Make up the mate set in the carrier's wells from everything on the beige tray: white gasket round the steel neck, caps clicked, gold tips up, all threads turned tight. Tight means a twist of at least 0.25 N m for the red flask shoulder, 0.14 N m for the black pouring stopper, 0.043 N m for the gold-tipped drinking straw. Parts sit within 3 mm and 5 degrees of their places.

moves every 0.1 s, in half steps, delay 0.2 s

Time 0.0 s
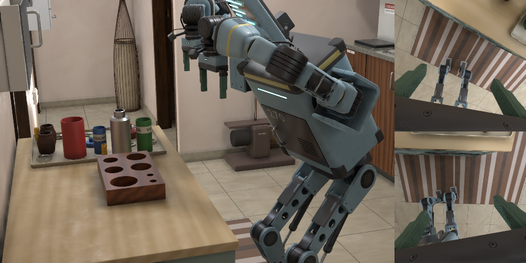C518 R500611776501600500451500587110e522560850 L515612699499600500451500587110e566579644

hold
R500494500 L500494500e494506499
R500482500e506480501 L500480500e486512498
R502466500e510464501 L500464502e482506501
R502452502500500502500e512454500 L502452502498500502500e482496505
R502442502e514450500 L502444500e487484510
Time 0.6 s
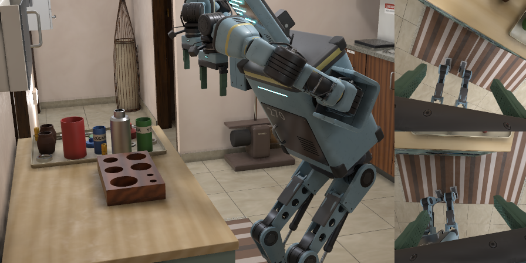C518 R500609776501600500451500587110e523558850 L515609700499600500451500587110e564580644

R500448500e510452499 L502450500e491478509
R500460500500500500500e508454499 L500460500e495476507
R500462500e508454501 L498462500e497474507
R500460500e508454499 L500460500e499472508
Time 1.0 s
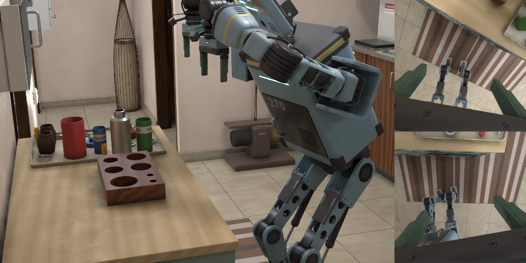C518 R501597776500600500451500587110e526548849 L516598700498600499451500587110e561577646

R500462500e506454499 L500462500e499474508
R500468498e504454497 L500470500e501476506
R498482498500500498500e499458496 L498484498502500498500e505478503
R496498499 L496500499e504492499
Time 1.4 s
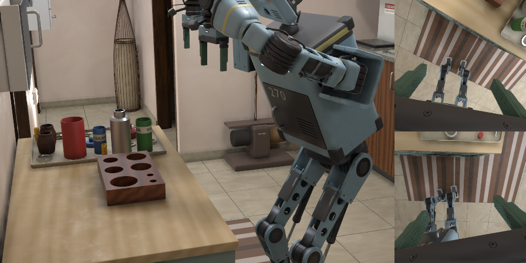C518 R501589776500600500451500587110e527538849 L515589700498600499451500587110e561571648

Le498504500
hold
R500496500500500500500 L502494500
hold
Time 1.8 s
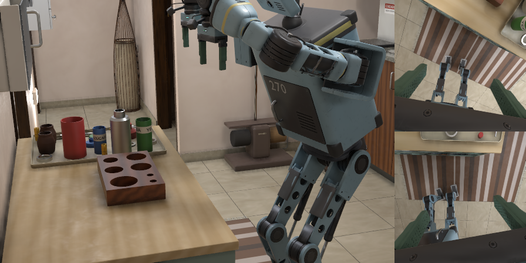C518 R500588776501600500451501587110e527532848 L515589699500600500451500587110e561569648

B501501501
R500498500 B507504506
B516510514
B526517522
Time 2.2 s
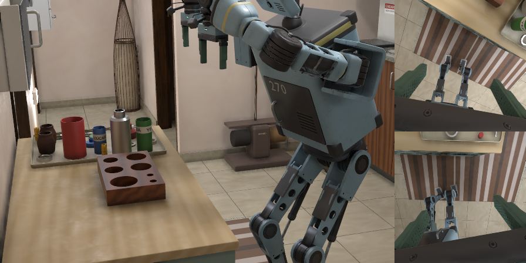C518 R500588776501600500451501587110e527532848 L515588699499600500451500587110e561569648

B536524530
B543529536
B549533541
B552535544
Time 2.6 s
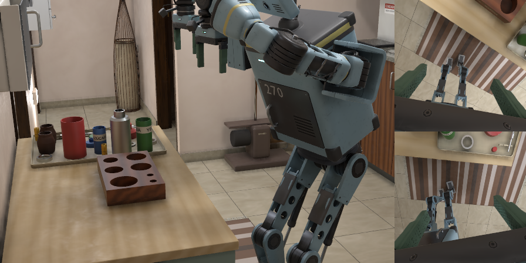C518 R492588755501600500444501583110e516532832 L513588679499600499445500583110e563569634

B553537546
B552536546
B550535544
B546531540
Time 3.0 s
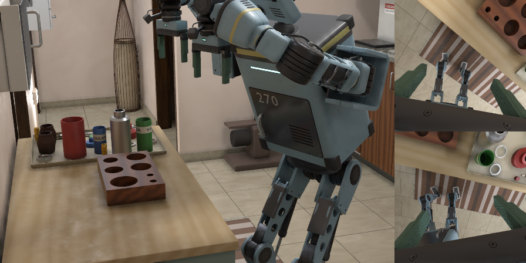C518 R482588714501600500434501575110e495532795 L512588642499600500434500575110e568569605

B540527534
B532522528
B523515520
B513508512
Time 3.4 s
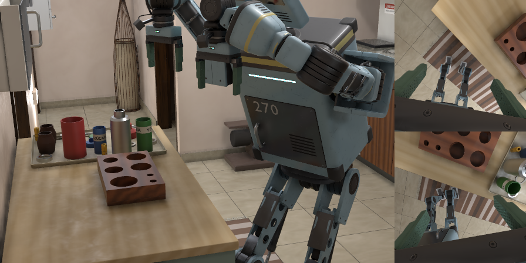C518 R478588678501600501426500567110e481532759 L516589611499600500426500567110e576569580

hold
L499498508
R501500506
hold
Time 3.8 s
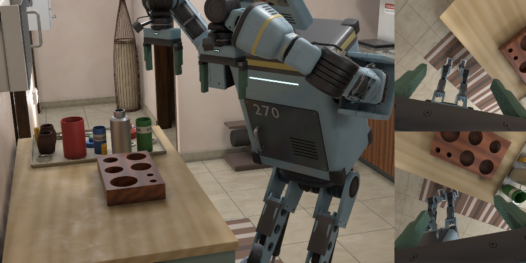C518 R477588670501600501424500564110e477532747 L518588603499600500424500565110e580569571

hold
hold
hold
hold
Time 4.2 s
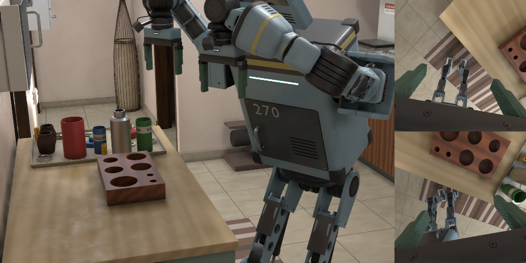C518 R477588670501600500424500565110e477532748 L518588604499600500424500565110e580569572

R489506508500502500488e485516506
R476512514e470534515
R453524527500506500500e466546527
R433532542500508500500
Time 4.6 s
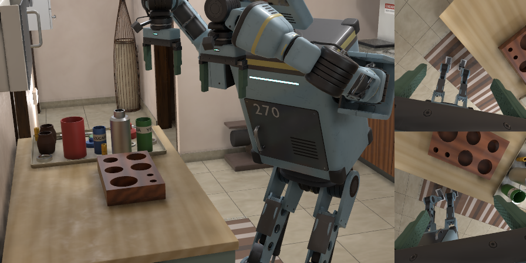C518 R476589671501600500424500565103e476534748 L518588604499600500424500565110e580569572

R422540550500510500500
R415542555500510500500e480554545
R411544555500510500500
R411544555500510502500
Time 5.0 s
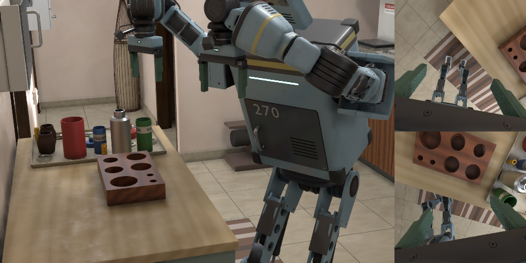C518 R461596680501600500428501570098e469545756 L518588604499600500424500565110e580569572

R411546555500510502500
R411544555500510502500
R411544555502512502500
R411544555502512502500
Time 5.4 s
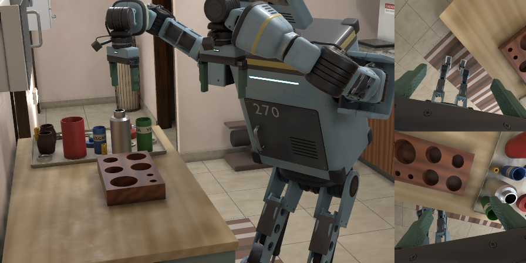C518 R442606692501600499433501575098e465559765 L518588604499600500424500565110e580569572

R411544555500510500500
R411544555500510500500
R411546555500510502500
R413548555500510502500
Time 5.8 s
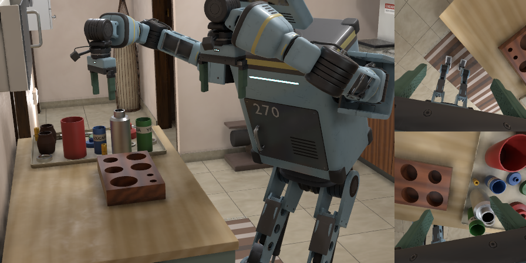C518 R423615704502600499440502580098e462572769 L518588604499600500424500565110e580569572

R417554553502510502500
R420558550502510502500
R422546546500510502500
R425528543500508502500
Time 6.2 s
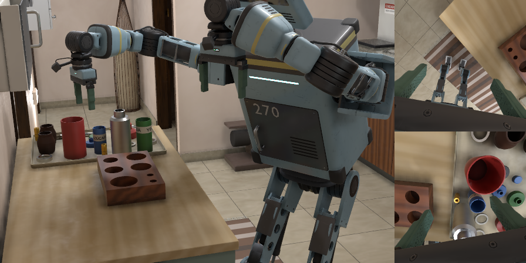C518 R405627715502600500446501584098e460579769 L518588604499600499424500565110e580569572

R450518530501506504500
R474518514
R488512504
hold
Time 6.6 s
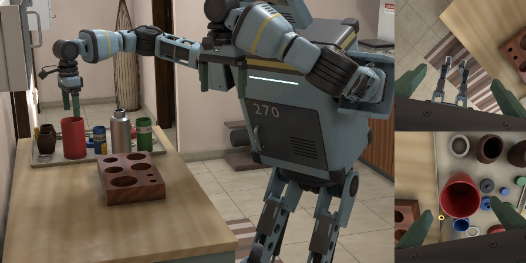C518 R393634723501600499451501587098e458577764 L518588604499600499424500565110e580569572

hold
R500500500500500500500
R500500500
Re498514502
Re497528505
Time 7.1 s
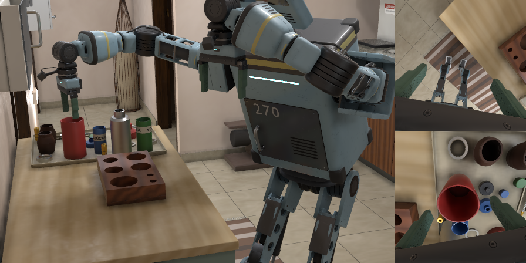C518 R392635723501600499451501587098e457577764 L518588604499600500424500565110e580569572

Re497530505
Re499526504
hold
Re498518502
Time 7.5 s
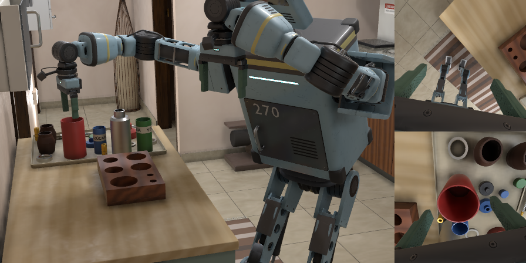C518 R392635723500600499451501587098e457582764 L518588604499600499424500565110e580569572

R500500498
Re498514502
Re496516503
hold
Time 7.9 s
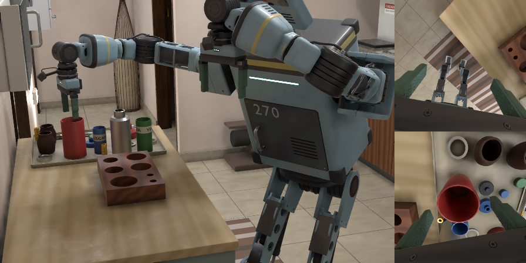C518 R392635723501600500451501587098e456585764 L518588604499600500424500565110e580569572

Re498508500
R500500498
hold
hold
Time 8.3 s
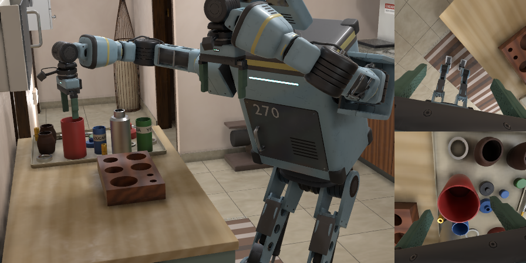C518 R392635723500600499451501587098e456588764 L518589604499600500424500565110e580569572

hold
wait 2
R502506500
R504514499
R504526499500500498500
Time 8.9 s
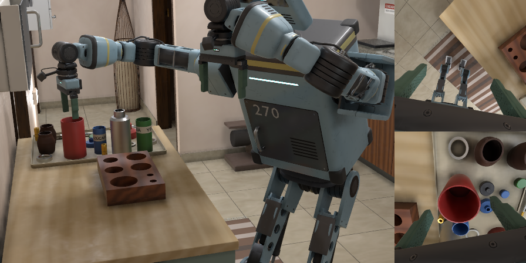C518 R392635723500600499451501587098e456588764 L518588604499600499424500565110e580569572

R504534497
R502538498
R500538500
R500530500
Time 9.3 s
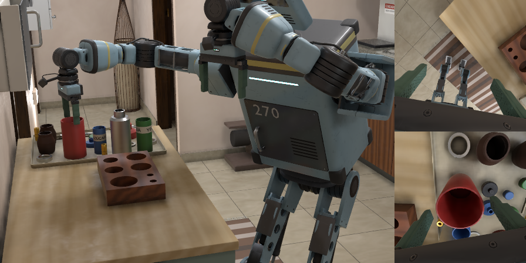C518 R393641723501600499451501587098e456589765 L518588604499600500424500565110e580569572

R500520500
hold
R500502500
R500500500500500500460
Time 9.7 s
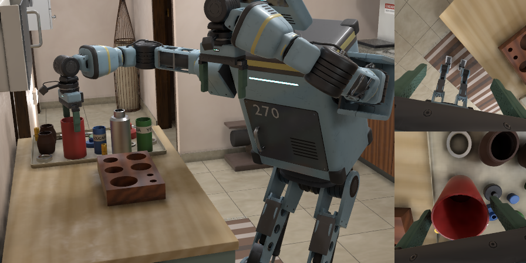C518 R392647723501600499451501587098e456590765 L518588604499600499424500565110e580569572

R500500500500500500460
R500500500500500500460
R500500500500500500460
R500500500500500500490
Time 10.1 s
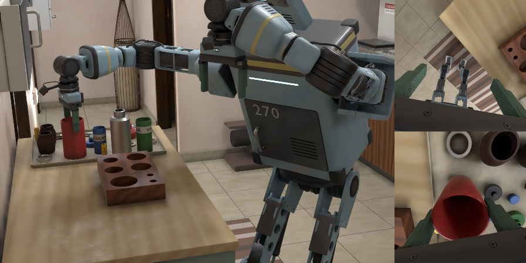C518 R392647723501600499451501587080e456590765 L518588604499600499424500565110e580569572

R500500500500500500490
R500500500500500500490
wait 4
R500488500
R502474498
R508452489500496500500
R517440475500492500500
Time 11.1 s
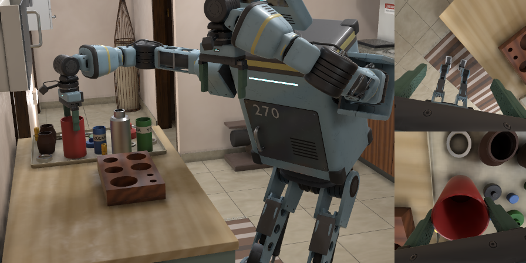C518 R393645723501600499451501587080e456590765 L518588604499600500424500565110e580569572

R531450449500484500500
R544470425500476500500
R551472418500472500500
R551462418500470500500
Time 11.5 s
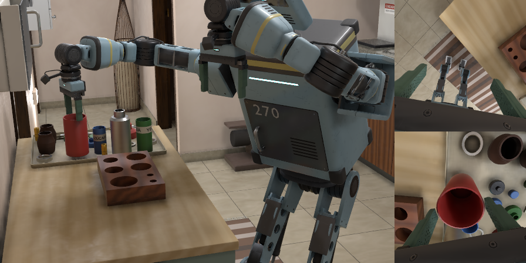C518 R398635715501600500443501582081e456588764 L518588604499600499424500565110e579569572

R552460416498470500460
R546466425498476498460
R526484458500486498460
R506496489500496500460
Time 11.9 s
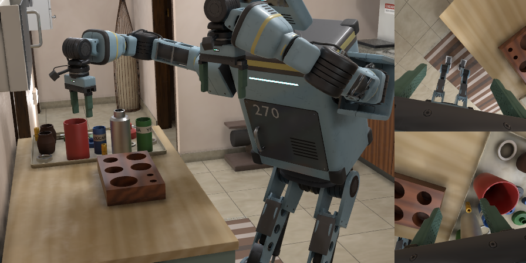C518 R409627697501600500427501568059e454581759 L518588604499600499424500565110e579569572

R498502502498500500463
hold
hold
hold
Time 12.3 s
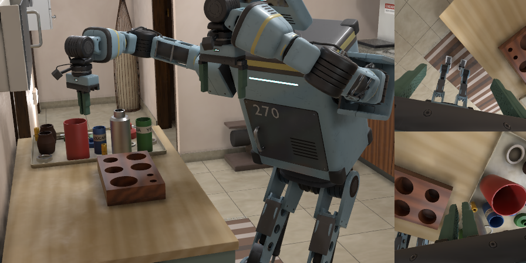C518 R411626694501600499424501565001e454578757 L518588604499600499424500565110e579569572

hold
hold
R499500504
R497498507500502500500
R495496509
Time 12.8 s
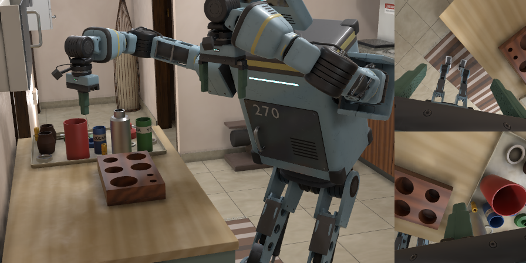C518 R411626693501600499424501565000e454578757 L518588604499600500424500565110e580569572

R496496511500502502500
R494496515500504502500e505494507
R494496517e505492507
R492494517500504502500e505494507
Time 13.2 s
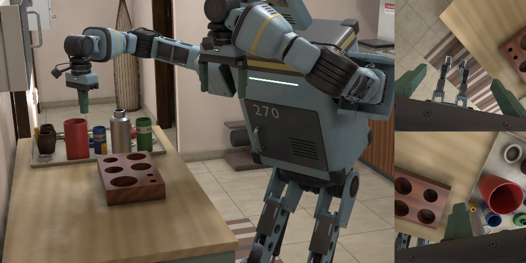C518 R410625695500600499425501566000e454579758 L518588604499600500424500565110e580569572

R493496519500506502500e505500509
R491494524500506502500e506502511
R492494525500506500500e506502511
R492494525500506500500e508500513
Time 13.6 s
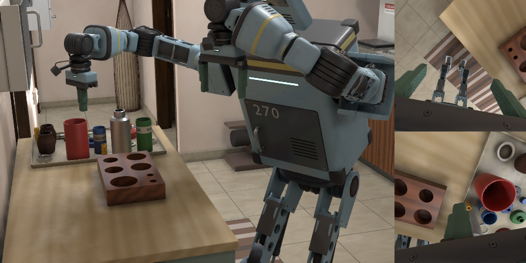C518 R408624699499600499427500569000e455578760 L518589604499600500424500565110e579570572

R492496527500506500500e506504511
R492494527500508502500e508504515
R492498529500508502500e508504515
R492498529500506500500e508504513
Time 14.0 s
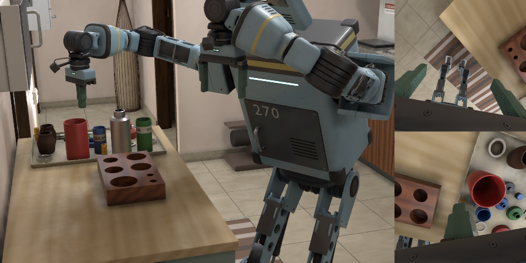C518 R406623705499600499430500572000e457578763 L518588604499600500424500565110e580569572

R492500529500506498500e508506513
R492500527500508498500e508508513
R494502527500508500500e506508511
R496504527500508500500e508508513
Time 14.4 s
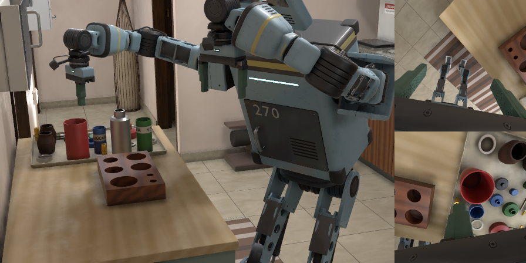C518 R405623711499600499434500575000e458580766 L518588604499600500424500565110e580570572

R496504527498506498500e508510513
R496506525498506498500e506514511
R495508523498506498500
R497508519498506498500
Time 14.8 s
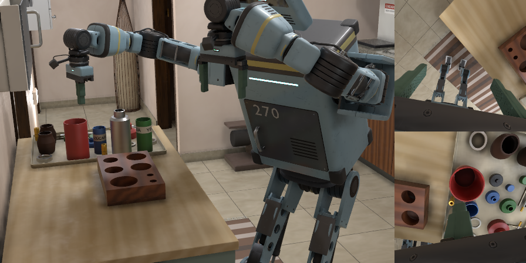C518 R403623717499600498439501579000e460582769 L518588604499600500424500565110e579570572

R498510516497504496500e503516508
R498510514499504496500e501520504
R496510511499504496500e500518502
R497512508e498520500
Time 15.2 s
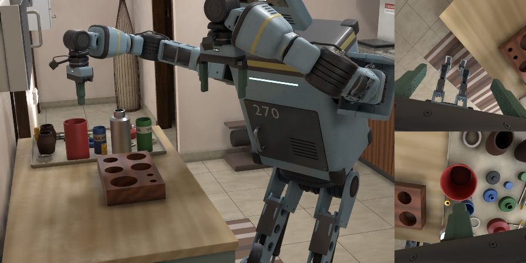C518 R403625721501600496442504581000e461585771 L518588604499600500424500565110e580569572

R497508507498502498500e500512502
R498510502e498512500
R498508500498500498500e494516499
R498506498497500496500
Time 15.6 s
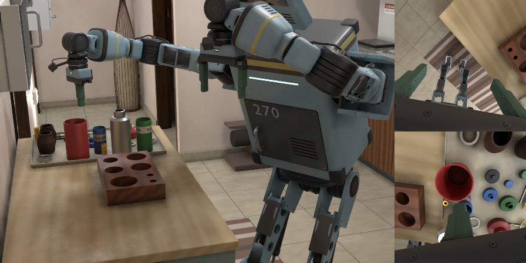C518 R402627723503600495444506582000e461588771 L518589604499600500424500565110e580569572

R496506499
R495504497500500498500
R497504492
R497500492
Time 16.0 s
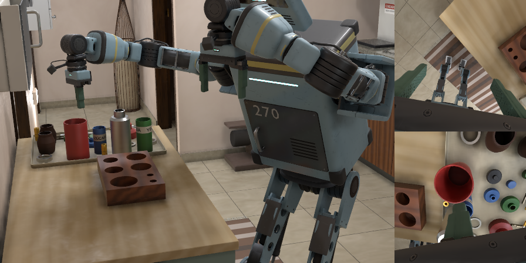C518 R401629722505600493444508582000e460591770 L518588604499600499424500565110e579570572

R495498493500498500500
R495498493e490508487
R495496491502498500500e490506489
R495494491502498500500e490502489
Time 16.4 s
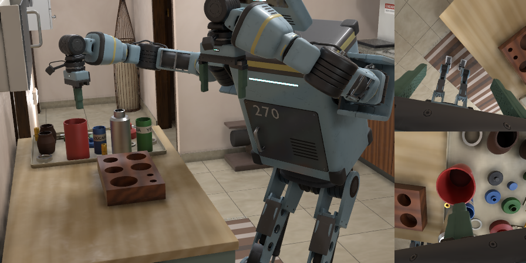C518 R400629721505600493443509582000e458593768 L518588604499600499424500565110e579570572

R495494493502498500500
R495492493502498502500e493504491
R495492493e493500493
R495490493502498502500e493496493
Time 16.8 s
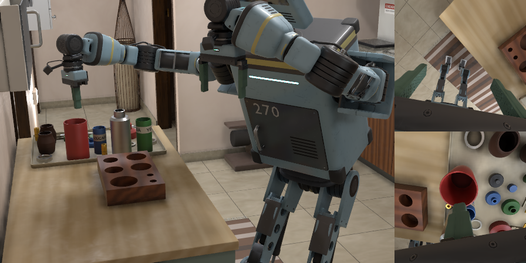C518 R399628719506600494442508581000e456594765 L518588604499600500424500565110e580569572

R495488495
R495488497502500502500
R495490497502500502500e495496495
R495488497502498502500e495490497
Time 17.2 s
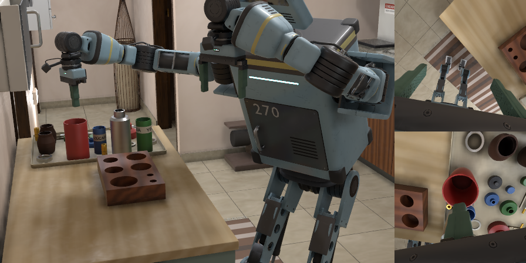C518 R398625718504600496441506581000e455594763 L518588604499600499424500565110e580569572

R496488499
R496490499502500502500
R496492499
R496490499500500502500e498494500
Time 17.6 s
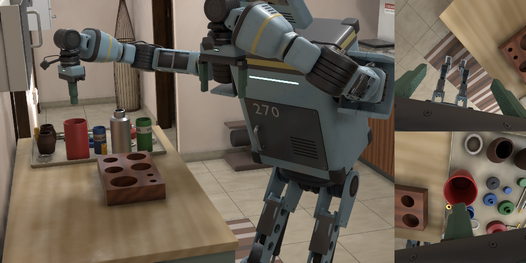C518 R397623717503600497440504580000e454593762 L518588604499600500424500565110e580569572

R496492501502500502500
R498492502502500502500
R498494500
hold
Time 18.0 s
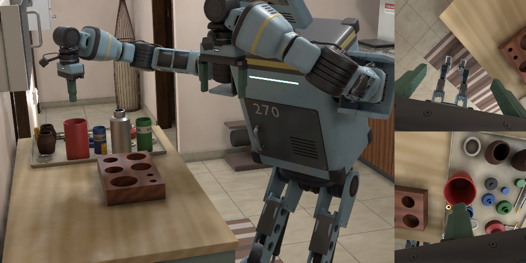C518 R396621717502600499441502580000e454592761 L518588604499600499424500565110e580569572

R500498500
R500498500
hold
hold
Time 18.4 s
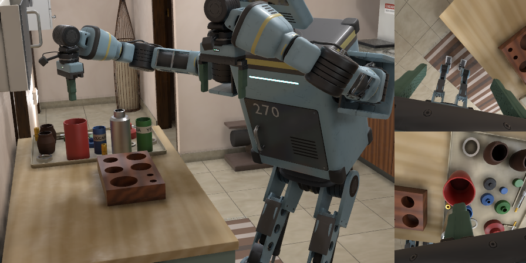C518 R396620717501600499440501580000e454592760 L518588604499600500424500565110e580569572

R500500500500500502540
R500500500500500502540
R500500500500500500540
R500500500500500498540
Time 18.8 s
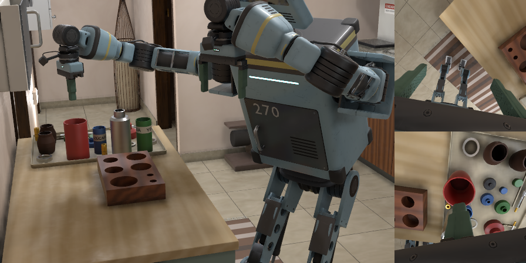C518 R396620717501600499440501580003e454592761 L518588604499600500424500565110e580569572

R500500500500500500540
R500500500500500500540
R500500500500500500537
hold
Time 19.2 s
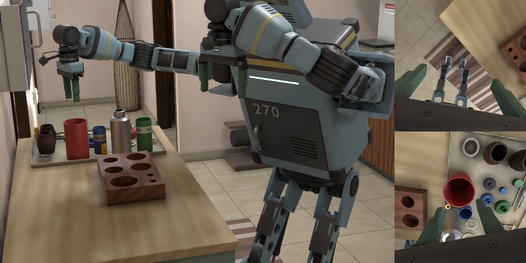C518 R396620717501600499440501580061e454592761 L518588604499600500424500565110e580569572

hold
hold
hold
R500506500
R500512500
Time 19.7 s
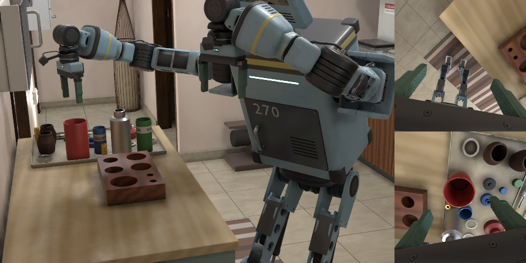C518 R396620717501600499440501580098e454592760 L518588604499600500424500565110e580569572

R500526500
R500540498
R500552498500498502500
R500560498
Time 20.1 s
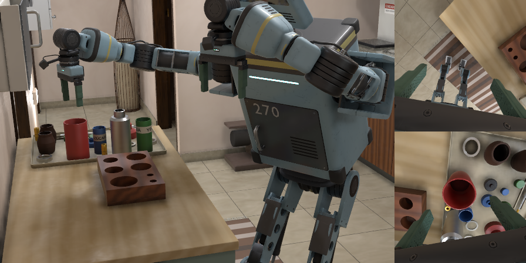C518 R396624717501600499440501580098e454592761 L518588604499600500424500565110e580569572

R502560498
R500556498
R500550500
R500544500
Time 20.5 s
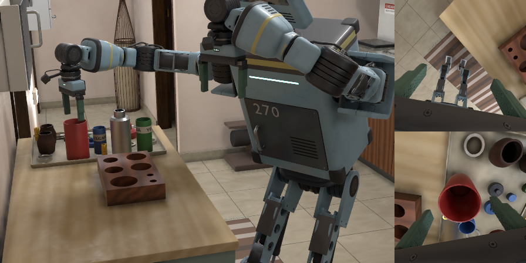C518 R396636716500600500440501580098e455594764 L518588604499600500424500565110e580569572

R500536500
R500526500
R500514500
hold
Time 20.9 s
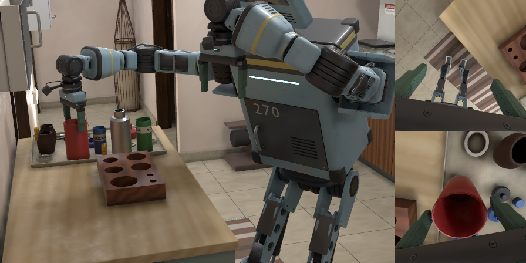C518 R396645716500600499440501580098e456595765 L518588604499600500424500565110e580569572

hold
R500500500502500500460
R500500500502500500460
R500500498500500500460
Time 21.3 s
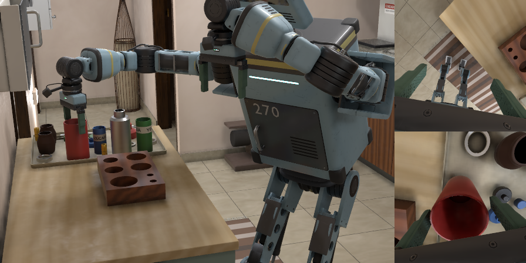C518 R396647716500600500440501580098e456595765 L518588604499600500424500565110e580569572

R500498500500500500460
R500500500500500500490
R500500500500500500490
R500500500500500500490
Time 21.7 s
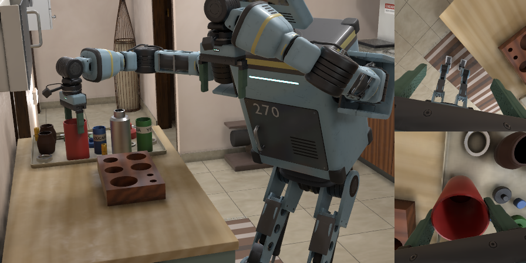C518 R396647716501600500440500580079e456595765 L518588604499600500424500565110e580569572

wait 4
R500486498
R503470495
R512448482
R521432467
R534432442
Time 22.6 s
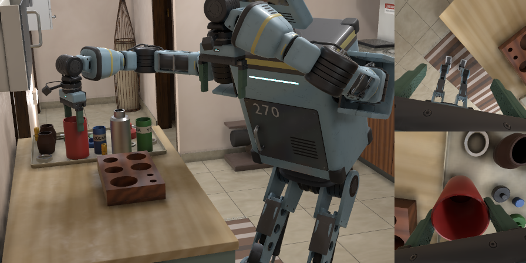C518 R396644716500600500440500580079e456595764 L518588604499600500424500565110e580569572

R546446425
R552456414
R554462411e480496460
R555468409498498500500e479492457
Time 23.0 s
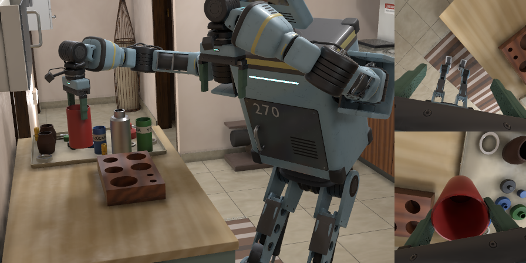C518 R403630705500600500440500580079e453594760 L518588604499600499424500565110e580569572

R557474407
R557486405
R557492405
R559498406
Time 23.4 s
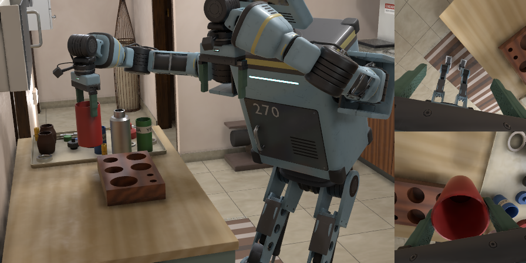C518 R415623685500600500439500579079e449593750 L518588604500600499424500565110e580569572

R559502406e484494432
R557504405e488488429
R557506405e491488423
R559510404e494484420
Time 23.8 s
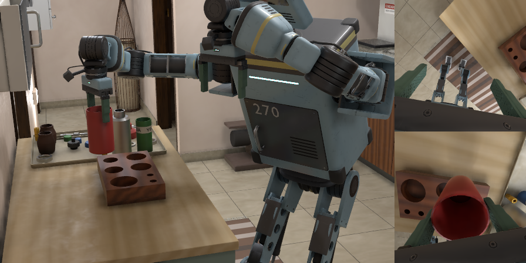C518 R428623665500600500439500579079e445594736 L518588604499600499424500565110e580569572

R557512407e497486424
R551518418
R542526431
R526528456
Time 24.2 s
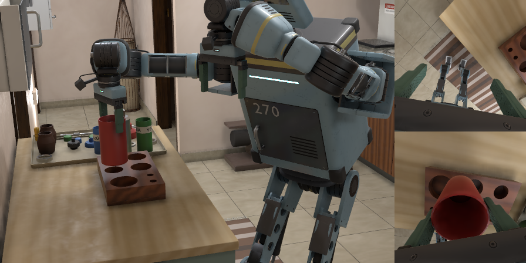C518 R441625644500600500439500579079e443590719 L518589604499600500424500565110e580569572

R512528482
R502516498
hold
R500500500
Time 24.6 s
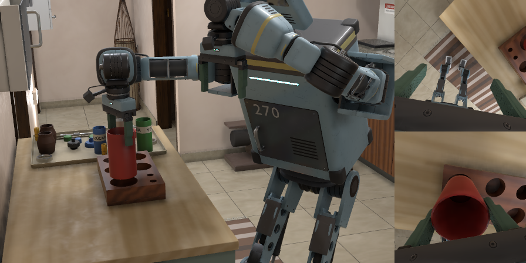C518 R447631634500600500439500579079e444593710 L518588604499600500424500565110e580569572

hold
hold
R500506500
R500514500502498500500
R500526500
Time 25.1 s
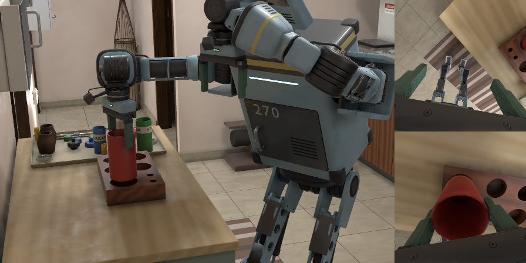C518 R447632634500600500439500579079e444593710 L518588604499600500424500565110e580569572

R500536498
R500544500
R500546500
R500534502
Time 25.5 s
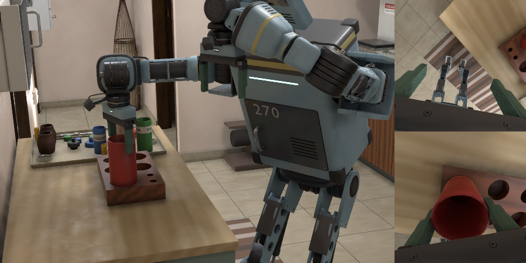C518 R447637634500600501438500579079e444596710 L518588604499600500424500565110e580569572

R500520500
R498508500
R500504500500500500514
hold
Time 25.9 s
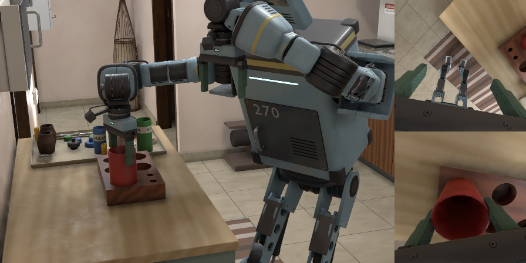C518 R447645634500600501438500579079e444599710 L518588604499600500424500565110e580569572

hold
hold
hold
hold
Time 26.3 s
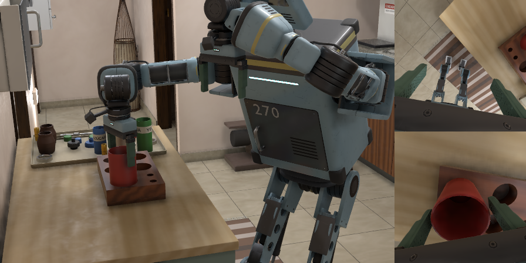C518 R447645634500600501438500579093e444599710 L518588604499600500424500565110e580569572

R500488500
R500472500e500482500
R500448502e500470498
R497428507
R493422523
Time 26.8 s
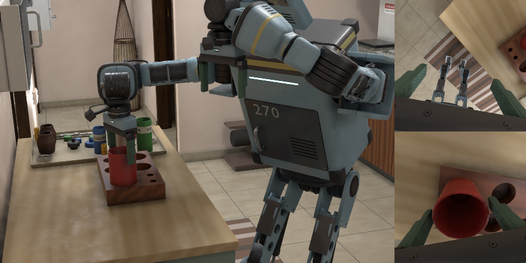C518 R447643634500600501438500579093e444598710 L518588604499600500424500565110e580569572

R484424545500502500500
R476446570500504500500
R469472591500504500470
R466490600500504500500
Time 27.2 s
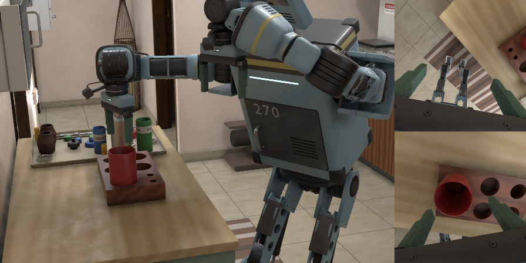C518 R445627639500600500439500579093e444591714 L518588604499600500424500565110e580569572

R466498600500504498500
R466504598502504498500e516500593
R468508598502504500500
R468512598500506500500
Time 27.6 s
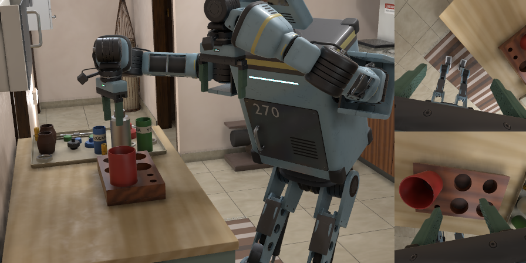C518 R438623659500600500441500581063e444591733 L518588604499600500424500565110e580569572

R466516600
R466516598500504500500
R466516598500504500500
R468518598502504500500
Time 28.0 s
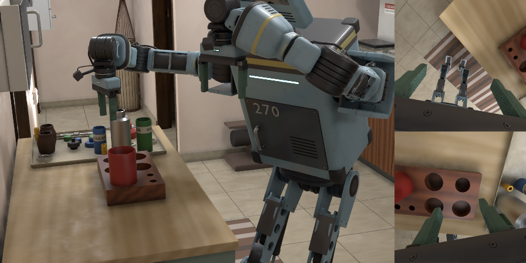C518 R431625681501600500444501583063e450592753 L518588604499600500424500565110e580569572

R466518598502506500500
R466518598500506500500
R468518598500504500500
R468520598500504500500e539502549
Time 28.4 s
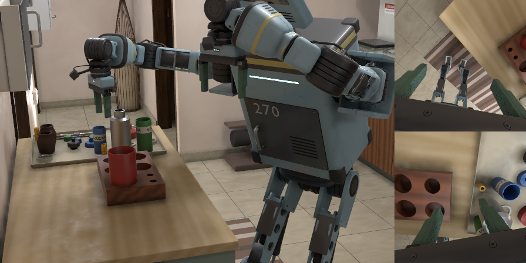C518 R423629702501600500447500585063e458592768 L518588604499600500424500565110e580569572

R469526591500504500500
R476540570
R485554547502502502500
R491548524
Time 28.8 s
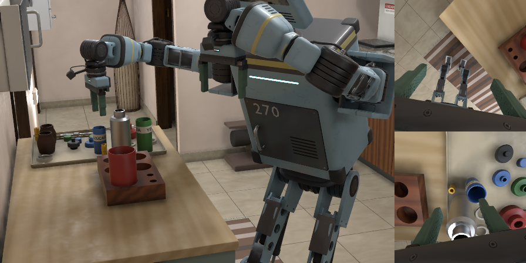C518 R416634723501600499450501586063e467592779 L518588604499600500424500565110e580569572

R497532508
R500516502
hold
hold
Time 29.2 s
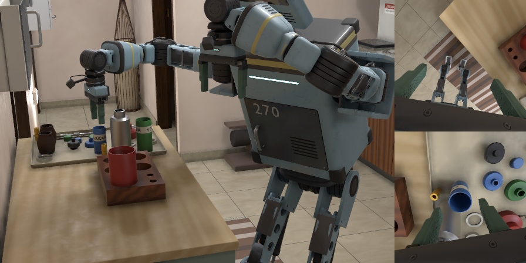C518 R414643729501600500450500587063e470591782 L518588604499600500424500565110e580569572

R500506498
R500514498498502498500
R500526498
R498536500
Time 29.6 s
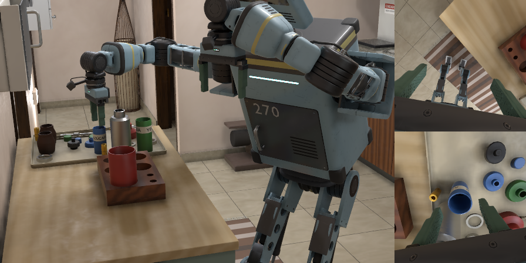C518 R414645729500600500450500587063e470591782 L518588604499600500424500565110e580569572

R498538500
R500536500
R500528498
R500520500
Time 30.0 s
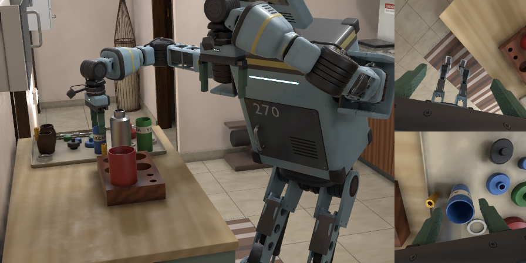C518 R414652729501600499451501587063e470591782 L518588604499600500424500565110e580569572

hold
R500502500
hold
R500500500500500500460
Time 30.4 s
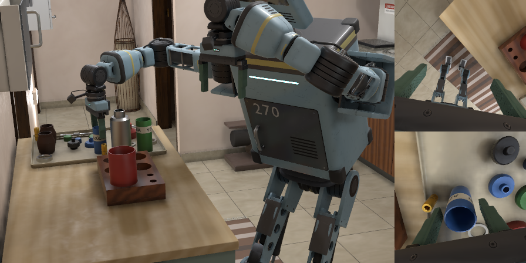C518 R414656729501600499451501587063e470591781 L518588604499600500424500565110e580569572

R500500500500500500460
R500500500500500500460
R500500500500500500490
R500500500500500500490
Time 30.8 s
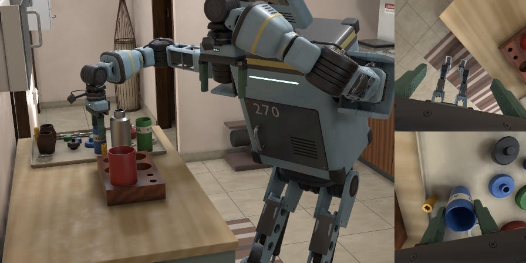C518 R414656729501600499451501587046e470591781 L518588604499600500424500565110e580569572

R500500500500500500490
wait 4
R500488500
R500472498
R495446491
R489428479
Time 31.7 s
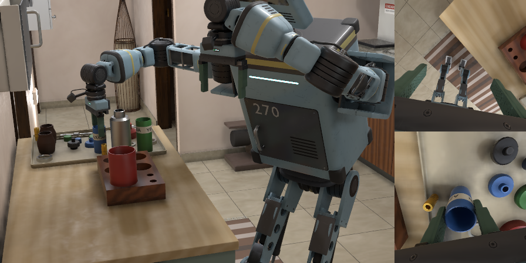C518 R414654729501600499451501587045e470591781 L518588604499600500424500565110e580569572

R482422462
R484430444
R505454424
R531480409
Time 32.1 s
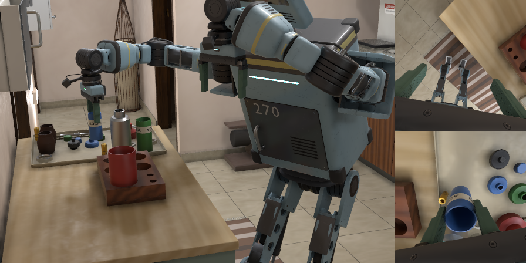C518 R411639723501600499451501587045e467591778 L518588604499600499424500565110e580569572

R546494402
R549500404
R549506404500498500500
R549510406
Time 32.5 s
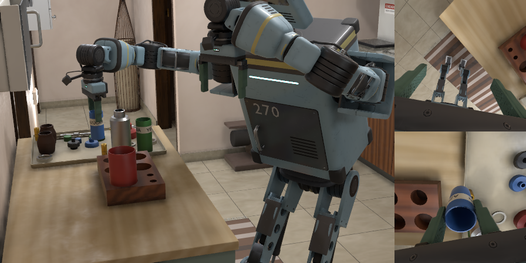C518 R418635703501600500451501587045e459592769 L518588604499600499424500565110e580569572

R546514414e470500450
R538518428
R523518450
R513522476
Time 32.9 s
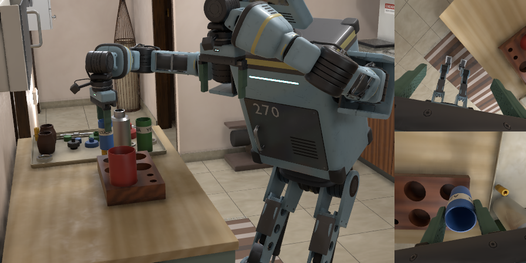C518 R428637684501600500450500587045e452594758 L518588604499600499424500565110e580569572

R505514491
hold
hold
hold
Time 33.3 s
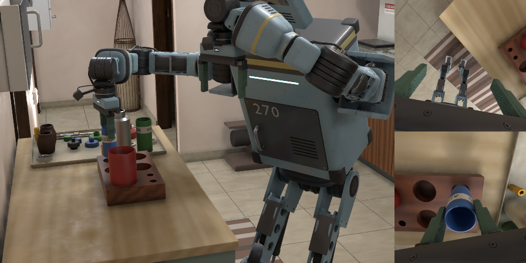C518 R431641679501600500450501587045e450594754 L518588604499600499424500565110e580569572

R500506500
R500516500
R500528500
R498538500498498500500
R498546502
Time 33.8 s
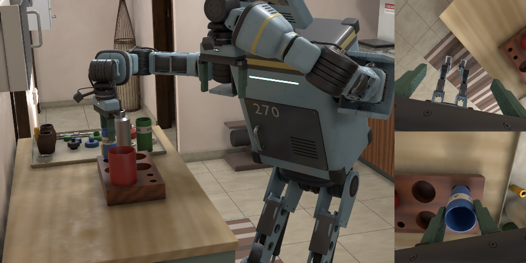C518 R431643679501600500450501587045e450595754 L518588604499600500424500565110e580569572

R500546500
R500534500
R500520500
R500510500
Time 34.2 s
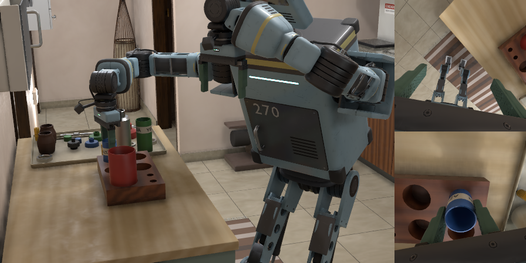C518 R431652679501600499450501586045e451597754 L518588604499600500424500565110e580569572

R500504500500500502514
hold
R500502500500500500500
hold
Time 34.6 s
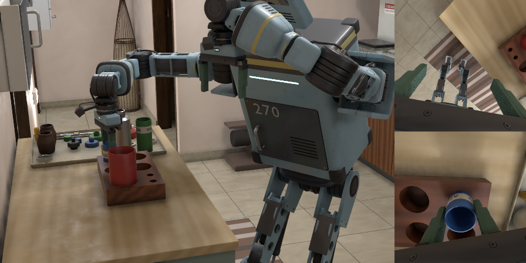C518 R431654679500600499450501586052e451597754 L518588604499600499424500565110e580569572

hold
hold
R500488500
R500474500
R500452502
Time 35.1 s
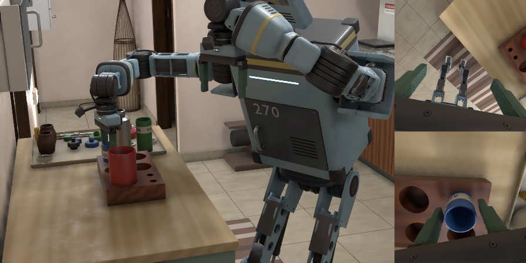C518 R431654679501600499450501586059e451597754 L518588604499600500424500565110e580569572

R503432506
R509420519
R517418534500498500500
R526430555500496500500
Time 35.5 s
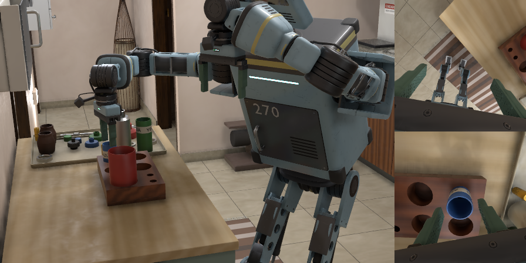C518 R431645680500600499450501586059e451595755 L518588604499600500424500565110e580569572

R533442574502496498513
R538452583502494498500
R541458585500494500500
R541462585500494500500
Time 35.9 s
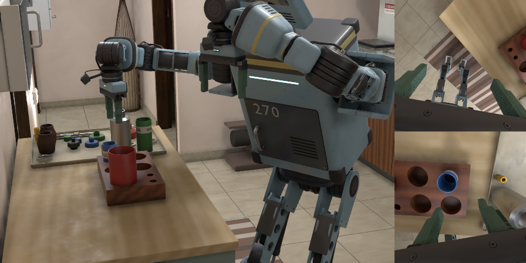C518 R436629691500600499448501585067e456592764 L518588604499600500424500565110e580569572

R541466587502494498500e558502566
R541482589502494498500e566510565
R539504587500494498500e583502571
R536532582502494500500e597480571
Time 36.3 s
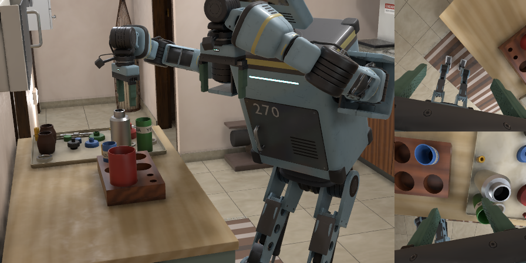C518 R445620710500600499444501583072e468591779 L518588604499600500424500565110e580569572

R532552570502496500500e600462560
R523564549e579470541
R512566529500498500500
R504552512
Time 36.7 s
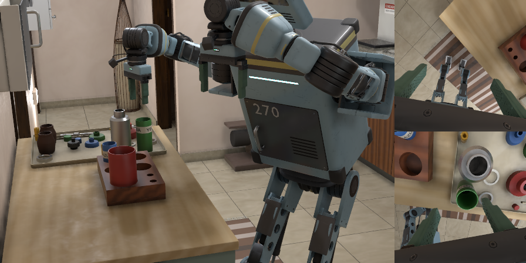C518 R452626727501600500441500581072e487588794 L518588604499600500424500565110e580569572

R501532504
R500516500
hold
hold
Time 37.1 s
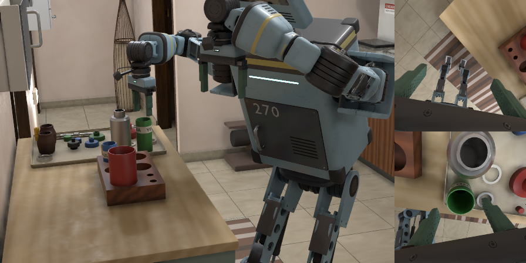C518 R454637731501600500440501580072e494586797 L518588604499600500424500565110e580569572

hold
R500506500
R498514500
R498526502
R498534500502500500500
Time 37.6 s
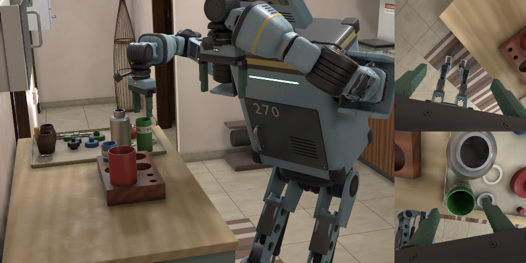C518 R454638731501600500440501580072e494586797 L518588604499600500424500565110e580569572

R500538500
R500536500e498506500
R500528500
R500518500
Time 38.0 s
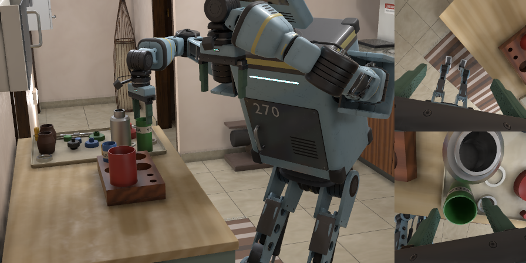C518 R454645731501600501440500580072e493585796 L518588604499600499424500565110e580569572

hold
hold
R500500500500500500460
R500500500500500500460
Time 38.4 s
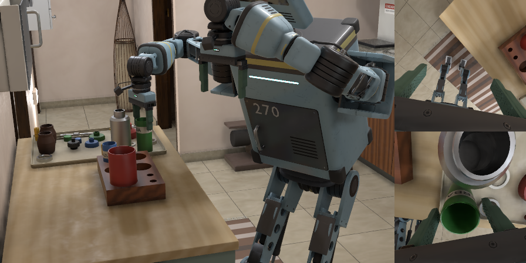C518 R454649731501600501440500580072e493586796 L518588604499600500424500565110e580569572

R500500500500500500460
R500500500500500500490
R500500500500500500490
R500500500500500500490
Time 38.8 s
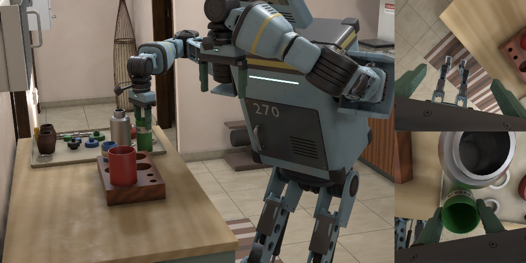C518 R454649731501600501440500580055e493586796 L518588604499600500424500565110e580569572

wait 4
R500488500
R502472500498500500500
R509450493494498501500
R516432484490498501500e515506508
R512426458482496505500e500512502
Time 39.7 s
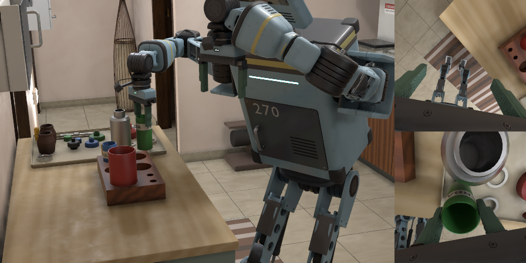C518 R454645731501600499440501580055e494586797 L518588604499600500424500565110e580569572

R502428431477496505500e475514492
R488438415479496505500e441510472
R475446411486496504500e414508454
R470452407494496501500e395508434
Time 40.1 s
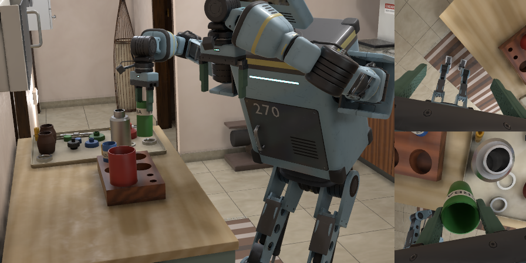C518 R456630720497599486438509578055e493588797 L518588604499600499424500565110e580569572

R470458407502496500500
R470466407506494499500
R470470405508494499500
R470478405510496499500
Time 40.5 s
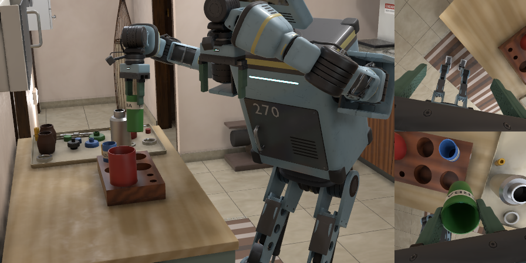C518 R450620700497599484435511575055e472589783 L518588604499600499424500565110e580569572

R470486403510496499500
R470494403510494501500
R470506405512494500500e455502383
R473532415510496499500
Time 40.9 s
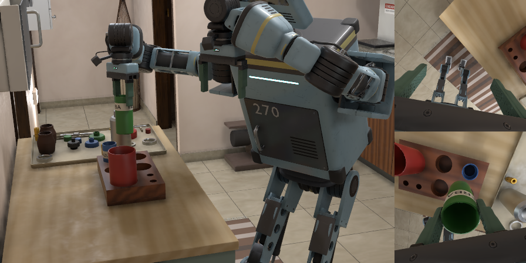C518 R443615679499600491432506573055e452592758 L518588604499600499424500565110e580569572

R477556427508496499500
R482574446506496499500
R487572464504498499500
R491556481
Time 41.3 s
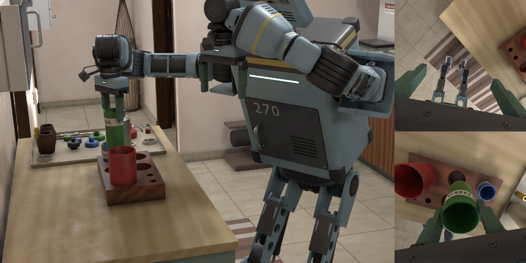C518 R438624661501600499430502571055e445594736 L518589604500600500424500565110e580569572

R497534492
R500516500
hold
hold
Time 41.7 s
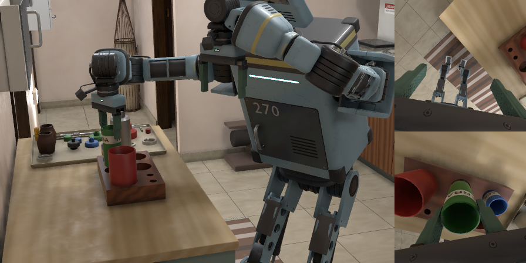C518 R437634658501600500429501571055e444599732 L518588604499600499424500565110e580569572

hold
R500506498502498502500
R500514498
R500528498
R498538500
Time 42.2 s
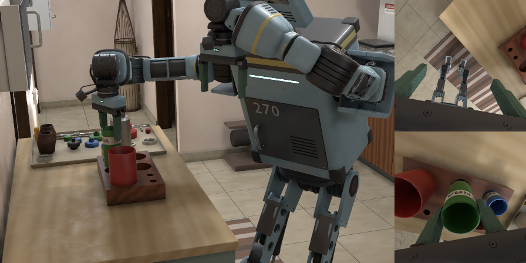C518 R437635658501600500429500571055e444599732 L518588604499600499424500565110e580569572

R498544502
R500546500
R500534500
R500520500
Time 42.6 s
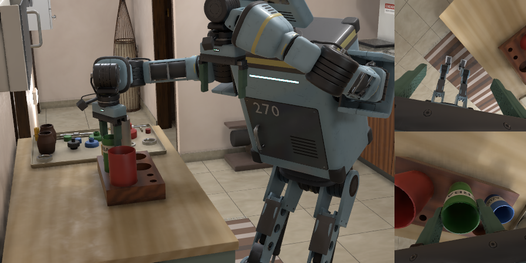C518 R436643658501600501429500570055e445602733 L518588604499600500424500565110e580569572

R500510500
R500504500500500500514
hold
hold
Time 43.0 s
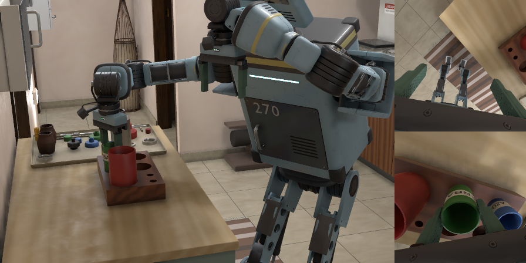C518 R436648658501600501429500570055e445603733 L518588604499600499424500565110e580569572

hold
hold
hold
R500486500
R500470500
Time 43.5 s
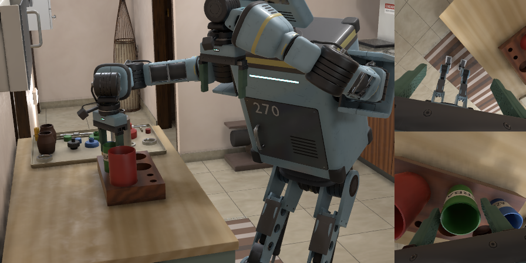C518 R436648658501600501429500570069e445603733 L518588604499600500424500565110e580569572

R500444500e495476495
R501422504
R500410524500498500500
R501414546
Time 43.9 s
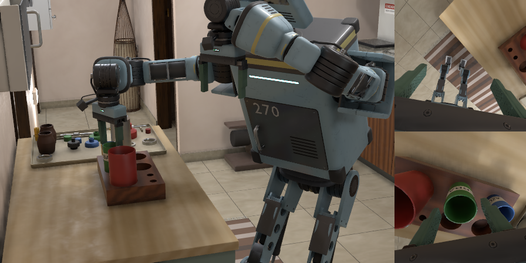C518 R436639658500600501429500570069e445601733 L518589604499600500424500565110e580569572

R499438575500496500500
R496460596500496500487
R496472608500496500500
R496476610500494498500
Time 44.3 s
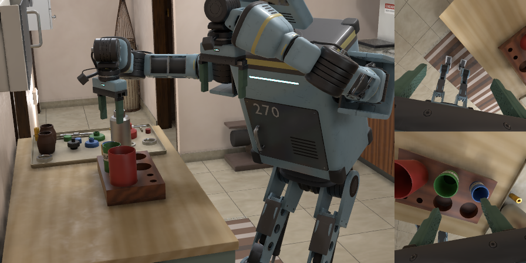C518 R436623670500600500427500569068e445595739 L518588604499600500424500565110e580569572

R496478610502494498500
R496480610502494500500
R496482610500494500500
R498484609500496500500
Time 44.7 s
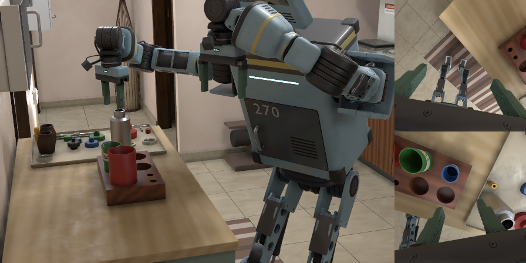C518 R435618694500600500424500565056e453592760 L518588604499600500424500565110e580569572

R498494609500496500500
R496510600502496498500e567496569
R497536575502496500500e556500550
R496556545e544500536
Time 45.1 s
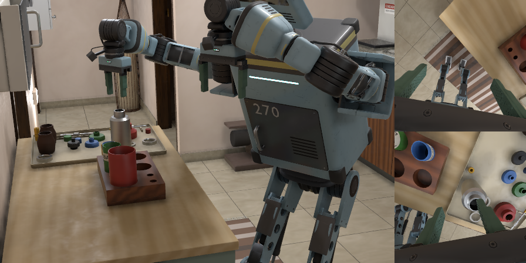C518 R434616717500600500422500563056e467589779 L518588604499600500424500565110e580569572

R499554522
R499536506500500500500
R500518500
hold
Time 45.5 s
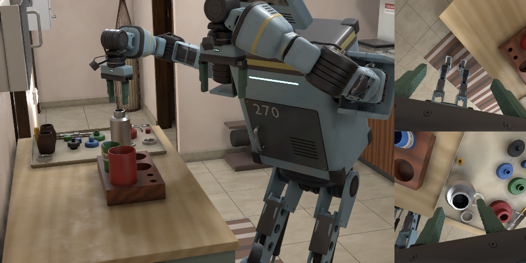C518 R434626726500600500421500562056e477589787 L518588604499600500424500565110e580569572

hold
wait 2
Re496516499
Re493524497
Re496522499
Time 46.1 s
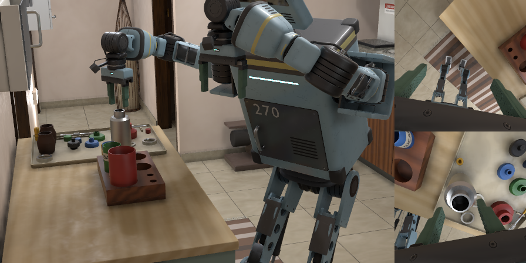C518 R434628726500600500421500562056e477589788 L518588604499600499424500565110e580569572

R500502500e493522495
Re495520497
hold
hold
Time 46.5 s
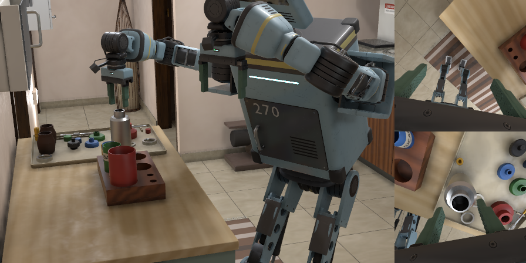C518 R434628726500600500421500562056e476594787 L518588604499600500424500565110e580569572

hold
hold
R500508500
R500518500
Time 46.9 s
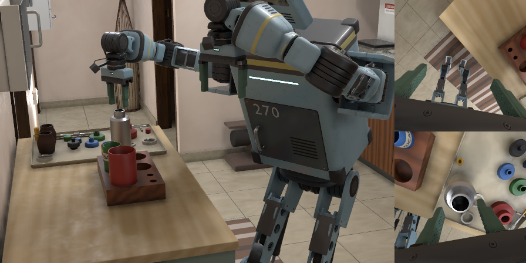C518 R434628726500600500421500562056e476595787 L518588604499600499424500565110e580569572

R500532500
R498540500500498498500
R500534500e502508502
R500522500500500500500
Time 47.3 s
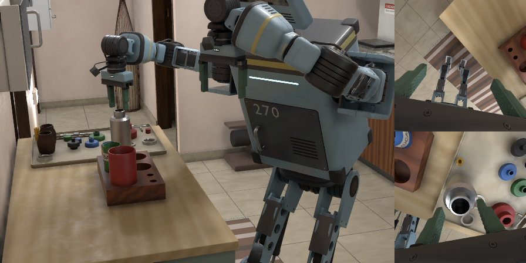C518 R434631726500600500421500562056e477595787 L518588604499600500424500565110e580569572

R500512500
hold
hold
R500498500500500500460
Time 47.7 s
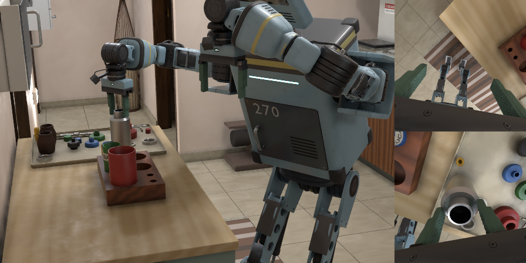C518 R433637726501600500421501561056e477596788 L518588604499600500424500565110e580569572

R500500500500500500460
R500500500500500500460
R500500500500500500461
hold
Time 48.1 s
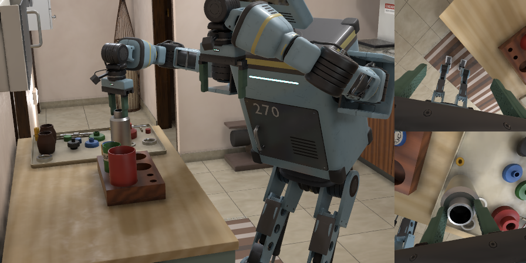C518 R433637726501600500421501561040e477596788 L518588604499600500424500565110e580569572

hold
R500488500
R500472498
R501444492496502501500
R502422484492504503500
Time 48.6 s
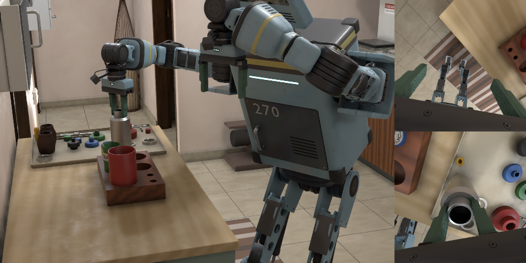C518 R434636726501600500421501561039e477596788 L518588604499600500424500565110e580569572

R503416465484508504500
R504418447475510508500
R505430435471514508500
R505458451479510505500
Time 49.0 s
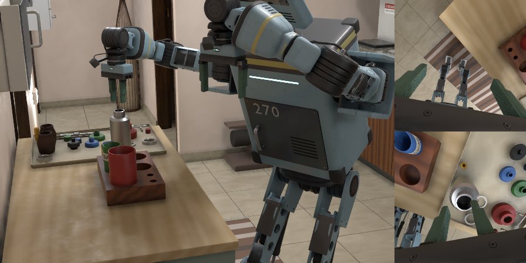C518 R434621722499600494423503564029e474595786 L518588604499600499424500565110e580569572

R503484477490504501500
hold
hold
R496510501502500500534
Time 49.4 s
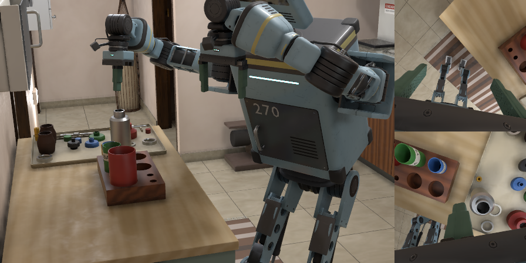C518 R435611712494598479427510568000e472594783 L518588604499600500424500565110e580569572

R490524501504498499500
R480548503508496499500
R471568506512494496500
R465584507514494496500
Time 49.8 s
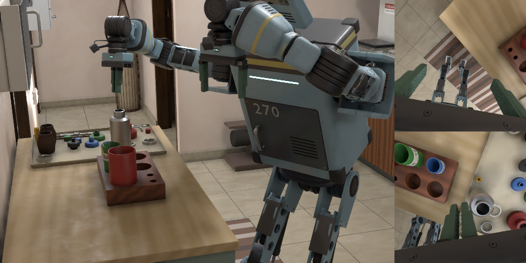C518 R434614712494598480427509568013e472594783 L518588604499600500424500565110e580569572

R463594507516494498500
R465598507516492498500
R466594505514492496500
R470588504512496496500
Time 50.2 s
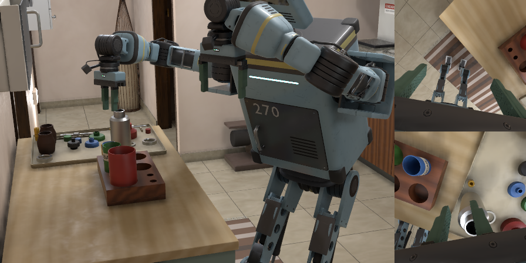C518 R427631714498599490424505565034e470593782 L518588604499600499424500565110e580569572

R478578503508496499500
R488556504504498499500
R494534503502498500500
R498514500
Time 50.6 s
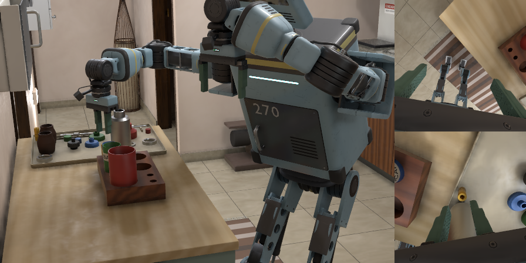C518 R421650714501600499421501562034e466593778 L518588604499600499424500565110e580569572

R500504500
hold
hold
R500488500
R500474500
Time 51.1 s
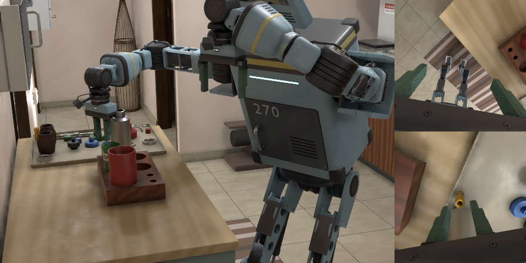C518 R420655715501600499421501561034e465593777 L518588604499600499424500565110e580569572

R500452500
R500432498
R500424500e493502497
R500426500e493504493
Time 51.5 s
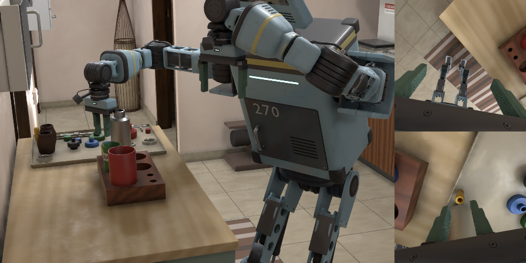C518 R420649715501600499421501561034e466593777 L518588604499600500424500565110e580569572

R500446500
R500466500
R500484500
hold
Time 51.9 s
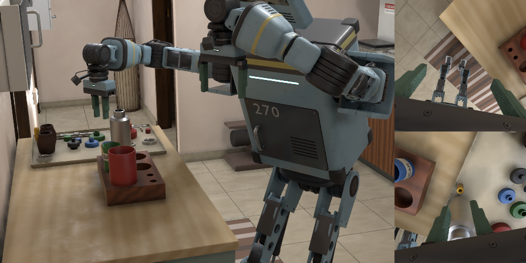C518 R420634715501600499421501561034e465593776 L518588604499600500424500565110e580569572

hold
R500512500500496500500
R500528500500490500500
R500550500502482500500
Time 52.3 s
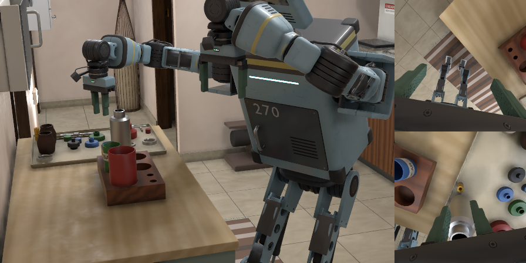C518 R420632715501600499421501561034e465593776 L518588604499600500424500565110e580569572

R500568500500474500500
R500576500500472500500
R500574500500476502500
R500556498500484502500
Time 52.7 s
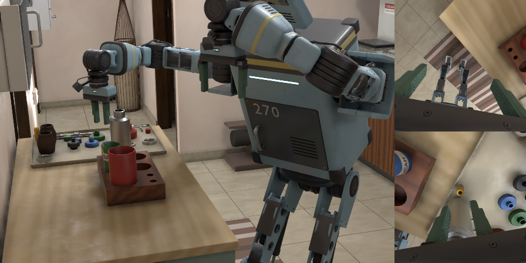C518 R420642715501600500414501550034e465593777 L518588604499600500424500565110e580569572

R500534500
R500514500500498500500
R500504500
hold
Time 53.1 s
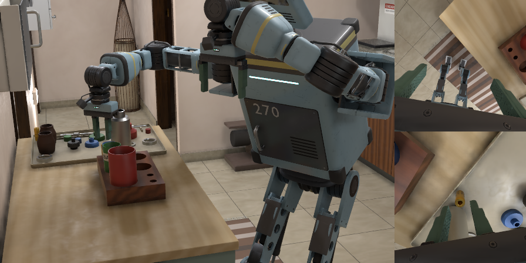C518 R420655715501600500408500539034e465593777 L518588604499600500424500565110e580569572

hold
R500506500
R500512500498500500500
R500522500
R500528502
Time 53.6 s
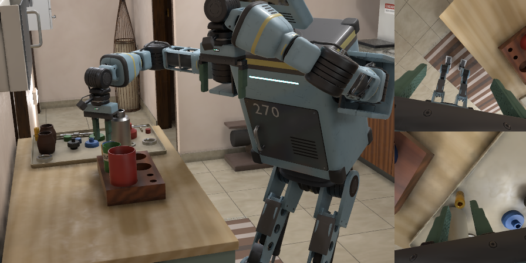C518 R420656715501600500408500539034e465593777 L518588604499600499424500565110e580569572

R500526500
R500516500
R500508500
hold
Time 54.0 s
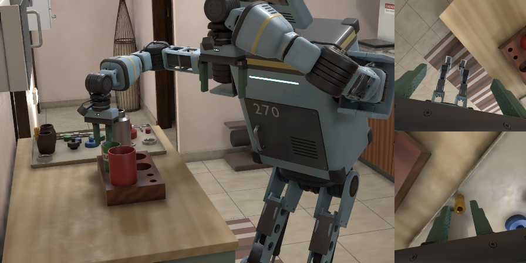C518 R420661715501600500408501539034e465594777 L518588604499600500424500565110e580569572

hold
R500500500500500500466
hold
hold
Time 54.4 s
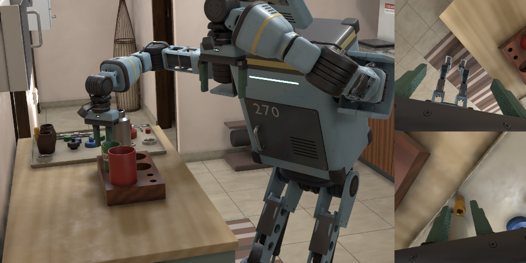C518 R420662715500600500408501539034e465594776 L518588604499600500424500565110e580569572

hold
hold
hold
R500486500
R502468498500498500500
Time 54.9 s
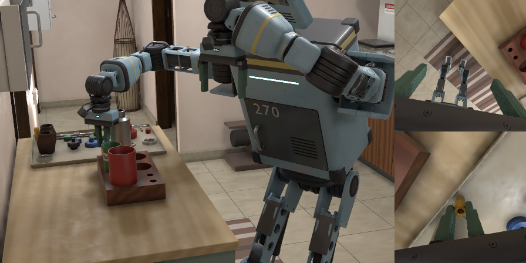C518 R420662715501600500408501539018e465594776 L518588604499600500424500565110e580569572

R507442491500494500500
R511422480500490500500
R521416463500480500500
R532420445500470498500
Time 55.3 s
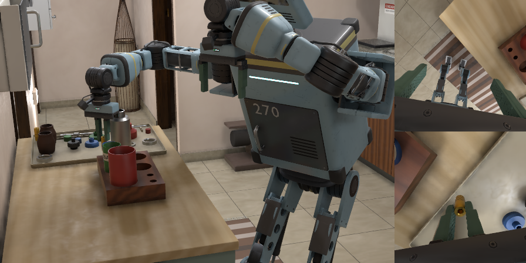C518 R421653714500600499407500536018e465593777 L518588604499600499424500565110e580569572

R539428434502464498500
R540436429500462500500
R540442429500462500500
R542446429500460500500
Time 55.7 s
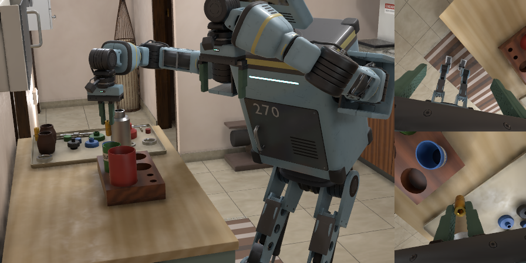C518 R428636702501600500401501514018e461593772 L518588604499600499424500565110e580569572

R542462429500460500500e466488448
R542478429500462500500e470486448
R540492429500462500500e472486446
R540500429500460498500
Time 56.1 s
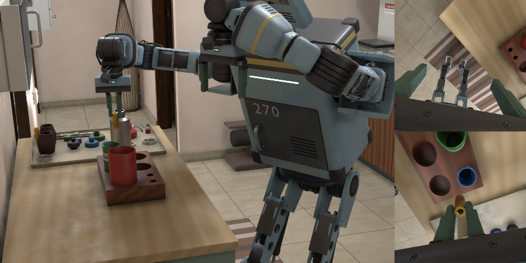C518 R437626686500600500401500485018e454591761 L518588604499600499424500565110e580569572

R542500429500460498500
R542502429500462500500
R542504429498462500500
R542504429498462500500
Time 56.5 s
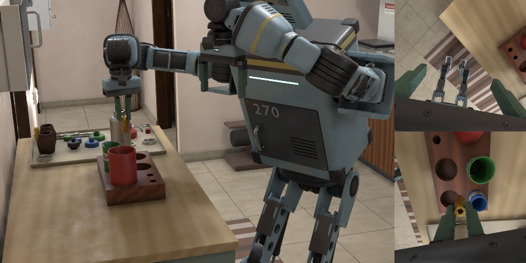C518 R446626671501600501410501456018e448589748 L518588604499600499424500565110e580569572

R540506431500462500500
R540506429500460500500
R540508429500462500500e493494426
R540512429500462500500e497494426
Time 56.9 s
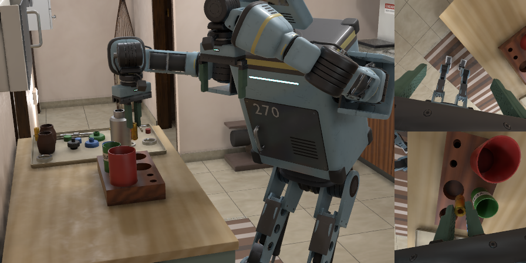C518 R455627656501600500426501432018e444588733 L518588604499600499424500565110e580569572

R540528431498462500500
R539548434498464500500
R531566447500470500500
R522574460500478500500
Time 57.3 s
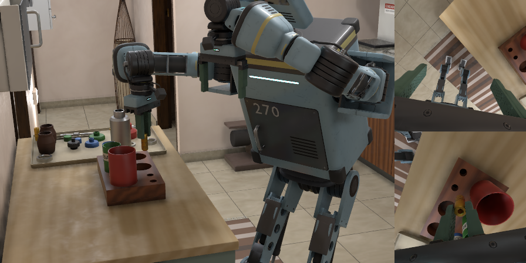C518 R464632641501600500449501414018e444588716 L518588604499600500424500565110e580569572

R513562478498488500500
R505540491498494500500
R502520500
hold
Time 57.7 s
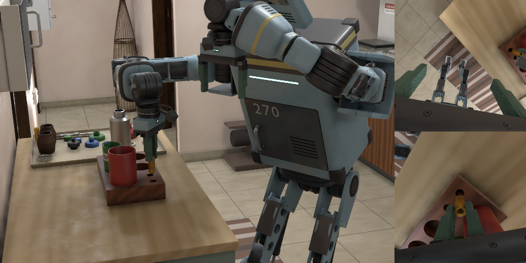C518 R469645634500600500461500408018e444595707 L518588604499600500424500565110e580569572

hold
hold
R500506500
R500516500
R500528500498500498500e499506506
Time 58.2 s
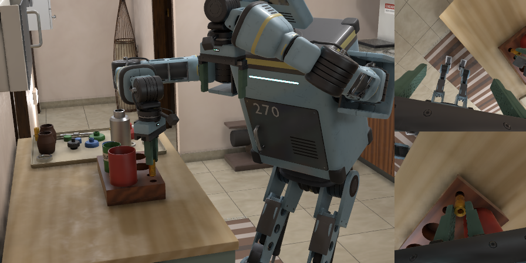C518 R469647634501600500462500407018e444596707 L518588604499600499424500565110e580569572

R500536500
R500544500
R500550500
R500538500
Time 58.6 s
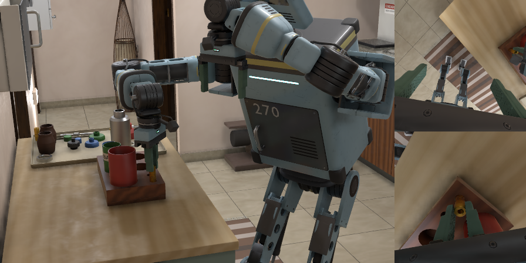C518 R469653634501600499462500408018e444598708 L518588604499600500424500565110e580569572

R500522500
R500510500
R500504500500500500515
hold
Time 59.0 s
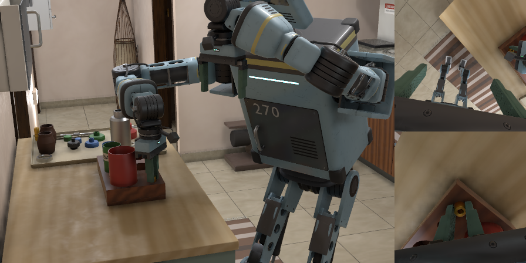C518 R469660634501600499462500408018e445602708 L518588604499600499424500565110e580569572

hold
hold
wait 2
R500486500
R498468502
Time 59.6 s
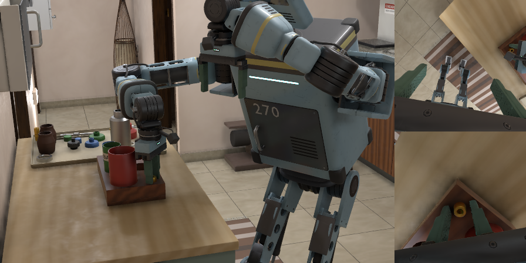C518 R469661634501600499462500408033e445602708 L518588604499600500424500565110e580569572

R497442507
R496420513
R493404523e497454519
R489400534e496452531
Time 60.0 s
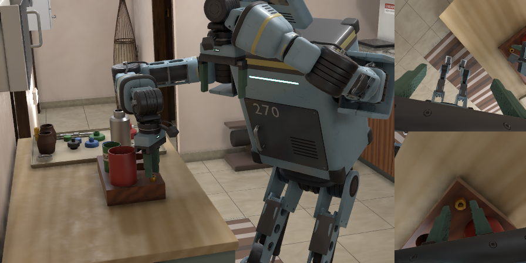C518 R469654634501600499462499408033e444599709 L518588604499600500424500565110e580569572

R482412553e497460551
R474432572502500500523
R467458590
R462480601
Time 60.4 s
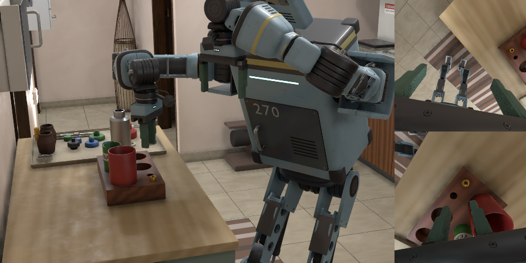C518 R466634642501600499462499407033e443590716 L518588604499600500424500565110e580569572

R462492603
R463494605
R461494605
R461494605
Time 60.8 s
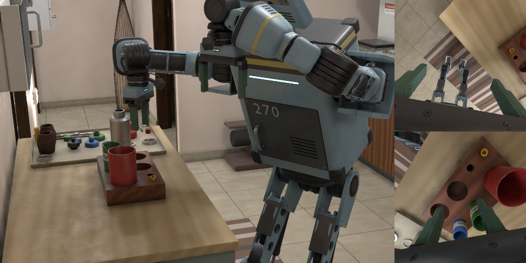C518 R458627662501600499462499408056e445589737 L518588604499600500424500565110e580569572

R463494605
R463494605
R463494605
R461494605
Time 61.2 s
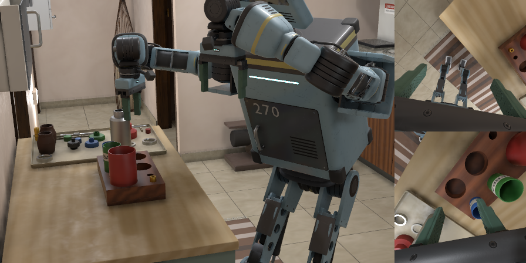C518 R450626685501600499462499408056e454591760 L518588604499600500424500565110e580569572

R461494605e554512567
R463496605502502502500
R464500596
R468506586
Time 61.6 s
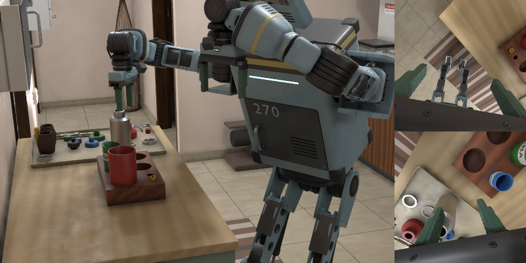C518 R441625708501600499462500407056e466592778 L518588604499600500424500565110e580569572

R480514557502500500500
R490518530
R495512509
R498504500
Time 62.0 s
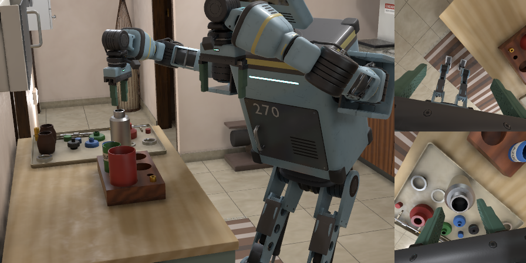C518 R435626726501600500461500408056e476594787 L518588604499600499424500565110e580569572

hold
hold
R500508498
R499518494
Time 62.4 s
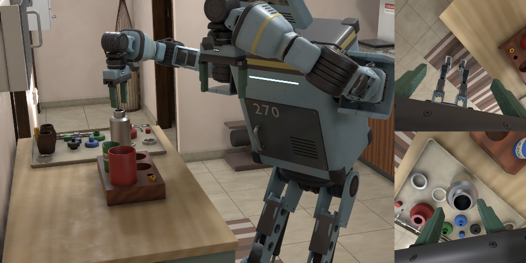C518 R434628727501600500461501408056e477594787 L518588604499600500424500565110e580569572

R499532494
R499540496
R500534500
R500522500498500502500
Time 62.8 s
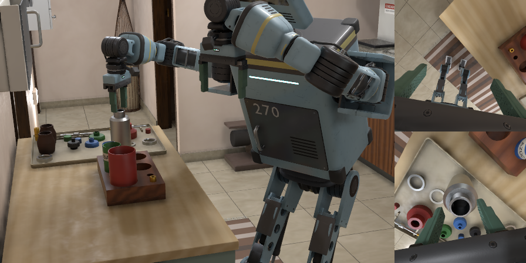C518 R434633726501600501461501408056e477594787 L518588604499600500424500565110e580569572

R500512500
R500504500500500500500
hold
hold
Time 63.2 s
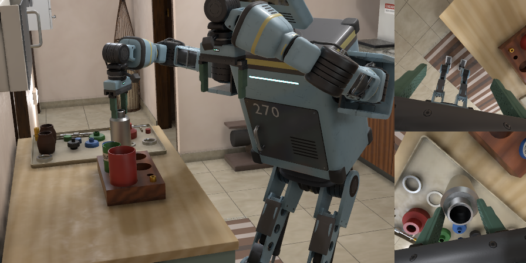C518 R434637726500600500461500408056e478594788 L518588604499600499424500565110e580569572

R500500500500500500460
R500500500500500500460
R500500500500500500460
R500500500500500500460
hold
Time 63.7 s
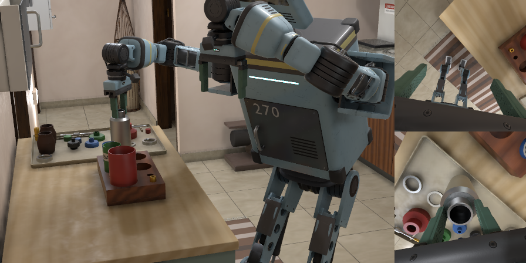C518 R434637726500600500461500408041e478594788 L518588604499600499424500565110e580569572

hold
R500486500e495508497
R502470498
R506444489498502500500
R515422478494506501500
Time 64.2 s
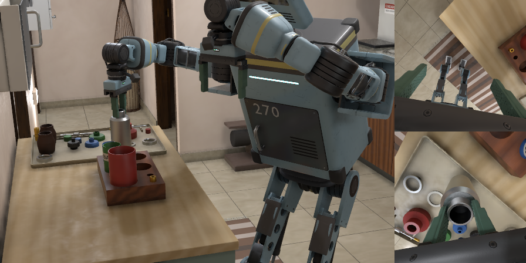C518 R434636726500600500461500408039e478594788 L518588604499600500424500565110e580569572

R528414457490512503500
R538420440486518504500
R534420428482522505500
R521418424480526503500
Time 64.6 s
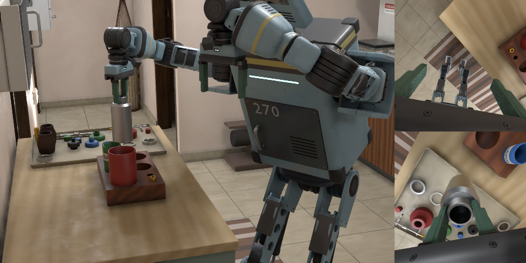C518 R437621721499600496457496410039e474594785 L518588604499600499424500565110e580569572

R510422420482530501500
R506430414486534498500
R505442410491536495500
R505456408497536494500
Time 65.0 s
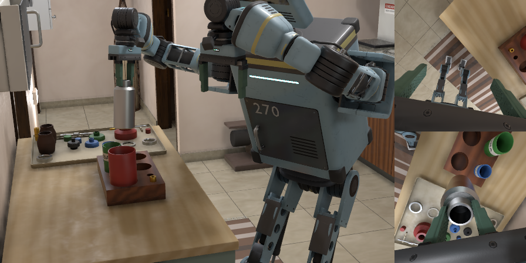C518 R442604705495599484441484421039e465591776 L518588604499600499424500565110e580569572

R505466408501536492500
R505472410501538492500e458468409 Le500500498
R505476412503538493500e469466412
R506480416505538493500e477462410
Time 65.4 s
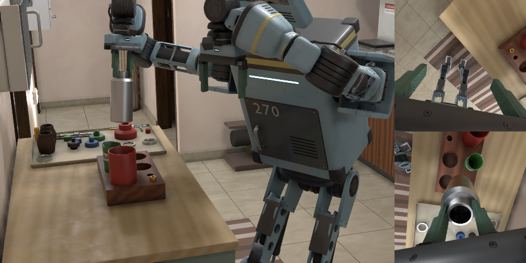C518 R444594685495598483421485440039e452585757 L518588604499600499424500565110e580569572

R508486414507536491500e486456415
R506488414507536493500e495448424
R506492414507538495500e503440427
R506494414507538495500e512434430
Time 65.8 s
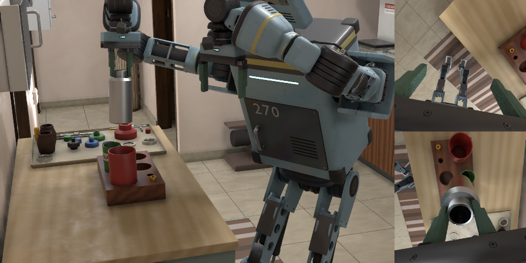C518 R445590666497599489407493464039e447577738 L518588604499600499424500565110e580569572

R506498414507536495500e513446425
R506504416507536495500e512464419
R505524424506532497500e509484424
R503540435506528497500
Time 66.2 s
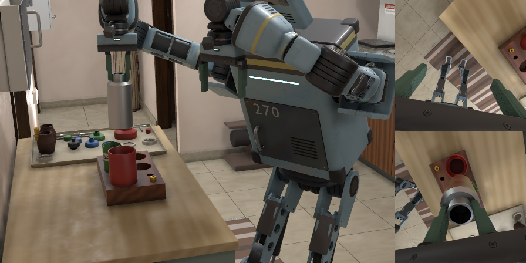C518 R446589648499600496400498492039e449564721 L518588604499600499424500565110e580569572

R502540461504518497500
R502528486
R500516500
hold
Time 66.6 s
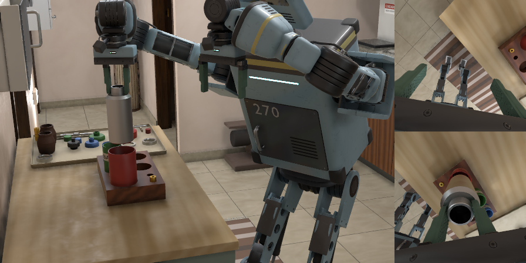C518 R447596634501600501401501512039e450563708 L518588604499600500424500565110e580569572

R500500500
hold
hold
R500506500
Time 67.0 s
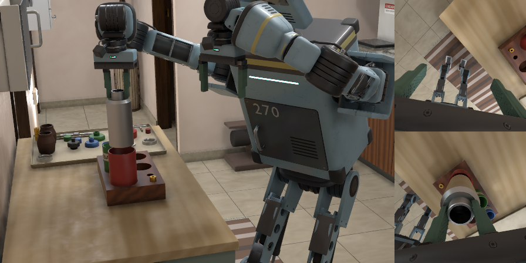C518 R447598634501600500401501512039e450564708 L518588604499600499424500565110e580569572

R500516498
R498532498
R498544498
R500554500
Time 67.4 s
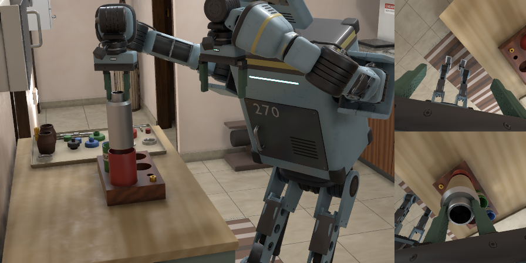C518 R447600634501600500401501512039e449565708 L518588604499600499424500565110e580569572

R500560500e493518507
R500562500
R500560500
R500564500
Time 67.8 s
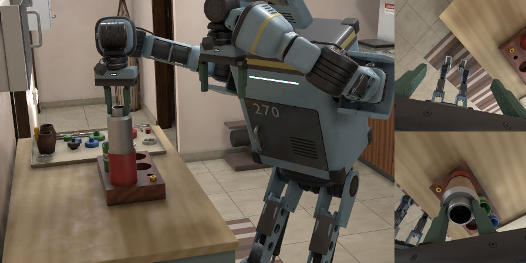C518 R447611634501600500401501512039e447570710 L518588604499600500424500565110e580569572

R500562500
R500560500500498502500
R500554500
R500540500500500500500
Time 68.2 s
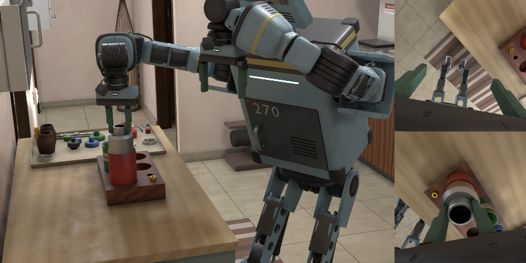C518 R447625634501600500401501512039e446576711 L518588604499600500424500565110e580569572

R498524500
R500510500
R500504500500500500514
Re502492498
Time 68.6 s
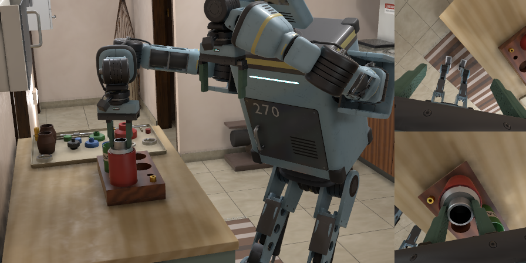C518 R447634634500600500401500512039e445580711 L518588604499600500424500565110e580569572

hold
hold
hold
hold
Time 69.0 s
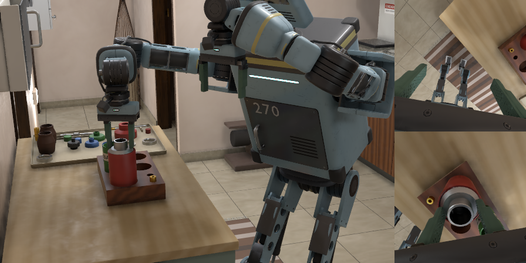C518 R447634634500600500401500512053e445579711 L518588604499600499424500565110e580568572

R500486502
R497470505500502500500
R485450518498506502500
R469440539499510504500
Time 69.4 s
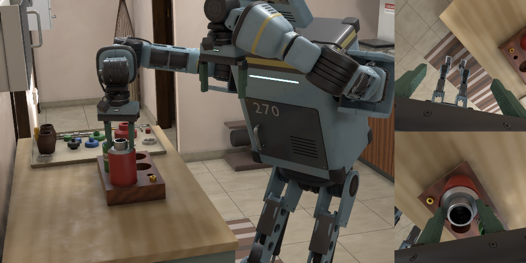C518 R447634634500600500401500512053e445579711 L518588604499600500424500565110e580569572

R451452564497516507500
R437476580495522507500
R430498587495524507500
R430512587495522507510e506516584
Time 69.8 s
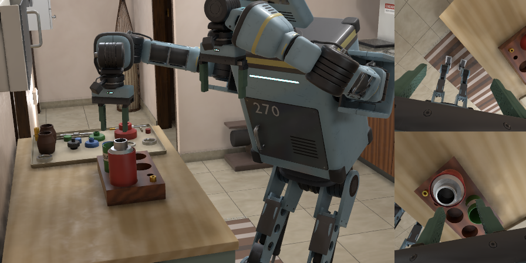C518 R441623642497600499402498519053e445576719 L518588604499600500424500565110e580569572

R430522585493522507500
R430524585493524507500
R432530587495524507500
R432526585493522507500
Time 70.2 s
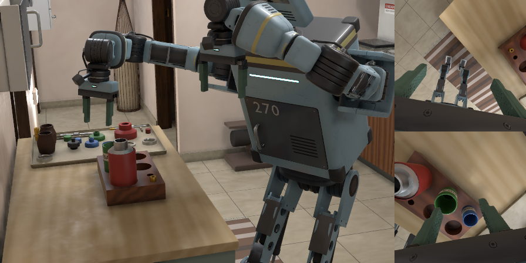C518 R425624660492599495407494536063e446580738 L518588604499600499424500565110e580568572

R432528585493522507500
R430528587493524507500
R430526585491524507500
R432526585491522507500
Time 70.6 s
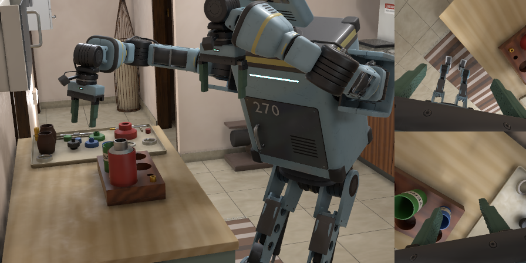C518 R410631679486599492415492552063e450586753 L518588604499600500424500565110e580568572

R432526587491522507500
R432526587491522505500
R432526585491522505500
R432526585489522506500
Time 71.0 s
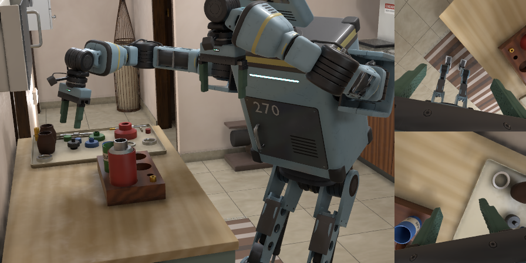C518 R395636697479597488426492567063e455590763 L518588604499600500424500565110e580568572

R432528587489522506500
R432526585489522506500
R437524578491522505500
R444522571491518505500
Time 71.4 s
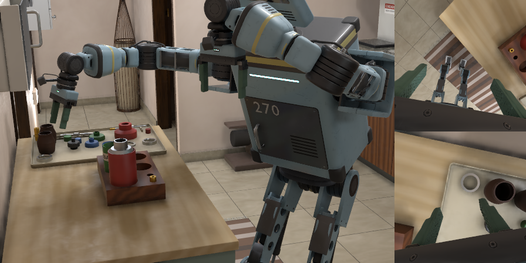C518 R380642716474595484438496578063e458592768 L518588604499600500424500565110e580568572

R459516550493512505500
R474508532496508503500
R488504514
R496502503500502500500
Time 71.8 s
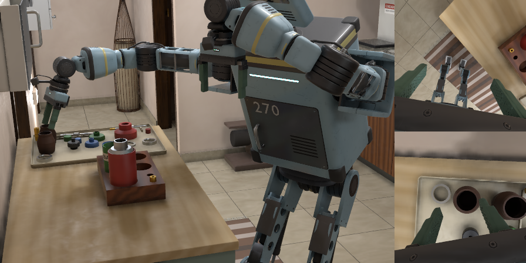C518 R368647731468593481449500586063e458593767 L518588604499600500424500565110e580568572

hold
hold
R500506498
R499514496
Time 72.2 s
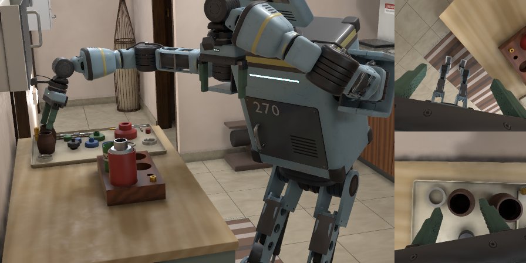C518 R366647732468593481451501587063e457593766 L518588604499600500424500565110e580568572

R495524495
R491530493
R491526495
R493518497
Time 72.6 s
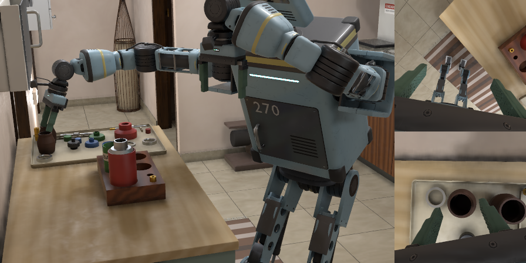C518 R366650732468593481451500587063e457593766 L518588604499600499424500565110e580568572

hold
R500502500
hold
R500500500500500500460
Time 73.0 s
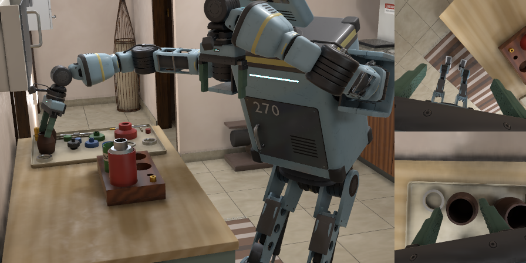C518 R364654731468593481451501587063e455594763 L518588604499600500424500565110e580568572

R500500500500500500460
R500500500500500500460
R500500500500500500460
R500500500500500500490
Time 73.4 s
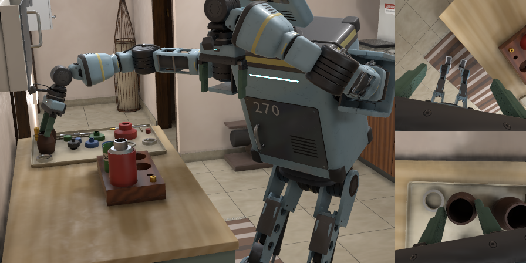C518 R364654731468593481451500587046e455594764 L518588604499600500424500565110e580568572

R500500500500500500490
R500500500500500500490
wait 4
R502486500
R506470499500498500500
R525452492500496500500
R548440485500492500500
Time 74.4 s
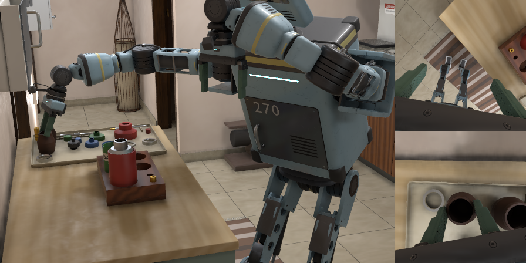C518 R364653731468593481451500587046e456594764 L518588604499600500424500565110e580568572

R574444479500488500500
R593458474500484500500
R603468471500482498500
R606474466500482498500e548508550
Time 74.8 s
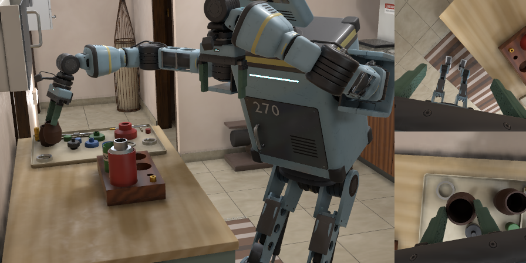C518 R374642728468593480446500584046e461593772 L518588604499600500424500565110e580568572

R608478464500480498500e545512542
R607480460500478498500e542510536
R607482458500478498500e534506527
R604484454500478498500e527506520
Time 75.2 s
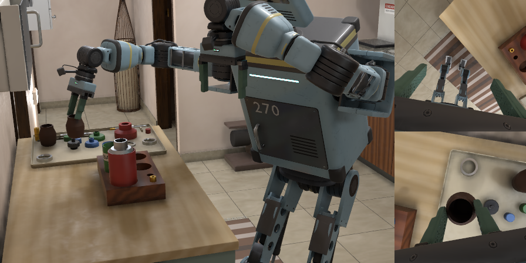C518 R397636721471593476435499576046e472594783 L518588604499600500424500565110e580568572

R604486450500476498500e520508515
R601484447498474498500
R599486443498474498500
R598492437500472498500
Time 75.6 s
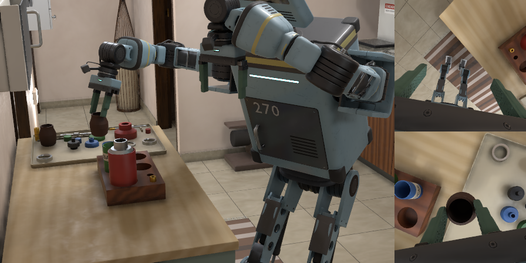C518 R419632712476593472423499564046e478596788 L518588604500600500424500565110e580568572

R594492428500470498500
R590498422500466498500e464500473
R579504416500464498500
R567508407500464498500
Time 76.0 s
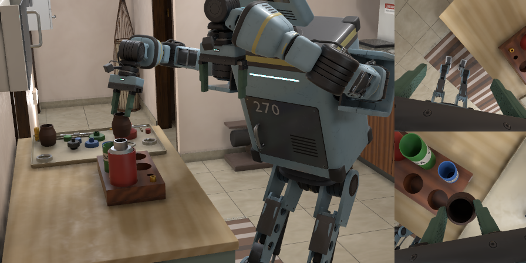C518 R440630699482593467412500548046e477595788 L518588604499600499424500565110e580568572

R550512400500462500500
R534516398500462500500
R518524404500464498500
R506530418500470500500
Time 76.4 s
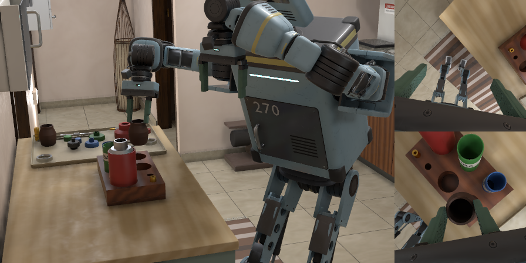C518 R455631680492593464402500522046e464592776 L518588604499600499424500565110e580568572

R499532450498482500500
R499530480498492500500
R500516498
hold
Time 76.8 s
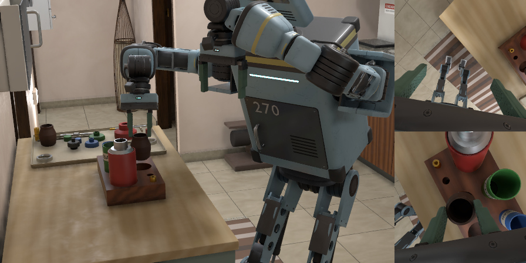C518 R458638663500593463400501501046e453591760 L518588604499600500424500565110e580568572

R498500500
hold
hold
hold
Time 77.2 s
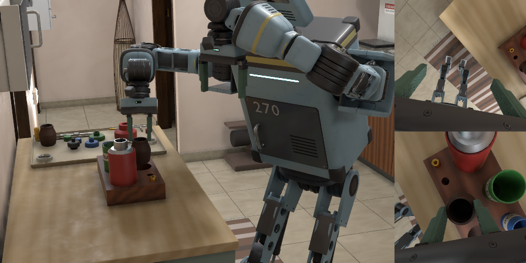C518 R458640662501593463400501499046e453592760 L518588604499600499424500565110e580568572

R500504500
R500512500
R500520500500500498500
R500522502
R500520502
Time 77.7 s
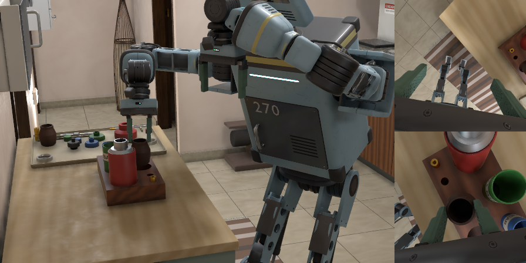C518 R457641662501593463400500500046e453592760 L518588604499600500424500565110e580568572

R500514500
R500508500
hold
hold
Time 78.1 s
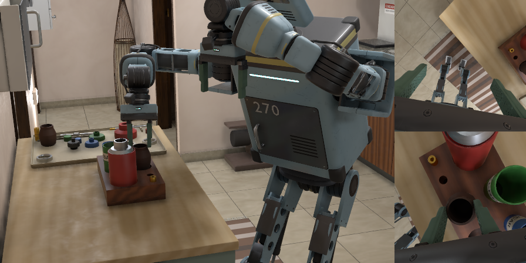C518 R458645662501593463400501500046e454593760 L518588604499600500424500565110e580568572

hold
R500506500
R500514500
R500524500
R498530500
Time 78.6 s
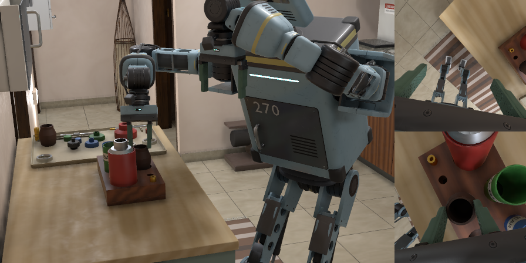C518 R458646662501593463400501500046e454593760 L518588604499600500424500565110e580568572

R500526500
R500518500
hold
R500502500500500500514
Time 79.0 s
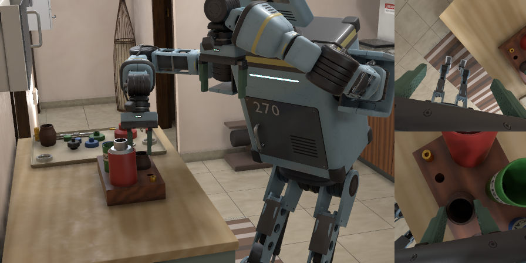C518 R457652662501593463400501500046e453594760 L518588604499600500424500565110e580568572

hold
hold
hold
R500500500
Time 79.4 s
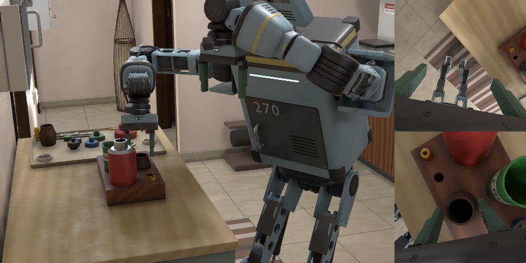C518 R457653662501593463400501500060e453594760 L518588604499600500424500565110e580568572

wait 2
R501490504
R499474510
R494448517500502500500
R485432524500504500500
R463432536500512500500
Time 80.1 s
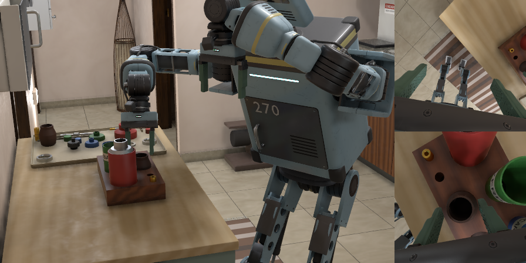C518 R457650663501593463400501500060e454594761 L518588604499600500424500565110e580568572

R439446549502522500500
R424468560502530500500
R417486565500532500503
R413498569500532500500e530506540
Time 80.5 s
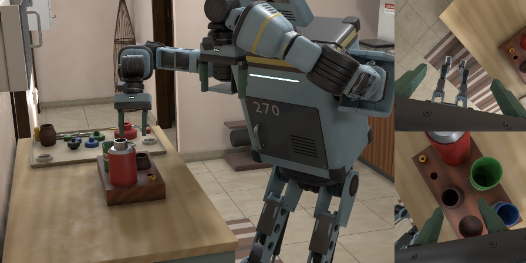C518 R450637671498593463400501509060e458592768 L518588604499600500424500565110e580568572

R413502569500532500500e525508533
R415504571500532502500e522506527
R418506573500532502500e522504523
R418512573500532500500e517504518
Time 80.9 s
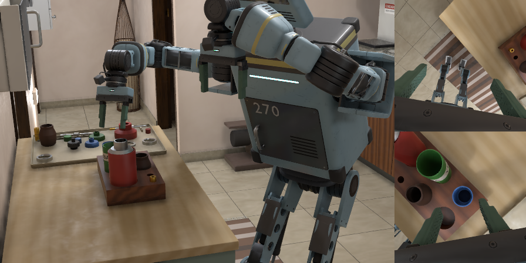C518 R431635685490593465405502532063e465593776 L518589604500600500424500565110e580569572

R420514572500532500500e512504512
R420510574500532502500e512502510
R420512576502532502500e507500507
R422514576502532502500e500500500
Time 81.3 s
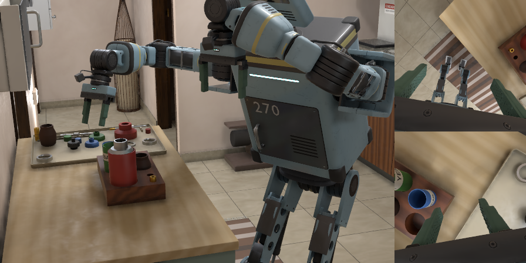C518 R413637701481593468416502554063e469594781 L518588604499600499424500565110e580568572

R422514576500532500500e498500498
R424516578500530500500e495500495
R424514578500530502500e489500492
R427514579502532502500
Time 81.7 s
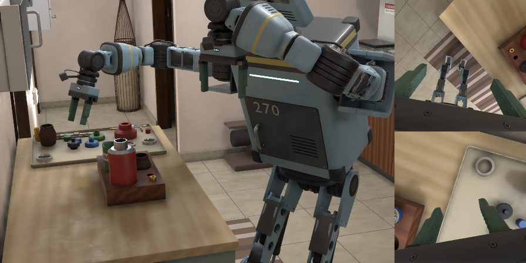C518 R396640717474593474431501572063e469594781 L518588604499600500424500565110e580568572

R427512579500532502500
R427516579500532502500
R429516579502532502500
R436516574502528500500
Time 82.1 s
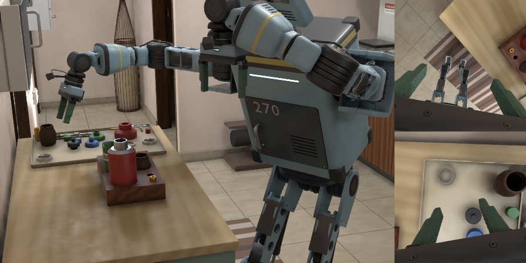C518 R379643734469593481450501586063e467593778 L518588604499600499424500565110e580568572

R445514565500524500500
R460512546500518502500
R474508528500512502500
R488504512
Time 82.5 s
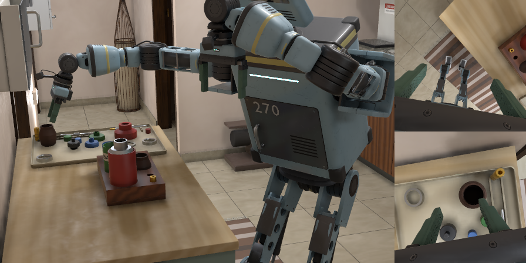C518 R365646751466593488469501595063e460593771 L518588604499600499424500565110e580568572

R496500503
hold
hold
R498506498
R496514499500502500500
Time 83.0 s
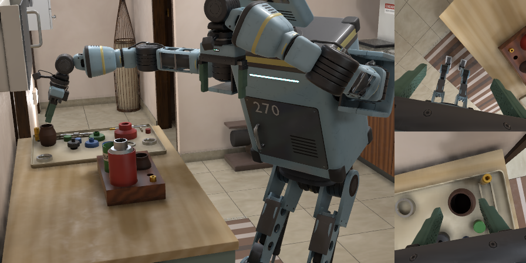C518 R362647754464593490474501597063e458593768 L518588604499600500424500565110e580568572

R492524497
R490530497
R492528497
R494518499
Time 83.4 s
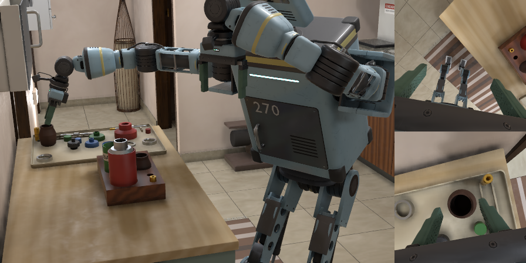C518 R361650754464593490475501597063e457594767 L518588604499600500424500565110e580568572

hold
R498502500500500502500
R500500500
R500500500502500500460
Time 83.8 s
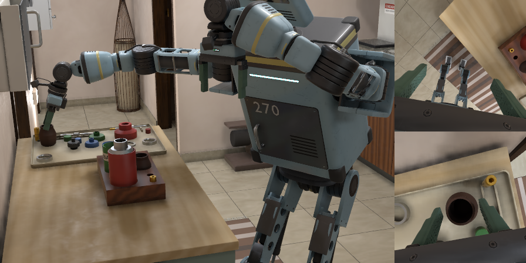C518 R359655754464593490475501597063e456594764 L518588604499600500424500565110e580568572

R500500500500500500460
R500500498500500500460
R500500500500500500460
R500500500500500500490
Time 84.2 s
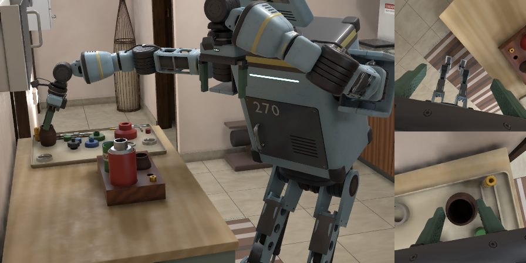C518 R359655754464593490475500597047e456594764 L518588604499600500424500565110e580568572

R500500500500500500490
R500500500500500500490
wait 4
R502488500
R506472497500498500500
R519452489500494500500
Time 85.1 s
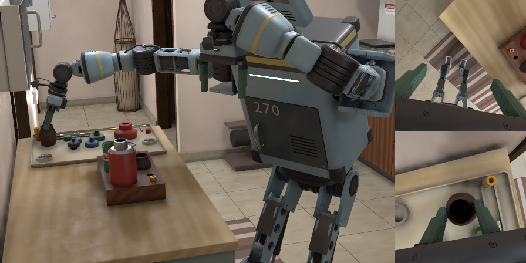C518 R359655754464593491475500597047e456594764 L518588604499600500424500565110e580568572

R538438480500488498500
R558434467500480498500
R573442457500474500500e547502558
R584458451500470500500e547510556
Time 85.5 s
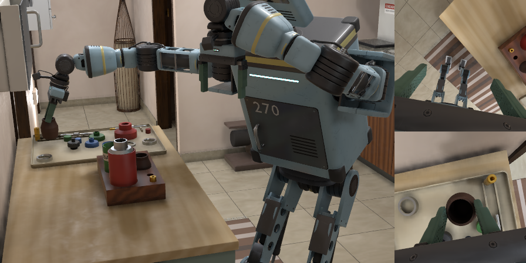C518 R364645751464593489470500595047e460593770 L518588604499600500424500565110e580568572

R591474446498466498500
R593484442498462498500
R594492440500462498500
R594492438500462498500e534510527
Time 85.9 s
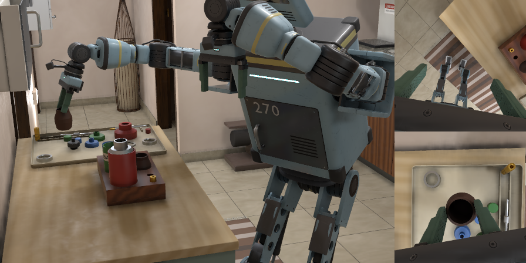C518 R381635742467593482451500587047e470594782 L518588604499600499424500565110e580568572

R592494438500462498500e527510520
R588496439500462498500e523508517
R584498439500462498500e516504512
R582500439500460498500e509502505
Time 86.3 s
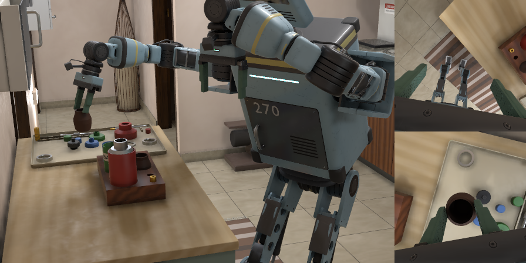C518 R401633729473593474429499570047e478596788 L518589604500600500424500565110e580569572

R580502440500460498500e507502505
R576500440500462498500e502504502
R572496439498462498500e493498495
R568504441500462498500e486500490
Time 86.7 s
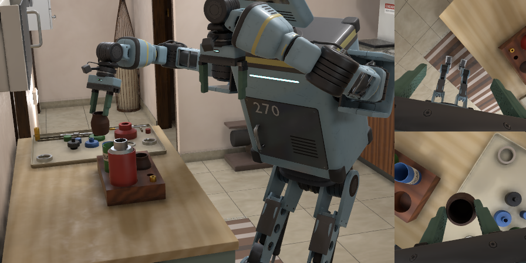C518 R419633716482593468412499547047e480597790 L518589604500600500424500565110e580569572

R562498442500462500500e484498490
R561504445500462498500e480498487
R557506445500464498500
R551508446500464500500
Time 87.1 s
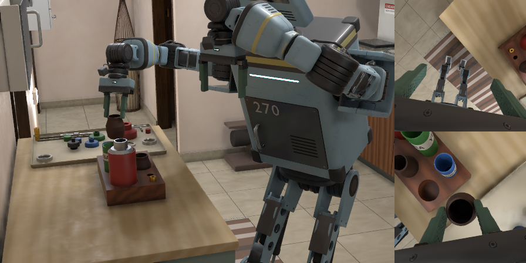C518 R434633704492593464402500521047e478596788 L518588604499600499424500565110e580568572

R547510449500462500500
R543512449498462500500
R539518452498466498500
R528522468500478498500
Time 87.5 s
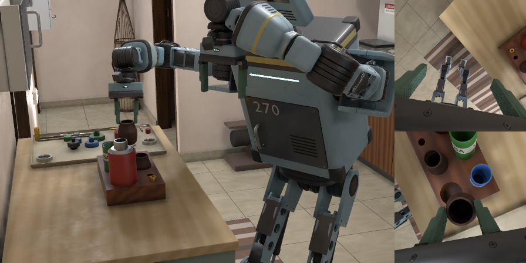C518 R445635693503593464400500493047e472595784 L518588604499600499424500565110e580568572

R514522484500488500500
R505514495
hold
hold
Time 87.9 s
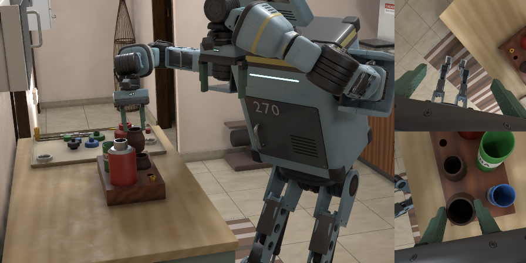C518 R451639685510593464403501475047e467594779 L518588604499600500424500565110e580568572

hold
R498504500
R498512500
R498518500500498500500
R498522500
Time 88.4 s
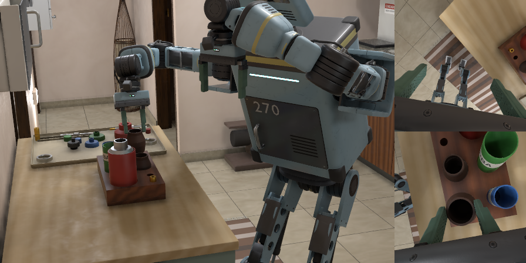C518 R452640685510593464403501474047e467594779 L518588604499600500424500565110e580568572

R500520500
R500516500
hold
hold
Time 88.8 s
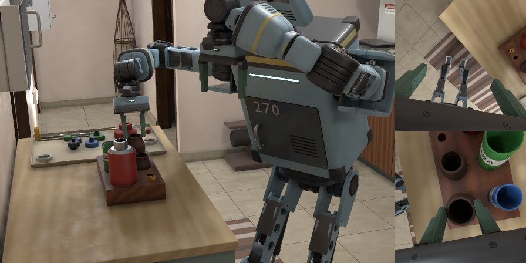C518 R451645685510593464404501473047e467594779 L518588604499600500424500565110e580568572

hold
R500506500
R500514500
R500524500
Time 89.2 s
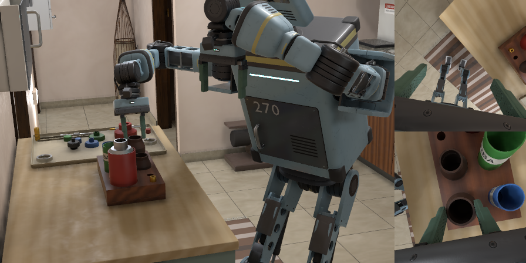C518 R451646685510593464404501474047e467594779 L518588604499600500424500565110e580568572

R500530500
R500526500
R500518500
hold
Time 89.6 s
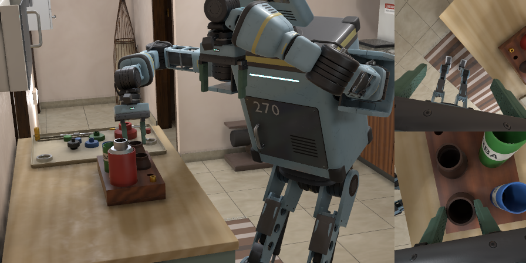C518 R451651685511593464404501474047e467594779 L518588604499600500424500565110e580568572

R500502500500500500513
hold
hold
hold
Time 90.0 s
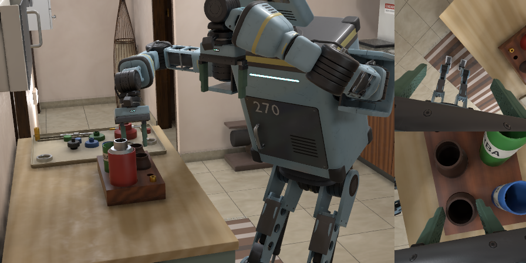C518 R451653685511593464404501474060e467594779 L518588604499600500424500565110e580568572

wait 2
R499488504
R497474510e510506511
R494460527502504500500e519508519
R490456544506508499500e528506528
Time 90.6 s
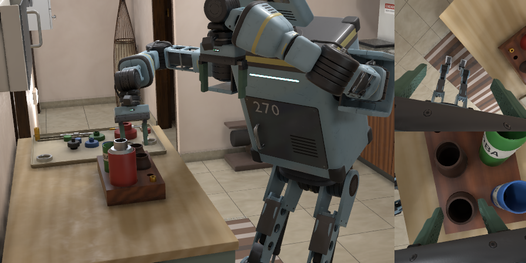C518 R451651686510593464404501474060e467593779 L518588604499600500424500565110e580568572

R484480571512516498500e537506533
R480516596518522495500
R477532606522526497500
R477536608522526499510
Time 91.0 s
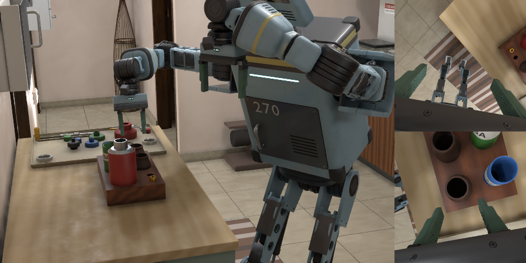C518 R448645698508595469402503482060e473595784 L518588604499600500424500565110e580568572

R475534609520526499500
R475534609520526499500e546498528
R477534606520528501500e542498522
R477534604521526503500e539496521
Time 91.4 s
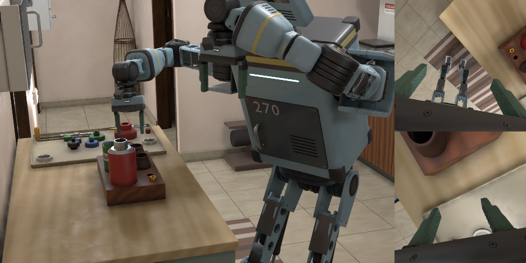C518 R443653721505598483400505502070e484594793 L518588604499600500424500565110e580568572

R480536598519524503500e530494514
R482536584516522502500e520492509
R488532554510514503500e511496504
R494526525506506501500
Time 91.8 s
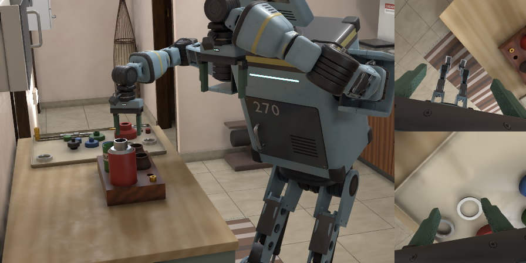C518 R438660743501600496402502522070e493594797 L518588604499600500424500565110e580568572

R497516508
hold
hold
hold
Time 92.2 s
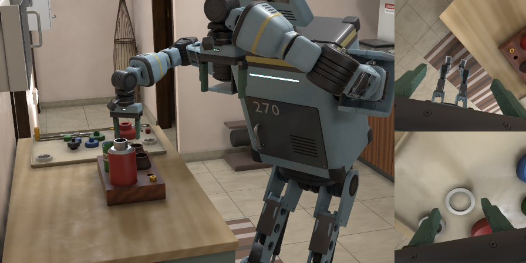C518 R437665748501600500404501527070e494593797 L518588604499600500424500565110e580568572

R500504498
R500512498
R500522498500500502500
R500528498
R500524500
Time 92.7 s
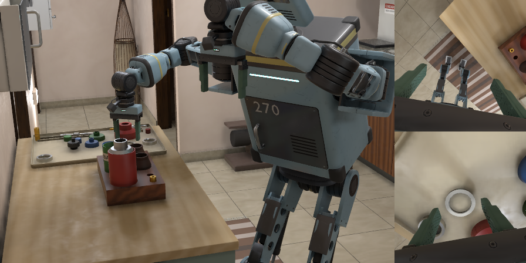C518 R437667748500600500404501526070e493593797 L518588604499600500424500565110e580568572

R500516500
R500508500
hold
hold
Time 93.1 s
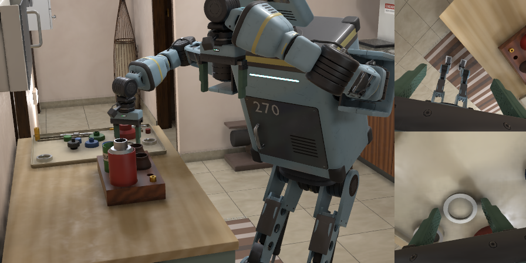C518 R437671748500600500404500526070e492593797 L518588604499600500424500565110e580568572

R500500500500500500460
R500500500500500500460
R500500500500500500460
R502500500500500500490
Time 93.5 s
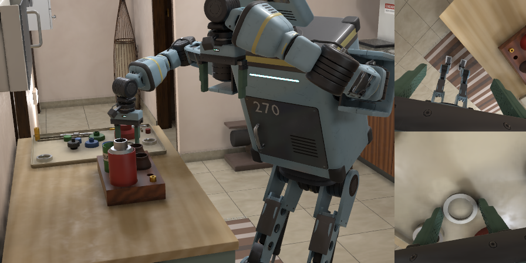C518 R437672748500600500404500526055e492593797 L518588604499600500424500565110e580568572

R500500500500500500466
hold
hold
hold
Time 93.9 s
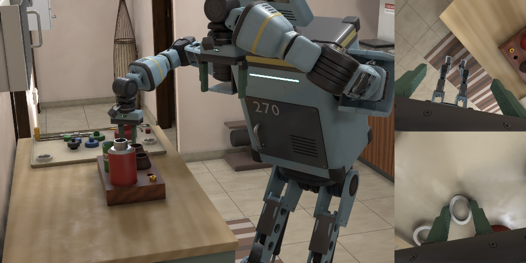C518 R437671748500600500404500526026e492593797 L518588604499600500424500565110e580568572

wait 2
R499488496
R501474490e504506501
R504458469
R506448447
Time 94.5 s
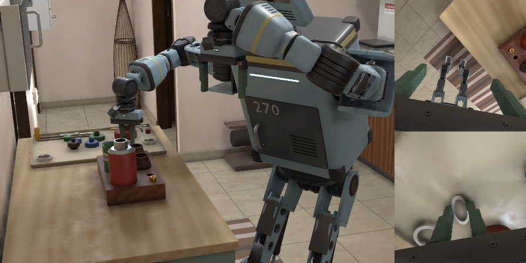C518 R437671748500600500404500526025e492593797 L518588604499600500424500565110e580568572

R505442426
R507444412
R506446406
R507446408
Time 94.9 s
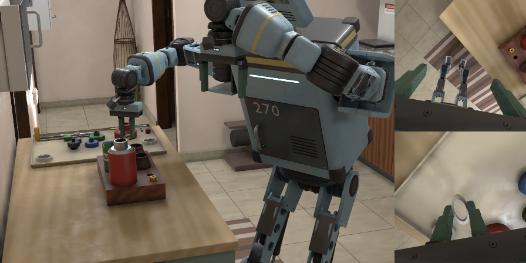C518 R438660737500600500404500526025e488593795 L518588604499600499424500565110e580568572

R509446408
R508446406
R508446406
R506448406
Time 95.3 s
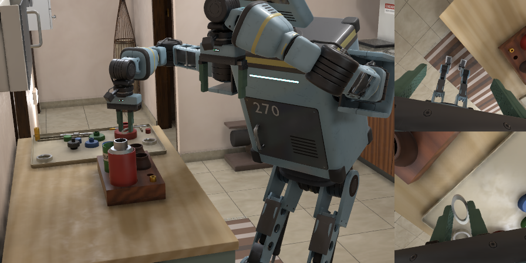C518 R440648717500600500404500526025e475593786 L518588604499600499424500565110e580568572

R508450404
R508452404
R508456402e443486415
R510460400e450478408
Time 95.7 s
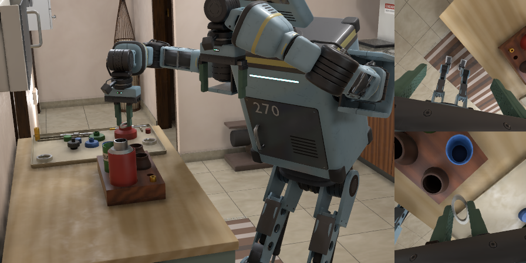C518 R442637697500600500404500526025e460592771 L518588604499600499424500565110e580568572

R509464398e456478405
R509470398e463480402
R509470398
R507468396
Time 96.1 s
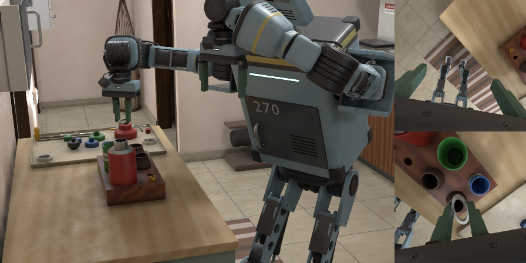C518 R444628675500600500404500526025e449588751 L518588604499600499424500565110e580568572

R509480396
R509486396
R508498404498498500500
R506508416
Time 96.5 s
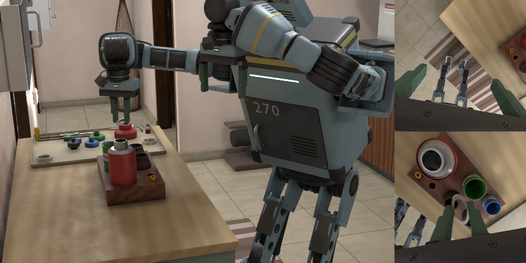C518 R446622653500600501404500526025e444584728 L518588604499600499424500565110e580568572

R504516445e505494449
R502520473e503500477
R501512492
R500506500
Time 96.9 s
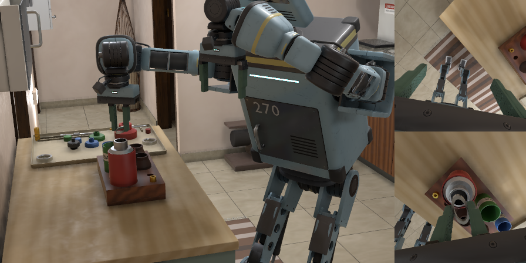C518 R447623635500600501403500525025e445583711 L518588604499600500424500565110e580568572

hold
hold
R500508500
R498516500
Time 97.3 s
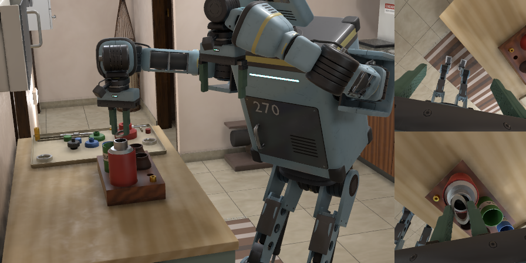C518 R447625634500600500403500526025e445583710 L518588604499600499424500565110e580568572

R496520501
R498518500
hold
R500502500500498500525
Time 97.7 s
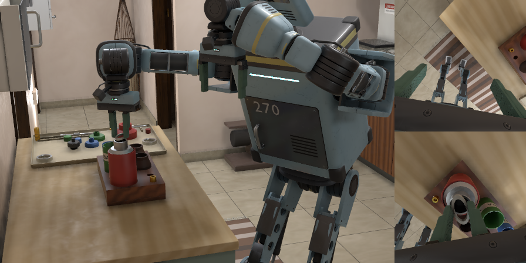C518 R447627634500600500403500525025e445585710 L518588604499600500424500565110e580568572

hold
hold
hold
R500500500500500500505
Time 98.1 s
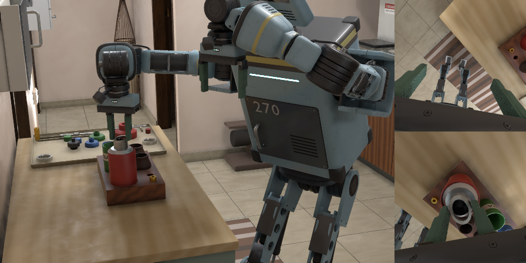C518 R447629634500600500403500525045e445585710 L518588604499600500424500565110e580568572

R500504500
R500508500
R498512500
R498516500
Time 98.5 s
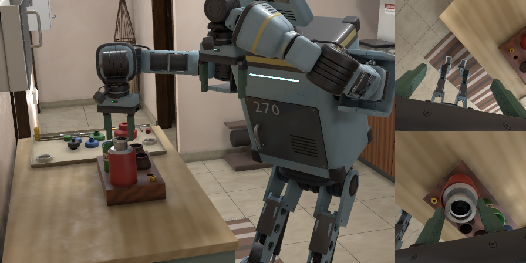C518 R447629634500600500403500525055e445585710 L518588604499600500424500565110e580568572

R500518500
R500518500
R500512500
R500508500
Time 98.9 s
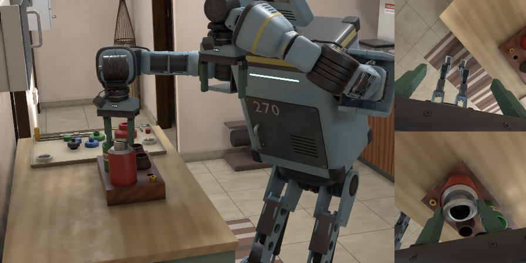C518 R447632634500600500403500525055e444587711 L518588604499600500424500565110e580568572

R500506500
R500504500502500500513
hold
hold
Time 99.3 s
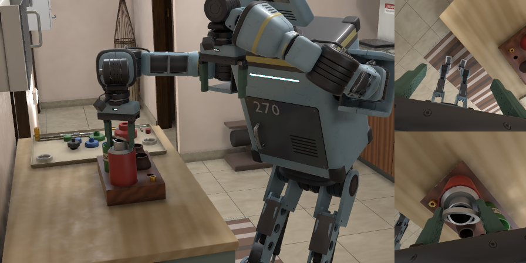C518 R447634634501600500403501525056e444588711 L518588604499600500424500565110e580568572

hold
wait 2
R500492500
R500484500
R500472500498500500500
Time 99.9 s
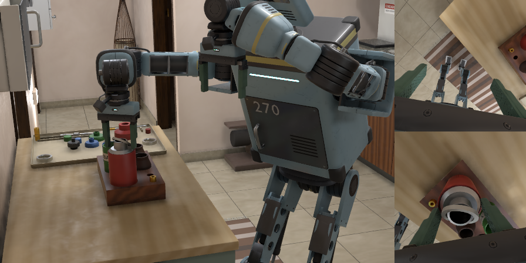C518 R447634634501600501403500525069e444588710 L518588604499600500424500565110e580568572

R500464500
R500468500
R500480500
hold
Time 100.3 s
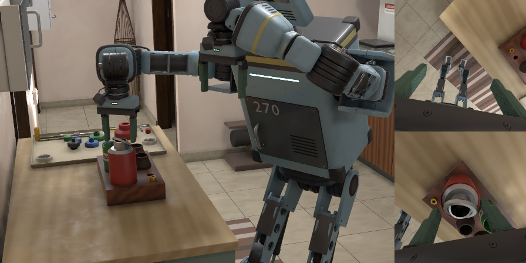C518 R447629634500600500403501525069e444586710 L518588604499600500424500565110e580568572

R500496500
R500500500500500500475
hold
hold
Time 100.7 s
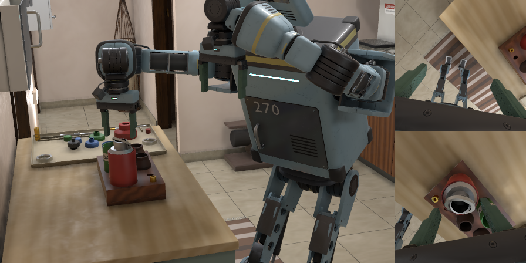C518 R447626634500600500403500525069e445585710 L518588604499600500424500565110e580568572

hold
hold
R500504500
R500508500
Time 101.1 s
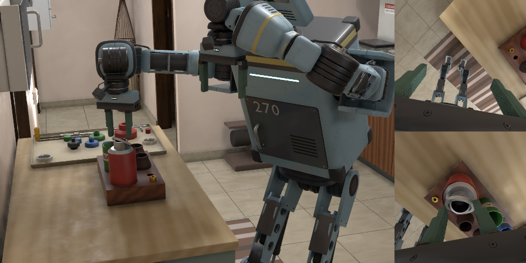C518 R447626634500600500403500525044e445585710 L518588604499600500424500565110e580568572

R500514500e500498500
R500520500
R500524502
R502532502
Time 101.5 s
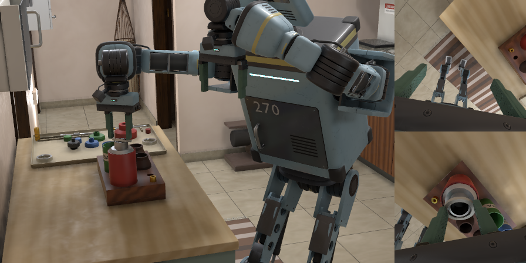C518 R447628634500600500403500525044e445585710 L518588604499600499424500565110e580568572

R502536502
R503540504504500497519
R503538504
R503534504
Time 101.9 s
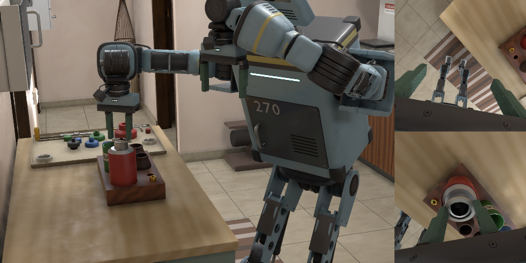C518 R447628633498600498403499525044e445585711 L519588604499600499424500565110e580568572

hold
hold
hold
hold
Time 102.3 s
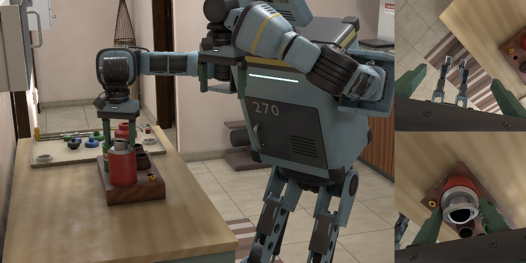C518 R447633634500600500403500525063e444587711 L518588604500600500424500565110e580568572

hold
hold
hold
hold
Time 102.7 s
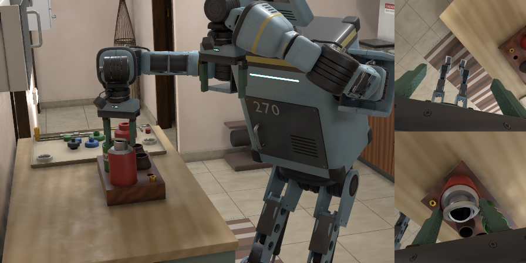C518 R447632634500600500403500525063e444587711 L518588604499600499424500565110e580568572

R500488502
R499474506
R496458529500504498500
R494456555500510498500
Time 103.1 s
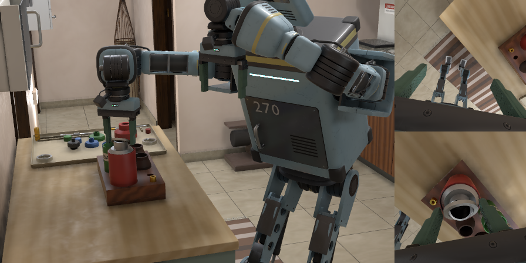C518 R447631634500600500403500525063e444586711 L518588604499600499424500565110e580568572

R492474582500516500500
R492502600500520500500
R494522608500522500500
R496532608500520500507
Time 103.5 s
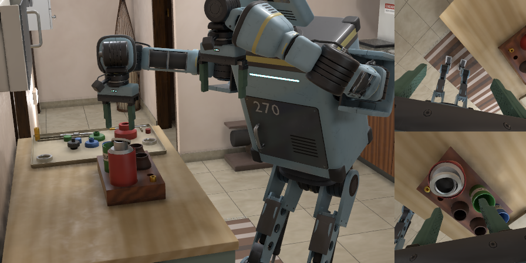C518 R446624648500600500406500533063e444584721 L518588604499600500424500565110e580568572

R497534606502520498500
R499532605502520498500
R503532605502520500500
R505532606500520500500
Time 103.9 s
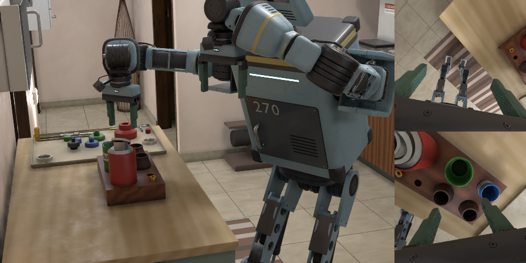C518 R445630671501600500412501547070e447589745 L518588604499600500424500565110e580568572

R505534606500520500500
R507534606500520498500
R511536603502520498500e570512589
R513538603502522500500e579516585
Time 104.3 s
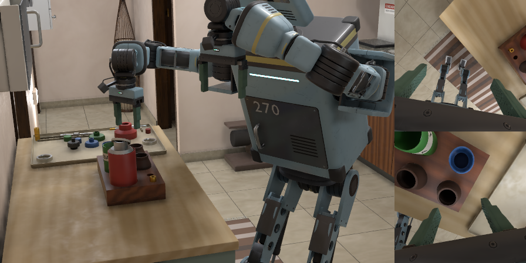C518 R445637694500600499420501560070e458591767 L518588604499600500424500565110e580568572

R515536603500520500500
R515536603500520500500
R519540604502520500500
R519540602502520500500e599504554
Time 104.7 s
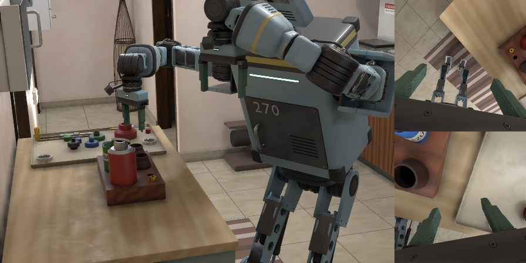C518 R448645717501600499430501572070e475594786 L518588604499600500424500565110e580568572

R521538602500520500500e604506547
R522538598500520500500e601504538
R524540592502518500500e587500526
R521542578502514498500e571500518
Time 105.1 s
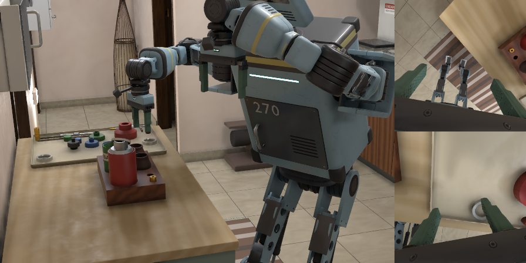C518 R452654739500600499442501582070e497594799 L518588604499600500424500565110e580568572

R513536551500510500500e546500509
R505528523e519502503
R501516508
hold
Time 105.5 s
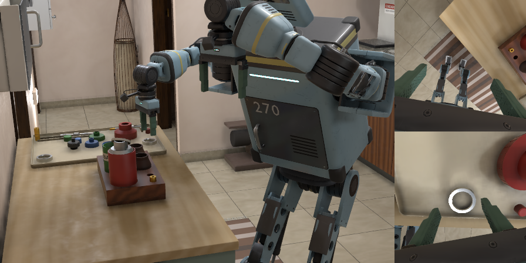C518 R456662753501600499450501587070e513594803 L518588604499600499424500565110e580568572

hold
hold
R500506500
R500514500
R500526500
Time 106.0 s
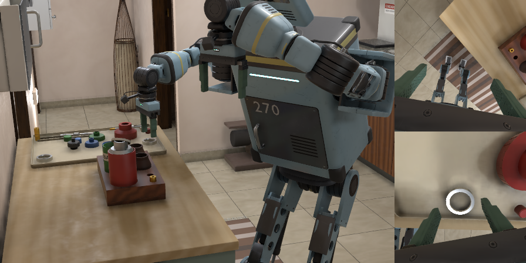C518 R456663753501600500450501587070e513594803 L518588604499600500424500565110e580568572

R498534500
R498530500
R500518500e498510498
R502508500
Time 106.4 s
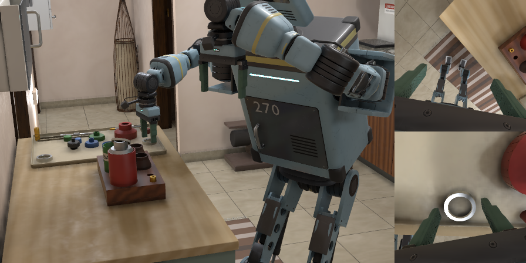C518 R456669753501600500450501587070e512595803 L518588604499600500424500565110e580568572

hold
hold
R498500500500502500460
R500500500500502500460
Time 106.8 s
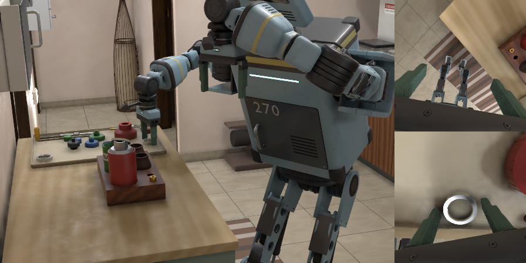C518 R456671753501600500450501587070e512596803 L518588604499600499424500565110e580568572

R500500500500500500460
R500500500500500500490
R500500500500500500490
R500500500500500500490
hold
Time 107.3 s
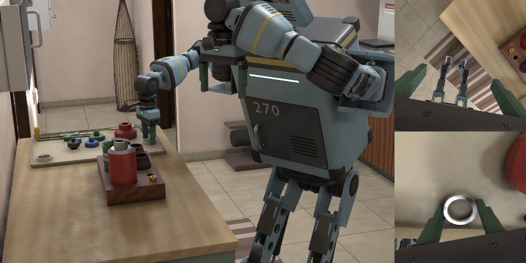C518 R456671753501600500451501587054e512596803 L518588604499600500424500565110e580568572

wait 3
R500490498
R499474494
R495456479
R490442459e471498494
R483442436e443502486
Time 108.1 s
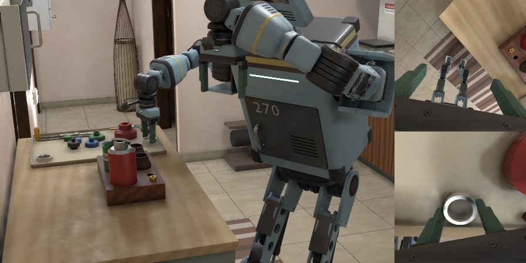C518 R456668753500600500451501587054e512595803 L518588604499600500424500565110e580568572

R478450418e420504475
R478454408e411500471
R482454406e407498461
R486456405e406498453
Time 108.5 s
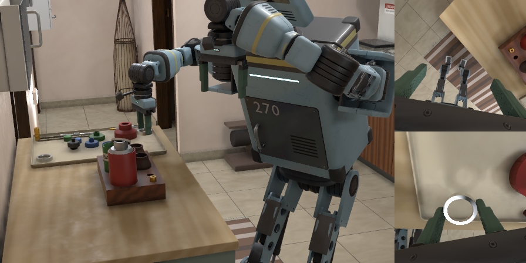C518 R453657740501600500451500587054e501595800 L518588604499600499424500565110e580568572

R490458404e410498449
R492458402e410494438
R496462402
R501470399
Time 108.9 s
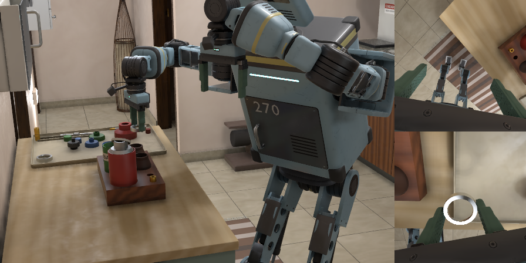C518 R450647719501600500451500587054e481595790 L518588604499600499424500565110e580568572

R505480396
R511494397
R515504397500498500500
R517508396
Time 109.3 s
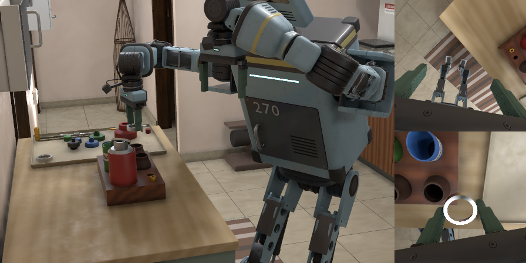C518 R450640698501600500451500587054e462592773 L518588604499600499424500565110e580568572

R521510398e452492404
R521514408e463492412
R519518422
R515522451
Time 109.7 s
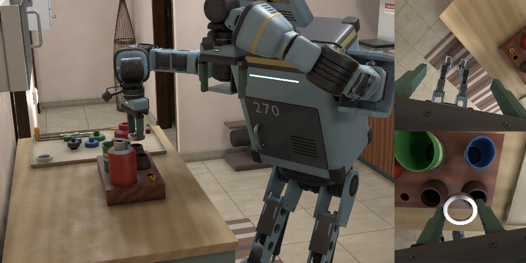C518 R454642675501600501450500587054e450591752 L518588604499600499424500565110e580568572

R507520477
R501514494
hold
hold
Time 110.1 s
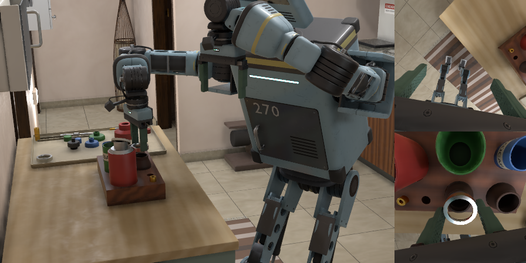C518 R457646664501600501450500587054e446591740 L518588604499600499424500565110e580569572

hold
R502506500
R502512500
R500520500500498500500
R500526498
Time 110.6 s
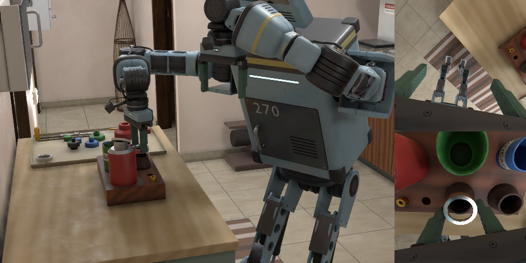C518 R457647663501600500450500587054e446592740 L518588604499600500424500565110e580569572

R500530498
R500528500
R500524500
R500528502500500500500
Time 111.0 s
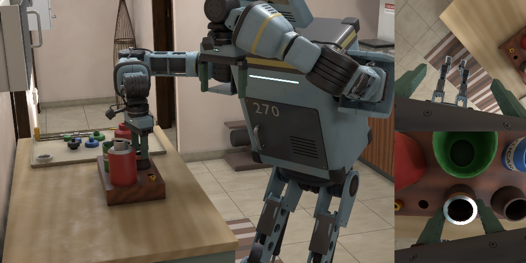C518 R457652663501600500449500586054e446593740 L518588604499600500424500565110e580569572

R500522502500500500490
R500518500500500500490
R500510500500498498490
R500500500
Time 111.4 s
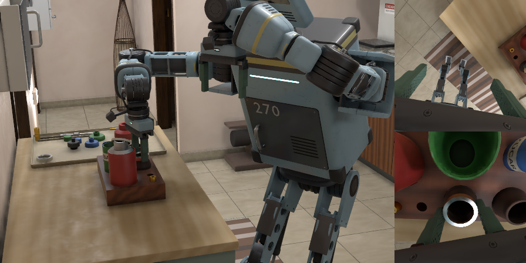C518 R457654663500600500450500586053e446594740 L518588604499600500424500565110e580569572

R500490500
R502482500500500500500
R502484500
hold
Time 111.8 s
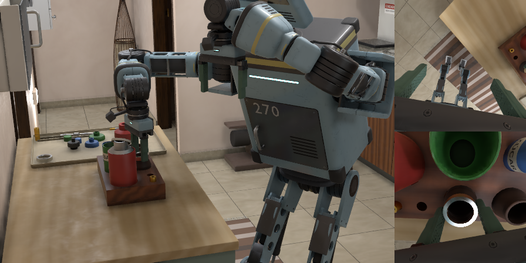C518 R457653663501600500449501586053e446594740 L518589604499600500424500565110e580569572

hold
hold
R500504500
R500510500
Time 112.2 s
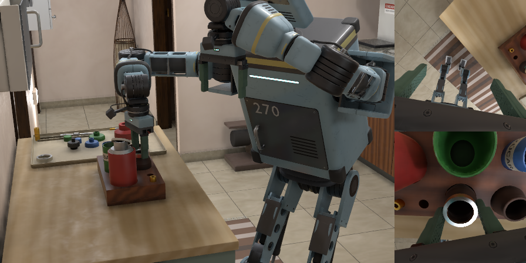C518 R457651663500600500449501586053e446593740 L518588604499600499424500565110e580569572

R500514502
R500512500
R500506500
R500502500500500500515
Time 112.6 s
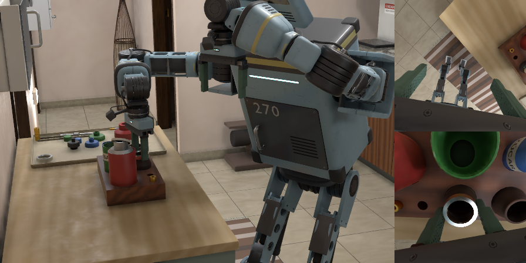C518 R457653663500600500449501586053e446594740 L518588604499600499424500565110e580569572

hold
hold
hold
hold
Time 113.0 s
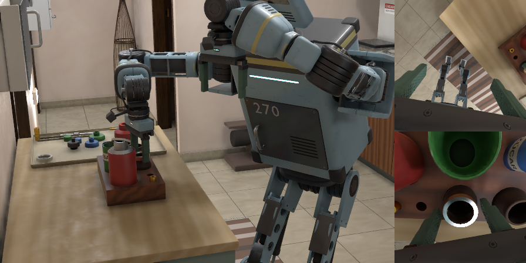C518 R457654663500600500449500586068e446594740 L518588604499600500424500565110e580569572

hold
R500488500
R497472505
R491454520500496500500
R483444539502490500500
R469450563500484500500e522484566
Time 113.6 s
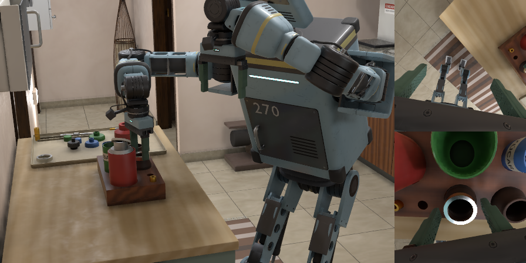C518 R457651664500600499449501586068e446594741 L518588604499600500424500565110e580569572

R458468583500480500500e532490582
R453482594500478500500
R453488596502476500510
R453492596502476500500
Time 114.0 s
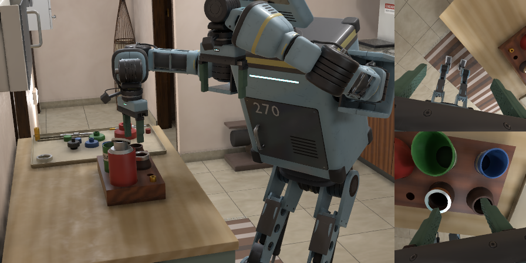C518 R451641676500600499440501580068e450591754 L518588604499600500424500565110e580568572

R451494594502476500500
R451502596502476500500
R451508596500478500500
R453514596500478500500
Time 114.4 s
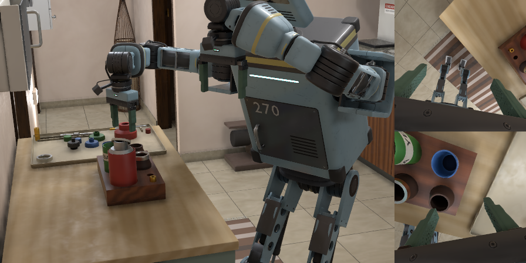C518 R440639697501600500427501568078e460592771 L518588604499600500424500565110e580568572

R453518594500476500500
R453520594500476502500e537510533
R453520594502476502500
R453520594500476502500
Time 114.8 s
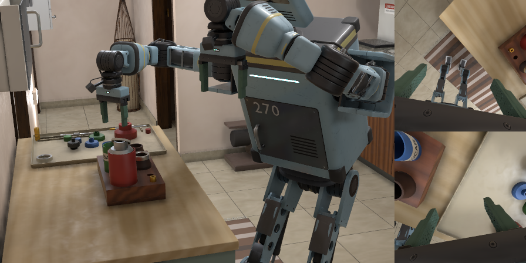C518 R430642717501600499416501554078e471593783 L518588604499600500424500565110e580568572

R453522594500476500500
R453522596502476500500e518504514
R453520594502478502500e509506507
R453520594500478502500e507502505
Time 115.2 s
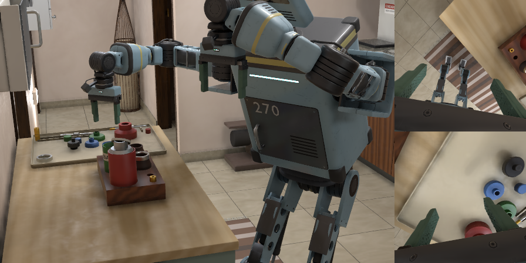C518 R419646738501600499408501538078e478594788 L518588604499600500424500565110e580568572

R455522592500476500500
R459528581500478502500
R467536565502484502500
R478536540502490502500
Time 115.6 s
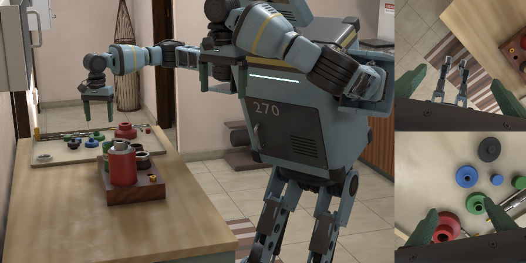C518 R409651758501600499402501522078e479594789 L518588604499600500424500565110e580568572

R490528514
R498516502
R500506500500500500500
hold
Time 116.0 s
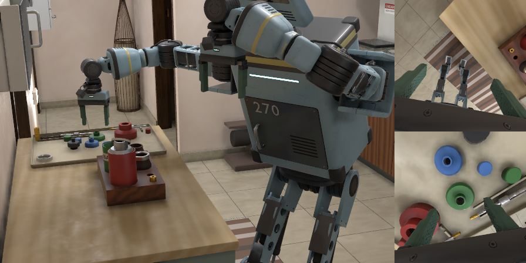C518 R404658768500600500401500514078e478594788 L518588604499600500424500565110e580568572

hold
hold
hold
R500506500
R500514498
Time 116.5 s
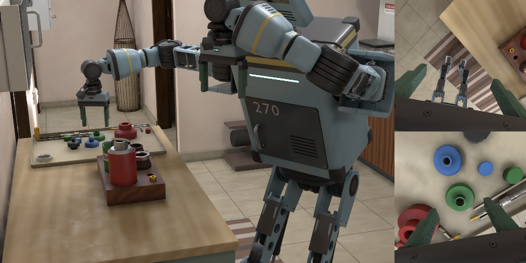C518 R404659768500600500401500514078e478594788 L518588604499600500424500565110e580568572

R500528498
R500538500e495510497
R500540500
R500538498
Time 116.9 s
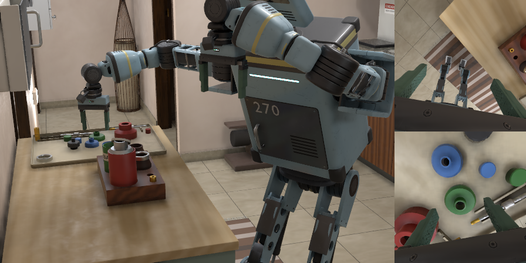C518 R404663767501600500401500514078e477594788 L518588604499600500424500565110e580568572

R500530500
R500520500
R500510500
hold
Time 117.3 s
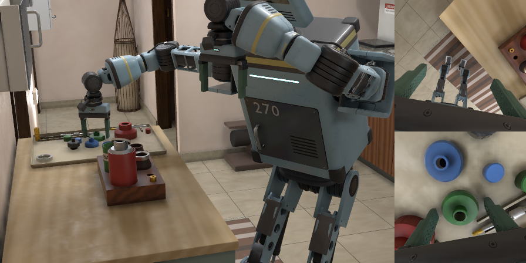C518 R404670767500600500401500514078e476596787 L518588604499600499424500565110e580568572

hold
R500500500500498500460
R500500500500498500460
R500500500500500500460
R500500500500500500460
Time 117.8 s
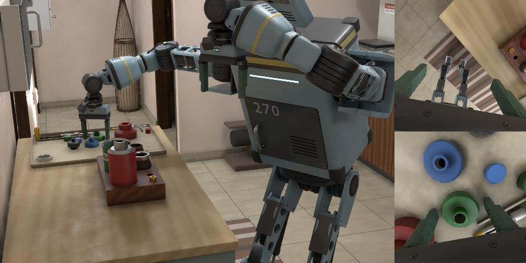C518 R404671767500600500401500513073e476596786 L518588604499600500424500565110e580568572

R500500500500500500490
R500500500500500500490
R500500500500500500490
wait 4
R500488500
R502472498
R505446491
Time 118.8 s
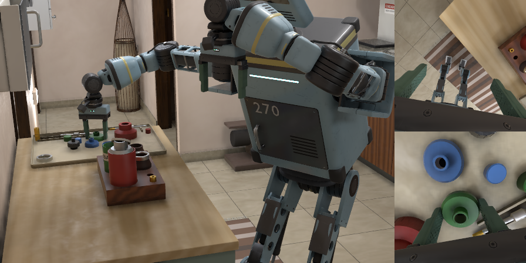C518 R404671767501600500401501513061e476596786 L518588604499600500424500565110e580568572

R507430479
R515434449
R523450420e500502500
R526460403
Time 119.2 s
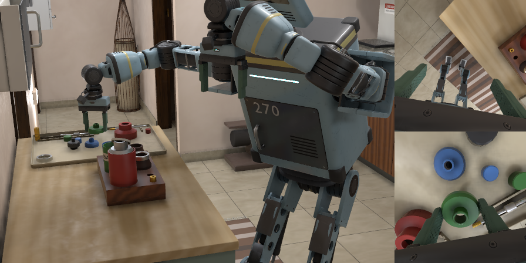C518 R405661765500600500401500513061e478595788 L518588604499600499424500565110e580568572

R526464401
R528466401
R528466401
R530466401
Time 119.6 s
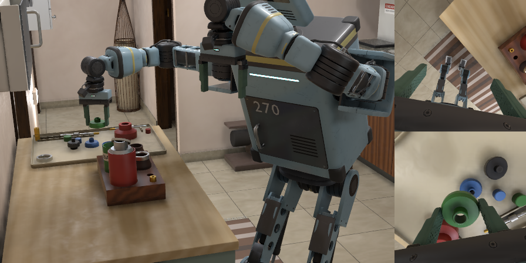C518 R410651746500600500401500513061e476594787 L518588604499600500424500565110e580568572

R530466401
R528466401
R528466401
R528468401
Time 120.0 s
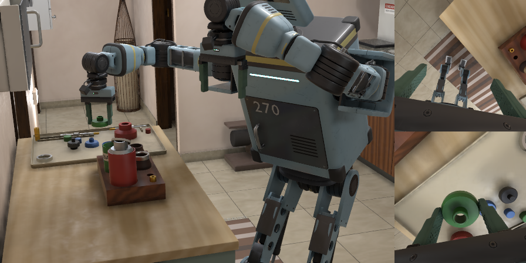C518 R417644725500600500401500513061e469593781 L518588604499600499424500565110e580568572

R528468399
R530470399
R530472399
R530478399
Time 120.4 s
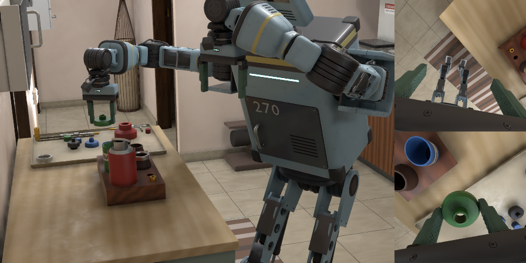C518 R423637703501600501401500513061e460591770 L518588604499600499424500565110e580568572

R529482397e460484423
R529490397
R528496399
R527508405
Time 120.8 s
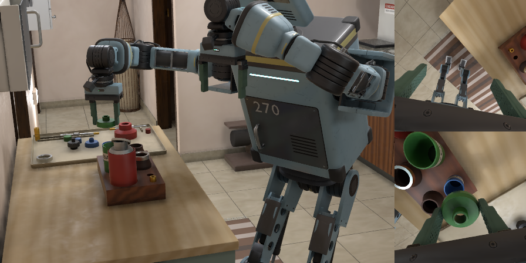C518 R430632681501600501401501513061e451589754 L518588604499600499424500565110e580568572

R522516418
R515522447
R506522475
R503514493
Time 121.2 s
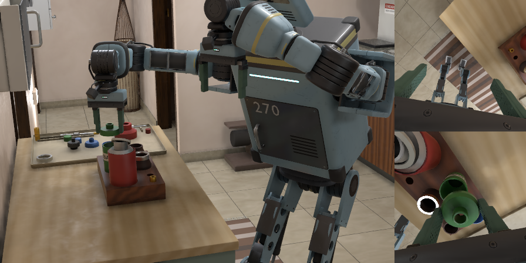C518 R436633661501600501401501513061e445588737 L518588604499600499424500565110e580568572

hold
hold
hold
R500506498500498500500
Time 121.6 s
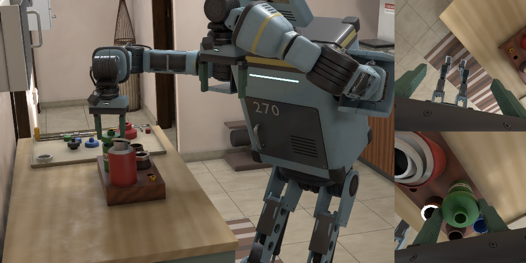C518 R437636658501600500401501513061e445589734 L518588604499600499424500565110e580568572

R500512498
R500520498
R500524500
R500528500e500502502
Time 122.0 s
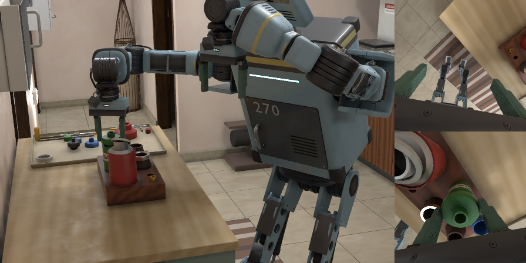C518 R437638657501600500401501512061e445589734 L518588604499600500424500565110e580568572

R498528500
R500522500
R500522500
R498522500
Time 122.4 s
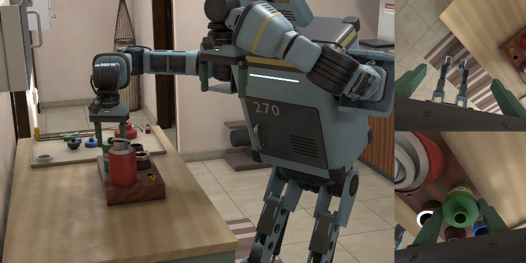C518 R437642657501600500401501512061e445590734 L518588604499600499424500565110e580568572

hold
R500514500
R500506500
R498496500
R500490500
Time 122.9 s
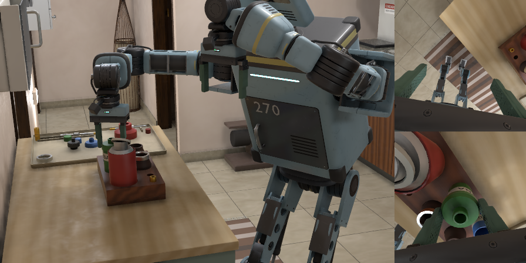C518 R437642657501600500401501512061e445590734 L518589604499600500424500565110e580568572

R500488500
hold
hold
hold
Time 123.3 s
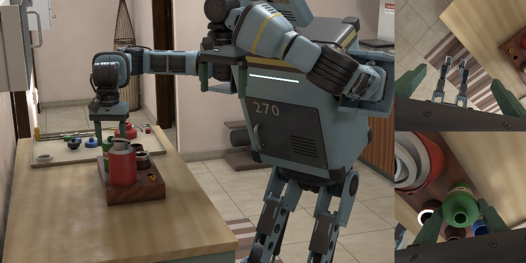C518 R437641657501600500401501512061e445590734 L518588604499600499424500565110e580568572

R500504500
R500506500
R500508500
R500508500
hold
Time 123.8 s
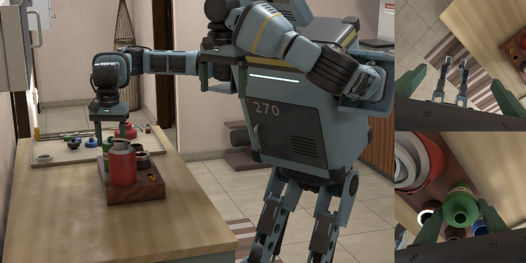C518 R437641657501600500401501512061e445590734 L518588604499600499424500565110e580568572

R500502500500498500515
hold
R500502500500500500500
hold
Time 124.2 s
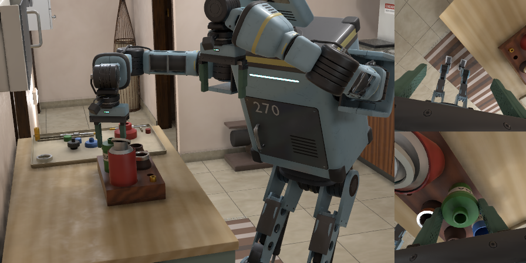C518 R437642657501600500401501512061e445590734 L518588604499600499424500565110e580568572

hold
hold
R500486500
R499470504
R493450519
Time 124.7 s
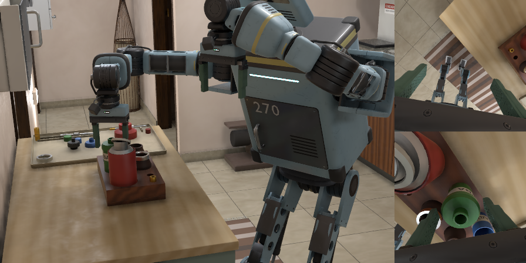C518 R437642657501600500401501512076e445591734 L518588604499600500424500565110e580568572

R486440540500502500500
R476460568500504500500
R467492592500504500500
R462516603500504500500
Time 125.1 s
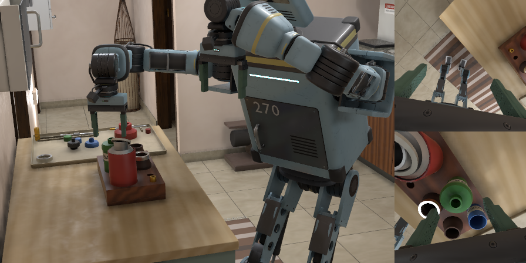C518 R435633662501600500401501512076e445588738 L518588604499600500424500565110e580568572

R462524603500506500492
R462528603502506500500
R464528600502504500500
R464530600500504500500
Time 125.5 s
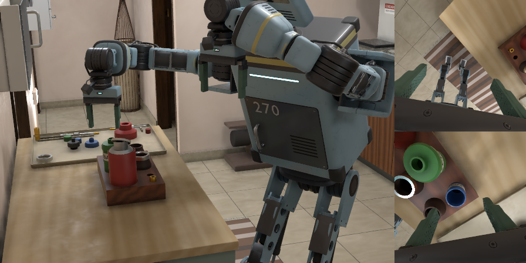C518 R427634682501600500401501516072e451590755 L518588604499600500424500565110e580568572

R462532603500506500500
R462534603500506500500
R464532600500504500500
R464532600500504500500e534510541
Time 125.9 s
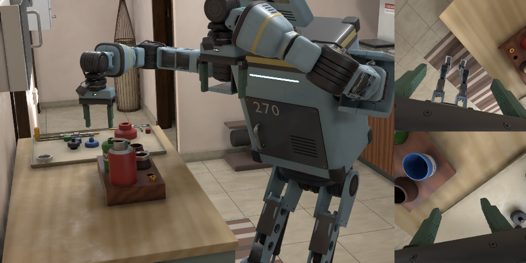C518 R419641704501600500402501519068e459592770 L518588604499600500424500565110e580568572

R464534600500504502500e530510536
R464534598500504502500e526508528
R464530598500506502500
R469538593502506500500
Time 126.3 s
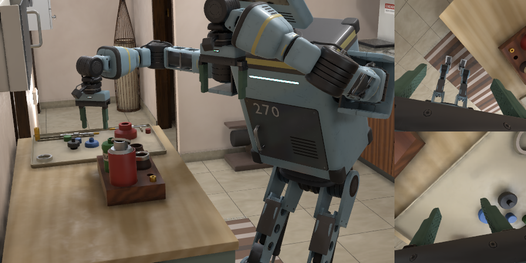C518 R411648726501600500403501522068e467594779 L518589604500600500424500565110e580569572

R471536577
R481532549500502500500
R492526525
R497514508
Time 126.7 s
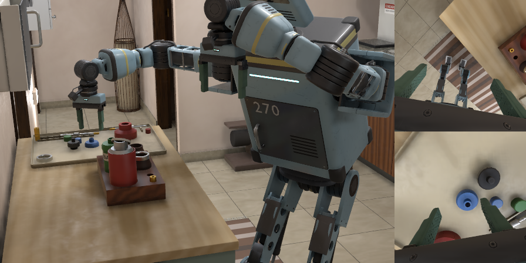C518 R404655745501600500403501526068e471594783 L518588604499600500424500565110e580568572

hold
R500500500
hold
R500502500
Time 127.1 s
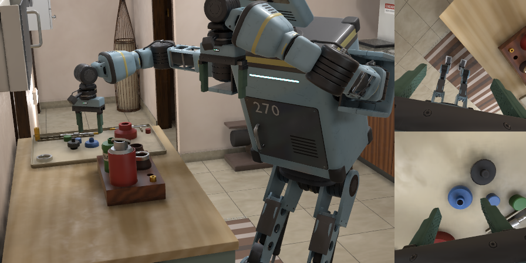C518 R402659749501600499404501526068e471594783 L518588604499600500424500565110e580568572

R500508500
R500516500
R500526500502500502500
R500536498
R500540498
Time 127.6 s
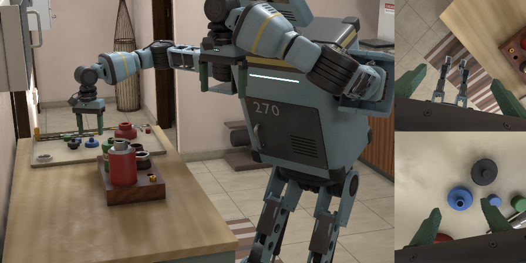C518 R402661749501600500404501526068e471594782 L518588604499600500424500565110e580568572

R500540500
R500530502
R500520500
R500510500
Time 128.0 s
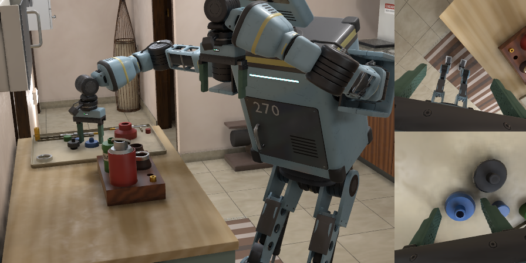C518 R402670749500600501404500527068e469594781 L518588604499600500424500565110e580568572

hold
hold
R500500500500500500460
R500500500500500500460
R500500500500500500460
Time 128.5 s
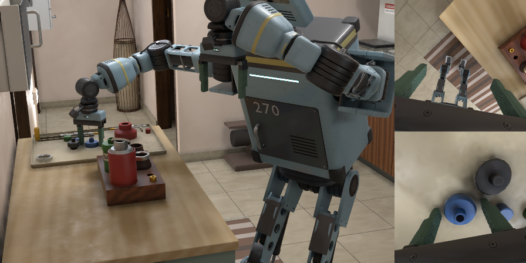C518 R402672749500600500404500526068e469594781 L518588604499600500424500565110e580568572

R500500500500500500460
R500500500500500500490
R500500500500500500490
R500500500500500500490
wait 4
R500486500
R500470498
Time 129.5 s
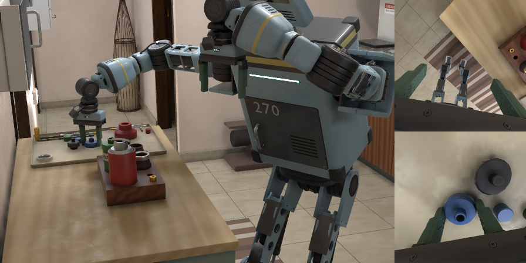C518 R402672749500600500404500526051e469594781 L518588604499600500424500565110e580568572

R503446493e507504509
R508428485
R517424463
R525432438
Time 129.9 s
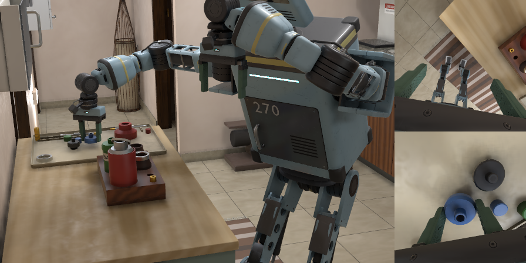C518 R403665748500600500404500526051e470594782 L518588604499600499424500565110e580568572

R530446417
R535458406
R537464406
R539464405
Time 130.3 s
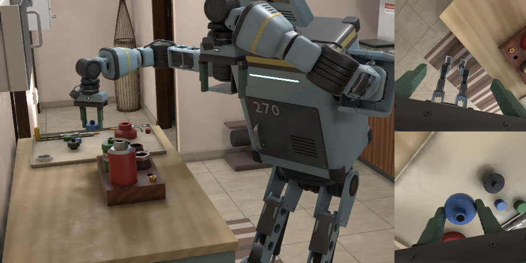C518 R408650736500600501404499526051e470593782 L518588604499600499424500565110e580568572

R539464405
R538464403
R538466403498498498500
R538468403
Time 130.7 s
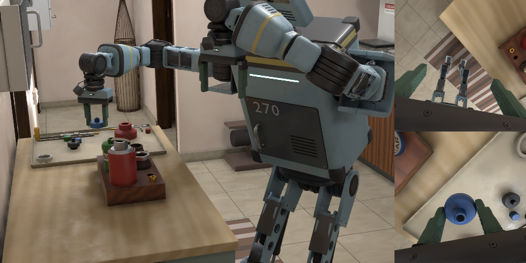C518 R416642715500600501404499526051e464592776 L518588604499600499424500565110e580568572

R538476401
R538488401
R534510414e467494442
R526528431e477494453
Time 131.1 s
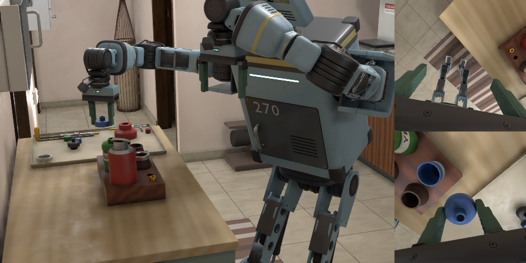C518 R425636694500600500403500526051e456591764 L518588604499600499424500565110e580568572

R516534459
R506530485
R502518498
R500506500
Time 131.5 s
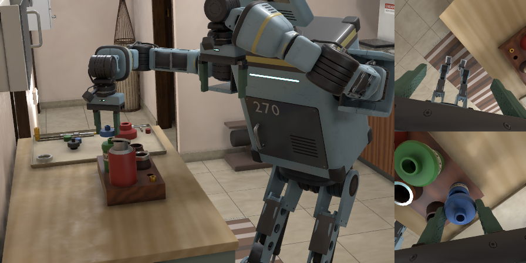C518 R431640680500600500403500526051e451591754 L518588604499600499424500565110e580568572

hold
hold
R500504502
R500512502
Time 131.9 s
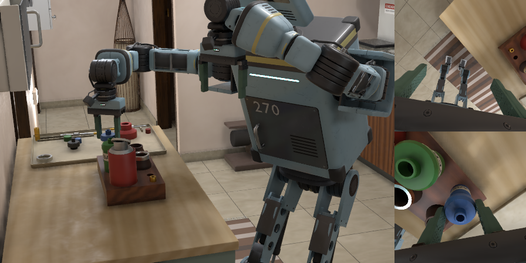C518 R431643679501600500403501526051e450591754 L518588604499600500424500565110e580568572

R500520502500498502500
R500524500
R498528500
R500528500
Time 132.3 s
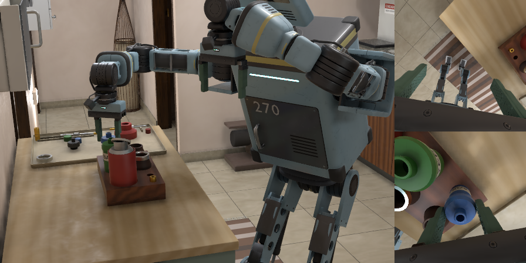C518 R431646680500600500403500525051e451592754 L518588604499600500424500565110e580568572

R500522500
R498522500
hold
hold
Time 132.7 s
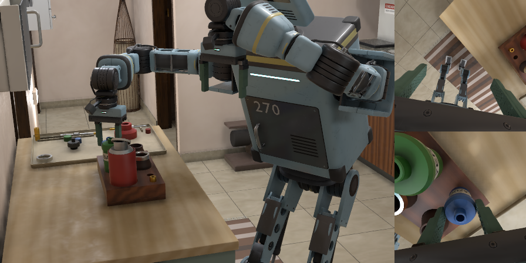C518 R431649679499600500403499525051e451593754 L519588604499600499424500565110e580568572

R500514502
R500506502
R498496502
R500490502
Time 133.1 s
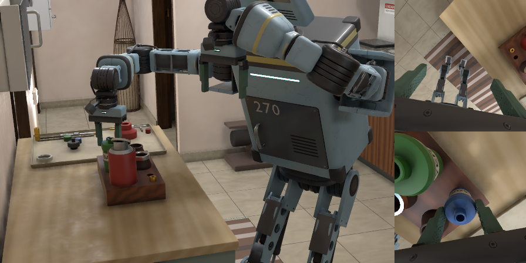C518 R431649679499600500403499525051e451593754 L518589604499600500424500565110e580568572

R500488500
hold
hold
hold
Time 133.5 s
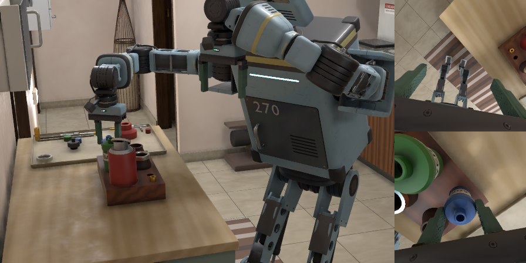C518 R431647680500600500403500525051e451593754 L518588604499600499424500565110e580568572

R500504500
R500506500
R500508500
R500508500
hold
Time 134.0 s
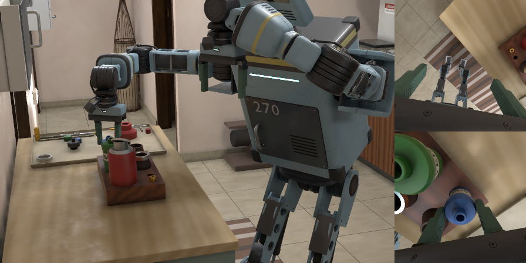C518 R431648680500600500403500525051e451593754 L518588604499600499424500565110e580568572

R500502500502500500515
hold
hold
hold
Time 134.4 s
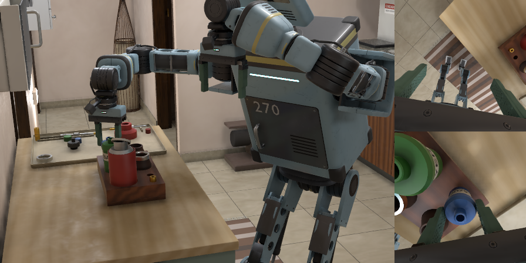C518 R431649679500600501403500525058e451593754 L518588604499600499424500565110e580568572

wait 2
R500488500
R502472498500502500500
R506448485498508500500
R512430470500514500500e488478471
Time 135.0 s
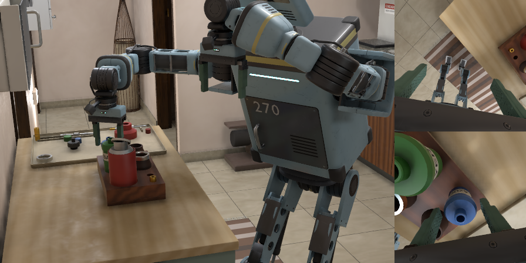C518 R431648679500600501403500525066e450593754 L518588604499600500424500565110e580568572

R517426451500524500500
R521430434500532498500
R526444428500536498500
R527460425500538500500
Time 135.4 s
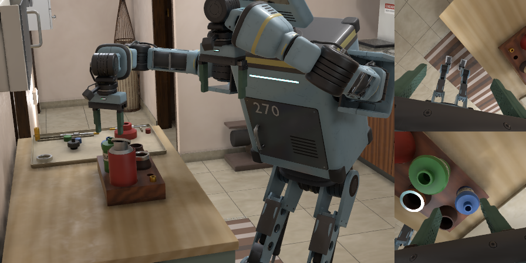C518 R433635673500600500406499535066e448589748 L518589604500600500424500565110e580569572

R525470426500538500500
R525476426500538500500
R525486426500538500500
R525496426498536500500
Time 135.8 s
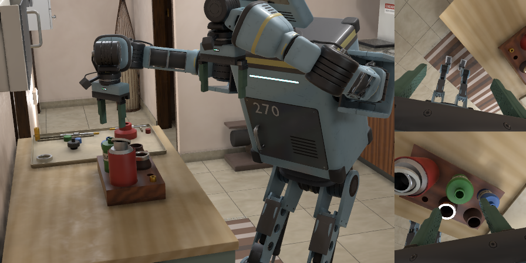C518 R439625658500600501420500560066e445585733 L518588604499600499424500565110e580569572

R524506428498536500500e501490437
R522512432500534500500e503494441
R517516451500526500500e504498455
R510518470498514500500
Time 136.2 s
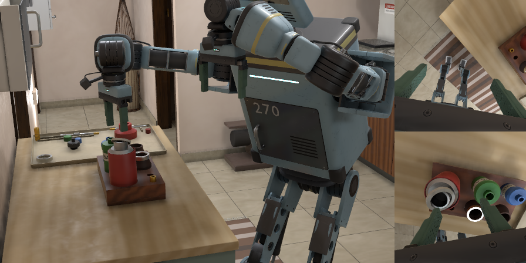C518 R444623642500600500440500580066e444582718 L518588604499600499424500565110e580569572

R504510487498506500500
hold
hold
hold
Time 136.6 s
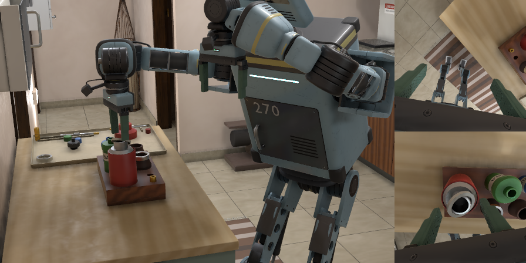C518 R447626634500600500451500587066e445582711 L518588604499600500424500565110e580569572

R500500502496492501500
R500500502490484501500
R499502504484476504500
R501502504481470507500
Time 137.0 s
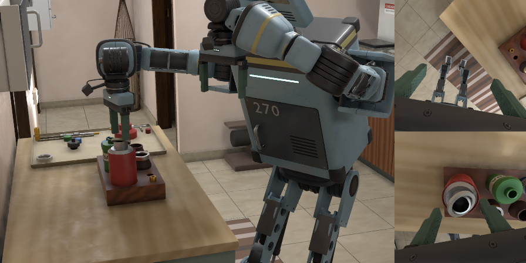C518 R447626634500600498447502585066e445583711 L518588604499600500424500565110e580568572

R501500504481468507500
R501500504481470509500
R501500504481470511500
R501500504481470511500
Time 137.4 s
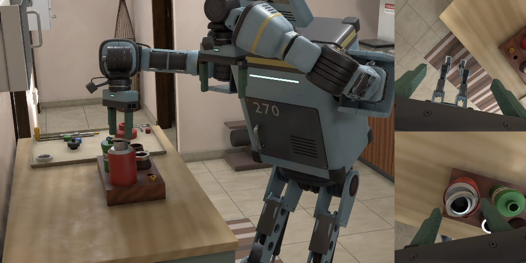C518 R447627635498599484430510571066e444585719 L518588604499600500424500565110e580568572

R501500506481470511500
R501500506482470513500
R501500504482470515500
R501500504482470517500
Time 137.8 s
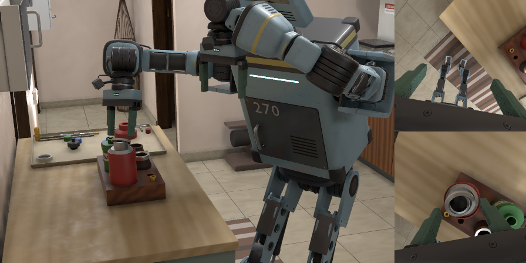C518 R447626636495595469415512551066e444587728 L518588604499600500424500565110e580568572

R501498504482472517500e508502539
R501498504484474516500
R503500504486478514500
R503502504490482512500
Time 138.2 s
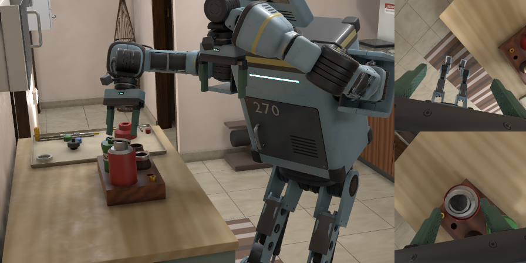C518 R447626637492589455405506530066e445589737 L518588604499600499424500565110e580568572

R500498502493490507500
hold
hold
hold
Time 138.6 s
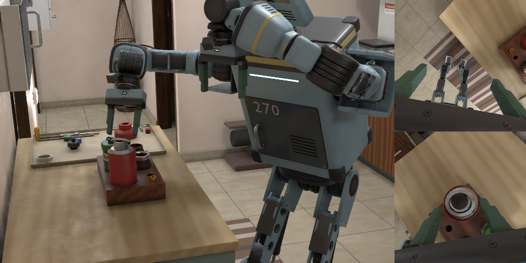C518 R448626637491585448402501520066e446590742 L518588604499600500424500565110e580568572

R499506496502500500500
R497510494
R497516490
R498520488500498500500
R498518488
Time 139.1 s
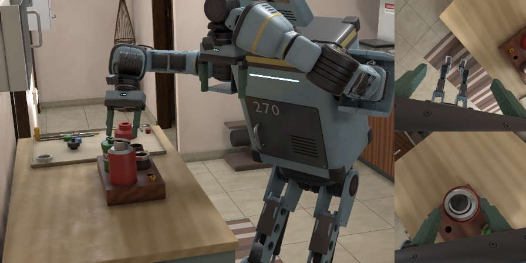C518 R447627636491585449402501520066e446590741 L518588604499600500424500565110e580568572

R499512490
hold
R500502500
hold
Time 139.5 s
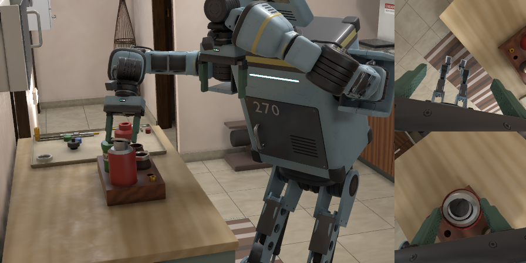C518 R447631634491585448402501519066e446592739 L518588604499600499424500565110e580568572

R500500500500500500488
hold
hold
hold
hold
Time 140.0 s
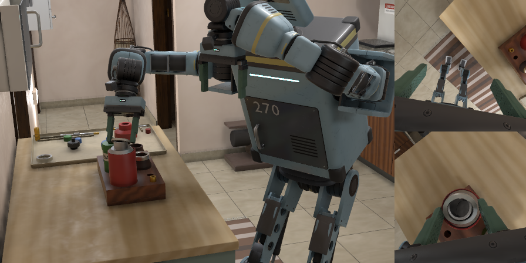C518 R447631634491585448402501519054e446592739 L518588604499600499424500565110e580568572

hold
R498500500502500500500
R500500500506500499500
R500498500514500498500
R498496500522500497500
R500494498527500494500
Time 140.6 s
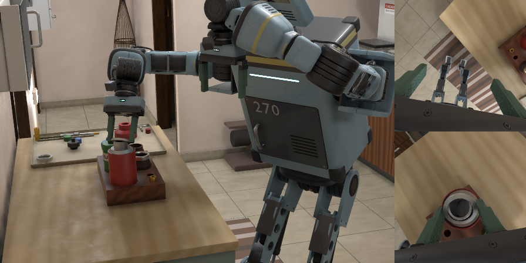C518 R447631634491586450402501519054e445591738 L518588604499600499424500565110e580568572

R500494498533500493500
R500494498535500493500
R500494500535500493500e499474436
R500494500534500495500
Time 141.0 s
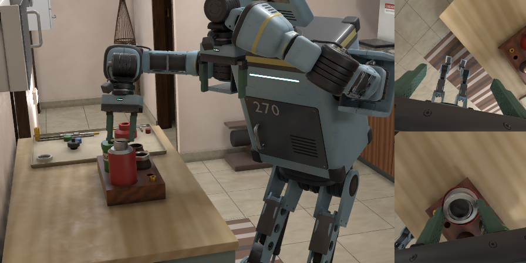C518 R447630634495595468402501519054e444589728 L518588604499600499424500565110e580568572

R502494498532500495500
R502496498525500494500
R500496500516500498500
R500498500508500499500
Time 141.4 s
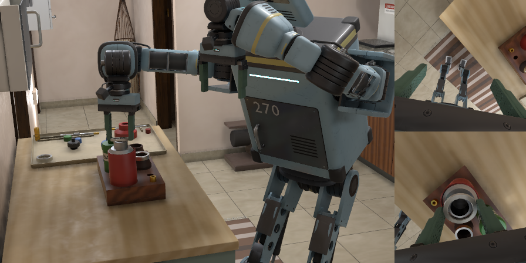C518 R447629634499600493402501519054e444584715 L518588604499600499424500565110e580568572

R500500500504500499500
hold
hold
hold
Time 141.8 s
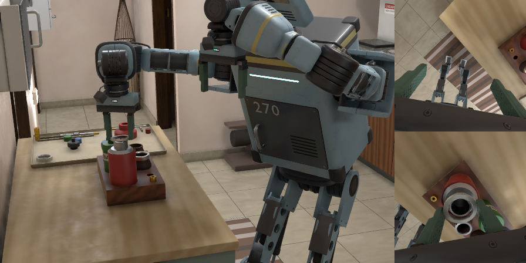C518 R447628634501600501402501519054e445583710 L518588604499600499424500565110e580568572

R500500500502500500500
R498500500506498499500
R498502500510498501500
R500502500512500500500
R500500500510500499500
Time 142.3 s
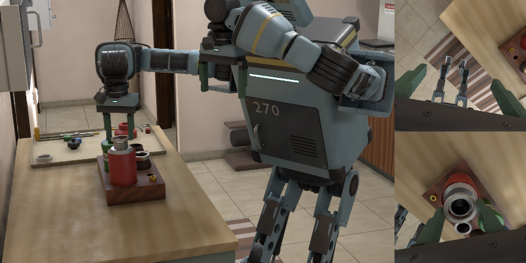C518 R447628634501600503402501518054e445583709 L518588604499600499424500565110e580568572

R500500500508498499500
R500502500
R500506500
R500510500
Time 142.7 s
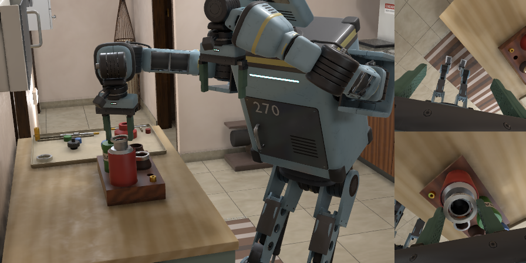C518 R447628634502599511402500517054e446583705 L518588604499600499424500565110e580568572

R500514500
R500514500
R500514500
R500514500
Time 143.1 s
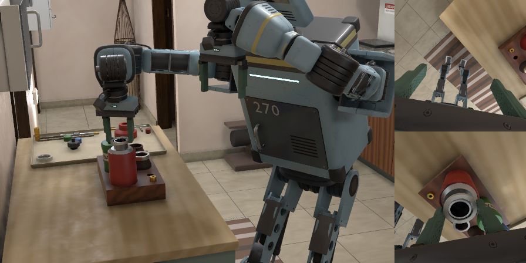C518 R447630634501599511401499517054e446583705 L518588604499600500424500565110e580568572

R500514500
R500512500
R500508500
hold
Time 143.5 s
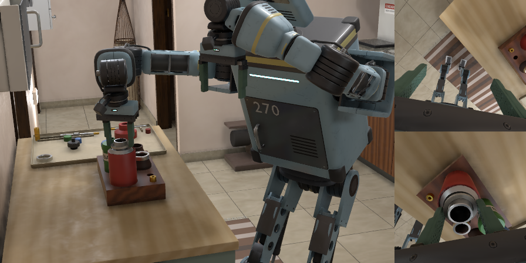C518 R447633634501599511401499517054e445585705 L518588604499600500424500565110e580568572

R500502500500500500515
hold
hold
hold
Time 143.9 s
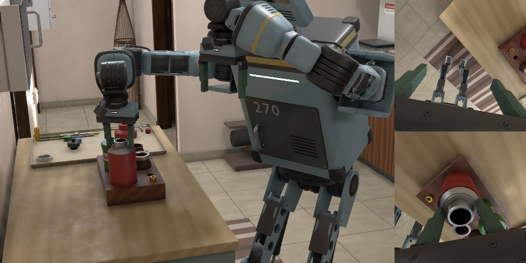C518 R447635634501599511401499517061e445585705 L518588604499600500424500565110e580568572

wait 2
R498486502
R497472505
R491454520
R483446539e498474539
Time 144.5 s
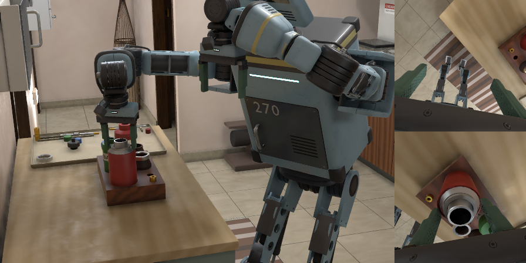C518 R447634634501599511401499517069e445585705 L518588604499600500424500565110e580568572

R471456565498498500500
R460478587498496498500
R455496595498496498500
R455506595498496500471
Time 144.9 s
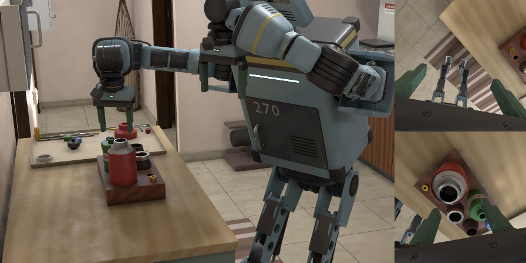C518 R443624642501599510401499516069e445581713 L518588604499600500424500565110e580568572

R455514595498496500500
R455518595
R455520595498496500500e519510588
R455522595498496500500
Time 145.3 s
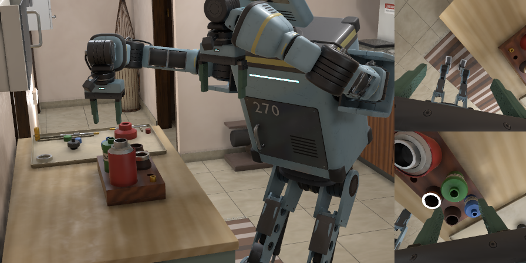C518 R433624663501600508401500513052e445584733 L518588604499600500424500565110e580568572

R457524593498496500500
R457530593
R457530593498496500500
R457534591498496500500
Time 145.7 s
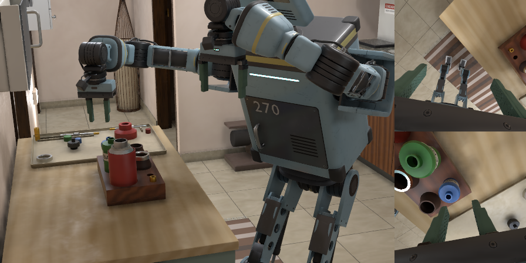C518 R423629683501600507401500511040e449588751 L518588604499600500424500565110e580568572

R457536591498496500500
R457536591
R459536593498498500500
R459536591498496500500
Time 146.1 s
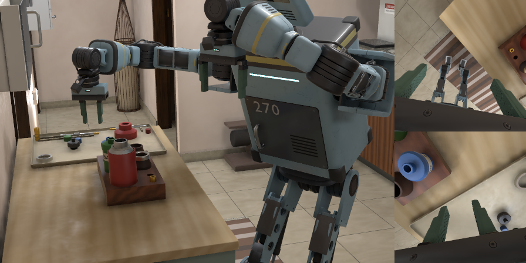C518 R414636703501600505400501508040e456591764 L518588604499600500424500565110e580568572

R457536591498496500500
R457534591498496500500
R459536591e517508522
R459536591498498502500e512508514
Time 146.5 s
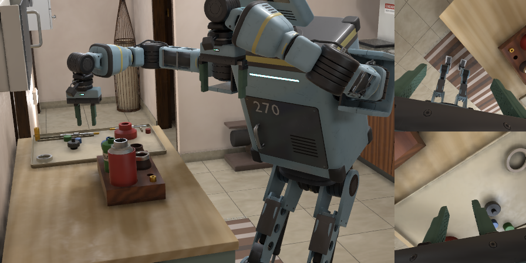C518 R404644723501600503400501505040e462592772 L518588604499600500424500565110e580568572

R459536591498496500500e507506509
R458534589496496501500e502502502
R461536580
R468536569500498502500
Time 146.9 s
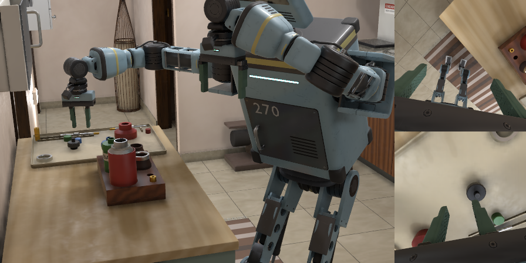C518 R395652743501600501400501503040e464593776 L518588604499600499424500565110e580569572

R480534543500498502500
R491526520
R497514507
hold
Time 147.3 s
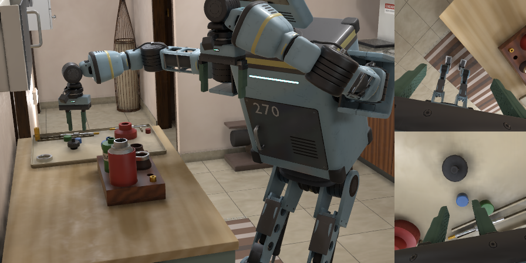C518 R388660757501600500400501501040e463594774 L518588604499600499424500565110e580569572

hold
hold
R500508498
R500520498500498500500
R498534498
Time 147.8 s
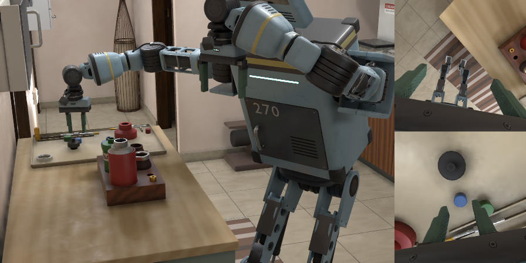C518 R388662758500600500400500501040e462594773 L518588604499600500424500565110e580569572

R498540498
R500534498
R500524500
R500512500
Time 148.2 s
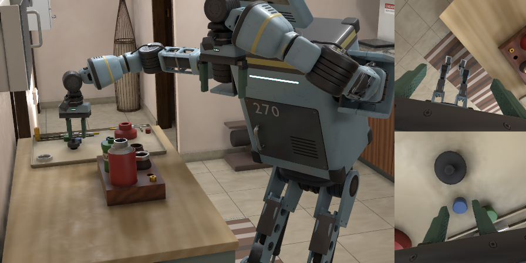C518 R388668758501600500400501500040e461595772 L518588604499600500424500565110e580569572

hold
hold
R500500500500500500460
hold
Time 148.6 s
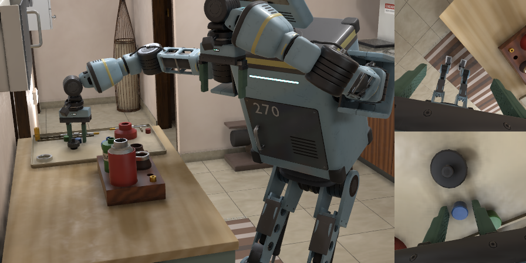C518 R388671758500600500400500500040e461595771 L518588604499600500424500565110e580569572

hold
hold
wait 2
R502488500
R503474495
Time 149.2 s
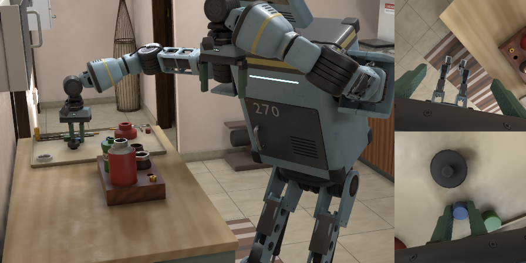C518 R388671758500600500400500500025e461595771 L518588604499600500424500565110e580569572

R508454485
R516438471
R527434452
R537440432
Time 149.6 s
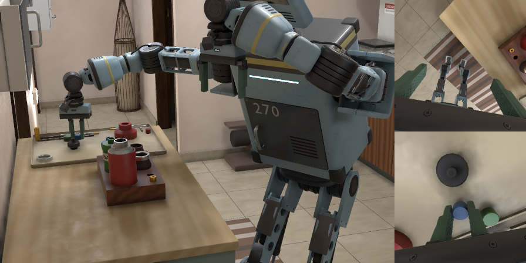C518 R388666756500600500400500500025e462594773 L518588604499600500424500565110e580569572

R543450421
R544458417
R546466412
R547470410
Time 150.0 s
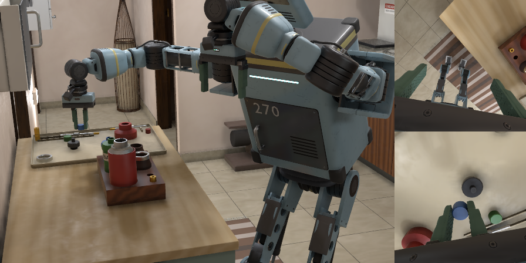C518 R396653743500600500400500500025e465593777 L518588604499600500424500565110e580569572

R547472410
R547474410
R548474412
R547472410
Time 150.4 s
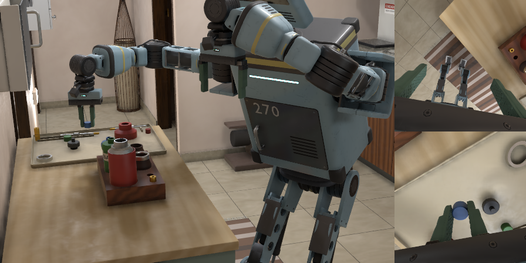C518 R406646724500600500400500500025e464592775 L518588604499600499424500565110e580569572

R548472412
R547474410
R547476410
R548478412e466494450
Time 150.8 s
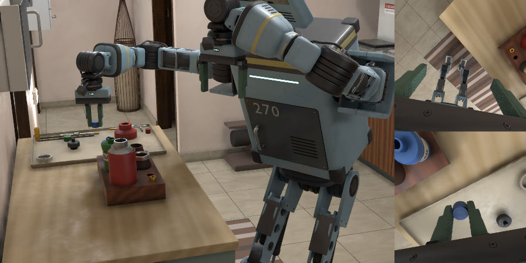C518 R417640705500600500400500500025e459593769 L518588604499600499424500565110e580569572

R545486419e473492451
R538492430e477496455
R526506454e485500470
R513514476
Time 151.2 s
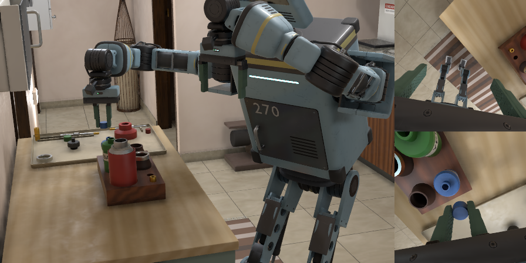C518 R427635686500600500400500500025e452592758 L518588604499600499424500565110e580569572

R505514491
hold
hold
R500498500500498500500
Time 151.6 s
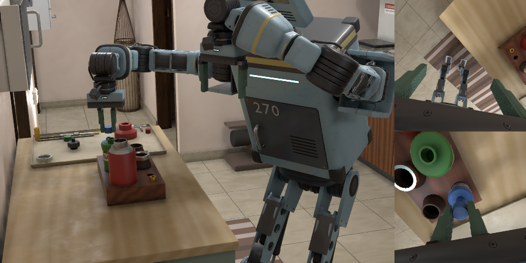C518 R431637680501600501400501500025e450592754 L518588604499600500424500565110e580569572

hold
hold
R498508500
R498514500
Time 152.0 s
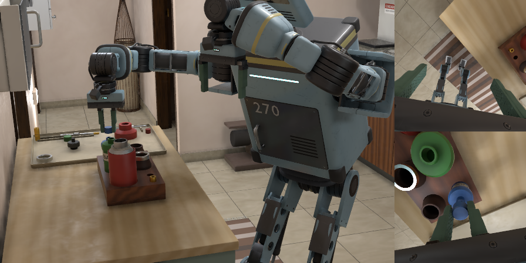C518 R431637680501600500400501499025e450592754 L518588604499600500424500565110e580568572

R500522500
R500528500
R500532500
R500532500498498500500
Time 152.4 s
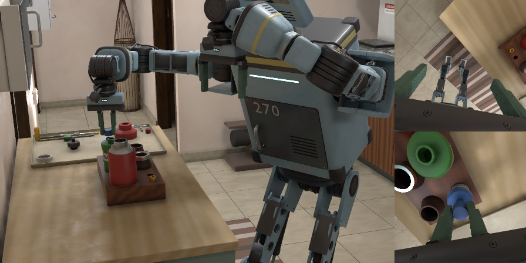C518 R431640679501600500400501499025e450593754 L518588604499600500424500565110e580568572

R500526500
R500522500500500500500
R498522500
hold
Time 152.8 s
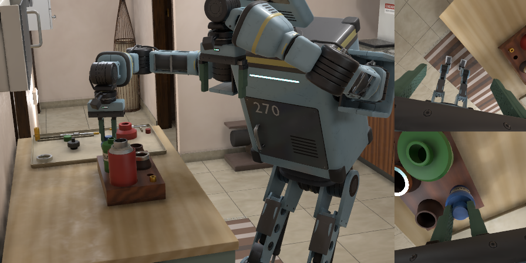C518 R431645679500600499400500499025e451594754 L518588604499600499424500565110e580568572

R500514502
R500506502
R500498500
R500490500
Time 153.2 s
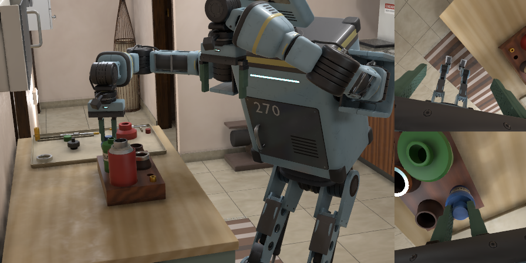C518 R431645679500600499400500499025e451594754 L518589604499600500424500565110e580569572

R500488500
hold
hold
hold
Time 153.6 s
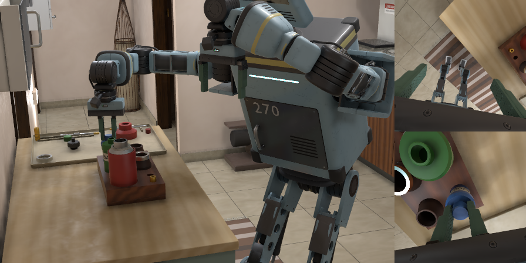C518 R431643679501600500400501499025e450594754 L518588604499600500424500565110e580568572

R500504500
R500508500
R500508500
R500508500
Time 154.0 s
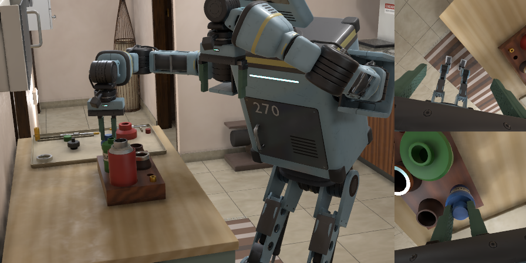C518 R431644679501600500400501499025e450594754 L518588604499600499424500565110e580568572

hold
R500504500500500500514
hold
hold
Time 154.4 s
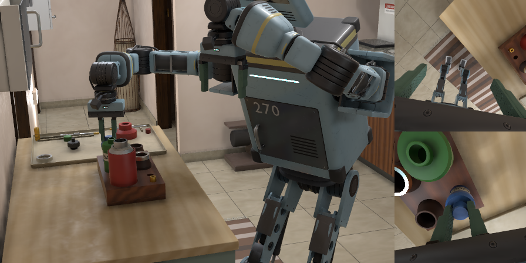C518 R431645679500600500400500499025e451594754 L518588604499600499424500565110e580568572

hold
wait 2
R500486502
R499472508500496500500
R501460532500488500500
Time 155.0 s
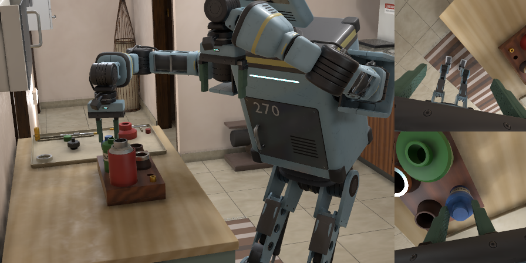C518 R431645679500600500400500499039e451594754 L518588604499600500424500565110e580568572

R502460558500478500500
R502474581500468500500
R501496593500462500500
R502510599500462500500
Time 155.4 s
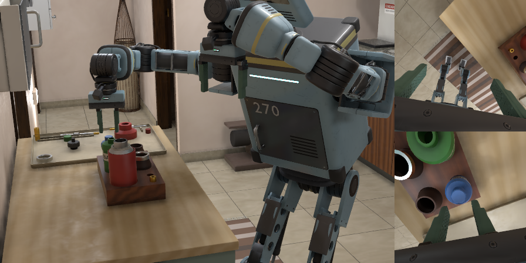C518 R431638686500600500401500490039e453592760 L518588604499600500424500565110e580568572

R502514599500462500527e557504572
R500516599500462500500e560510566
R500518599500460500500
R500518599500460500500
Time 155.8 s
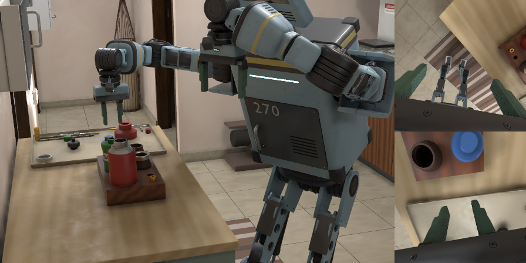C518 R431638707500600499407500462041e465592776 L518588604499600500424500565110e580569572

R502520599502460500500
R502518599502462500500e565504545
R502518599500462500500
R502520599500460500500
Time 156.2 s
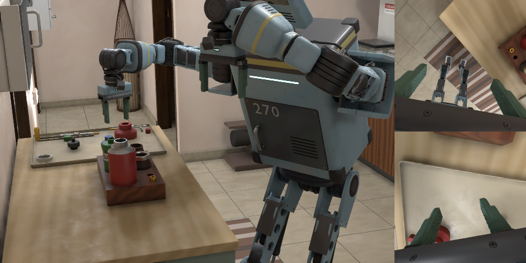C518 R431642728500600499423500437066e479593789 L518588604499600500424500565110e580569572

R502520599500460500500
R500518599500462502500e556504524
R502518597500462502500e549508519
R501522593500462500500e540506514
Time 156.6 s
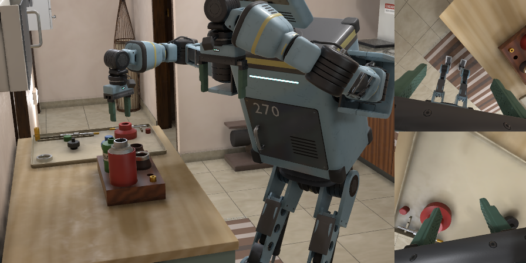C518 R431646750501600499444499417066e493593797 L518588604499600500424500565110e580569572

R502526583500466500500e534504511
R502528556502478500500
R500524528502488502500
R499514510
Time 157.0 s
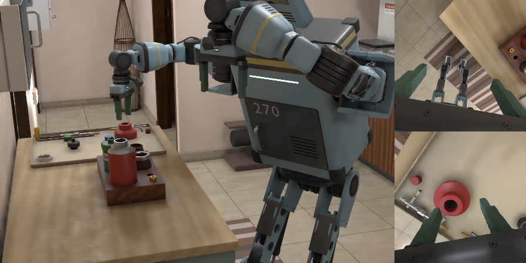C518 R431651770501600498468499405066e502594800 L518588604499600500424500565110e580569572

hold
R500500500500500500500
hold
R500502500
R500508498
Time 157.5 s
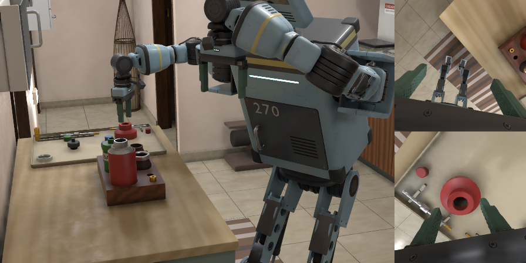C518 R431654773500600499474499404066e504595801 L518588604499600500424500565110e580569572

R500516498
R498528498
R498538500
R500534500
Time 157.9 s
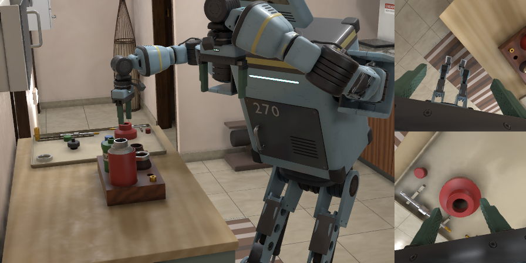C518 R431657773500600499474499404066e504595801 L518588604499600500424500565110e580569572

R500522500
R500510500
hold
hold
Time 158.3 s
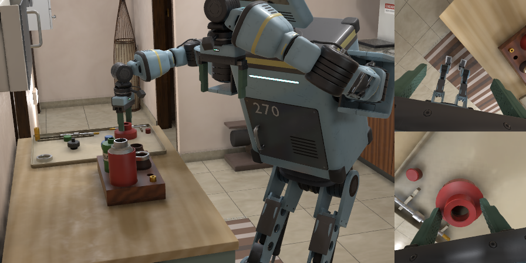C518 R431663773500600499474499404066e503595800 L518588604499600500424500565110e580569572

R500500500500500500460
R500500500500500500460
R500500500500500500460
R500500500500500500490
R500500500500500500490
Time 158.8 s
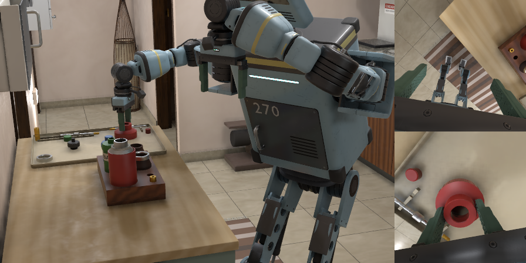C518 R431663773500600499474499404050e503595800 L518588604499600500424500565110e580569572

R500500500500500500490
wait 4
R500488498e500504500
R501472496500498500500e500502500
R502450484500494500500e500494500
R505436465500488500500e496488499
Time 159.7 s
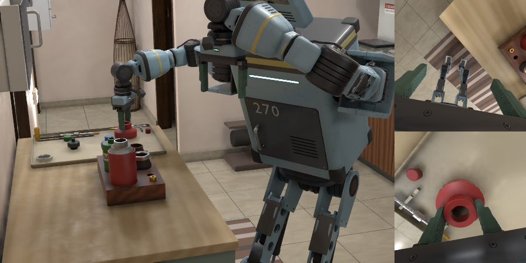C518 R431661773500600499474499404049e503596800 L518588604499600499424500565110e580569572

R507436438500480498500e485490496
R508442418500474498500e470492490
R508450406500470500500e460494486
R510454402500468500500e453496483
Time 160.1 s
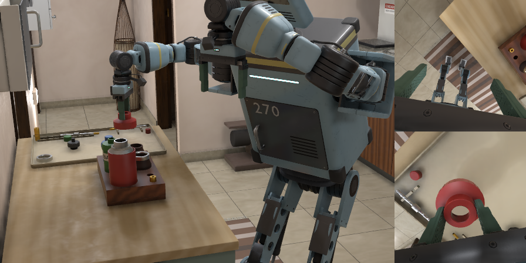C518 R432649763500600499485499401049e502594800 L518588604499600499424500565110e580569572

R510454404500468500500e446496478
R510456404500468500500e444498474
R510456402498470500500e436498465
R510456402498470498500
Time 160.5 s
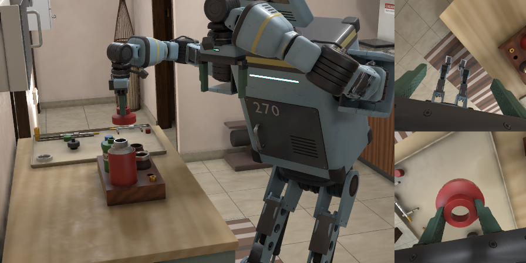C518 R435638742500600500509500400049e492593796 L518588604499600499424500565110e580568572

R510454404500468498500
R510456404500468500500
R510456402500468500500
R510456402500470500500
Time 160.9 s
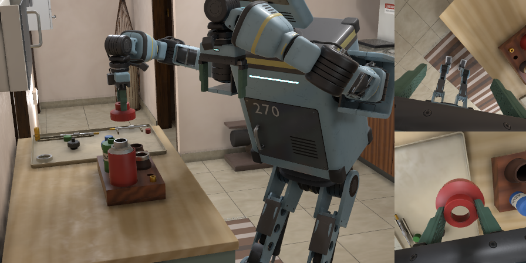C518 R437629721501600500532500405049e477592788 L518588604499600499424500565110e580569572

R510456402500470500500
R510460402500468500500
R512466399498466500500
R511472397498466500500
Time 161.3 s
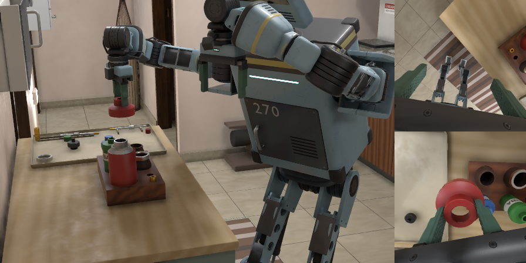C518 R440619700501600500553500415049e461591772 L518588604499600499424500565110e580569572

R511476397500466500500e454484404
R511480395500468500500
R511482395498468500500
R511484395498466500500e478476404
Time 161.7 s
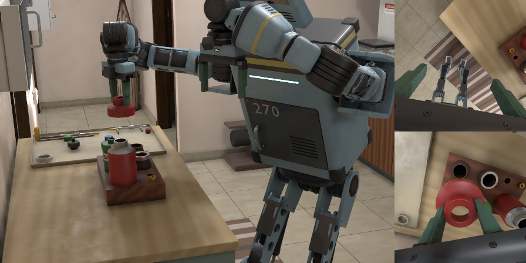C518 R442613678501600500573499432049e450589752 L518588604499600499424500565110e580569572

R511488395500464500500e488460405
R513494395500466502500e494462406
R511506395498466502500e499478407
R510524404500468500500e501498411
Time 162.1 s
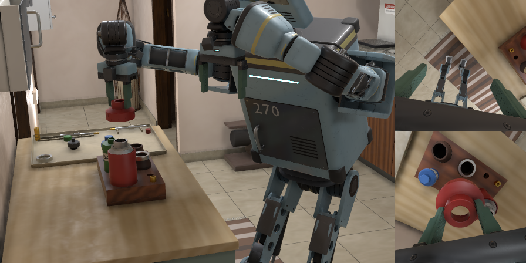C518 R445610655501600500588499453049e445583730 L518588604499600499424500565110e580569572

R507536422498476500500
R505554449498484500500
R502552475498492500500
R499534492
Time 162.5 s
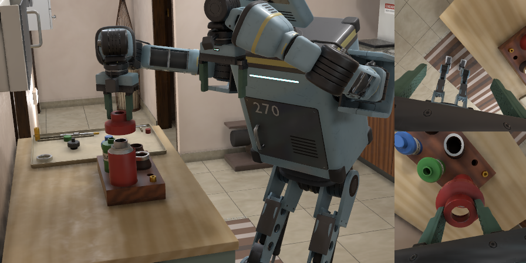C518 R447616636501600500596499472049e445581712 L518588604499600500424500565110e580568572

R500518498
R500506500500500500500
hold
hold
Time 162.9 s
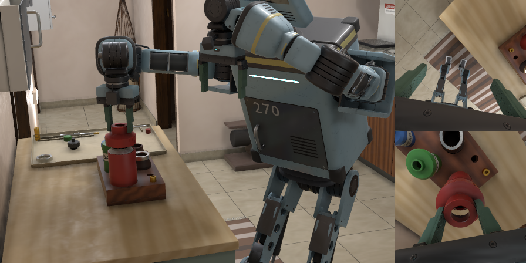C518 R447623634501600500597499474049e445584710 L518588604499600499424500565110e580569572

R500508502
R500514502502498500500
R500520502
R500522500
R500520500
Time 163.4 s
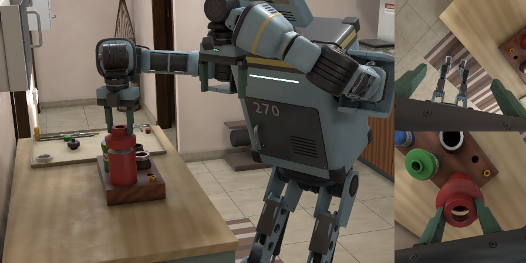C518 R447624634501600500597499475049e445585710 L518588604499600499424500565110e580569572

R500516500500502498500
R500512500500514498500
R500508500500534500500
R500508500500566500500e500494500
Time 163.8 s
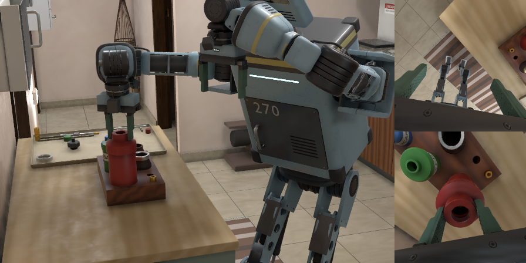C518 R447629634501600501597499475049e444587710 L518588604499600500424500565110e580569572

R500508500502596500500e500492500
R500508500502610500500e500496500
R500508500502612500500
R500508502502612500500
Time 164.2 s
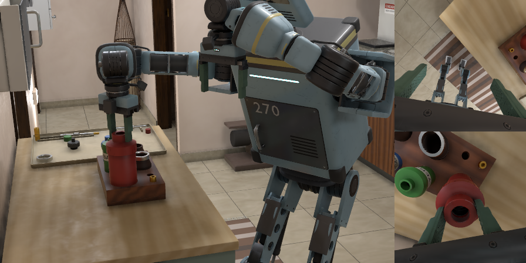C518 R447629634501600500576499435049e444586710 L518588604499600500424500565110e580569572

R500508502502612500500
R500508502502612500500e500496500
R500508502502612500500e500492500
R500508502502612500500e500496500
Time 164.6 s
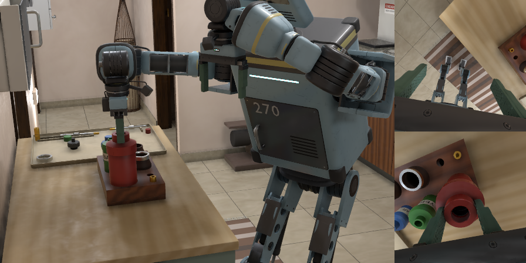C518 R447629634501600500503500400049e444587711 L518588604499600500424500565110e580569572

R500508502502612498500e500500498
R500508502502612498500e500500500
R500508502504612497500e500500500
R500508502504612497500e501496496
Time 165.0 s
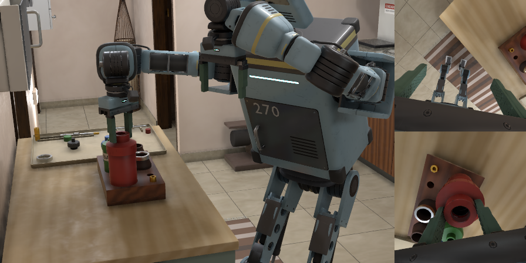C518 R447629634500600499428500430049e444585711 L518588604499600499424500565110e580569572

R502508502502612498500e500500500
R502508500502612498500e500498502
R500508500502612498500e500498500
R500508500502612498500e500498502
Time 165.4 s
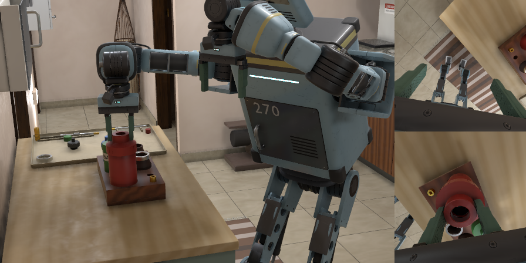C518 R447629634500600500400500506049e444584711 L518588604499600499424500565110e580568572

R502508502502612498500e500500500
R502508500500610498500e500500500
R500508500500610498500e500498500
R500508500500612498500e500498500
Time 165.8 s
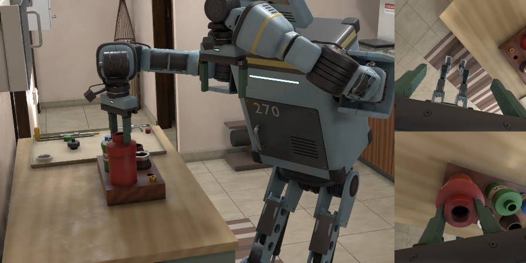C518 R447629634500600500437500578049e445583711 L518588604499600499424500565110e580569572

R502508500500612498500e500498500
R500508500500612500500e500496502
R500508500500612500500
R500508500500612500500
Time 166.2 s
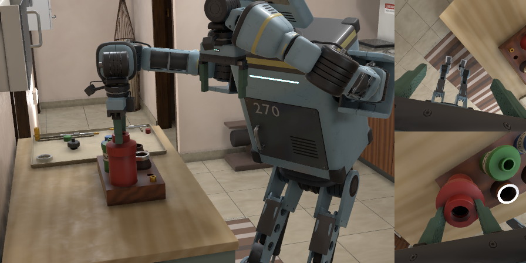C518 R447629634501600500514499599049e445582711 L518588604499600499424500565110e580569572

R500506500500606500500
R500502500500582500500e500496502
R500500500500552500500
R500498500500524500500
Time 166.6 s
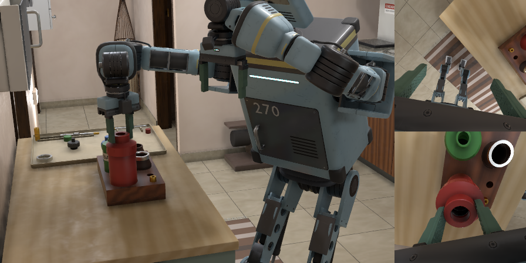C518 R447629634501600500582499557049e445582711 L518588604499600499424500565110e580569572

hold
hold
hold
hold
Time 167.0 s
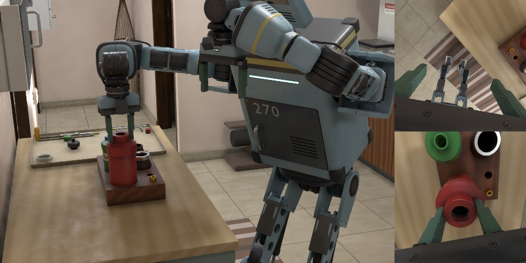C518 R447629634501600500593499537049e445581711 L518588604499600499424500565110e580569572

R500498500500502500513
hold
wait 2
R500502500502474500500
R500502500500432500500
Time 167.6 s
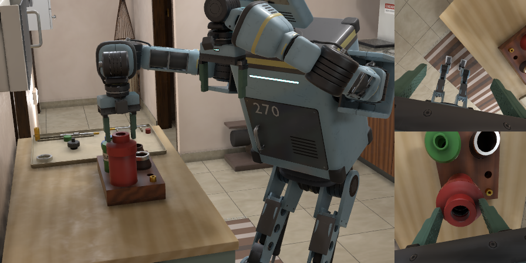C518 R447629634501600500593499536062e445581711 L518588604499600499424500565110e580569572

R500502500500404500500e500502498
R500500500500394500500
R500500500500392498500
R500500500500392498500e500502500
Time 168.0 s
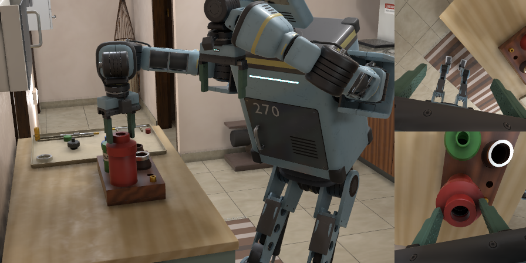C518 R447629634501600501570499572062e445582711 L518588604499600500424500565110e580569572

R500500500500394500500
R500500498498392500500
R500502500500392500500
R500500500500392500500e500502498
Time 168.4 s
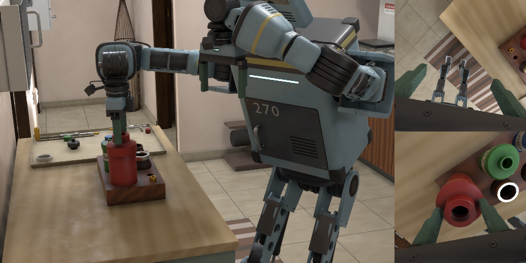C518 R447629634501600501497499600062e445582711 L518588604499600499424500565110e580569572

R500500500500392500500
R500500500500392500500
R500500500500392498500e500502500
R500502500500392498500
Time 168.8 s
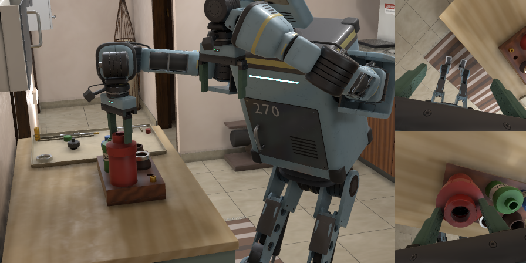C518 R447629634501600501426500567062e444584710 L518588604499600500424500565110e580569572

R500500500498394500500
R500500500500392500500
R500498500500392500500e500498500
R500502500500392500500
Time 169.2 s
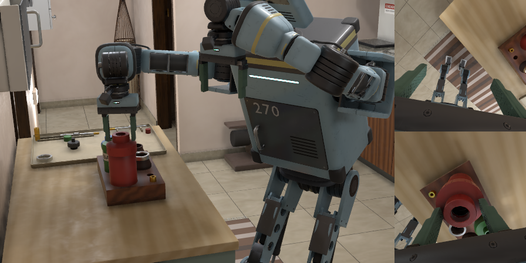C518 R447629634501600500400501493062e444585711 L518588604499600500424500565110e580569572

R500500500498394500500
R500500500498394500500
R500500502500394500500e500500500
R500500500500392500500
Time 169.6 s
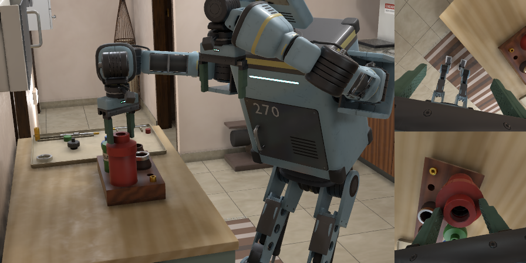C518 R447629634501600500436501423062e444586710 L518588604499600499424500565110e580569572

R500500498500392500500
R500502500500392500500e500502500
R500500500500416500500
R500498500500458500500
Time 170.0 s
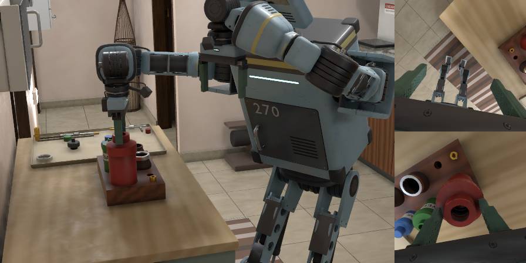C518 R447629634501600501511501401062e444587710 L518588604499600499424500565110e580569572

hold
R500500500
R500500500500502500460
R500500500500502500460
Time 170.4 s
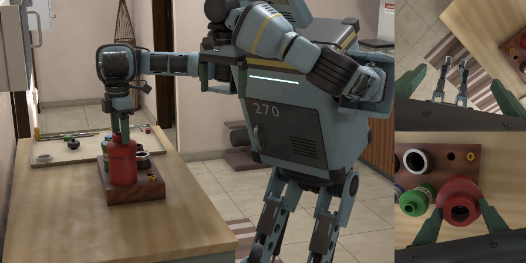C518 R447629634501600501548500412062e444587710 L518588604499600500424500565110e580569572

R500500500500500500460
R500500500500500500490
R500502500500508500490
R500508500500524500490
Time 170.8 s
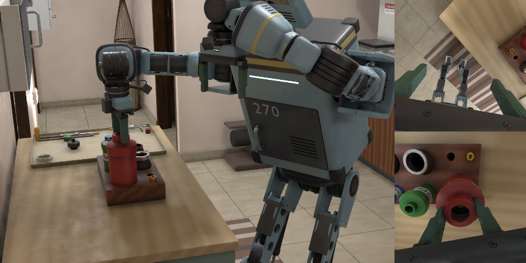C518 R447629634501600501548500412049e444587710 L518588604499600500424500565110e580569572

R500510500500550500500
R500510500500582500500e500498502
R500510500500604500500e500494502
R500510500500612500500
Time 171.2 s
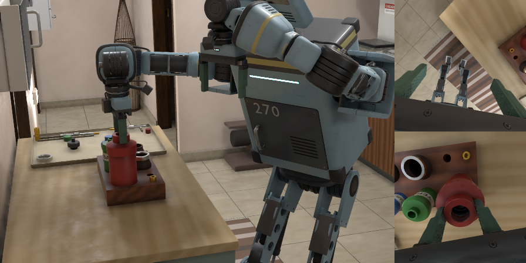C518 R447629634501600501530500405049e444587710 L518588604499600499424500565110e580569572

R500510500500612500500
R500510500500612500500
R500510500502612500500e500498500
R500510500502614500500e500494502
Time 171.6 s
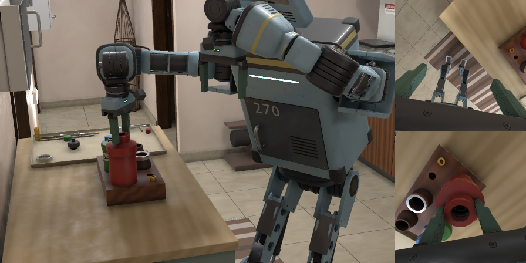C518 R447629634501600500453501412049e444586710 L518588604499600500424500565110e580569572

R500510500502612500500e500498502
R500510500502612500500
R500510500502612500500
R500510500502612500500e500498500
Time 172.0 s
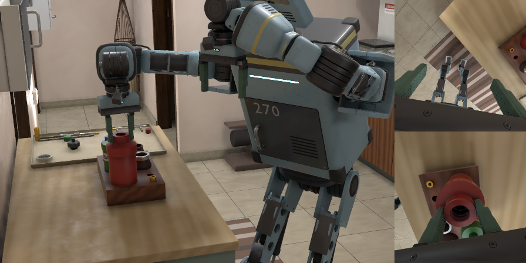C518 R447629634501600500403501476049e444585711 L518588604499600499424500565110e580569572

R500510500502612500500e500494500
R500510500502612500500e500496500
R500510500502612500500
R498510500502614500500
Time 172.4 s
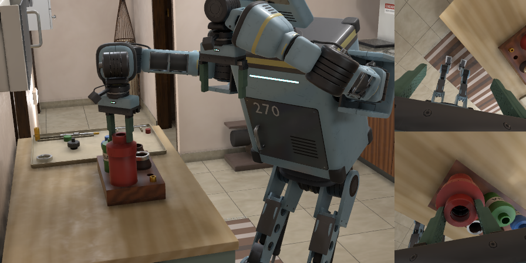C518 R448629634501600500417501555049e444584711 L518588604499600499424500565110e580569572

R500510500502614500500e500498502
R500510500502612500500e500496502
R500510500502612498500e500498502
R498510500502612498500e500500500
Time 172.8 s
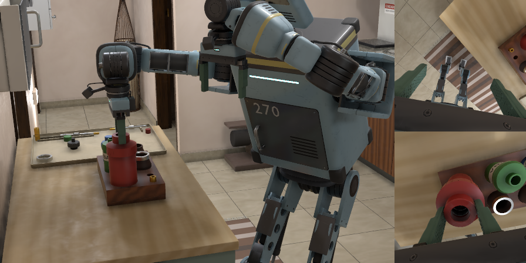C518 R448630634501600500485500599049e445583711 L518588604499600499424500565110e580569572

R500510500502614500500e500498502
R500510500502614500500e500498502
R500508500502596498500e500498502
R500504500502566498500e500498502
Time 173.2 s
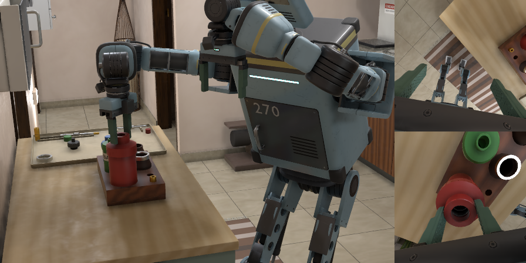C518 R448630634501600500563500578049e445582711 L518588604499600500424500565110e580569572

R500502500502538498500
hold
R500500502
hold
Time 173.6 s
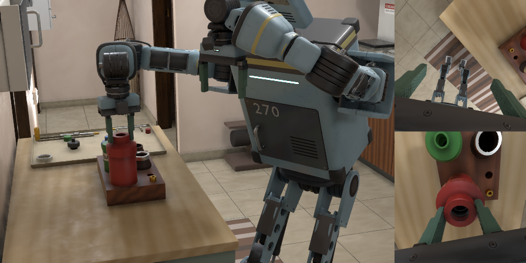C518 R447630634501600500593499536049e445582711 L518588604499600500424500565110e580569572

hold
R500500500502502500514
hold
hold
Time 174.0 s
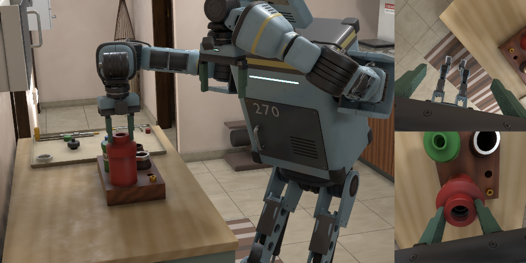C518 R447630634501600500594499535049e445582711 L518588604499600499424500565110e580569572

hold
R500502500500490498500
R500502500500450498500
R500500500500412500500
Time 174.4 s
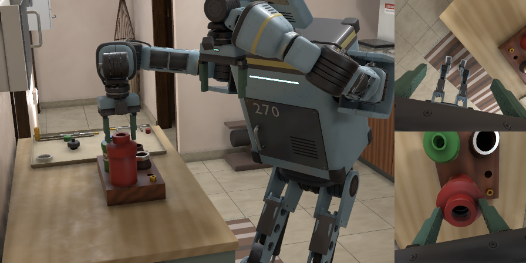C518 R447630634501600501594499535063e445581711 L518588604499600499424500565110e580569572

R500500500498394500500e500500500
R500502500498392500500
R500500500500392500500
R500502502500392500500
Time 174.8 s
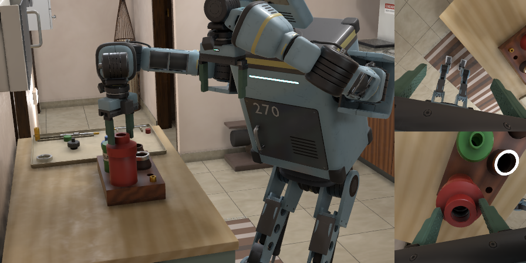C518 R447630634501600500554499584063e445582711 L518588604499600500424500565110e580569572

R500500500500392500500e500502500
R500500500500392500500
R500498498500392500500
R500502500500392500500e500502498
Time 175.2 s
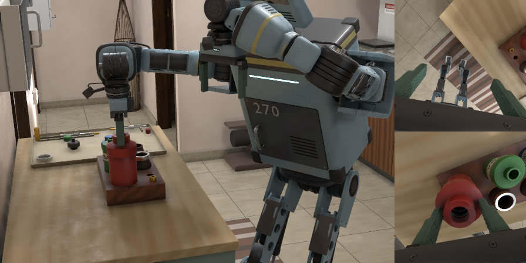C518 R447630634501600500476500597063e444584711 L518588604499600499424500565110e580569572

R500500500500392500500
R500500500500392498500
R500500500500392498500
R500500500500392500500e500500500
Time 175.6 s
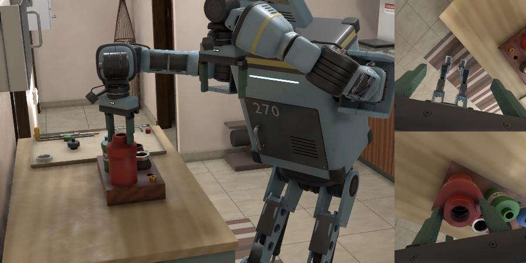C518 R447630634501600500413501550063e444584711 L518588604499600500424500565110e580569572

R500500500498392500500
R500500500498392500500
R500500500500392500500
R500502500500392500500e500500500
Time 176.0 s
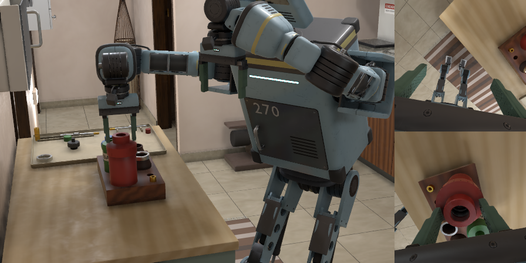C518 R447630634501600500404501472063e444585710 L518588604499600500424500565110e580569572

R500500500500394500500
R500498500500392500500
R500500500500392500500
R500502500498392500500e500498500
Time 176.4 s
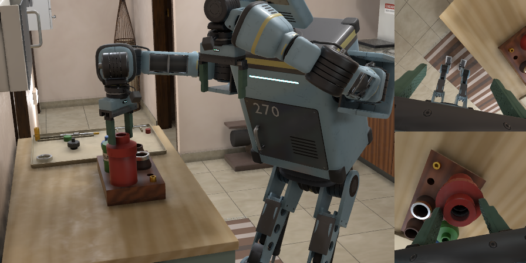C518 R447630634501600501454501411063e444586710 L518588604499600500424500565110e580569572

R500502500498392500500
R500500500500402500500
R500500500500442500500
R500500500500480500500
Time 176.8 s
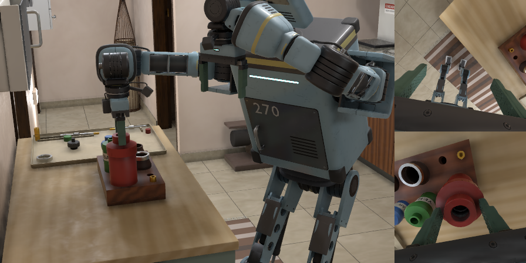C518 R447630634501600500532500405063e444587710 L518588604499600499424500565110e580569572

hold
R500500500500500500460
R500500500500500500460
R500500500500500500460
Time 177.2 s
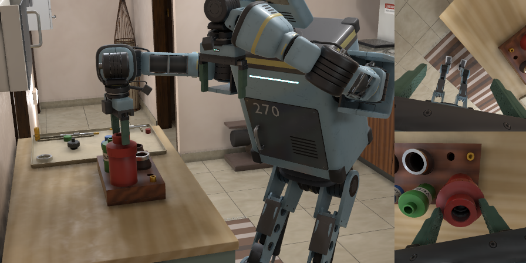C518 R447630634501600501548500412063e444587710 L518588604499600500424500565110e580569572

R500500500500500500460
R500502500500504500490
R500506500500518500490
R500508500500538500490
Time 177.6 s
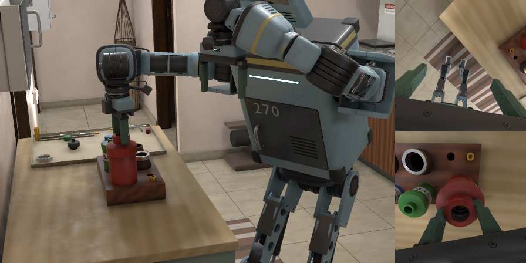C518 R447630634501600501548500412048e444587710 L518588604499600500424500565110e580569572

R500510500500570500500e500496500
R500510500500598500500
R500510500500610500500
R498510500502612500500
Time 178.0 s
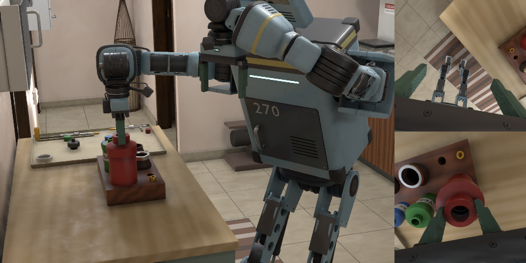C518 R448630634501600500511500401048e444587710 L518588604499600499424500565110e580569572

R498510500502612498500e500498502
R500510502500612500500e500492502
R500510500502612500500
R498510500502614500500
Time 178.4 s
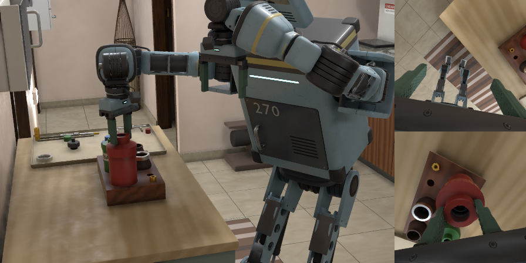C518 R448630634501600500434501425048e444586710 L518588604499600499424500565110e580569572

R500510500502612500500
R500510500502612500500e500496502
R500510500502614500500e500494502
R498510500500612500500e500496500
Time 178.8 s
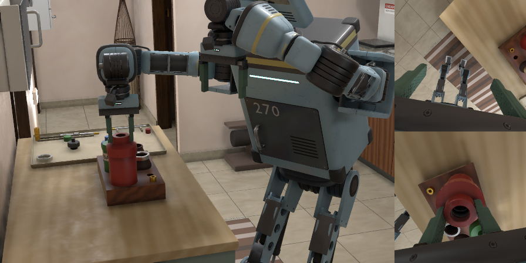C518 R448630634501600500400501498048e444586710 L518588604499600499424500565110e580569572

R498510500500612500500
R498510500500614500500
R498510500502614500500
R498510500502612500500e500496502
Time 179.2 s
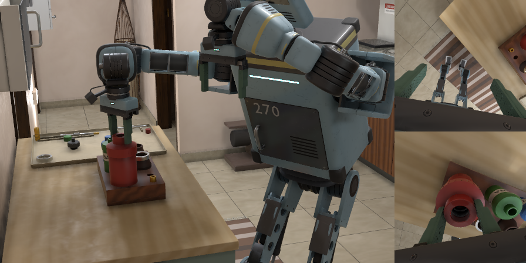C518 R448630634501600500431500573048e444585711 L518588604499600499424500565110e580569572

R498510502500612500500e501492504
R498510502500614500500e500496502
R498510500502612500500e500498500
R500510500502612500500
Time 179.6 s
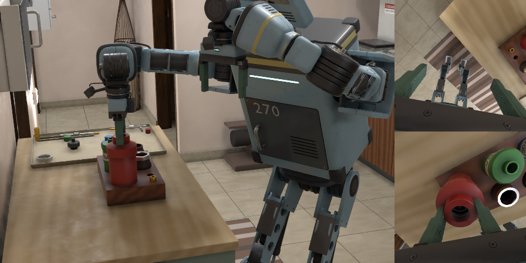C518 R448630634501600500508500600048e444584711 L518588604499600499424500565110e580569572

R498510500502612500500
R498508502502606500500
R500504502502580500500e501496504
R500500502502548500500
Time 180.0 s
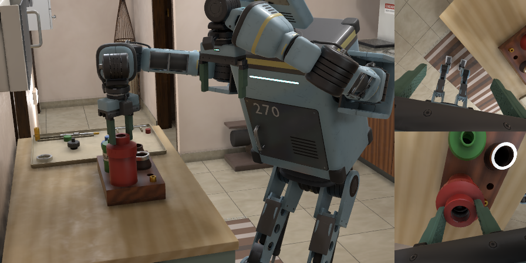C518 R447630634501600500579499562048e445583711 L518588604499600499424500565110e580569572

R498500500502522498500
hold
R500500502500502500500
hold
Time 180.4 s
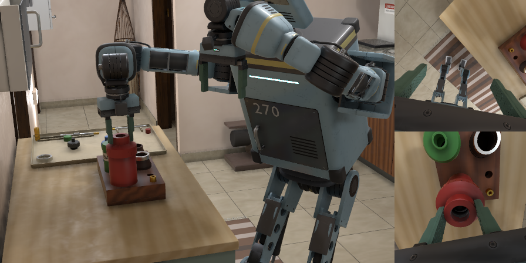C518 R447630634501600500594499535048e445583711 L518588604499600500424500565110e580569572

hold
R500500500502500500515
hold
hold
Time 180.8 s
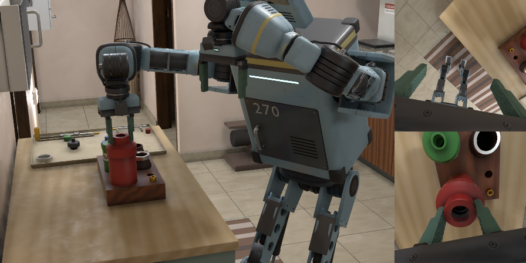C518 R447630634501600500594499534048e445583711 L518588604499600499424500565110e580569572

hold
R500500500500490500500
R500500500500452500500
R500500500500412500500e500502500
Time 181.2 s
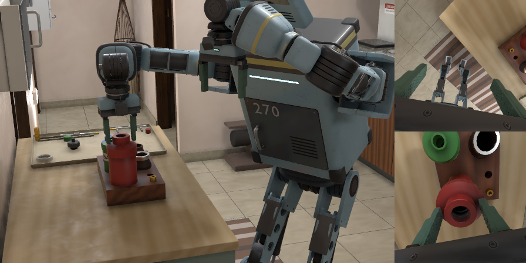C518 R447630634501600501594499535063e445582711 L518588604499600499424500565110e580569572

R500502500500394498500
R500500500500392498500
R500502500500392500500e500502498
R500500500498392500500
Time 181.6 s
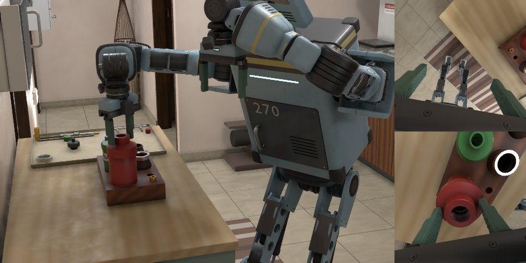C518 R447630634501600501554499584063e445583711 L518588604499600500424500565110e580569572

R500500500498392500500
R500500500500392500500
R500500500500392500500e500500500
R500500500500392500500
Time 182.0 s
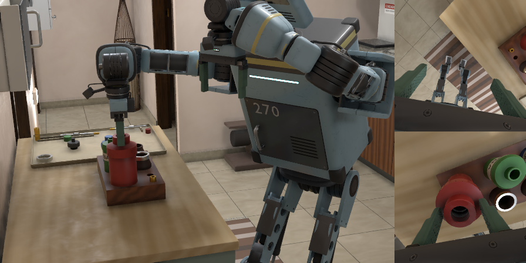C518 R447630634501600500476500597063e444584711 L518588604499600499424500565110e580569572

R500500500500392500500
R500502500500392500500
R500500500500392500500e500500500
R500500500500392500500
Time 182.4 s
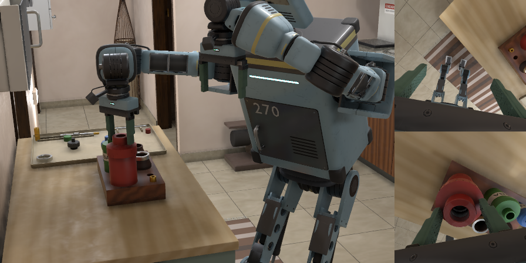C518 R447630634501600500413501550063e444585711 L518588604499600499424500565110e580569572

R500500500500392500500
R500500500500392498500e500502500
R500500500500392498500
R500500500500392500500
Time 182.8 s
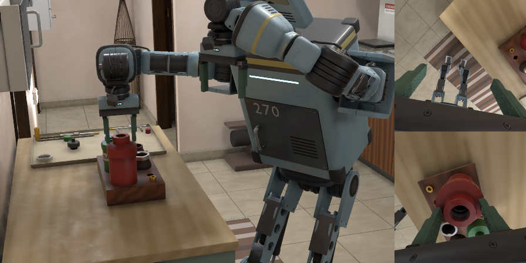C518 R447630634501600500404501471063e444586711 L518588604499600499424500565110e580569572

R500502500500392500500e500502500
R500500500498392500500
R500498500498394500500
R500500500500392500500
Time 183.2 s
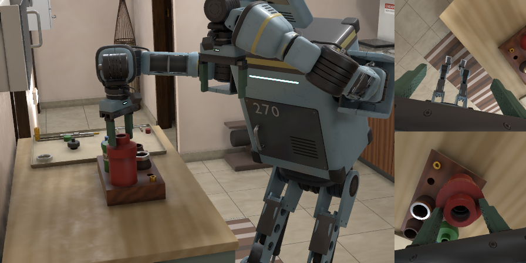C518 R447630634501600501455501411063e444587710 L518588604499600500424500565110e580569572

R500500500500392500500e500502500
R500502500500402500500
R500500500500440500500
hold
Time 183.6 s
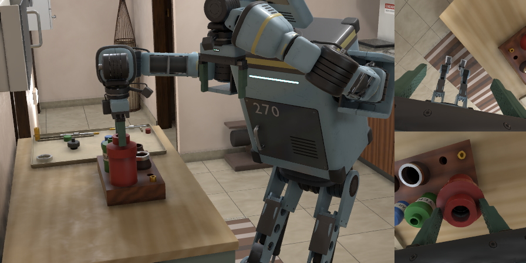C518 R447630634501600501532500405063e444588710 L518588604499600500424500565110e580569572

hold
R500500500498500500460
R500500500498500500460
R500500500500500500460
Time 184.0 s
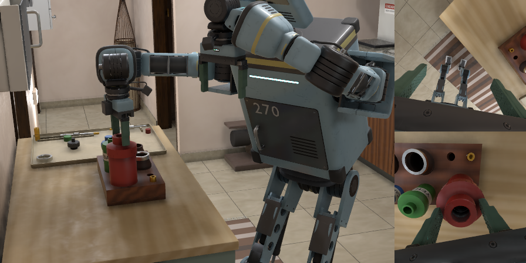C518 R447630634501600501548500412063e444588710 L518588604499600500424500565110e580569572

R500500500502500500490
R500502500500504500490
R498514500500518500490
R498522500500538500500e500500500
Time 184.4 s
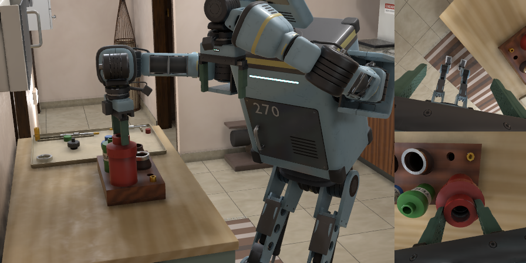C518 R448630634501600501548500412049e444588710 L518588604499600500424500565110e580569572

R498524500500570500500
R498524500502598498500
R498524502502610498500
R498524502502612500500e499506504
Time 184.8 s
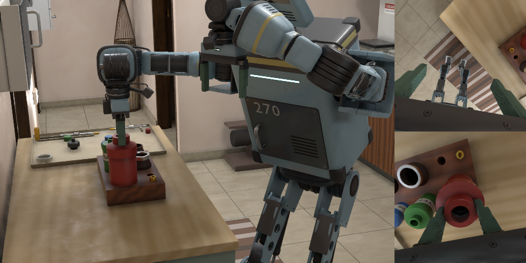C518 R448631634500600499512499401049e444587710 L519588604499600499424500565110e580569572

R498522502502614500500e500498500
R498522502502614498500e500500498
R498522500502614498500
R498520502502612498500
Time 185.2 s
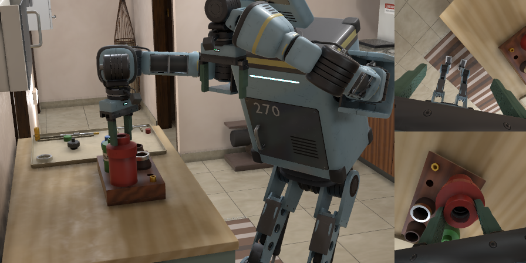C518 R448631634500600499434500425049e444587711 L518588604499600499424500565110e580569572

R498520502502612500500
R498520502504612499500e500500500
R498520500504614497500e500498500
R500520502502612498500e500502500
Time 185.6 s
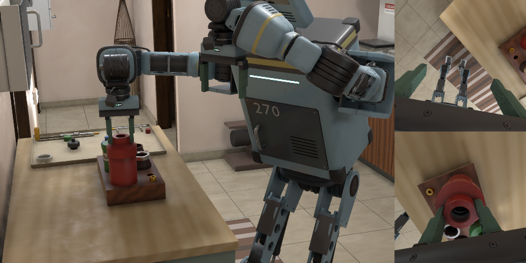C518 R448631634500600499400500498049e444587711 L518588604499600500424500565110e580569572

R500520502502612498500e500504500
R498520502502612498500e500502498
R500520502502612498500e500502498
R500520502502614498500
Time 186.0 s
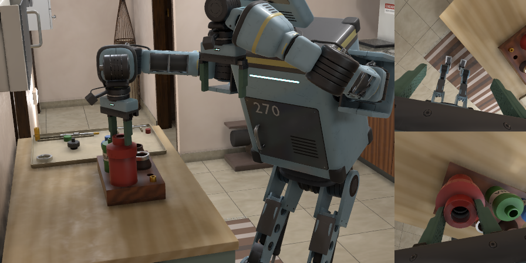C518 R447631634500600500431500572049e444586711 L518588604499600499424500565110e580568572

R500520500502614498500
R500520500502612498500
R500520502502612498500e499504504
R498520502502614498500e499500506
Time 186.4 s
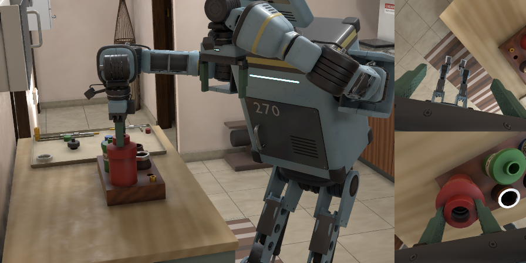C518 R448631634500600500507500600049e444585711 L518588604499600499424500565110e580569572

R498520502502616500500e500498502
R498520500502610500500
R498520502502582500500
R498520502502552500500
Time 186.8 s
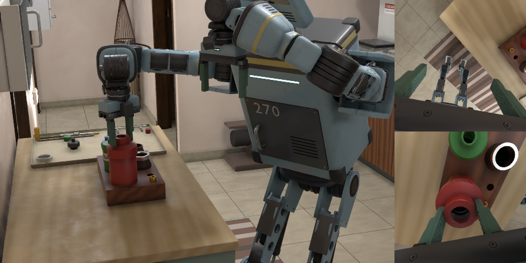C518 R448631634501600500578499563049e444584711 L518588604499600499424500565110e580569572

R498520502502526500500
hold
hold
R498510500
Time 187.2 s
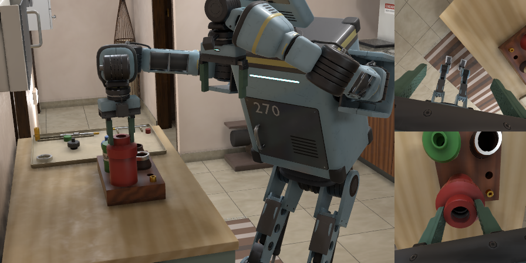C518 R448631634501600500593499537049e445584711 L518588604499600499424500565110e580569572

R498502500502504498513
hold
hold
R500500502500502500500
hold
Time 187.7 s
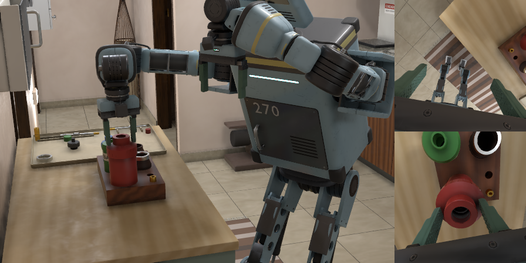C518 R447631634502600501594498535062e444584711 L518588604499600499424500565110e580569572

hold
hold
R500490500
R499476504500498500500
R489460520500490500500
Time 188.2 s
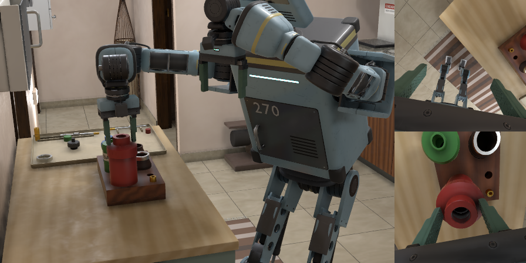C518 R447631634501600501594498535062e444584711 L518588604499600499424500565110e580568572

R478454540500482500500
R466468560500472500500
R460492573500466500500e498502571
R457508579500464500500e501508575
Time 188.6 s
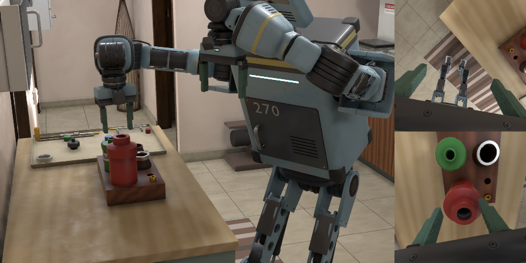C518 R444623640501600500590499543062e444582715 L518588604499600500424500565110e580568572

R457512579500464500497e504512572
R455514579500464500500
R455522579502464500500
R457524579502462500500
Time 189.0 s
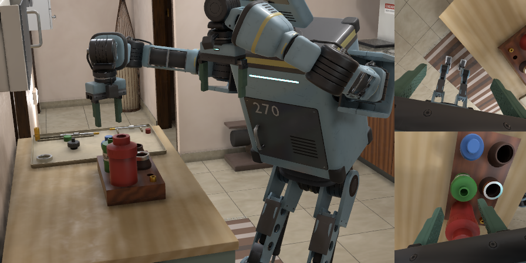C518 R435623657501600500575500566059e445583730 L518588604499600499424500565110e580568572

R457520579500462500500
R457522579500464500500
R457524579500464500500
R455526579500464500500
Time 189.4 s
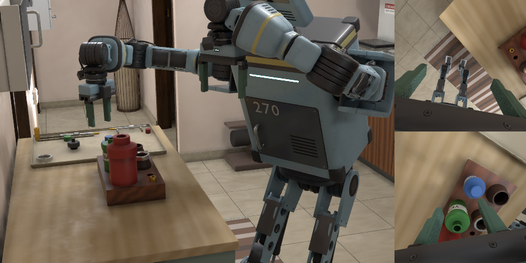C518 R425628674501600500554499584059e447587745 L518588604499600500424500565110e580568572

R455526579500464500500
R457528579500462500500
R457530579500462502500
R457530579500464502500
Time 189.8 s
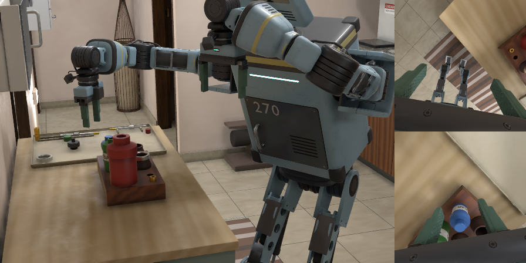C518 R415634691501600500529500596059e452590756 L518588604499600500424500565110e580568572

R457528579500464500500
R455530579500462500500
R455530579500462500500
R457530579500464500500
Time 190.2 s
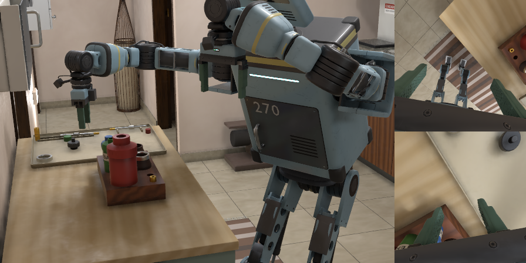C518 R406640708501600500502500600059e456592765 L518588604499600500424500565110e580568572

R457528577500464502500
R457528579500464502500
R457530579500464500500
R460532573500466500500
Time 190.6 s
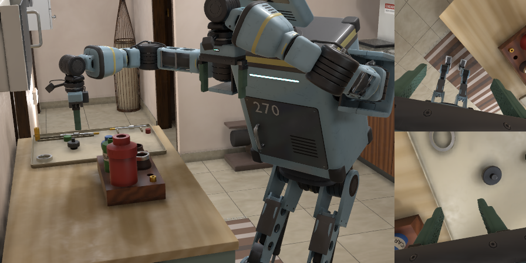C518 R396647725501600499474501597059e459592769 L518588604499600500424500565110e580568572

R465534564502470502500
R478530542502480502500
R489526520500490502500
R497514505500496502500
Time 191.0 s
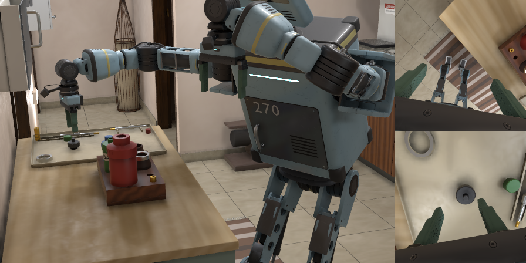C518 R388654740501600500453501588059e459593769 L518588604499600499424500565110e580568572

hold
hold
R500500500
R500502500
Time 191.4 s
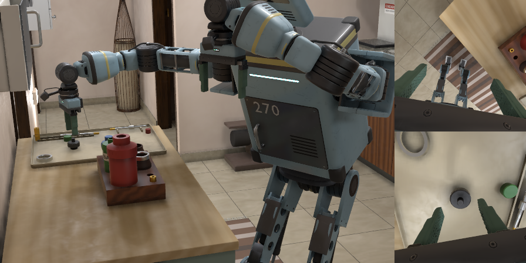C518 R387656741500600500450500587059e459593769 L518588604499600500424500565110e580568572

R500508500
R500514500
R500526500
R500536500
R502542500
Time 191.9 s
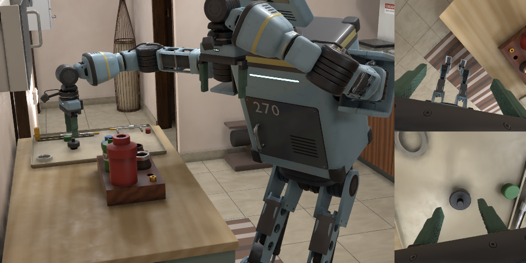C518 R387658741500600500450500587059e459594769 L518588604499600500424500565110e580568572

R500540500
R500530500
R500520500
hold
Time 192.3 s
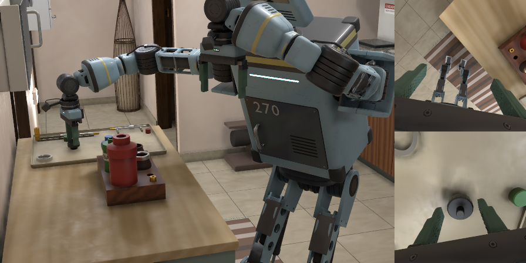C518 R387667741500600500450500587059e458595767 L518588604499600500424500565110e580568572

hold
hold
R500500500500500498460
R500500500500500498460
R500500498500500500460
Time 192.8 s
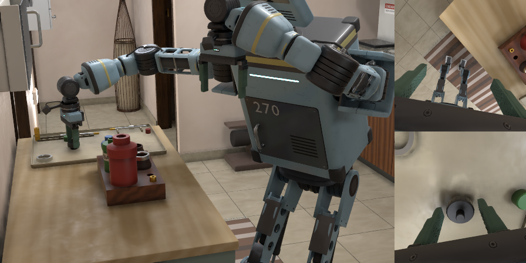C518 R387669741500600500450500587059e458595767 L518588604499600500424500565110e580568572

hold
R500500500
hold
R500500502500500500460
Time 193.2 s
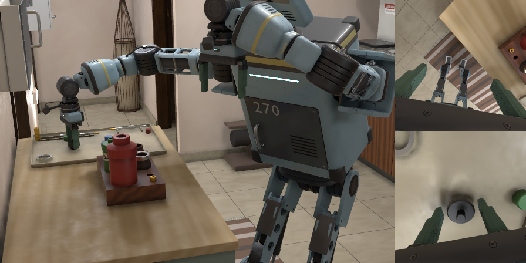C518 R387669741501600500450501587059e457595767 L518588604499600500424500565110e580568572

R500500500500500500490
R500500500500500500490
R500500500500500500490
hold
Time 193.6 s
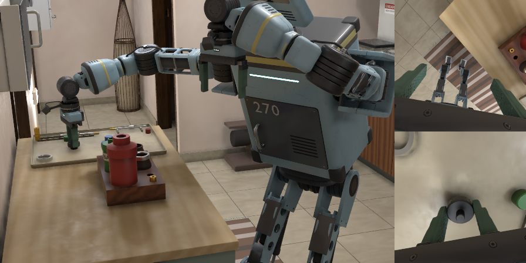C518 R387669741501600500451501587042e457595767 L518588604499600500424500565110e580568572

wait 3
R501488496500498500500
R504474489500494500500
R516456471500486500500
R529446449500478500500
R539442432500470500500
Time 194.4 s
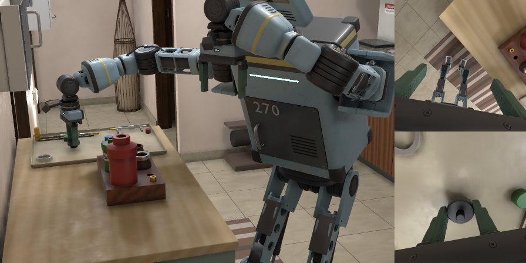C518 R387666740501600500449500586042e458595767 L518588604499600500424500565110e580568572

R543442421500464498500
R544442417500462498500
R546442416500462500500
R546444416500462500500
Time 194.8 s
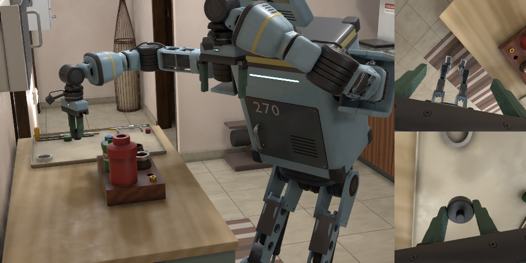C518 R395654727500600500432500573042e459593770 L518588604499600500424500565110e580568572

R546444416500462498500
R546444414500462498500
R546444414500464498500
R546444416500462498500e474488457
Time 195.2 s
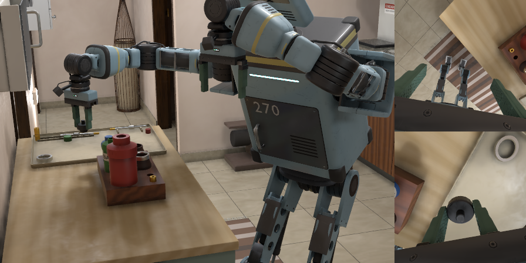C518 R405641709500600500414500550042e457592766 L518588604499600499424500565110e580568572

R546446416500462500500
R546450414498462500500
R546458416500462498500
R546466416500462500500
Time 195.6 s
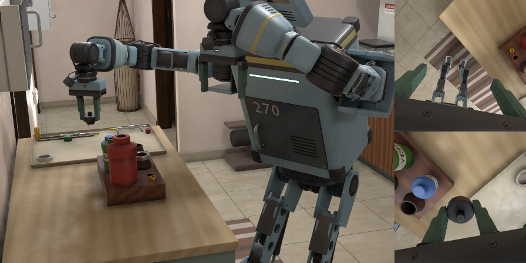C518 R416629691500600500403500524042e452590757 L518588604500600499424500565110e580568572

R546472414500462500500
R546474414500462500500
R546476414500462500500e486482431
R546478416500462500500
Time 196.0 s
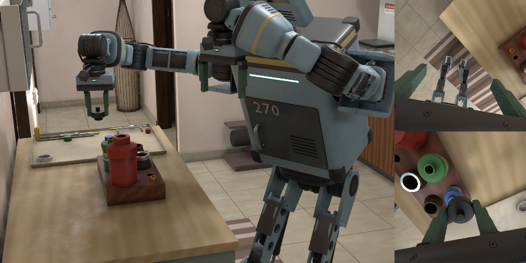C518 R426621673500600500400500495042e447588744 L518588604499600499424500565110e580568572

R546480416498462498500
R546488416500462498500
R546490414500462500500e501472425
R545498419498464500500e504472431
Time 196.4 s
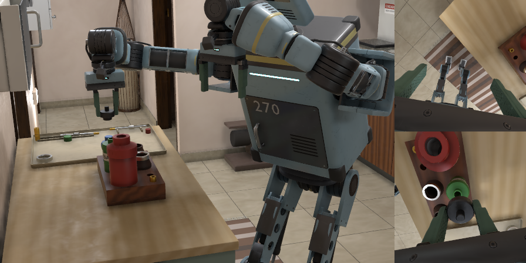C518 R436616654501600500406501467042e444585727 L518588604499600499424500565110e580568572

R540506427498468500500
R527518452500478500500
R512516474498488500500
R505514493
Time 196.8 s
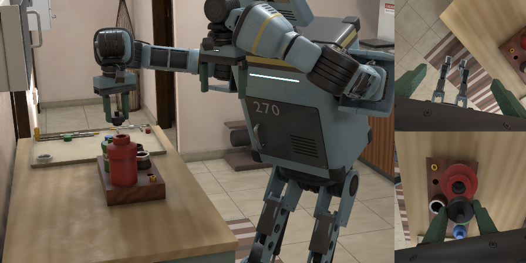C518 R446616637501600501418501443042e445582712 L518589604500600500424500565110e580569572

R502506500
hold
hold
R500504500
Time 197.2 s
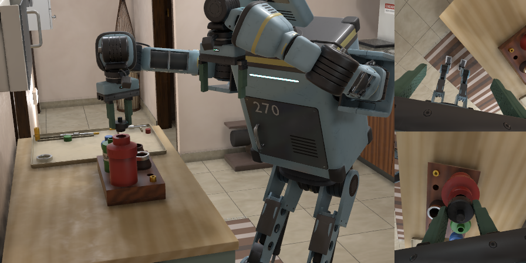C518 R448619634501600500421501439042e445583709 L518588604499600499424500565110e580568572

R500510500
R498516500500498500500
R500518500
R500516498
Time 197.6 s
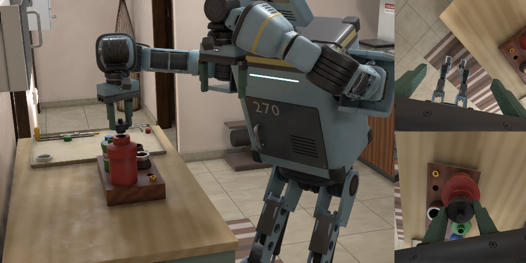C518 R448620634501600500421501439042e445583709 L518588604499600500424500565110e580568572

R500514498500502500500
R500510500500516500500
R500508500500534500500
R500508500500564500500e500496500
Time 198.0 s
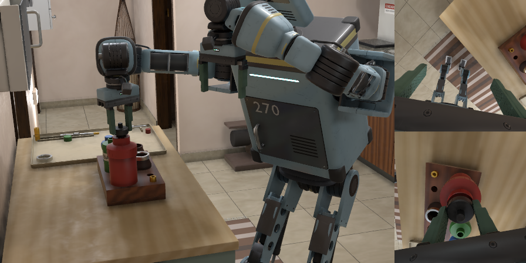C518 R448623634501600500420501440042e445585709 L518588604499600499424500565110e580568572

R500508500500592500500e500494502
R500508500500604500500e500496500
R500508500500606500500e500498500
R500508500500608500500e500498500
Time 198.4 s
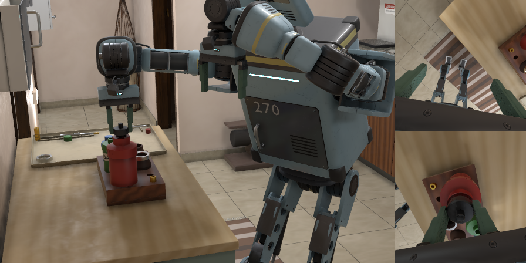C518 R448623634501600500401501488042e445584710 L518588604499600500424500565110e580568572

R500508500500608498500
R500508500500606498500
R500508500502606498500
R500508500502608498500e500496502
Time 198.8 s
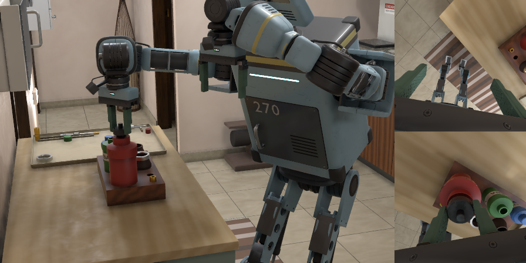C518 R448623634501600500422501562042e445583710 L518588604499600500424500565110e580568572

R500508500500608500500e500492502
R500508500500606500500e500496502
R500508500500606498500e500498500
R502508500500606498500
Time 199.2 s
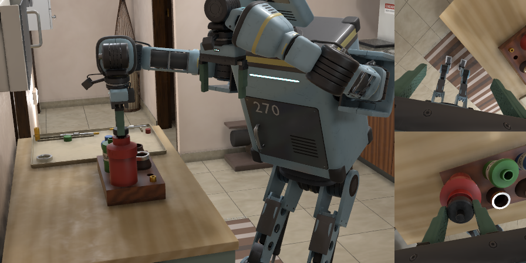C518 R447623634500600500489500599042e445582710 L518588604499600500424500565110e580568572

R502508500500608500500
R502508500500608500500
R502508500500602498500e500496502
R500504500500578498500
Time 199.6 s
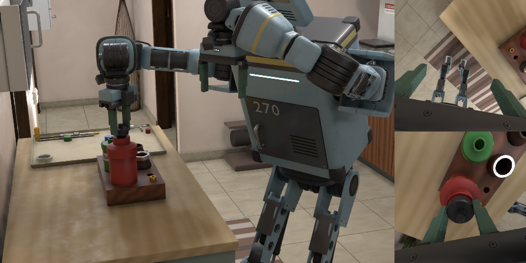C518 R448623634500600500563500577042e445581710 L518588604499600499424500565110e580568572

R500502500500550498500
R502500498500524500500
R502500498500508500500
hold
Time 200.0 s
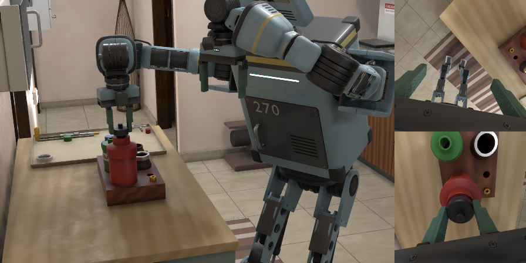C518 R448623634501600500593500538042e445581711 L518588604499600500424500565110e580568572

hold
R500500500500500498514
hold
hold
hold
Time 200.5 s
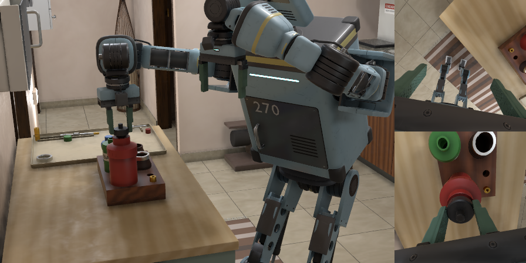C518 R448623634501600500593499536047e445581710 L518588604499600499424500565110e580568572

R500502500500478500500
R500502500500436500500
R500500500500406500500e500502498
R500500500498396500500
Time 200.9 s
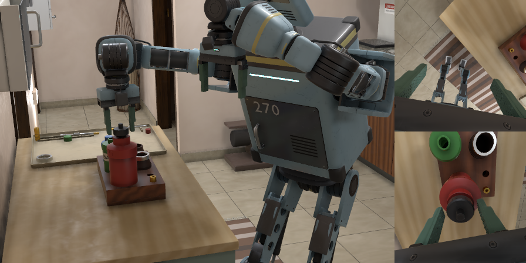C518 R448623634501600500591499542056e445581710 L518588604499600499424500565110e580568572

R500500500498396500500
R500500500500396500500e500502500
R500500500500396500500
R500500500500396500500
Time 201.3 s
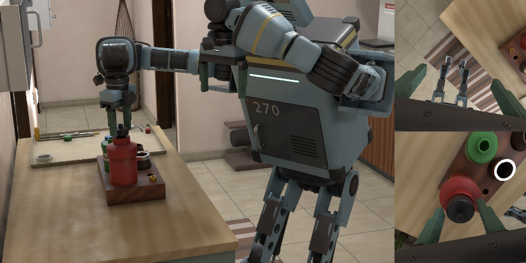C518 R448624634501600500539500592056e445582710 L518588604499600500424500565110e580568572

R500502500500396500500
R500500500500396500500e500500500
R500500500500396500500
R500500500500396500500
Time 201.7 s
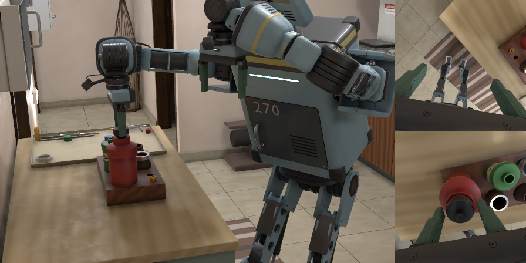C518 R448624634501600500463500593056e445583710 L518588604499600500424500565110e580568572

R500500500500396500500
R500500500498396500500e500500500
R500500500498396500500
R500500500500396500500
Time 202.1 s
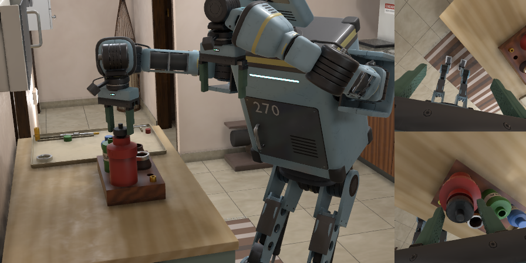C518 R448624634501600500408501540056e445584710 L518588604499600500424500565110e580568572

R500502500500396500500
R500500500500396500500e500500500
R500500500500396502500
R500500500498396500500
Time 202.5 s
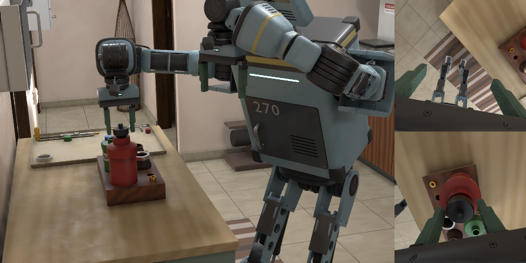C518 R448624634501600500407501463056e445585709 L518588604499600500424500565110e580568572

R500500500500396500500
R500500500500396500500e500498500
R500500500500396500500
R500500500498396500500
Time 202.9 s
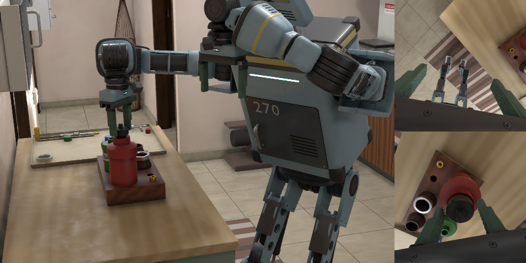C518 R448623634501600500459501409056e445586709 L518588604499600499424500565110e580568572

R500500500498396500500
R500500500500396500500e500500500
R500500500500396500500
R500500500500396500500
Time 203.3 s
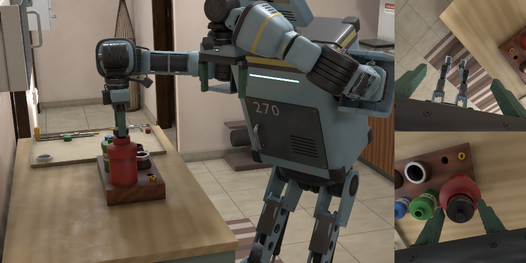C518 R448624634501600500535499406056e445586709 L518588604499600500424500565110e580568572

R500500500500420500500
R500500500500460500500
hold
hold
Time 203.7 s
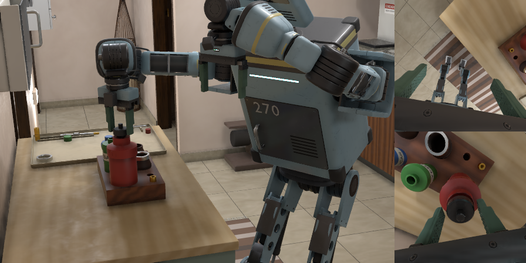C518 R448624634501600500588499453056e445587709 L518588604499600500424500565110e580568572

R500500500500500500460
R500500500500500500460
R500500500500502500460
R500500500500502500460
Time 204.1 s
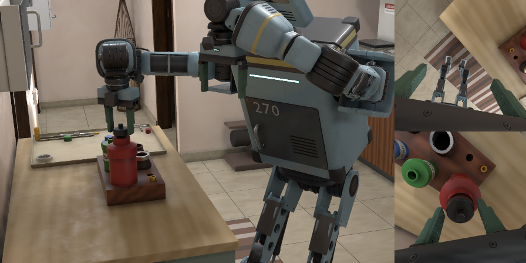C518 R448624634501600500590499457055e445587709 L518588604499600499424500565110e580568572

R500500500500500500490
R500500500500500500490
R500502500500508500490
R500506500500522500500e500496502
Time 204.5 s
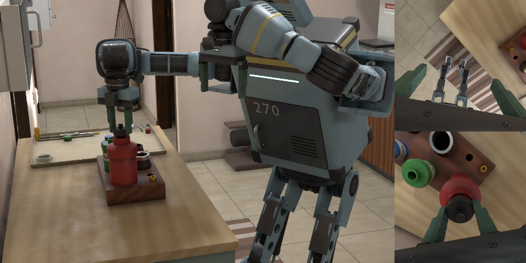C518 R448624634501600500590499457042e445587709 L518588604499600500424500565110e580568572

R500508500500550500500
R498508500500582500500
R498508500500600500500
R498508500500606500500e500494502
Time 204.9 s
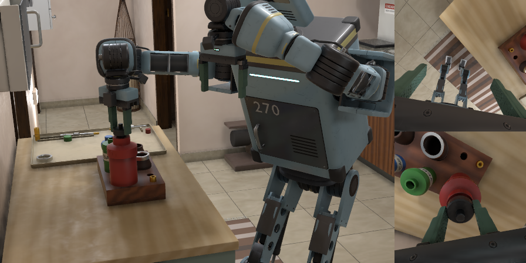C518 R448624634501600500575499434042e445586709 L518588604499600499424500565110e580568572

R500508500500608500500
R498508500500608500500
R498508500502608500500
R498508500502608500500e500498498
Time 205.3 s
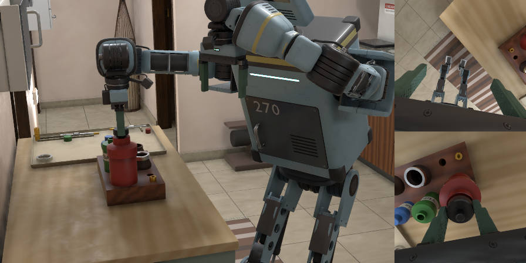C518 R448624634501600500507500400042e445586710 L518588604499600499424500565110e580568572

R500508500502608500500e500492500
R500508500502610500500
R498508500502608500500
R498508500502608500500
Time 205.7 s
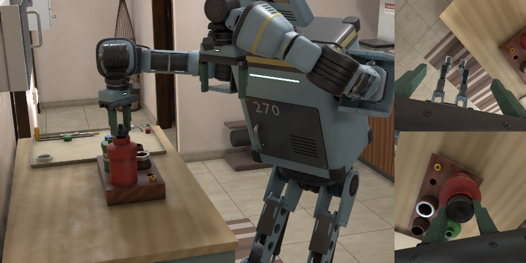C518 R448624634501600500433500426042e445585710 L518588604499600500424500565110e580569572

R500508502502608500500e500498502
R500508502500608500500e500494502
R500508500500608498500e500496502
R500508500502608498500
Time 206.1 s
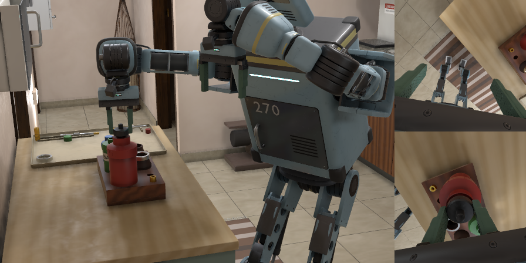C518 R448624634500600500400500496042e445585710 L518588604499600499424500565110e580568572

R500508500502608498500
R500508500500608498500
R500508500500608498500e500494502
R500508500500608498500
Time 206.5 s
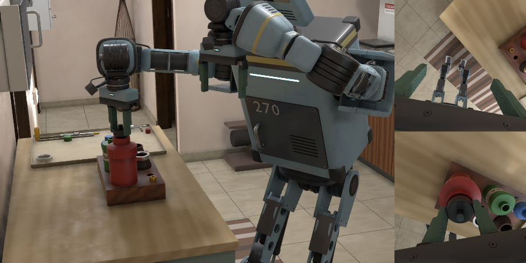C518 R448624634500600500428500569042e445584710 L518588604499600499424500565110e580568572

R500508500500608498500
R500508500500608498500
R500508500500608498500e499500506
R500508500500608498500e500492502
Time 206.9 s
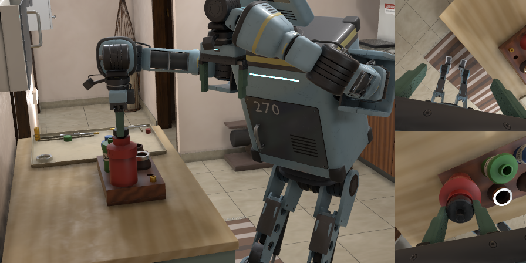C518 R448624634500600500499500600042e445583710 L518588604499600499424500565110e580568572

R500508500500608500500
R500508500500608500500
R500506500500594498500
R500502500500564500500
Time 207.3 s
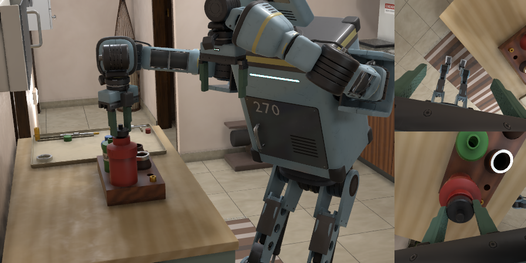C518 R448624634500600500571499570042e445582710 L518588604499600499424500565110e580568572

R500500500500536500500
R500500500498516500500
hold
hold
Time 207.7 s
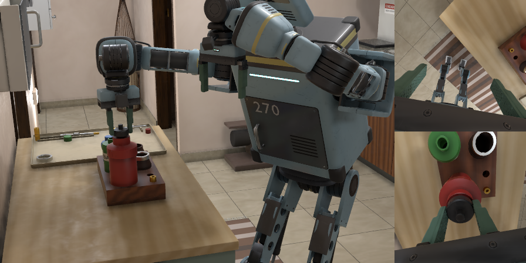C518 R448624634501600500594499535042e445582710 L518588604499600500424500565110e580568572

R500500498500500500514
hold
hold
hold
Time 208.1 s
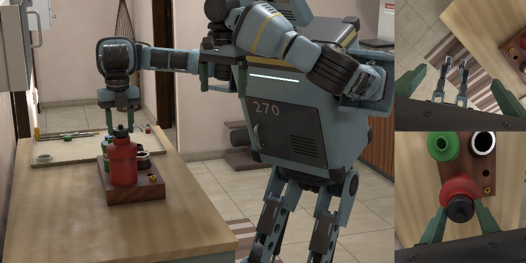C518 R448624634501600500594499535055e445582710 L518588604499600499424500565110e580568572

R500500500500494500500
R500500500500456500500e500496502
R500502500500416500500
R500500500500400500500
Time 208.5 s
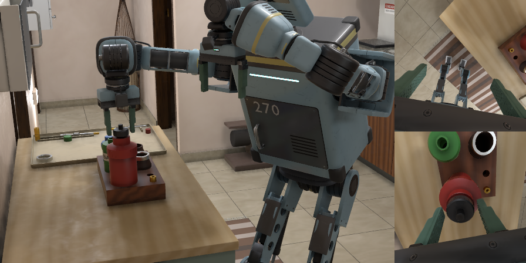C518 R448624634501600500592499540056e445582710 L518588604499600499424500565110e580568572

R500500500500396500500
R500500500500396500500e500500500
R500502500500396500500
R500500500500394500500
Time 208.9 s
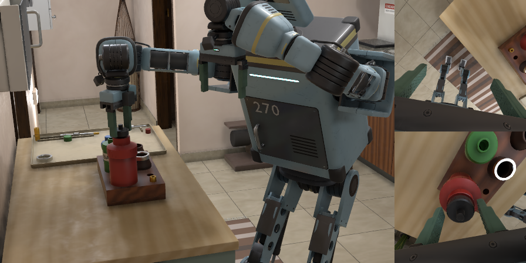C518 R448624634501600500540500592056e445583710 L518588604499600500424500565110e580568572

R500502502500396500500
R500500500500396500500e500500500
R500500500500396500500
R500500500500394500500
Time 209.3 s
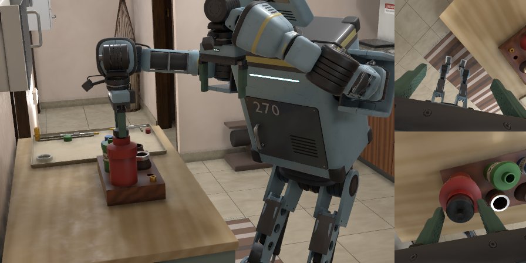C518 R448624634501600500464500593056e445584710 L518588604499600500424500565110e580568572

R500502500500394500500
R500500500500396500500e500500500
R500500500500396500500
R500500500500396500500
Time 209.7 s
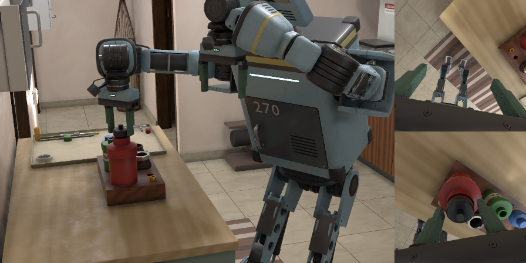C518 R448624634501600500408501540056e445585710 L518588604499600500424500565110e580568572

R500500500500396500500
R500500500500396500500e500500500
R500500500500394500500
R500500500500394500500
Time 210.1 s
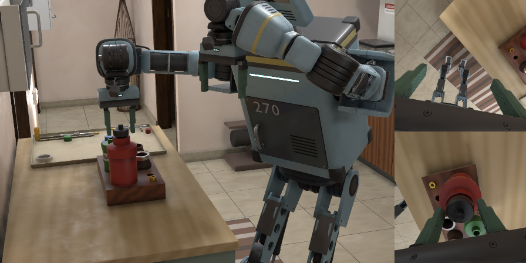C518 R448624634501600500407501464056e445585710 L518588604499600500424500565110e580568572

R500500500500396500500
R500502500500396500500e500498502
R500500500498396500500
R500498500498396500500
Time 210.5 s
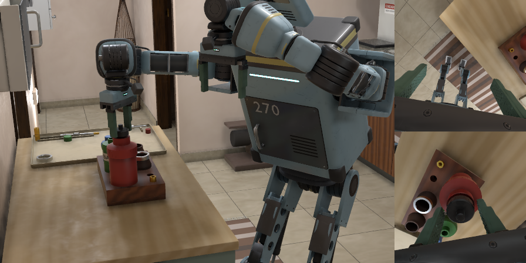C518 R448624634501600501460501409056e445586709 L518588604499600500424500565110e580568572

R500502500500396500500
R498500498500396500500
R500500500500396500500e500498500
R500500500500396500500
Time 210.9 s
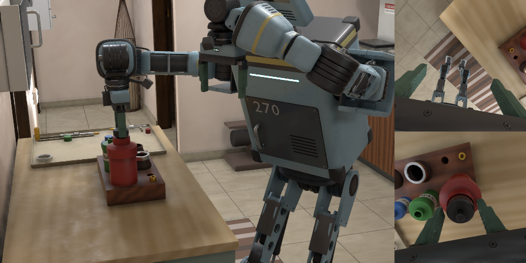C518 R448624634501600500536500407056e445587709 L518588604499600499424500565110e580568572

R500500500498402500500
R500500500498438500500
R500500500500478500500
R500500500
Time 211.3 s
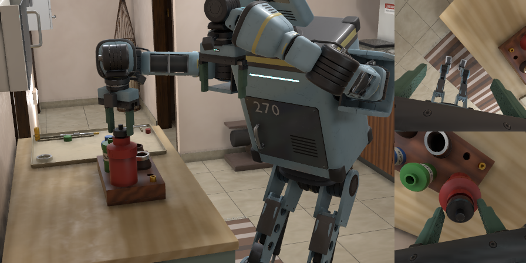C518 R448624634501600500589499454056e445587709 L518588604499600500424500565110e580568572

R500500500500500500460
R500500500500500500460
R500500500500500500460
R500500500500500500460
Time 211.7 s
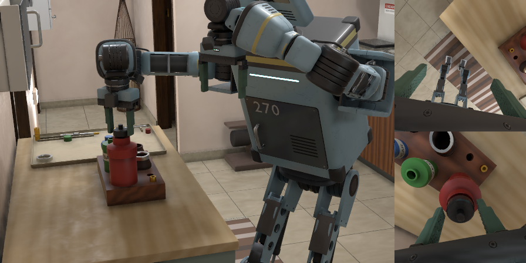C518 R448624634501600500591499458048e445587709 L518588604499600500424500565110e580568572

R500500500500502500490
R500504500500516500490
R500508500500536500490
R500508500500566500500e499498506
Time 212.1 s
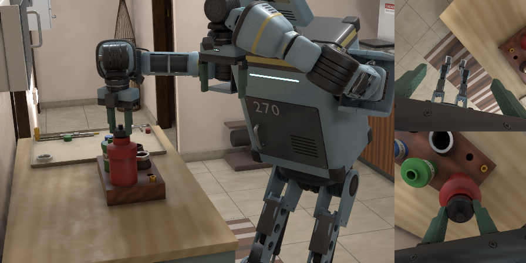C518 R448624634501600500590499456042e445587709 L518588604499600500424500565110e580568572

R500508500500592500500e499496506
R500508500500604500500e500496500
R500508500500608500500e500500502
R500508500500608498500e500498500
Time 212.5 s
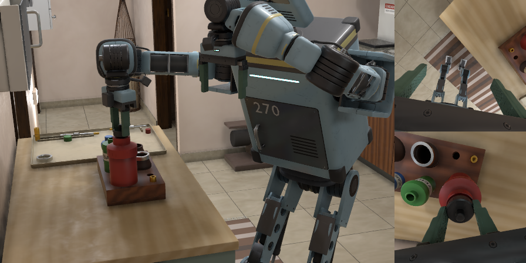C518 R448624634500600500554500416042e444587709 L518588604499600500424500565110e580569572

R500508500500608498500
R500508500500608500500
R500508500500608500500
R500508500500608498500e500496500
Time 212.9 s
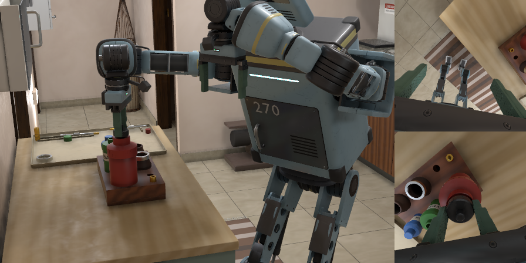C518 R448624634500600500478500403042e445586710 L518588604499600500424500565110e580568572

R500508500500608498500
R500508500500608500500
R500508500500608498500
R500508500500608498500e500496500
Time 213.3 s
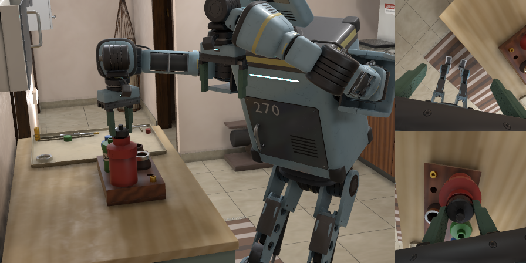C518 R448625634500600500414500448042e445585710 L518588604499600499424500565110e580568572

R500508500500608498500
R500508500500608498500
R500508500500608498500
R500508500500610498500e500496502
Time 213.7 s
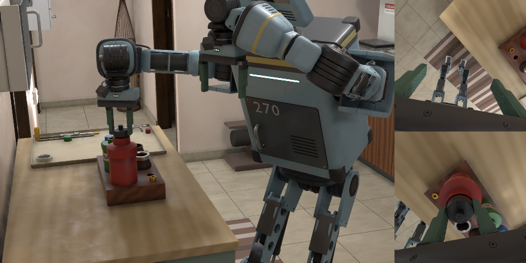C518 R448625634500600500403500525042e445585710 L518588604499600500424500565110e580568572

R500508500500608498500e500494502
R500508500500608498500e500496500
R500508500500608498500e500498500
R500508500500608498500
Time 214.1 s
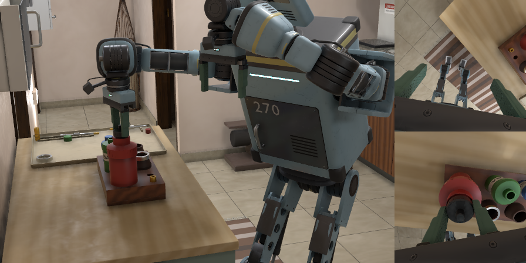C518 R448625634500600500451500587042e445584710 L518588604499600499424500565110e580568572

R500508500500608498500
R500508500500608498500
R498508500500608500500e500496500
R498508500500608500500e500492502
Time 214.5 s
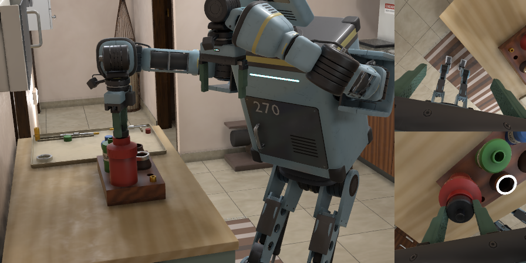C518 R448625634501600500528500596042e445583710 L518588604499600499424500565110e580568572

R500508500500604500500
R500504500500580500500
R498502500500552500500
R500500500500526500500
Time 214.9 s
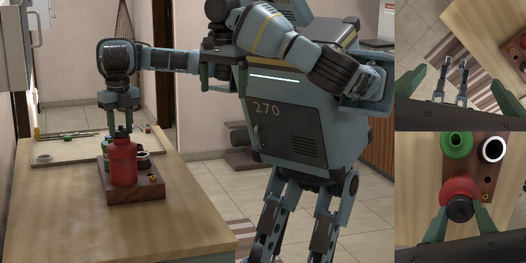C518 R448625634501600500587499550042e445582710 L518588604499600500424500565110e580568572

hold
hold
R500500500500500500514
hold
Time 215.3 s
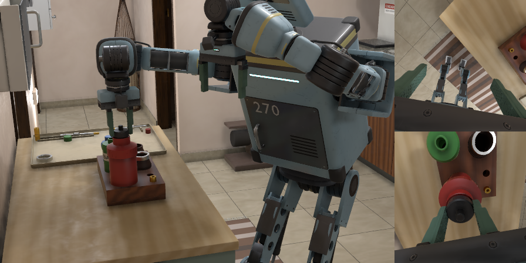C518 R448625634501600500594499535042e445582710 L518588604499600500424500565110e580568572

hold
hold
R500500500500492500500
R500500500500456500500
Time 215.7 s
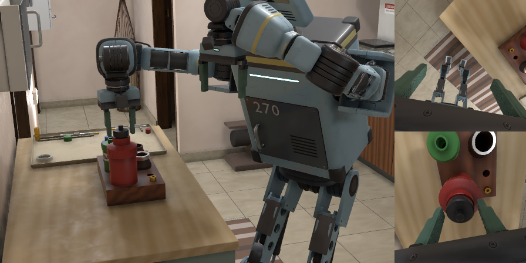C518 R448625634501600500594499535056e445582710 L518588604499600499424500565110e580568572

R500502500500418500500
R500502500500400500500e500500500
R500500500500396500500
R500498500500396500500
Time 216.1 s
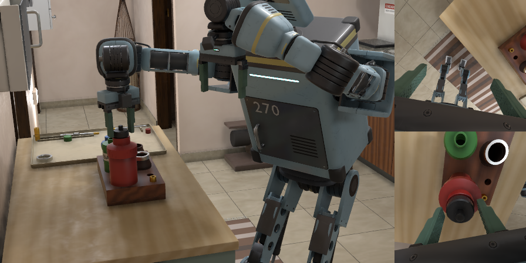C518 R448625634501600500572499570056e445583710 L518588604499600499424500565110e580568572

R500502500500396500500
R498500500500394500500e500502500
R498500500500396500500
R500500500500396500500
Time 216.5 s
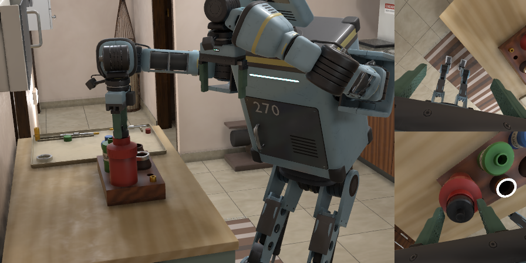C518 R448625634500600500502500600056e445584710 L518588604499600500424500565110e580568572

R500502500500396500500e500500498
R500500500500394500500
R500500500500396500500
R500502500500396500500
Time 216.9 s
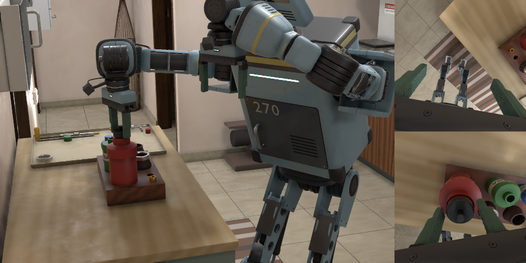C518 R448625634501600500430501572056e445584710 L518588604499600500424500565110e580568572

R500500500500396500500
R500500500500396500500e500498500
R500500500500396500500
R500500500500394500500
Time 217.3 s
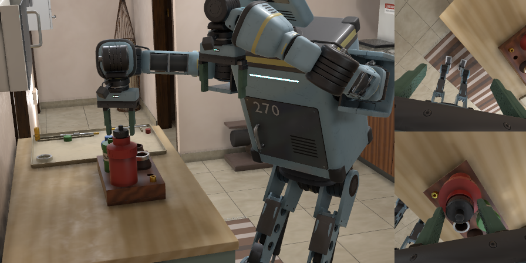C518 R448625634501600500400501502056e445586710 L518588604499600500424500565110e580568572

R500500500500394500500
R500500500500396500500e500500500
R500500500500396500500
R500500500498396500500
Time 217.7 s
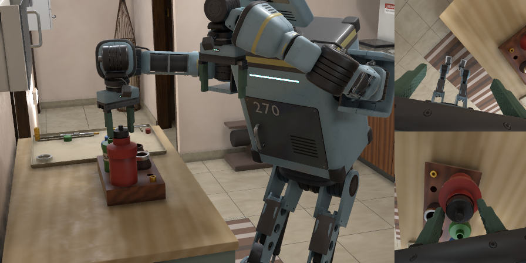C518 R448625634501600500428501431056e445586709 L518588604499600500424500565110e580568572

R500502500498396500500
R500500500500396500500e500500502
R500500500500396500500
R500500500500396500500
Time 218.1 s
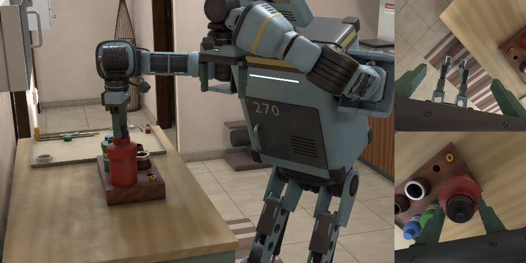C518 R448625634501600500498500400056e444587709 L518588604499600499424500565110e580568572

R500500500500394500500e500500500
R500500500498396500500
R500500500498404500500
R500500500500438500500
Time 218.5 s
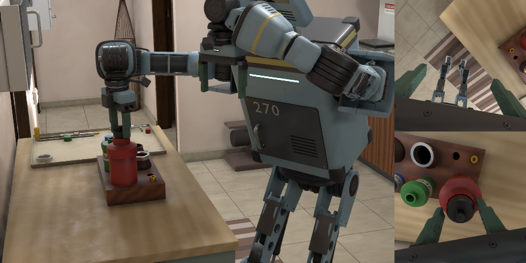C518 R448625634501600500569500428056e445587709 L518588604499600500424500565110e580568572

hold
hold
R500500500500500500460
R500500500500500500460
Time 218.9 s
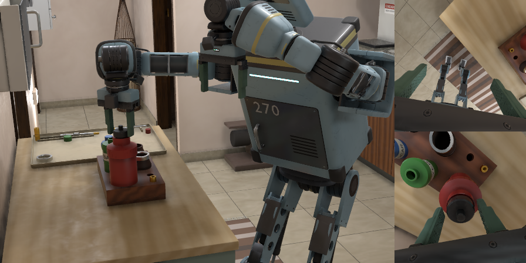C518 R448625634501600500591499458056e444588709 L518588604499600500424500565110e580568572

R500500500500500500460
R500500500500500500490
R500502500500504500490
R500508500500516500490
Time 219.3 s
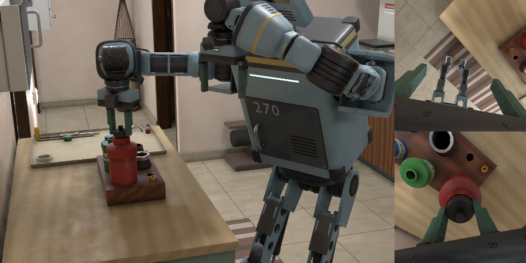C518 R448625634501600500591499458043e444588709 L518588604499600500424500565110e580568572

R500514500500534500500
R500516500500566500500e499500506
R500516500500592500500e499498508
R498516500500604500500e499504506
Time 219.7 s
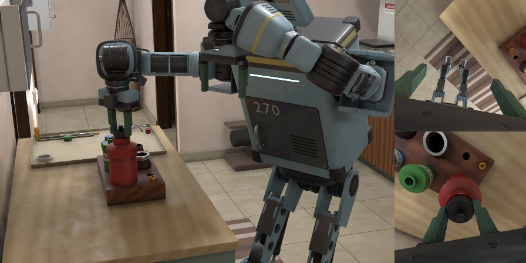C518 R448625634501600500581499442042e445588709 L518588604499600499424500565110e580568572

R498516500500608500500e500504500
R500516500500610500500e500504500
R500516500500608500500e500500500
R500516500500608498500
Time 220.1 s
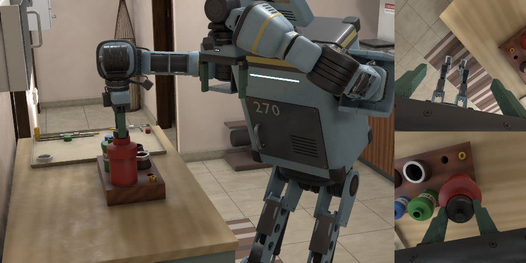C518 R448625634500600500517500402042e445587709 L518588604499600499424500565110e580568572

R500516500500608498500
R500516500502608498500
R500516500502608498500e500500500
R500516500500608500500e499500506
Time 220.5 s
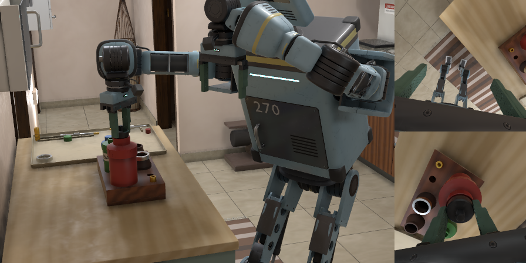C518 R448625634500600500442500419042e445587710 L518588604499600500424500565110e580568572

R500516500500608500500e499502504
R498516500502608498500e500502500
R498516500500608498500e500500500
R500516500500608500500
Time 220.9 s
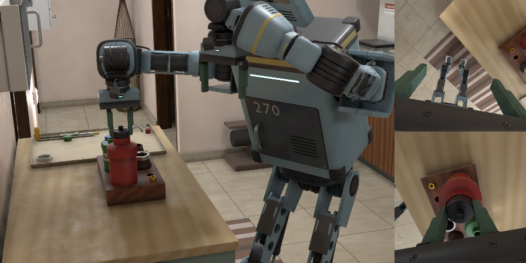C518 R448625634500600500401500485042e444586710 L518588604499600500424500565110e580569572

R500516500500610498500
R498516500500608498500
R500516500500608498500e500498500
R500516500500608498500
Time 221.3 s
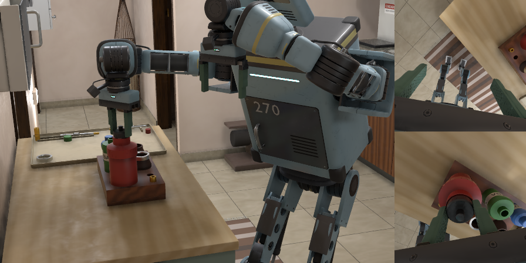C518 R448625634500600500421500561042e445585710 L518588604499600499424500565110e580568572

R498516500500610498500
R498516500500608498500
R500516500500608498500e499500506
R500516500500608498500e499500506
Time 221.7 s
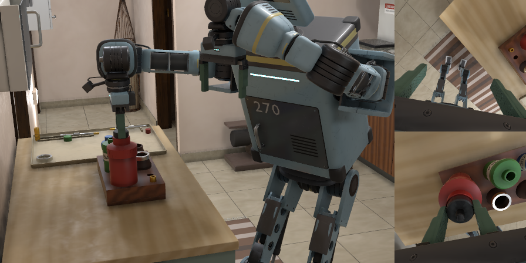C518 R448625634500600500489500599042e445585710 L518588604499600499424500565110e580568572

R498516500500610498500e499504506
R498516500500612500500e499504506
R498516500500606500500e500498502
R498516500500582500500
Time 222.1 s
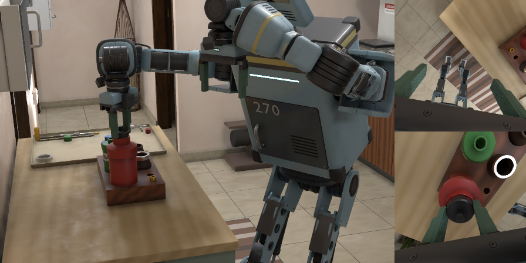C518 R448626634501600500562500578042e445584710 L518588604499600499424500565110e580568572

R498516498500554500500
R498516500500528500500
R498516500
hold
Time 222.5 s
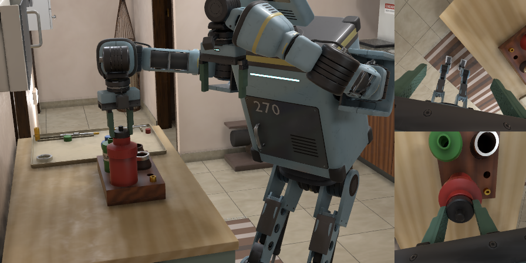C518 R448626634500600500593500538043e445583710 L518588604499600499424500565110e580568572

hold
R498510500
R498504500502502500514
hold
R500502500500502500500
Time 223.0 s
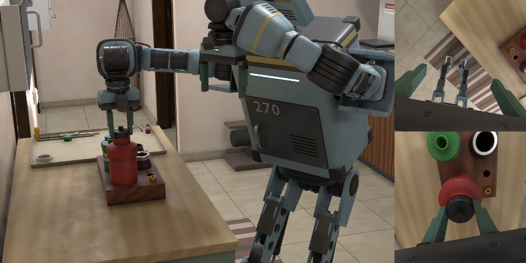C518 R448626634501600500593500536044e445583710 L518588604499600499424500565110e580568572

hold
hold
hold
hold
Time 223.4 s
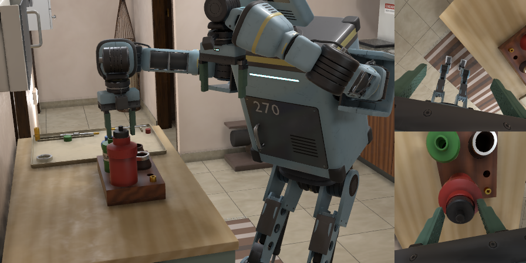C518 R448626634501600500593499536057e445583710 L518588604499600499424500565110e580568572

hold
R500486500
R500470500
R500448498
R502436500e507460493
R502442500e508454501
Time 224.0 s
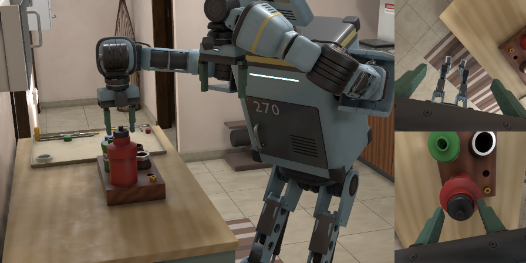C518 R448623634501600500594499535057e445582710 L518588604499600499424500565110e580568572

R500460500e506470501
R498482500
hold
hold
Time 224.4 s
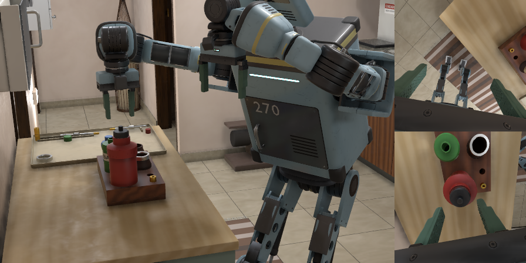C518 R448611634501600500594499535057e446574709 L518589604499600500424500565110e580568572

hold
hold
B501495494
B502487483
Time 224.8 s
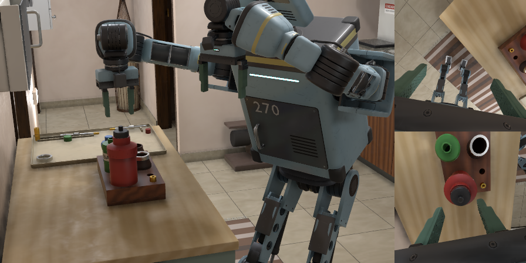C518 R448610634501600500594499535057e446574709 L518588604499600499424500565110e580568572

B503479472
B503474464
B503471461
B503471462
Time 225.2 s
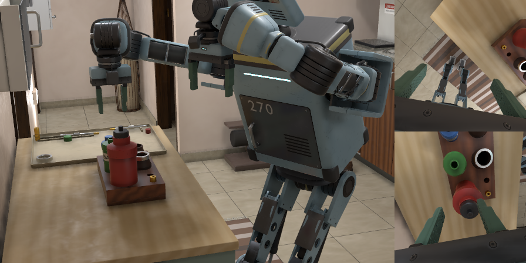C518 R439610645500600500595500530057e443574718 L508588611499600500428500569110e571568575

B503475466
B503481475
B502490486
R503500495500500500500
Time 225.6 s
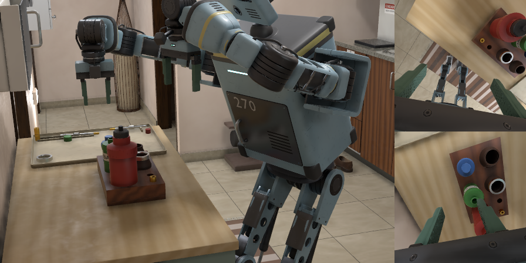C518 R425611669501600500598499519057e437574740 L490588627500600499436500577110e548568584

hold
hold
hold
hold
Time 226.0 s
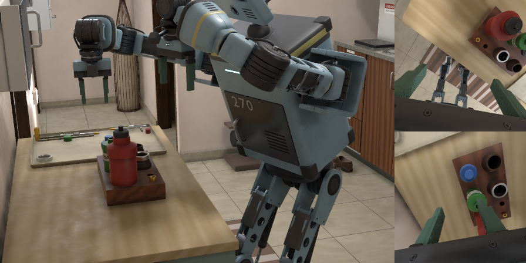C518 R424610671501600500598499518057e436574745 L488588628499600500437500578110e543568586

hold
hold
hold
hold
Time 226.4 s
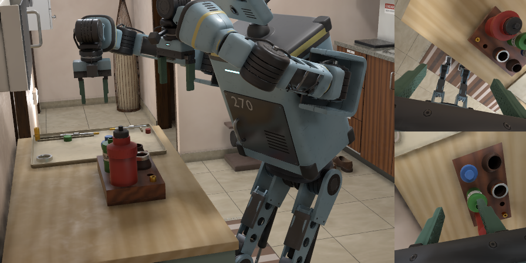C518 R424611671501600500598499518057e436574745 L488588629499600500437500578110e543568586

R500500500
R497502505500498500478 L504502497
R490506514500494502500 L513506494500496500500e514498488
R476514532501486504500 L531512487500492500500e535488475
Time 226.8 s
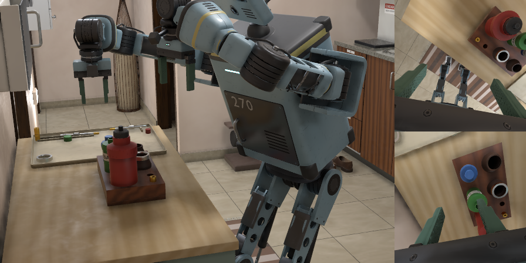C518 R424611671501600500598499518054e436574745 L488588629499600500437500578110e543568586

R461522550499478506500 L550520481500490500500e557478461
R449530566499472506500 L567526474500486500500e576472456
R442538575501466508500 L578534468500482500500e594470454
R439538580501464510500 L584534465502480498500e599480455
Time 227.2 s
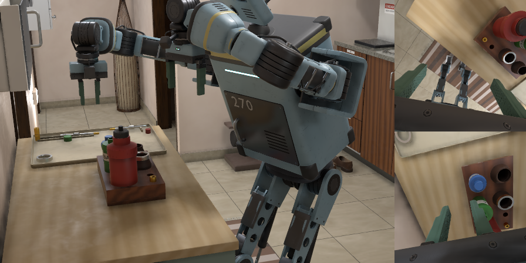C518 R417614679497600499595503530035e437576751 L496592625499600499432500573110e550566581

R439540580501464510500 L586534463502480498500e593500458
R439544580503464510500 L586536463502482498500e589516461
R439546580503464510500 L586536463500482500500e586528465
R439544580503466510500 L582534466500482498500e583528472
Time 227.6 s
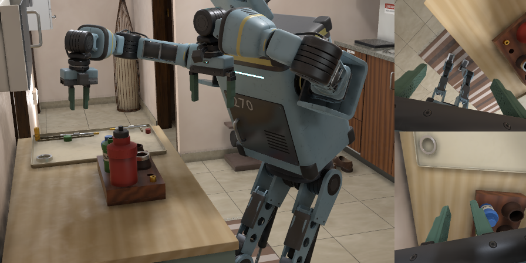C518 R404623696491600498584508554035e438582766 L514600618499600500422500563110e571562571

R439542580503466510500 L573532471500484498500e580524478
R439538580504464512500 L555522478500486498500
R439540582506464511500 L536516485500490498500
R437538580508464511500 L519508491
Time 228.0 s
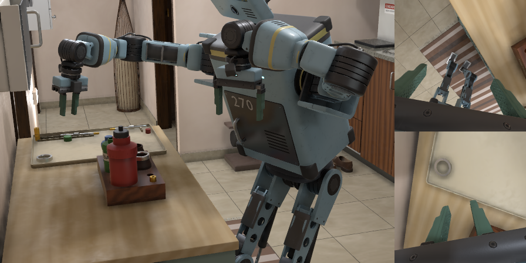C518 R391632713484599497566512574035e442586777 L531607611500600500415500553110e589568565

R437534580507464509500
R439530582508464511500
R439528582508466511500 L500500500
R439526580508466511500
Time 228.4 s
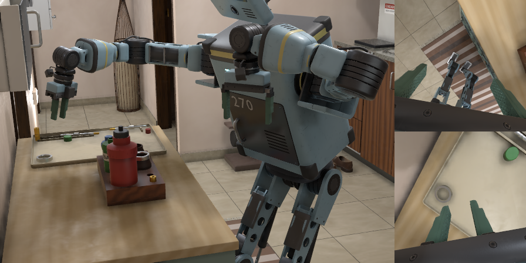C518 R377640731478597497542513590035e446590784 L534608609500600500413500550110e595570564

R439526580510464511500
R439526580510466511500
R439526580510466511500e499502496
R442528575510466511500
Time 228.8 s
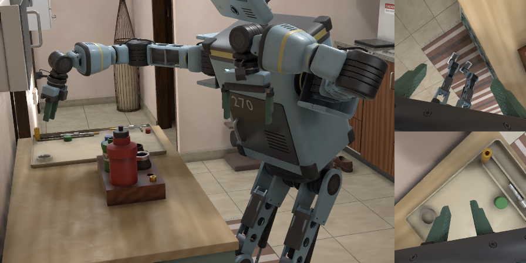C518 R364646748471596496517509598035e448592787 L534608609500600500413501550110e595570564

R446528571510470511500
R457528555509476509500
R471520535507484507500
R484510516503492504500
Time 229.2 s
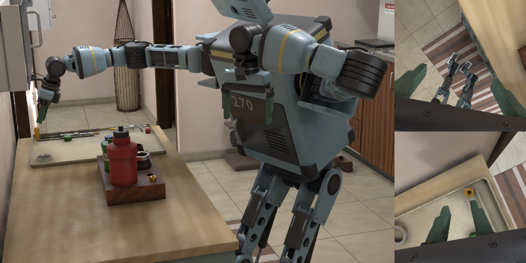C518 R351652764465594495493503600035e446594784 L534608609500600500413501550110e595570564

hold
hold
R500500500
hold
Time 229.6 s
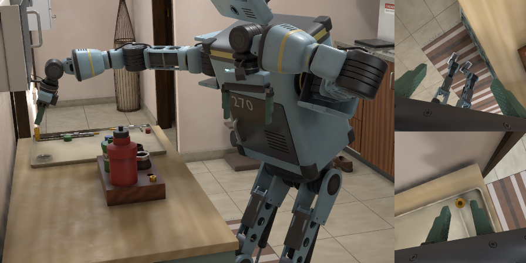C518 R348654767464593495488501599035e445595782 L534608609500600500413501550110e595570564

hold
R498506498
R496514499
R490524497500498500500
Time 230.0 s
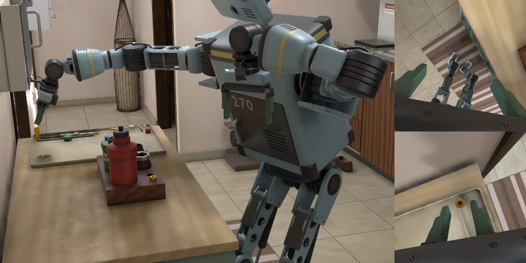C518 R348655768464593495488501599035e445595782 L534608609500600500413501550110e595570564

R488528498
R490524497
R494518499
hold
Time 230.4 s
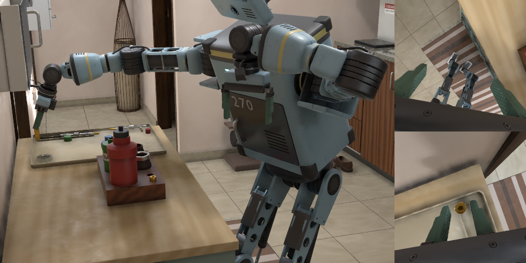C518 R346660767464593494487501599035e443597778 L534608609500600500413501550110e595570564

hold
hold
R500500500502500502466
hold
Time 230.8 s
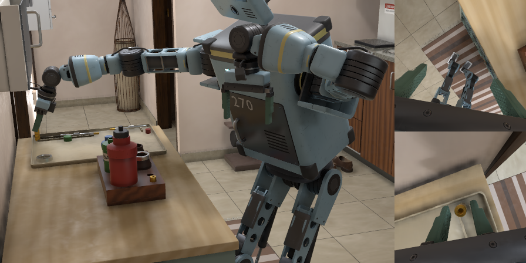C518 R346661767464593494487501599035e442599776 L534608609500600500413501550110e595570564

R500500500500500500500
hold
hold
hold
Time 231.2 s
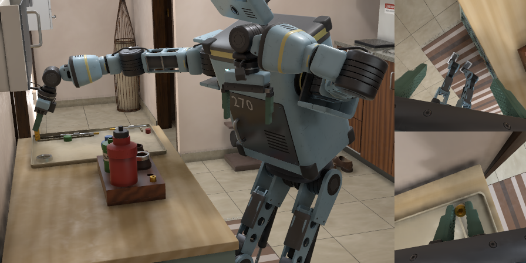C518 R346661767463593495487500599019e442598777 L534608609500600500413501550110e595570564

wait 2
R500488500
R504472497
R518452485500496500500
R536438472500492500500
R557444459500486500500
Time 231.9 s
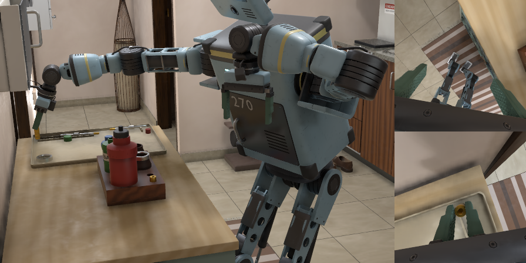C518 R346659767463593495487500599018e443597778 L534608609500600500413501550110e595570564

R569460449500482498500
R578470440498480498500
R583472433498480498500
R585470431500480498500
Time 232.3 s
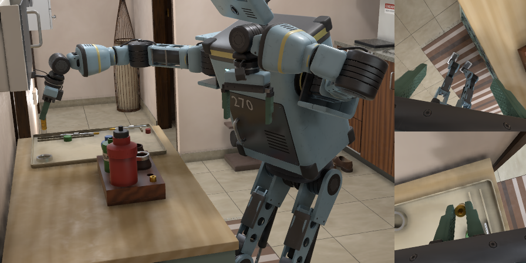C518 R357647759463593492477500597018e450593790 L534608609500600500413501550110e595570564

R585470431500478498500
R585470429500478498500
R583472429500478498500
R580470428500478498500
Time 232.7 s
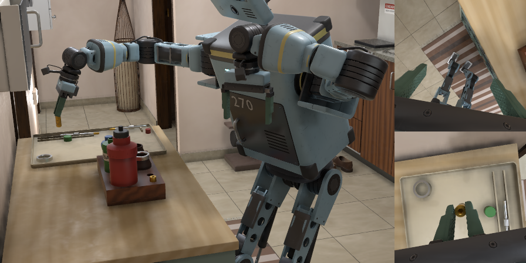C518 R375640744465593486463500593018e456592799 L534608609500600500413501550110e595570564

R580470426500476498500
R580470426500476498500
R580470424498478498500
R580468424498478498500
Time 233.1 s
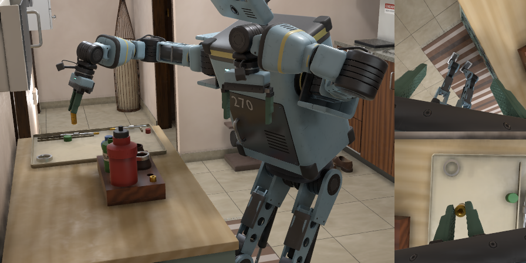C518 R393634729468593481448500586018e458591800 L534608609500600500413501550110e595570564

R578468422500476498500
R576468422500476498500
R576468422500476498500
R575466420500476500500
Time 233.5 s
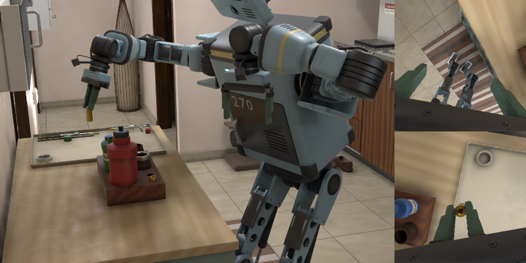C518 R411627713472593475434500576018e455591797 L534608609500600500413501550110e595570564

R573466421500476500500
R571470421500476500500
R571476417500474500500e469452438
R570494415500474498500e473446437
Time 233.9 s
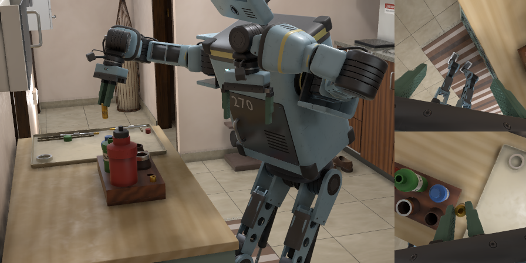C518 R427620696477593471422500563018e447589786 L534608609500600500413501550110e595570564

R568510415498474500500e473468429
R566532415500474498500e471496423
R562534414498474500500e475498413
R562540414500474500500e477504410
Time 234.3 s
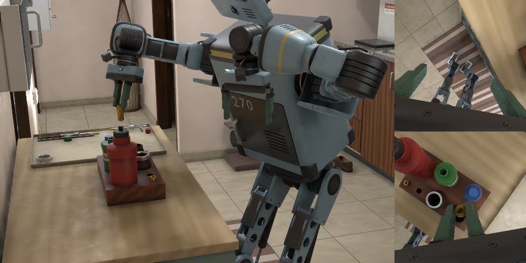C518 R443618679483593468412500547018e441582772 L534609609501600500413501550110e595570564

R560542414500474500500e482508406
R557546417498474500500e489512409
R553552419498476500500
R539566436500480500500
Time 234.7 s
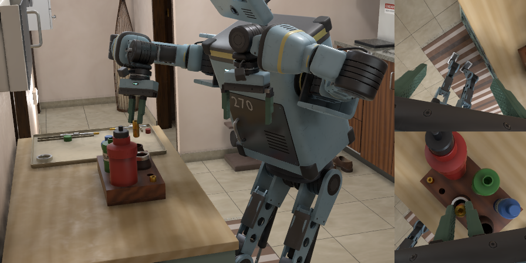C518 R456627660490593465404500529018e436582752 L534608609501600500413501550110e595570564

R526574456500486500500
R513564478498492500500
R503542492
R500520500
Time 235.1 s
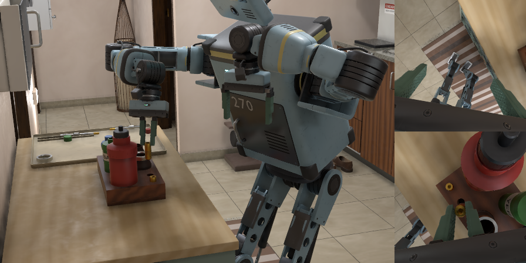C518 R466640646495593464401500514018e435588736 L534608609500600500413501550110e595570564

R500508502
hold
hold
R498506498
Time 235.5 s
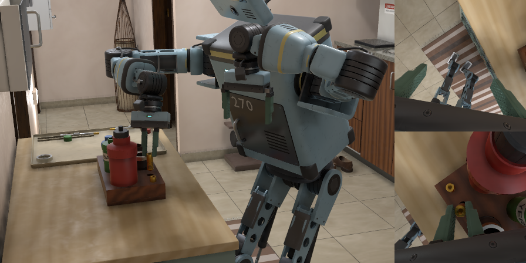C518 R466646645496593463401500513018e435592735 L534608609500600500413501550110e595570564

R498512498
R500520498500498498500
R500524500e500508502
R500524500e500506502
R500516500
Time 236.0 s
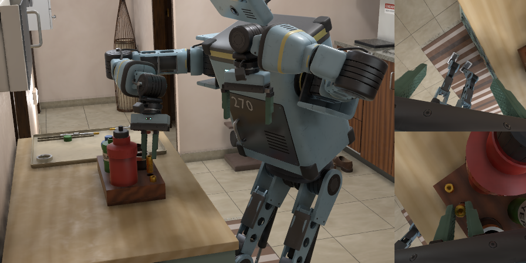C518 R466648645496593463401501512018e435593735 L534608609500600500413501550110e595570564

R500508500
hold
hold
R500506500
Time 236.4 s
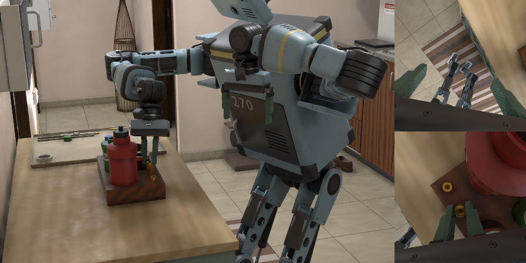C518 R466652645497593463401501512018e435594735 L534608609500600500413501550110e595570564

R500514500
R500526500
R500532500
R500528500
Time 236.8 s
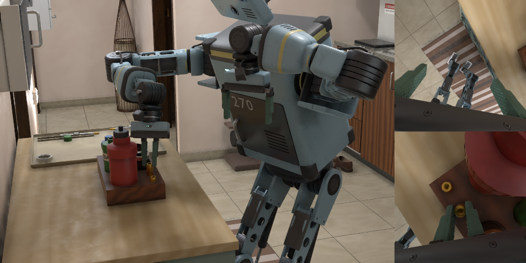C518 R466654645497593463401501512018e435595735 L534608609500600500413501550110e595570564

R500518500
R500508500
R500502500500500500515
hold
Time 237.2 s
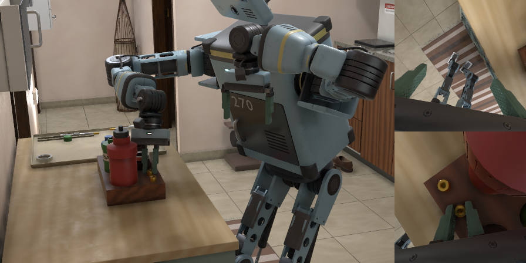C518 R466659645497593463401501512018e435599735 L534608609500600500413501550110e595570564

hold
hold
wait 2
R501488504
R499472510
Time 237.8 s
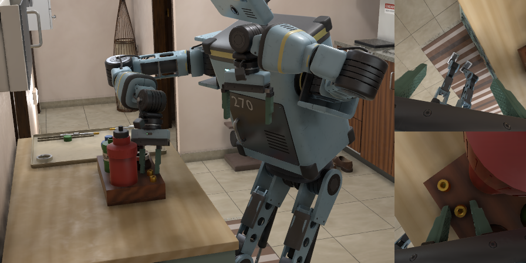C518 R466660645497593463401501512033e435599735 L534608609500600500413501550110e595570564

R500446512
R502424514e498454514
R501408510
R497402507500502500500
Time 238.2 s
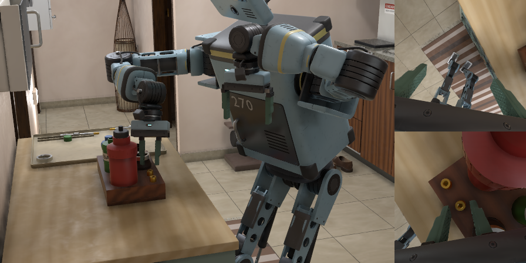C518 R466651647497593463401501512033e435596737 L534608609500600500413501550110e595570564

R480408513502506498500
R458420528505510495537
R434448546507514493500
R415474557509518493500e504490566
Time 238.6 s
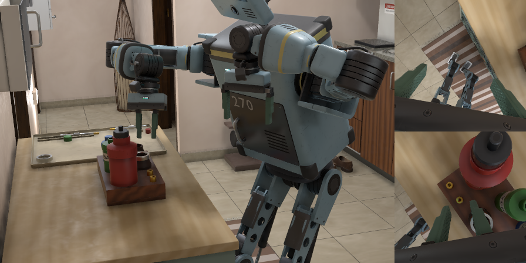C518 R463631650496593464401502515033e435585740 L534608609500600500413500550110e595570564

R408490562509520493500e506498566
R406496562509520493500e508500555
R406502564511520492500
R406506564511522492500
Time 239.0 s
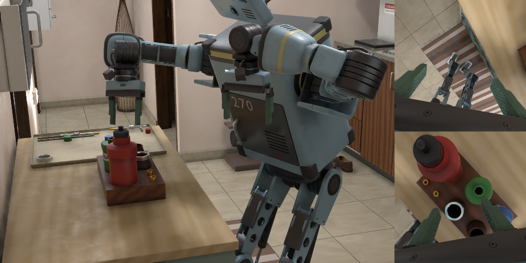C518 R445625662497595470404506528070e436583753 L534608609500600500413501550110e595570564

R408514564511522492500
R408518562509522495500
R410528562510520497500
R412536561510520497500e505510519
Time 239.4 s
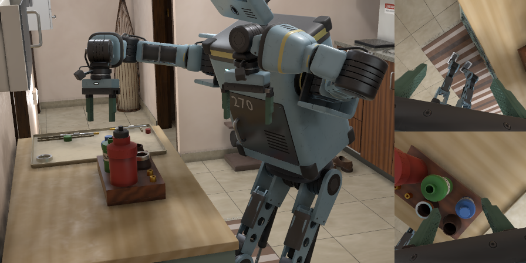C518 R425627675499597478410509543070e437584762 L534608609500600500413501550110e595570564

R416546559510520497500e501508508
R417552557510520497500e501512504
R423562552510518497500e500518500
R428570549508516499500e497520494
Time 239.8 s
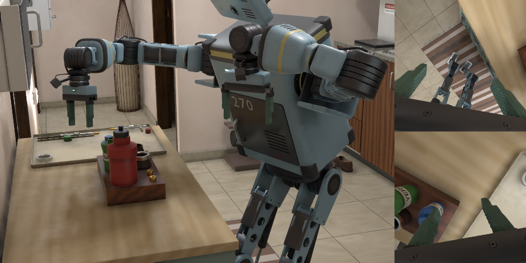C518 R406636688499599485418508557070e438587767 L534608609500600500413501550110e595570564

R430576549508516499500
R430572549508516499500
R425562551510518499500
R419548554510520499500
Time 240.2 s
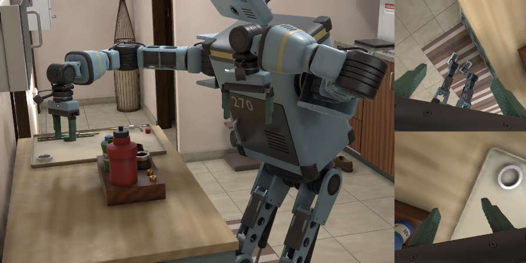C518 R390651699500600491426506567070e438591765 L534608609500600500413501550110e595570564

R419532554508520499500
R428520549508516501500
R450518534506512501500
R474520516
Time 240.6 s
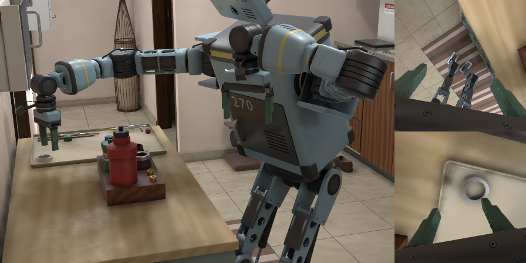C518 R373660711501600497437503577070e436596757 L534608609500600500413501550110e595570564

R491512505502502502500
R498504500
hold
hold
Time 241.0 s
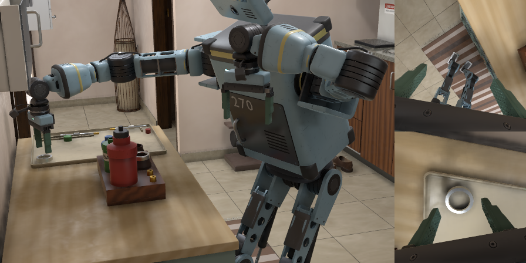C518 R368664714501600500440501580070e435599750 L534608609500600500413501550110e595570564

R500506498
R497516496
R497528496
R497536496
R500532498
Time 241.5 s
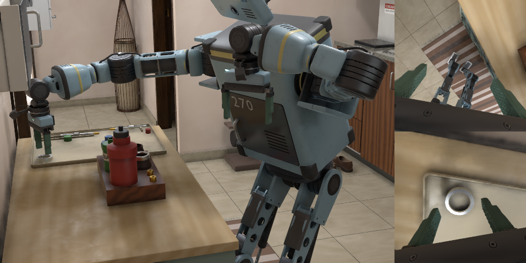C518 R367665714501600500440501580070e435599749 L534608609500600500413501550110e595570564

R500520500
R500508500
hold
hold
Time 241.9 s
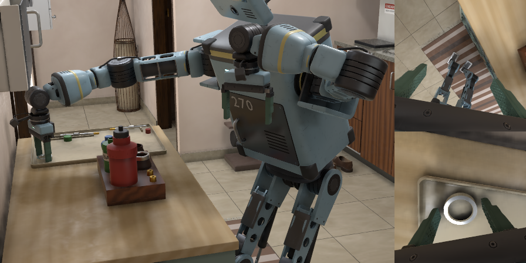C518 R367671713501600500440501580070e435603747 L534608609500600500413501550110e595570564

R500502500500500500460
R500500500500500500460
R500500500500500500460
R500500500500500500460
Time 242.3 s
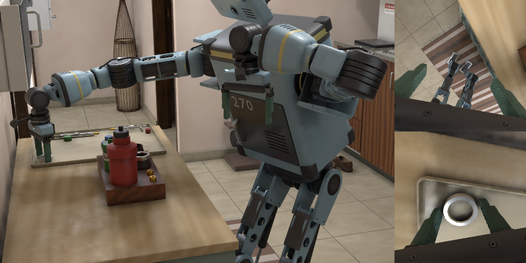C518 R367672713501600500440501580058e435603747 L534608609500600500413501550110e595570564

R500500500500500500490
R500500500500500500490
R500500500500500500490
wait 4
R502486500e499486506
R506472497e500476516
R525454490
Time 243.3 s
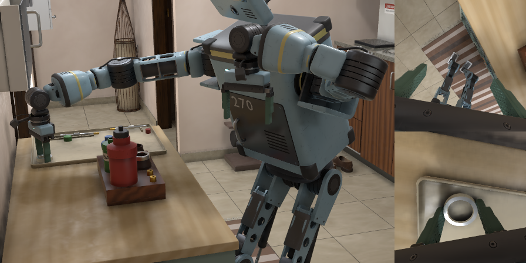C518 R367672713501600500440501580054e435603747 L534608609500600500413501550110e595570564

R548446485
R570446478
R585452473
R589446471
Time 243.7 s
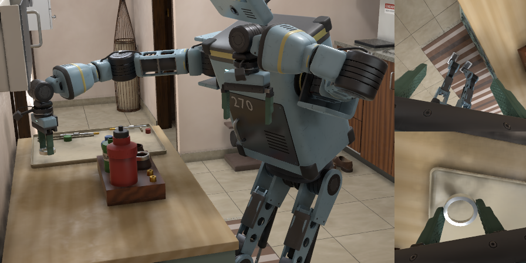C518 R372663711500600500440500580054e435597755 L534608609500600500413501550110e595570564

R587438471
R587436471e511474533
R587438471e510474525
R590440469500498498500e506480515
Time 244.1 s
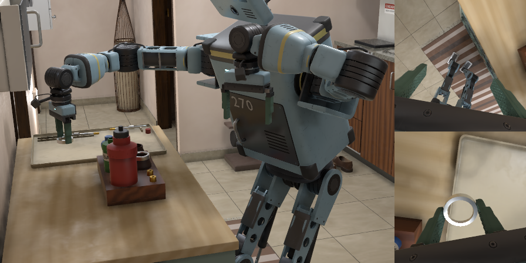C518 R391651706500600500440500580054e438592767 L534608609500600500413501550110e595570564

R592442468e506478511
R593446470500500498500e503482504
R594448468e499484494
R598470465e496490488
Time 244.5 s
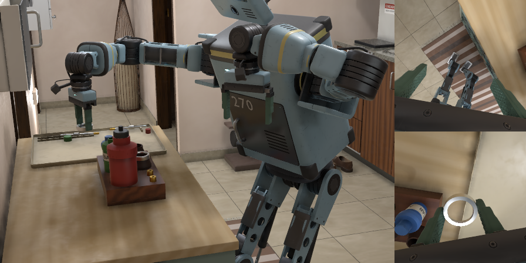C518 R410639700500600500439500579054e440587771 L534608609501600500413501550110e595570564

R602490463e495490482
R602514465
R596536468
R581556472
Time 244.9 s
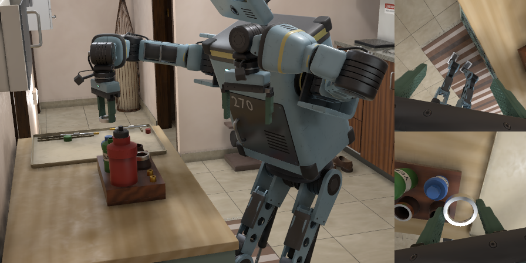C518 R431631693500600500439500579054e440584770 L534608609500600500413501550110e595570564

R562562479
R538552486
R517536493
R506520497
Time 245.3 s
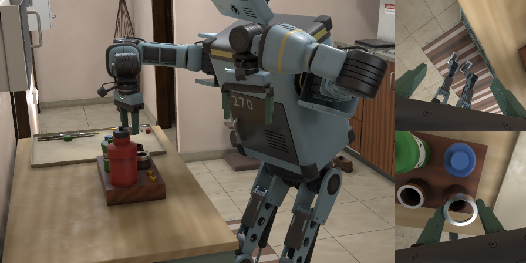C518 R449642687500600500439500579054e438587764 L534608609500600500413501550110e595570564

R502508500
hold
hold
R498506500500498500500e496514501 Le497510496
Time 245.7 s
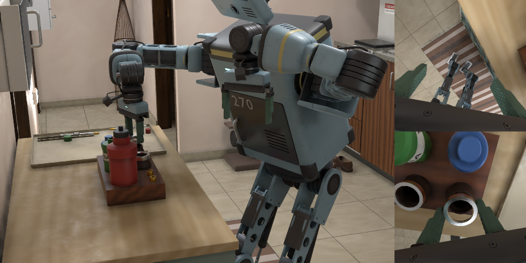C518 R451647686501600500439501579054e437590763 L534608609500600500413501550110e595570564

R498512500
R498520502
R496520499500500502500
R500532500
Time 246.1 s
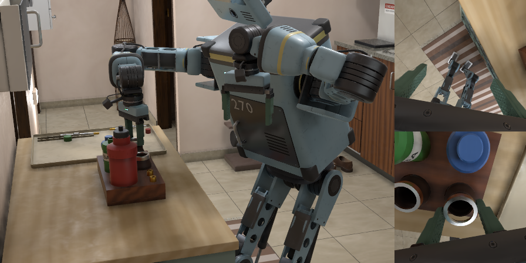C518 R451649686501600500438501579054e437592763 L534608609500600500413500550110e594571564

R500530500
R500524500
R500526502
R500526502
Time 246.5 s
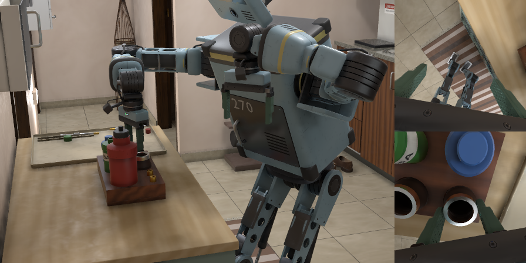C518 R451653686500600500438500579054e437594762 L535608609500600500413500550110e595571564

hold
R498506502
R500496502
R500486500
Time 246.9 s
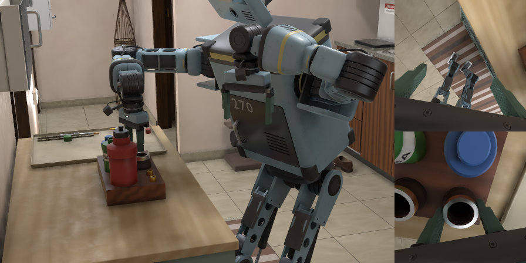C518 R451655686500600500438500579054e437594762 L534608609500600500413501550110e595571564

R500478500
R500484500
hold
hold
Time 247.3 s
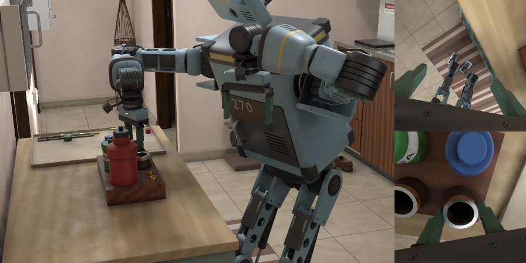C518 R451652686500600500438500579054e437594762 L534608609500600500413501550110e595571564

R500506500
R500512500
R500514500
R500514500
hold
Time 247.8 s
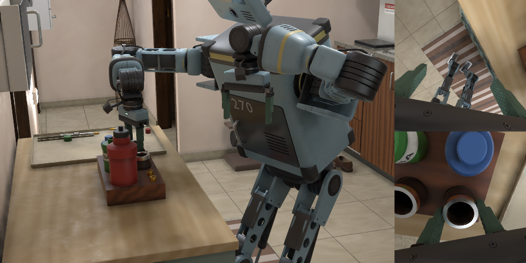C518 R451653686500600500438500579054e437594762 L534608609500600500413501550110e595571564

R500502500500500500514
hold
hold
hold
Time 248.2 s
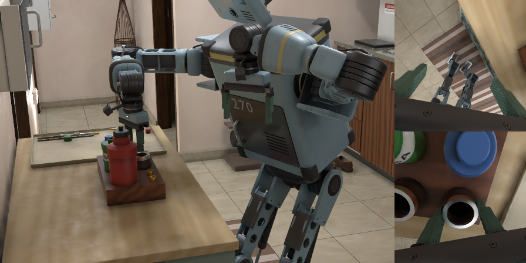C518 R451655686500600500438500579054e437595762 L534608609500600500413501550110e595571564

hold
hold
R498488502
R497472505500498500500
R486452514500492500500
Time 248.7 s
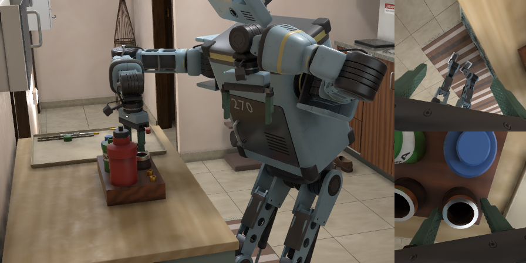C518 R451655686500600500438500579068e437595762 L534608609500600500413501550110e595571564

R472438530500486500500
R453448553500478500500e521478558
R436470572500472500500
R427490579500468500500
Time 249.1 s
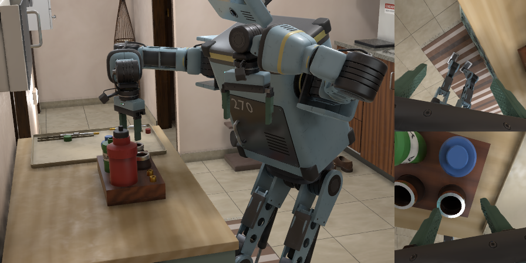C518 R446644691500600500432500574068e438591766 L534608609500600500413500550110e595571564

R425502580502466500477
R425510580502466500500
R427514579500466500500
R427518581500466500500
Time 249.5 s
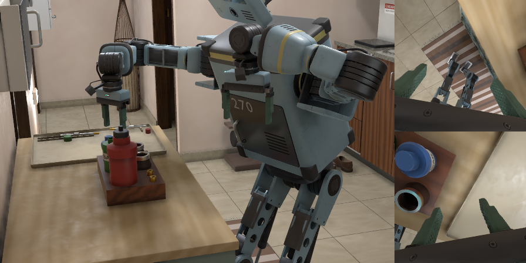C518 R430642708500600500417500555057e444591782 L534608609500600500413501550110e595571564

R425520582500466502500
R427520579500466502500
R426520577502466502500
R427520579502466500500
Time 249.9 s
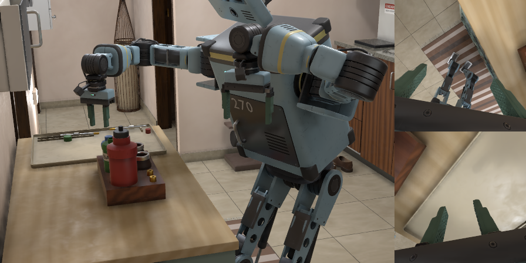C518 R414646725501600499406501533045e451593792 L534608609500600500413500550110e595571564

R427520579500468500500
R427520579500468502500
R427520579500466502500
R426520577500466500500
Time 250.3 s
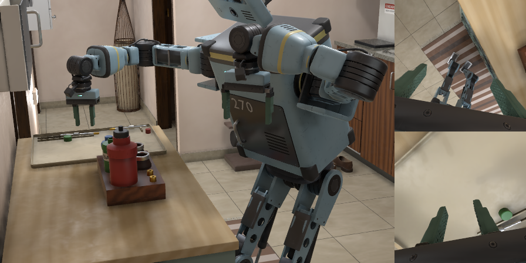C518 R398650742501600500400501509045e454594796 L534608609500600500413500550110e595571564

R428522575500466500500e483496482
R435528568500470502500
R444532557501476504500
R466534533500484502500
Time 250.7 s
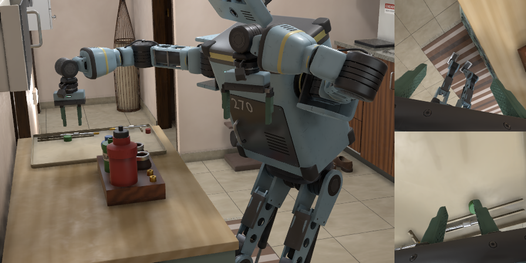C518 R382655759501600500401501484045e452594793 L534608609500600500413501550110e595571564

R484528513
R494518501
R500506498
hold
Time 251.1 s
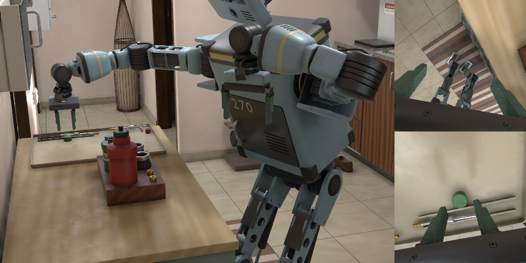C518 R376662766501600499403500475045e449596789 L534608609500600500413501550110e595571564

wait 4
R500500498
hold
hold
hold
R500508500502498500500
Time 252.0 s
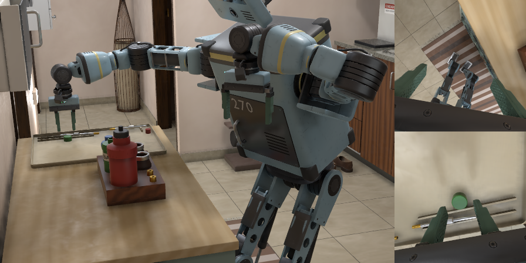C518 R376662765500600499403500475045e449596789 L534608609500600500413501550110e595571564

R500518502
R500532502
R502542502
R502536502
R500524500
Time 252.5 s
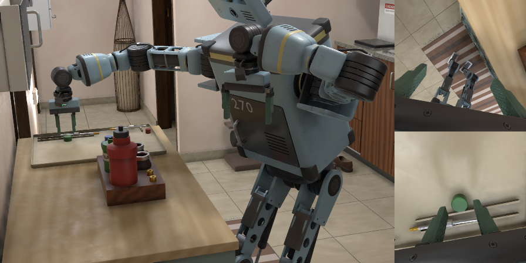C518 R376666765500600500403500474045e448597789 L534608609500600500413501550110e595571564

R500512500
hold
R500500500
R500500500500500500460
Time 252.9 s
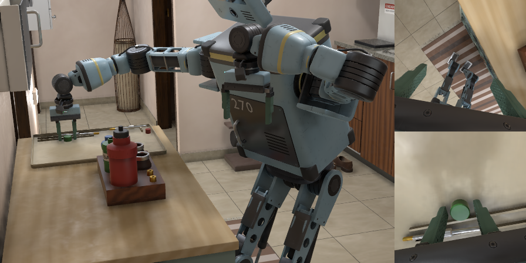C518 R376672766500600500403500474045e448598788 L534608609500600500413501550110e595571564

R500500500500500500460
R500500500500500500460
R500500500500500500470
hold
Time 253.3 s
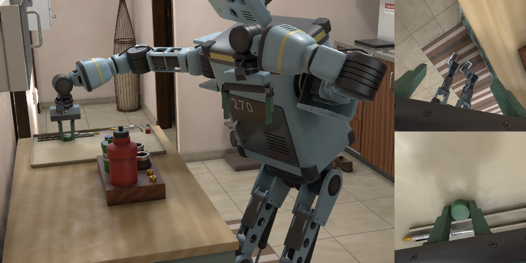C518 R376672766500600500403500474030e448598788 L534608609500600500413501550110e595571564

hold
R502486498
R503472492
R514454474
R527444452
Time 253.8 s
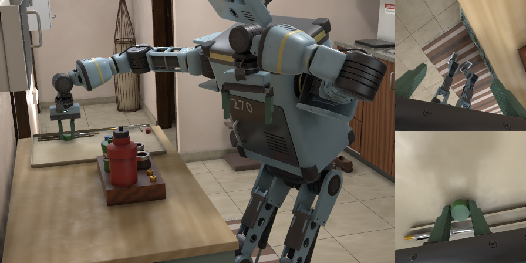C518 R376670765500600500403500474030e448598788 L534608609500600500413501550110e595571564

R540448429
R546456414
R549458408
R551460406
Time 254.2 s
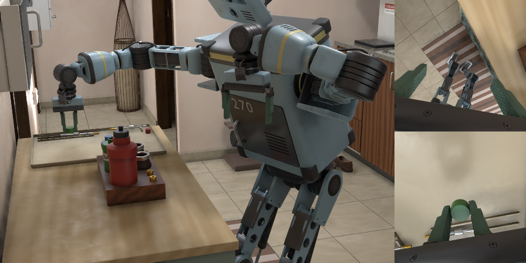C518 R383659753500600501403500474030e450596791 L534608609500600500413501550110e595571564

R551460408e487486484
R551460408
R551458408
R551460408
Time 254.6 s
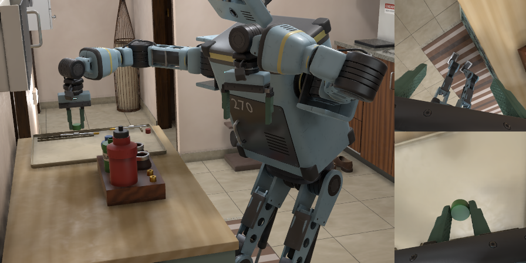C518 R394650734500600501403500474030e449594789 L534608609501600500413501550110e595571564

R549460408
R549460408
R551460408e474482445
R551460408e475478441
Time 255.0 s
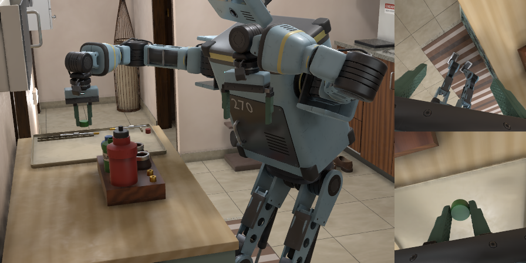C518 R405641714500600501403500474030e444592782 L534608609500600500413501550110e595571564

R551462408e477478437
R551464406e478480430
R553472405e481480426
R553476403
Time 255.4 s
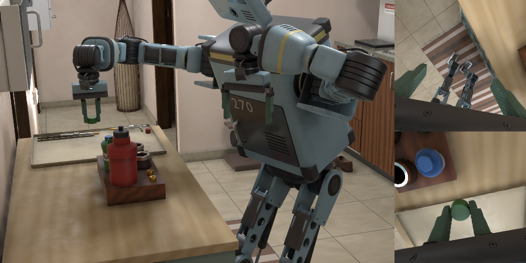C518 R417633694500600501403500474030e439587769 L534608609501600500413501550110e595571564

R552484401
R553492403
R549498410498498500500e496490418
R545506421e500494429
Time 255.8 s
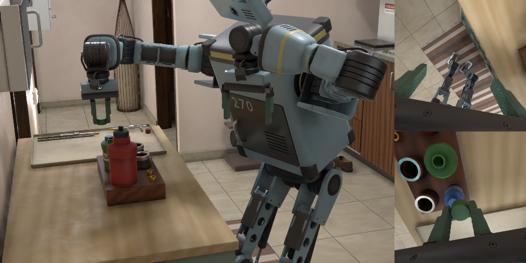C518 R428628673500600501403501474030e435584751 L534608609501600500413501550110e595570564

R529514447e501502451
R514516474e501504478
R505514491
R502506498
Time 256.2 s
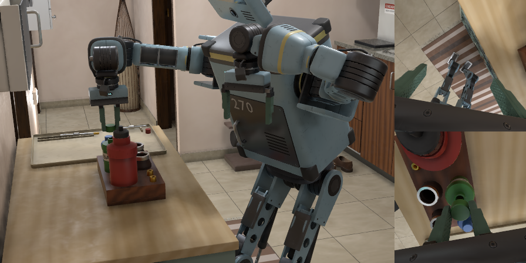C518 R437630658500600501404500473030e435583736 L534608609500600500413500550110e595571564

hold
hold
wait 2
R498500502
hold
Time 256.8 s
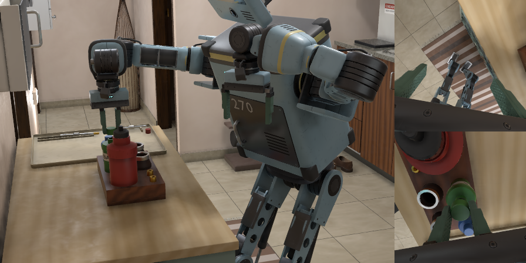C518 R437631658500600500404500473030e435583735 L534608609500600500413501550110e595571564

R500500502
hold
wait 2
R500506498
R498514498
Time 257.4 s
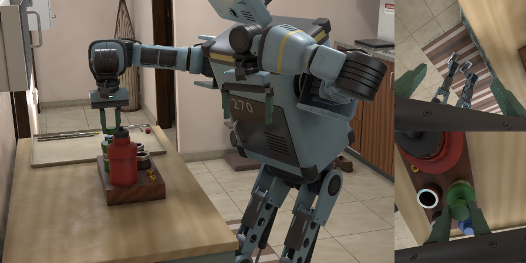C518 R437631658500600500404500473030e435583735 L534608609500600500413501550110e595571564

R498524498502500498500
R498528498
R500532498500498500500
R500530500
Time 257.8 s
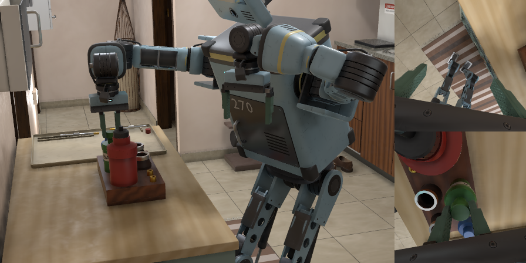C518 R437635658501600501404502473030e435585735 L534608609500600500413501550110e595571564

R500526502
R500524500
hold
hold
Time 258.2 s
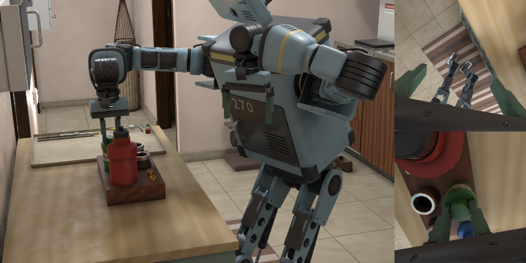C518 R437638658500600500404500472030e435587735 L535608609500600500413500550110e595571564

R500512500
R500504502
R500496500
R500488500
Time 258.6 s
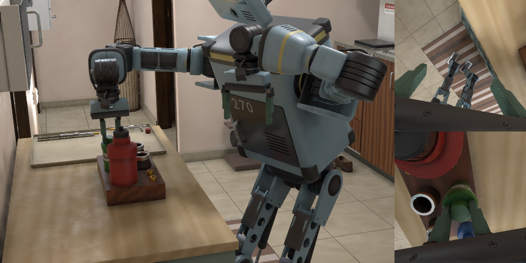C518 R437639658501600500404501472030e435587735 L534608609500600500413501550110e595571564

R500486500
hold
hold
hold
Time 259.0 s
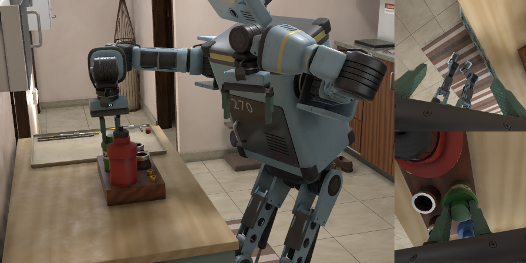C518 R437637658501600501404501472030e435587735 L534608609500600500413501550110e595571564

R500504500
R500508500
R500510500
R500508500
hold
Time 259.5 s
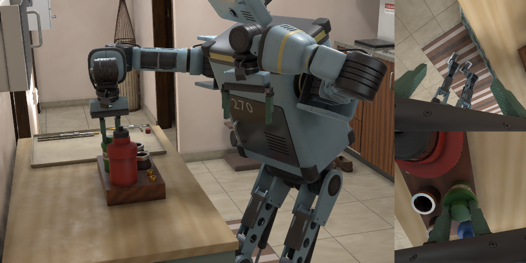C518 R437638658501600501404501472030e435587735 L534608609500600500413501550110e595571564

R500504500500500500514
hold
hold
hold
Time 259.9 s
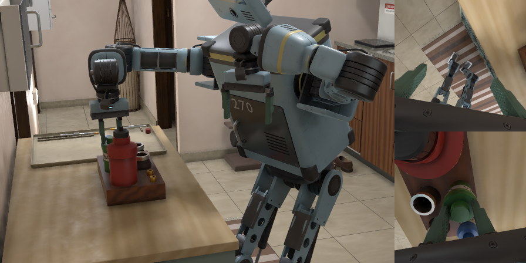C518 R437639658501600501404501472044e435588735 L534608609500600500413501550110e595571564

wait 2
R500490502
R499476508500504500500e501482506
R496458527500510500500
R493452552500518500500
R491468578500526500500
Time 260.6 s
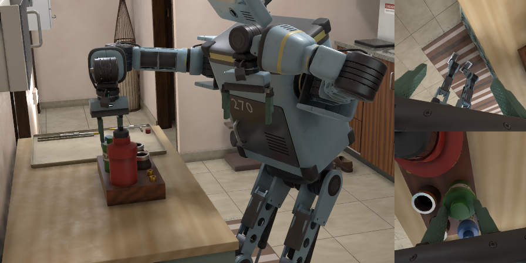C518 R437637658501600501404501474044e435586735 L534608609500600500413501550110e595571564

R490492598500534498500
R489506605500536498500
R491512606500536500491e519510604
R495518606502538500500e527506603
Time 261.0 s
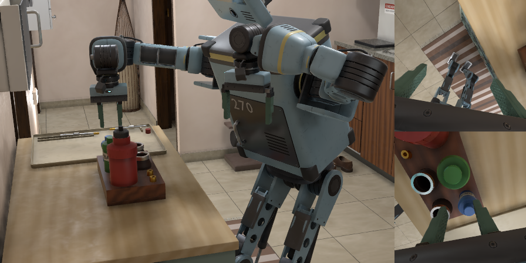C518 R435630674501600500400501492044e435584751 L534608609500600500413500550110e595571564

R499522603502538500500e533514598
R501526603502536500500e541518599
R505528602502536500500e546522596
R507524602500536500500
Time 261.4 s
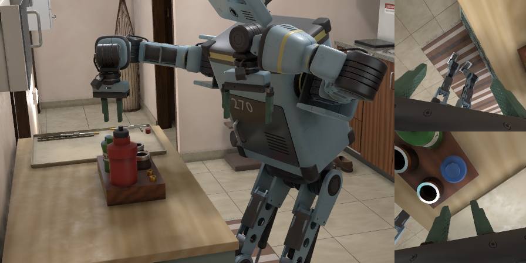C518 R433633697501600500402501520035e441587773 L534608609500600500413500550110e595571564

R511532603500536498500
R511526603500536500500
R515528603502536500500
R519528600502536500500
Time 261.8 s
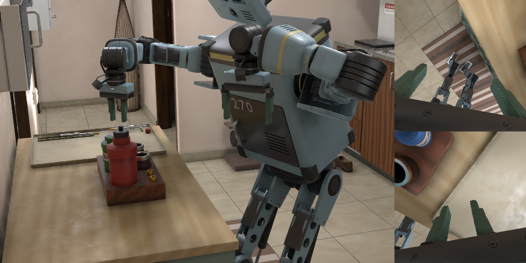C518 R435640719501600500411501546035e453592794 L534608609500600500413500550110e595571564

R521528600500538500500
R523528600500538500500e598516564
R527528601502536500500e599520552
R529528599502536500500e601516544
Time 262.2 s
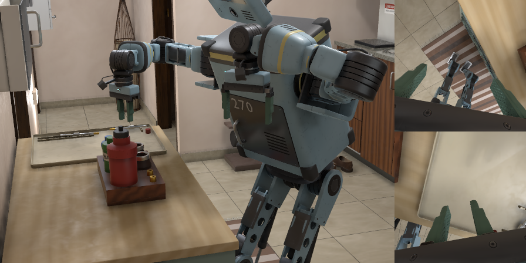C518 R438646741501600500427501569035e471595811 L534608609500600500413500550110e595571564

R531528599500536500500e609508539
R535528598500536500500e610506530
R536528596500536500500e606506521
R535532586500532500500e593502511
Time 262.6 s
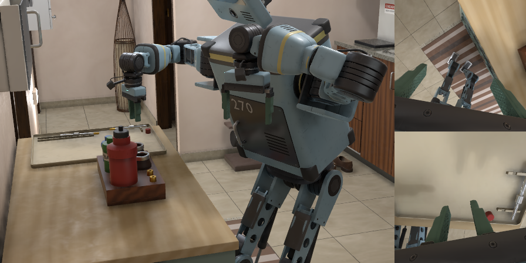C518 R444652763501600500449500586035e494598822 L534608609501600500413501550110e595571564

R531532572502526500500e580504507
R519528546502518500500
R509526523
R503514508500502500500
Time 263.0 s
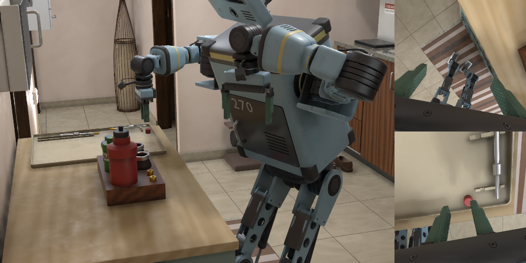C518 R451658782500600500471500596035e515599825 L534608609500600500413500550110e595571564

hold
R500500500
hold
hold
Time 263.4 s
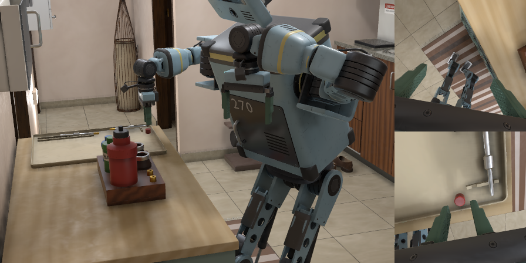C518 R453662785501600500475500597035e518599825 L534608609500600500413501550110e595571564

R498508498
R498518498
R496532499
R498540500e492510499
R498536500e494512499
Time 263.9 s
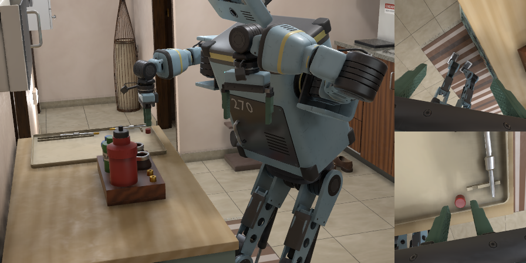C518 R452664785501600500474500597035e517599825 L534608609500600500413501550110e595571564

R500524500
R502512500
hold
hold
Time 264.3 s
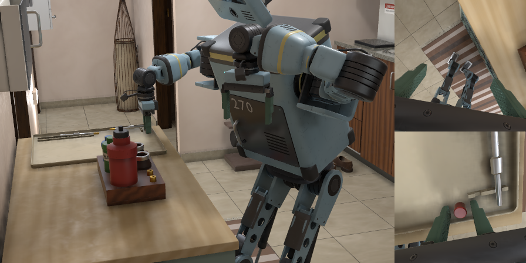C518 R452671785501600500475500597035e516601825 L534608609501600500413501550110e595571564

R500500500500500500465
hold
hold
hold
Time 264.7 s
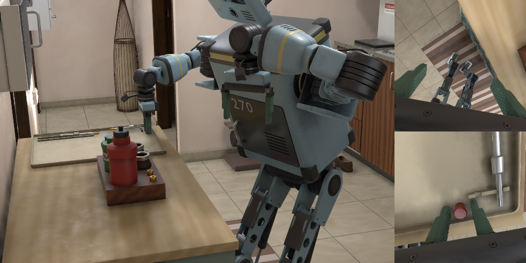C518 R452671785501600500475500597028e516601825 L534608609500600500413501550110e595571564

hold
hold
R498486498
R497470494
R493450479e488498500
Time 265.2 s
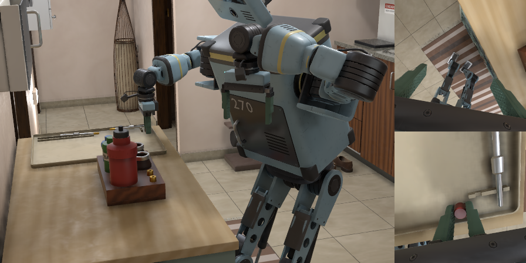C518 R452671785501600500475500597020e516601825 L534608609500600500413501550110e595571564

R484436458e463500497
R472438433e433494496
R467450414e407498487
R463458402
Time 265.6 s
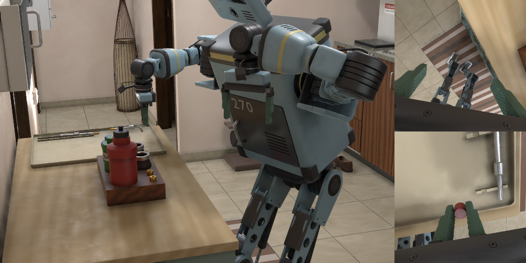C518 R450660778500600500475500597020e512600825 L534608609500600500413501550110e595571564

R467462398
R469460399
R473462399
R475462397
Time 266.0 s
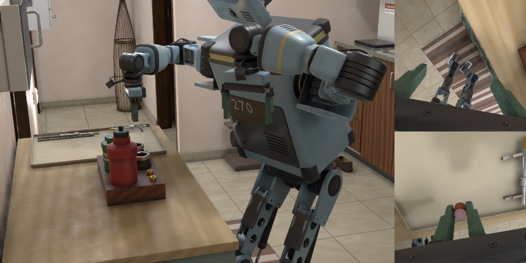C518 R442650757501600500474500597020e490598821 L534608609500600500413501550110e594571564

R477462396
R481462398
R483462397
R487460395e419476415
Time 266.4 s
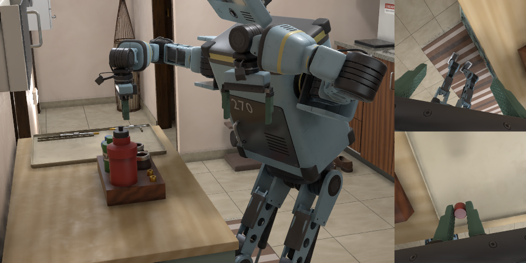C518 R437642735501600500475500597020e467595808 L534608609500600500413501550110e594571564

R491460394e426468410
R493460396
R497462397
R501460395
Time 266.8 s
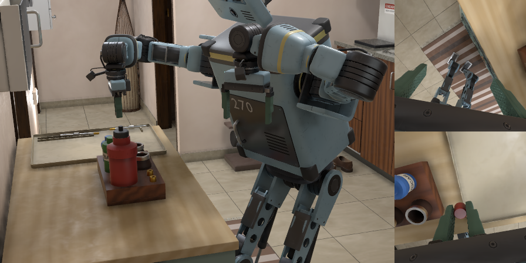C518 R435634712501600501474500597020e449589790 L534608609501600500413501550110e595571564

R503462394
R505462396
R509462396
R513460395e487468397
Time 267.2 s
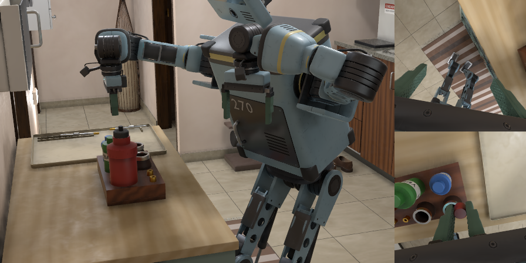C518 R435625689501600501474500597020e439583768 L534608609500600500413501550110e594571564

R515460397e495466400
R517462396e503468396
R521468396e509474398
R525470395e517476396
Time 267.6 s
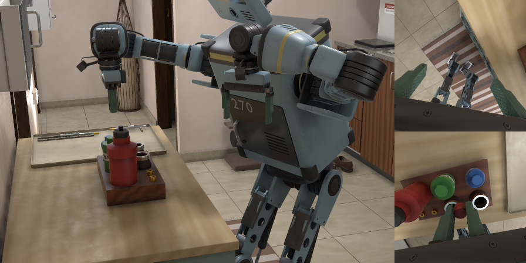C518 R438616667501600501474500597020e436577745 L534608609500600500413501550110e595571564

R527476397e523480398
R526486403e528484403
R524504416
R516516445
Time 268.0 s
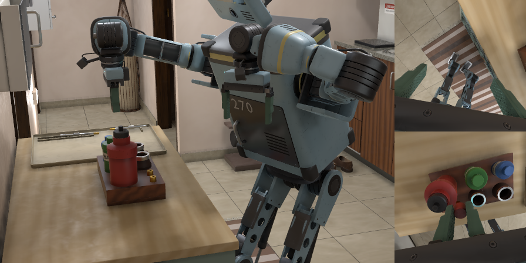C518 R444610644501600501474500597020e440571722 L534608609501600500413501550110e594571564

R506524475
R501516494
hold
hold
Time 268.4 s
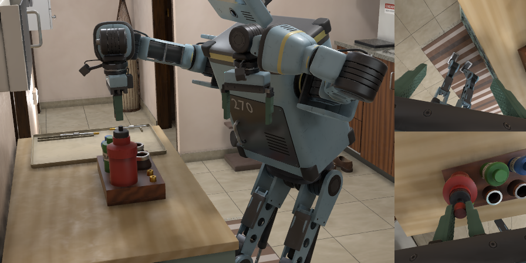C518 R447614634501600501474500597020e443572710 L534608609500600500413501550110e595571564

hold
R502506500500498500500
R502514500500498502500
R502522500
R502528500
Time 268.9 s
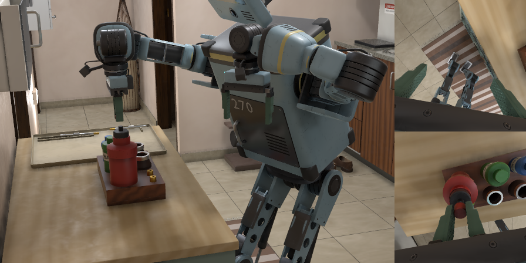C518 R447614634501600500474500597020e443572710 L534608609500600500413501550110e595571564

R502532500500498500500
R500530500
R500526500
R500520500
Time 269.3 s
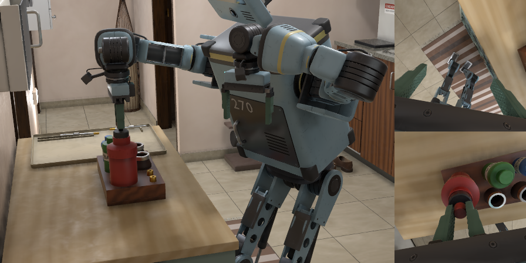C518 R448620634500600500473500596020e442575710 L534608609500600500413501550110e595571564

R500520500
hold
R500512500
R500502500
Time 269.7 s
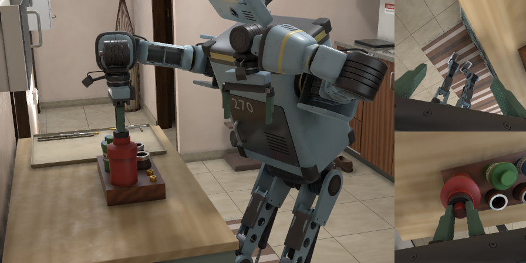C518 R448622634500600500473500596020e442576711 L535608609500600500413501550110e595571564

R500492500
R500484500
R500482500
hold
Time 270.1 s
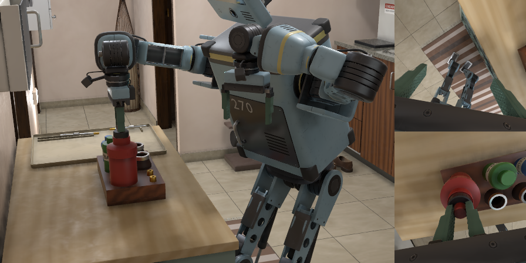C518 R448621634500600500473500596020e442576710 L534608609501600500413501550110e595571564

hold
hold
R500502500
R500506500
R500508500e500498502
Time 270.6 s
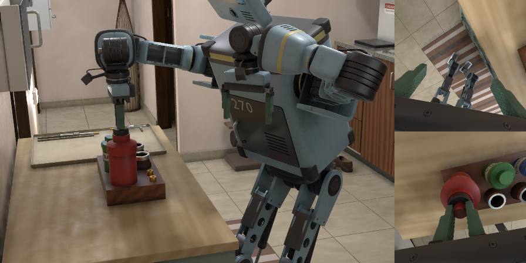C518 R448620634500600500473500596020e442576710 L534608609500600500413501550110e595571564

R500506500
R502502500
R502502500500500500514
hold
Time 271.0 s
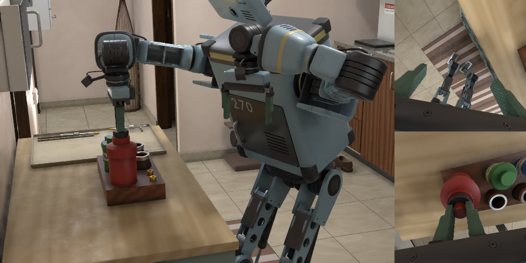C518 R448621634500600500473500596020e442576711 L534608609500600500413501550110e595571564

hold
hold
hold
hold
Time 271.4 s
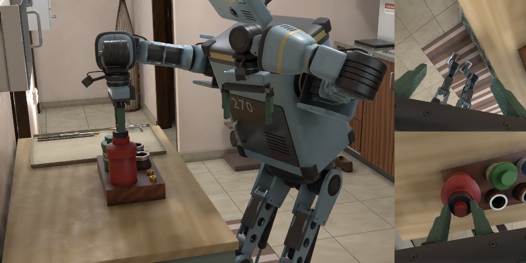C518 R448622634500600500473500596034e442576710 L534608609500600500413501550110e595571564

R498488502
R497474507
R486462526
R473460548
R460474573
R454494588500502500500e478496584
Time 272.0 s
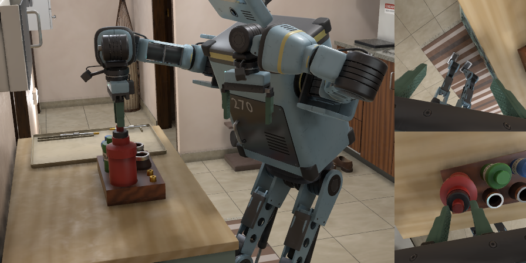C518 R447617636500600500473500596034e442574713 L534608609500600500413500550110e595571564

R451512594
R451518592500500500484
R451526590
R453532590
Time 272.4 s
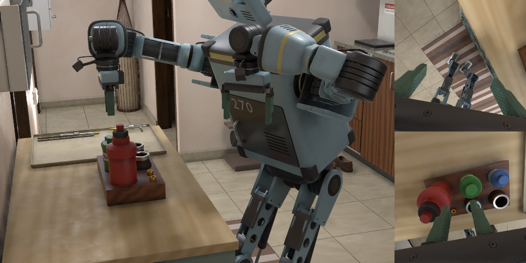C518 R437614654500600500473500596034e437573730 L534608609500600500413501550110e595571564

R453534590
R453534590502502500500e503522578
R453534590e509516577
R453534590
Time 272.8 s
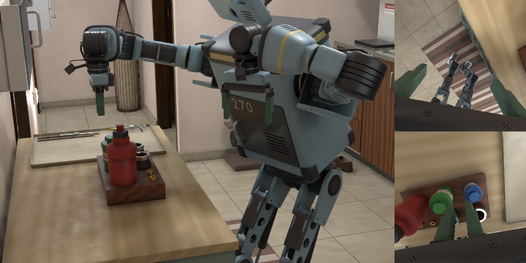C518 R426621673500600499473500596018e436580749 L534608609500600500413500550110e595571564

R453534590
R453536590
R452534588
R452534588
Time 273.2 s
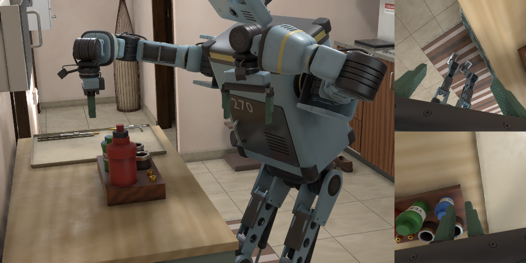C518 R416628693500600500474500597018e438584766 L534608609500600500413500550110e595571564

R454534588
R453534590
R453534590e522508543
R453534590500502500500
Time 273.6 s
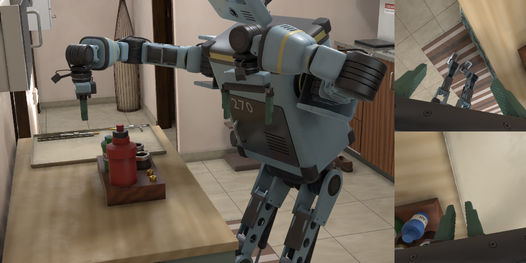C518 R405636712500600500474500597018e443589779 L534608609500600500413500550110e595571564

R453532590
R454534588
R453534590
R453534590
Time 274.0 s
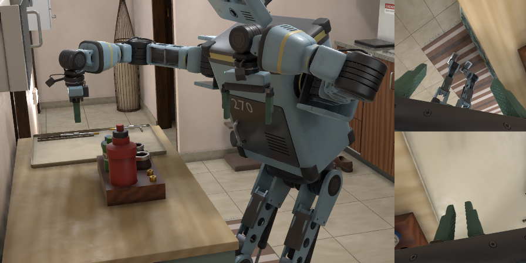C518 R395643731500600500475500597018e448591788 L534608609500600500413500550110e595571564

R453534590
R453534590
R453534590
R454534586502500500500
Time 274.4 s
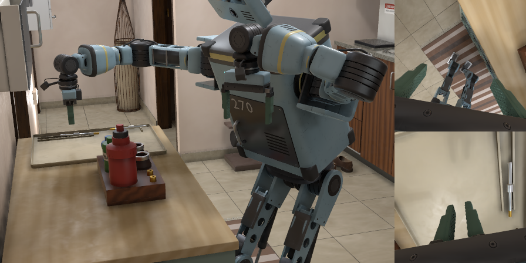C518 R384651750500600500475501597018e450594791 L534608609500600500413500550110e595571564

R457534579e485502478
R463532568
R474526544
R487522522
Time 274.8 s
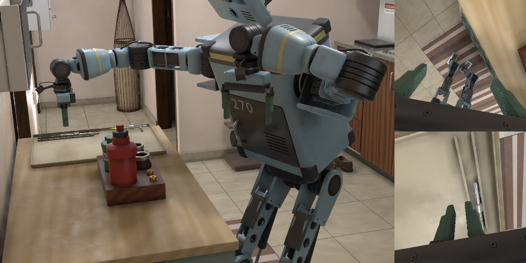C518 R374658769501600500475500597018e448595789 L534608609500600500413501550110e595571564

R495510509
R498504502
hold
hold
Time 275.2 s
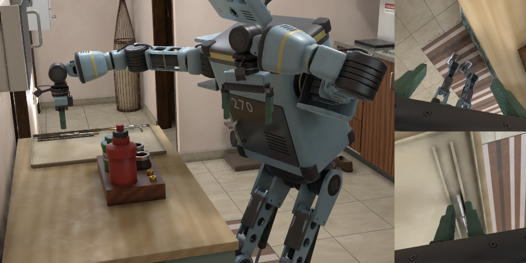C518 R371663776501600500475500597018e446596785 L534608609500600500413501550110e595571564

hold
hold
hold
R500500498
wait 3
R500506500
R500516498
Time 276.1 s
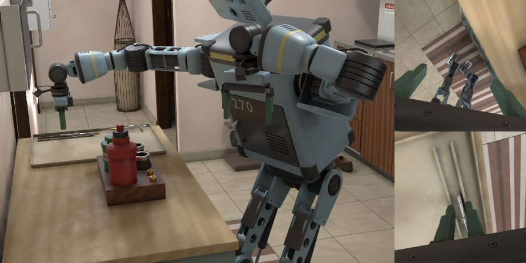C518 R371663775500600500475500597018e446596785 L534608609500600500413501550110e595571564

R500526498498502500500
R500530498
R500526500
R500518502
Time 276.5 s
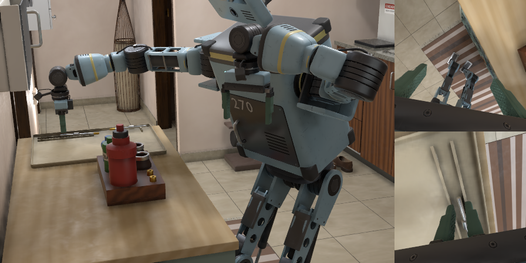C518 R371667775500600499476501597018e446597785 L534608609500600500413501550110e595571564

R500510502
hold
hold
R500498500500500500482
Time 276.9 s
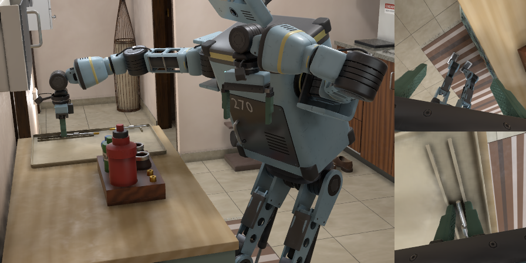C518 R371670775500600499476501597018e446599784 L534608609500600500413501550110e595571564

hold
hold
hold
hold
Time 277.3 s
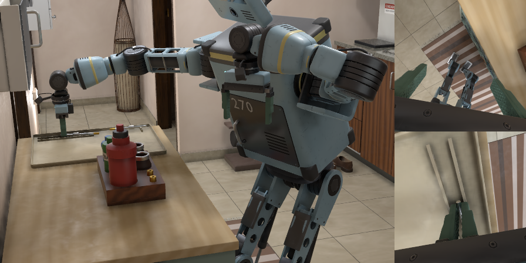C518 R371670775500600499476501597007e446599784 L534608609500600500413501550110e595571564

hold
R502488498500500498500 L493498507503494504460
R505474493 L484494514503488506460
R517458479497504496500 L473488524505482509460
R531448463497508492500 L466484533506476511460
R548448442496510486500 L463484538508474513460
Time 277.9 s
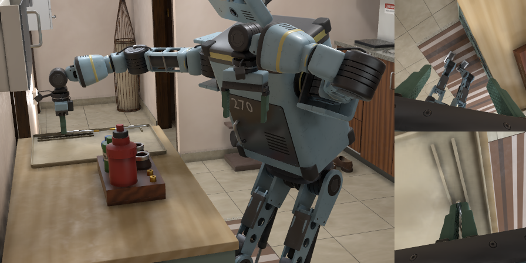C518 R372666774501600499476501597007e446598785 L532607611497600501411497545089e594570564

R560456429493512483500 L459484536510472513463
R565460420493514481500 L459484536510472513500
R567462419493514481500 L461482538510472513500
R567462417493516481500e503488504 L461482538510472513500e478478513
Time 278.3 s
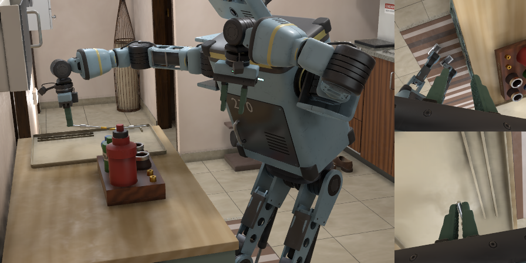C518 R383656761510599495485507599008e449595790 L524604619488599506404486525032e588567565

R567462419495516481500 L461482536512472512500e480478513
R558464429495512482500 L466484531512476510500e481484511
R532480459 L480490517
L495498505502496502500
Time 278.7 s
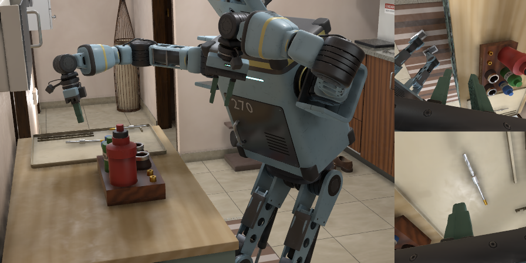C518 R397647744522597490497511599000e450593791 L515600627477597510403477503030e582563568

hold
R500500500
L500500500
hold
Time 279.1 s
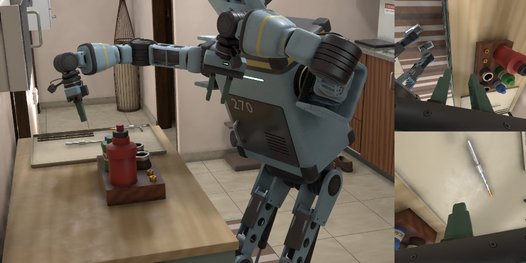C518 R399646741525596489499512599000e450592791 L514599629475596511403475499030e581562569

R500500500500500500518
R495508505501498504500
R487518510501492508500
R477532520504484516500
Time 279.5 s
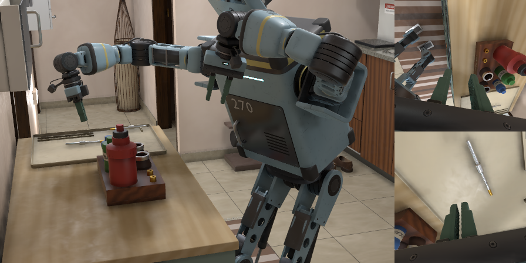C518 R399646741525596489498512599013e450592791 L514599629475596511403475499030e581562569

R463544526505478523500
R458554530508474525500
R456558533510474525500
R465552525507480519500
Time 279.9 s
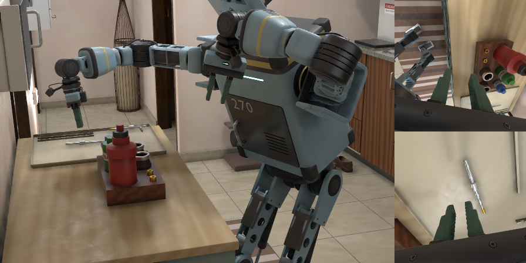C518 R393654746513599494484508598018e450594791 L514599629475596511403475499030e581562569

R480538515504488514500
R491522505501494508500
R496508503
R500502500500500500500
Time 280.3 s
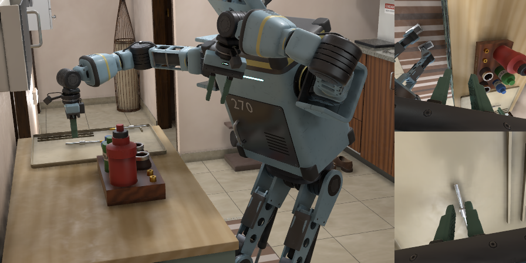C518 R387664750501600500471501596018e451595792 L514599629475596511403475499030e581562569

hold
hold
R500504500
R500510500
R500520498
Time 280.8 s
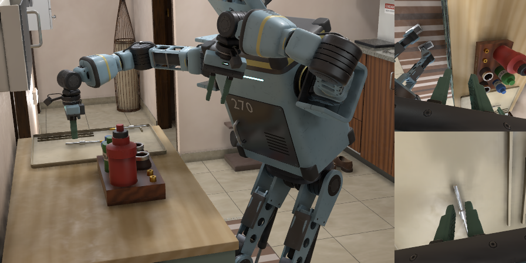C518 R387664750501600499470501596018e451596792 L514599629475596511403475499030e581562569

R500528498502500500500
R502528500
R500522500
R500512500
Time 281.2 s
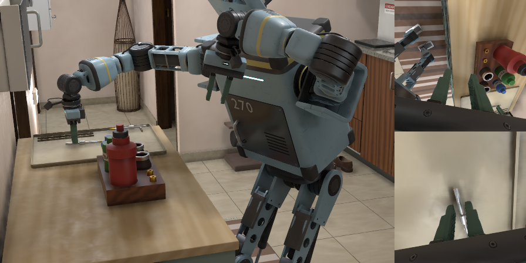C518 R387669750501600500470500596018e450596791 L514599629475596511403475499030e581562569

hold
R500500500
R500500500500500500482
hold
hold
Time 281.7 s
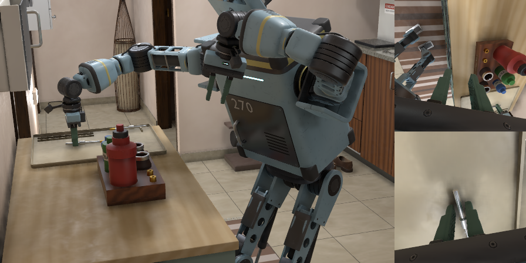C518 R387671750501600500471500596018e450597790 L514599629475596511403475499030e581562569

hold
hold
hold
R500488500 L495498505502496502500
R503474495498500498500 L488496512505490503500
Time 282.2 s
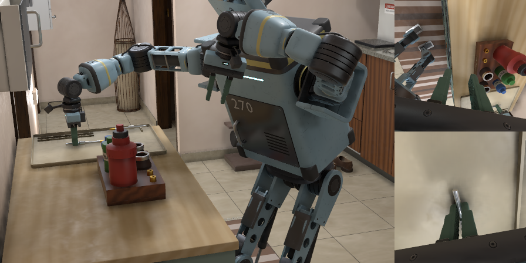C518 R387671750501600500471500596007e450597790 L514599629475596511403475499030e581562569

R516456484497504494500 L479492519507484505500
R532446467497510490500 L472490526511478504500
R545442449494514487500 L470488529513476506500
R557448435493516481500 L468488529513476508500
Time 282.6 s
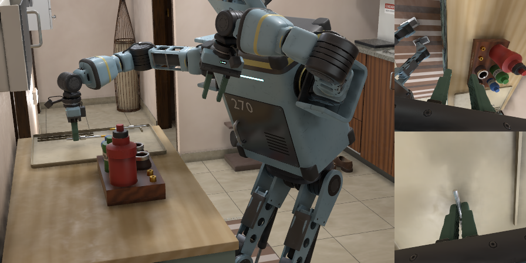C518 R389664747503600499473502596007e450596791 L510598632472595513404473490030e579561569

R564450426493518479500e493486491 L468488529513476508500
R566452426495520477500 L468490529513476506500
R566450428495520477500 L468490529513476506500e480484515
R566452426495518477500 L466488531515478508500e484484514
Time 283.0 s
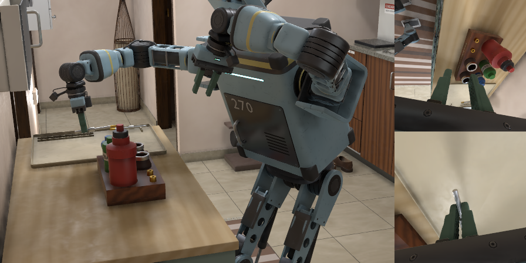C518 R402653734516599493486509599007e450594791 L503596638465592516409470470030e574559572

R564450426495518477500 L468486529515478508500
R564450426496518474500 L470488529515478506500
R564450426496518474500 L470488529517478506500
R564450426497518476500 L468490529517478506500
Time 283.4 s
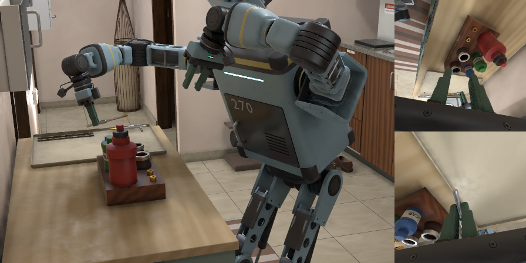C518 R416642718531594487502513599007e447592787 L496593644457588519418471451030e570556575

R564450426499518476500e486484474 L468488529517478506500
R562448426498518474500 L470486529517478506500
R562446428498518474500 L472488528519478505500
R562448426500516474500 L470488529519478505500
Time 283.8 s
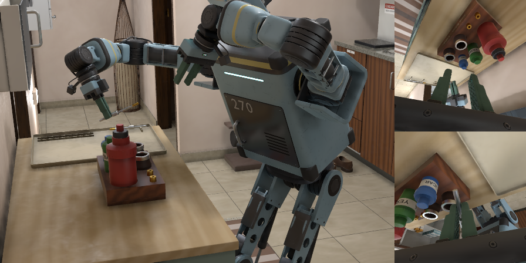C518 R430631702545587481518512598007e444590781 L489591651450584522428475435030e566554578

R560448427500516474500 L470488529519480505500
R560448427500516474500 L470488529519480505500e485486518
R555450433500514476500 L470488529519480503500
R548454442503512477500e489486463 L470486529521480503500
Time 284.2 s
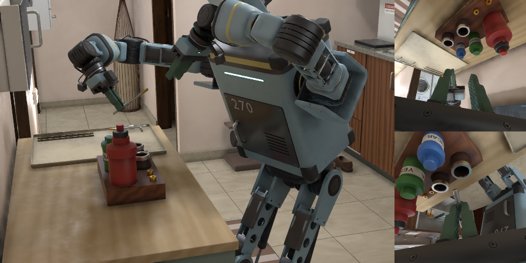C518 R444620686558577475532507595007e440588773 L483588657444579525441483421030e562552581

R532470459502510484500e495486477 L472488528521482505500
R519482475501506490500 L474488526519482505500
R508490489 L479488521515486504500
L484498514510490501500
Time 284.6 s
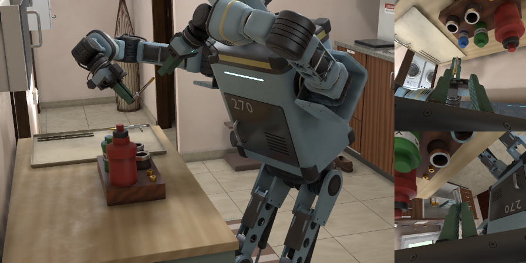C518 R453611675567569471540500592007e438585765 L477585663437573528453494412030e558550585

L491496507506496501500
hold
hold
hold
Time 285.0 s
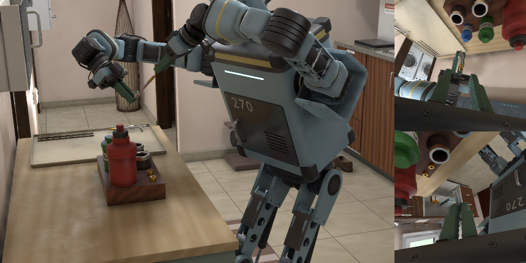C518 R453611675567568471540499591007e438584764 L474584666435570529459500409030e555549587

hold
hold
hold
R500500502
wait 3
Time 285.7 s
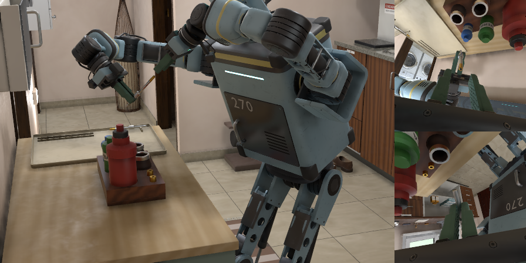C518 R453611675567568471540500591007e438584765 L474584666435570529459500409030e556549587

L494508503
L489516506
L481526511
L476532514
L472534514
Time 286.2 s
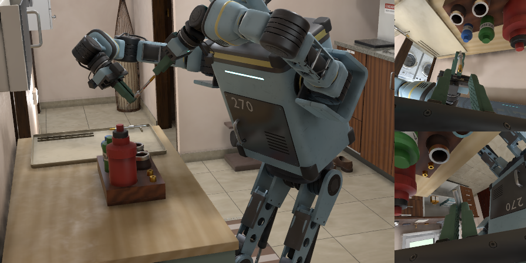C518 R453611675567568471540500591007e438584765 L473586666435570529459500409030e554549588

L471530512
L477526509
L483518507
L490508503
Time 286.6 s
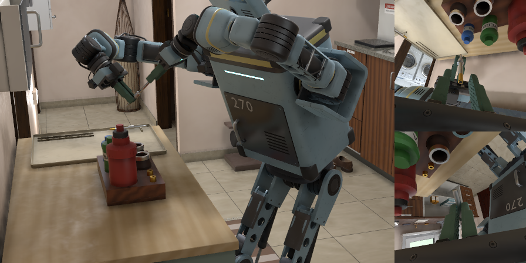C518 R453611675567568471540500591007e438584765 L467593669435570529459500409030e548552590

hold
hold
L500500500498500500470
L500500500
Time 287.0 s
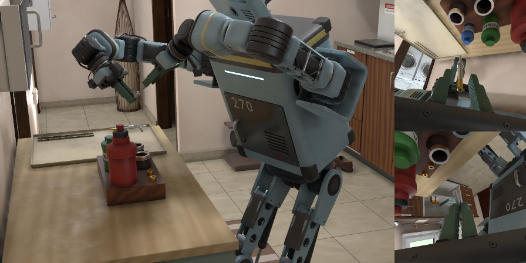C518 R453611675567568471540500591007e438584765 L464595670435570529459500409030e546554592

L500500502500500500500
hold
hold
hold
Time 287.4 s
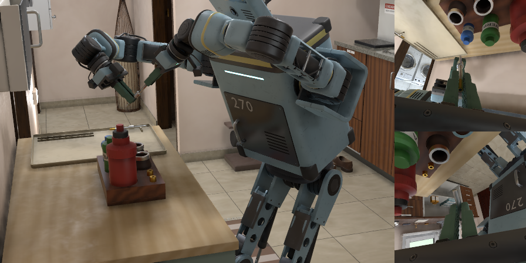C518 R453611675567568471540500592007e438584765 L464595670435570529459499409007e546553592

R500500500500500498524
hold
L500500500
hold
hold
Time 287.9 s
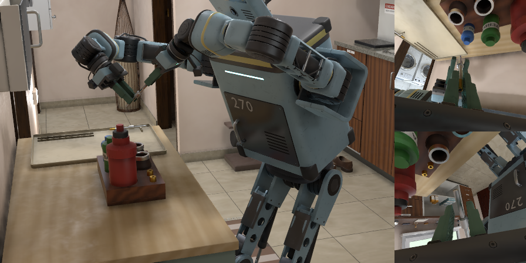C518 R453611675568567471540499592029e438585765 L465595670435570529459499409007e546553592

hold
R494496503 L503498495500500498500
R487488506 L512492488501498496500
R477484524499500504500 L515496478500494488500
R471490553499496510500 L511512464501486478500
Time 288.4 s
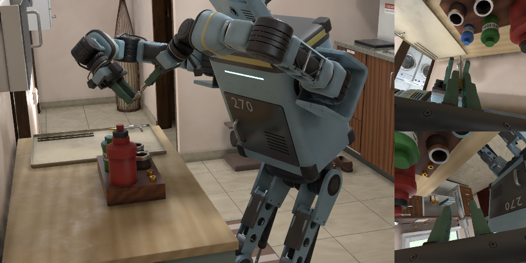C518 R453610675568567471540499592031e438585765 L465595670436571529459500409007e546553592

R473508579498492516500 L504526457502482471500
R483532593499488520500 L500534458501482467500
R490546600499488522491 L498536458499482468500
R493550604499486522500 L498536458500480470500
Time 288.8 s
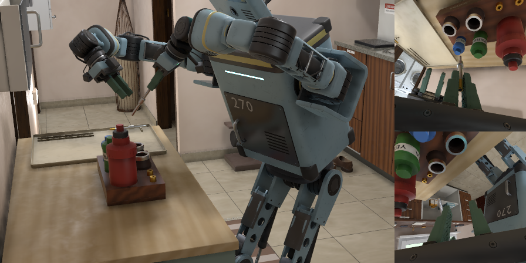C518 R447610688563573472536504593031e440585772 L467598662446581524469507405007e548554590

R493550604499486522500 L498536458498478470500
R493550602501486524500 L500538460496478470500
R491550602501486524500 L500536460496478470500e484502516
R491550602501484522500 L502536455496478470500
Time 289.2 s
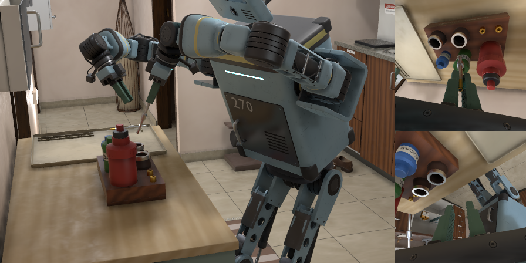C518 R445621710552582477526510596022e449589789 L467606653463591516486512402007e545556591

R491548602501484520500 L504534455494478473500
R489546603503484522500e568516561 L504534455492478473500
R489550605505484521500e569520555 L504540455490478473500
R489548603503486522500e572520550 L504544457490478473500
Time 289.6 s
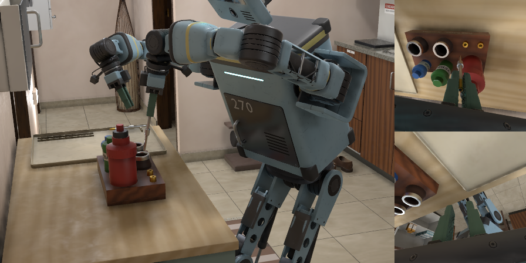C518 R443632733539590482513514598022e462593804 L467613643481598508505509401007e541558594

R489546603503484522500e575520546 L503538465491480479500
R489548603505484519500 L501532480494488487500
R489550603507484519500 L501526490
R487546603507484521500
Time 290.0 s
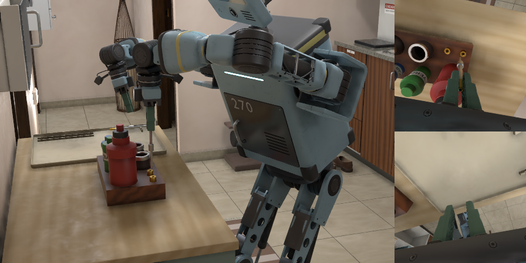C518 R440642755526596488499513599022e478597815 L468622635498600500521501402007e537561597

R487546603507484521500e572512524
R487546603507484519500e570512520
R486546599507484517500e559510514 L500500500
R487544591507486517500e552502511
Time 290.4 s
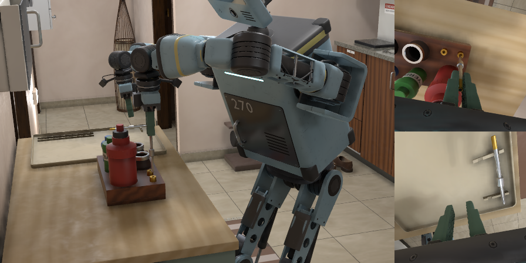C518 R437653777512599495486507599022e494600822 L468624634499600500522500402007e536563597

R490540570506488513500e537502507
R494530541505492509500e521502503
R497520519e508504501
R499508506
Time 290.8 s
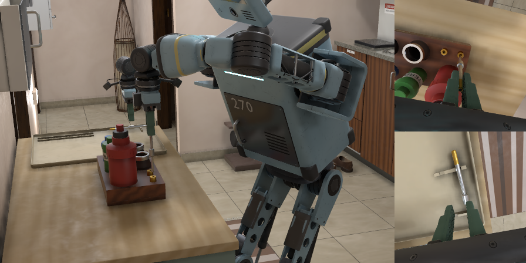C518 R435661795502600499476501597022e505601824 L468624634499600500522500402007e536562597

hold
hold
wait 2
L500508500
L500514498500498498500
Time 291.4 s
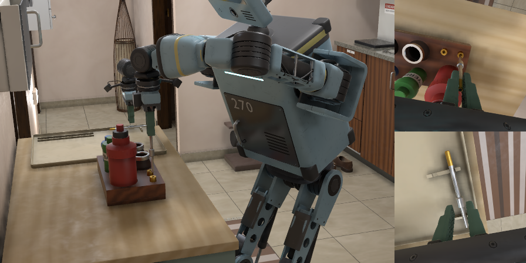C518 R435663796501600500475500597022e506601824 L468624634499600500522500402007e536562597

L500518498
L500520500500500500500
L500518500
L500514500500502500500
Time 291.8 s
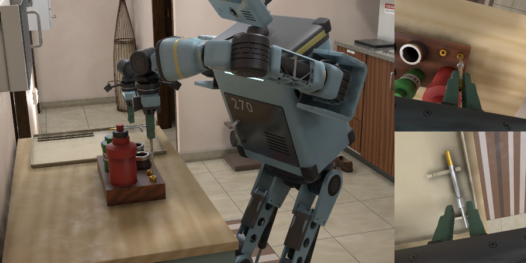C518 R435663796501600500475500597022e506601824 L468627634500600500523500403007e535564597

L500510500500516500500
L500508500500534500500
L500506500500562500500
L500506500500588500500
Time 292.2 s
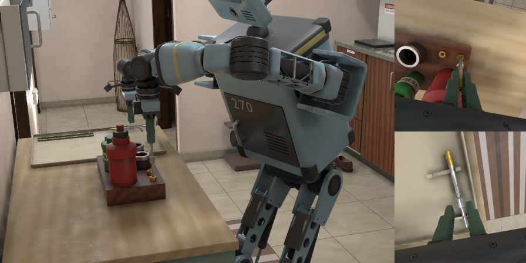C518 R435663796501600500475500597022e506601824 L468630634500600499518500402007e535565597

L500506500500600500500
L500508500502604500500
L500508500502604500500e499514494
L500506500500604500500
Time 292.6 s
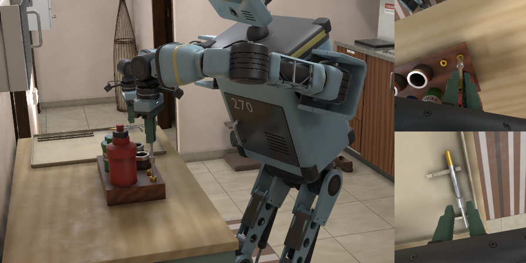C518 R435663796501600500475500597022e506601824 L468630634500600499461499408007e534569595

L500508502500604500500
L502508500500604500500
L502508500502604500500
L500508500502604500500
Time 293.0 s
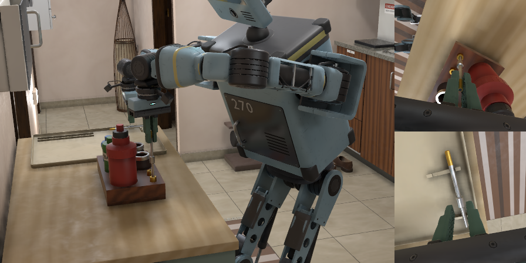C518 R435663796501600500475500597022e506602824 L468630634500600499408499461007e534572594

L500508500500602498500
L500508500500602498500
L502508500502604500500e499512496
L502508498502604500500
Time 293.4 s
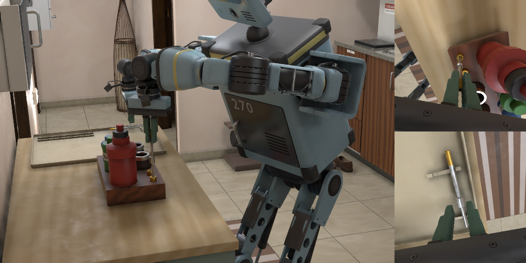C518 R435663796501600500475500597022e506602824 L468630634499600499407500535007e534575593

L502508500500604498500
L500508500500604498500
L500508500500604498500
L502506498502598498500
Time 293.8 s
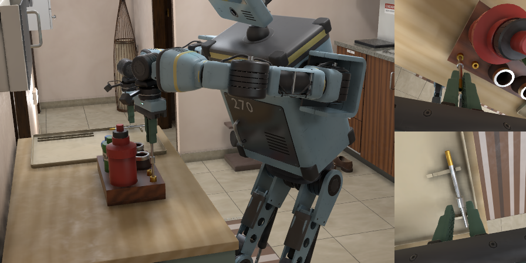C518 R435663796501600500475500597022e506601824 L468630634499600499457500590007e534577593

L502504498502576498500
L502500498500550498500
L502500500500526498500
hold
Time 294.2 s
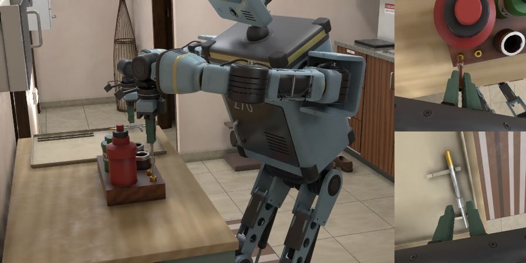C518 R435663796501600500475500597022e506601824 L468630634499600500524500597007e533580592

hold
L500500500500500500513
hold
hold
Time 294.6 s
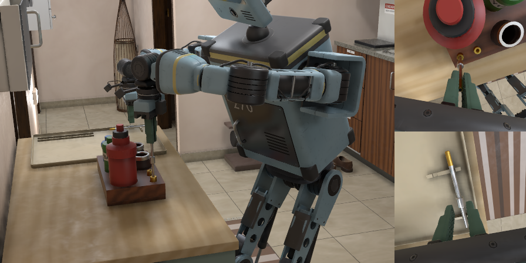C518 R435663796501600500475500597022e506601824 L468630634500600500535500594007e533580592

hold
L500500500500492500500
L500500500500456500500
L500500500500416500500e502482502
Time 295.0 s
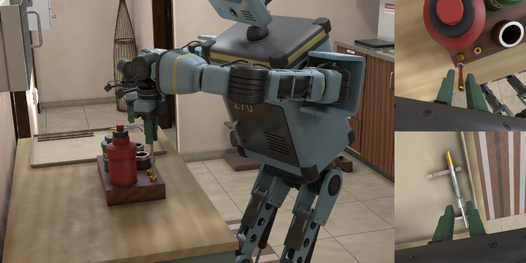C518 R435663796501600500475500597022e506601824 L468630634500600500535500594020e533580592

L500500500500396500500
L500500500500392500500
L500500500500392500500
L500500500500392498500
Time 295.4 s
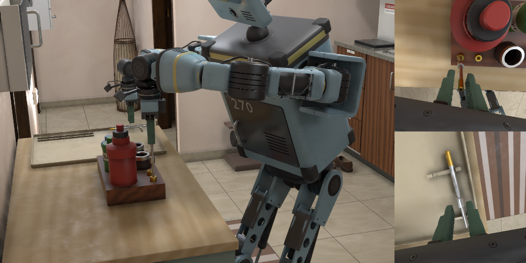C518 R435663796501600500475500597022e506602824 L468630634500600500483500599020e534578592

L500500500500392498500
L500500500500392500500
L500500500498392500500e505480503
L500500500498392500500
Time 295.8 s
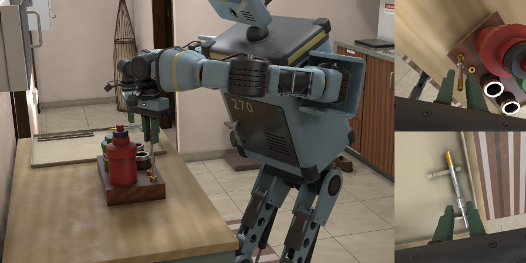C518 R435663796501600500475500597022e506602824 L468630634500600500417500556020e534576593

L500500500500392500500
L500500500500392500500
L500500500500392500500
L500500500500394500500
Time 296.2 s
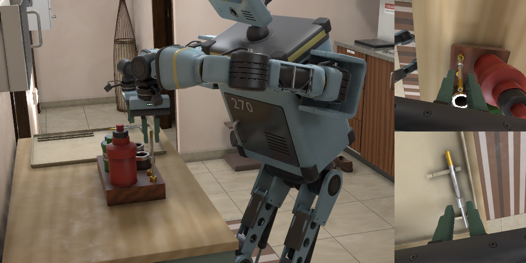C518 R435663796501600500475500597022e506601824 L468630634500600499402500478020e534573594

L500500500498392500500e503476508
L500500500498392500500
L500500502500392500500
L500500500500392500500
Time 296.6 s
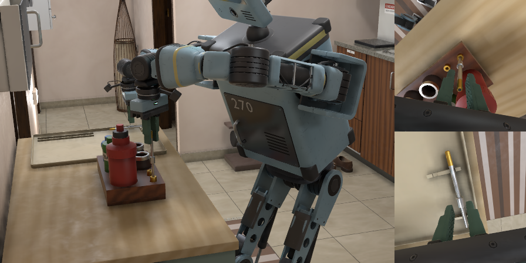C518 R435663796501600500475500597022e506601824 L468630634500600499448500414020e534569595

L500500500500392500500
L500500500498394500500e500476514
L500500502500394500500
L500498500500392500500
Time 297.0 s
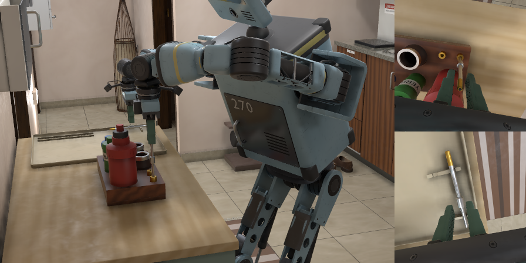C518 R435663796501600500475500597022e506601824 L468630634500600500526500404020e535565596

L500498498500392500500
L500500500498392500500
L500500502500392500500e501472520
L500500502500392500500
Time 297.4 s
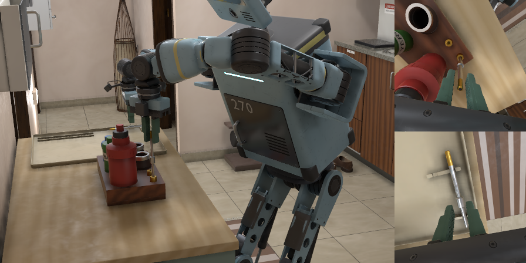C518 R435663796501600500475500597022e506602824 L468630634500600500588500452020e535560599

L500500500500392498500
L500500500500400498500
L500500498500438500500
hold
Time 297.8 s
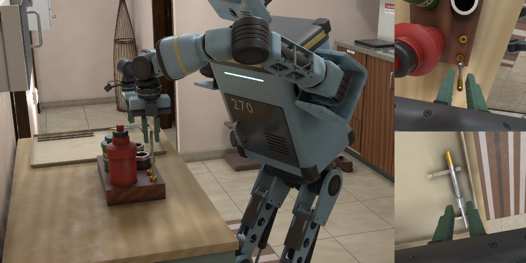C518 R435663796501600500475500597022e506602824 L468630634500600500595500531020e536555603

L500500500500498500500
L500500500500500500480
hold
hold
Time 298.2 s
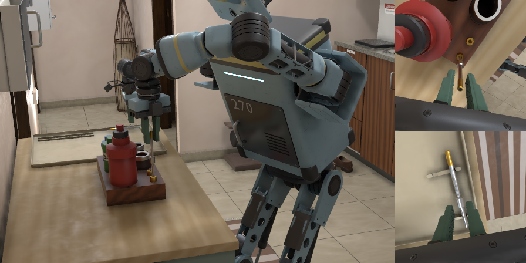C518 R435663796501600500475500597022e506602824 L468630634500600500583500556020e536553605

hold
L500500500500502500500
L500504500500516500500
L500508500500534500500
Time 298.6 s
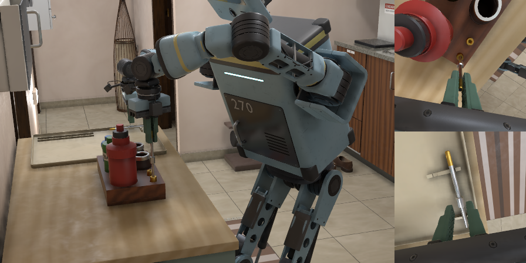C518 R435663796501600500475500597022e506602824 L468630634500600500583500556007e536553605

L500508500500564500500
L500508500500590500500
L500508500502602500500
L500508500502606500500
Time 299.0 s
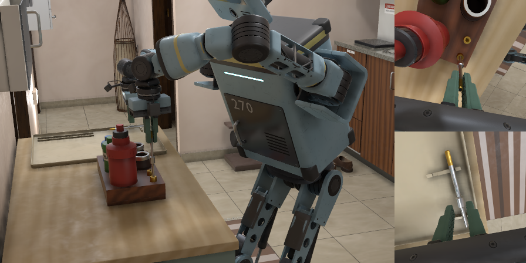C518 R435663796501600500475500597022e506602824 L468630634500600499595501532007e536555603

L500508500502606500500
L500508500500606500500e496524486
L500508500500604500500e498520488
L500508500500606500500e495522491
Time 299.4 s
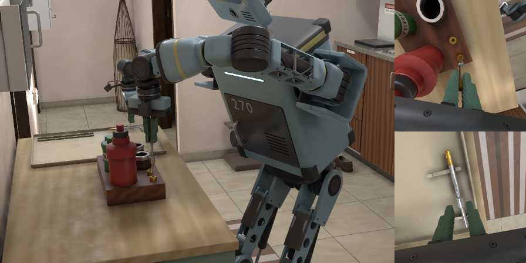C518 R435663796501600500475500597022e506602824 L468630634499600500590500457007e535560599

L500508498502606500500e496524488
L500508498502604500500
L500508500500604500500
L500508500500606500500
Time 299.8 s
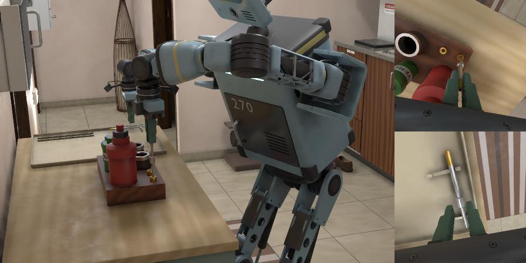C518 R435663796501600500475500597022e506601824 L468630634500600500534500406007e535564597

L500508500500606500500
L500508500500606500500
L500508500500606500500
L500508498502604500500
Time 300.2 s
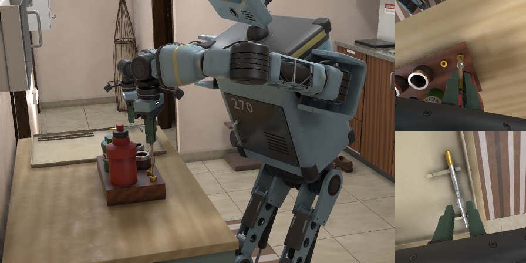C518 R435663796501600500475500597022e506601824 L468630634500600499458499409007e534569595

L500508498502606498500e497516496
L500508500500606500500e499512496
L500508500500606500500e497516496
L500508500500604500500e497516496
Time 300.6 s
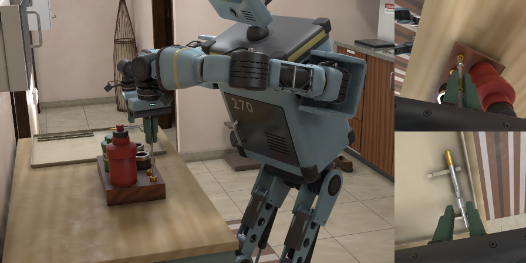C518 R435663796501600500475500597022e506601824 L468630634500600500406500465007e534573594

L500508498500604498500
L500508498500606500500
L500508498500606500500
L500508498500606500500
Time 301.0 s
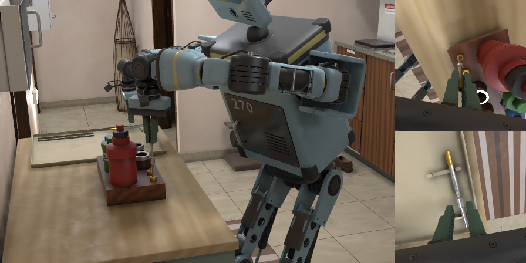C518 R435663796501600500475500597022e506602824 L468630634500600499409500541007e534575593

L500508498500606498500
L500508498500604498500
L500508500500604500500
L500508500500602500500e500510498
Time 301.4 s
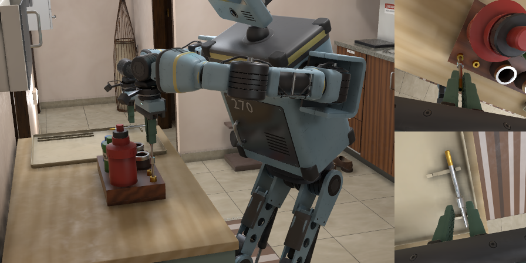C518 R435663796501600500475500597022e506602824 L468630634500600500464500593007e533578593

L500504500500578500500e500502500
L500502500500550500500
L500500500500526500500
hold
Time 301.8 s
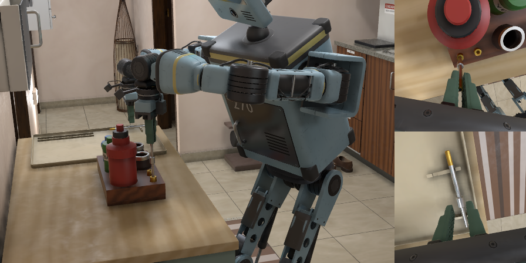C518 R435663796501600500475500597022e506602824 L468630634500600500532501595007e533580592

hold
L500500500500500500513
hold
hold
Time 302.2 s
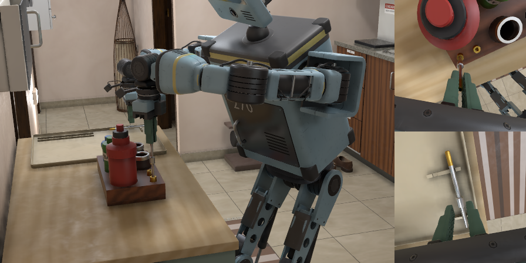C518 R435663796501600500475500597022e506601824 L468630634500600500543501590007e533580592

hold
L500500500500492500500
L500500500500454500500
L500500500500414500500
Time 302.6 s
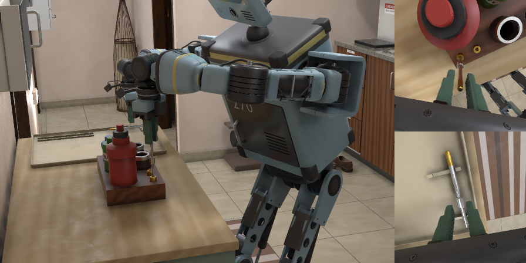C518 R435663796501600500475500597022e506601824 L468630634500600500543501590020e533580592

L500500500500394500500
L500502500500390500500
L500502500500390500500e502484502
L500500500500390500500
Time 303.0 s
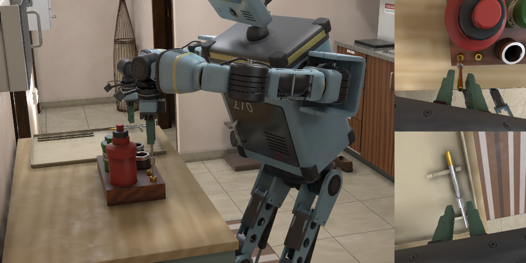C518 R435663796501600500475500597022e506601824 L468630634500600500490500600020e533579592

L500498500500392500500
L500500500500392500500
L500500500500390500500
L500500500500390500500e503482504
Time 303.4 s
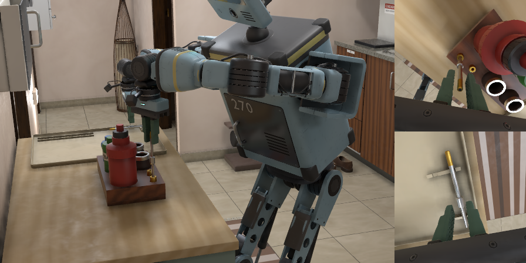C518 R435663796501600500475500597022e506602824 L468630634500600499421500561020e534576593

L500500500500390500500
L500500500500390500500
L500500500500390500500
L500500500500390500500
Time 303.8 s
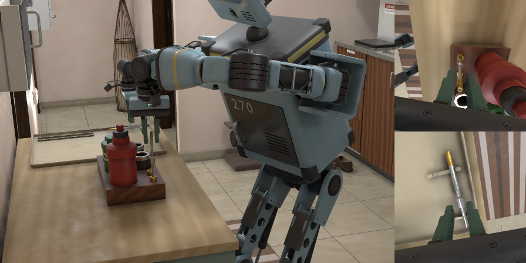C518 R435663796501600500475500597022e506602824 L468630634500600500401500484020e534573594

L500500500500390500500e503480506
L500500500500390500500
L500500500498390500500
L500500500500392498500
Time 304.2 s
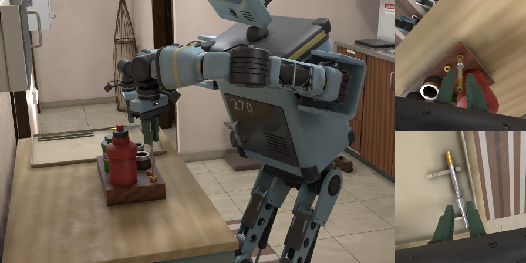C518 R435663796501600500475500597022e506602824 L468630634500600500445500417020e534570595

L500500500500392500500e502476512
L500500500498390500500
R500500500 L502500502498390500500
L500498500500390500500
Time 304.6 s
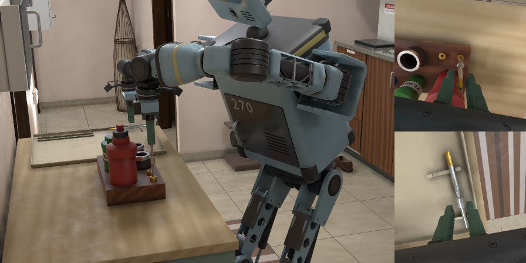C518 R435663796501600500475500597022e506602824 L468630634500600500523500403020e535565597

L500500500500390500500
L500500500500390500500
L500500502500392500500
L500500500500392500500e501472520
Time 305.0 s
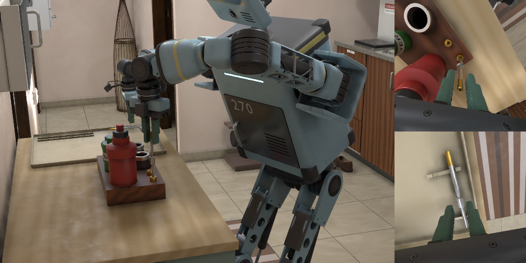C518 R435663796501600500475500597022e506602824 L468630634500600499587500451020e535561599

L500500500500392500500
L500498500500398500500
L500504500500436498500
hold
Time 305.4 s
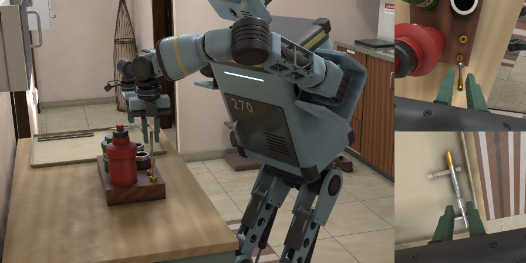C518 R434663796501600500475500597022e506601824 L468630634499600500595501530020e536555603

L500500500500496500500
L502500500500500500480
hold
L500500500
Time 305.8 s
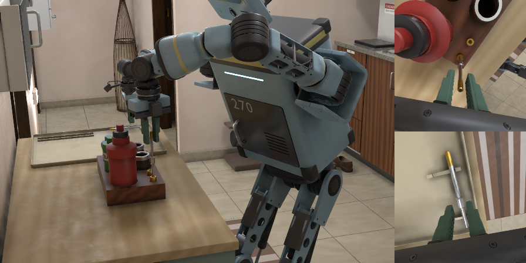C518 R434663796501600500475500597022e506601824 L468630634500600500583500556020e536553605

hold
L500500500500502500500
L500504500500516500500
L500506500500534500500
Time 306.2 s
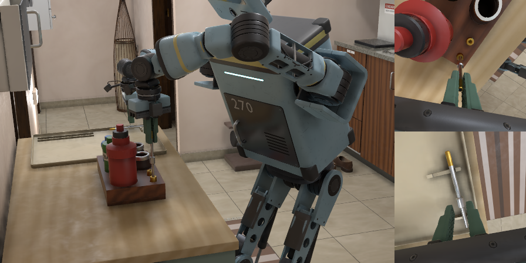C518 R435663796501600500475500597022e506601824 L468630634500600499583500556007e536553605

L500508500500564500500
L500508500502590500500
L500508500502602500500
L500508500502606500500
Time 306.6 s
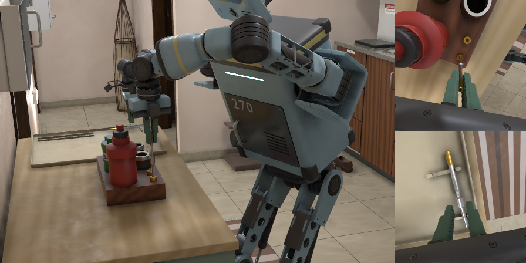C518 R435663796501600500475500597022e506601824 L468630634500600499595501532007e536555603

L500508500502606500500
L500508500502604500500e498522486
L500508500500604500500
L500508500500606500500
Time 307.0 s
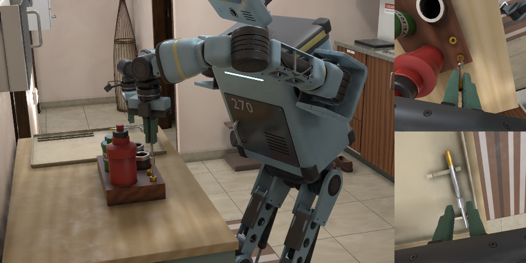C518 R435663796501600500475500597022e506601824 L468630634500600499590500457007e535561599

L502508500500606500500
L502508498502604500500
L500508498502606498500
L500508498500606498500
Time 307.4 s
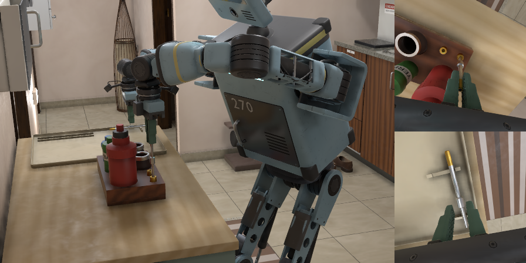C518 R435663796501600500475500597022e506601824 L468630634499600499534499406007e535565597

L500508500500604500500
L502508500500604500500e501516492
L500508500500606500500e497514496
L500508500500606498500e499514496
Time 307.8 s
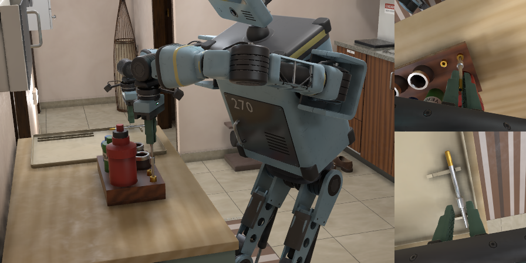C518 R435663796501600500475500597022e506601824 L468630634500600500458499409007e534570595

L500508498500606498500
L500508498500606500500
L500508498500604500500
L500508498500604500500
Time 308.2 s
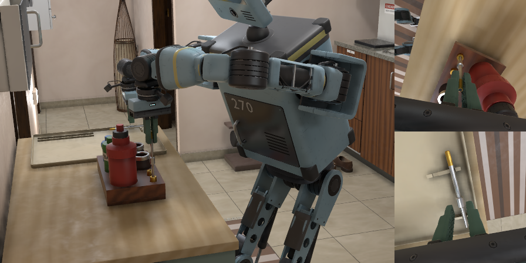C518 R435663796501600500475500597022e506601824 L468630634500600499406499465007e534572594

L500508498500604498500
L500508498500606498500
L500508498500606500500
L500508498500604500500e501510496
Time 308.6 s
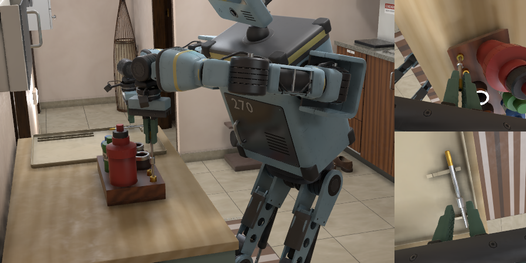C518 R435663796501600500475500597022e506601824 L468630634500600500409500541007e534576593

L500508498500606500500e500508498
L500508498500606500500
L500508498500604500500
L500508500500600500500
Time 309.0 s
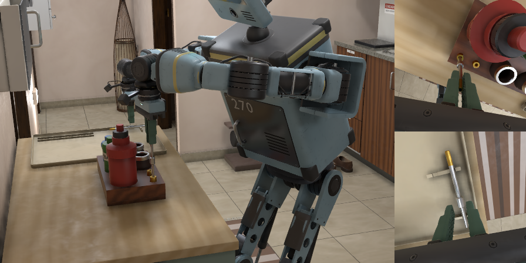C518 R435663796501600500475500597022e506602824 L468630634500600500464500593007e533578593

L500504500500578500500
L500500500500550500500
L500500500500524500500
L500500500500508500500
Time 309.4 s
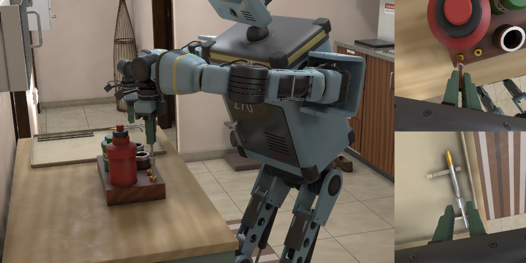C518 R435663796501600500475500597022e506602824 L468630634500600500532500595007e533580592

hold
hold
L500500500500500500513
hold
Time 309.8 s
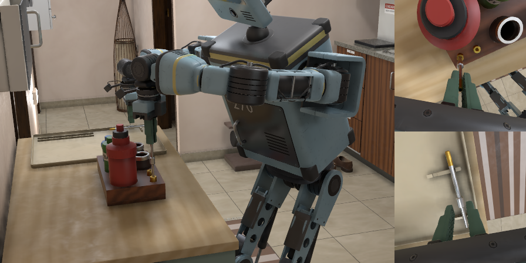C518 R435663796501600500475500597022e506602824 L468630634500600500542500591007e533581592

hold
hold
L500500498500476500500
L500500498500432500500
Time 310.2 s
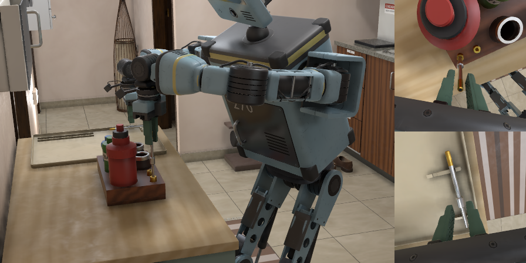C518 R435663796501600500475500597022e506602824 L468630634500600500542500591020e533581592

L500500500500402500500e502484502
L500500500500392500500
L500500500500390500500
L500502500500390500500
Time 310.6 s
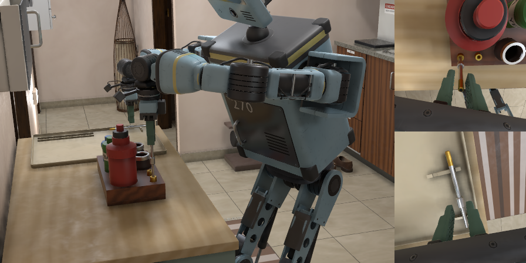C518 R435663796501600500475500597022e506602824 L468630634500600500491500600020e533579592

L500500500500392500500
L500500502500392500500
L500500500500390500500e501484504
L500500500500390500500
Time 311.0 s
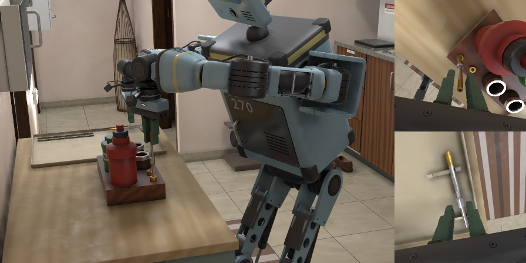C518 R435663796501600500475500597022e506602824 L468630634500600500421500561020e534577593

L500500500500392500500
L500500500500392500500
L500500500500390500500e501482506
L500500500500390500500
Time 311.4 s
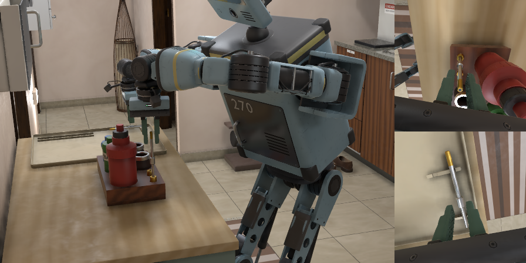C518 R435663796501600500475500597022e506602824 L468630634500600500401500484020e534574593

L500500500500390500500
L500502500500392500500
L500500500500392500500e501478508
L500500500500392500500
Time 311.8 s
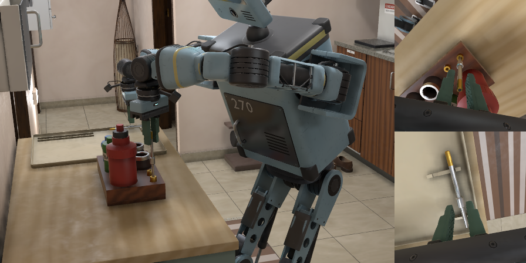C518 R435663796501600500475500597022e506601824 L468630634500600500445500417020e534571594

L500498500498390500500
L500500502500390498500
L500500500500392500500
L500500500500392500500e504472514
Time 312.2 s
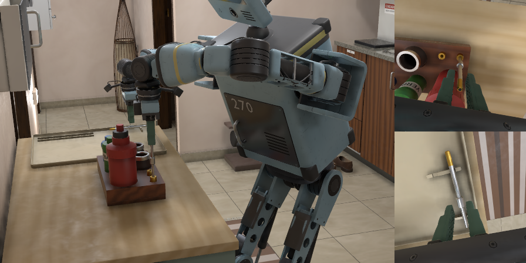C518 R435663796501600500475500597022e506601824 L468630634500600499523499403020e535566596

L502500500500390500500
L500500500498390500500
L500500502500390498500
L500500500500392500500
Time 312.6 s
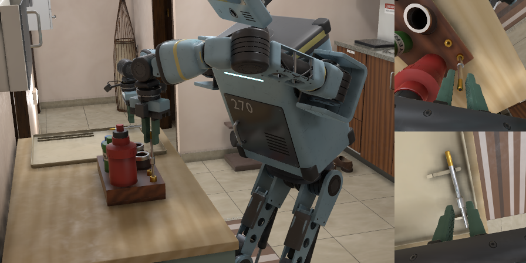C518 R435663796501600500475500597022e506602824 L468631634500600500587500450020e535561599

L500500498500392500500
L500498500500390500500
L500498500500414500500
L500500502500460500500
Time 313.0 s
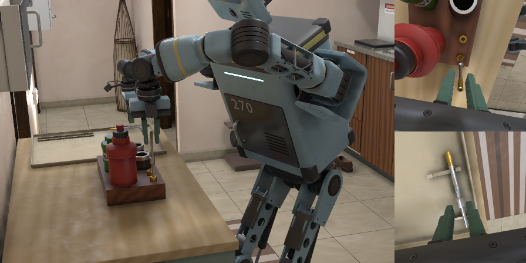C518 R435663796501600500475500597022e506602824 L468631634500600500596500529020e536556602

L500500500500490498500
hold
L500500500500502500480
hold
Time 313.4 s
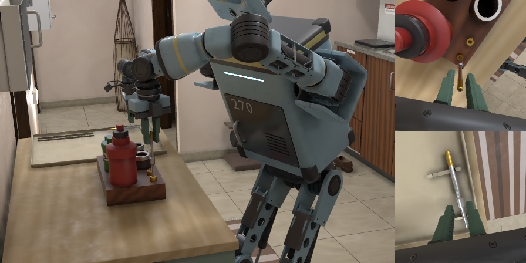C518 R435663796501600500475500597022e506602824 L468630634500600500583500555020e536554604

hold
hold
hold
hold
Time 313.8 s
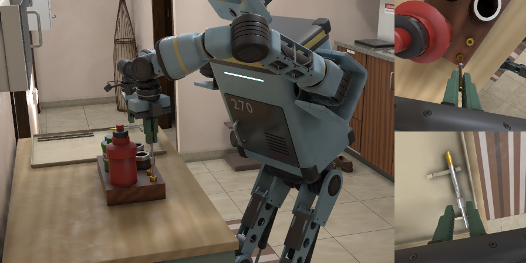C518 R435663796501600500475500597022e506602824 L468630634500600500584500555007e536554604

L501504492506504501500
L503508479516514502500
L503508477519538503500
L502510488511574506500
L501508496503598508500
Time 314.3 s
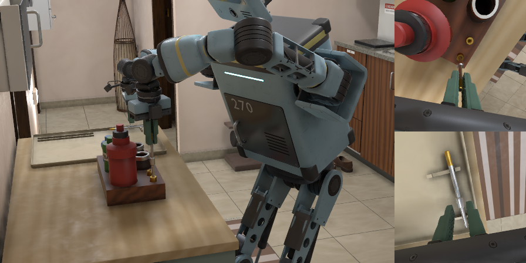C518 R435663796501600500475500597022e506602824 L468630632499600507588498548007e537556600

L501508496499604508500e496528484
L501508494499606510500e500522486
L501508494499606510500
L499508496499604510500
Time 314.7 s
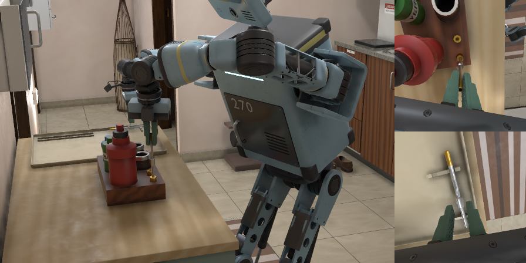C518 R435663796501600500475500597022e506601824 L468630631499600510598503479007e538561595

L499508496499606510500
L499508494500606512500
L499508494502606512500
L499508496502604512500
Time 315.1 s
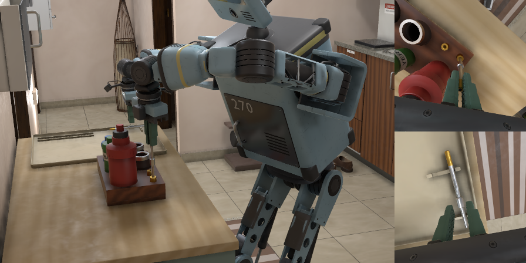C518 R435663796501600500475500597022e506602824 L468630631499600509554508416007e538566592

L499508496500604512500
L499508496500606512500e501518492
L499508496502606512500e501518492
L499508496501606510500e501522492
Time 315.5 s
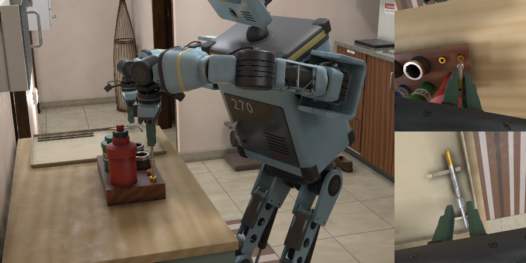C518 R435663796501600500475500597022e506602824 L468631631499600509479509403007e537571590

L499508496501606510500e497522494
L499508496501604510500
L499508496501604510500
L501508496499606510500
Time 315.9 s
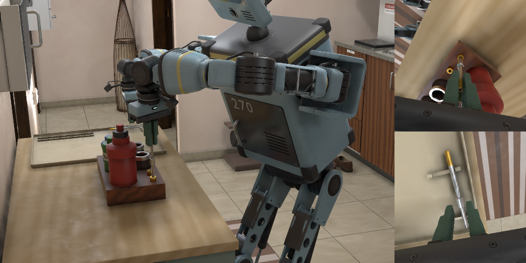C518 R435663796501600500475500597022e506601824 L468631631499600509416504446007e537575589

L501508496499606510500
L501508496499606510500
L499508494499606510500
L499506496499606510500e500512498
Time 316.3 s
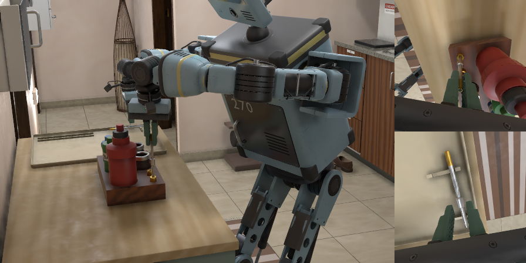C518 R435663796501600500475500597022e506602824 L468631631498599510402496521007e537579588

L499506496499606510500
L499506496499606510500
L499506496499606510500
L501506496500606512500
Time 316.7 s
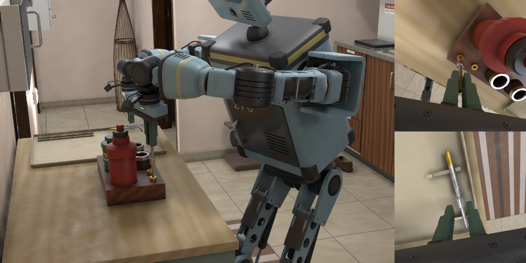C518 R435663796501600500475500597022e506601824 L468631631499599510446491584008e537581588

L501506496500606512500
L501506496499592510500
L501506496501564506500
L501506494501536504500e502500498
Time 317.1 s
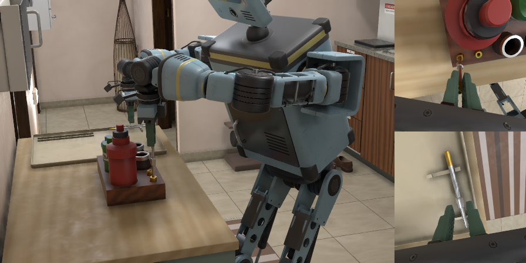C518 R435663796501600500475500597022e506601824 L468631631499600510521491597008e536584588

L501506494500516502500
hold
hold
L499504508490500497500
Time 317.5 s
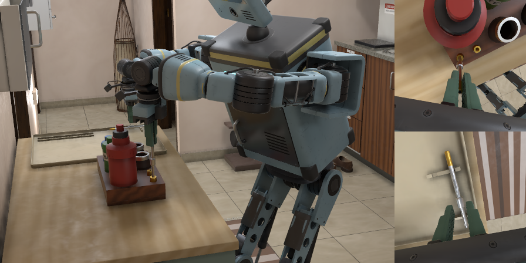C518 R435663796501600500475500597022e506601824 L468631631498600509543492590007e536584588

L499500518479500497500
L500500516484500498500
L501500506494500499513
L500500500
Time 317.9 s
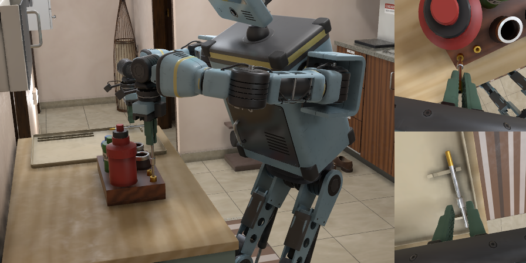C518 R434663796501600500475500597022e506601824 L468631634499600501543500590007e534582591

hold
hold
hold
hold
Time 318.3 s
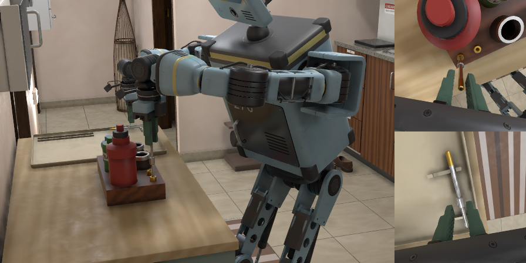C518 R435663796501600500475500597022e506601824 L468631634500600500543501590020e533582592

hold
R500502500
R500508500
R500514500
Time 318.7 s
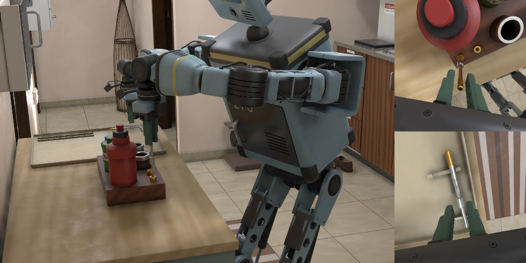C518 R435663796501600500475500597022e506601824 L468631634500600500543501590020e533582592

R498522500
R498528500
R500526500
R500518500
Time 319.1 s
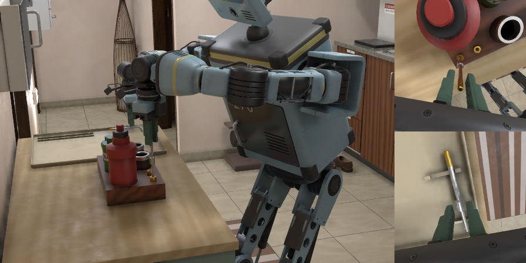C518 R434667796501600500475500597022e505601824 L468631634500600500543501590020e533582592

R500508500
hold
hold
R500500500500500500478
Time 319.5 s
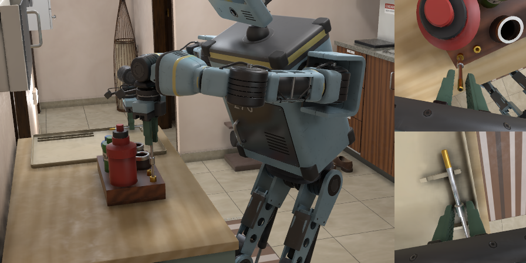C518 R434670796501600500475500597022e505602824 L468631634500600500543501590020e533582592

hold
hold
hold
hold
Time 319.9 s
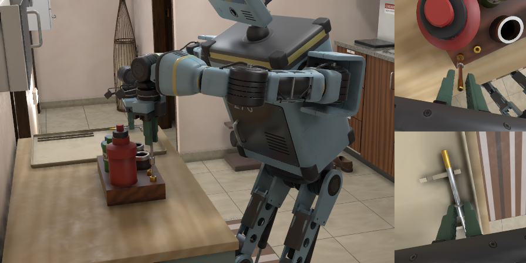C518 R434670796501600500475500597014e505602824 L468631634500600500543501590020e533582592

hold
R500488498498498500500e504508499 L500492500
R501474492 L500480500
R506460469494490499500 L500460500500498500500
R510452446490482497500 L498444500502492502500
R513456423487476496500e481500497 L496442503506484501500
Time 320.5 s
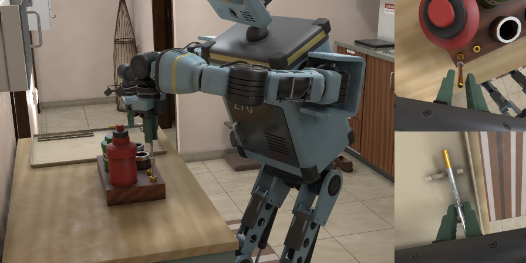C518 R435666795501600499473501596014e505602824 L468628634500600500543500590020e533581592

R515466409483470494500e475506496 L497448505508476501500
R516472401481468495500e467506493 L497458507510472503500
R518474400479468497500e464504491 L497470505510470503500
R518474400480468499500e464502491 L497476505510470503500
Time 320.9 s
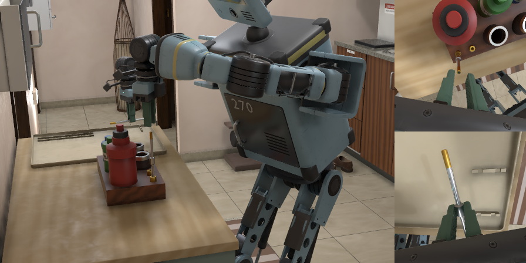C518 R438658777505599489455512589014e502602823 L467616635498600504530497595020e534575593

R516474403478470499500e462502489 L495482505510470501510
R516476403478470499500e460502488 L495488505510470499500
R514474403478468503500e455502484 L495486507510470501500
R516472403478470503500e453500483 L497488507512470500500
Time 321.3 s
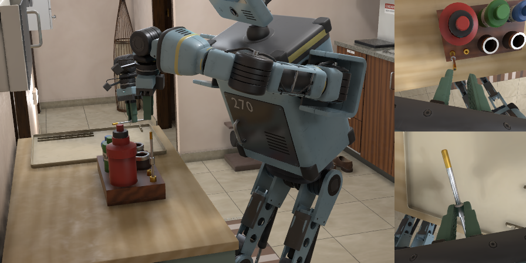C518 R442652756511596475436526573014e494603822 L467611636496599511508489599030e535573592

R516470403478470503500e451496483 L499486504512470500500
R516472405476470503500e450492479 L497486505512472498500
R516474403477472505500e448490475 L497488505512472496500
R514472405477472507500e448486473 L495488507512470496500
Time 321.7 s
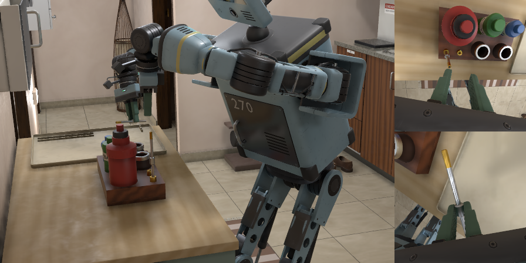C518 R445646735516592464421534551014e484602818 L466608637492598518485481597030e536573591

R514472405477472507500e445484470 L497490505512470498500
R515470407475472508500 L497488505514472496500
R517472407475474510500 L497488505514472496500
R515472407473474510500 L497486505514472496500
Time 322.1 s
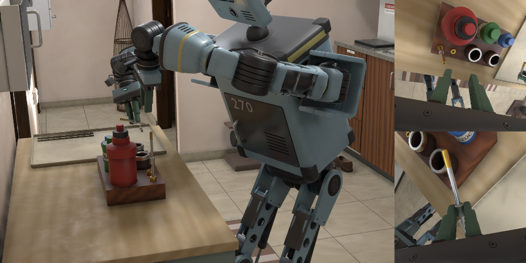C518 R449640714520585452411536527014e472599812 L465605638490596525464473589030e537573590

R513472407473474512500 L497486505513472494500
R513472409473476512500 L496488503513472494500
R513472409474476514500 L496488503513472494500
R511472411474478514500 L497488505513472494500
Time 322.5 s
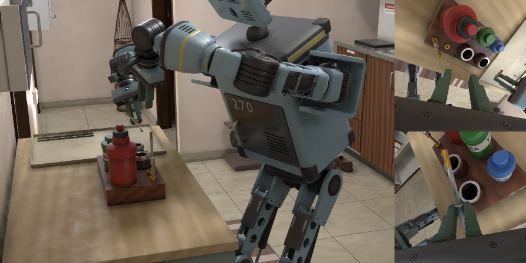C518 R453634694525577441405532502014e460594803 L464602639487594533445466576030e538573589

R511472411474478514500 L497486505515472492500e507494495
R511474411472478516500e459480443 L497486505515474492500
R512474413472480516500e463480441 L498488502513474492500
R510474418474482516500e467482440 L499488504515474492500
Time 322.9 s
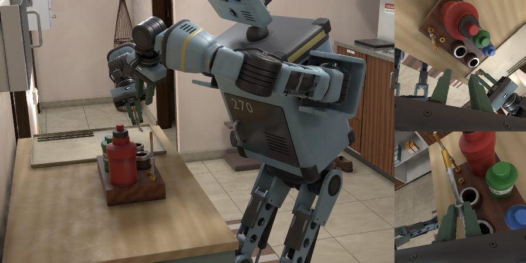C518 R456628675529567432404520480014e450590791 L463600640485591540429462559030e539573588

R509478424476484516500 L497490505515474490500
R506482443479488511500 L497490505515474490500
R503490463487492508500 L497492505515474490500
R502494484 L499496504513480492500
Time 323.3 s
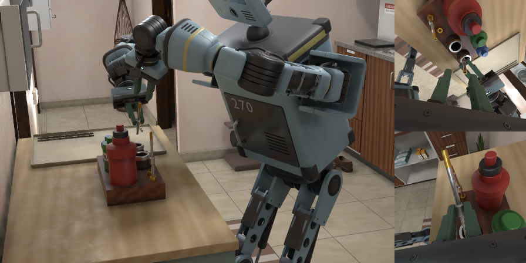C518 R458623657532557424407505465014e442586778 L463597641482587546416462539030e541572587

L498500502509486495500
L498502500504492497500
L500502500
hold
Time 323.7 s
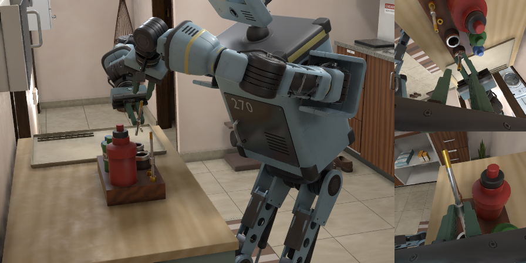C518 R459622654532555423407501462014e441586774 L462596642480584550410464524030e542574585

L500500500
L500500502
L499508504
L497518508
L496528515500500502500
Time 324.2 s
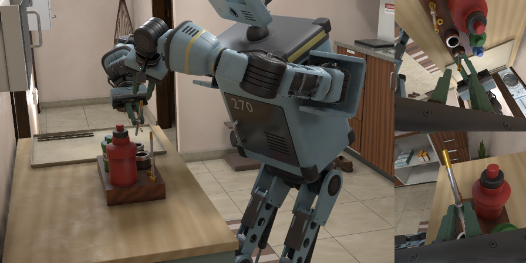C518 R459622654532555423407501462014e441586774 L462597642480584550410464524030e542574585

L493534521
L491538524
L491538524
R500500500498500500500 L492530517
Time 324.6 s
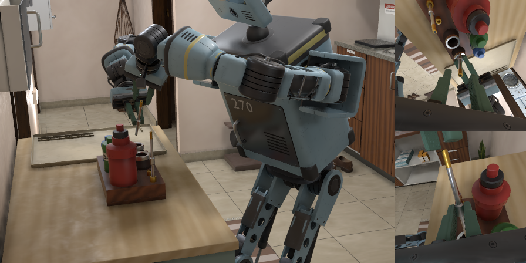C518 R459622654532555423407501462014e441586774 L461602645479584550410464524030e541576585

L496522513
L497510507
hold
L500500500
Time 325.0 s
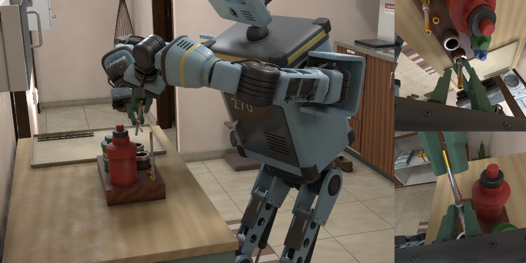C518 R459622654532554422407501462014e441587774 L460609649479584550410464524030e539579586

L500500500500500500470
hold
hold
hold
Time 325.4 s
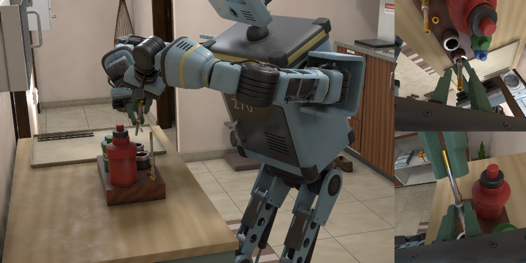C518 R459622654532554422407501462014e441587774 L460609649479584550410463524022e538580586

hold
hold
R500500500500500500516
hold
hold
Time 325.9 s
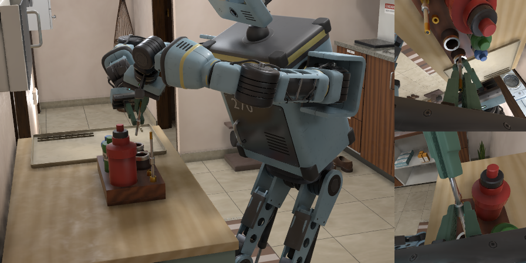C518 R459622654532554422407500462014e441587774 L460609649479584550410464524007e538580586

hold
R499496504 L503496495
R494490513 L506486489498498498500
R487482532506502499500 L508488487491496493500
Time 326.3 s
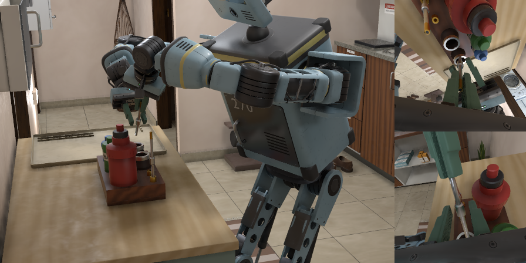C518 R459622654532554422407500462030e441587774 L460609649479584550410464524007e538580586

R478476554516504498500 L509504493480490485500
R475478562524506499500 L508522499471488482500
R472484561530510500500 L506530501469486482500
R474490554534512499500 L508534501469484482500
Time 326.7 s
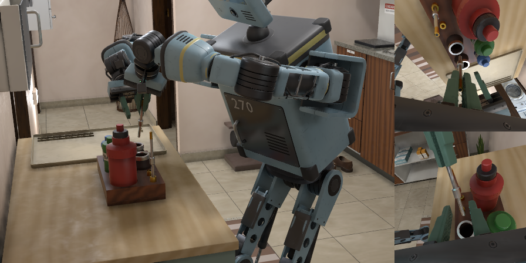C518 R455618662531560426407504465030e443586779 L462609647483590540406473522007e538576588

R475492552535514501500e507478507 L510532499469484482500e487486524
R478494554535514501500e507476505 L510532497469486484500e478472540
R476494556536514501500 L508538499467486485500
R474492556535514503500 L506532501474488488500
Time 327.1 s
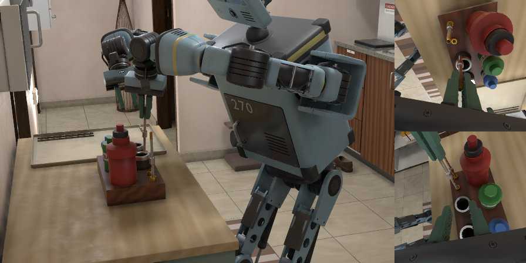C518 R449616675524576440404511475030e446583784 L463616646492598517402490516007e534571595

R474498558535516503500 L506540499485492492500
R474492558533516505500 L502524498492496497500
R474490560533516505500
R473490563533516507500 L500502500
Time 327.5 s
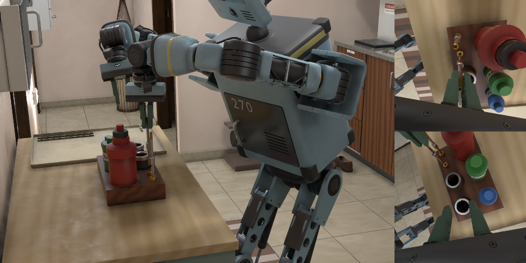C518 R444615687517590459401514490030e447580785 L465624646499600500400499509007e530568603

R471492565533518507500
R471492565534518509500e504486501
R471492565534518509500e504484499
R474490556530516510500
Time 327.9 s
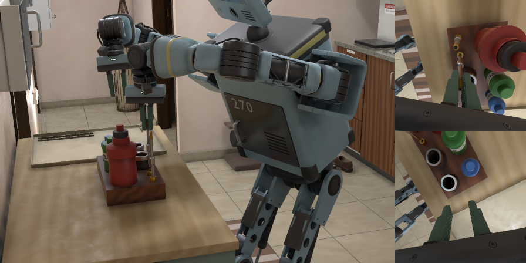C518 R438613701508598480401509505030e448578785 L465624646500600500400500509007e529568603

R480492543521512507500
R488496526513506504500
hold
hold
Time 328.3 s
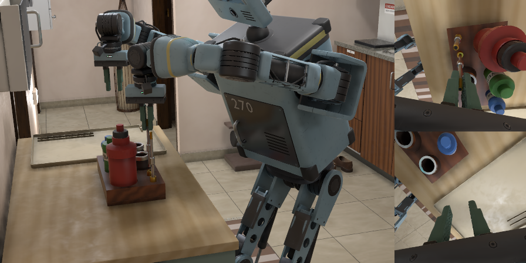C518 R433611712501600498401501516030e449576786 L465624646500600500400500509007e529568603

hold
hold
L502506500
L502514500502500500500
L502520498
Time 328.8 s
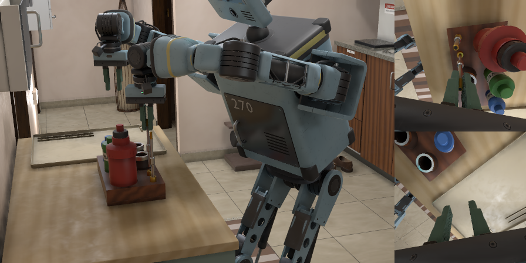C518 R433611712500600499401501516030e449576786 L465624646500600500400500509007e529568603

R500500500 L500520498
L500516500
L500514502500502500500
L500510502500514500500
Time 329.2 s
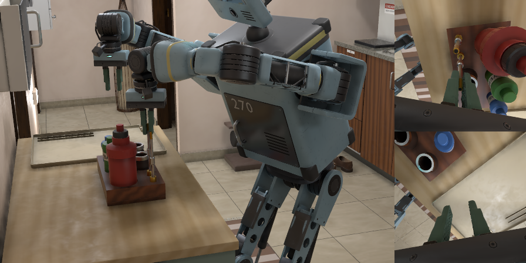C518 R433611712500600500401501516030e449576785 L465628646500600501400500509007e529570602

L500508500500534500500
L500508500500568502500
L500508500500596502500
L498508500500608500500e498512498
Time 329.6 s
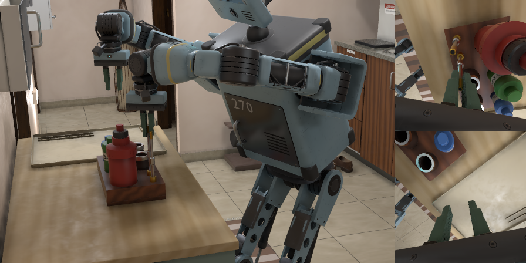C518 R433611712500600499401500516030e449576786 L465629646500600500402500521007e529571602

L498508498500610500500
L500508500500612502500
L500508500500612502500
L498508500500612502500
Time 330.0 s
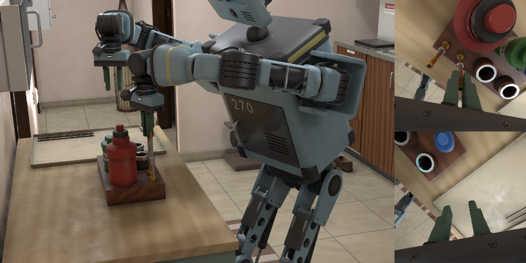C518 R433611712500600500401501516030e449576785 L465629646500600500443500582007e528574601

L498508500500606502500
L498504500502582502500
L498502500502552500500
L498500500500526500500
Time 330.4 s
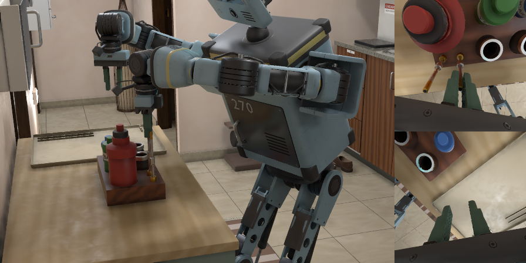C518 R433611712500600499401500516030e449576785 L465629646499600500520500598007e528577600

hold
hold
L500502500500500500513
hold
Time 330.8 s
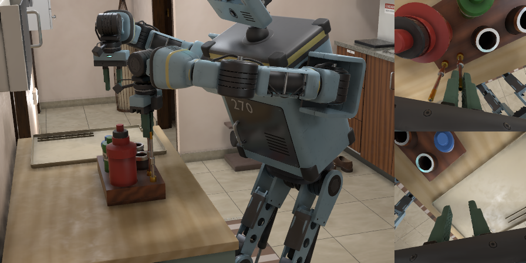C518 R432611712500600499401501516030e449576785 L465629646500600500543500590007e528578600

hold
hold
L500498500502494502500
L500498500502458500500e504488499
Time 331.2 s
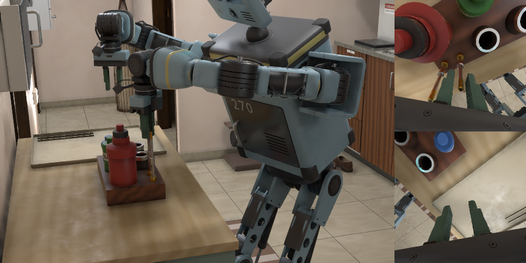C518 R432611712500600499401501516030e449576785 L465630646500600500543500590020e528579600

L500500500500418498500
L500500502500398498500
L500502502500394500500
L500500500500394500500
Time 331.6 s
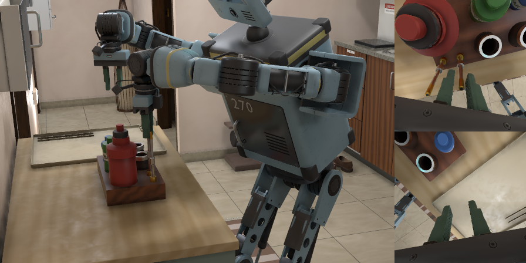C518 R433610712500600499401500516030e449576786 L465629646500600501514499599020e528576601

L500500498500396498500
L500500498500396498500e501482506
L500500500500396500500
L500500502500396500500
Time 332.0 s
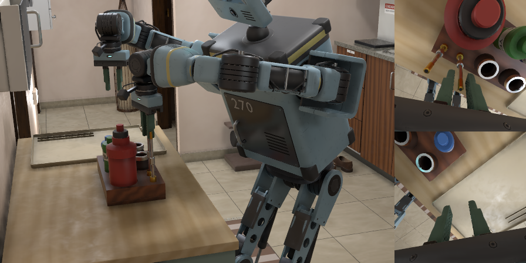C518 R433611712500600500401501516030e449576786 L465630646500600501439499580020e528575601

L500500500500396498500
L500500500500396498500
L500500500500394500500e505476505
L500500500500394500500
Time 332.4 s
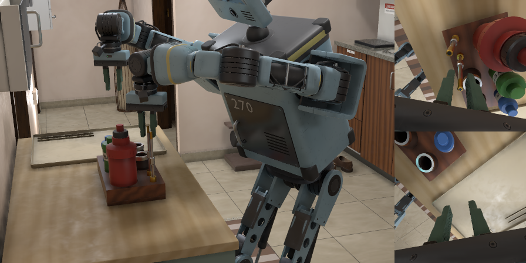C518 R433611712500600499401500516030e449576786 L465630646500600500401500514020e529571602

L500498500500396500500
L500500500500396498500
L500500500500396498500
L500500500500396500500e505476509
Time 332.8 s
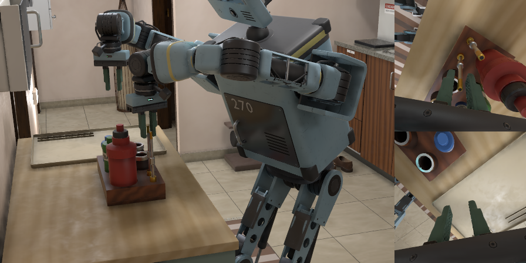C518 R433611712500600499401501516030e449576786 L465629646499600500420500440020e529567603

L500500500500396500500
L500500502500396498500
L500500500500396498500
L500498500500396500500e506472515
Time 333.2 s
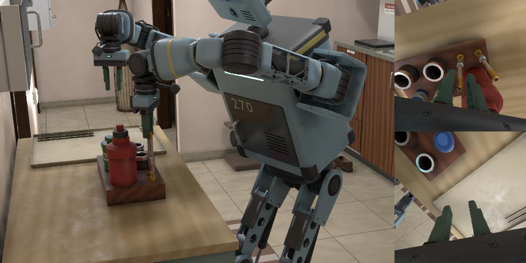C518 R433611712500600499401500516030e449576786 L465629646499600500486500401020e530562606

L500500500500396500500
L500500500500396498500
L500500500500402498500
L500500500500438500500
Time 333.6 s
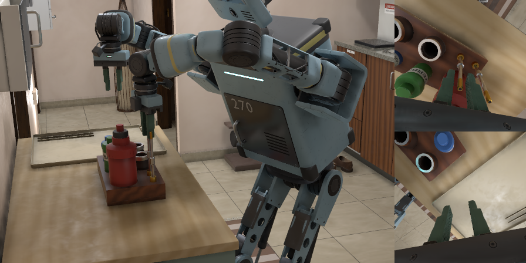C518 R433611712500600500401501516030e449576786 L465630646499600500560501420020e531557609

L500500500500478500500
hold
L500500500500500500480
hold
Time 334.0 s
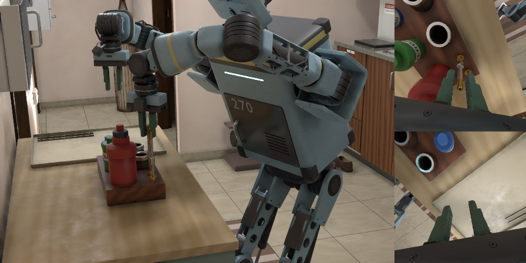C518 R433611712500600499401501516030e449576786 L465629646499600501590501456020e531555611

hold
hold
L500500500500504500500
L500504500500516500500
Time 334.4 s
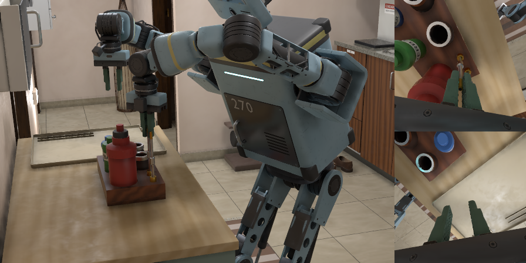C518 R433611712500600499401501516030e449576786 L465630646499600501590501456007e531555611

L500506500500534500500
L500508500500566500500
L500508500500594502500
L500508500502606502500e497522482
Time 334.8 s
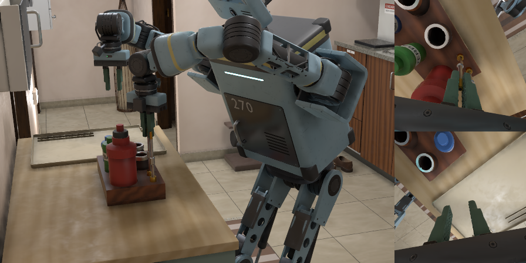C518 R433611712500600499401500516030e449576786 L465630646500600500584501445007e531556611

L500508500502610502500
L500508500500610502500
L498508500500610502500
L498508500502610502500
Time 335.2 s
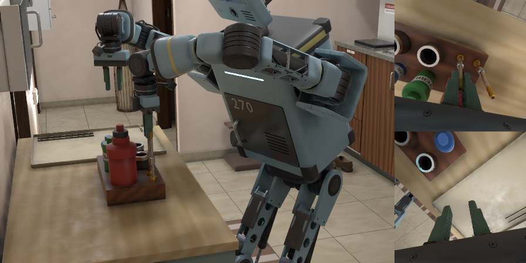C518 R433611712500600499401500516030e449576786 L465630646500600500524500403007e530560607

L500508500502610502500
L500508500502610502500
L500508502500610500500e497520492
L500508502500608500500e499516494
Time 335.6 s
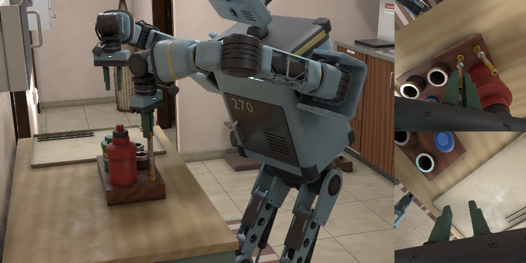C518 R433611712500600499401501516030e449576786 L465630646499600500447500416007e530565604

L500508500502610500500
L500508500502610500500
L500508500502610500500
L500508500500610500500
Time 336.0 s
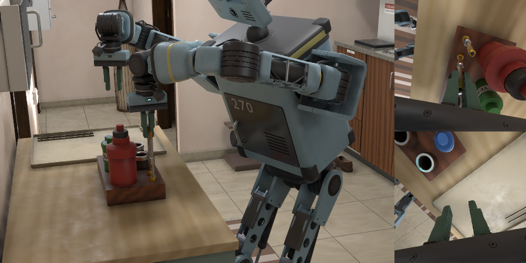C518 R433611712500600499401501516030e449576786 L465630646499600500402499481007e529569603

L500508500500610500500
L500508500500610502500e499514494
L500508500502610502500
L500508500500610500500
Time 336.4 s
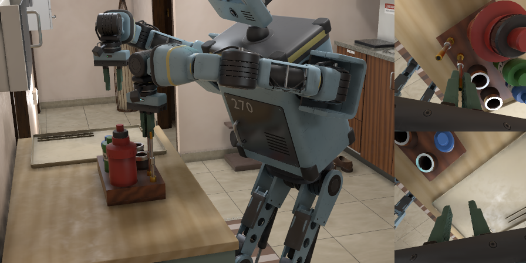C518 R433611712500600499401500516030e449576786 L465630646499600500419500558007e528574601

L500508500500610500500
L500508500500610500500
L500508500500606500500
L500504500500582500500
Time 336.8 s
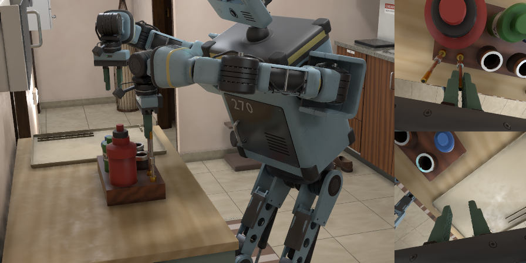C518 R433611712500600499401500516030e449576785 L465630646499600500486500599007e528576600

L500500500500552500500
L500500502500524500500
L500500502500508500500
hold
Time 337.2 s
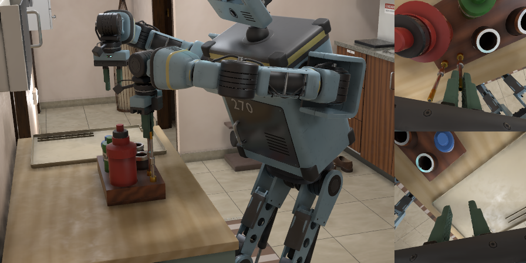C518 R433611712500600499401501516030e449576785 L465630646500600500544500590007e528579600

L500500500
L500500500502500500513
hold
L500500500500500500500
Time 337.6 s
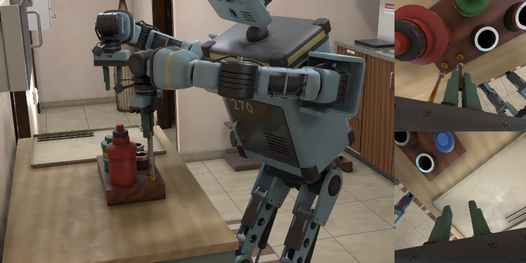C518 R433611712500600499401500516030e449576785 L465630646500600500548500588007e528579600

hold
L500500500500492500500
L500500500500456500500e502488502
L500500500500418500500
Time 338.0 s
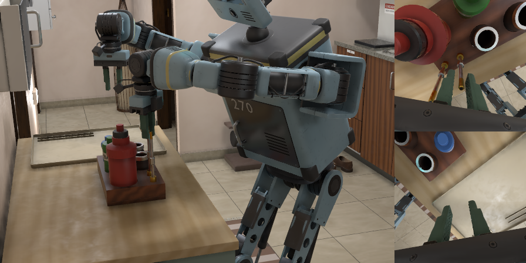C518 R433611712500600499401500516030e449576785 L465630646500600501548500588020e528579600

L500500500500398500500
L500504500500394498500
L498500500500394498500
L500500500502394498500e503480504
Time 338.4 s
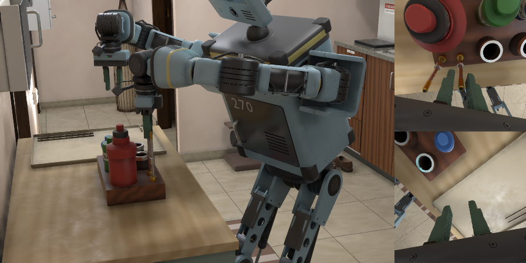C518 R433611712500600500401501516030e449576786 L465630646499600500498500600020e528577600

L500500500500396500500
L500498500500396500500
L500498502500394500500
L500500500500394498500
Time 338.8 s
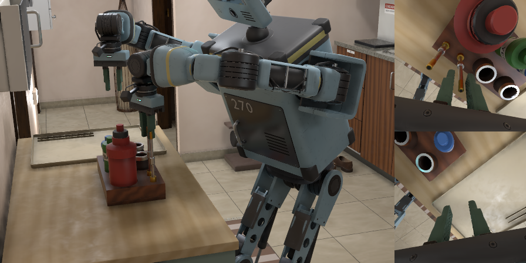C518 R433611712501600500401501516030e449576785 L465630646500600500427499569020e528573601

L500500500500394498500
L500500500500394500500
L502500500500394500500e505478503
L500500500500396500500
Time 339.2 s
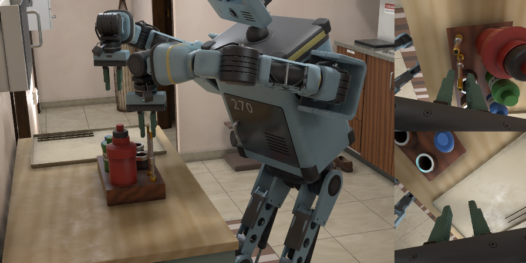C518 R432611712500600499401501516030e449576785 L465630646500600500400500497020e529570602

L500500500500396498500
L500502500502394498500
L500498500500394500500e503478510
L500500500500394500500
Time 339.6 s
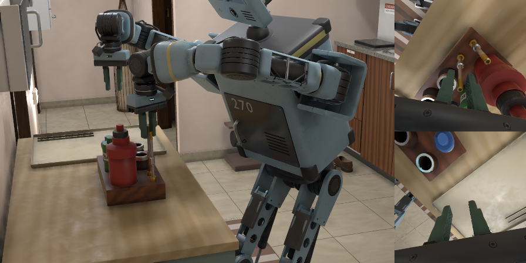C518 R433611712500600500401501516030e449576786 L465630646500600500432500427020e529567604

L500500500500394498500e504476514
L500500500500394498500
L500500500500396498500
L500500500500396498500
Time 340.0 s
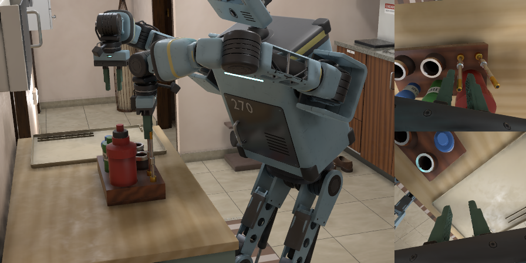C518 R433611712500600499401500516030e449576785 L465630646500600501505501400020e530562606

L500498500500394500500e505472519
L500500500500402500500
L500500500500438498500
L500500500
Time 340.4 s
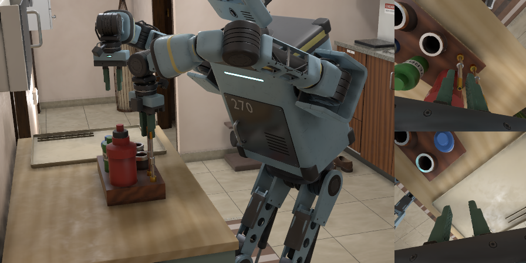C518 R432611712500600500401501516030e449576785 L465630646499600501574501433020e531557609

L500500500500496500500
L500500500500500500480
hold
hold
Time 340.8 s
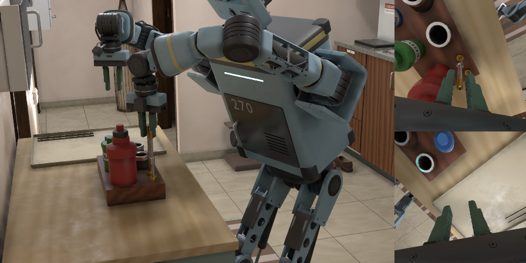C518 R432611712500600499401501516030e449576785 L465630646500600501590501456020e531555611

hold
L500502500500504500500
L500504500500516500500
L500508500500534502500
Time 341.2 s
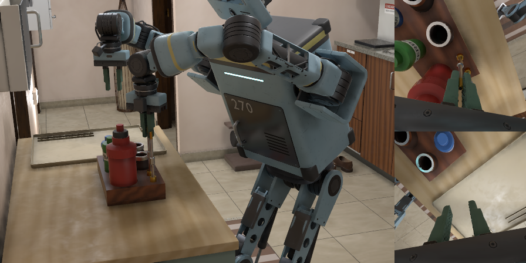C518 R433611712500600499401501516030e449576785 L465630646500600501590500456007e531555611

L500508500500566502500
L500508500500594500500
L500508500500606500500
L500508500502610502500e499524480
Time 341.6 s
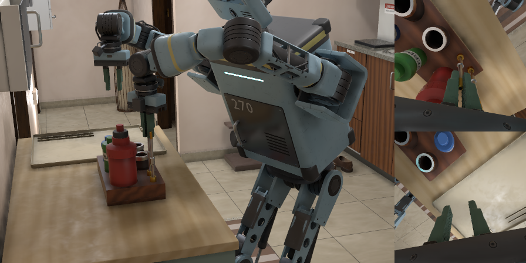C518 R433611712500600499401500516030e449576785 L465630646499600500574501433007e531557610

L500508500502610502500e496524484
L500508500500610502500e498524484
L500508500500610502500e496524486
L500508498502610500500
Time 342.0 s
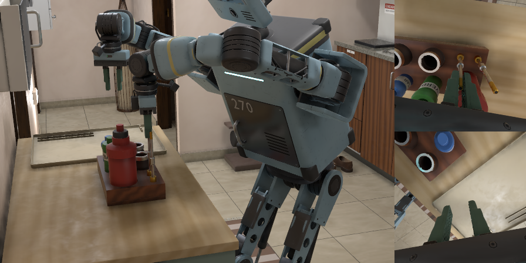C518 R433611712500600499401500516030e449576786 L465630646500600500505500400007e530562606

L498508500502610500500
L500508500502610502500
L500508500502610502500
L500508500502610500500
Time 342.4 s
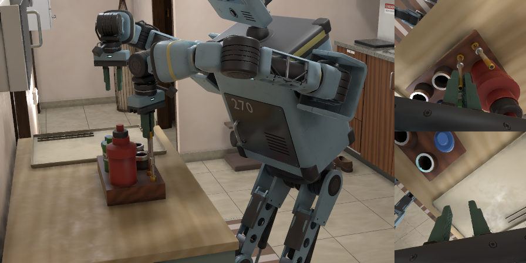C518 R433611712500600499401501516030e449576786 L465630646500600500431500428007e529566604

L500508500500610500500e499516494
L500508500500610500500
L500508500500612500500
L500508500502610500500
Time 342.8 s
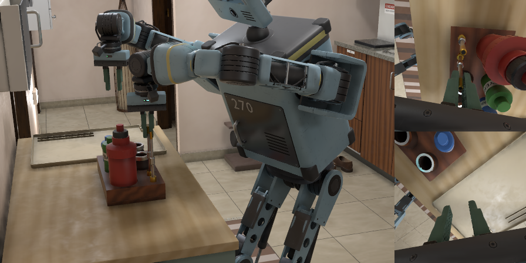C518 R433611712500600499401501516030e449576786 L465630646499600500400499501007e529571602

L500508498502610500500
L500508500500610500500
L500508500500610502500
L500508500500610502500
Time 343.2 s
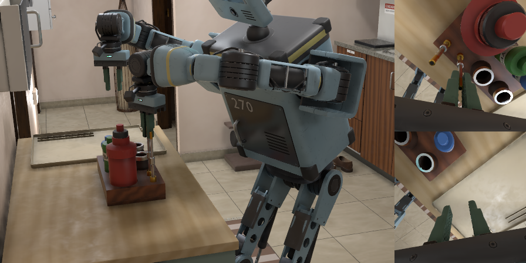C518 R433611712500600500401501516030e449576786 L465630646499600501432499574007e528574601

L500508498500610500500e499512496
L500508500500606500500e500508498
L500504500500580500500
L500502500500550500500
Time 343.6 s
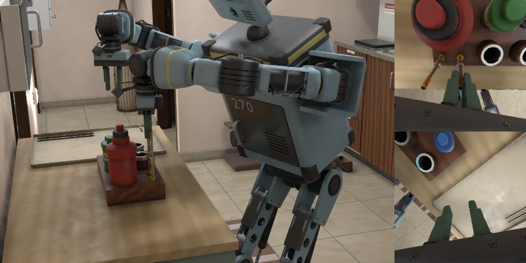C518 R433611712500600499401500516030e449576786 L465630646499600501507500600007e528577600

L500502500500526500500
hold
hold
L500500500500500500513
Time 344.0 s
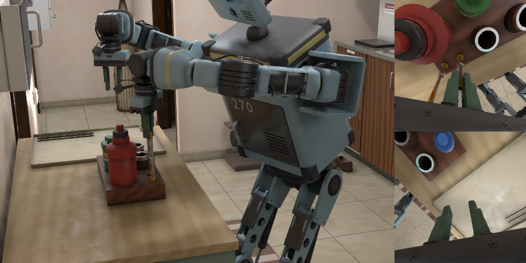C518 R433611712500600499401501516030e449576786 L465630646499600500547500588007e528578600

hold
hold
hold
L500500500500494500500
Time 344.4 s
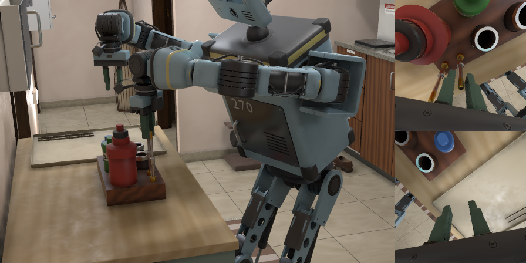C518 R433611712500600499401501516030e449576786 L465630646499600500548500588020e528578600

L500500500500456500500
L500500500500416498500
L500500500502398498500
L500502500500394500500
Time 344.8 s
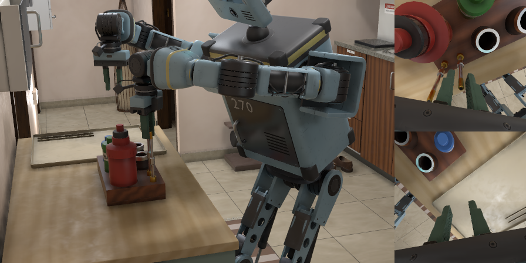C518 R433611712500600499401501516030e449576786 L465630646499600500535500594020e528578600

L500502498500394500500e502484502
L500500500500396498500
L500500500500396498500
L500500502500394500500
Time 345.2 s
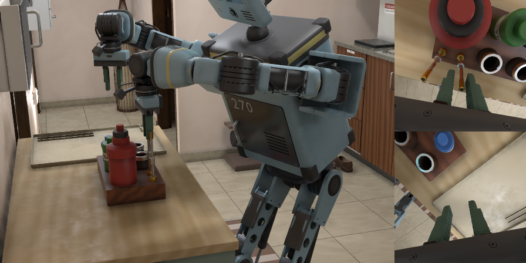C518 R433611712500600499401501516030e449576786 L465630646499600501460499591020e528576601

L500500500500394500500e505480503
L500500500500394500500
L500500500500394500500
L500500500502394498500
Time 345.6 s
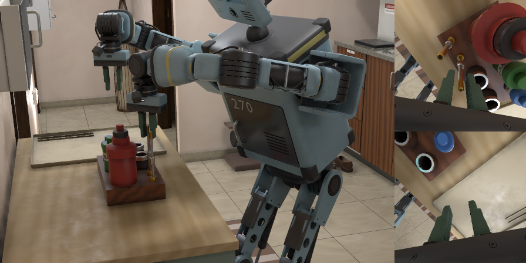C518 R432611712500600499401501516030e449576786 L465630646500600500407499536020e529572602

L500498498502394498500
L500500500500396500500e503476508
L500500500500396500500
L500500502500394498500
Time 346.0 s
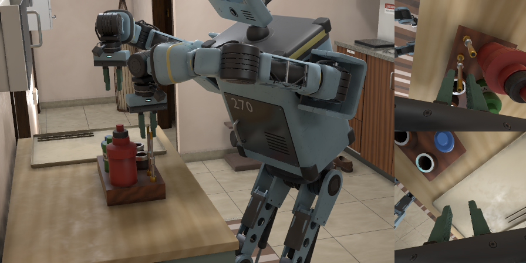C518 R432611712500600500401501516030e449576786 L465630646500600501409500458020e529569603

L500502500500394498500
L500500500500394498500
L500500500500394498500e506474513
L500498500500394500500
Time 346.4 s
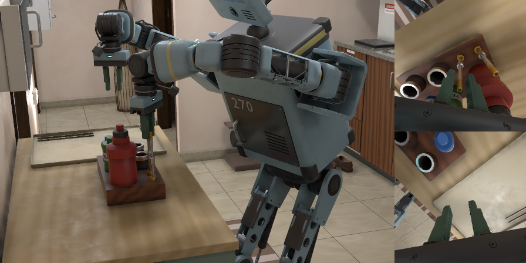C518 R433611712500600500401501516030e449576786 L465630646500600501466500406020e530565605

L500498502500396500500
L500498500500394498500
L500502500500394498500
L500500500500402498500
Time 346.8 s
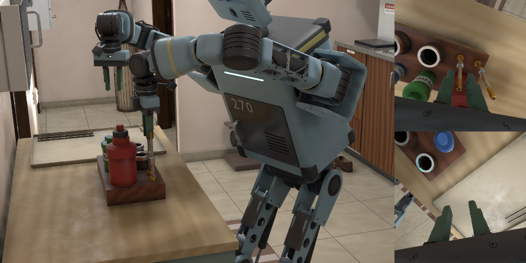C518 R433611712500600499401500516030e449576786 L465630646499600501543501410020e531559607

L500500500500440498500e501482518
L500500500500478500500
L500500500
L500500498500500500480
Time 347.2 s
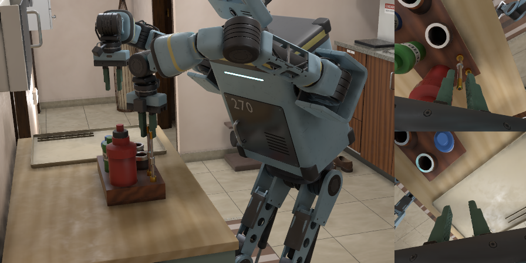C518 R433611712500600499401501516030e449576786 L465630646500600501589501455020e531555611

hold
hold
hold
L500502500500504500500
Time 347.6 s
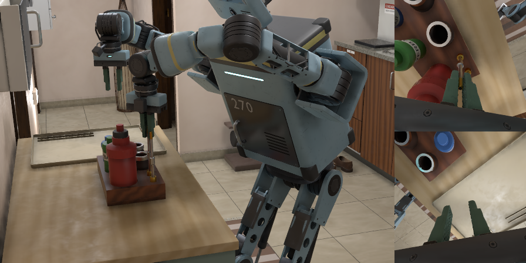C518 R433611712500600500401501516030e449576786 L465630646499600501590501456007e531555611

L500504500500516500500
L500508500500534500500
L500508500500566500500
L500508500500594500500
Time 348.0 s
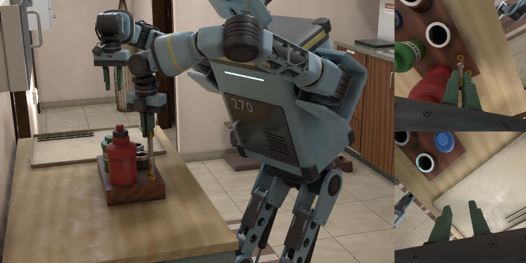C518 R433611712500600499401500516030e449576786 L465630646499600501588501452007e531555611

L500508500500606502500
L500508500500610502500
L500508500500610502500
L500508500502610500500
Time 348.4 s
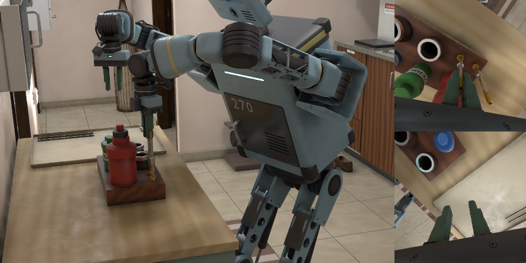C518 R433611712500600499401501516030e449576786 L465630646500600500544500410007e530559608

L500508500502610500500e496526486
L500508500502610502500e496522488
L500508500500610502500e498524486
L500508500500610502500e497522490
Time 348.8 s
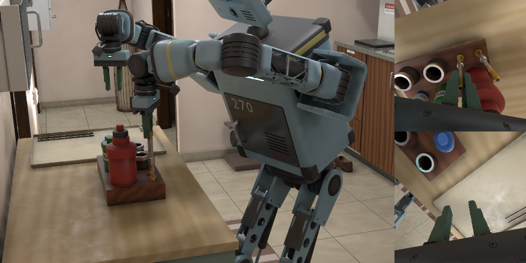C518 R433611712500600499401501516030e449576786 L465630646500600500465500406007e530565605

L500508500502610500500
L500508500502610500500
L500508500502610500500
L500508500502610500500
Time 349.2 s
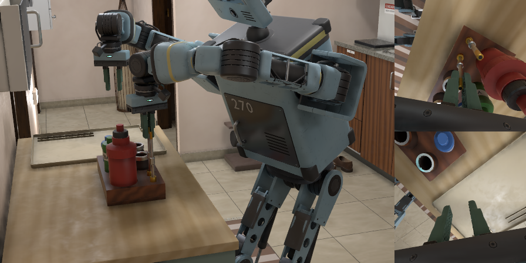C518 R433611712500600499401501516030e449576786 L465630646499600500408499461007e529569603

L500508500500610500500
L500508500500610500500e497516496
L500508500502610500500e499512496
L500508500502610500500
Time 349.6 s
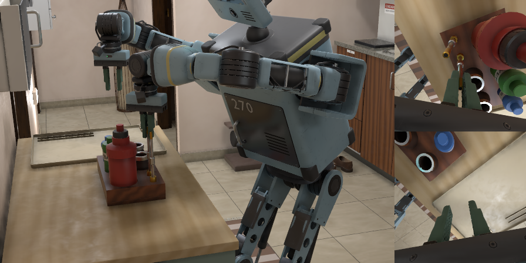C518 R433611712500600499401500516030e449576786 L465630646499600500409499540007e528573601

L500508500500610500500
L500508500500610500500
L500508500500610500500
L500508500500606500500
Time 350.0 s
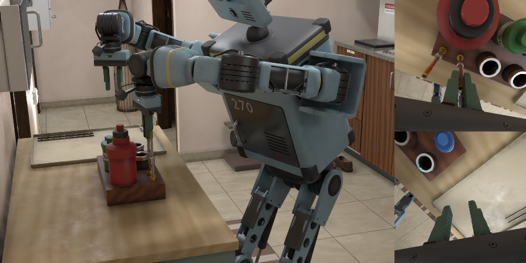C518 R433611712500600499401500516030e449576786 L465630646499600500466499594007e528576601

L500504500500582500500
L502502500500552500500
L502502500500524500500
L500500500500508500500
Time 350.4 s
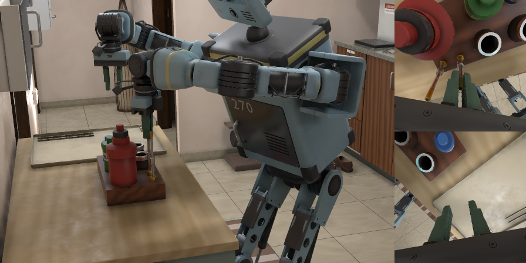C518 R433611712500600499401501516030e449576786 L465630646499600500538500593007e528579600

hold
hold
hold
L500502500500500500513
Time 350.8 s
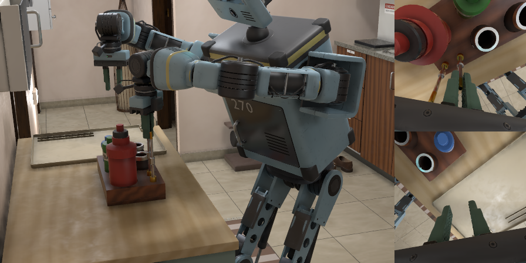C518 R433611712500600499401501516030e449576785 L465630646499600500547500588007e528579600

hold
hold
hold
L500500500500476500500
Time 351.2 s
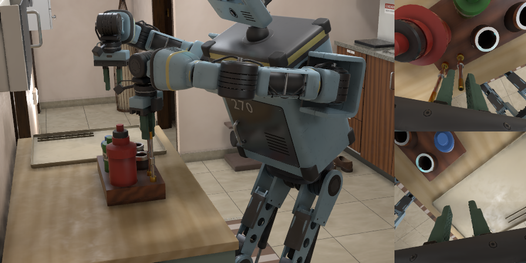C518 R433611712500600499401500516030e449576786 L465630646499600500547500588020e528579600

L500500500500434498500e501488504
L500500500500406498500
L500498500500396500500
L500500500500394500500
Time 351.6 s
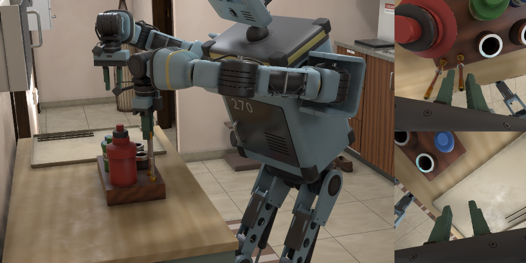C518 R433611712500600499401500516030e449576786 L465630646500600500517500598020e528578600

L500500500502394500500
L500500500502394498500e503482504
L500500500500396498500
L500500502500396500500
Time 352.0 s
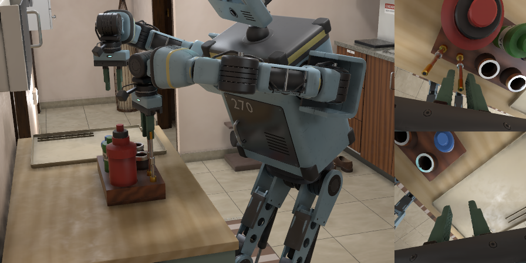C518 R433611712500600499401501516030e449576786 L465630646499600501442499582020e528576601

L502502500500394498500
L500498498500394498500
L500500500500394500500e503478506
L500500502500394500500
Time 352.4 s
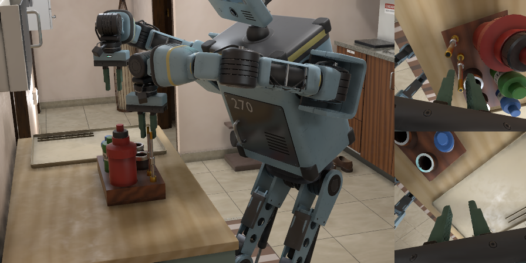C518 R433611712500600500401501516030e449576786 L465630646500600501401500517020e529572601

L500500500500394498500
L500498500500394498500
L500500500500394500500
L500500500500396500500
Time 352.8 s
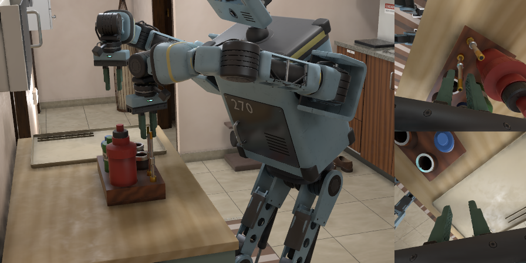C518 R433611712500600499401500516030e449576785 L465630646500600501419500441020e529568603

L500500500500396498500e502476514
L500500500500394498500
L498498500500394500500
L500502500500396498500
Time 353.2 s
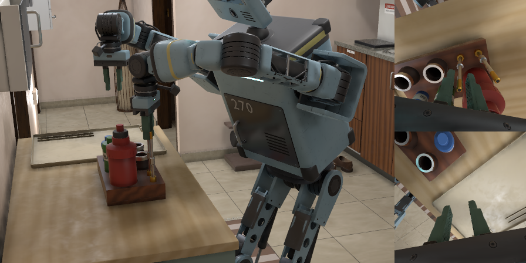C518 R433611712500600499401500516030e449576785 L465630646500600500485500401020e530564605

L500500500500394498500
L500500500500394498500e505472519
L500500502500394500500
L500498500500420500500
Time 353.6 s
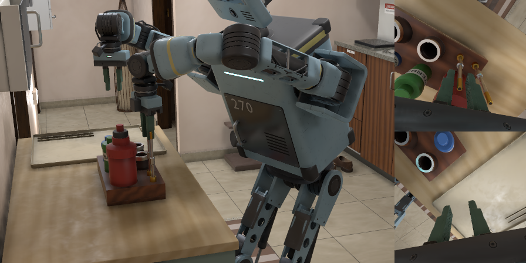C518 R432611712500600500401501516030e449576785 L465630646500600501560501420020e530560608

L502500500500462500500
L500500500500490500500
hold
L500500500500500500480
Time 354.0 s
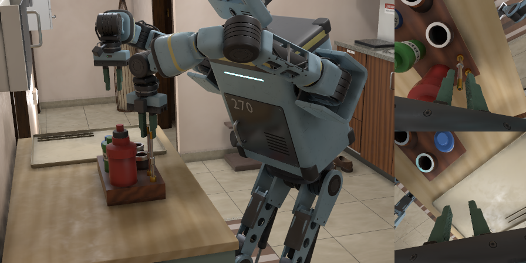C518 R433611712500600499401501516030e449576786 L465630646499600501590501455020e531555611

L500500500
hold
hold
L508502497501506506500
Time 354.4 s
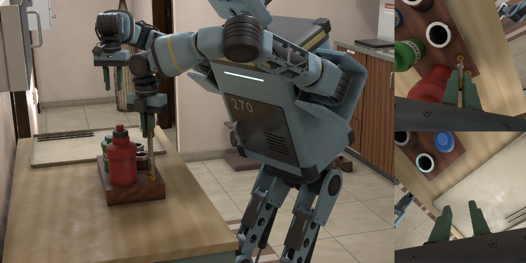C518 R433611712500600499401501516030e449576786 L465630646499600501590501456008e531555611

L519506493504514516500
L521508495503540520500
L514508498498578512500
L504508499491602505500
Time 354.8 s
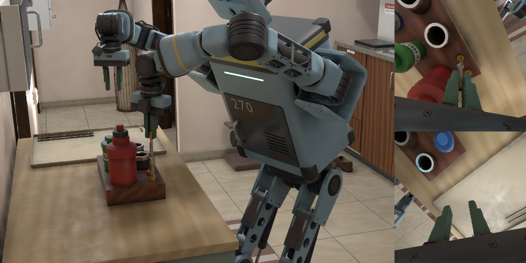C518 R433611712500600499401501516030e449576786 L467630645492600503585509449007e534553607

L502508500490610503500
L504508499491610505500e495526482
L504508499491610505500
L504506499491610505500
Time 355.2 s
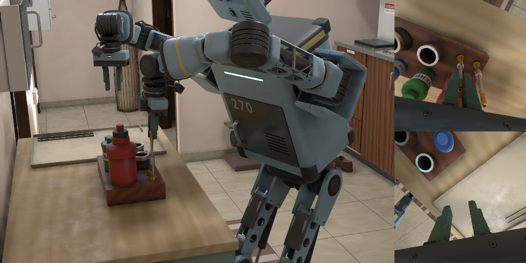C518 R432611712501600499401501516030e449576786 L468630645490599503528506404007e535557601

L504506499490612503500
L504506499490612503500
L504506499490610503500
L504506499488610504500e499520490
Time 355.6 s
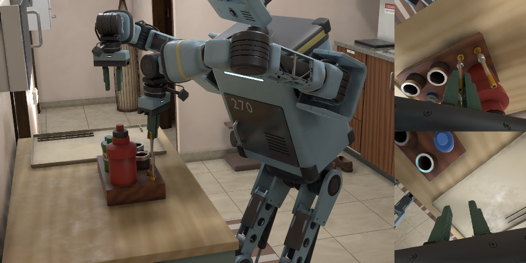C518 R432611712501600499401501516030e449576786 L468630645489599503449497414007e535562598

L504506499488610504500
L504506499488612504500
L504506497488612504500
L502506498488610504500e499520492
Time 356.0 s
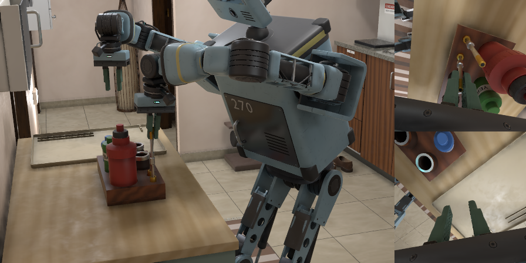C518 R432611712500600499401501516030e449576786 L468631645489599503403490479007e534567596

L502506498488610504500
L504506499489610506500
L504506499489610506500e501512494
L504506499488612504500
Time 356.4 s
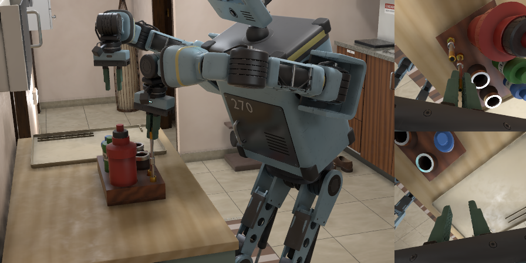C518 R432611712500600499401501516030e449576786 L468631645490599503418490557008e534571595

L502506500488612504500
L502506500490610503500
L502506500490612503500
L504506499492596503500
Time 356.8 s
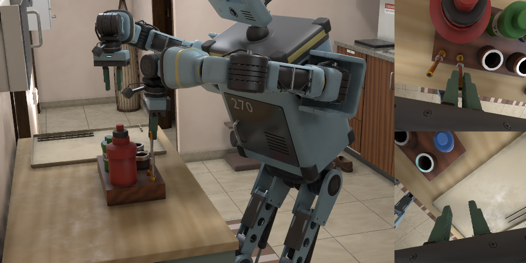C518 R432611712500600499401501516030e449576786 L468631645489599503486496599008e533574594

L504506499494566503500e501506496
L502506500496538501500
hold
hold
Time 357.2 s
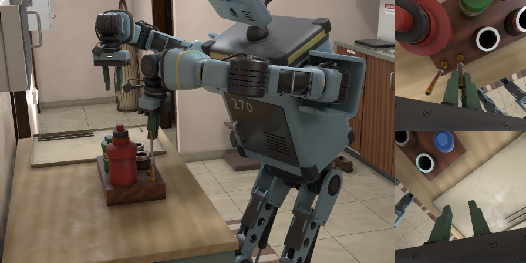C518 R432611712500600499401501516030e449576786 L468631645489599503544502590007e533576593

hold
L488502504496502488500
L479500507495502479500
L483500507496500484500
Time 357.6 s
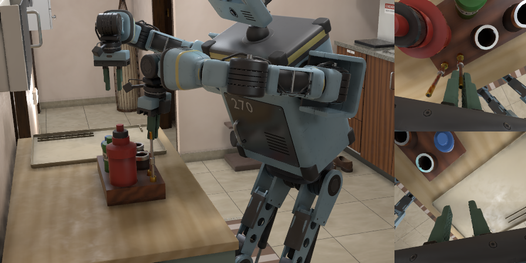C518 R433611712500600499401501516030e449576786 L468631645490599503547502588007e533576593

L494500503499500494513
L500500500500500500500
hold
hold
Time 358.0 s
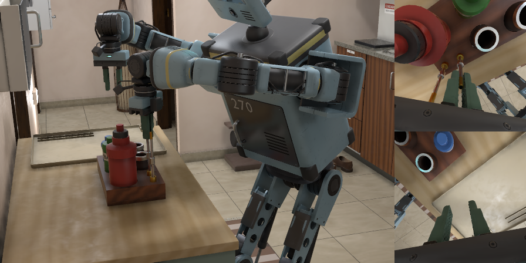C518 R432611712500600499401501516030e449576786 L465631646500600501548499588014e528577601

hold
hold
hold
L500488500
L500470500
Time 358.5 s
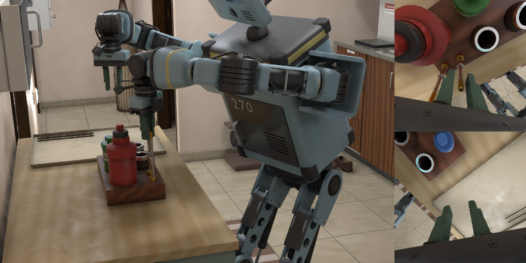C518 R432611712500600499401501516030e449576786 L465631646500600500548500588020e528577601

L504442501
L512420502
L540418510
L567428516
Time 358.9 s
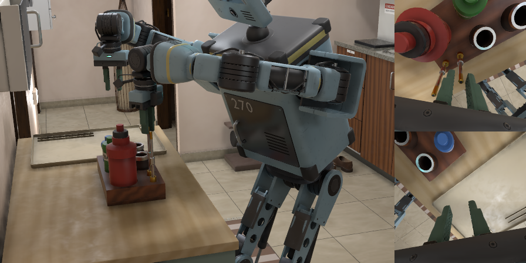C518 R432611712500600499401501516030e449576786 L465624646499600501548500588020e529573601

L580444519e539454474
L580458519500500500510e535462477
L561478515
L538494511
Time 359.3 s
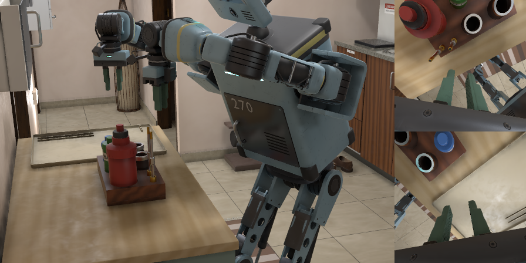C518 R433611712501600499401501516030e449576786 L477608649499600500548500588020e535564597

L517502504
hold
hold
hold
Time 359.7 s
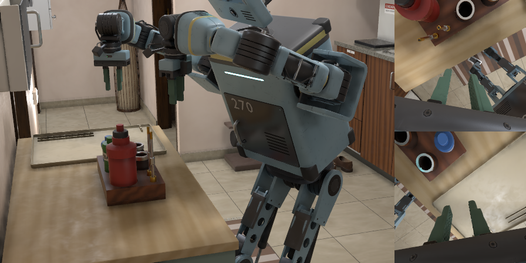C518 R433611712500600499401501516030e449576786 L487606652499600500548500588030e539561594

hold
hold
hold
hold
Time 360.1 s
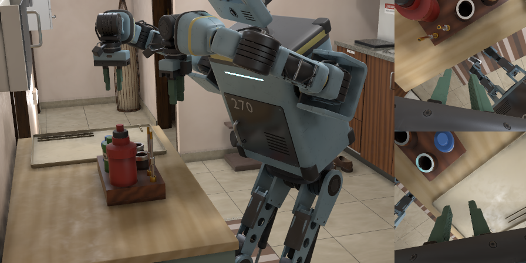C518 R433611712500600499401501516030e449576786 L487606652499600500548500588030e539561594

hold
hold
hold
hold
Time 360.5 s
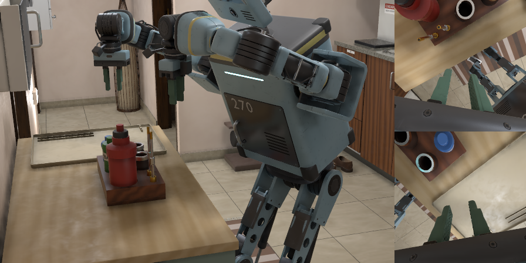C518 R433611712500600499401501516030e449576786 L487606652499600500548500588030e539561594

done
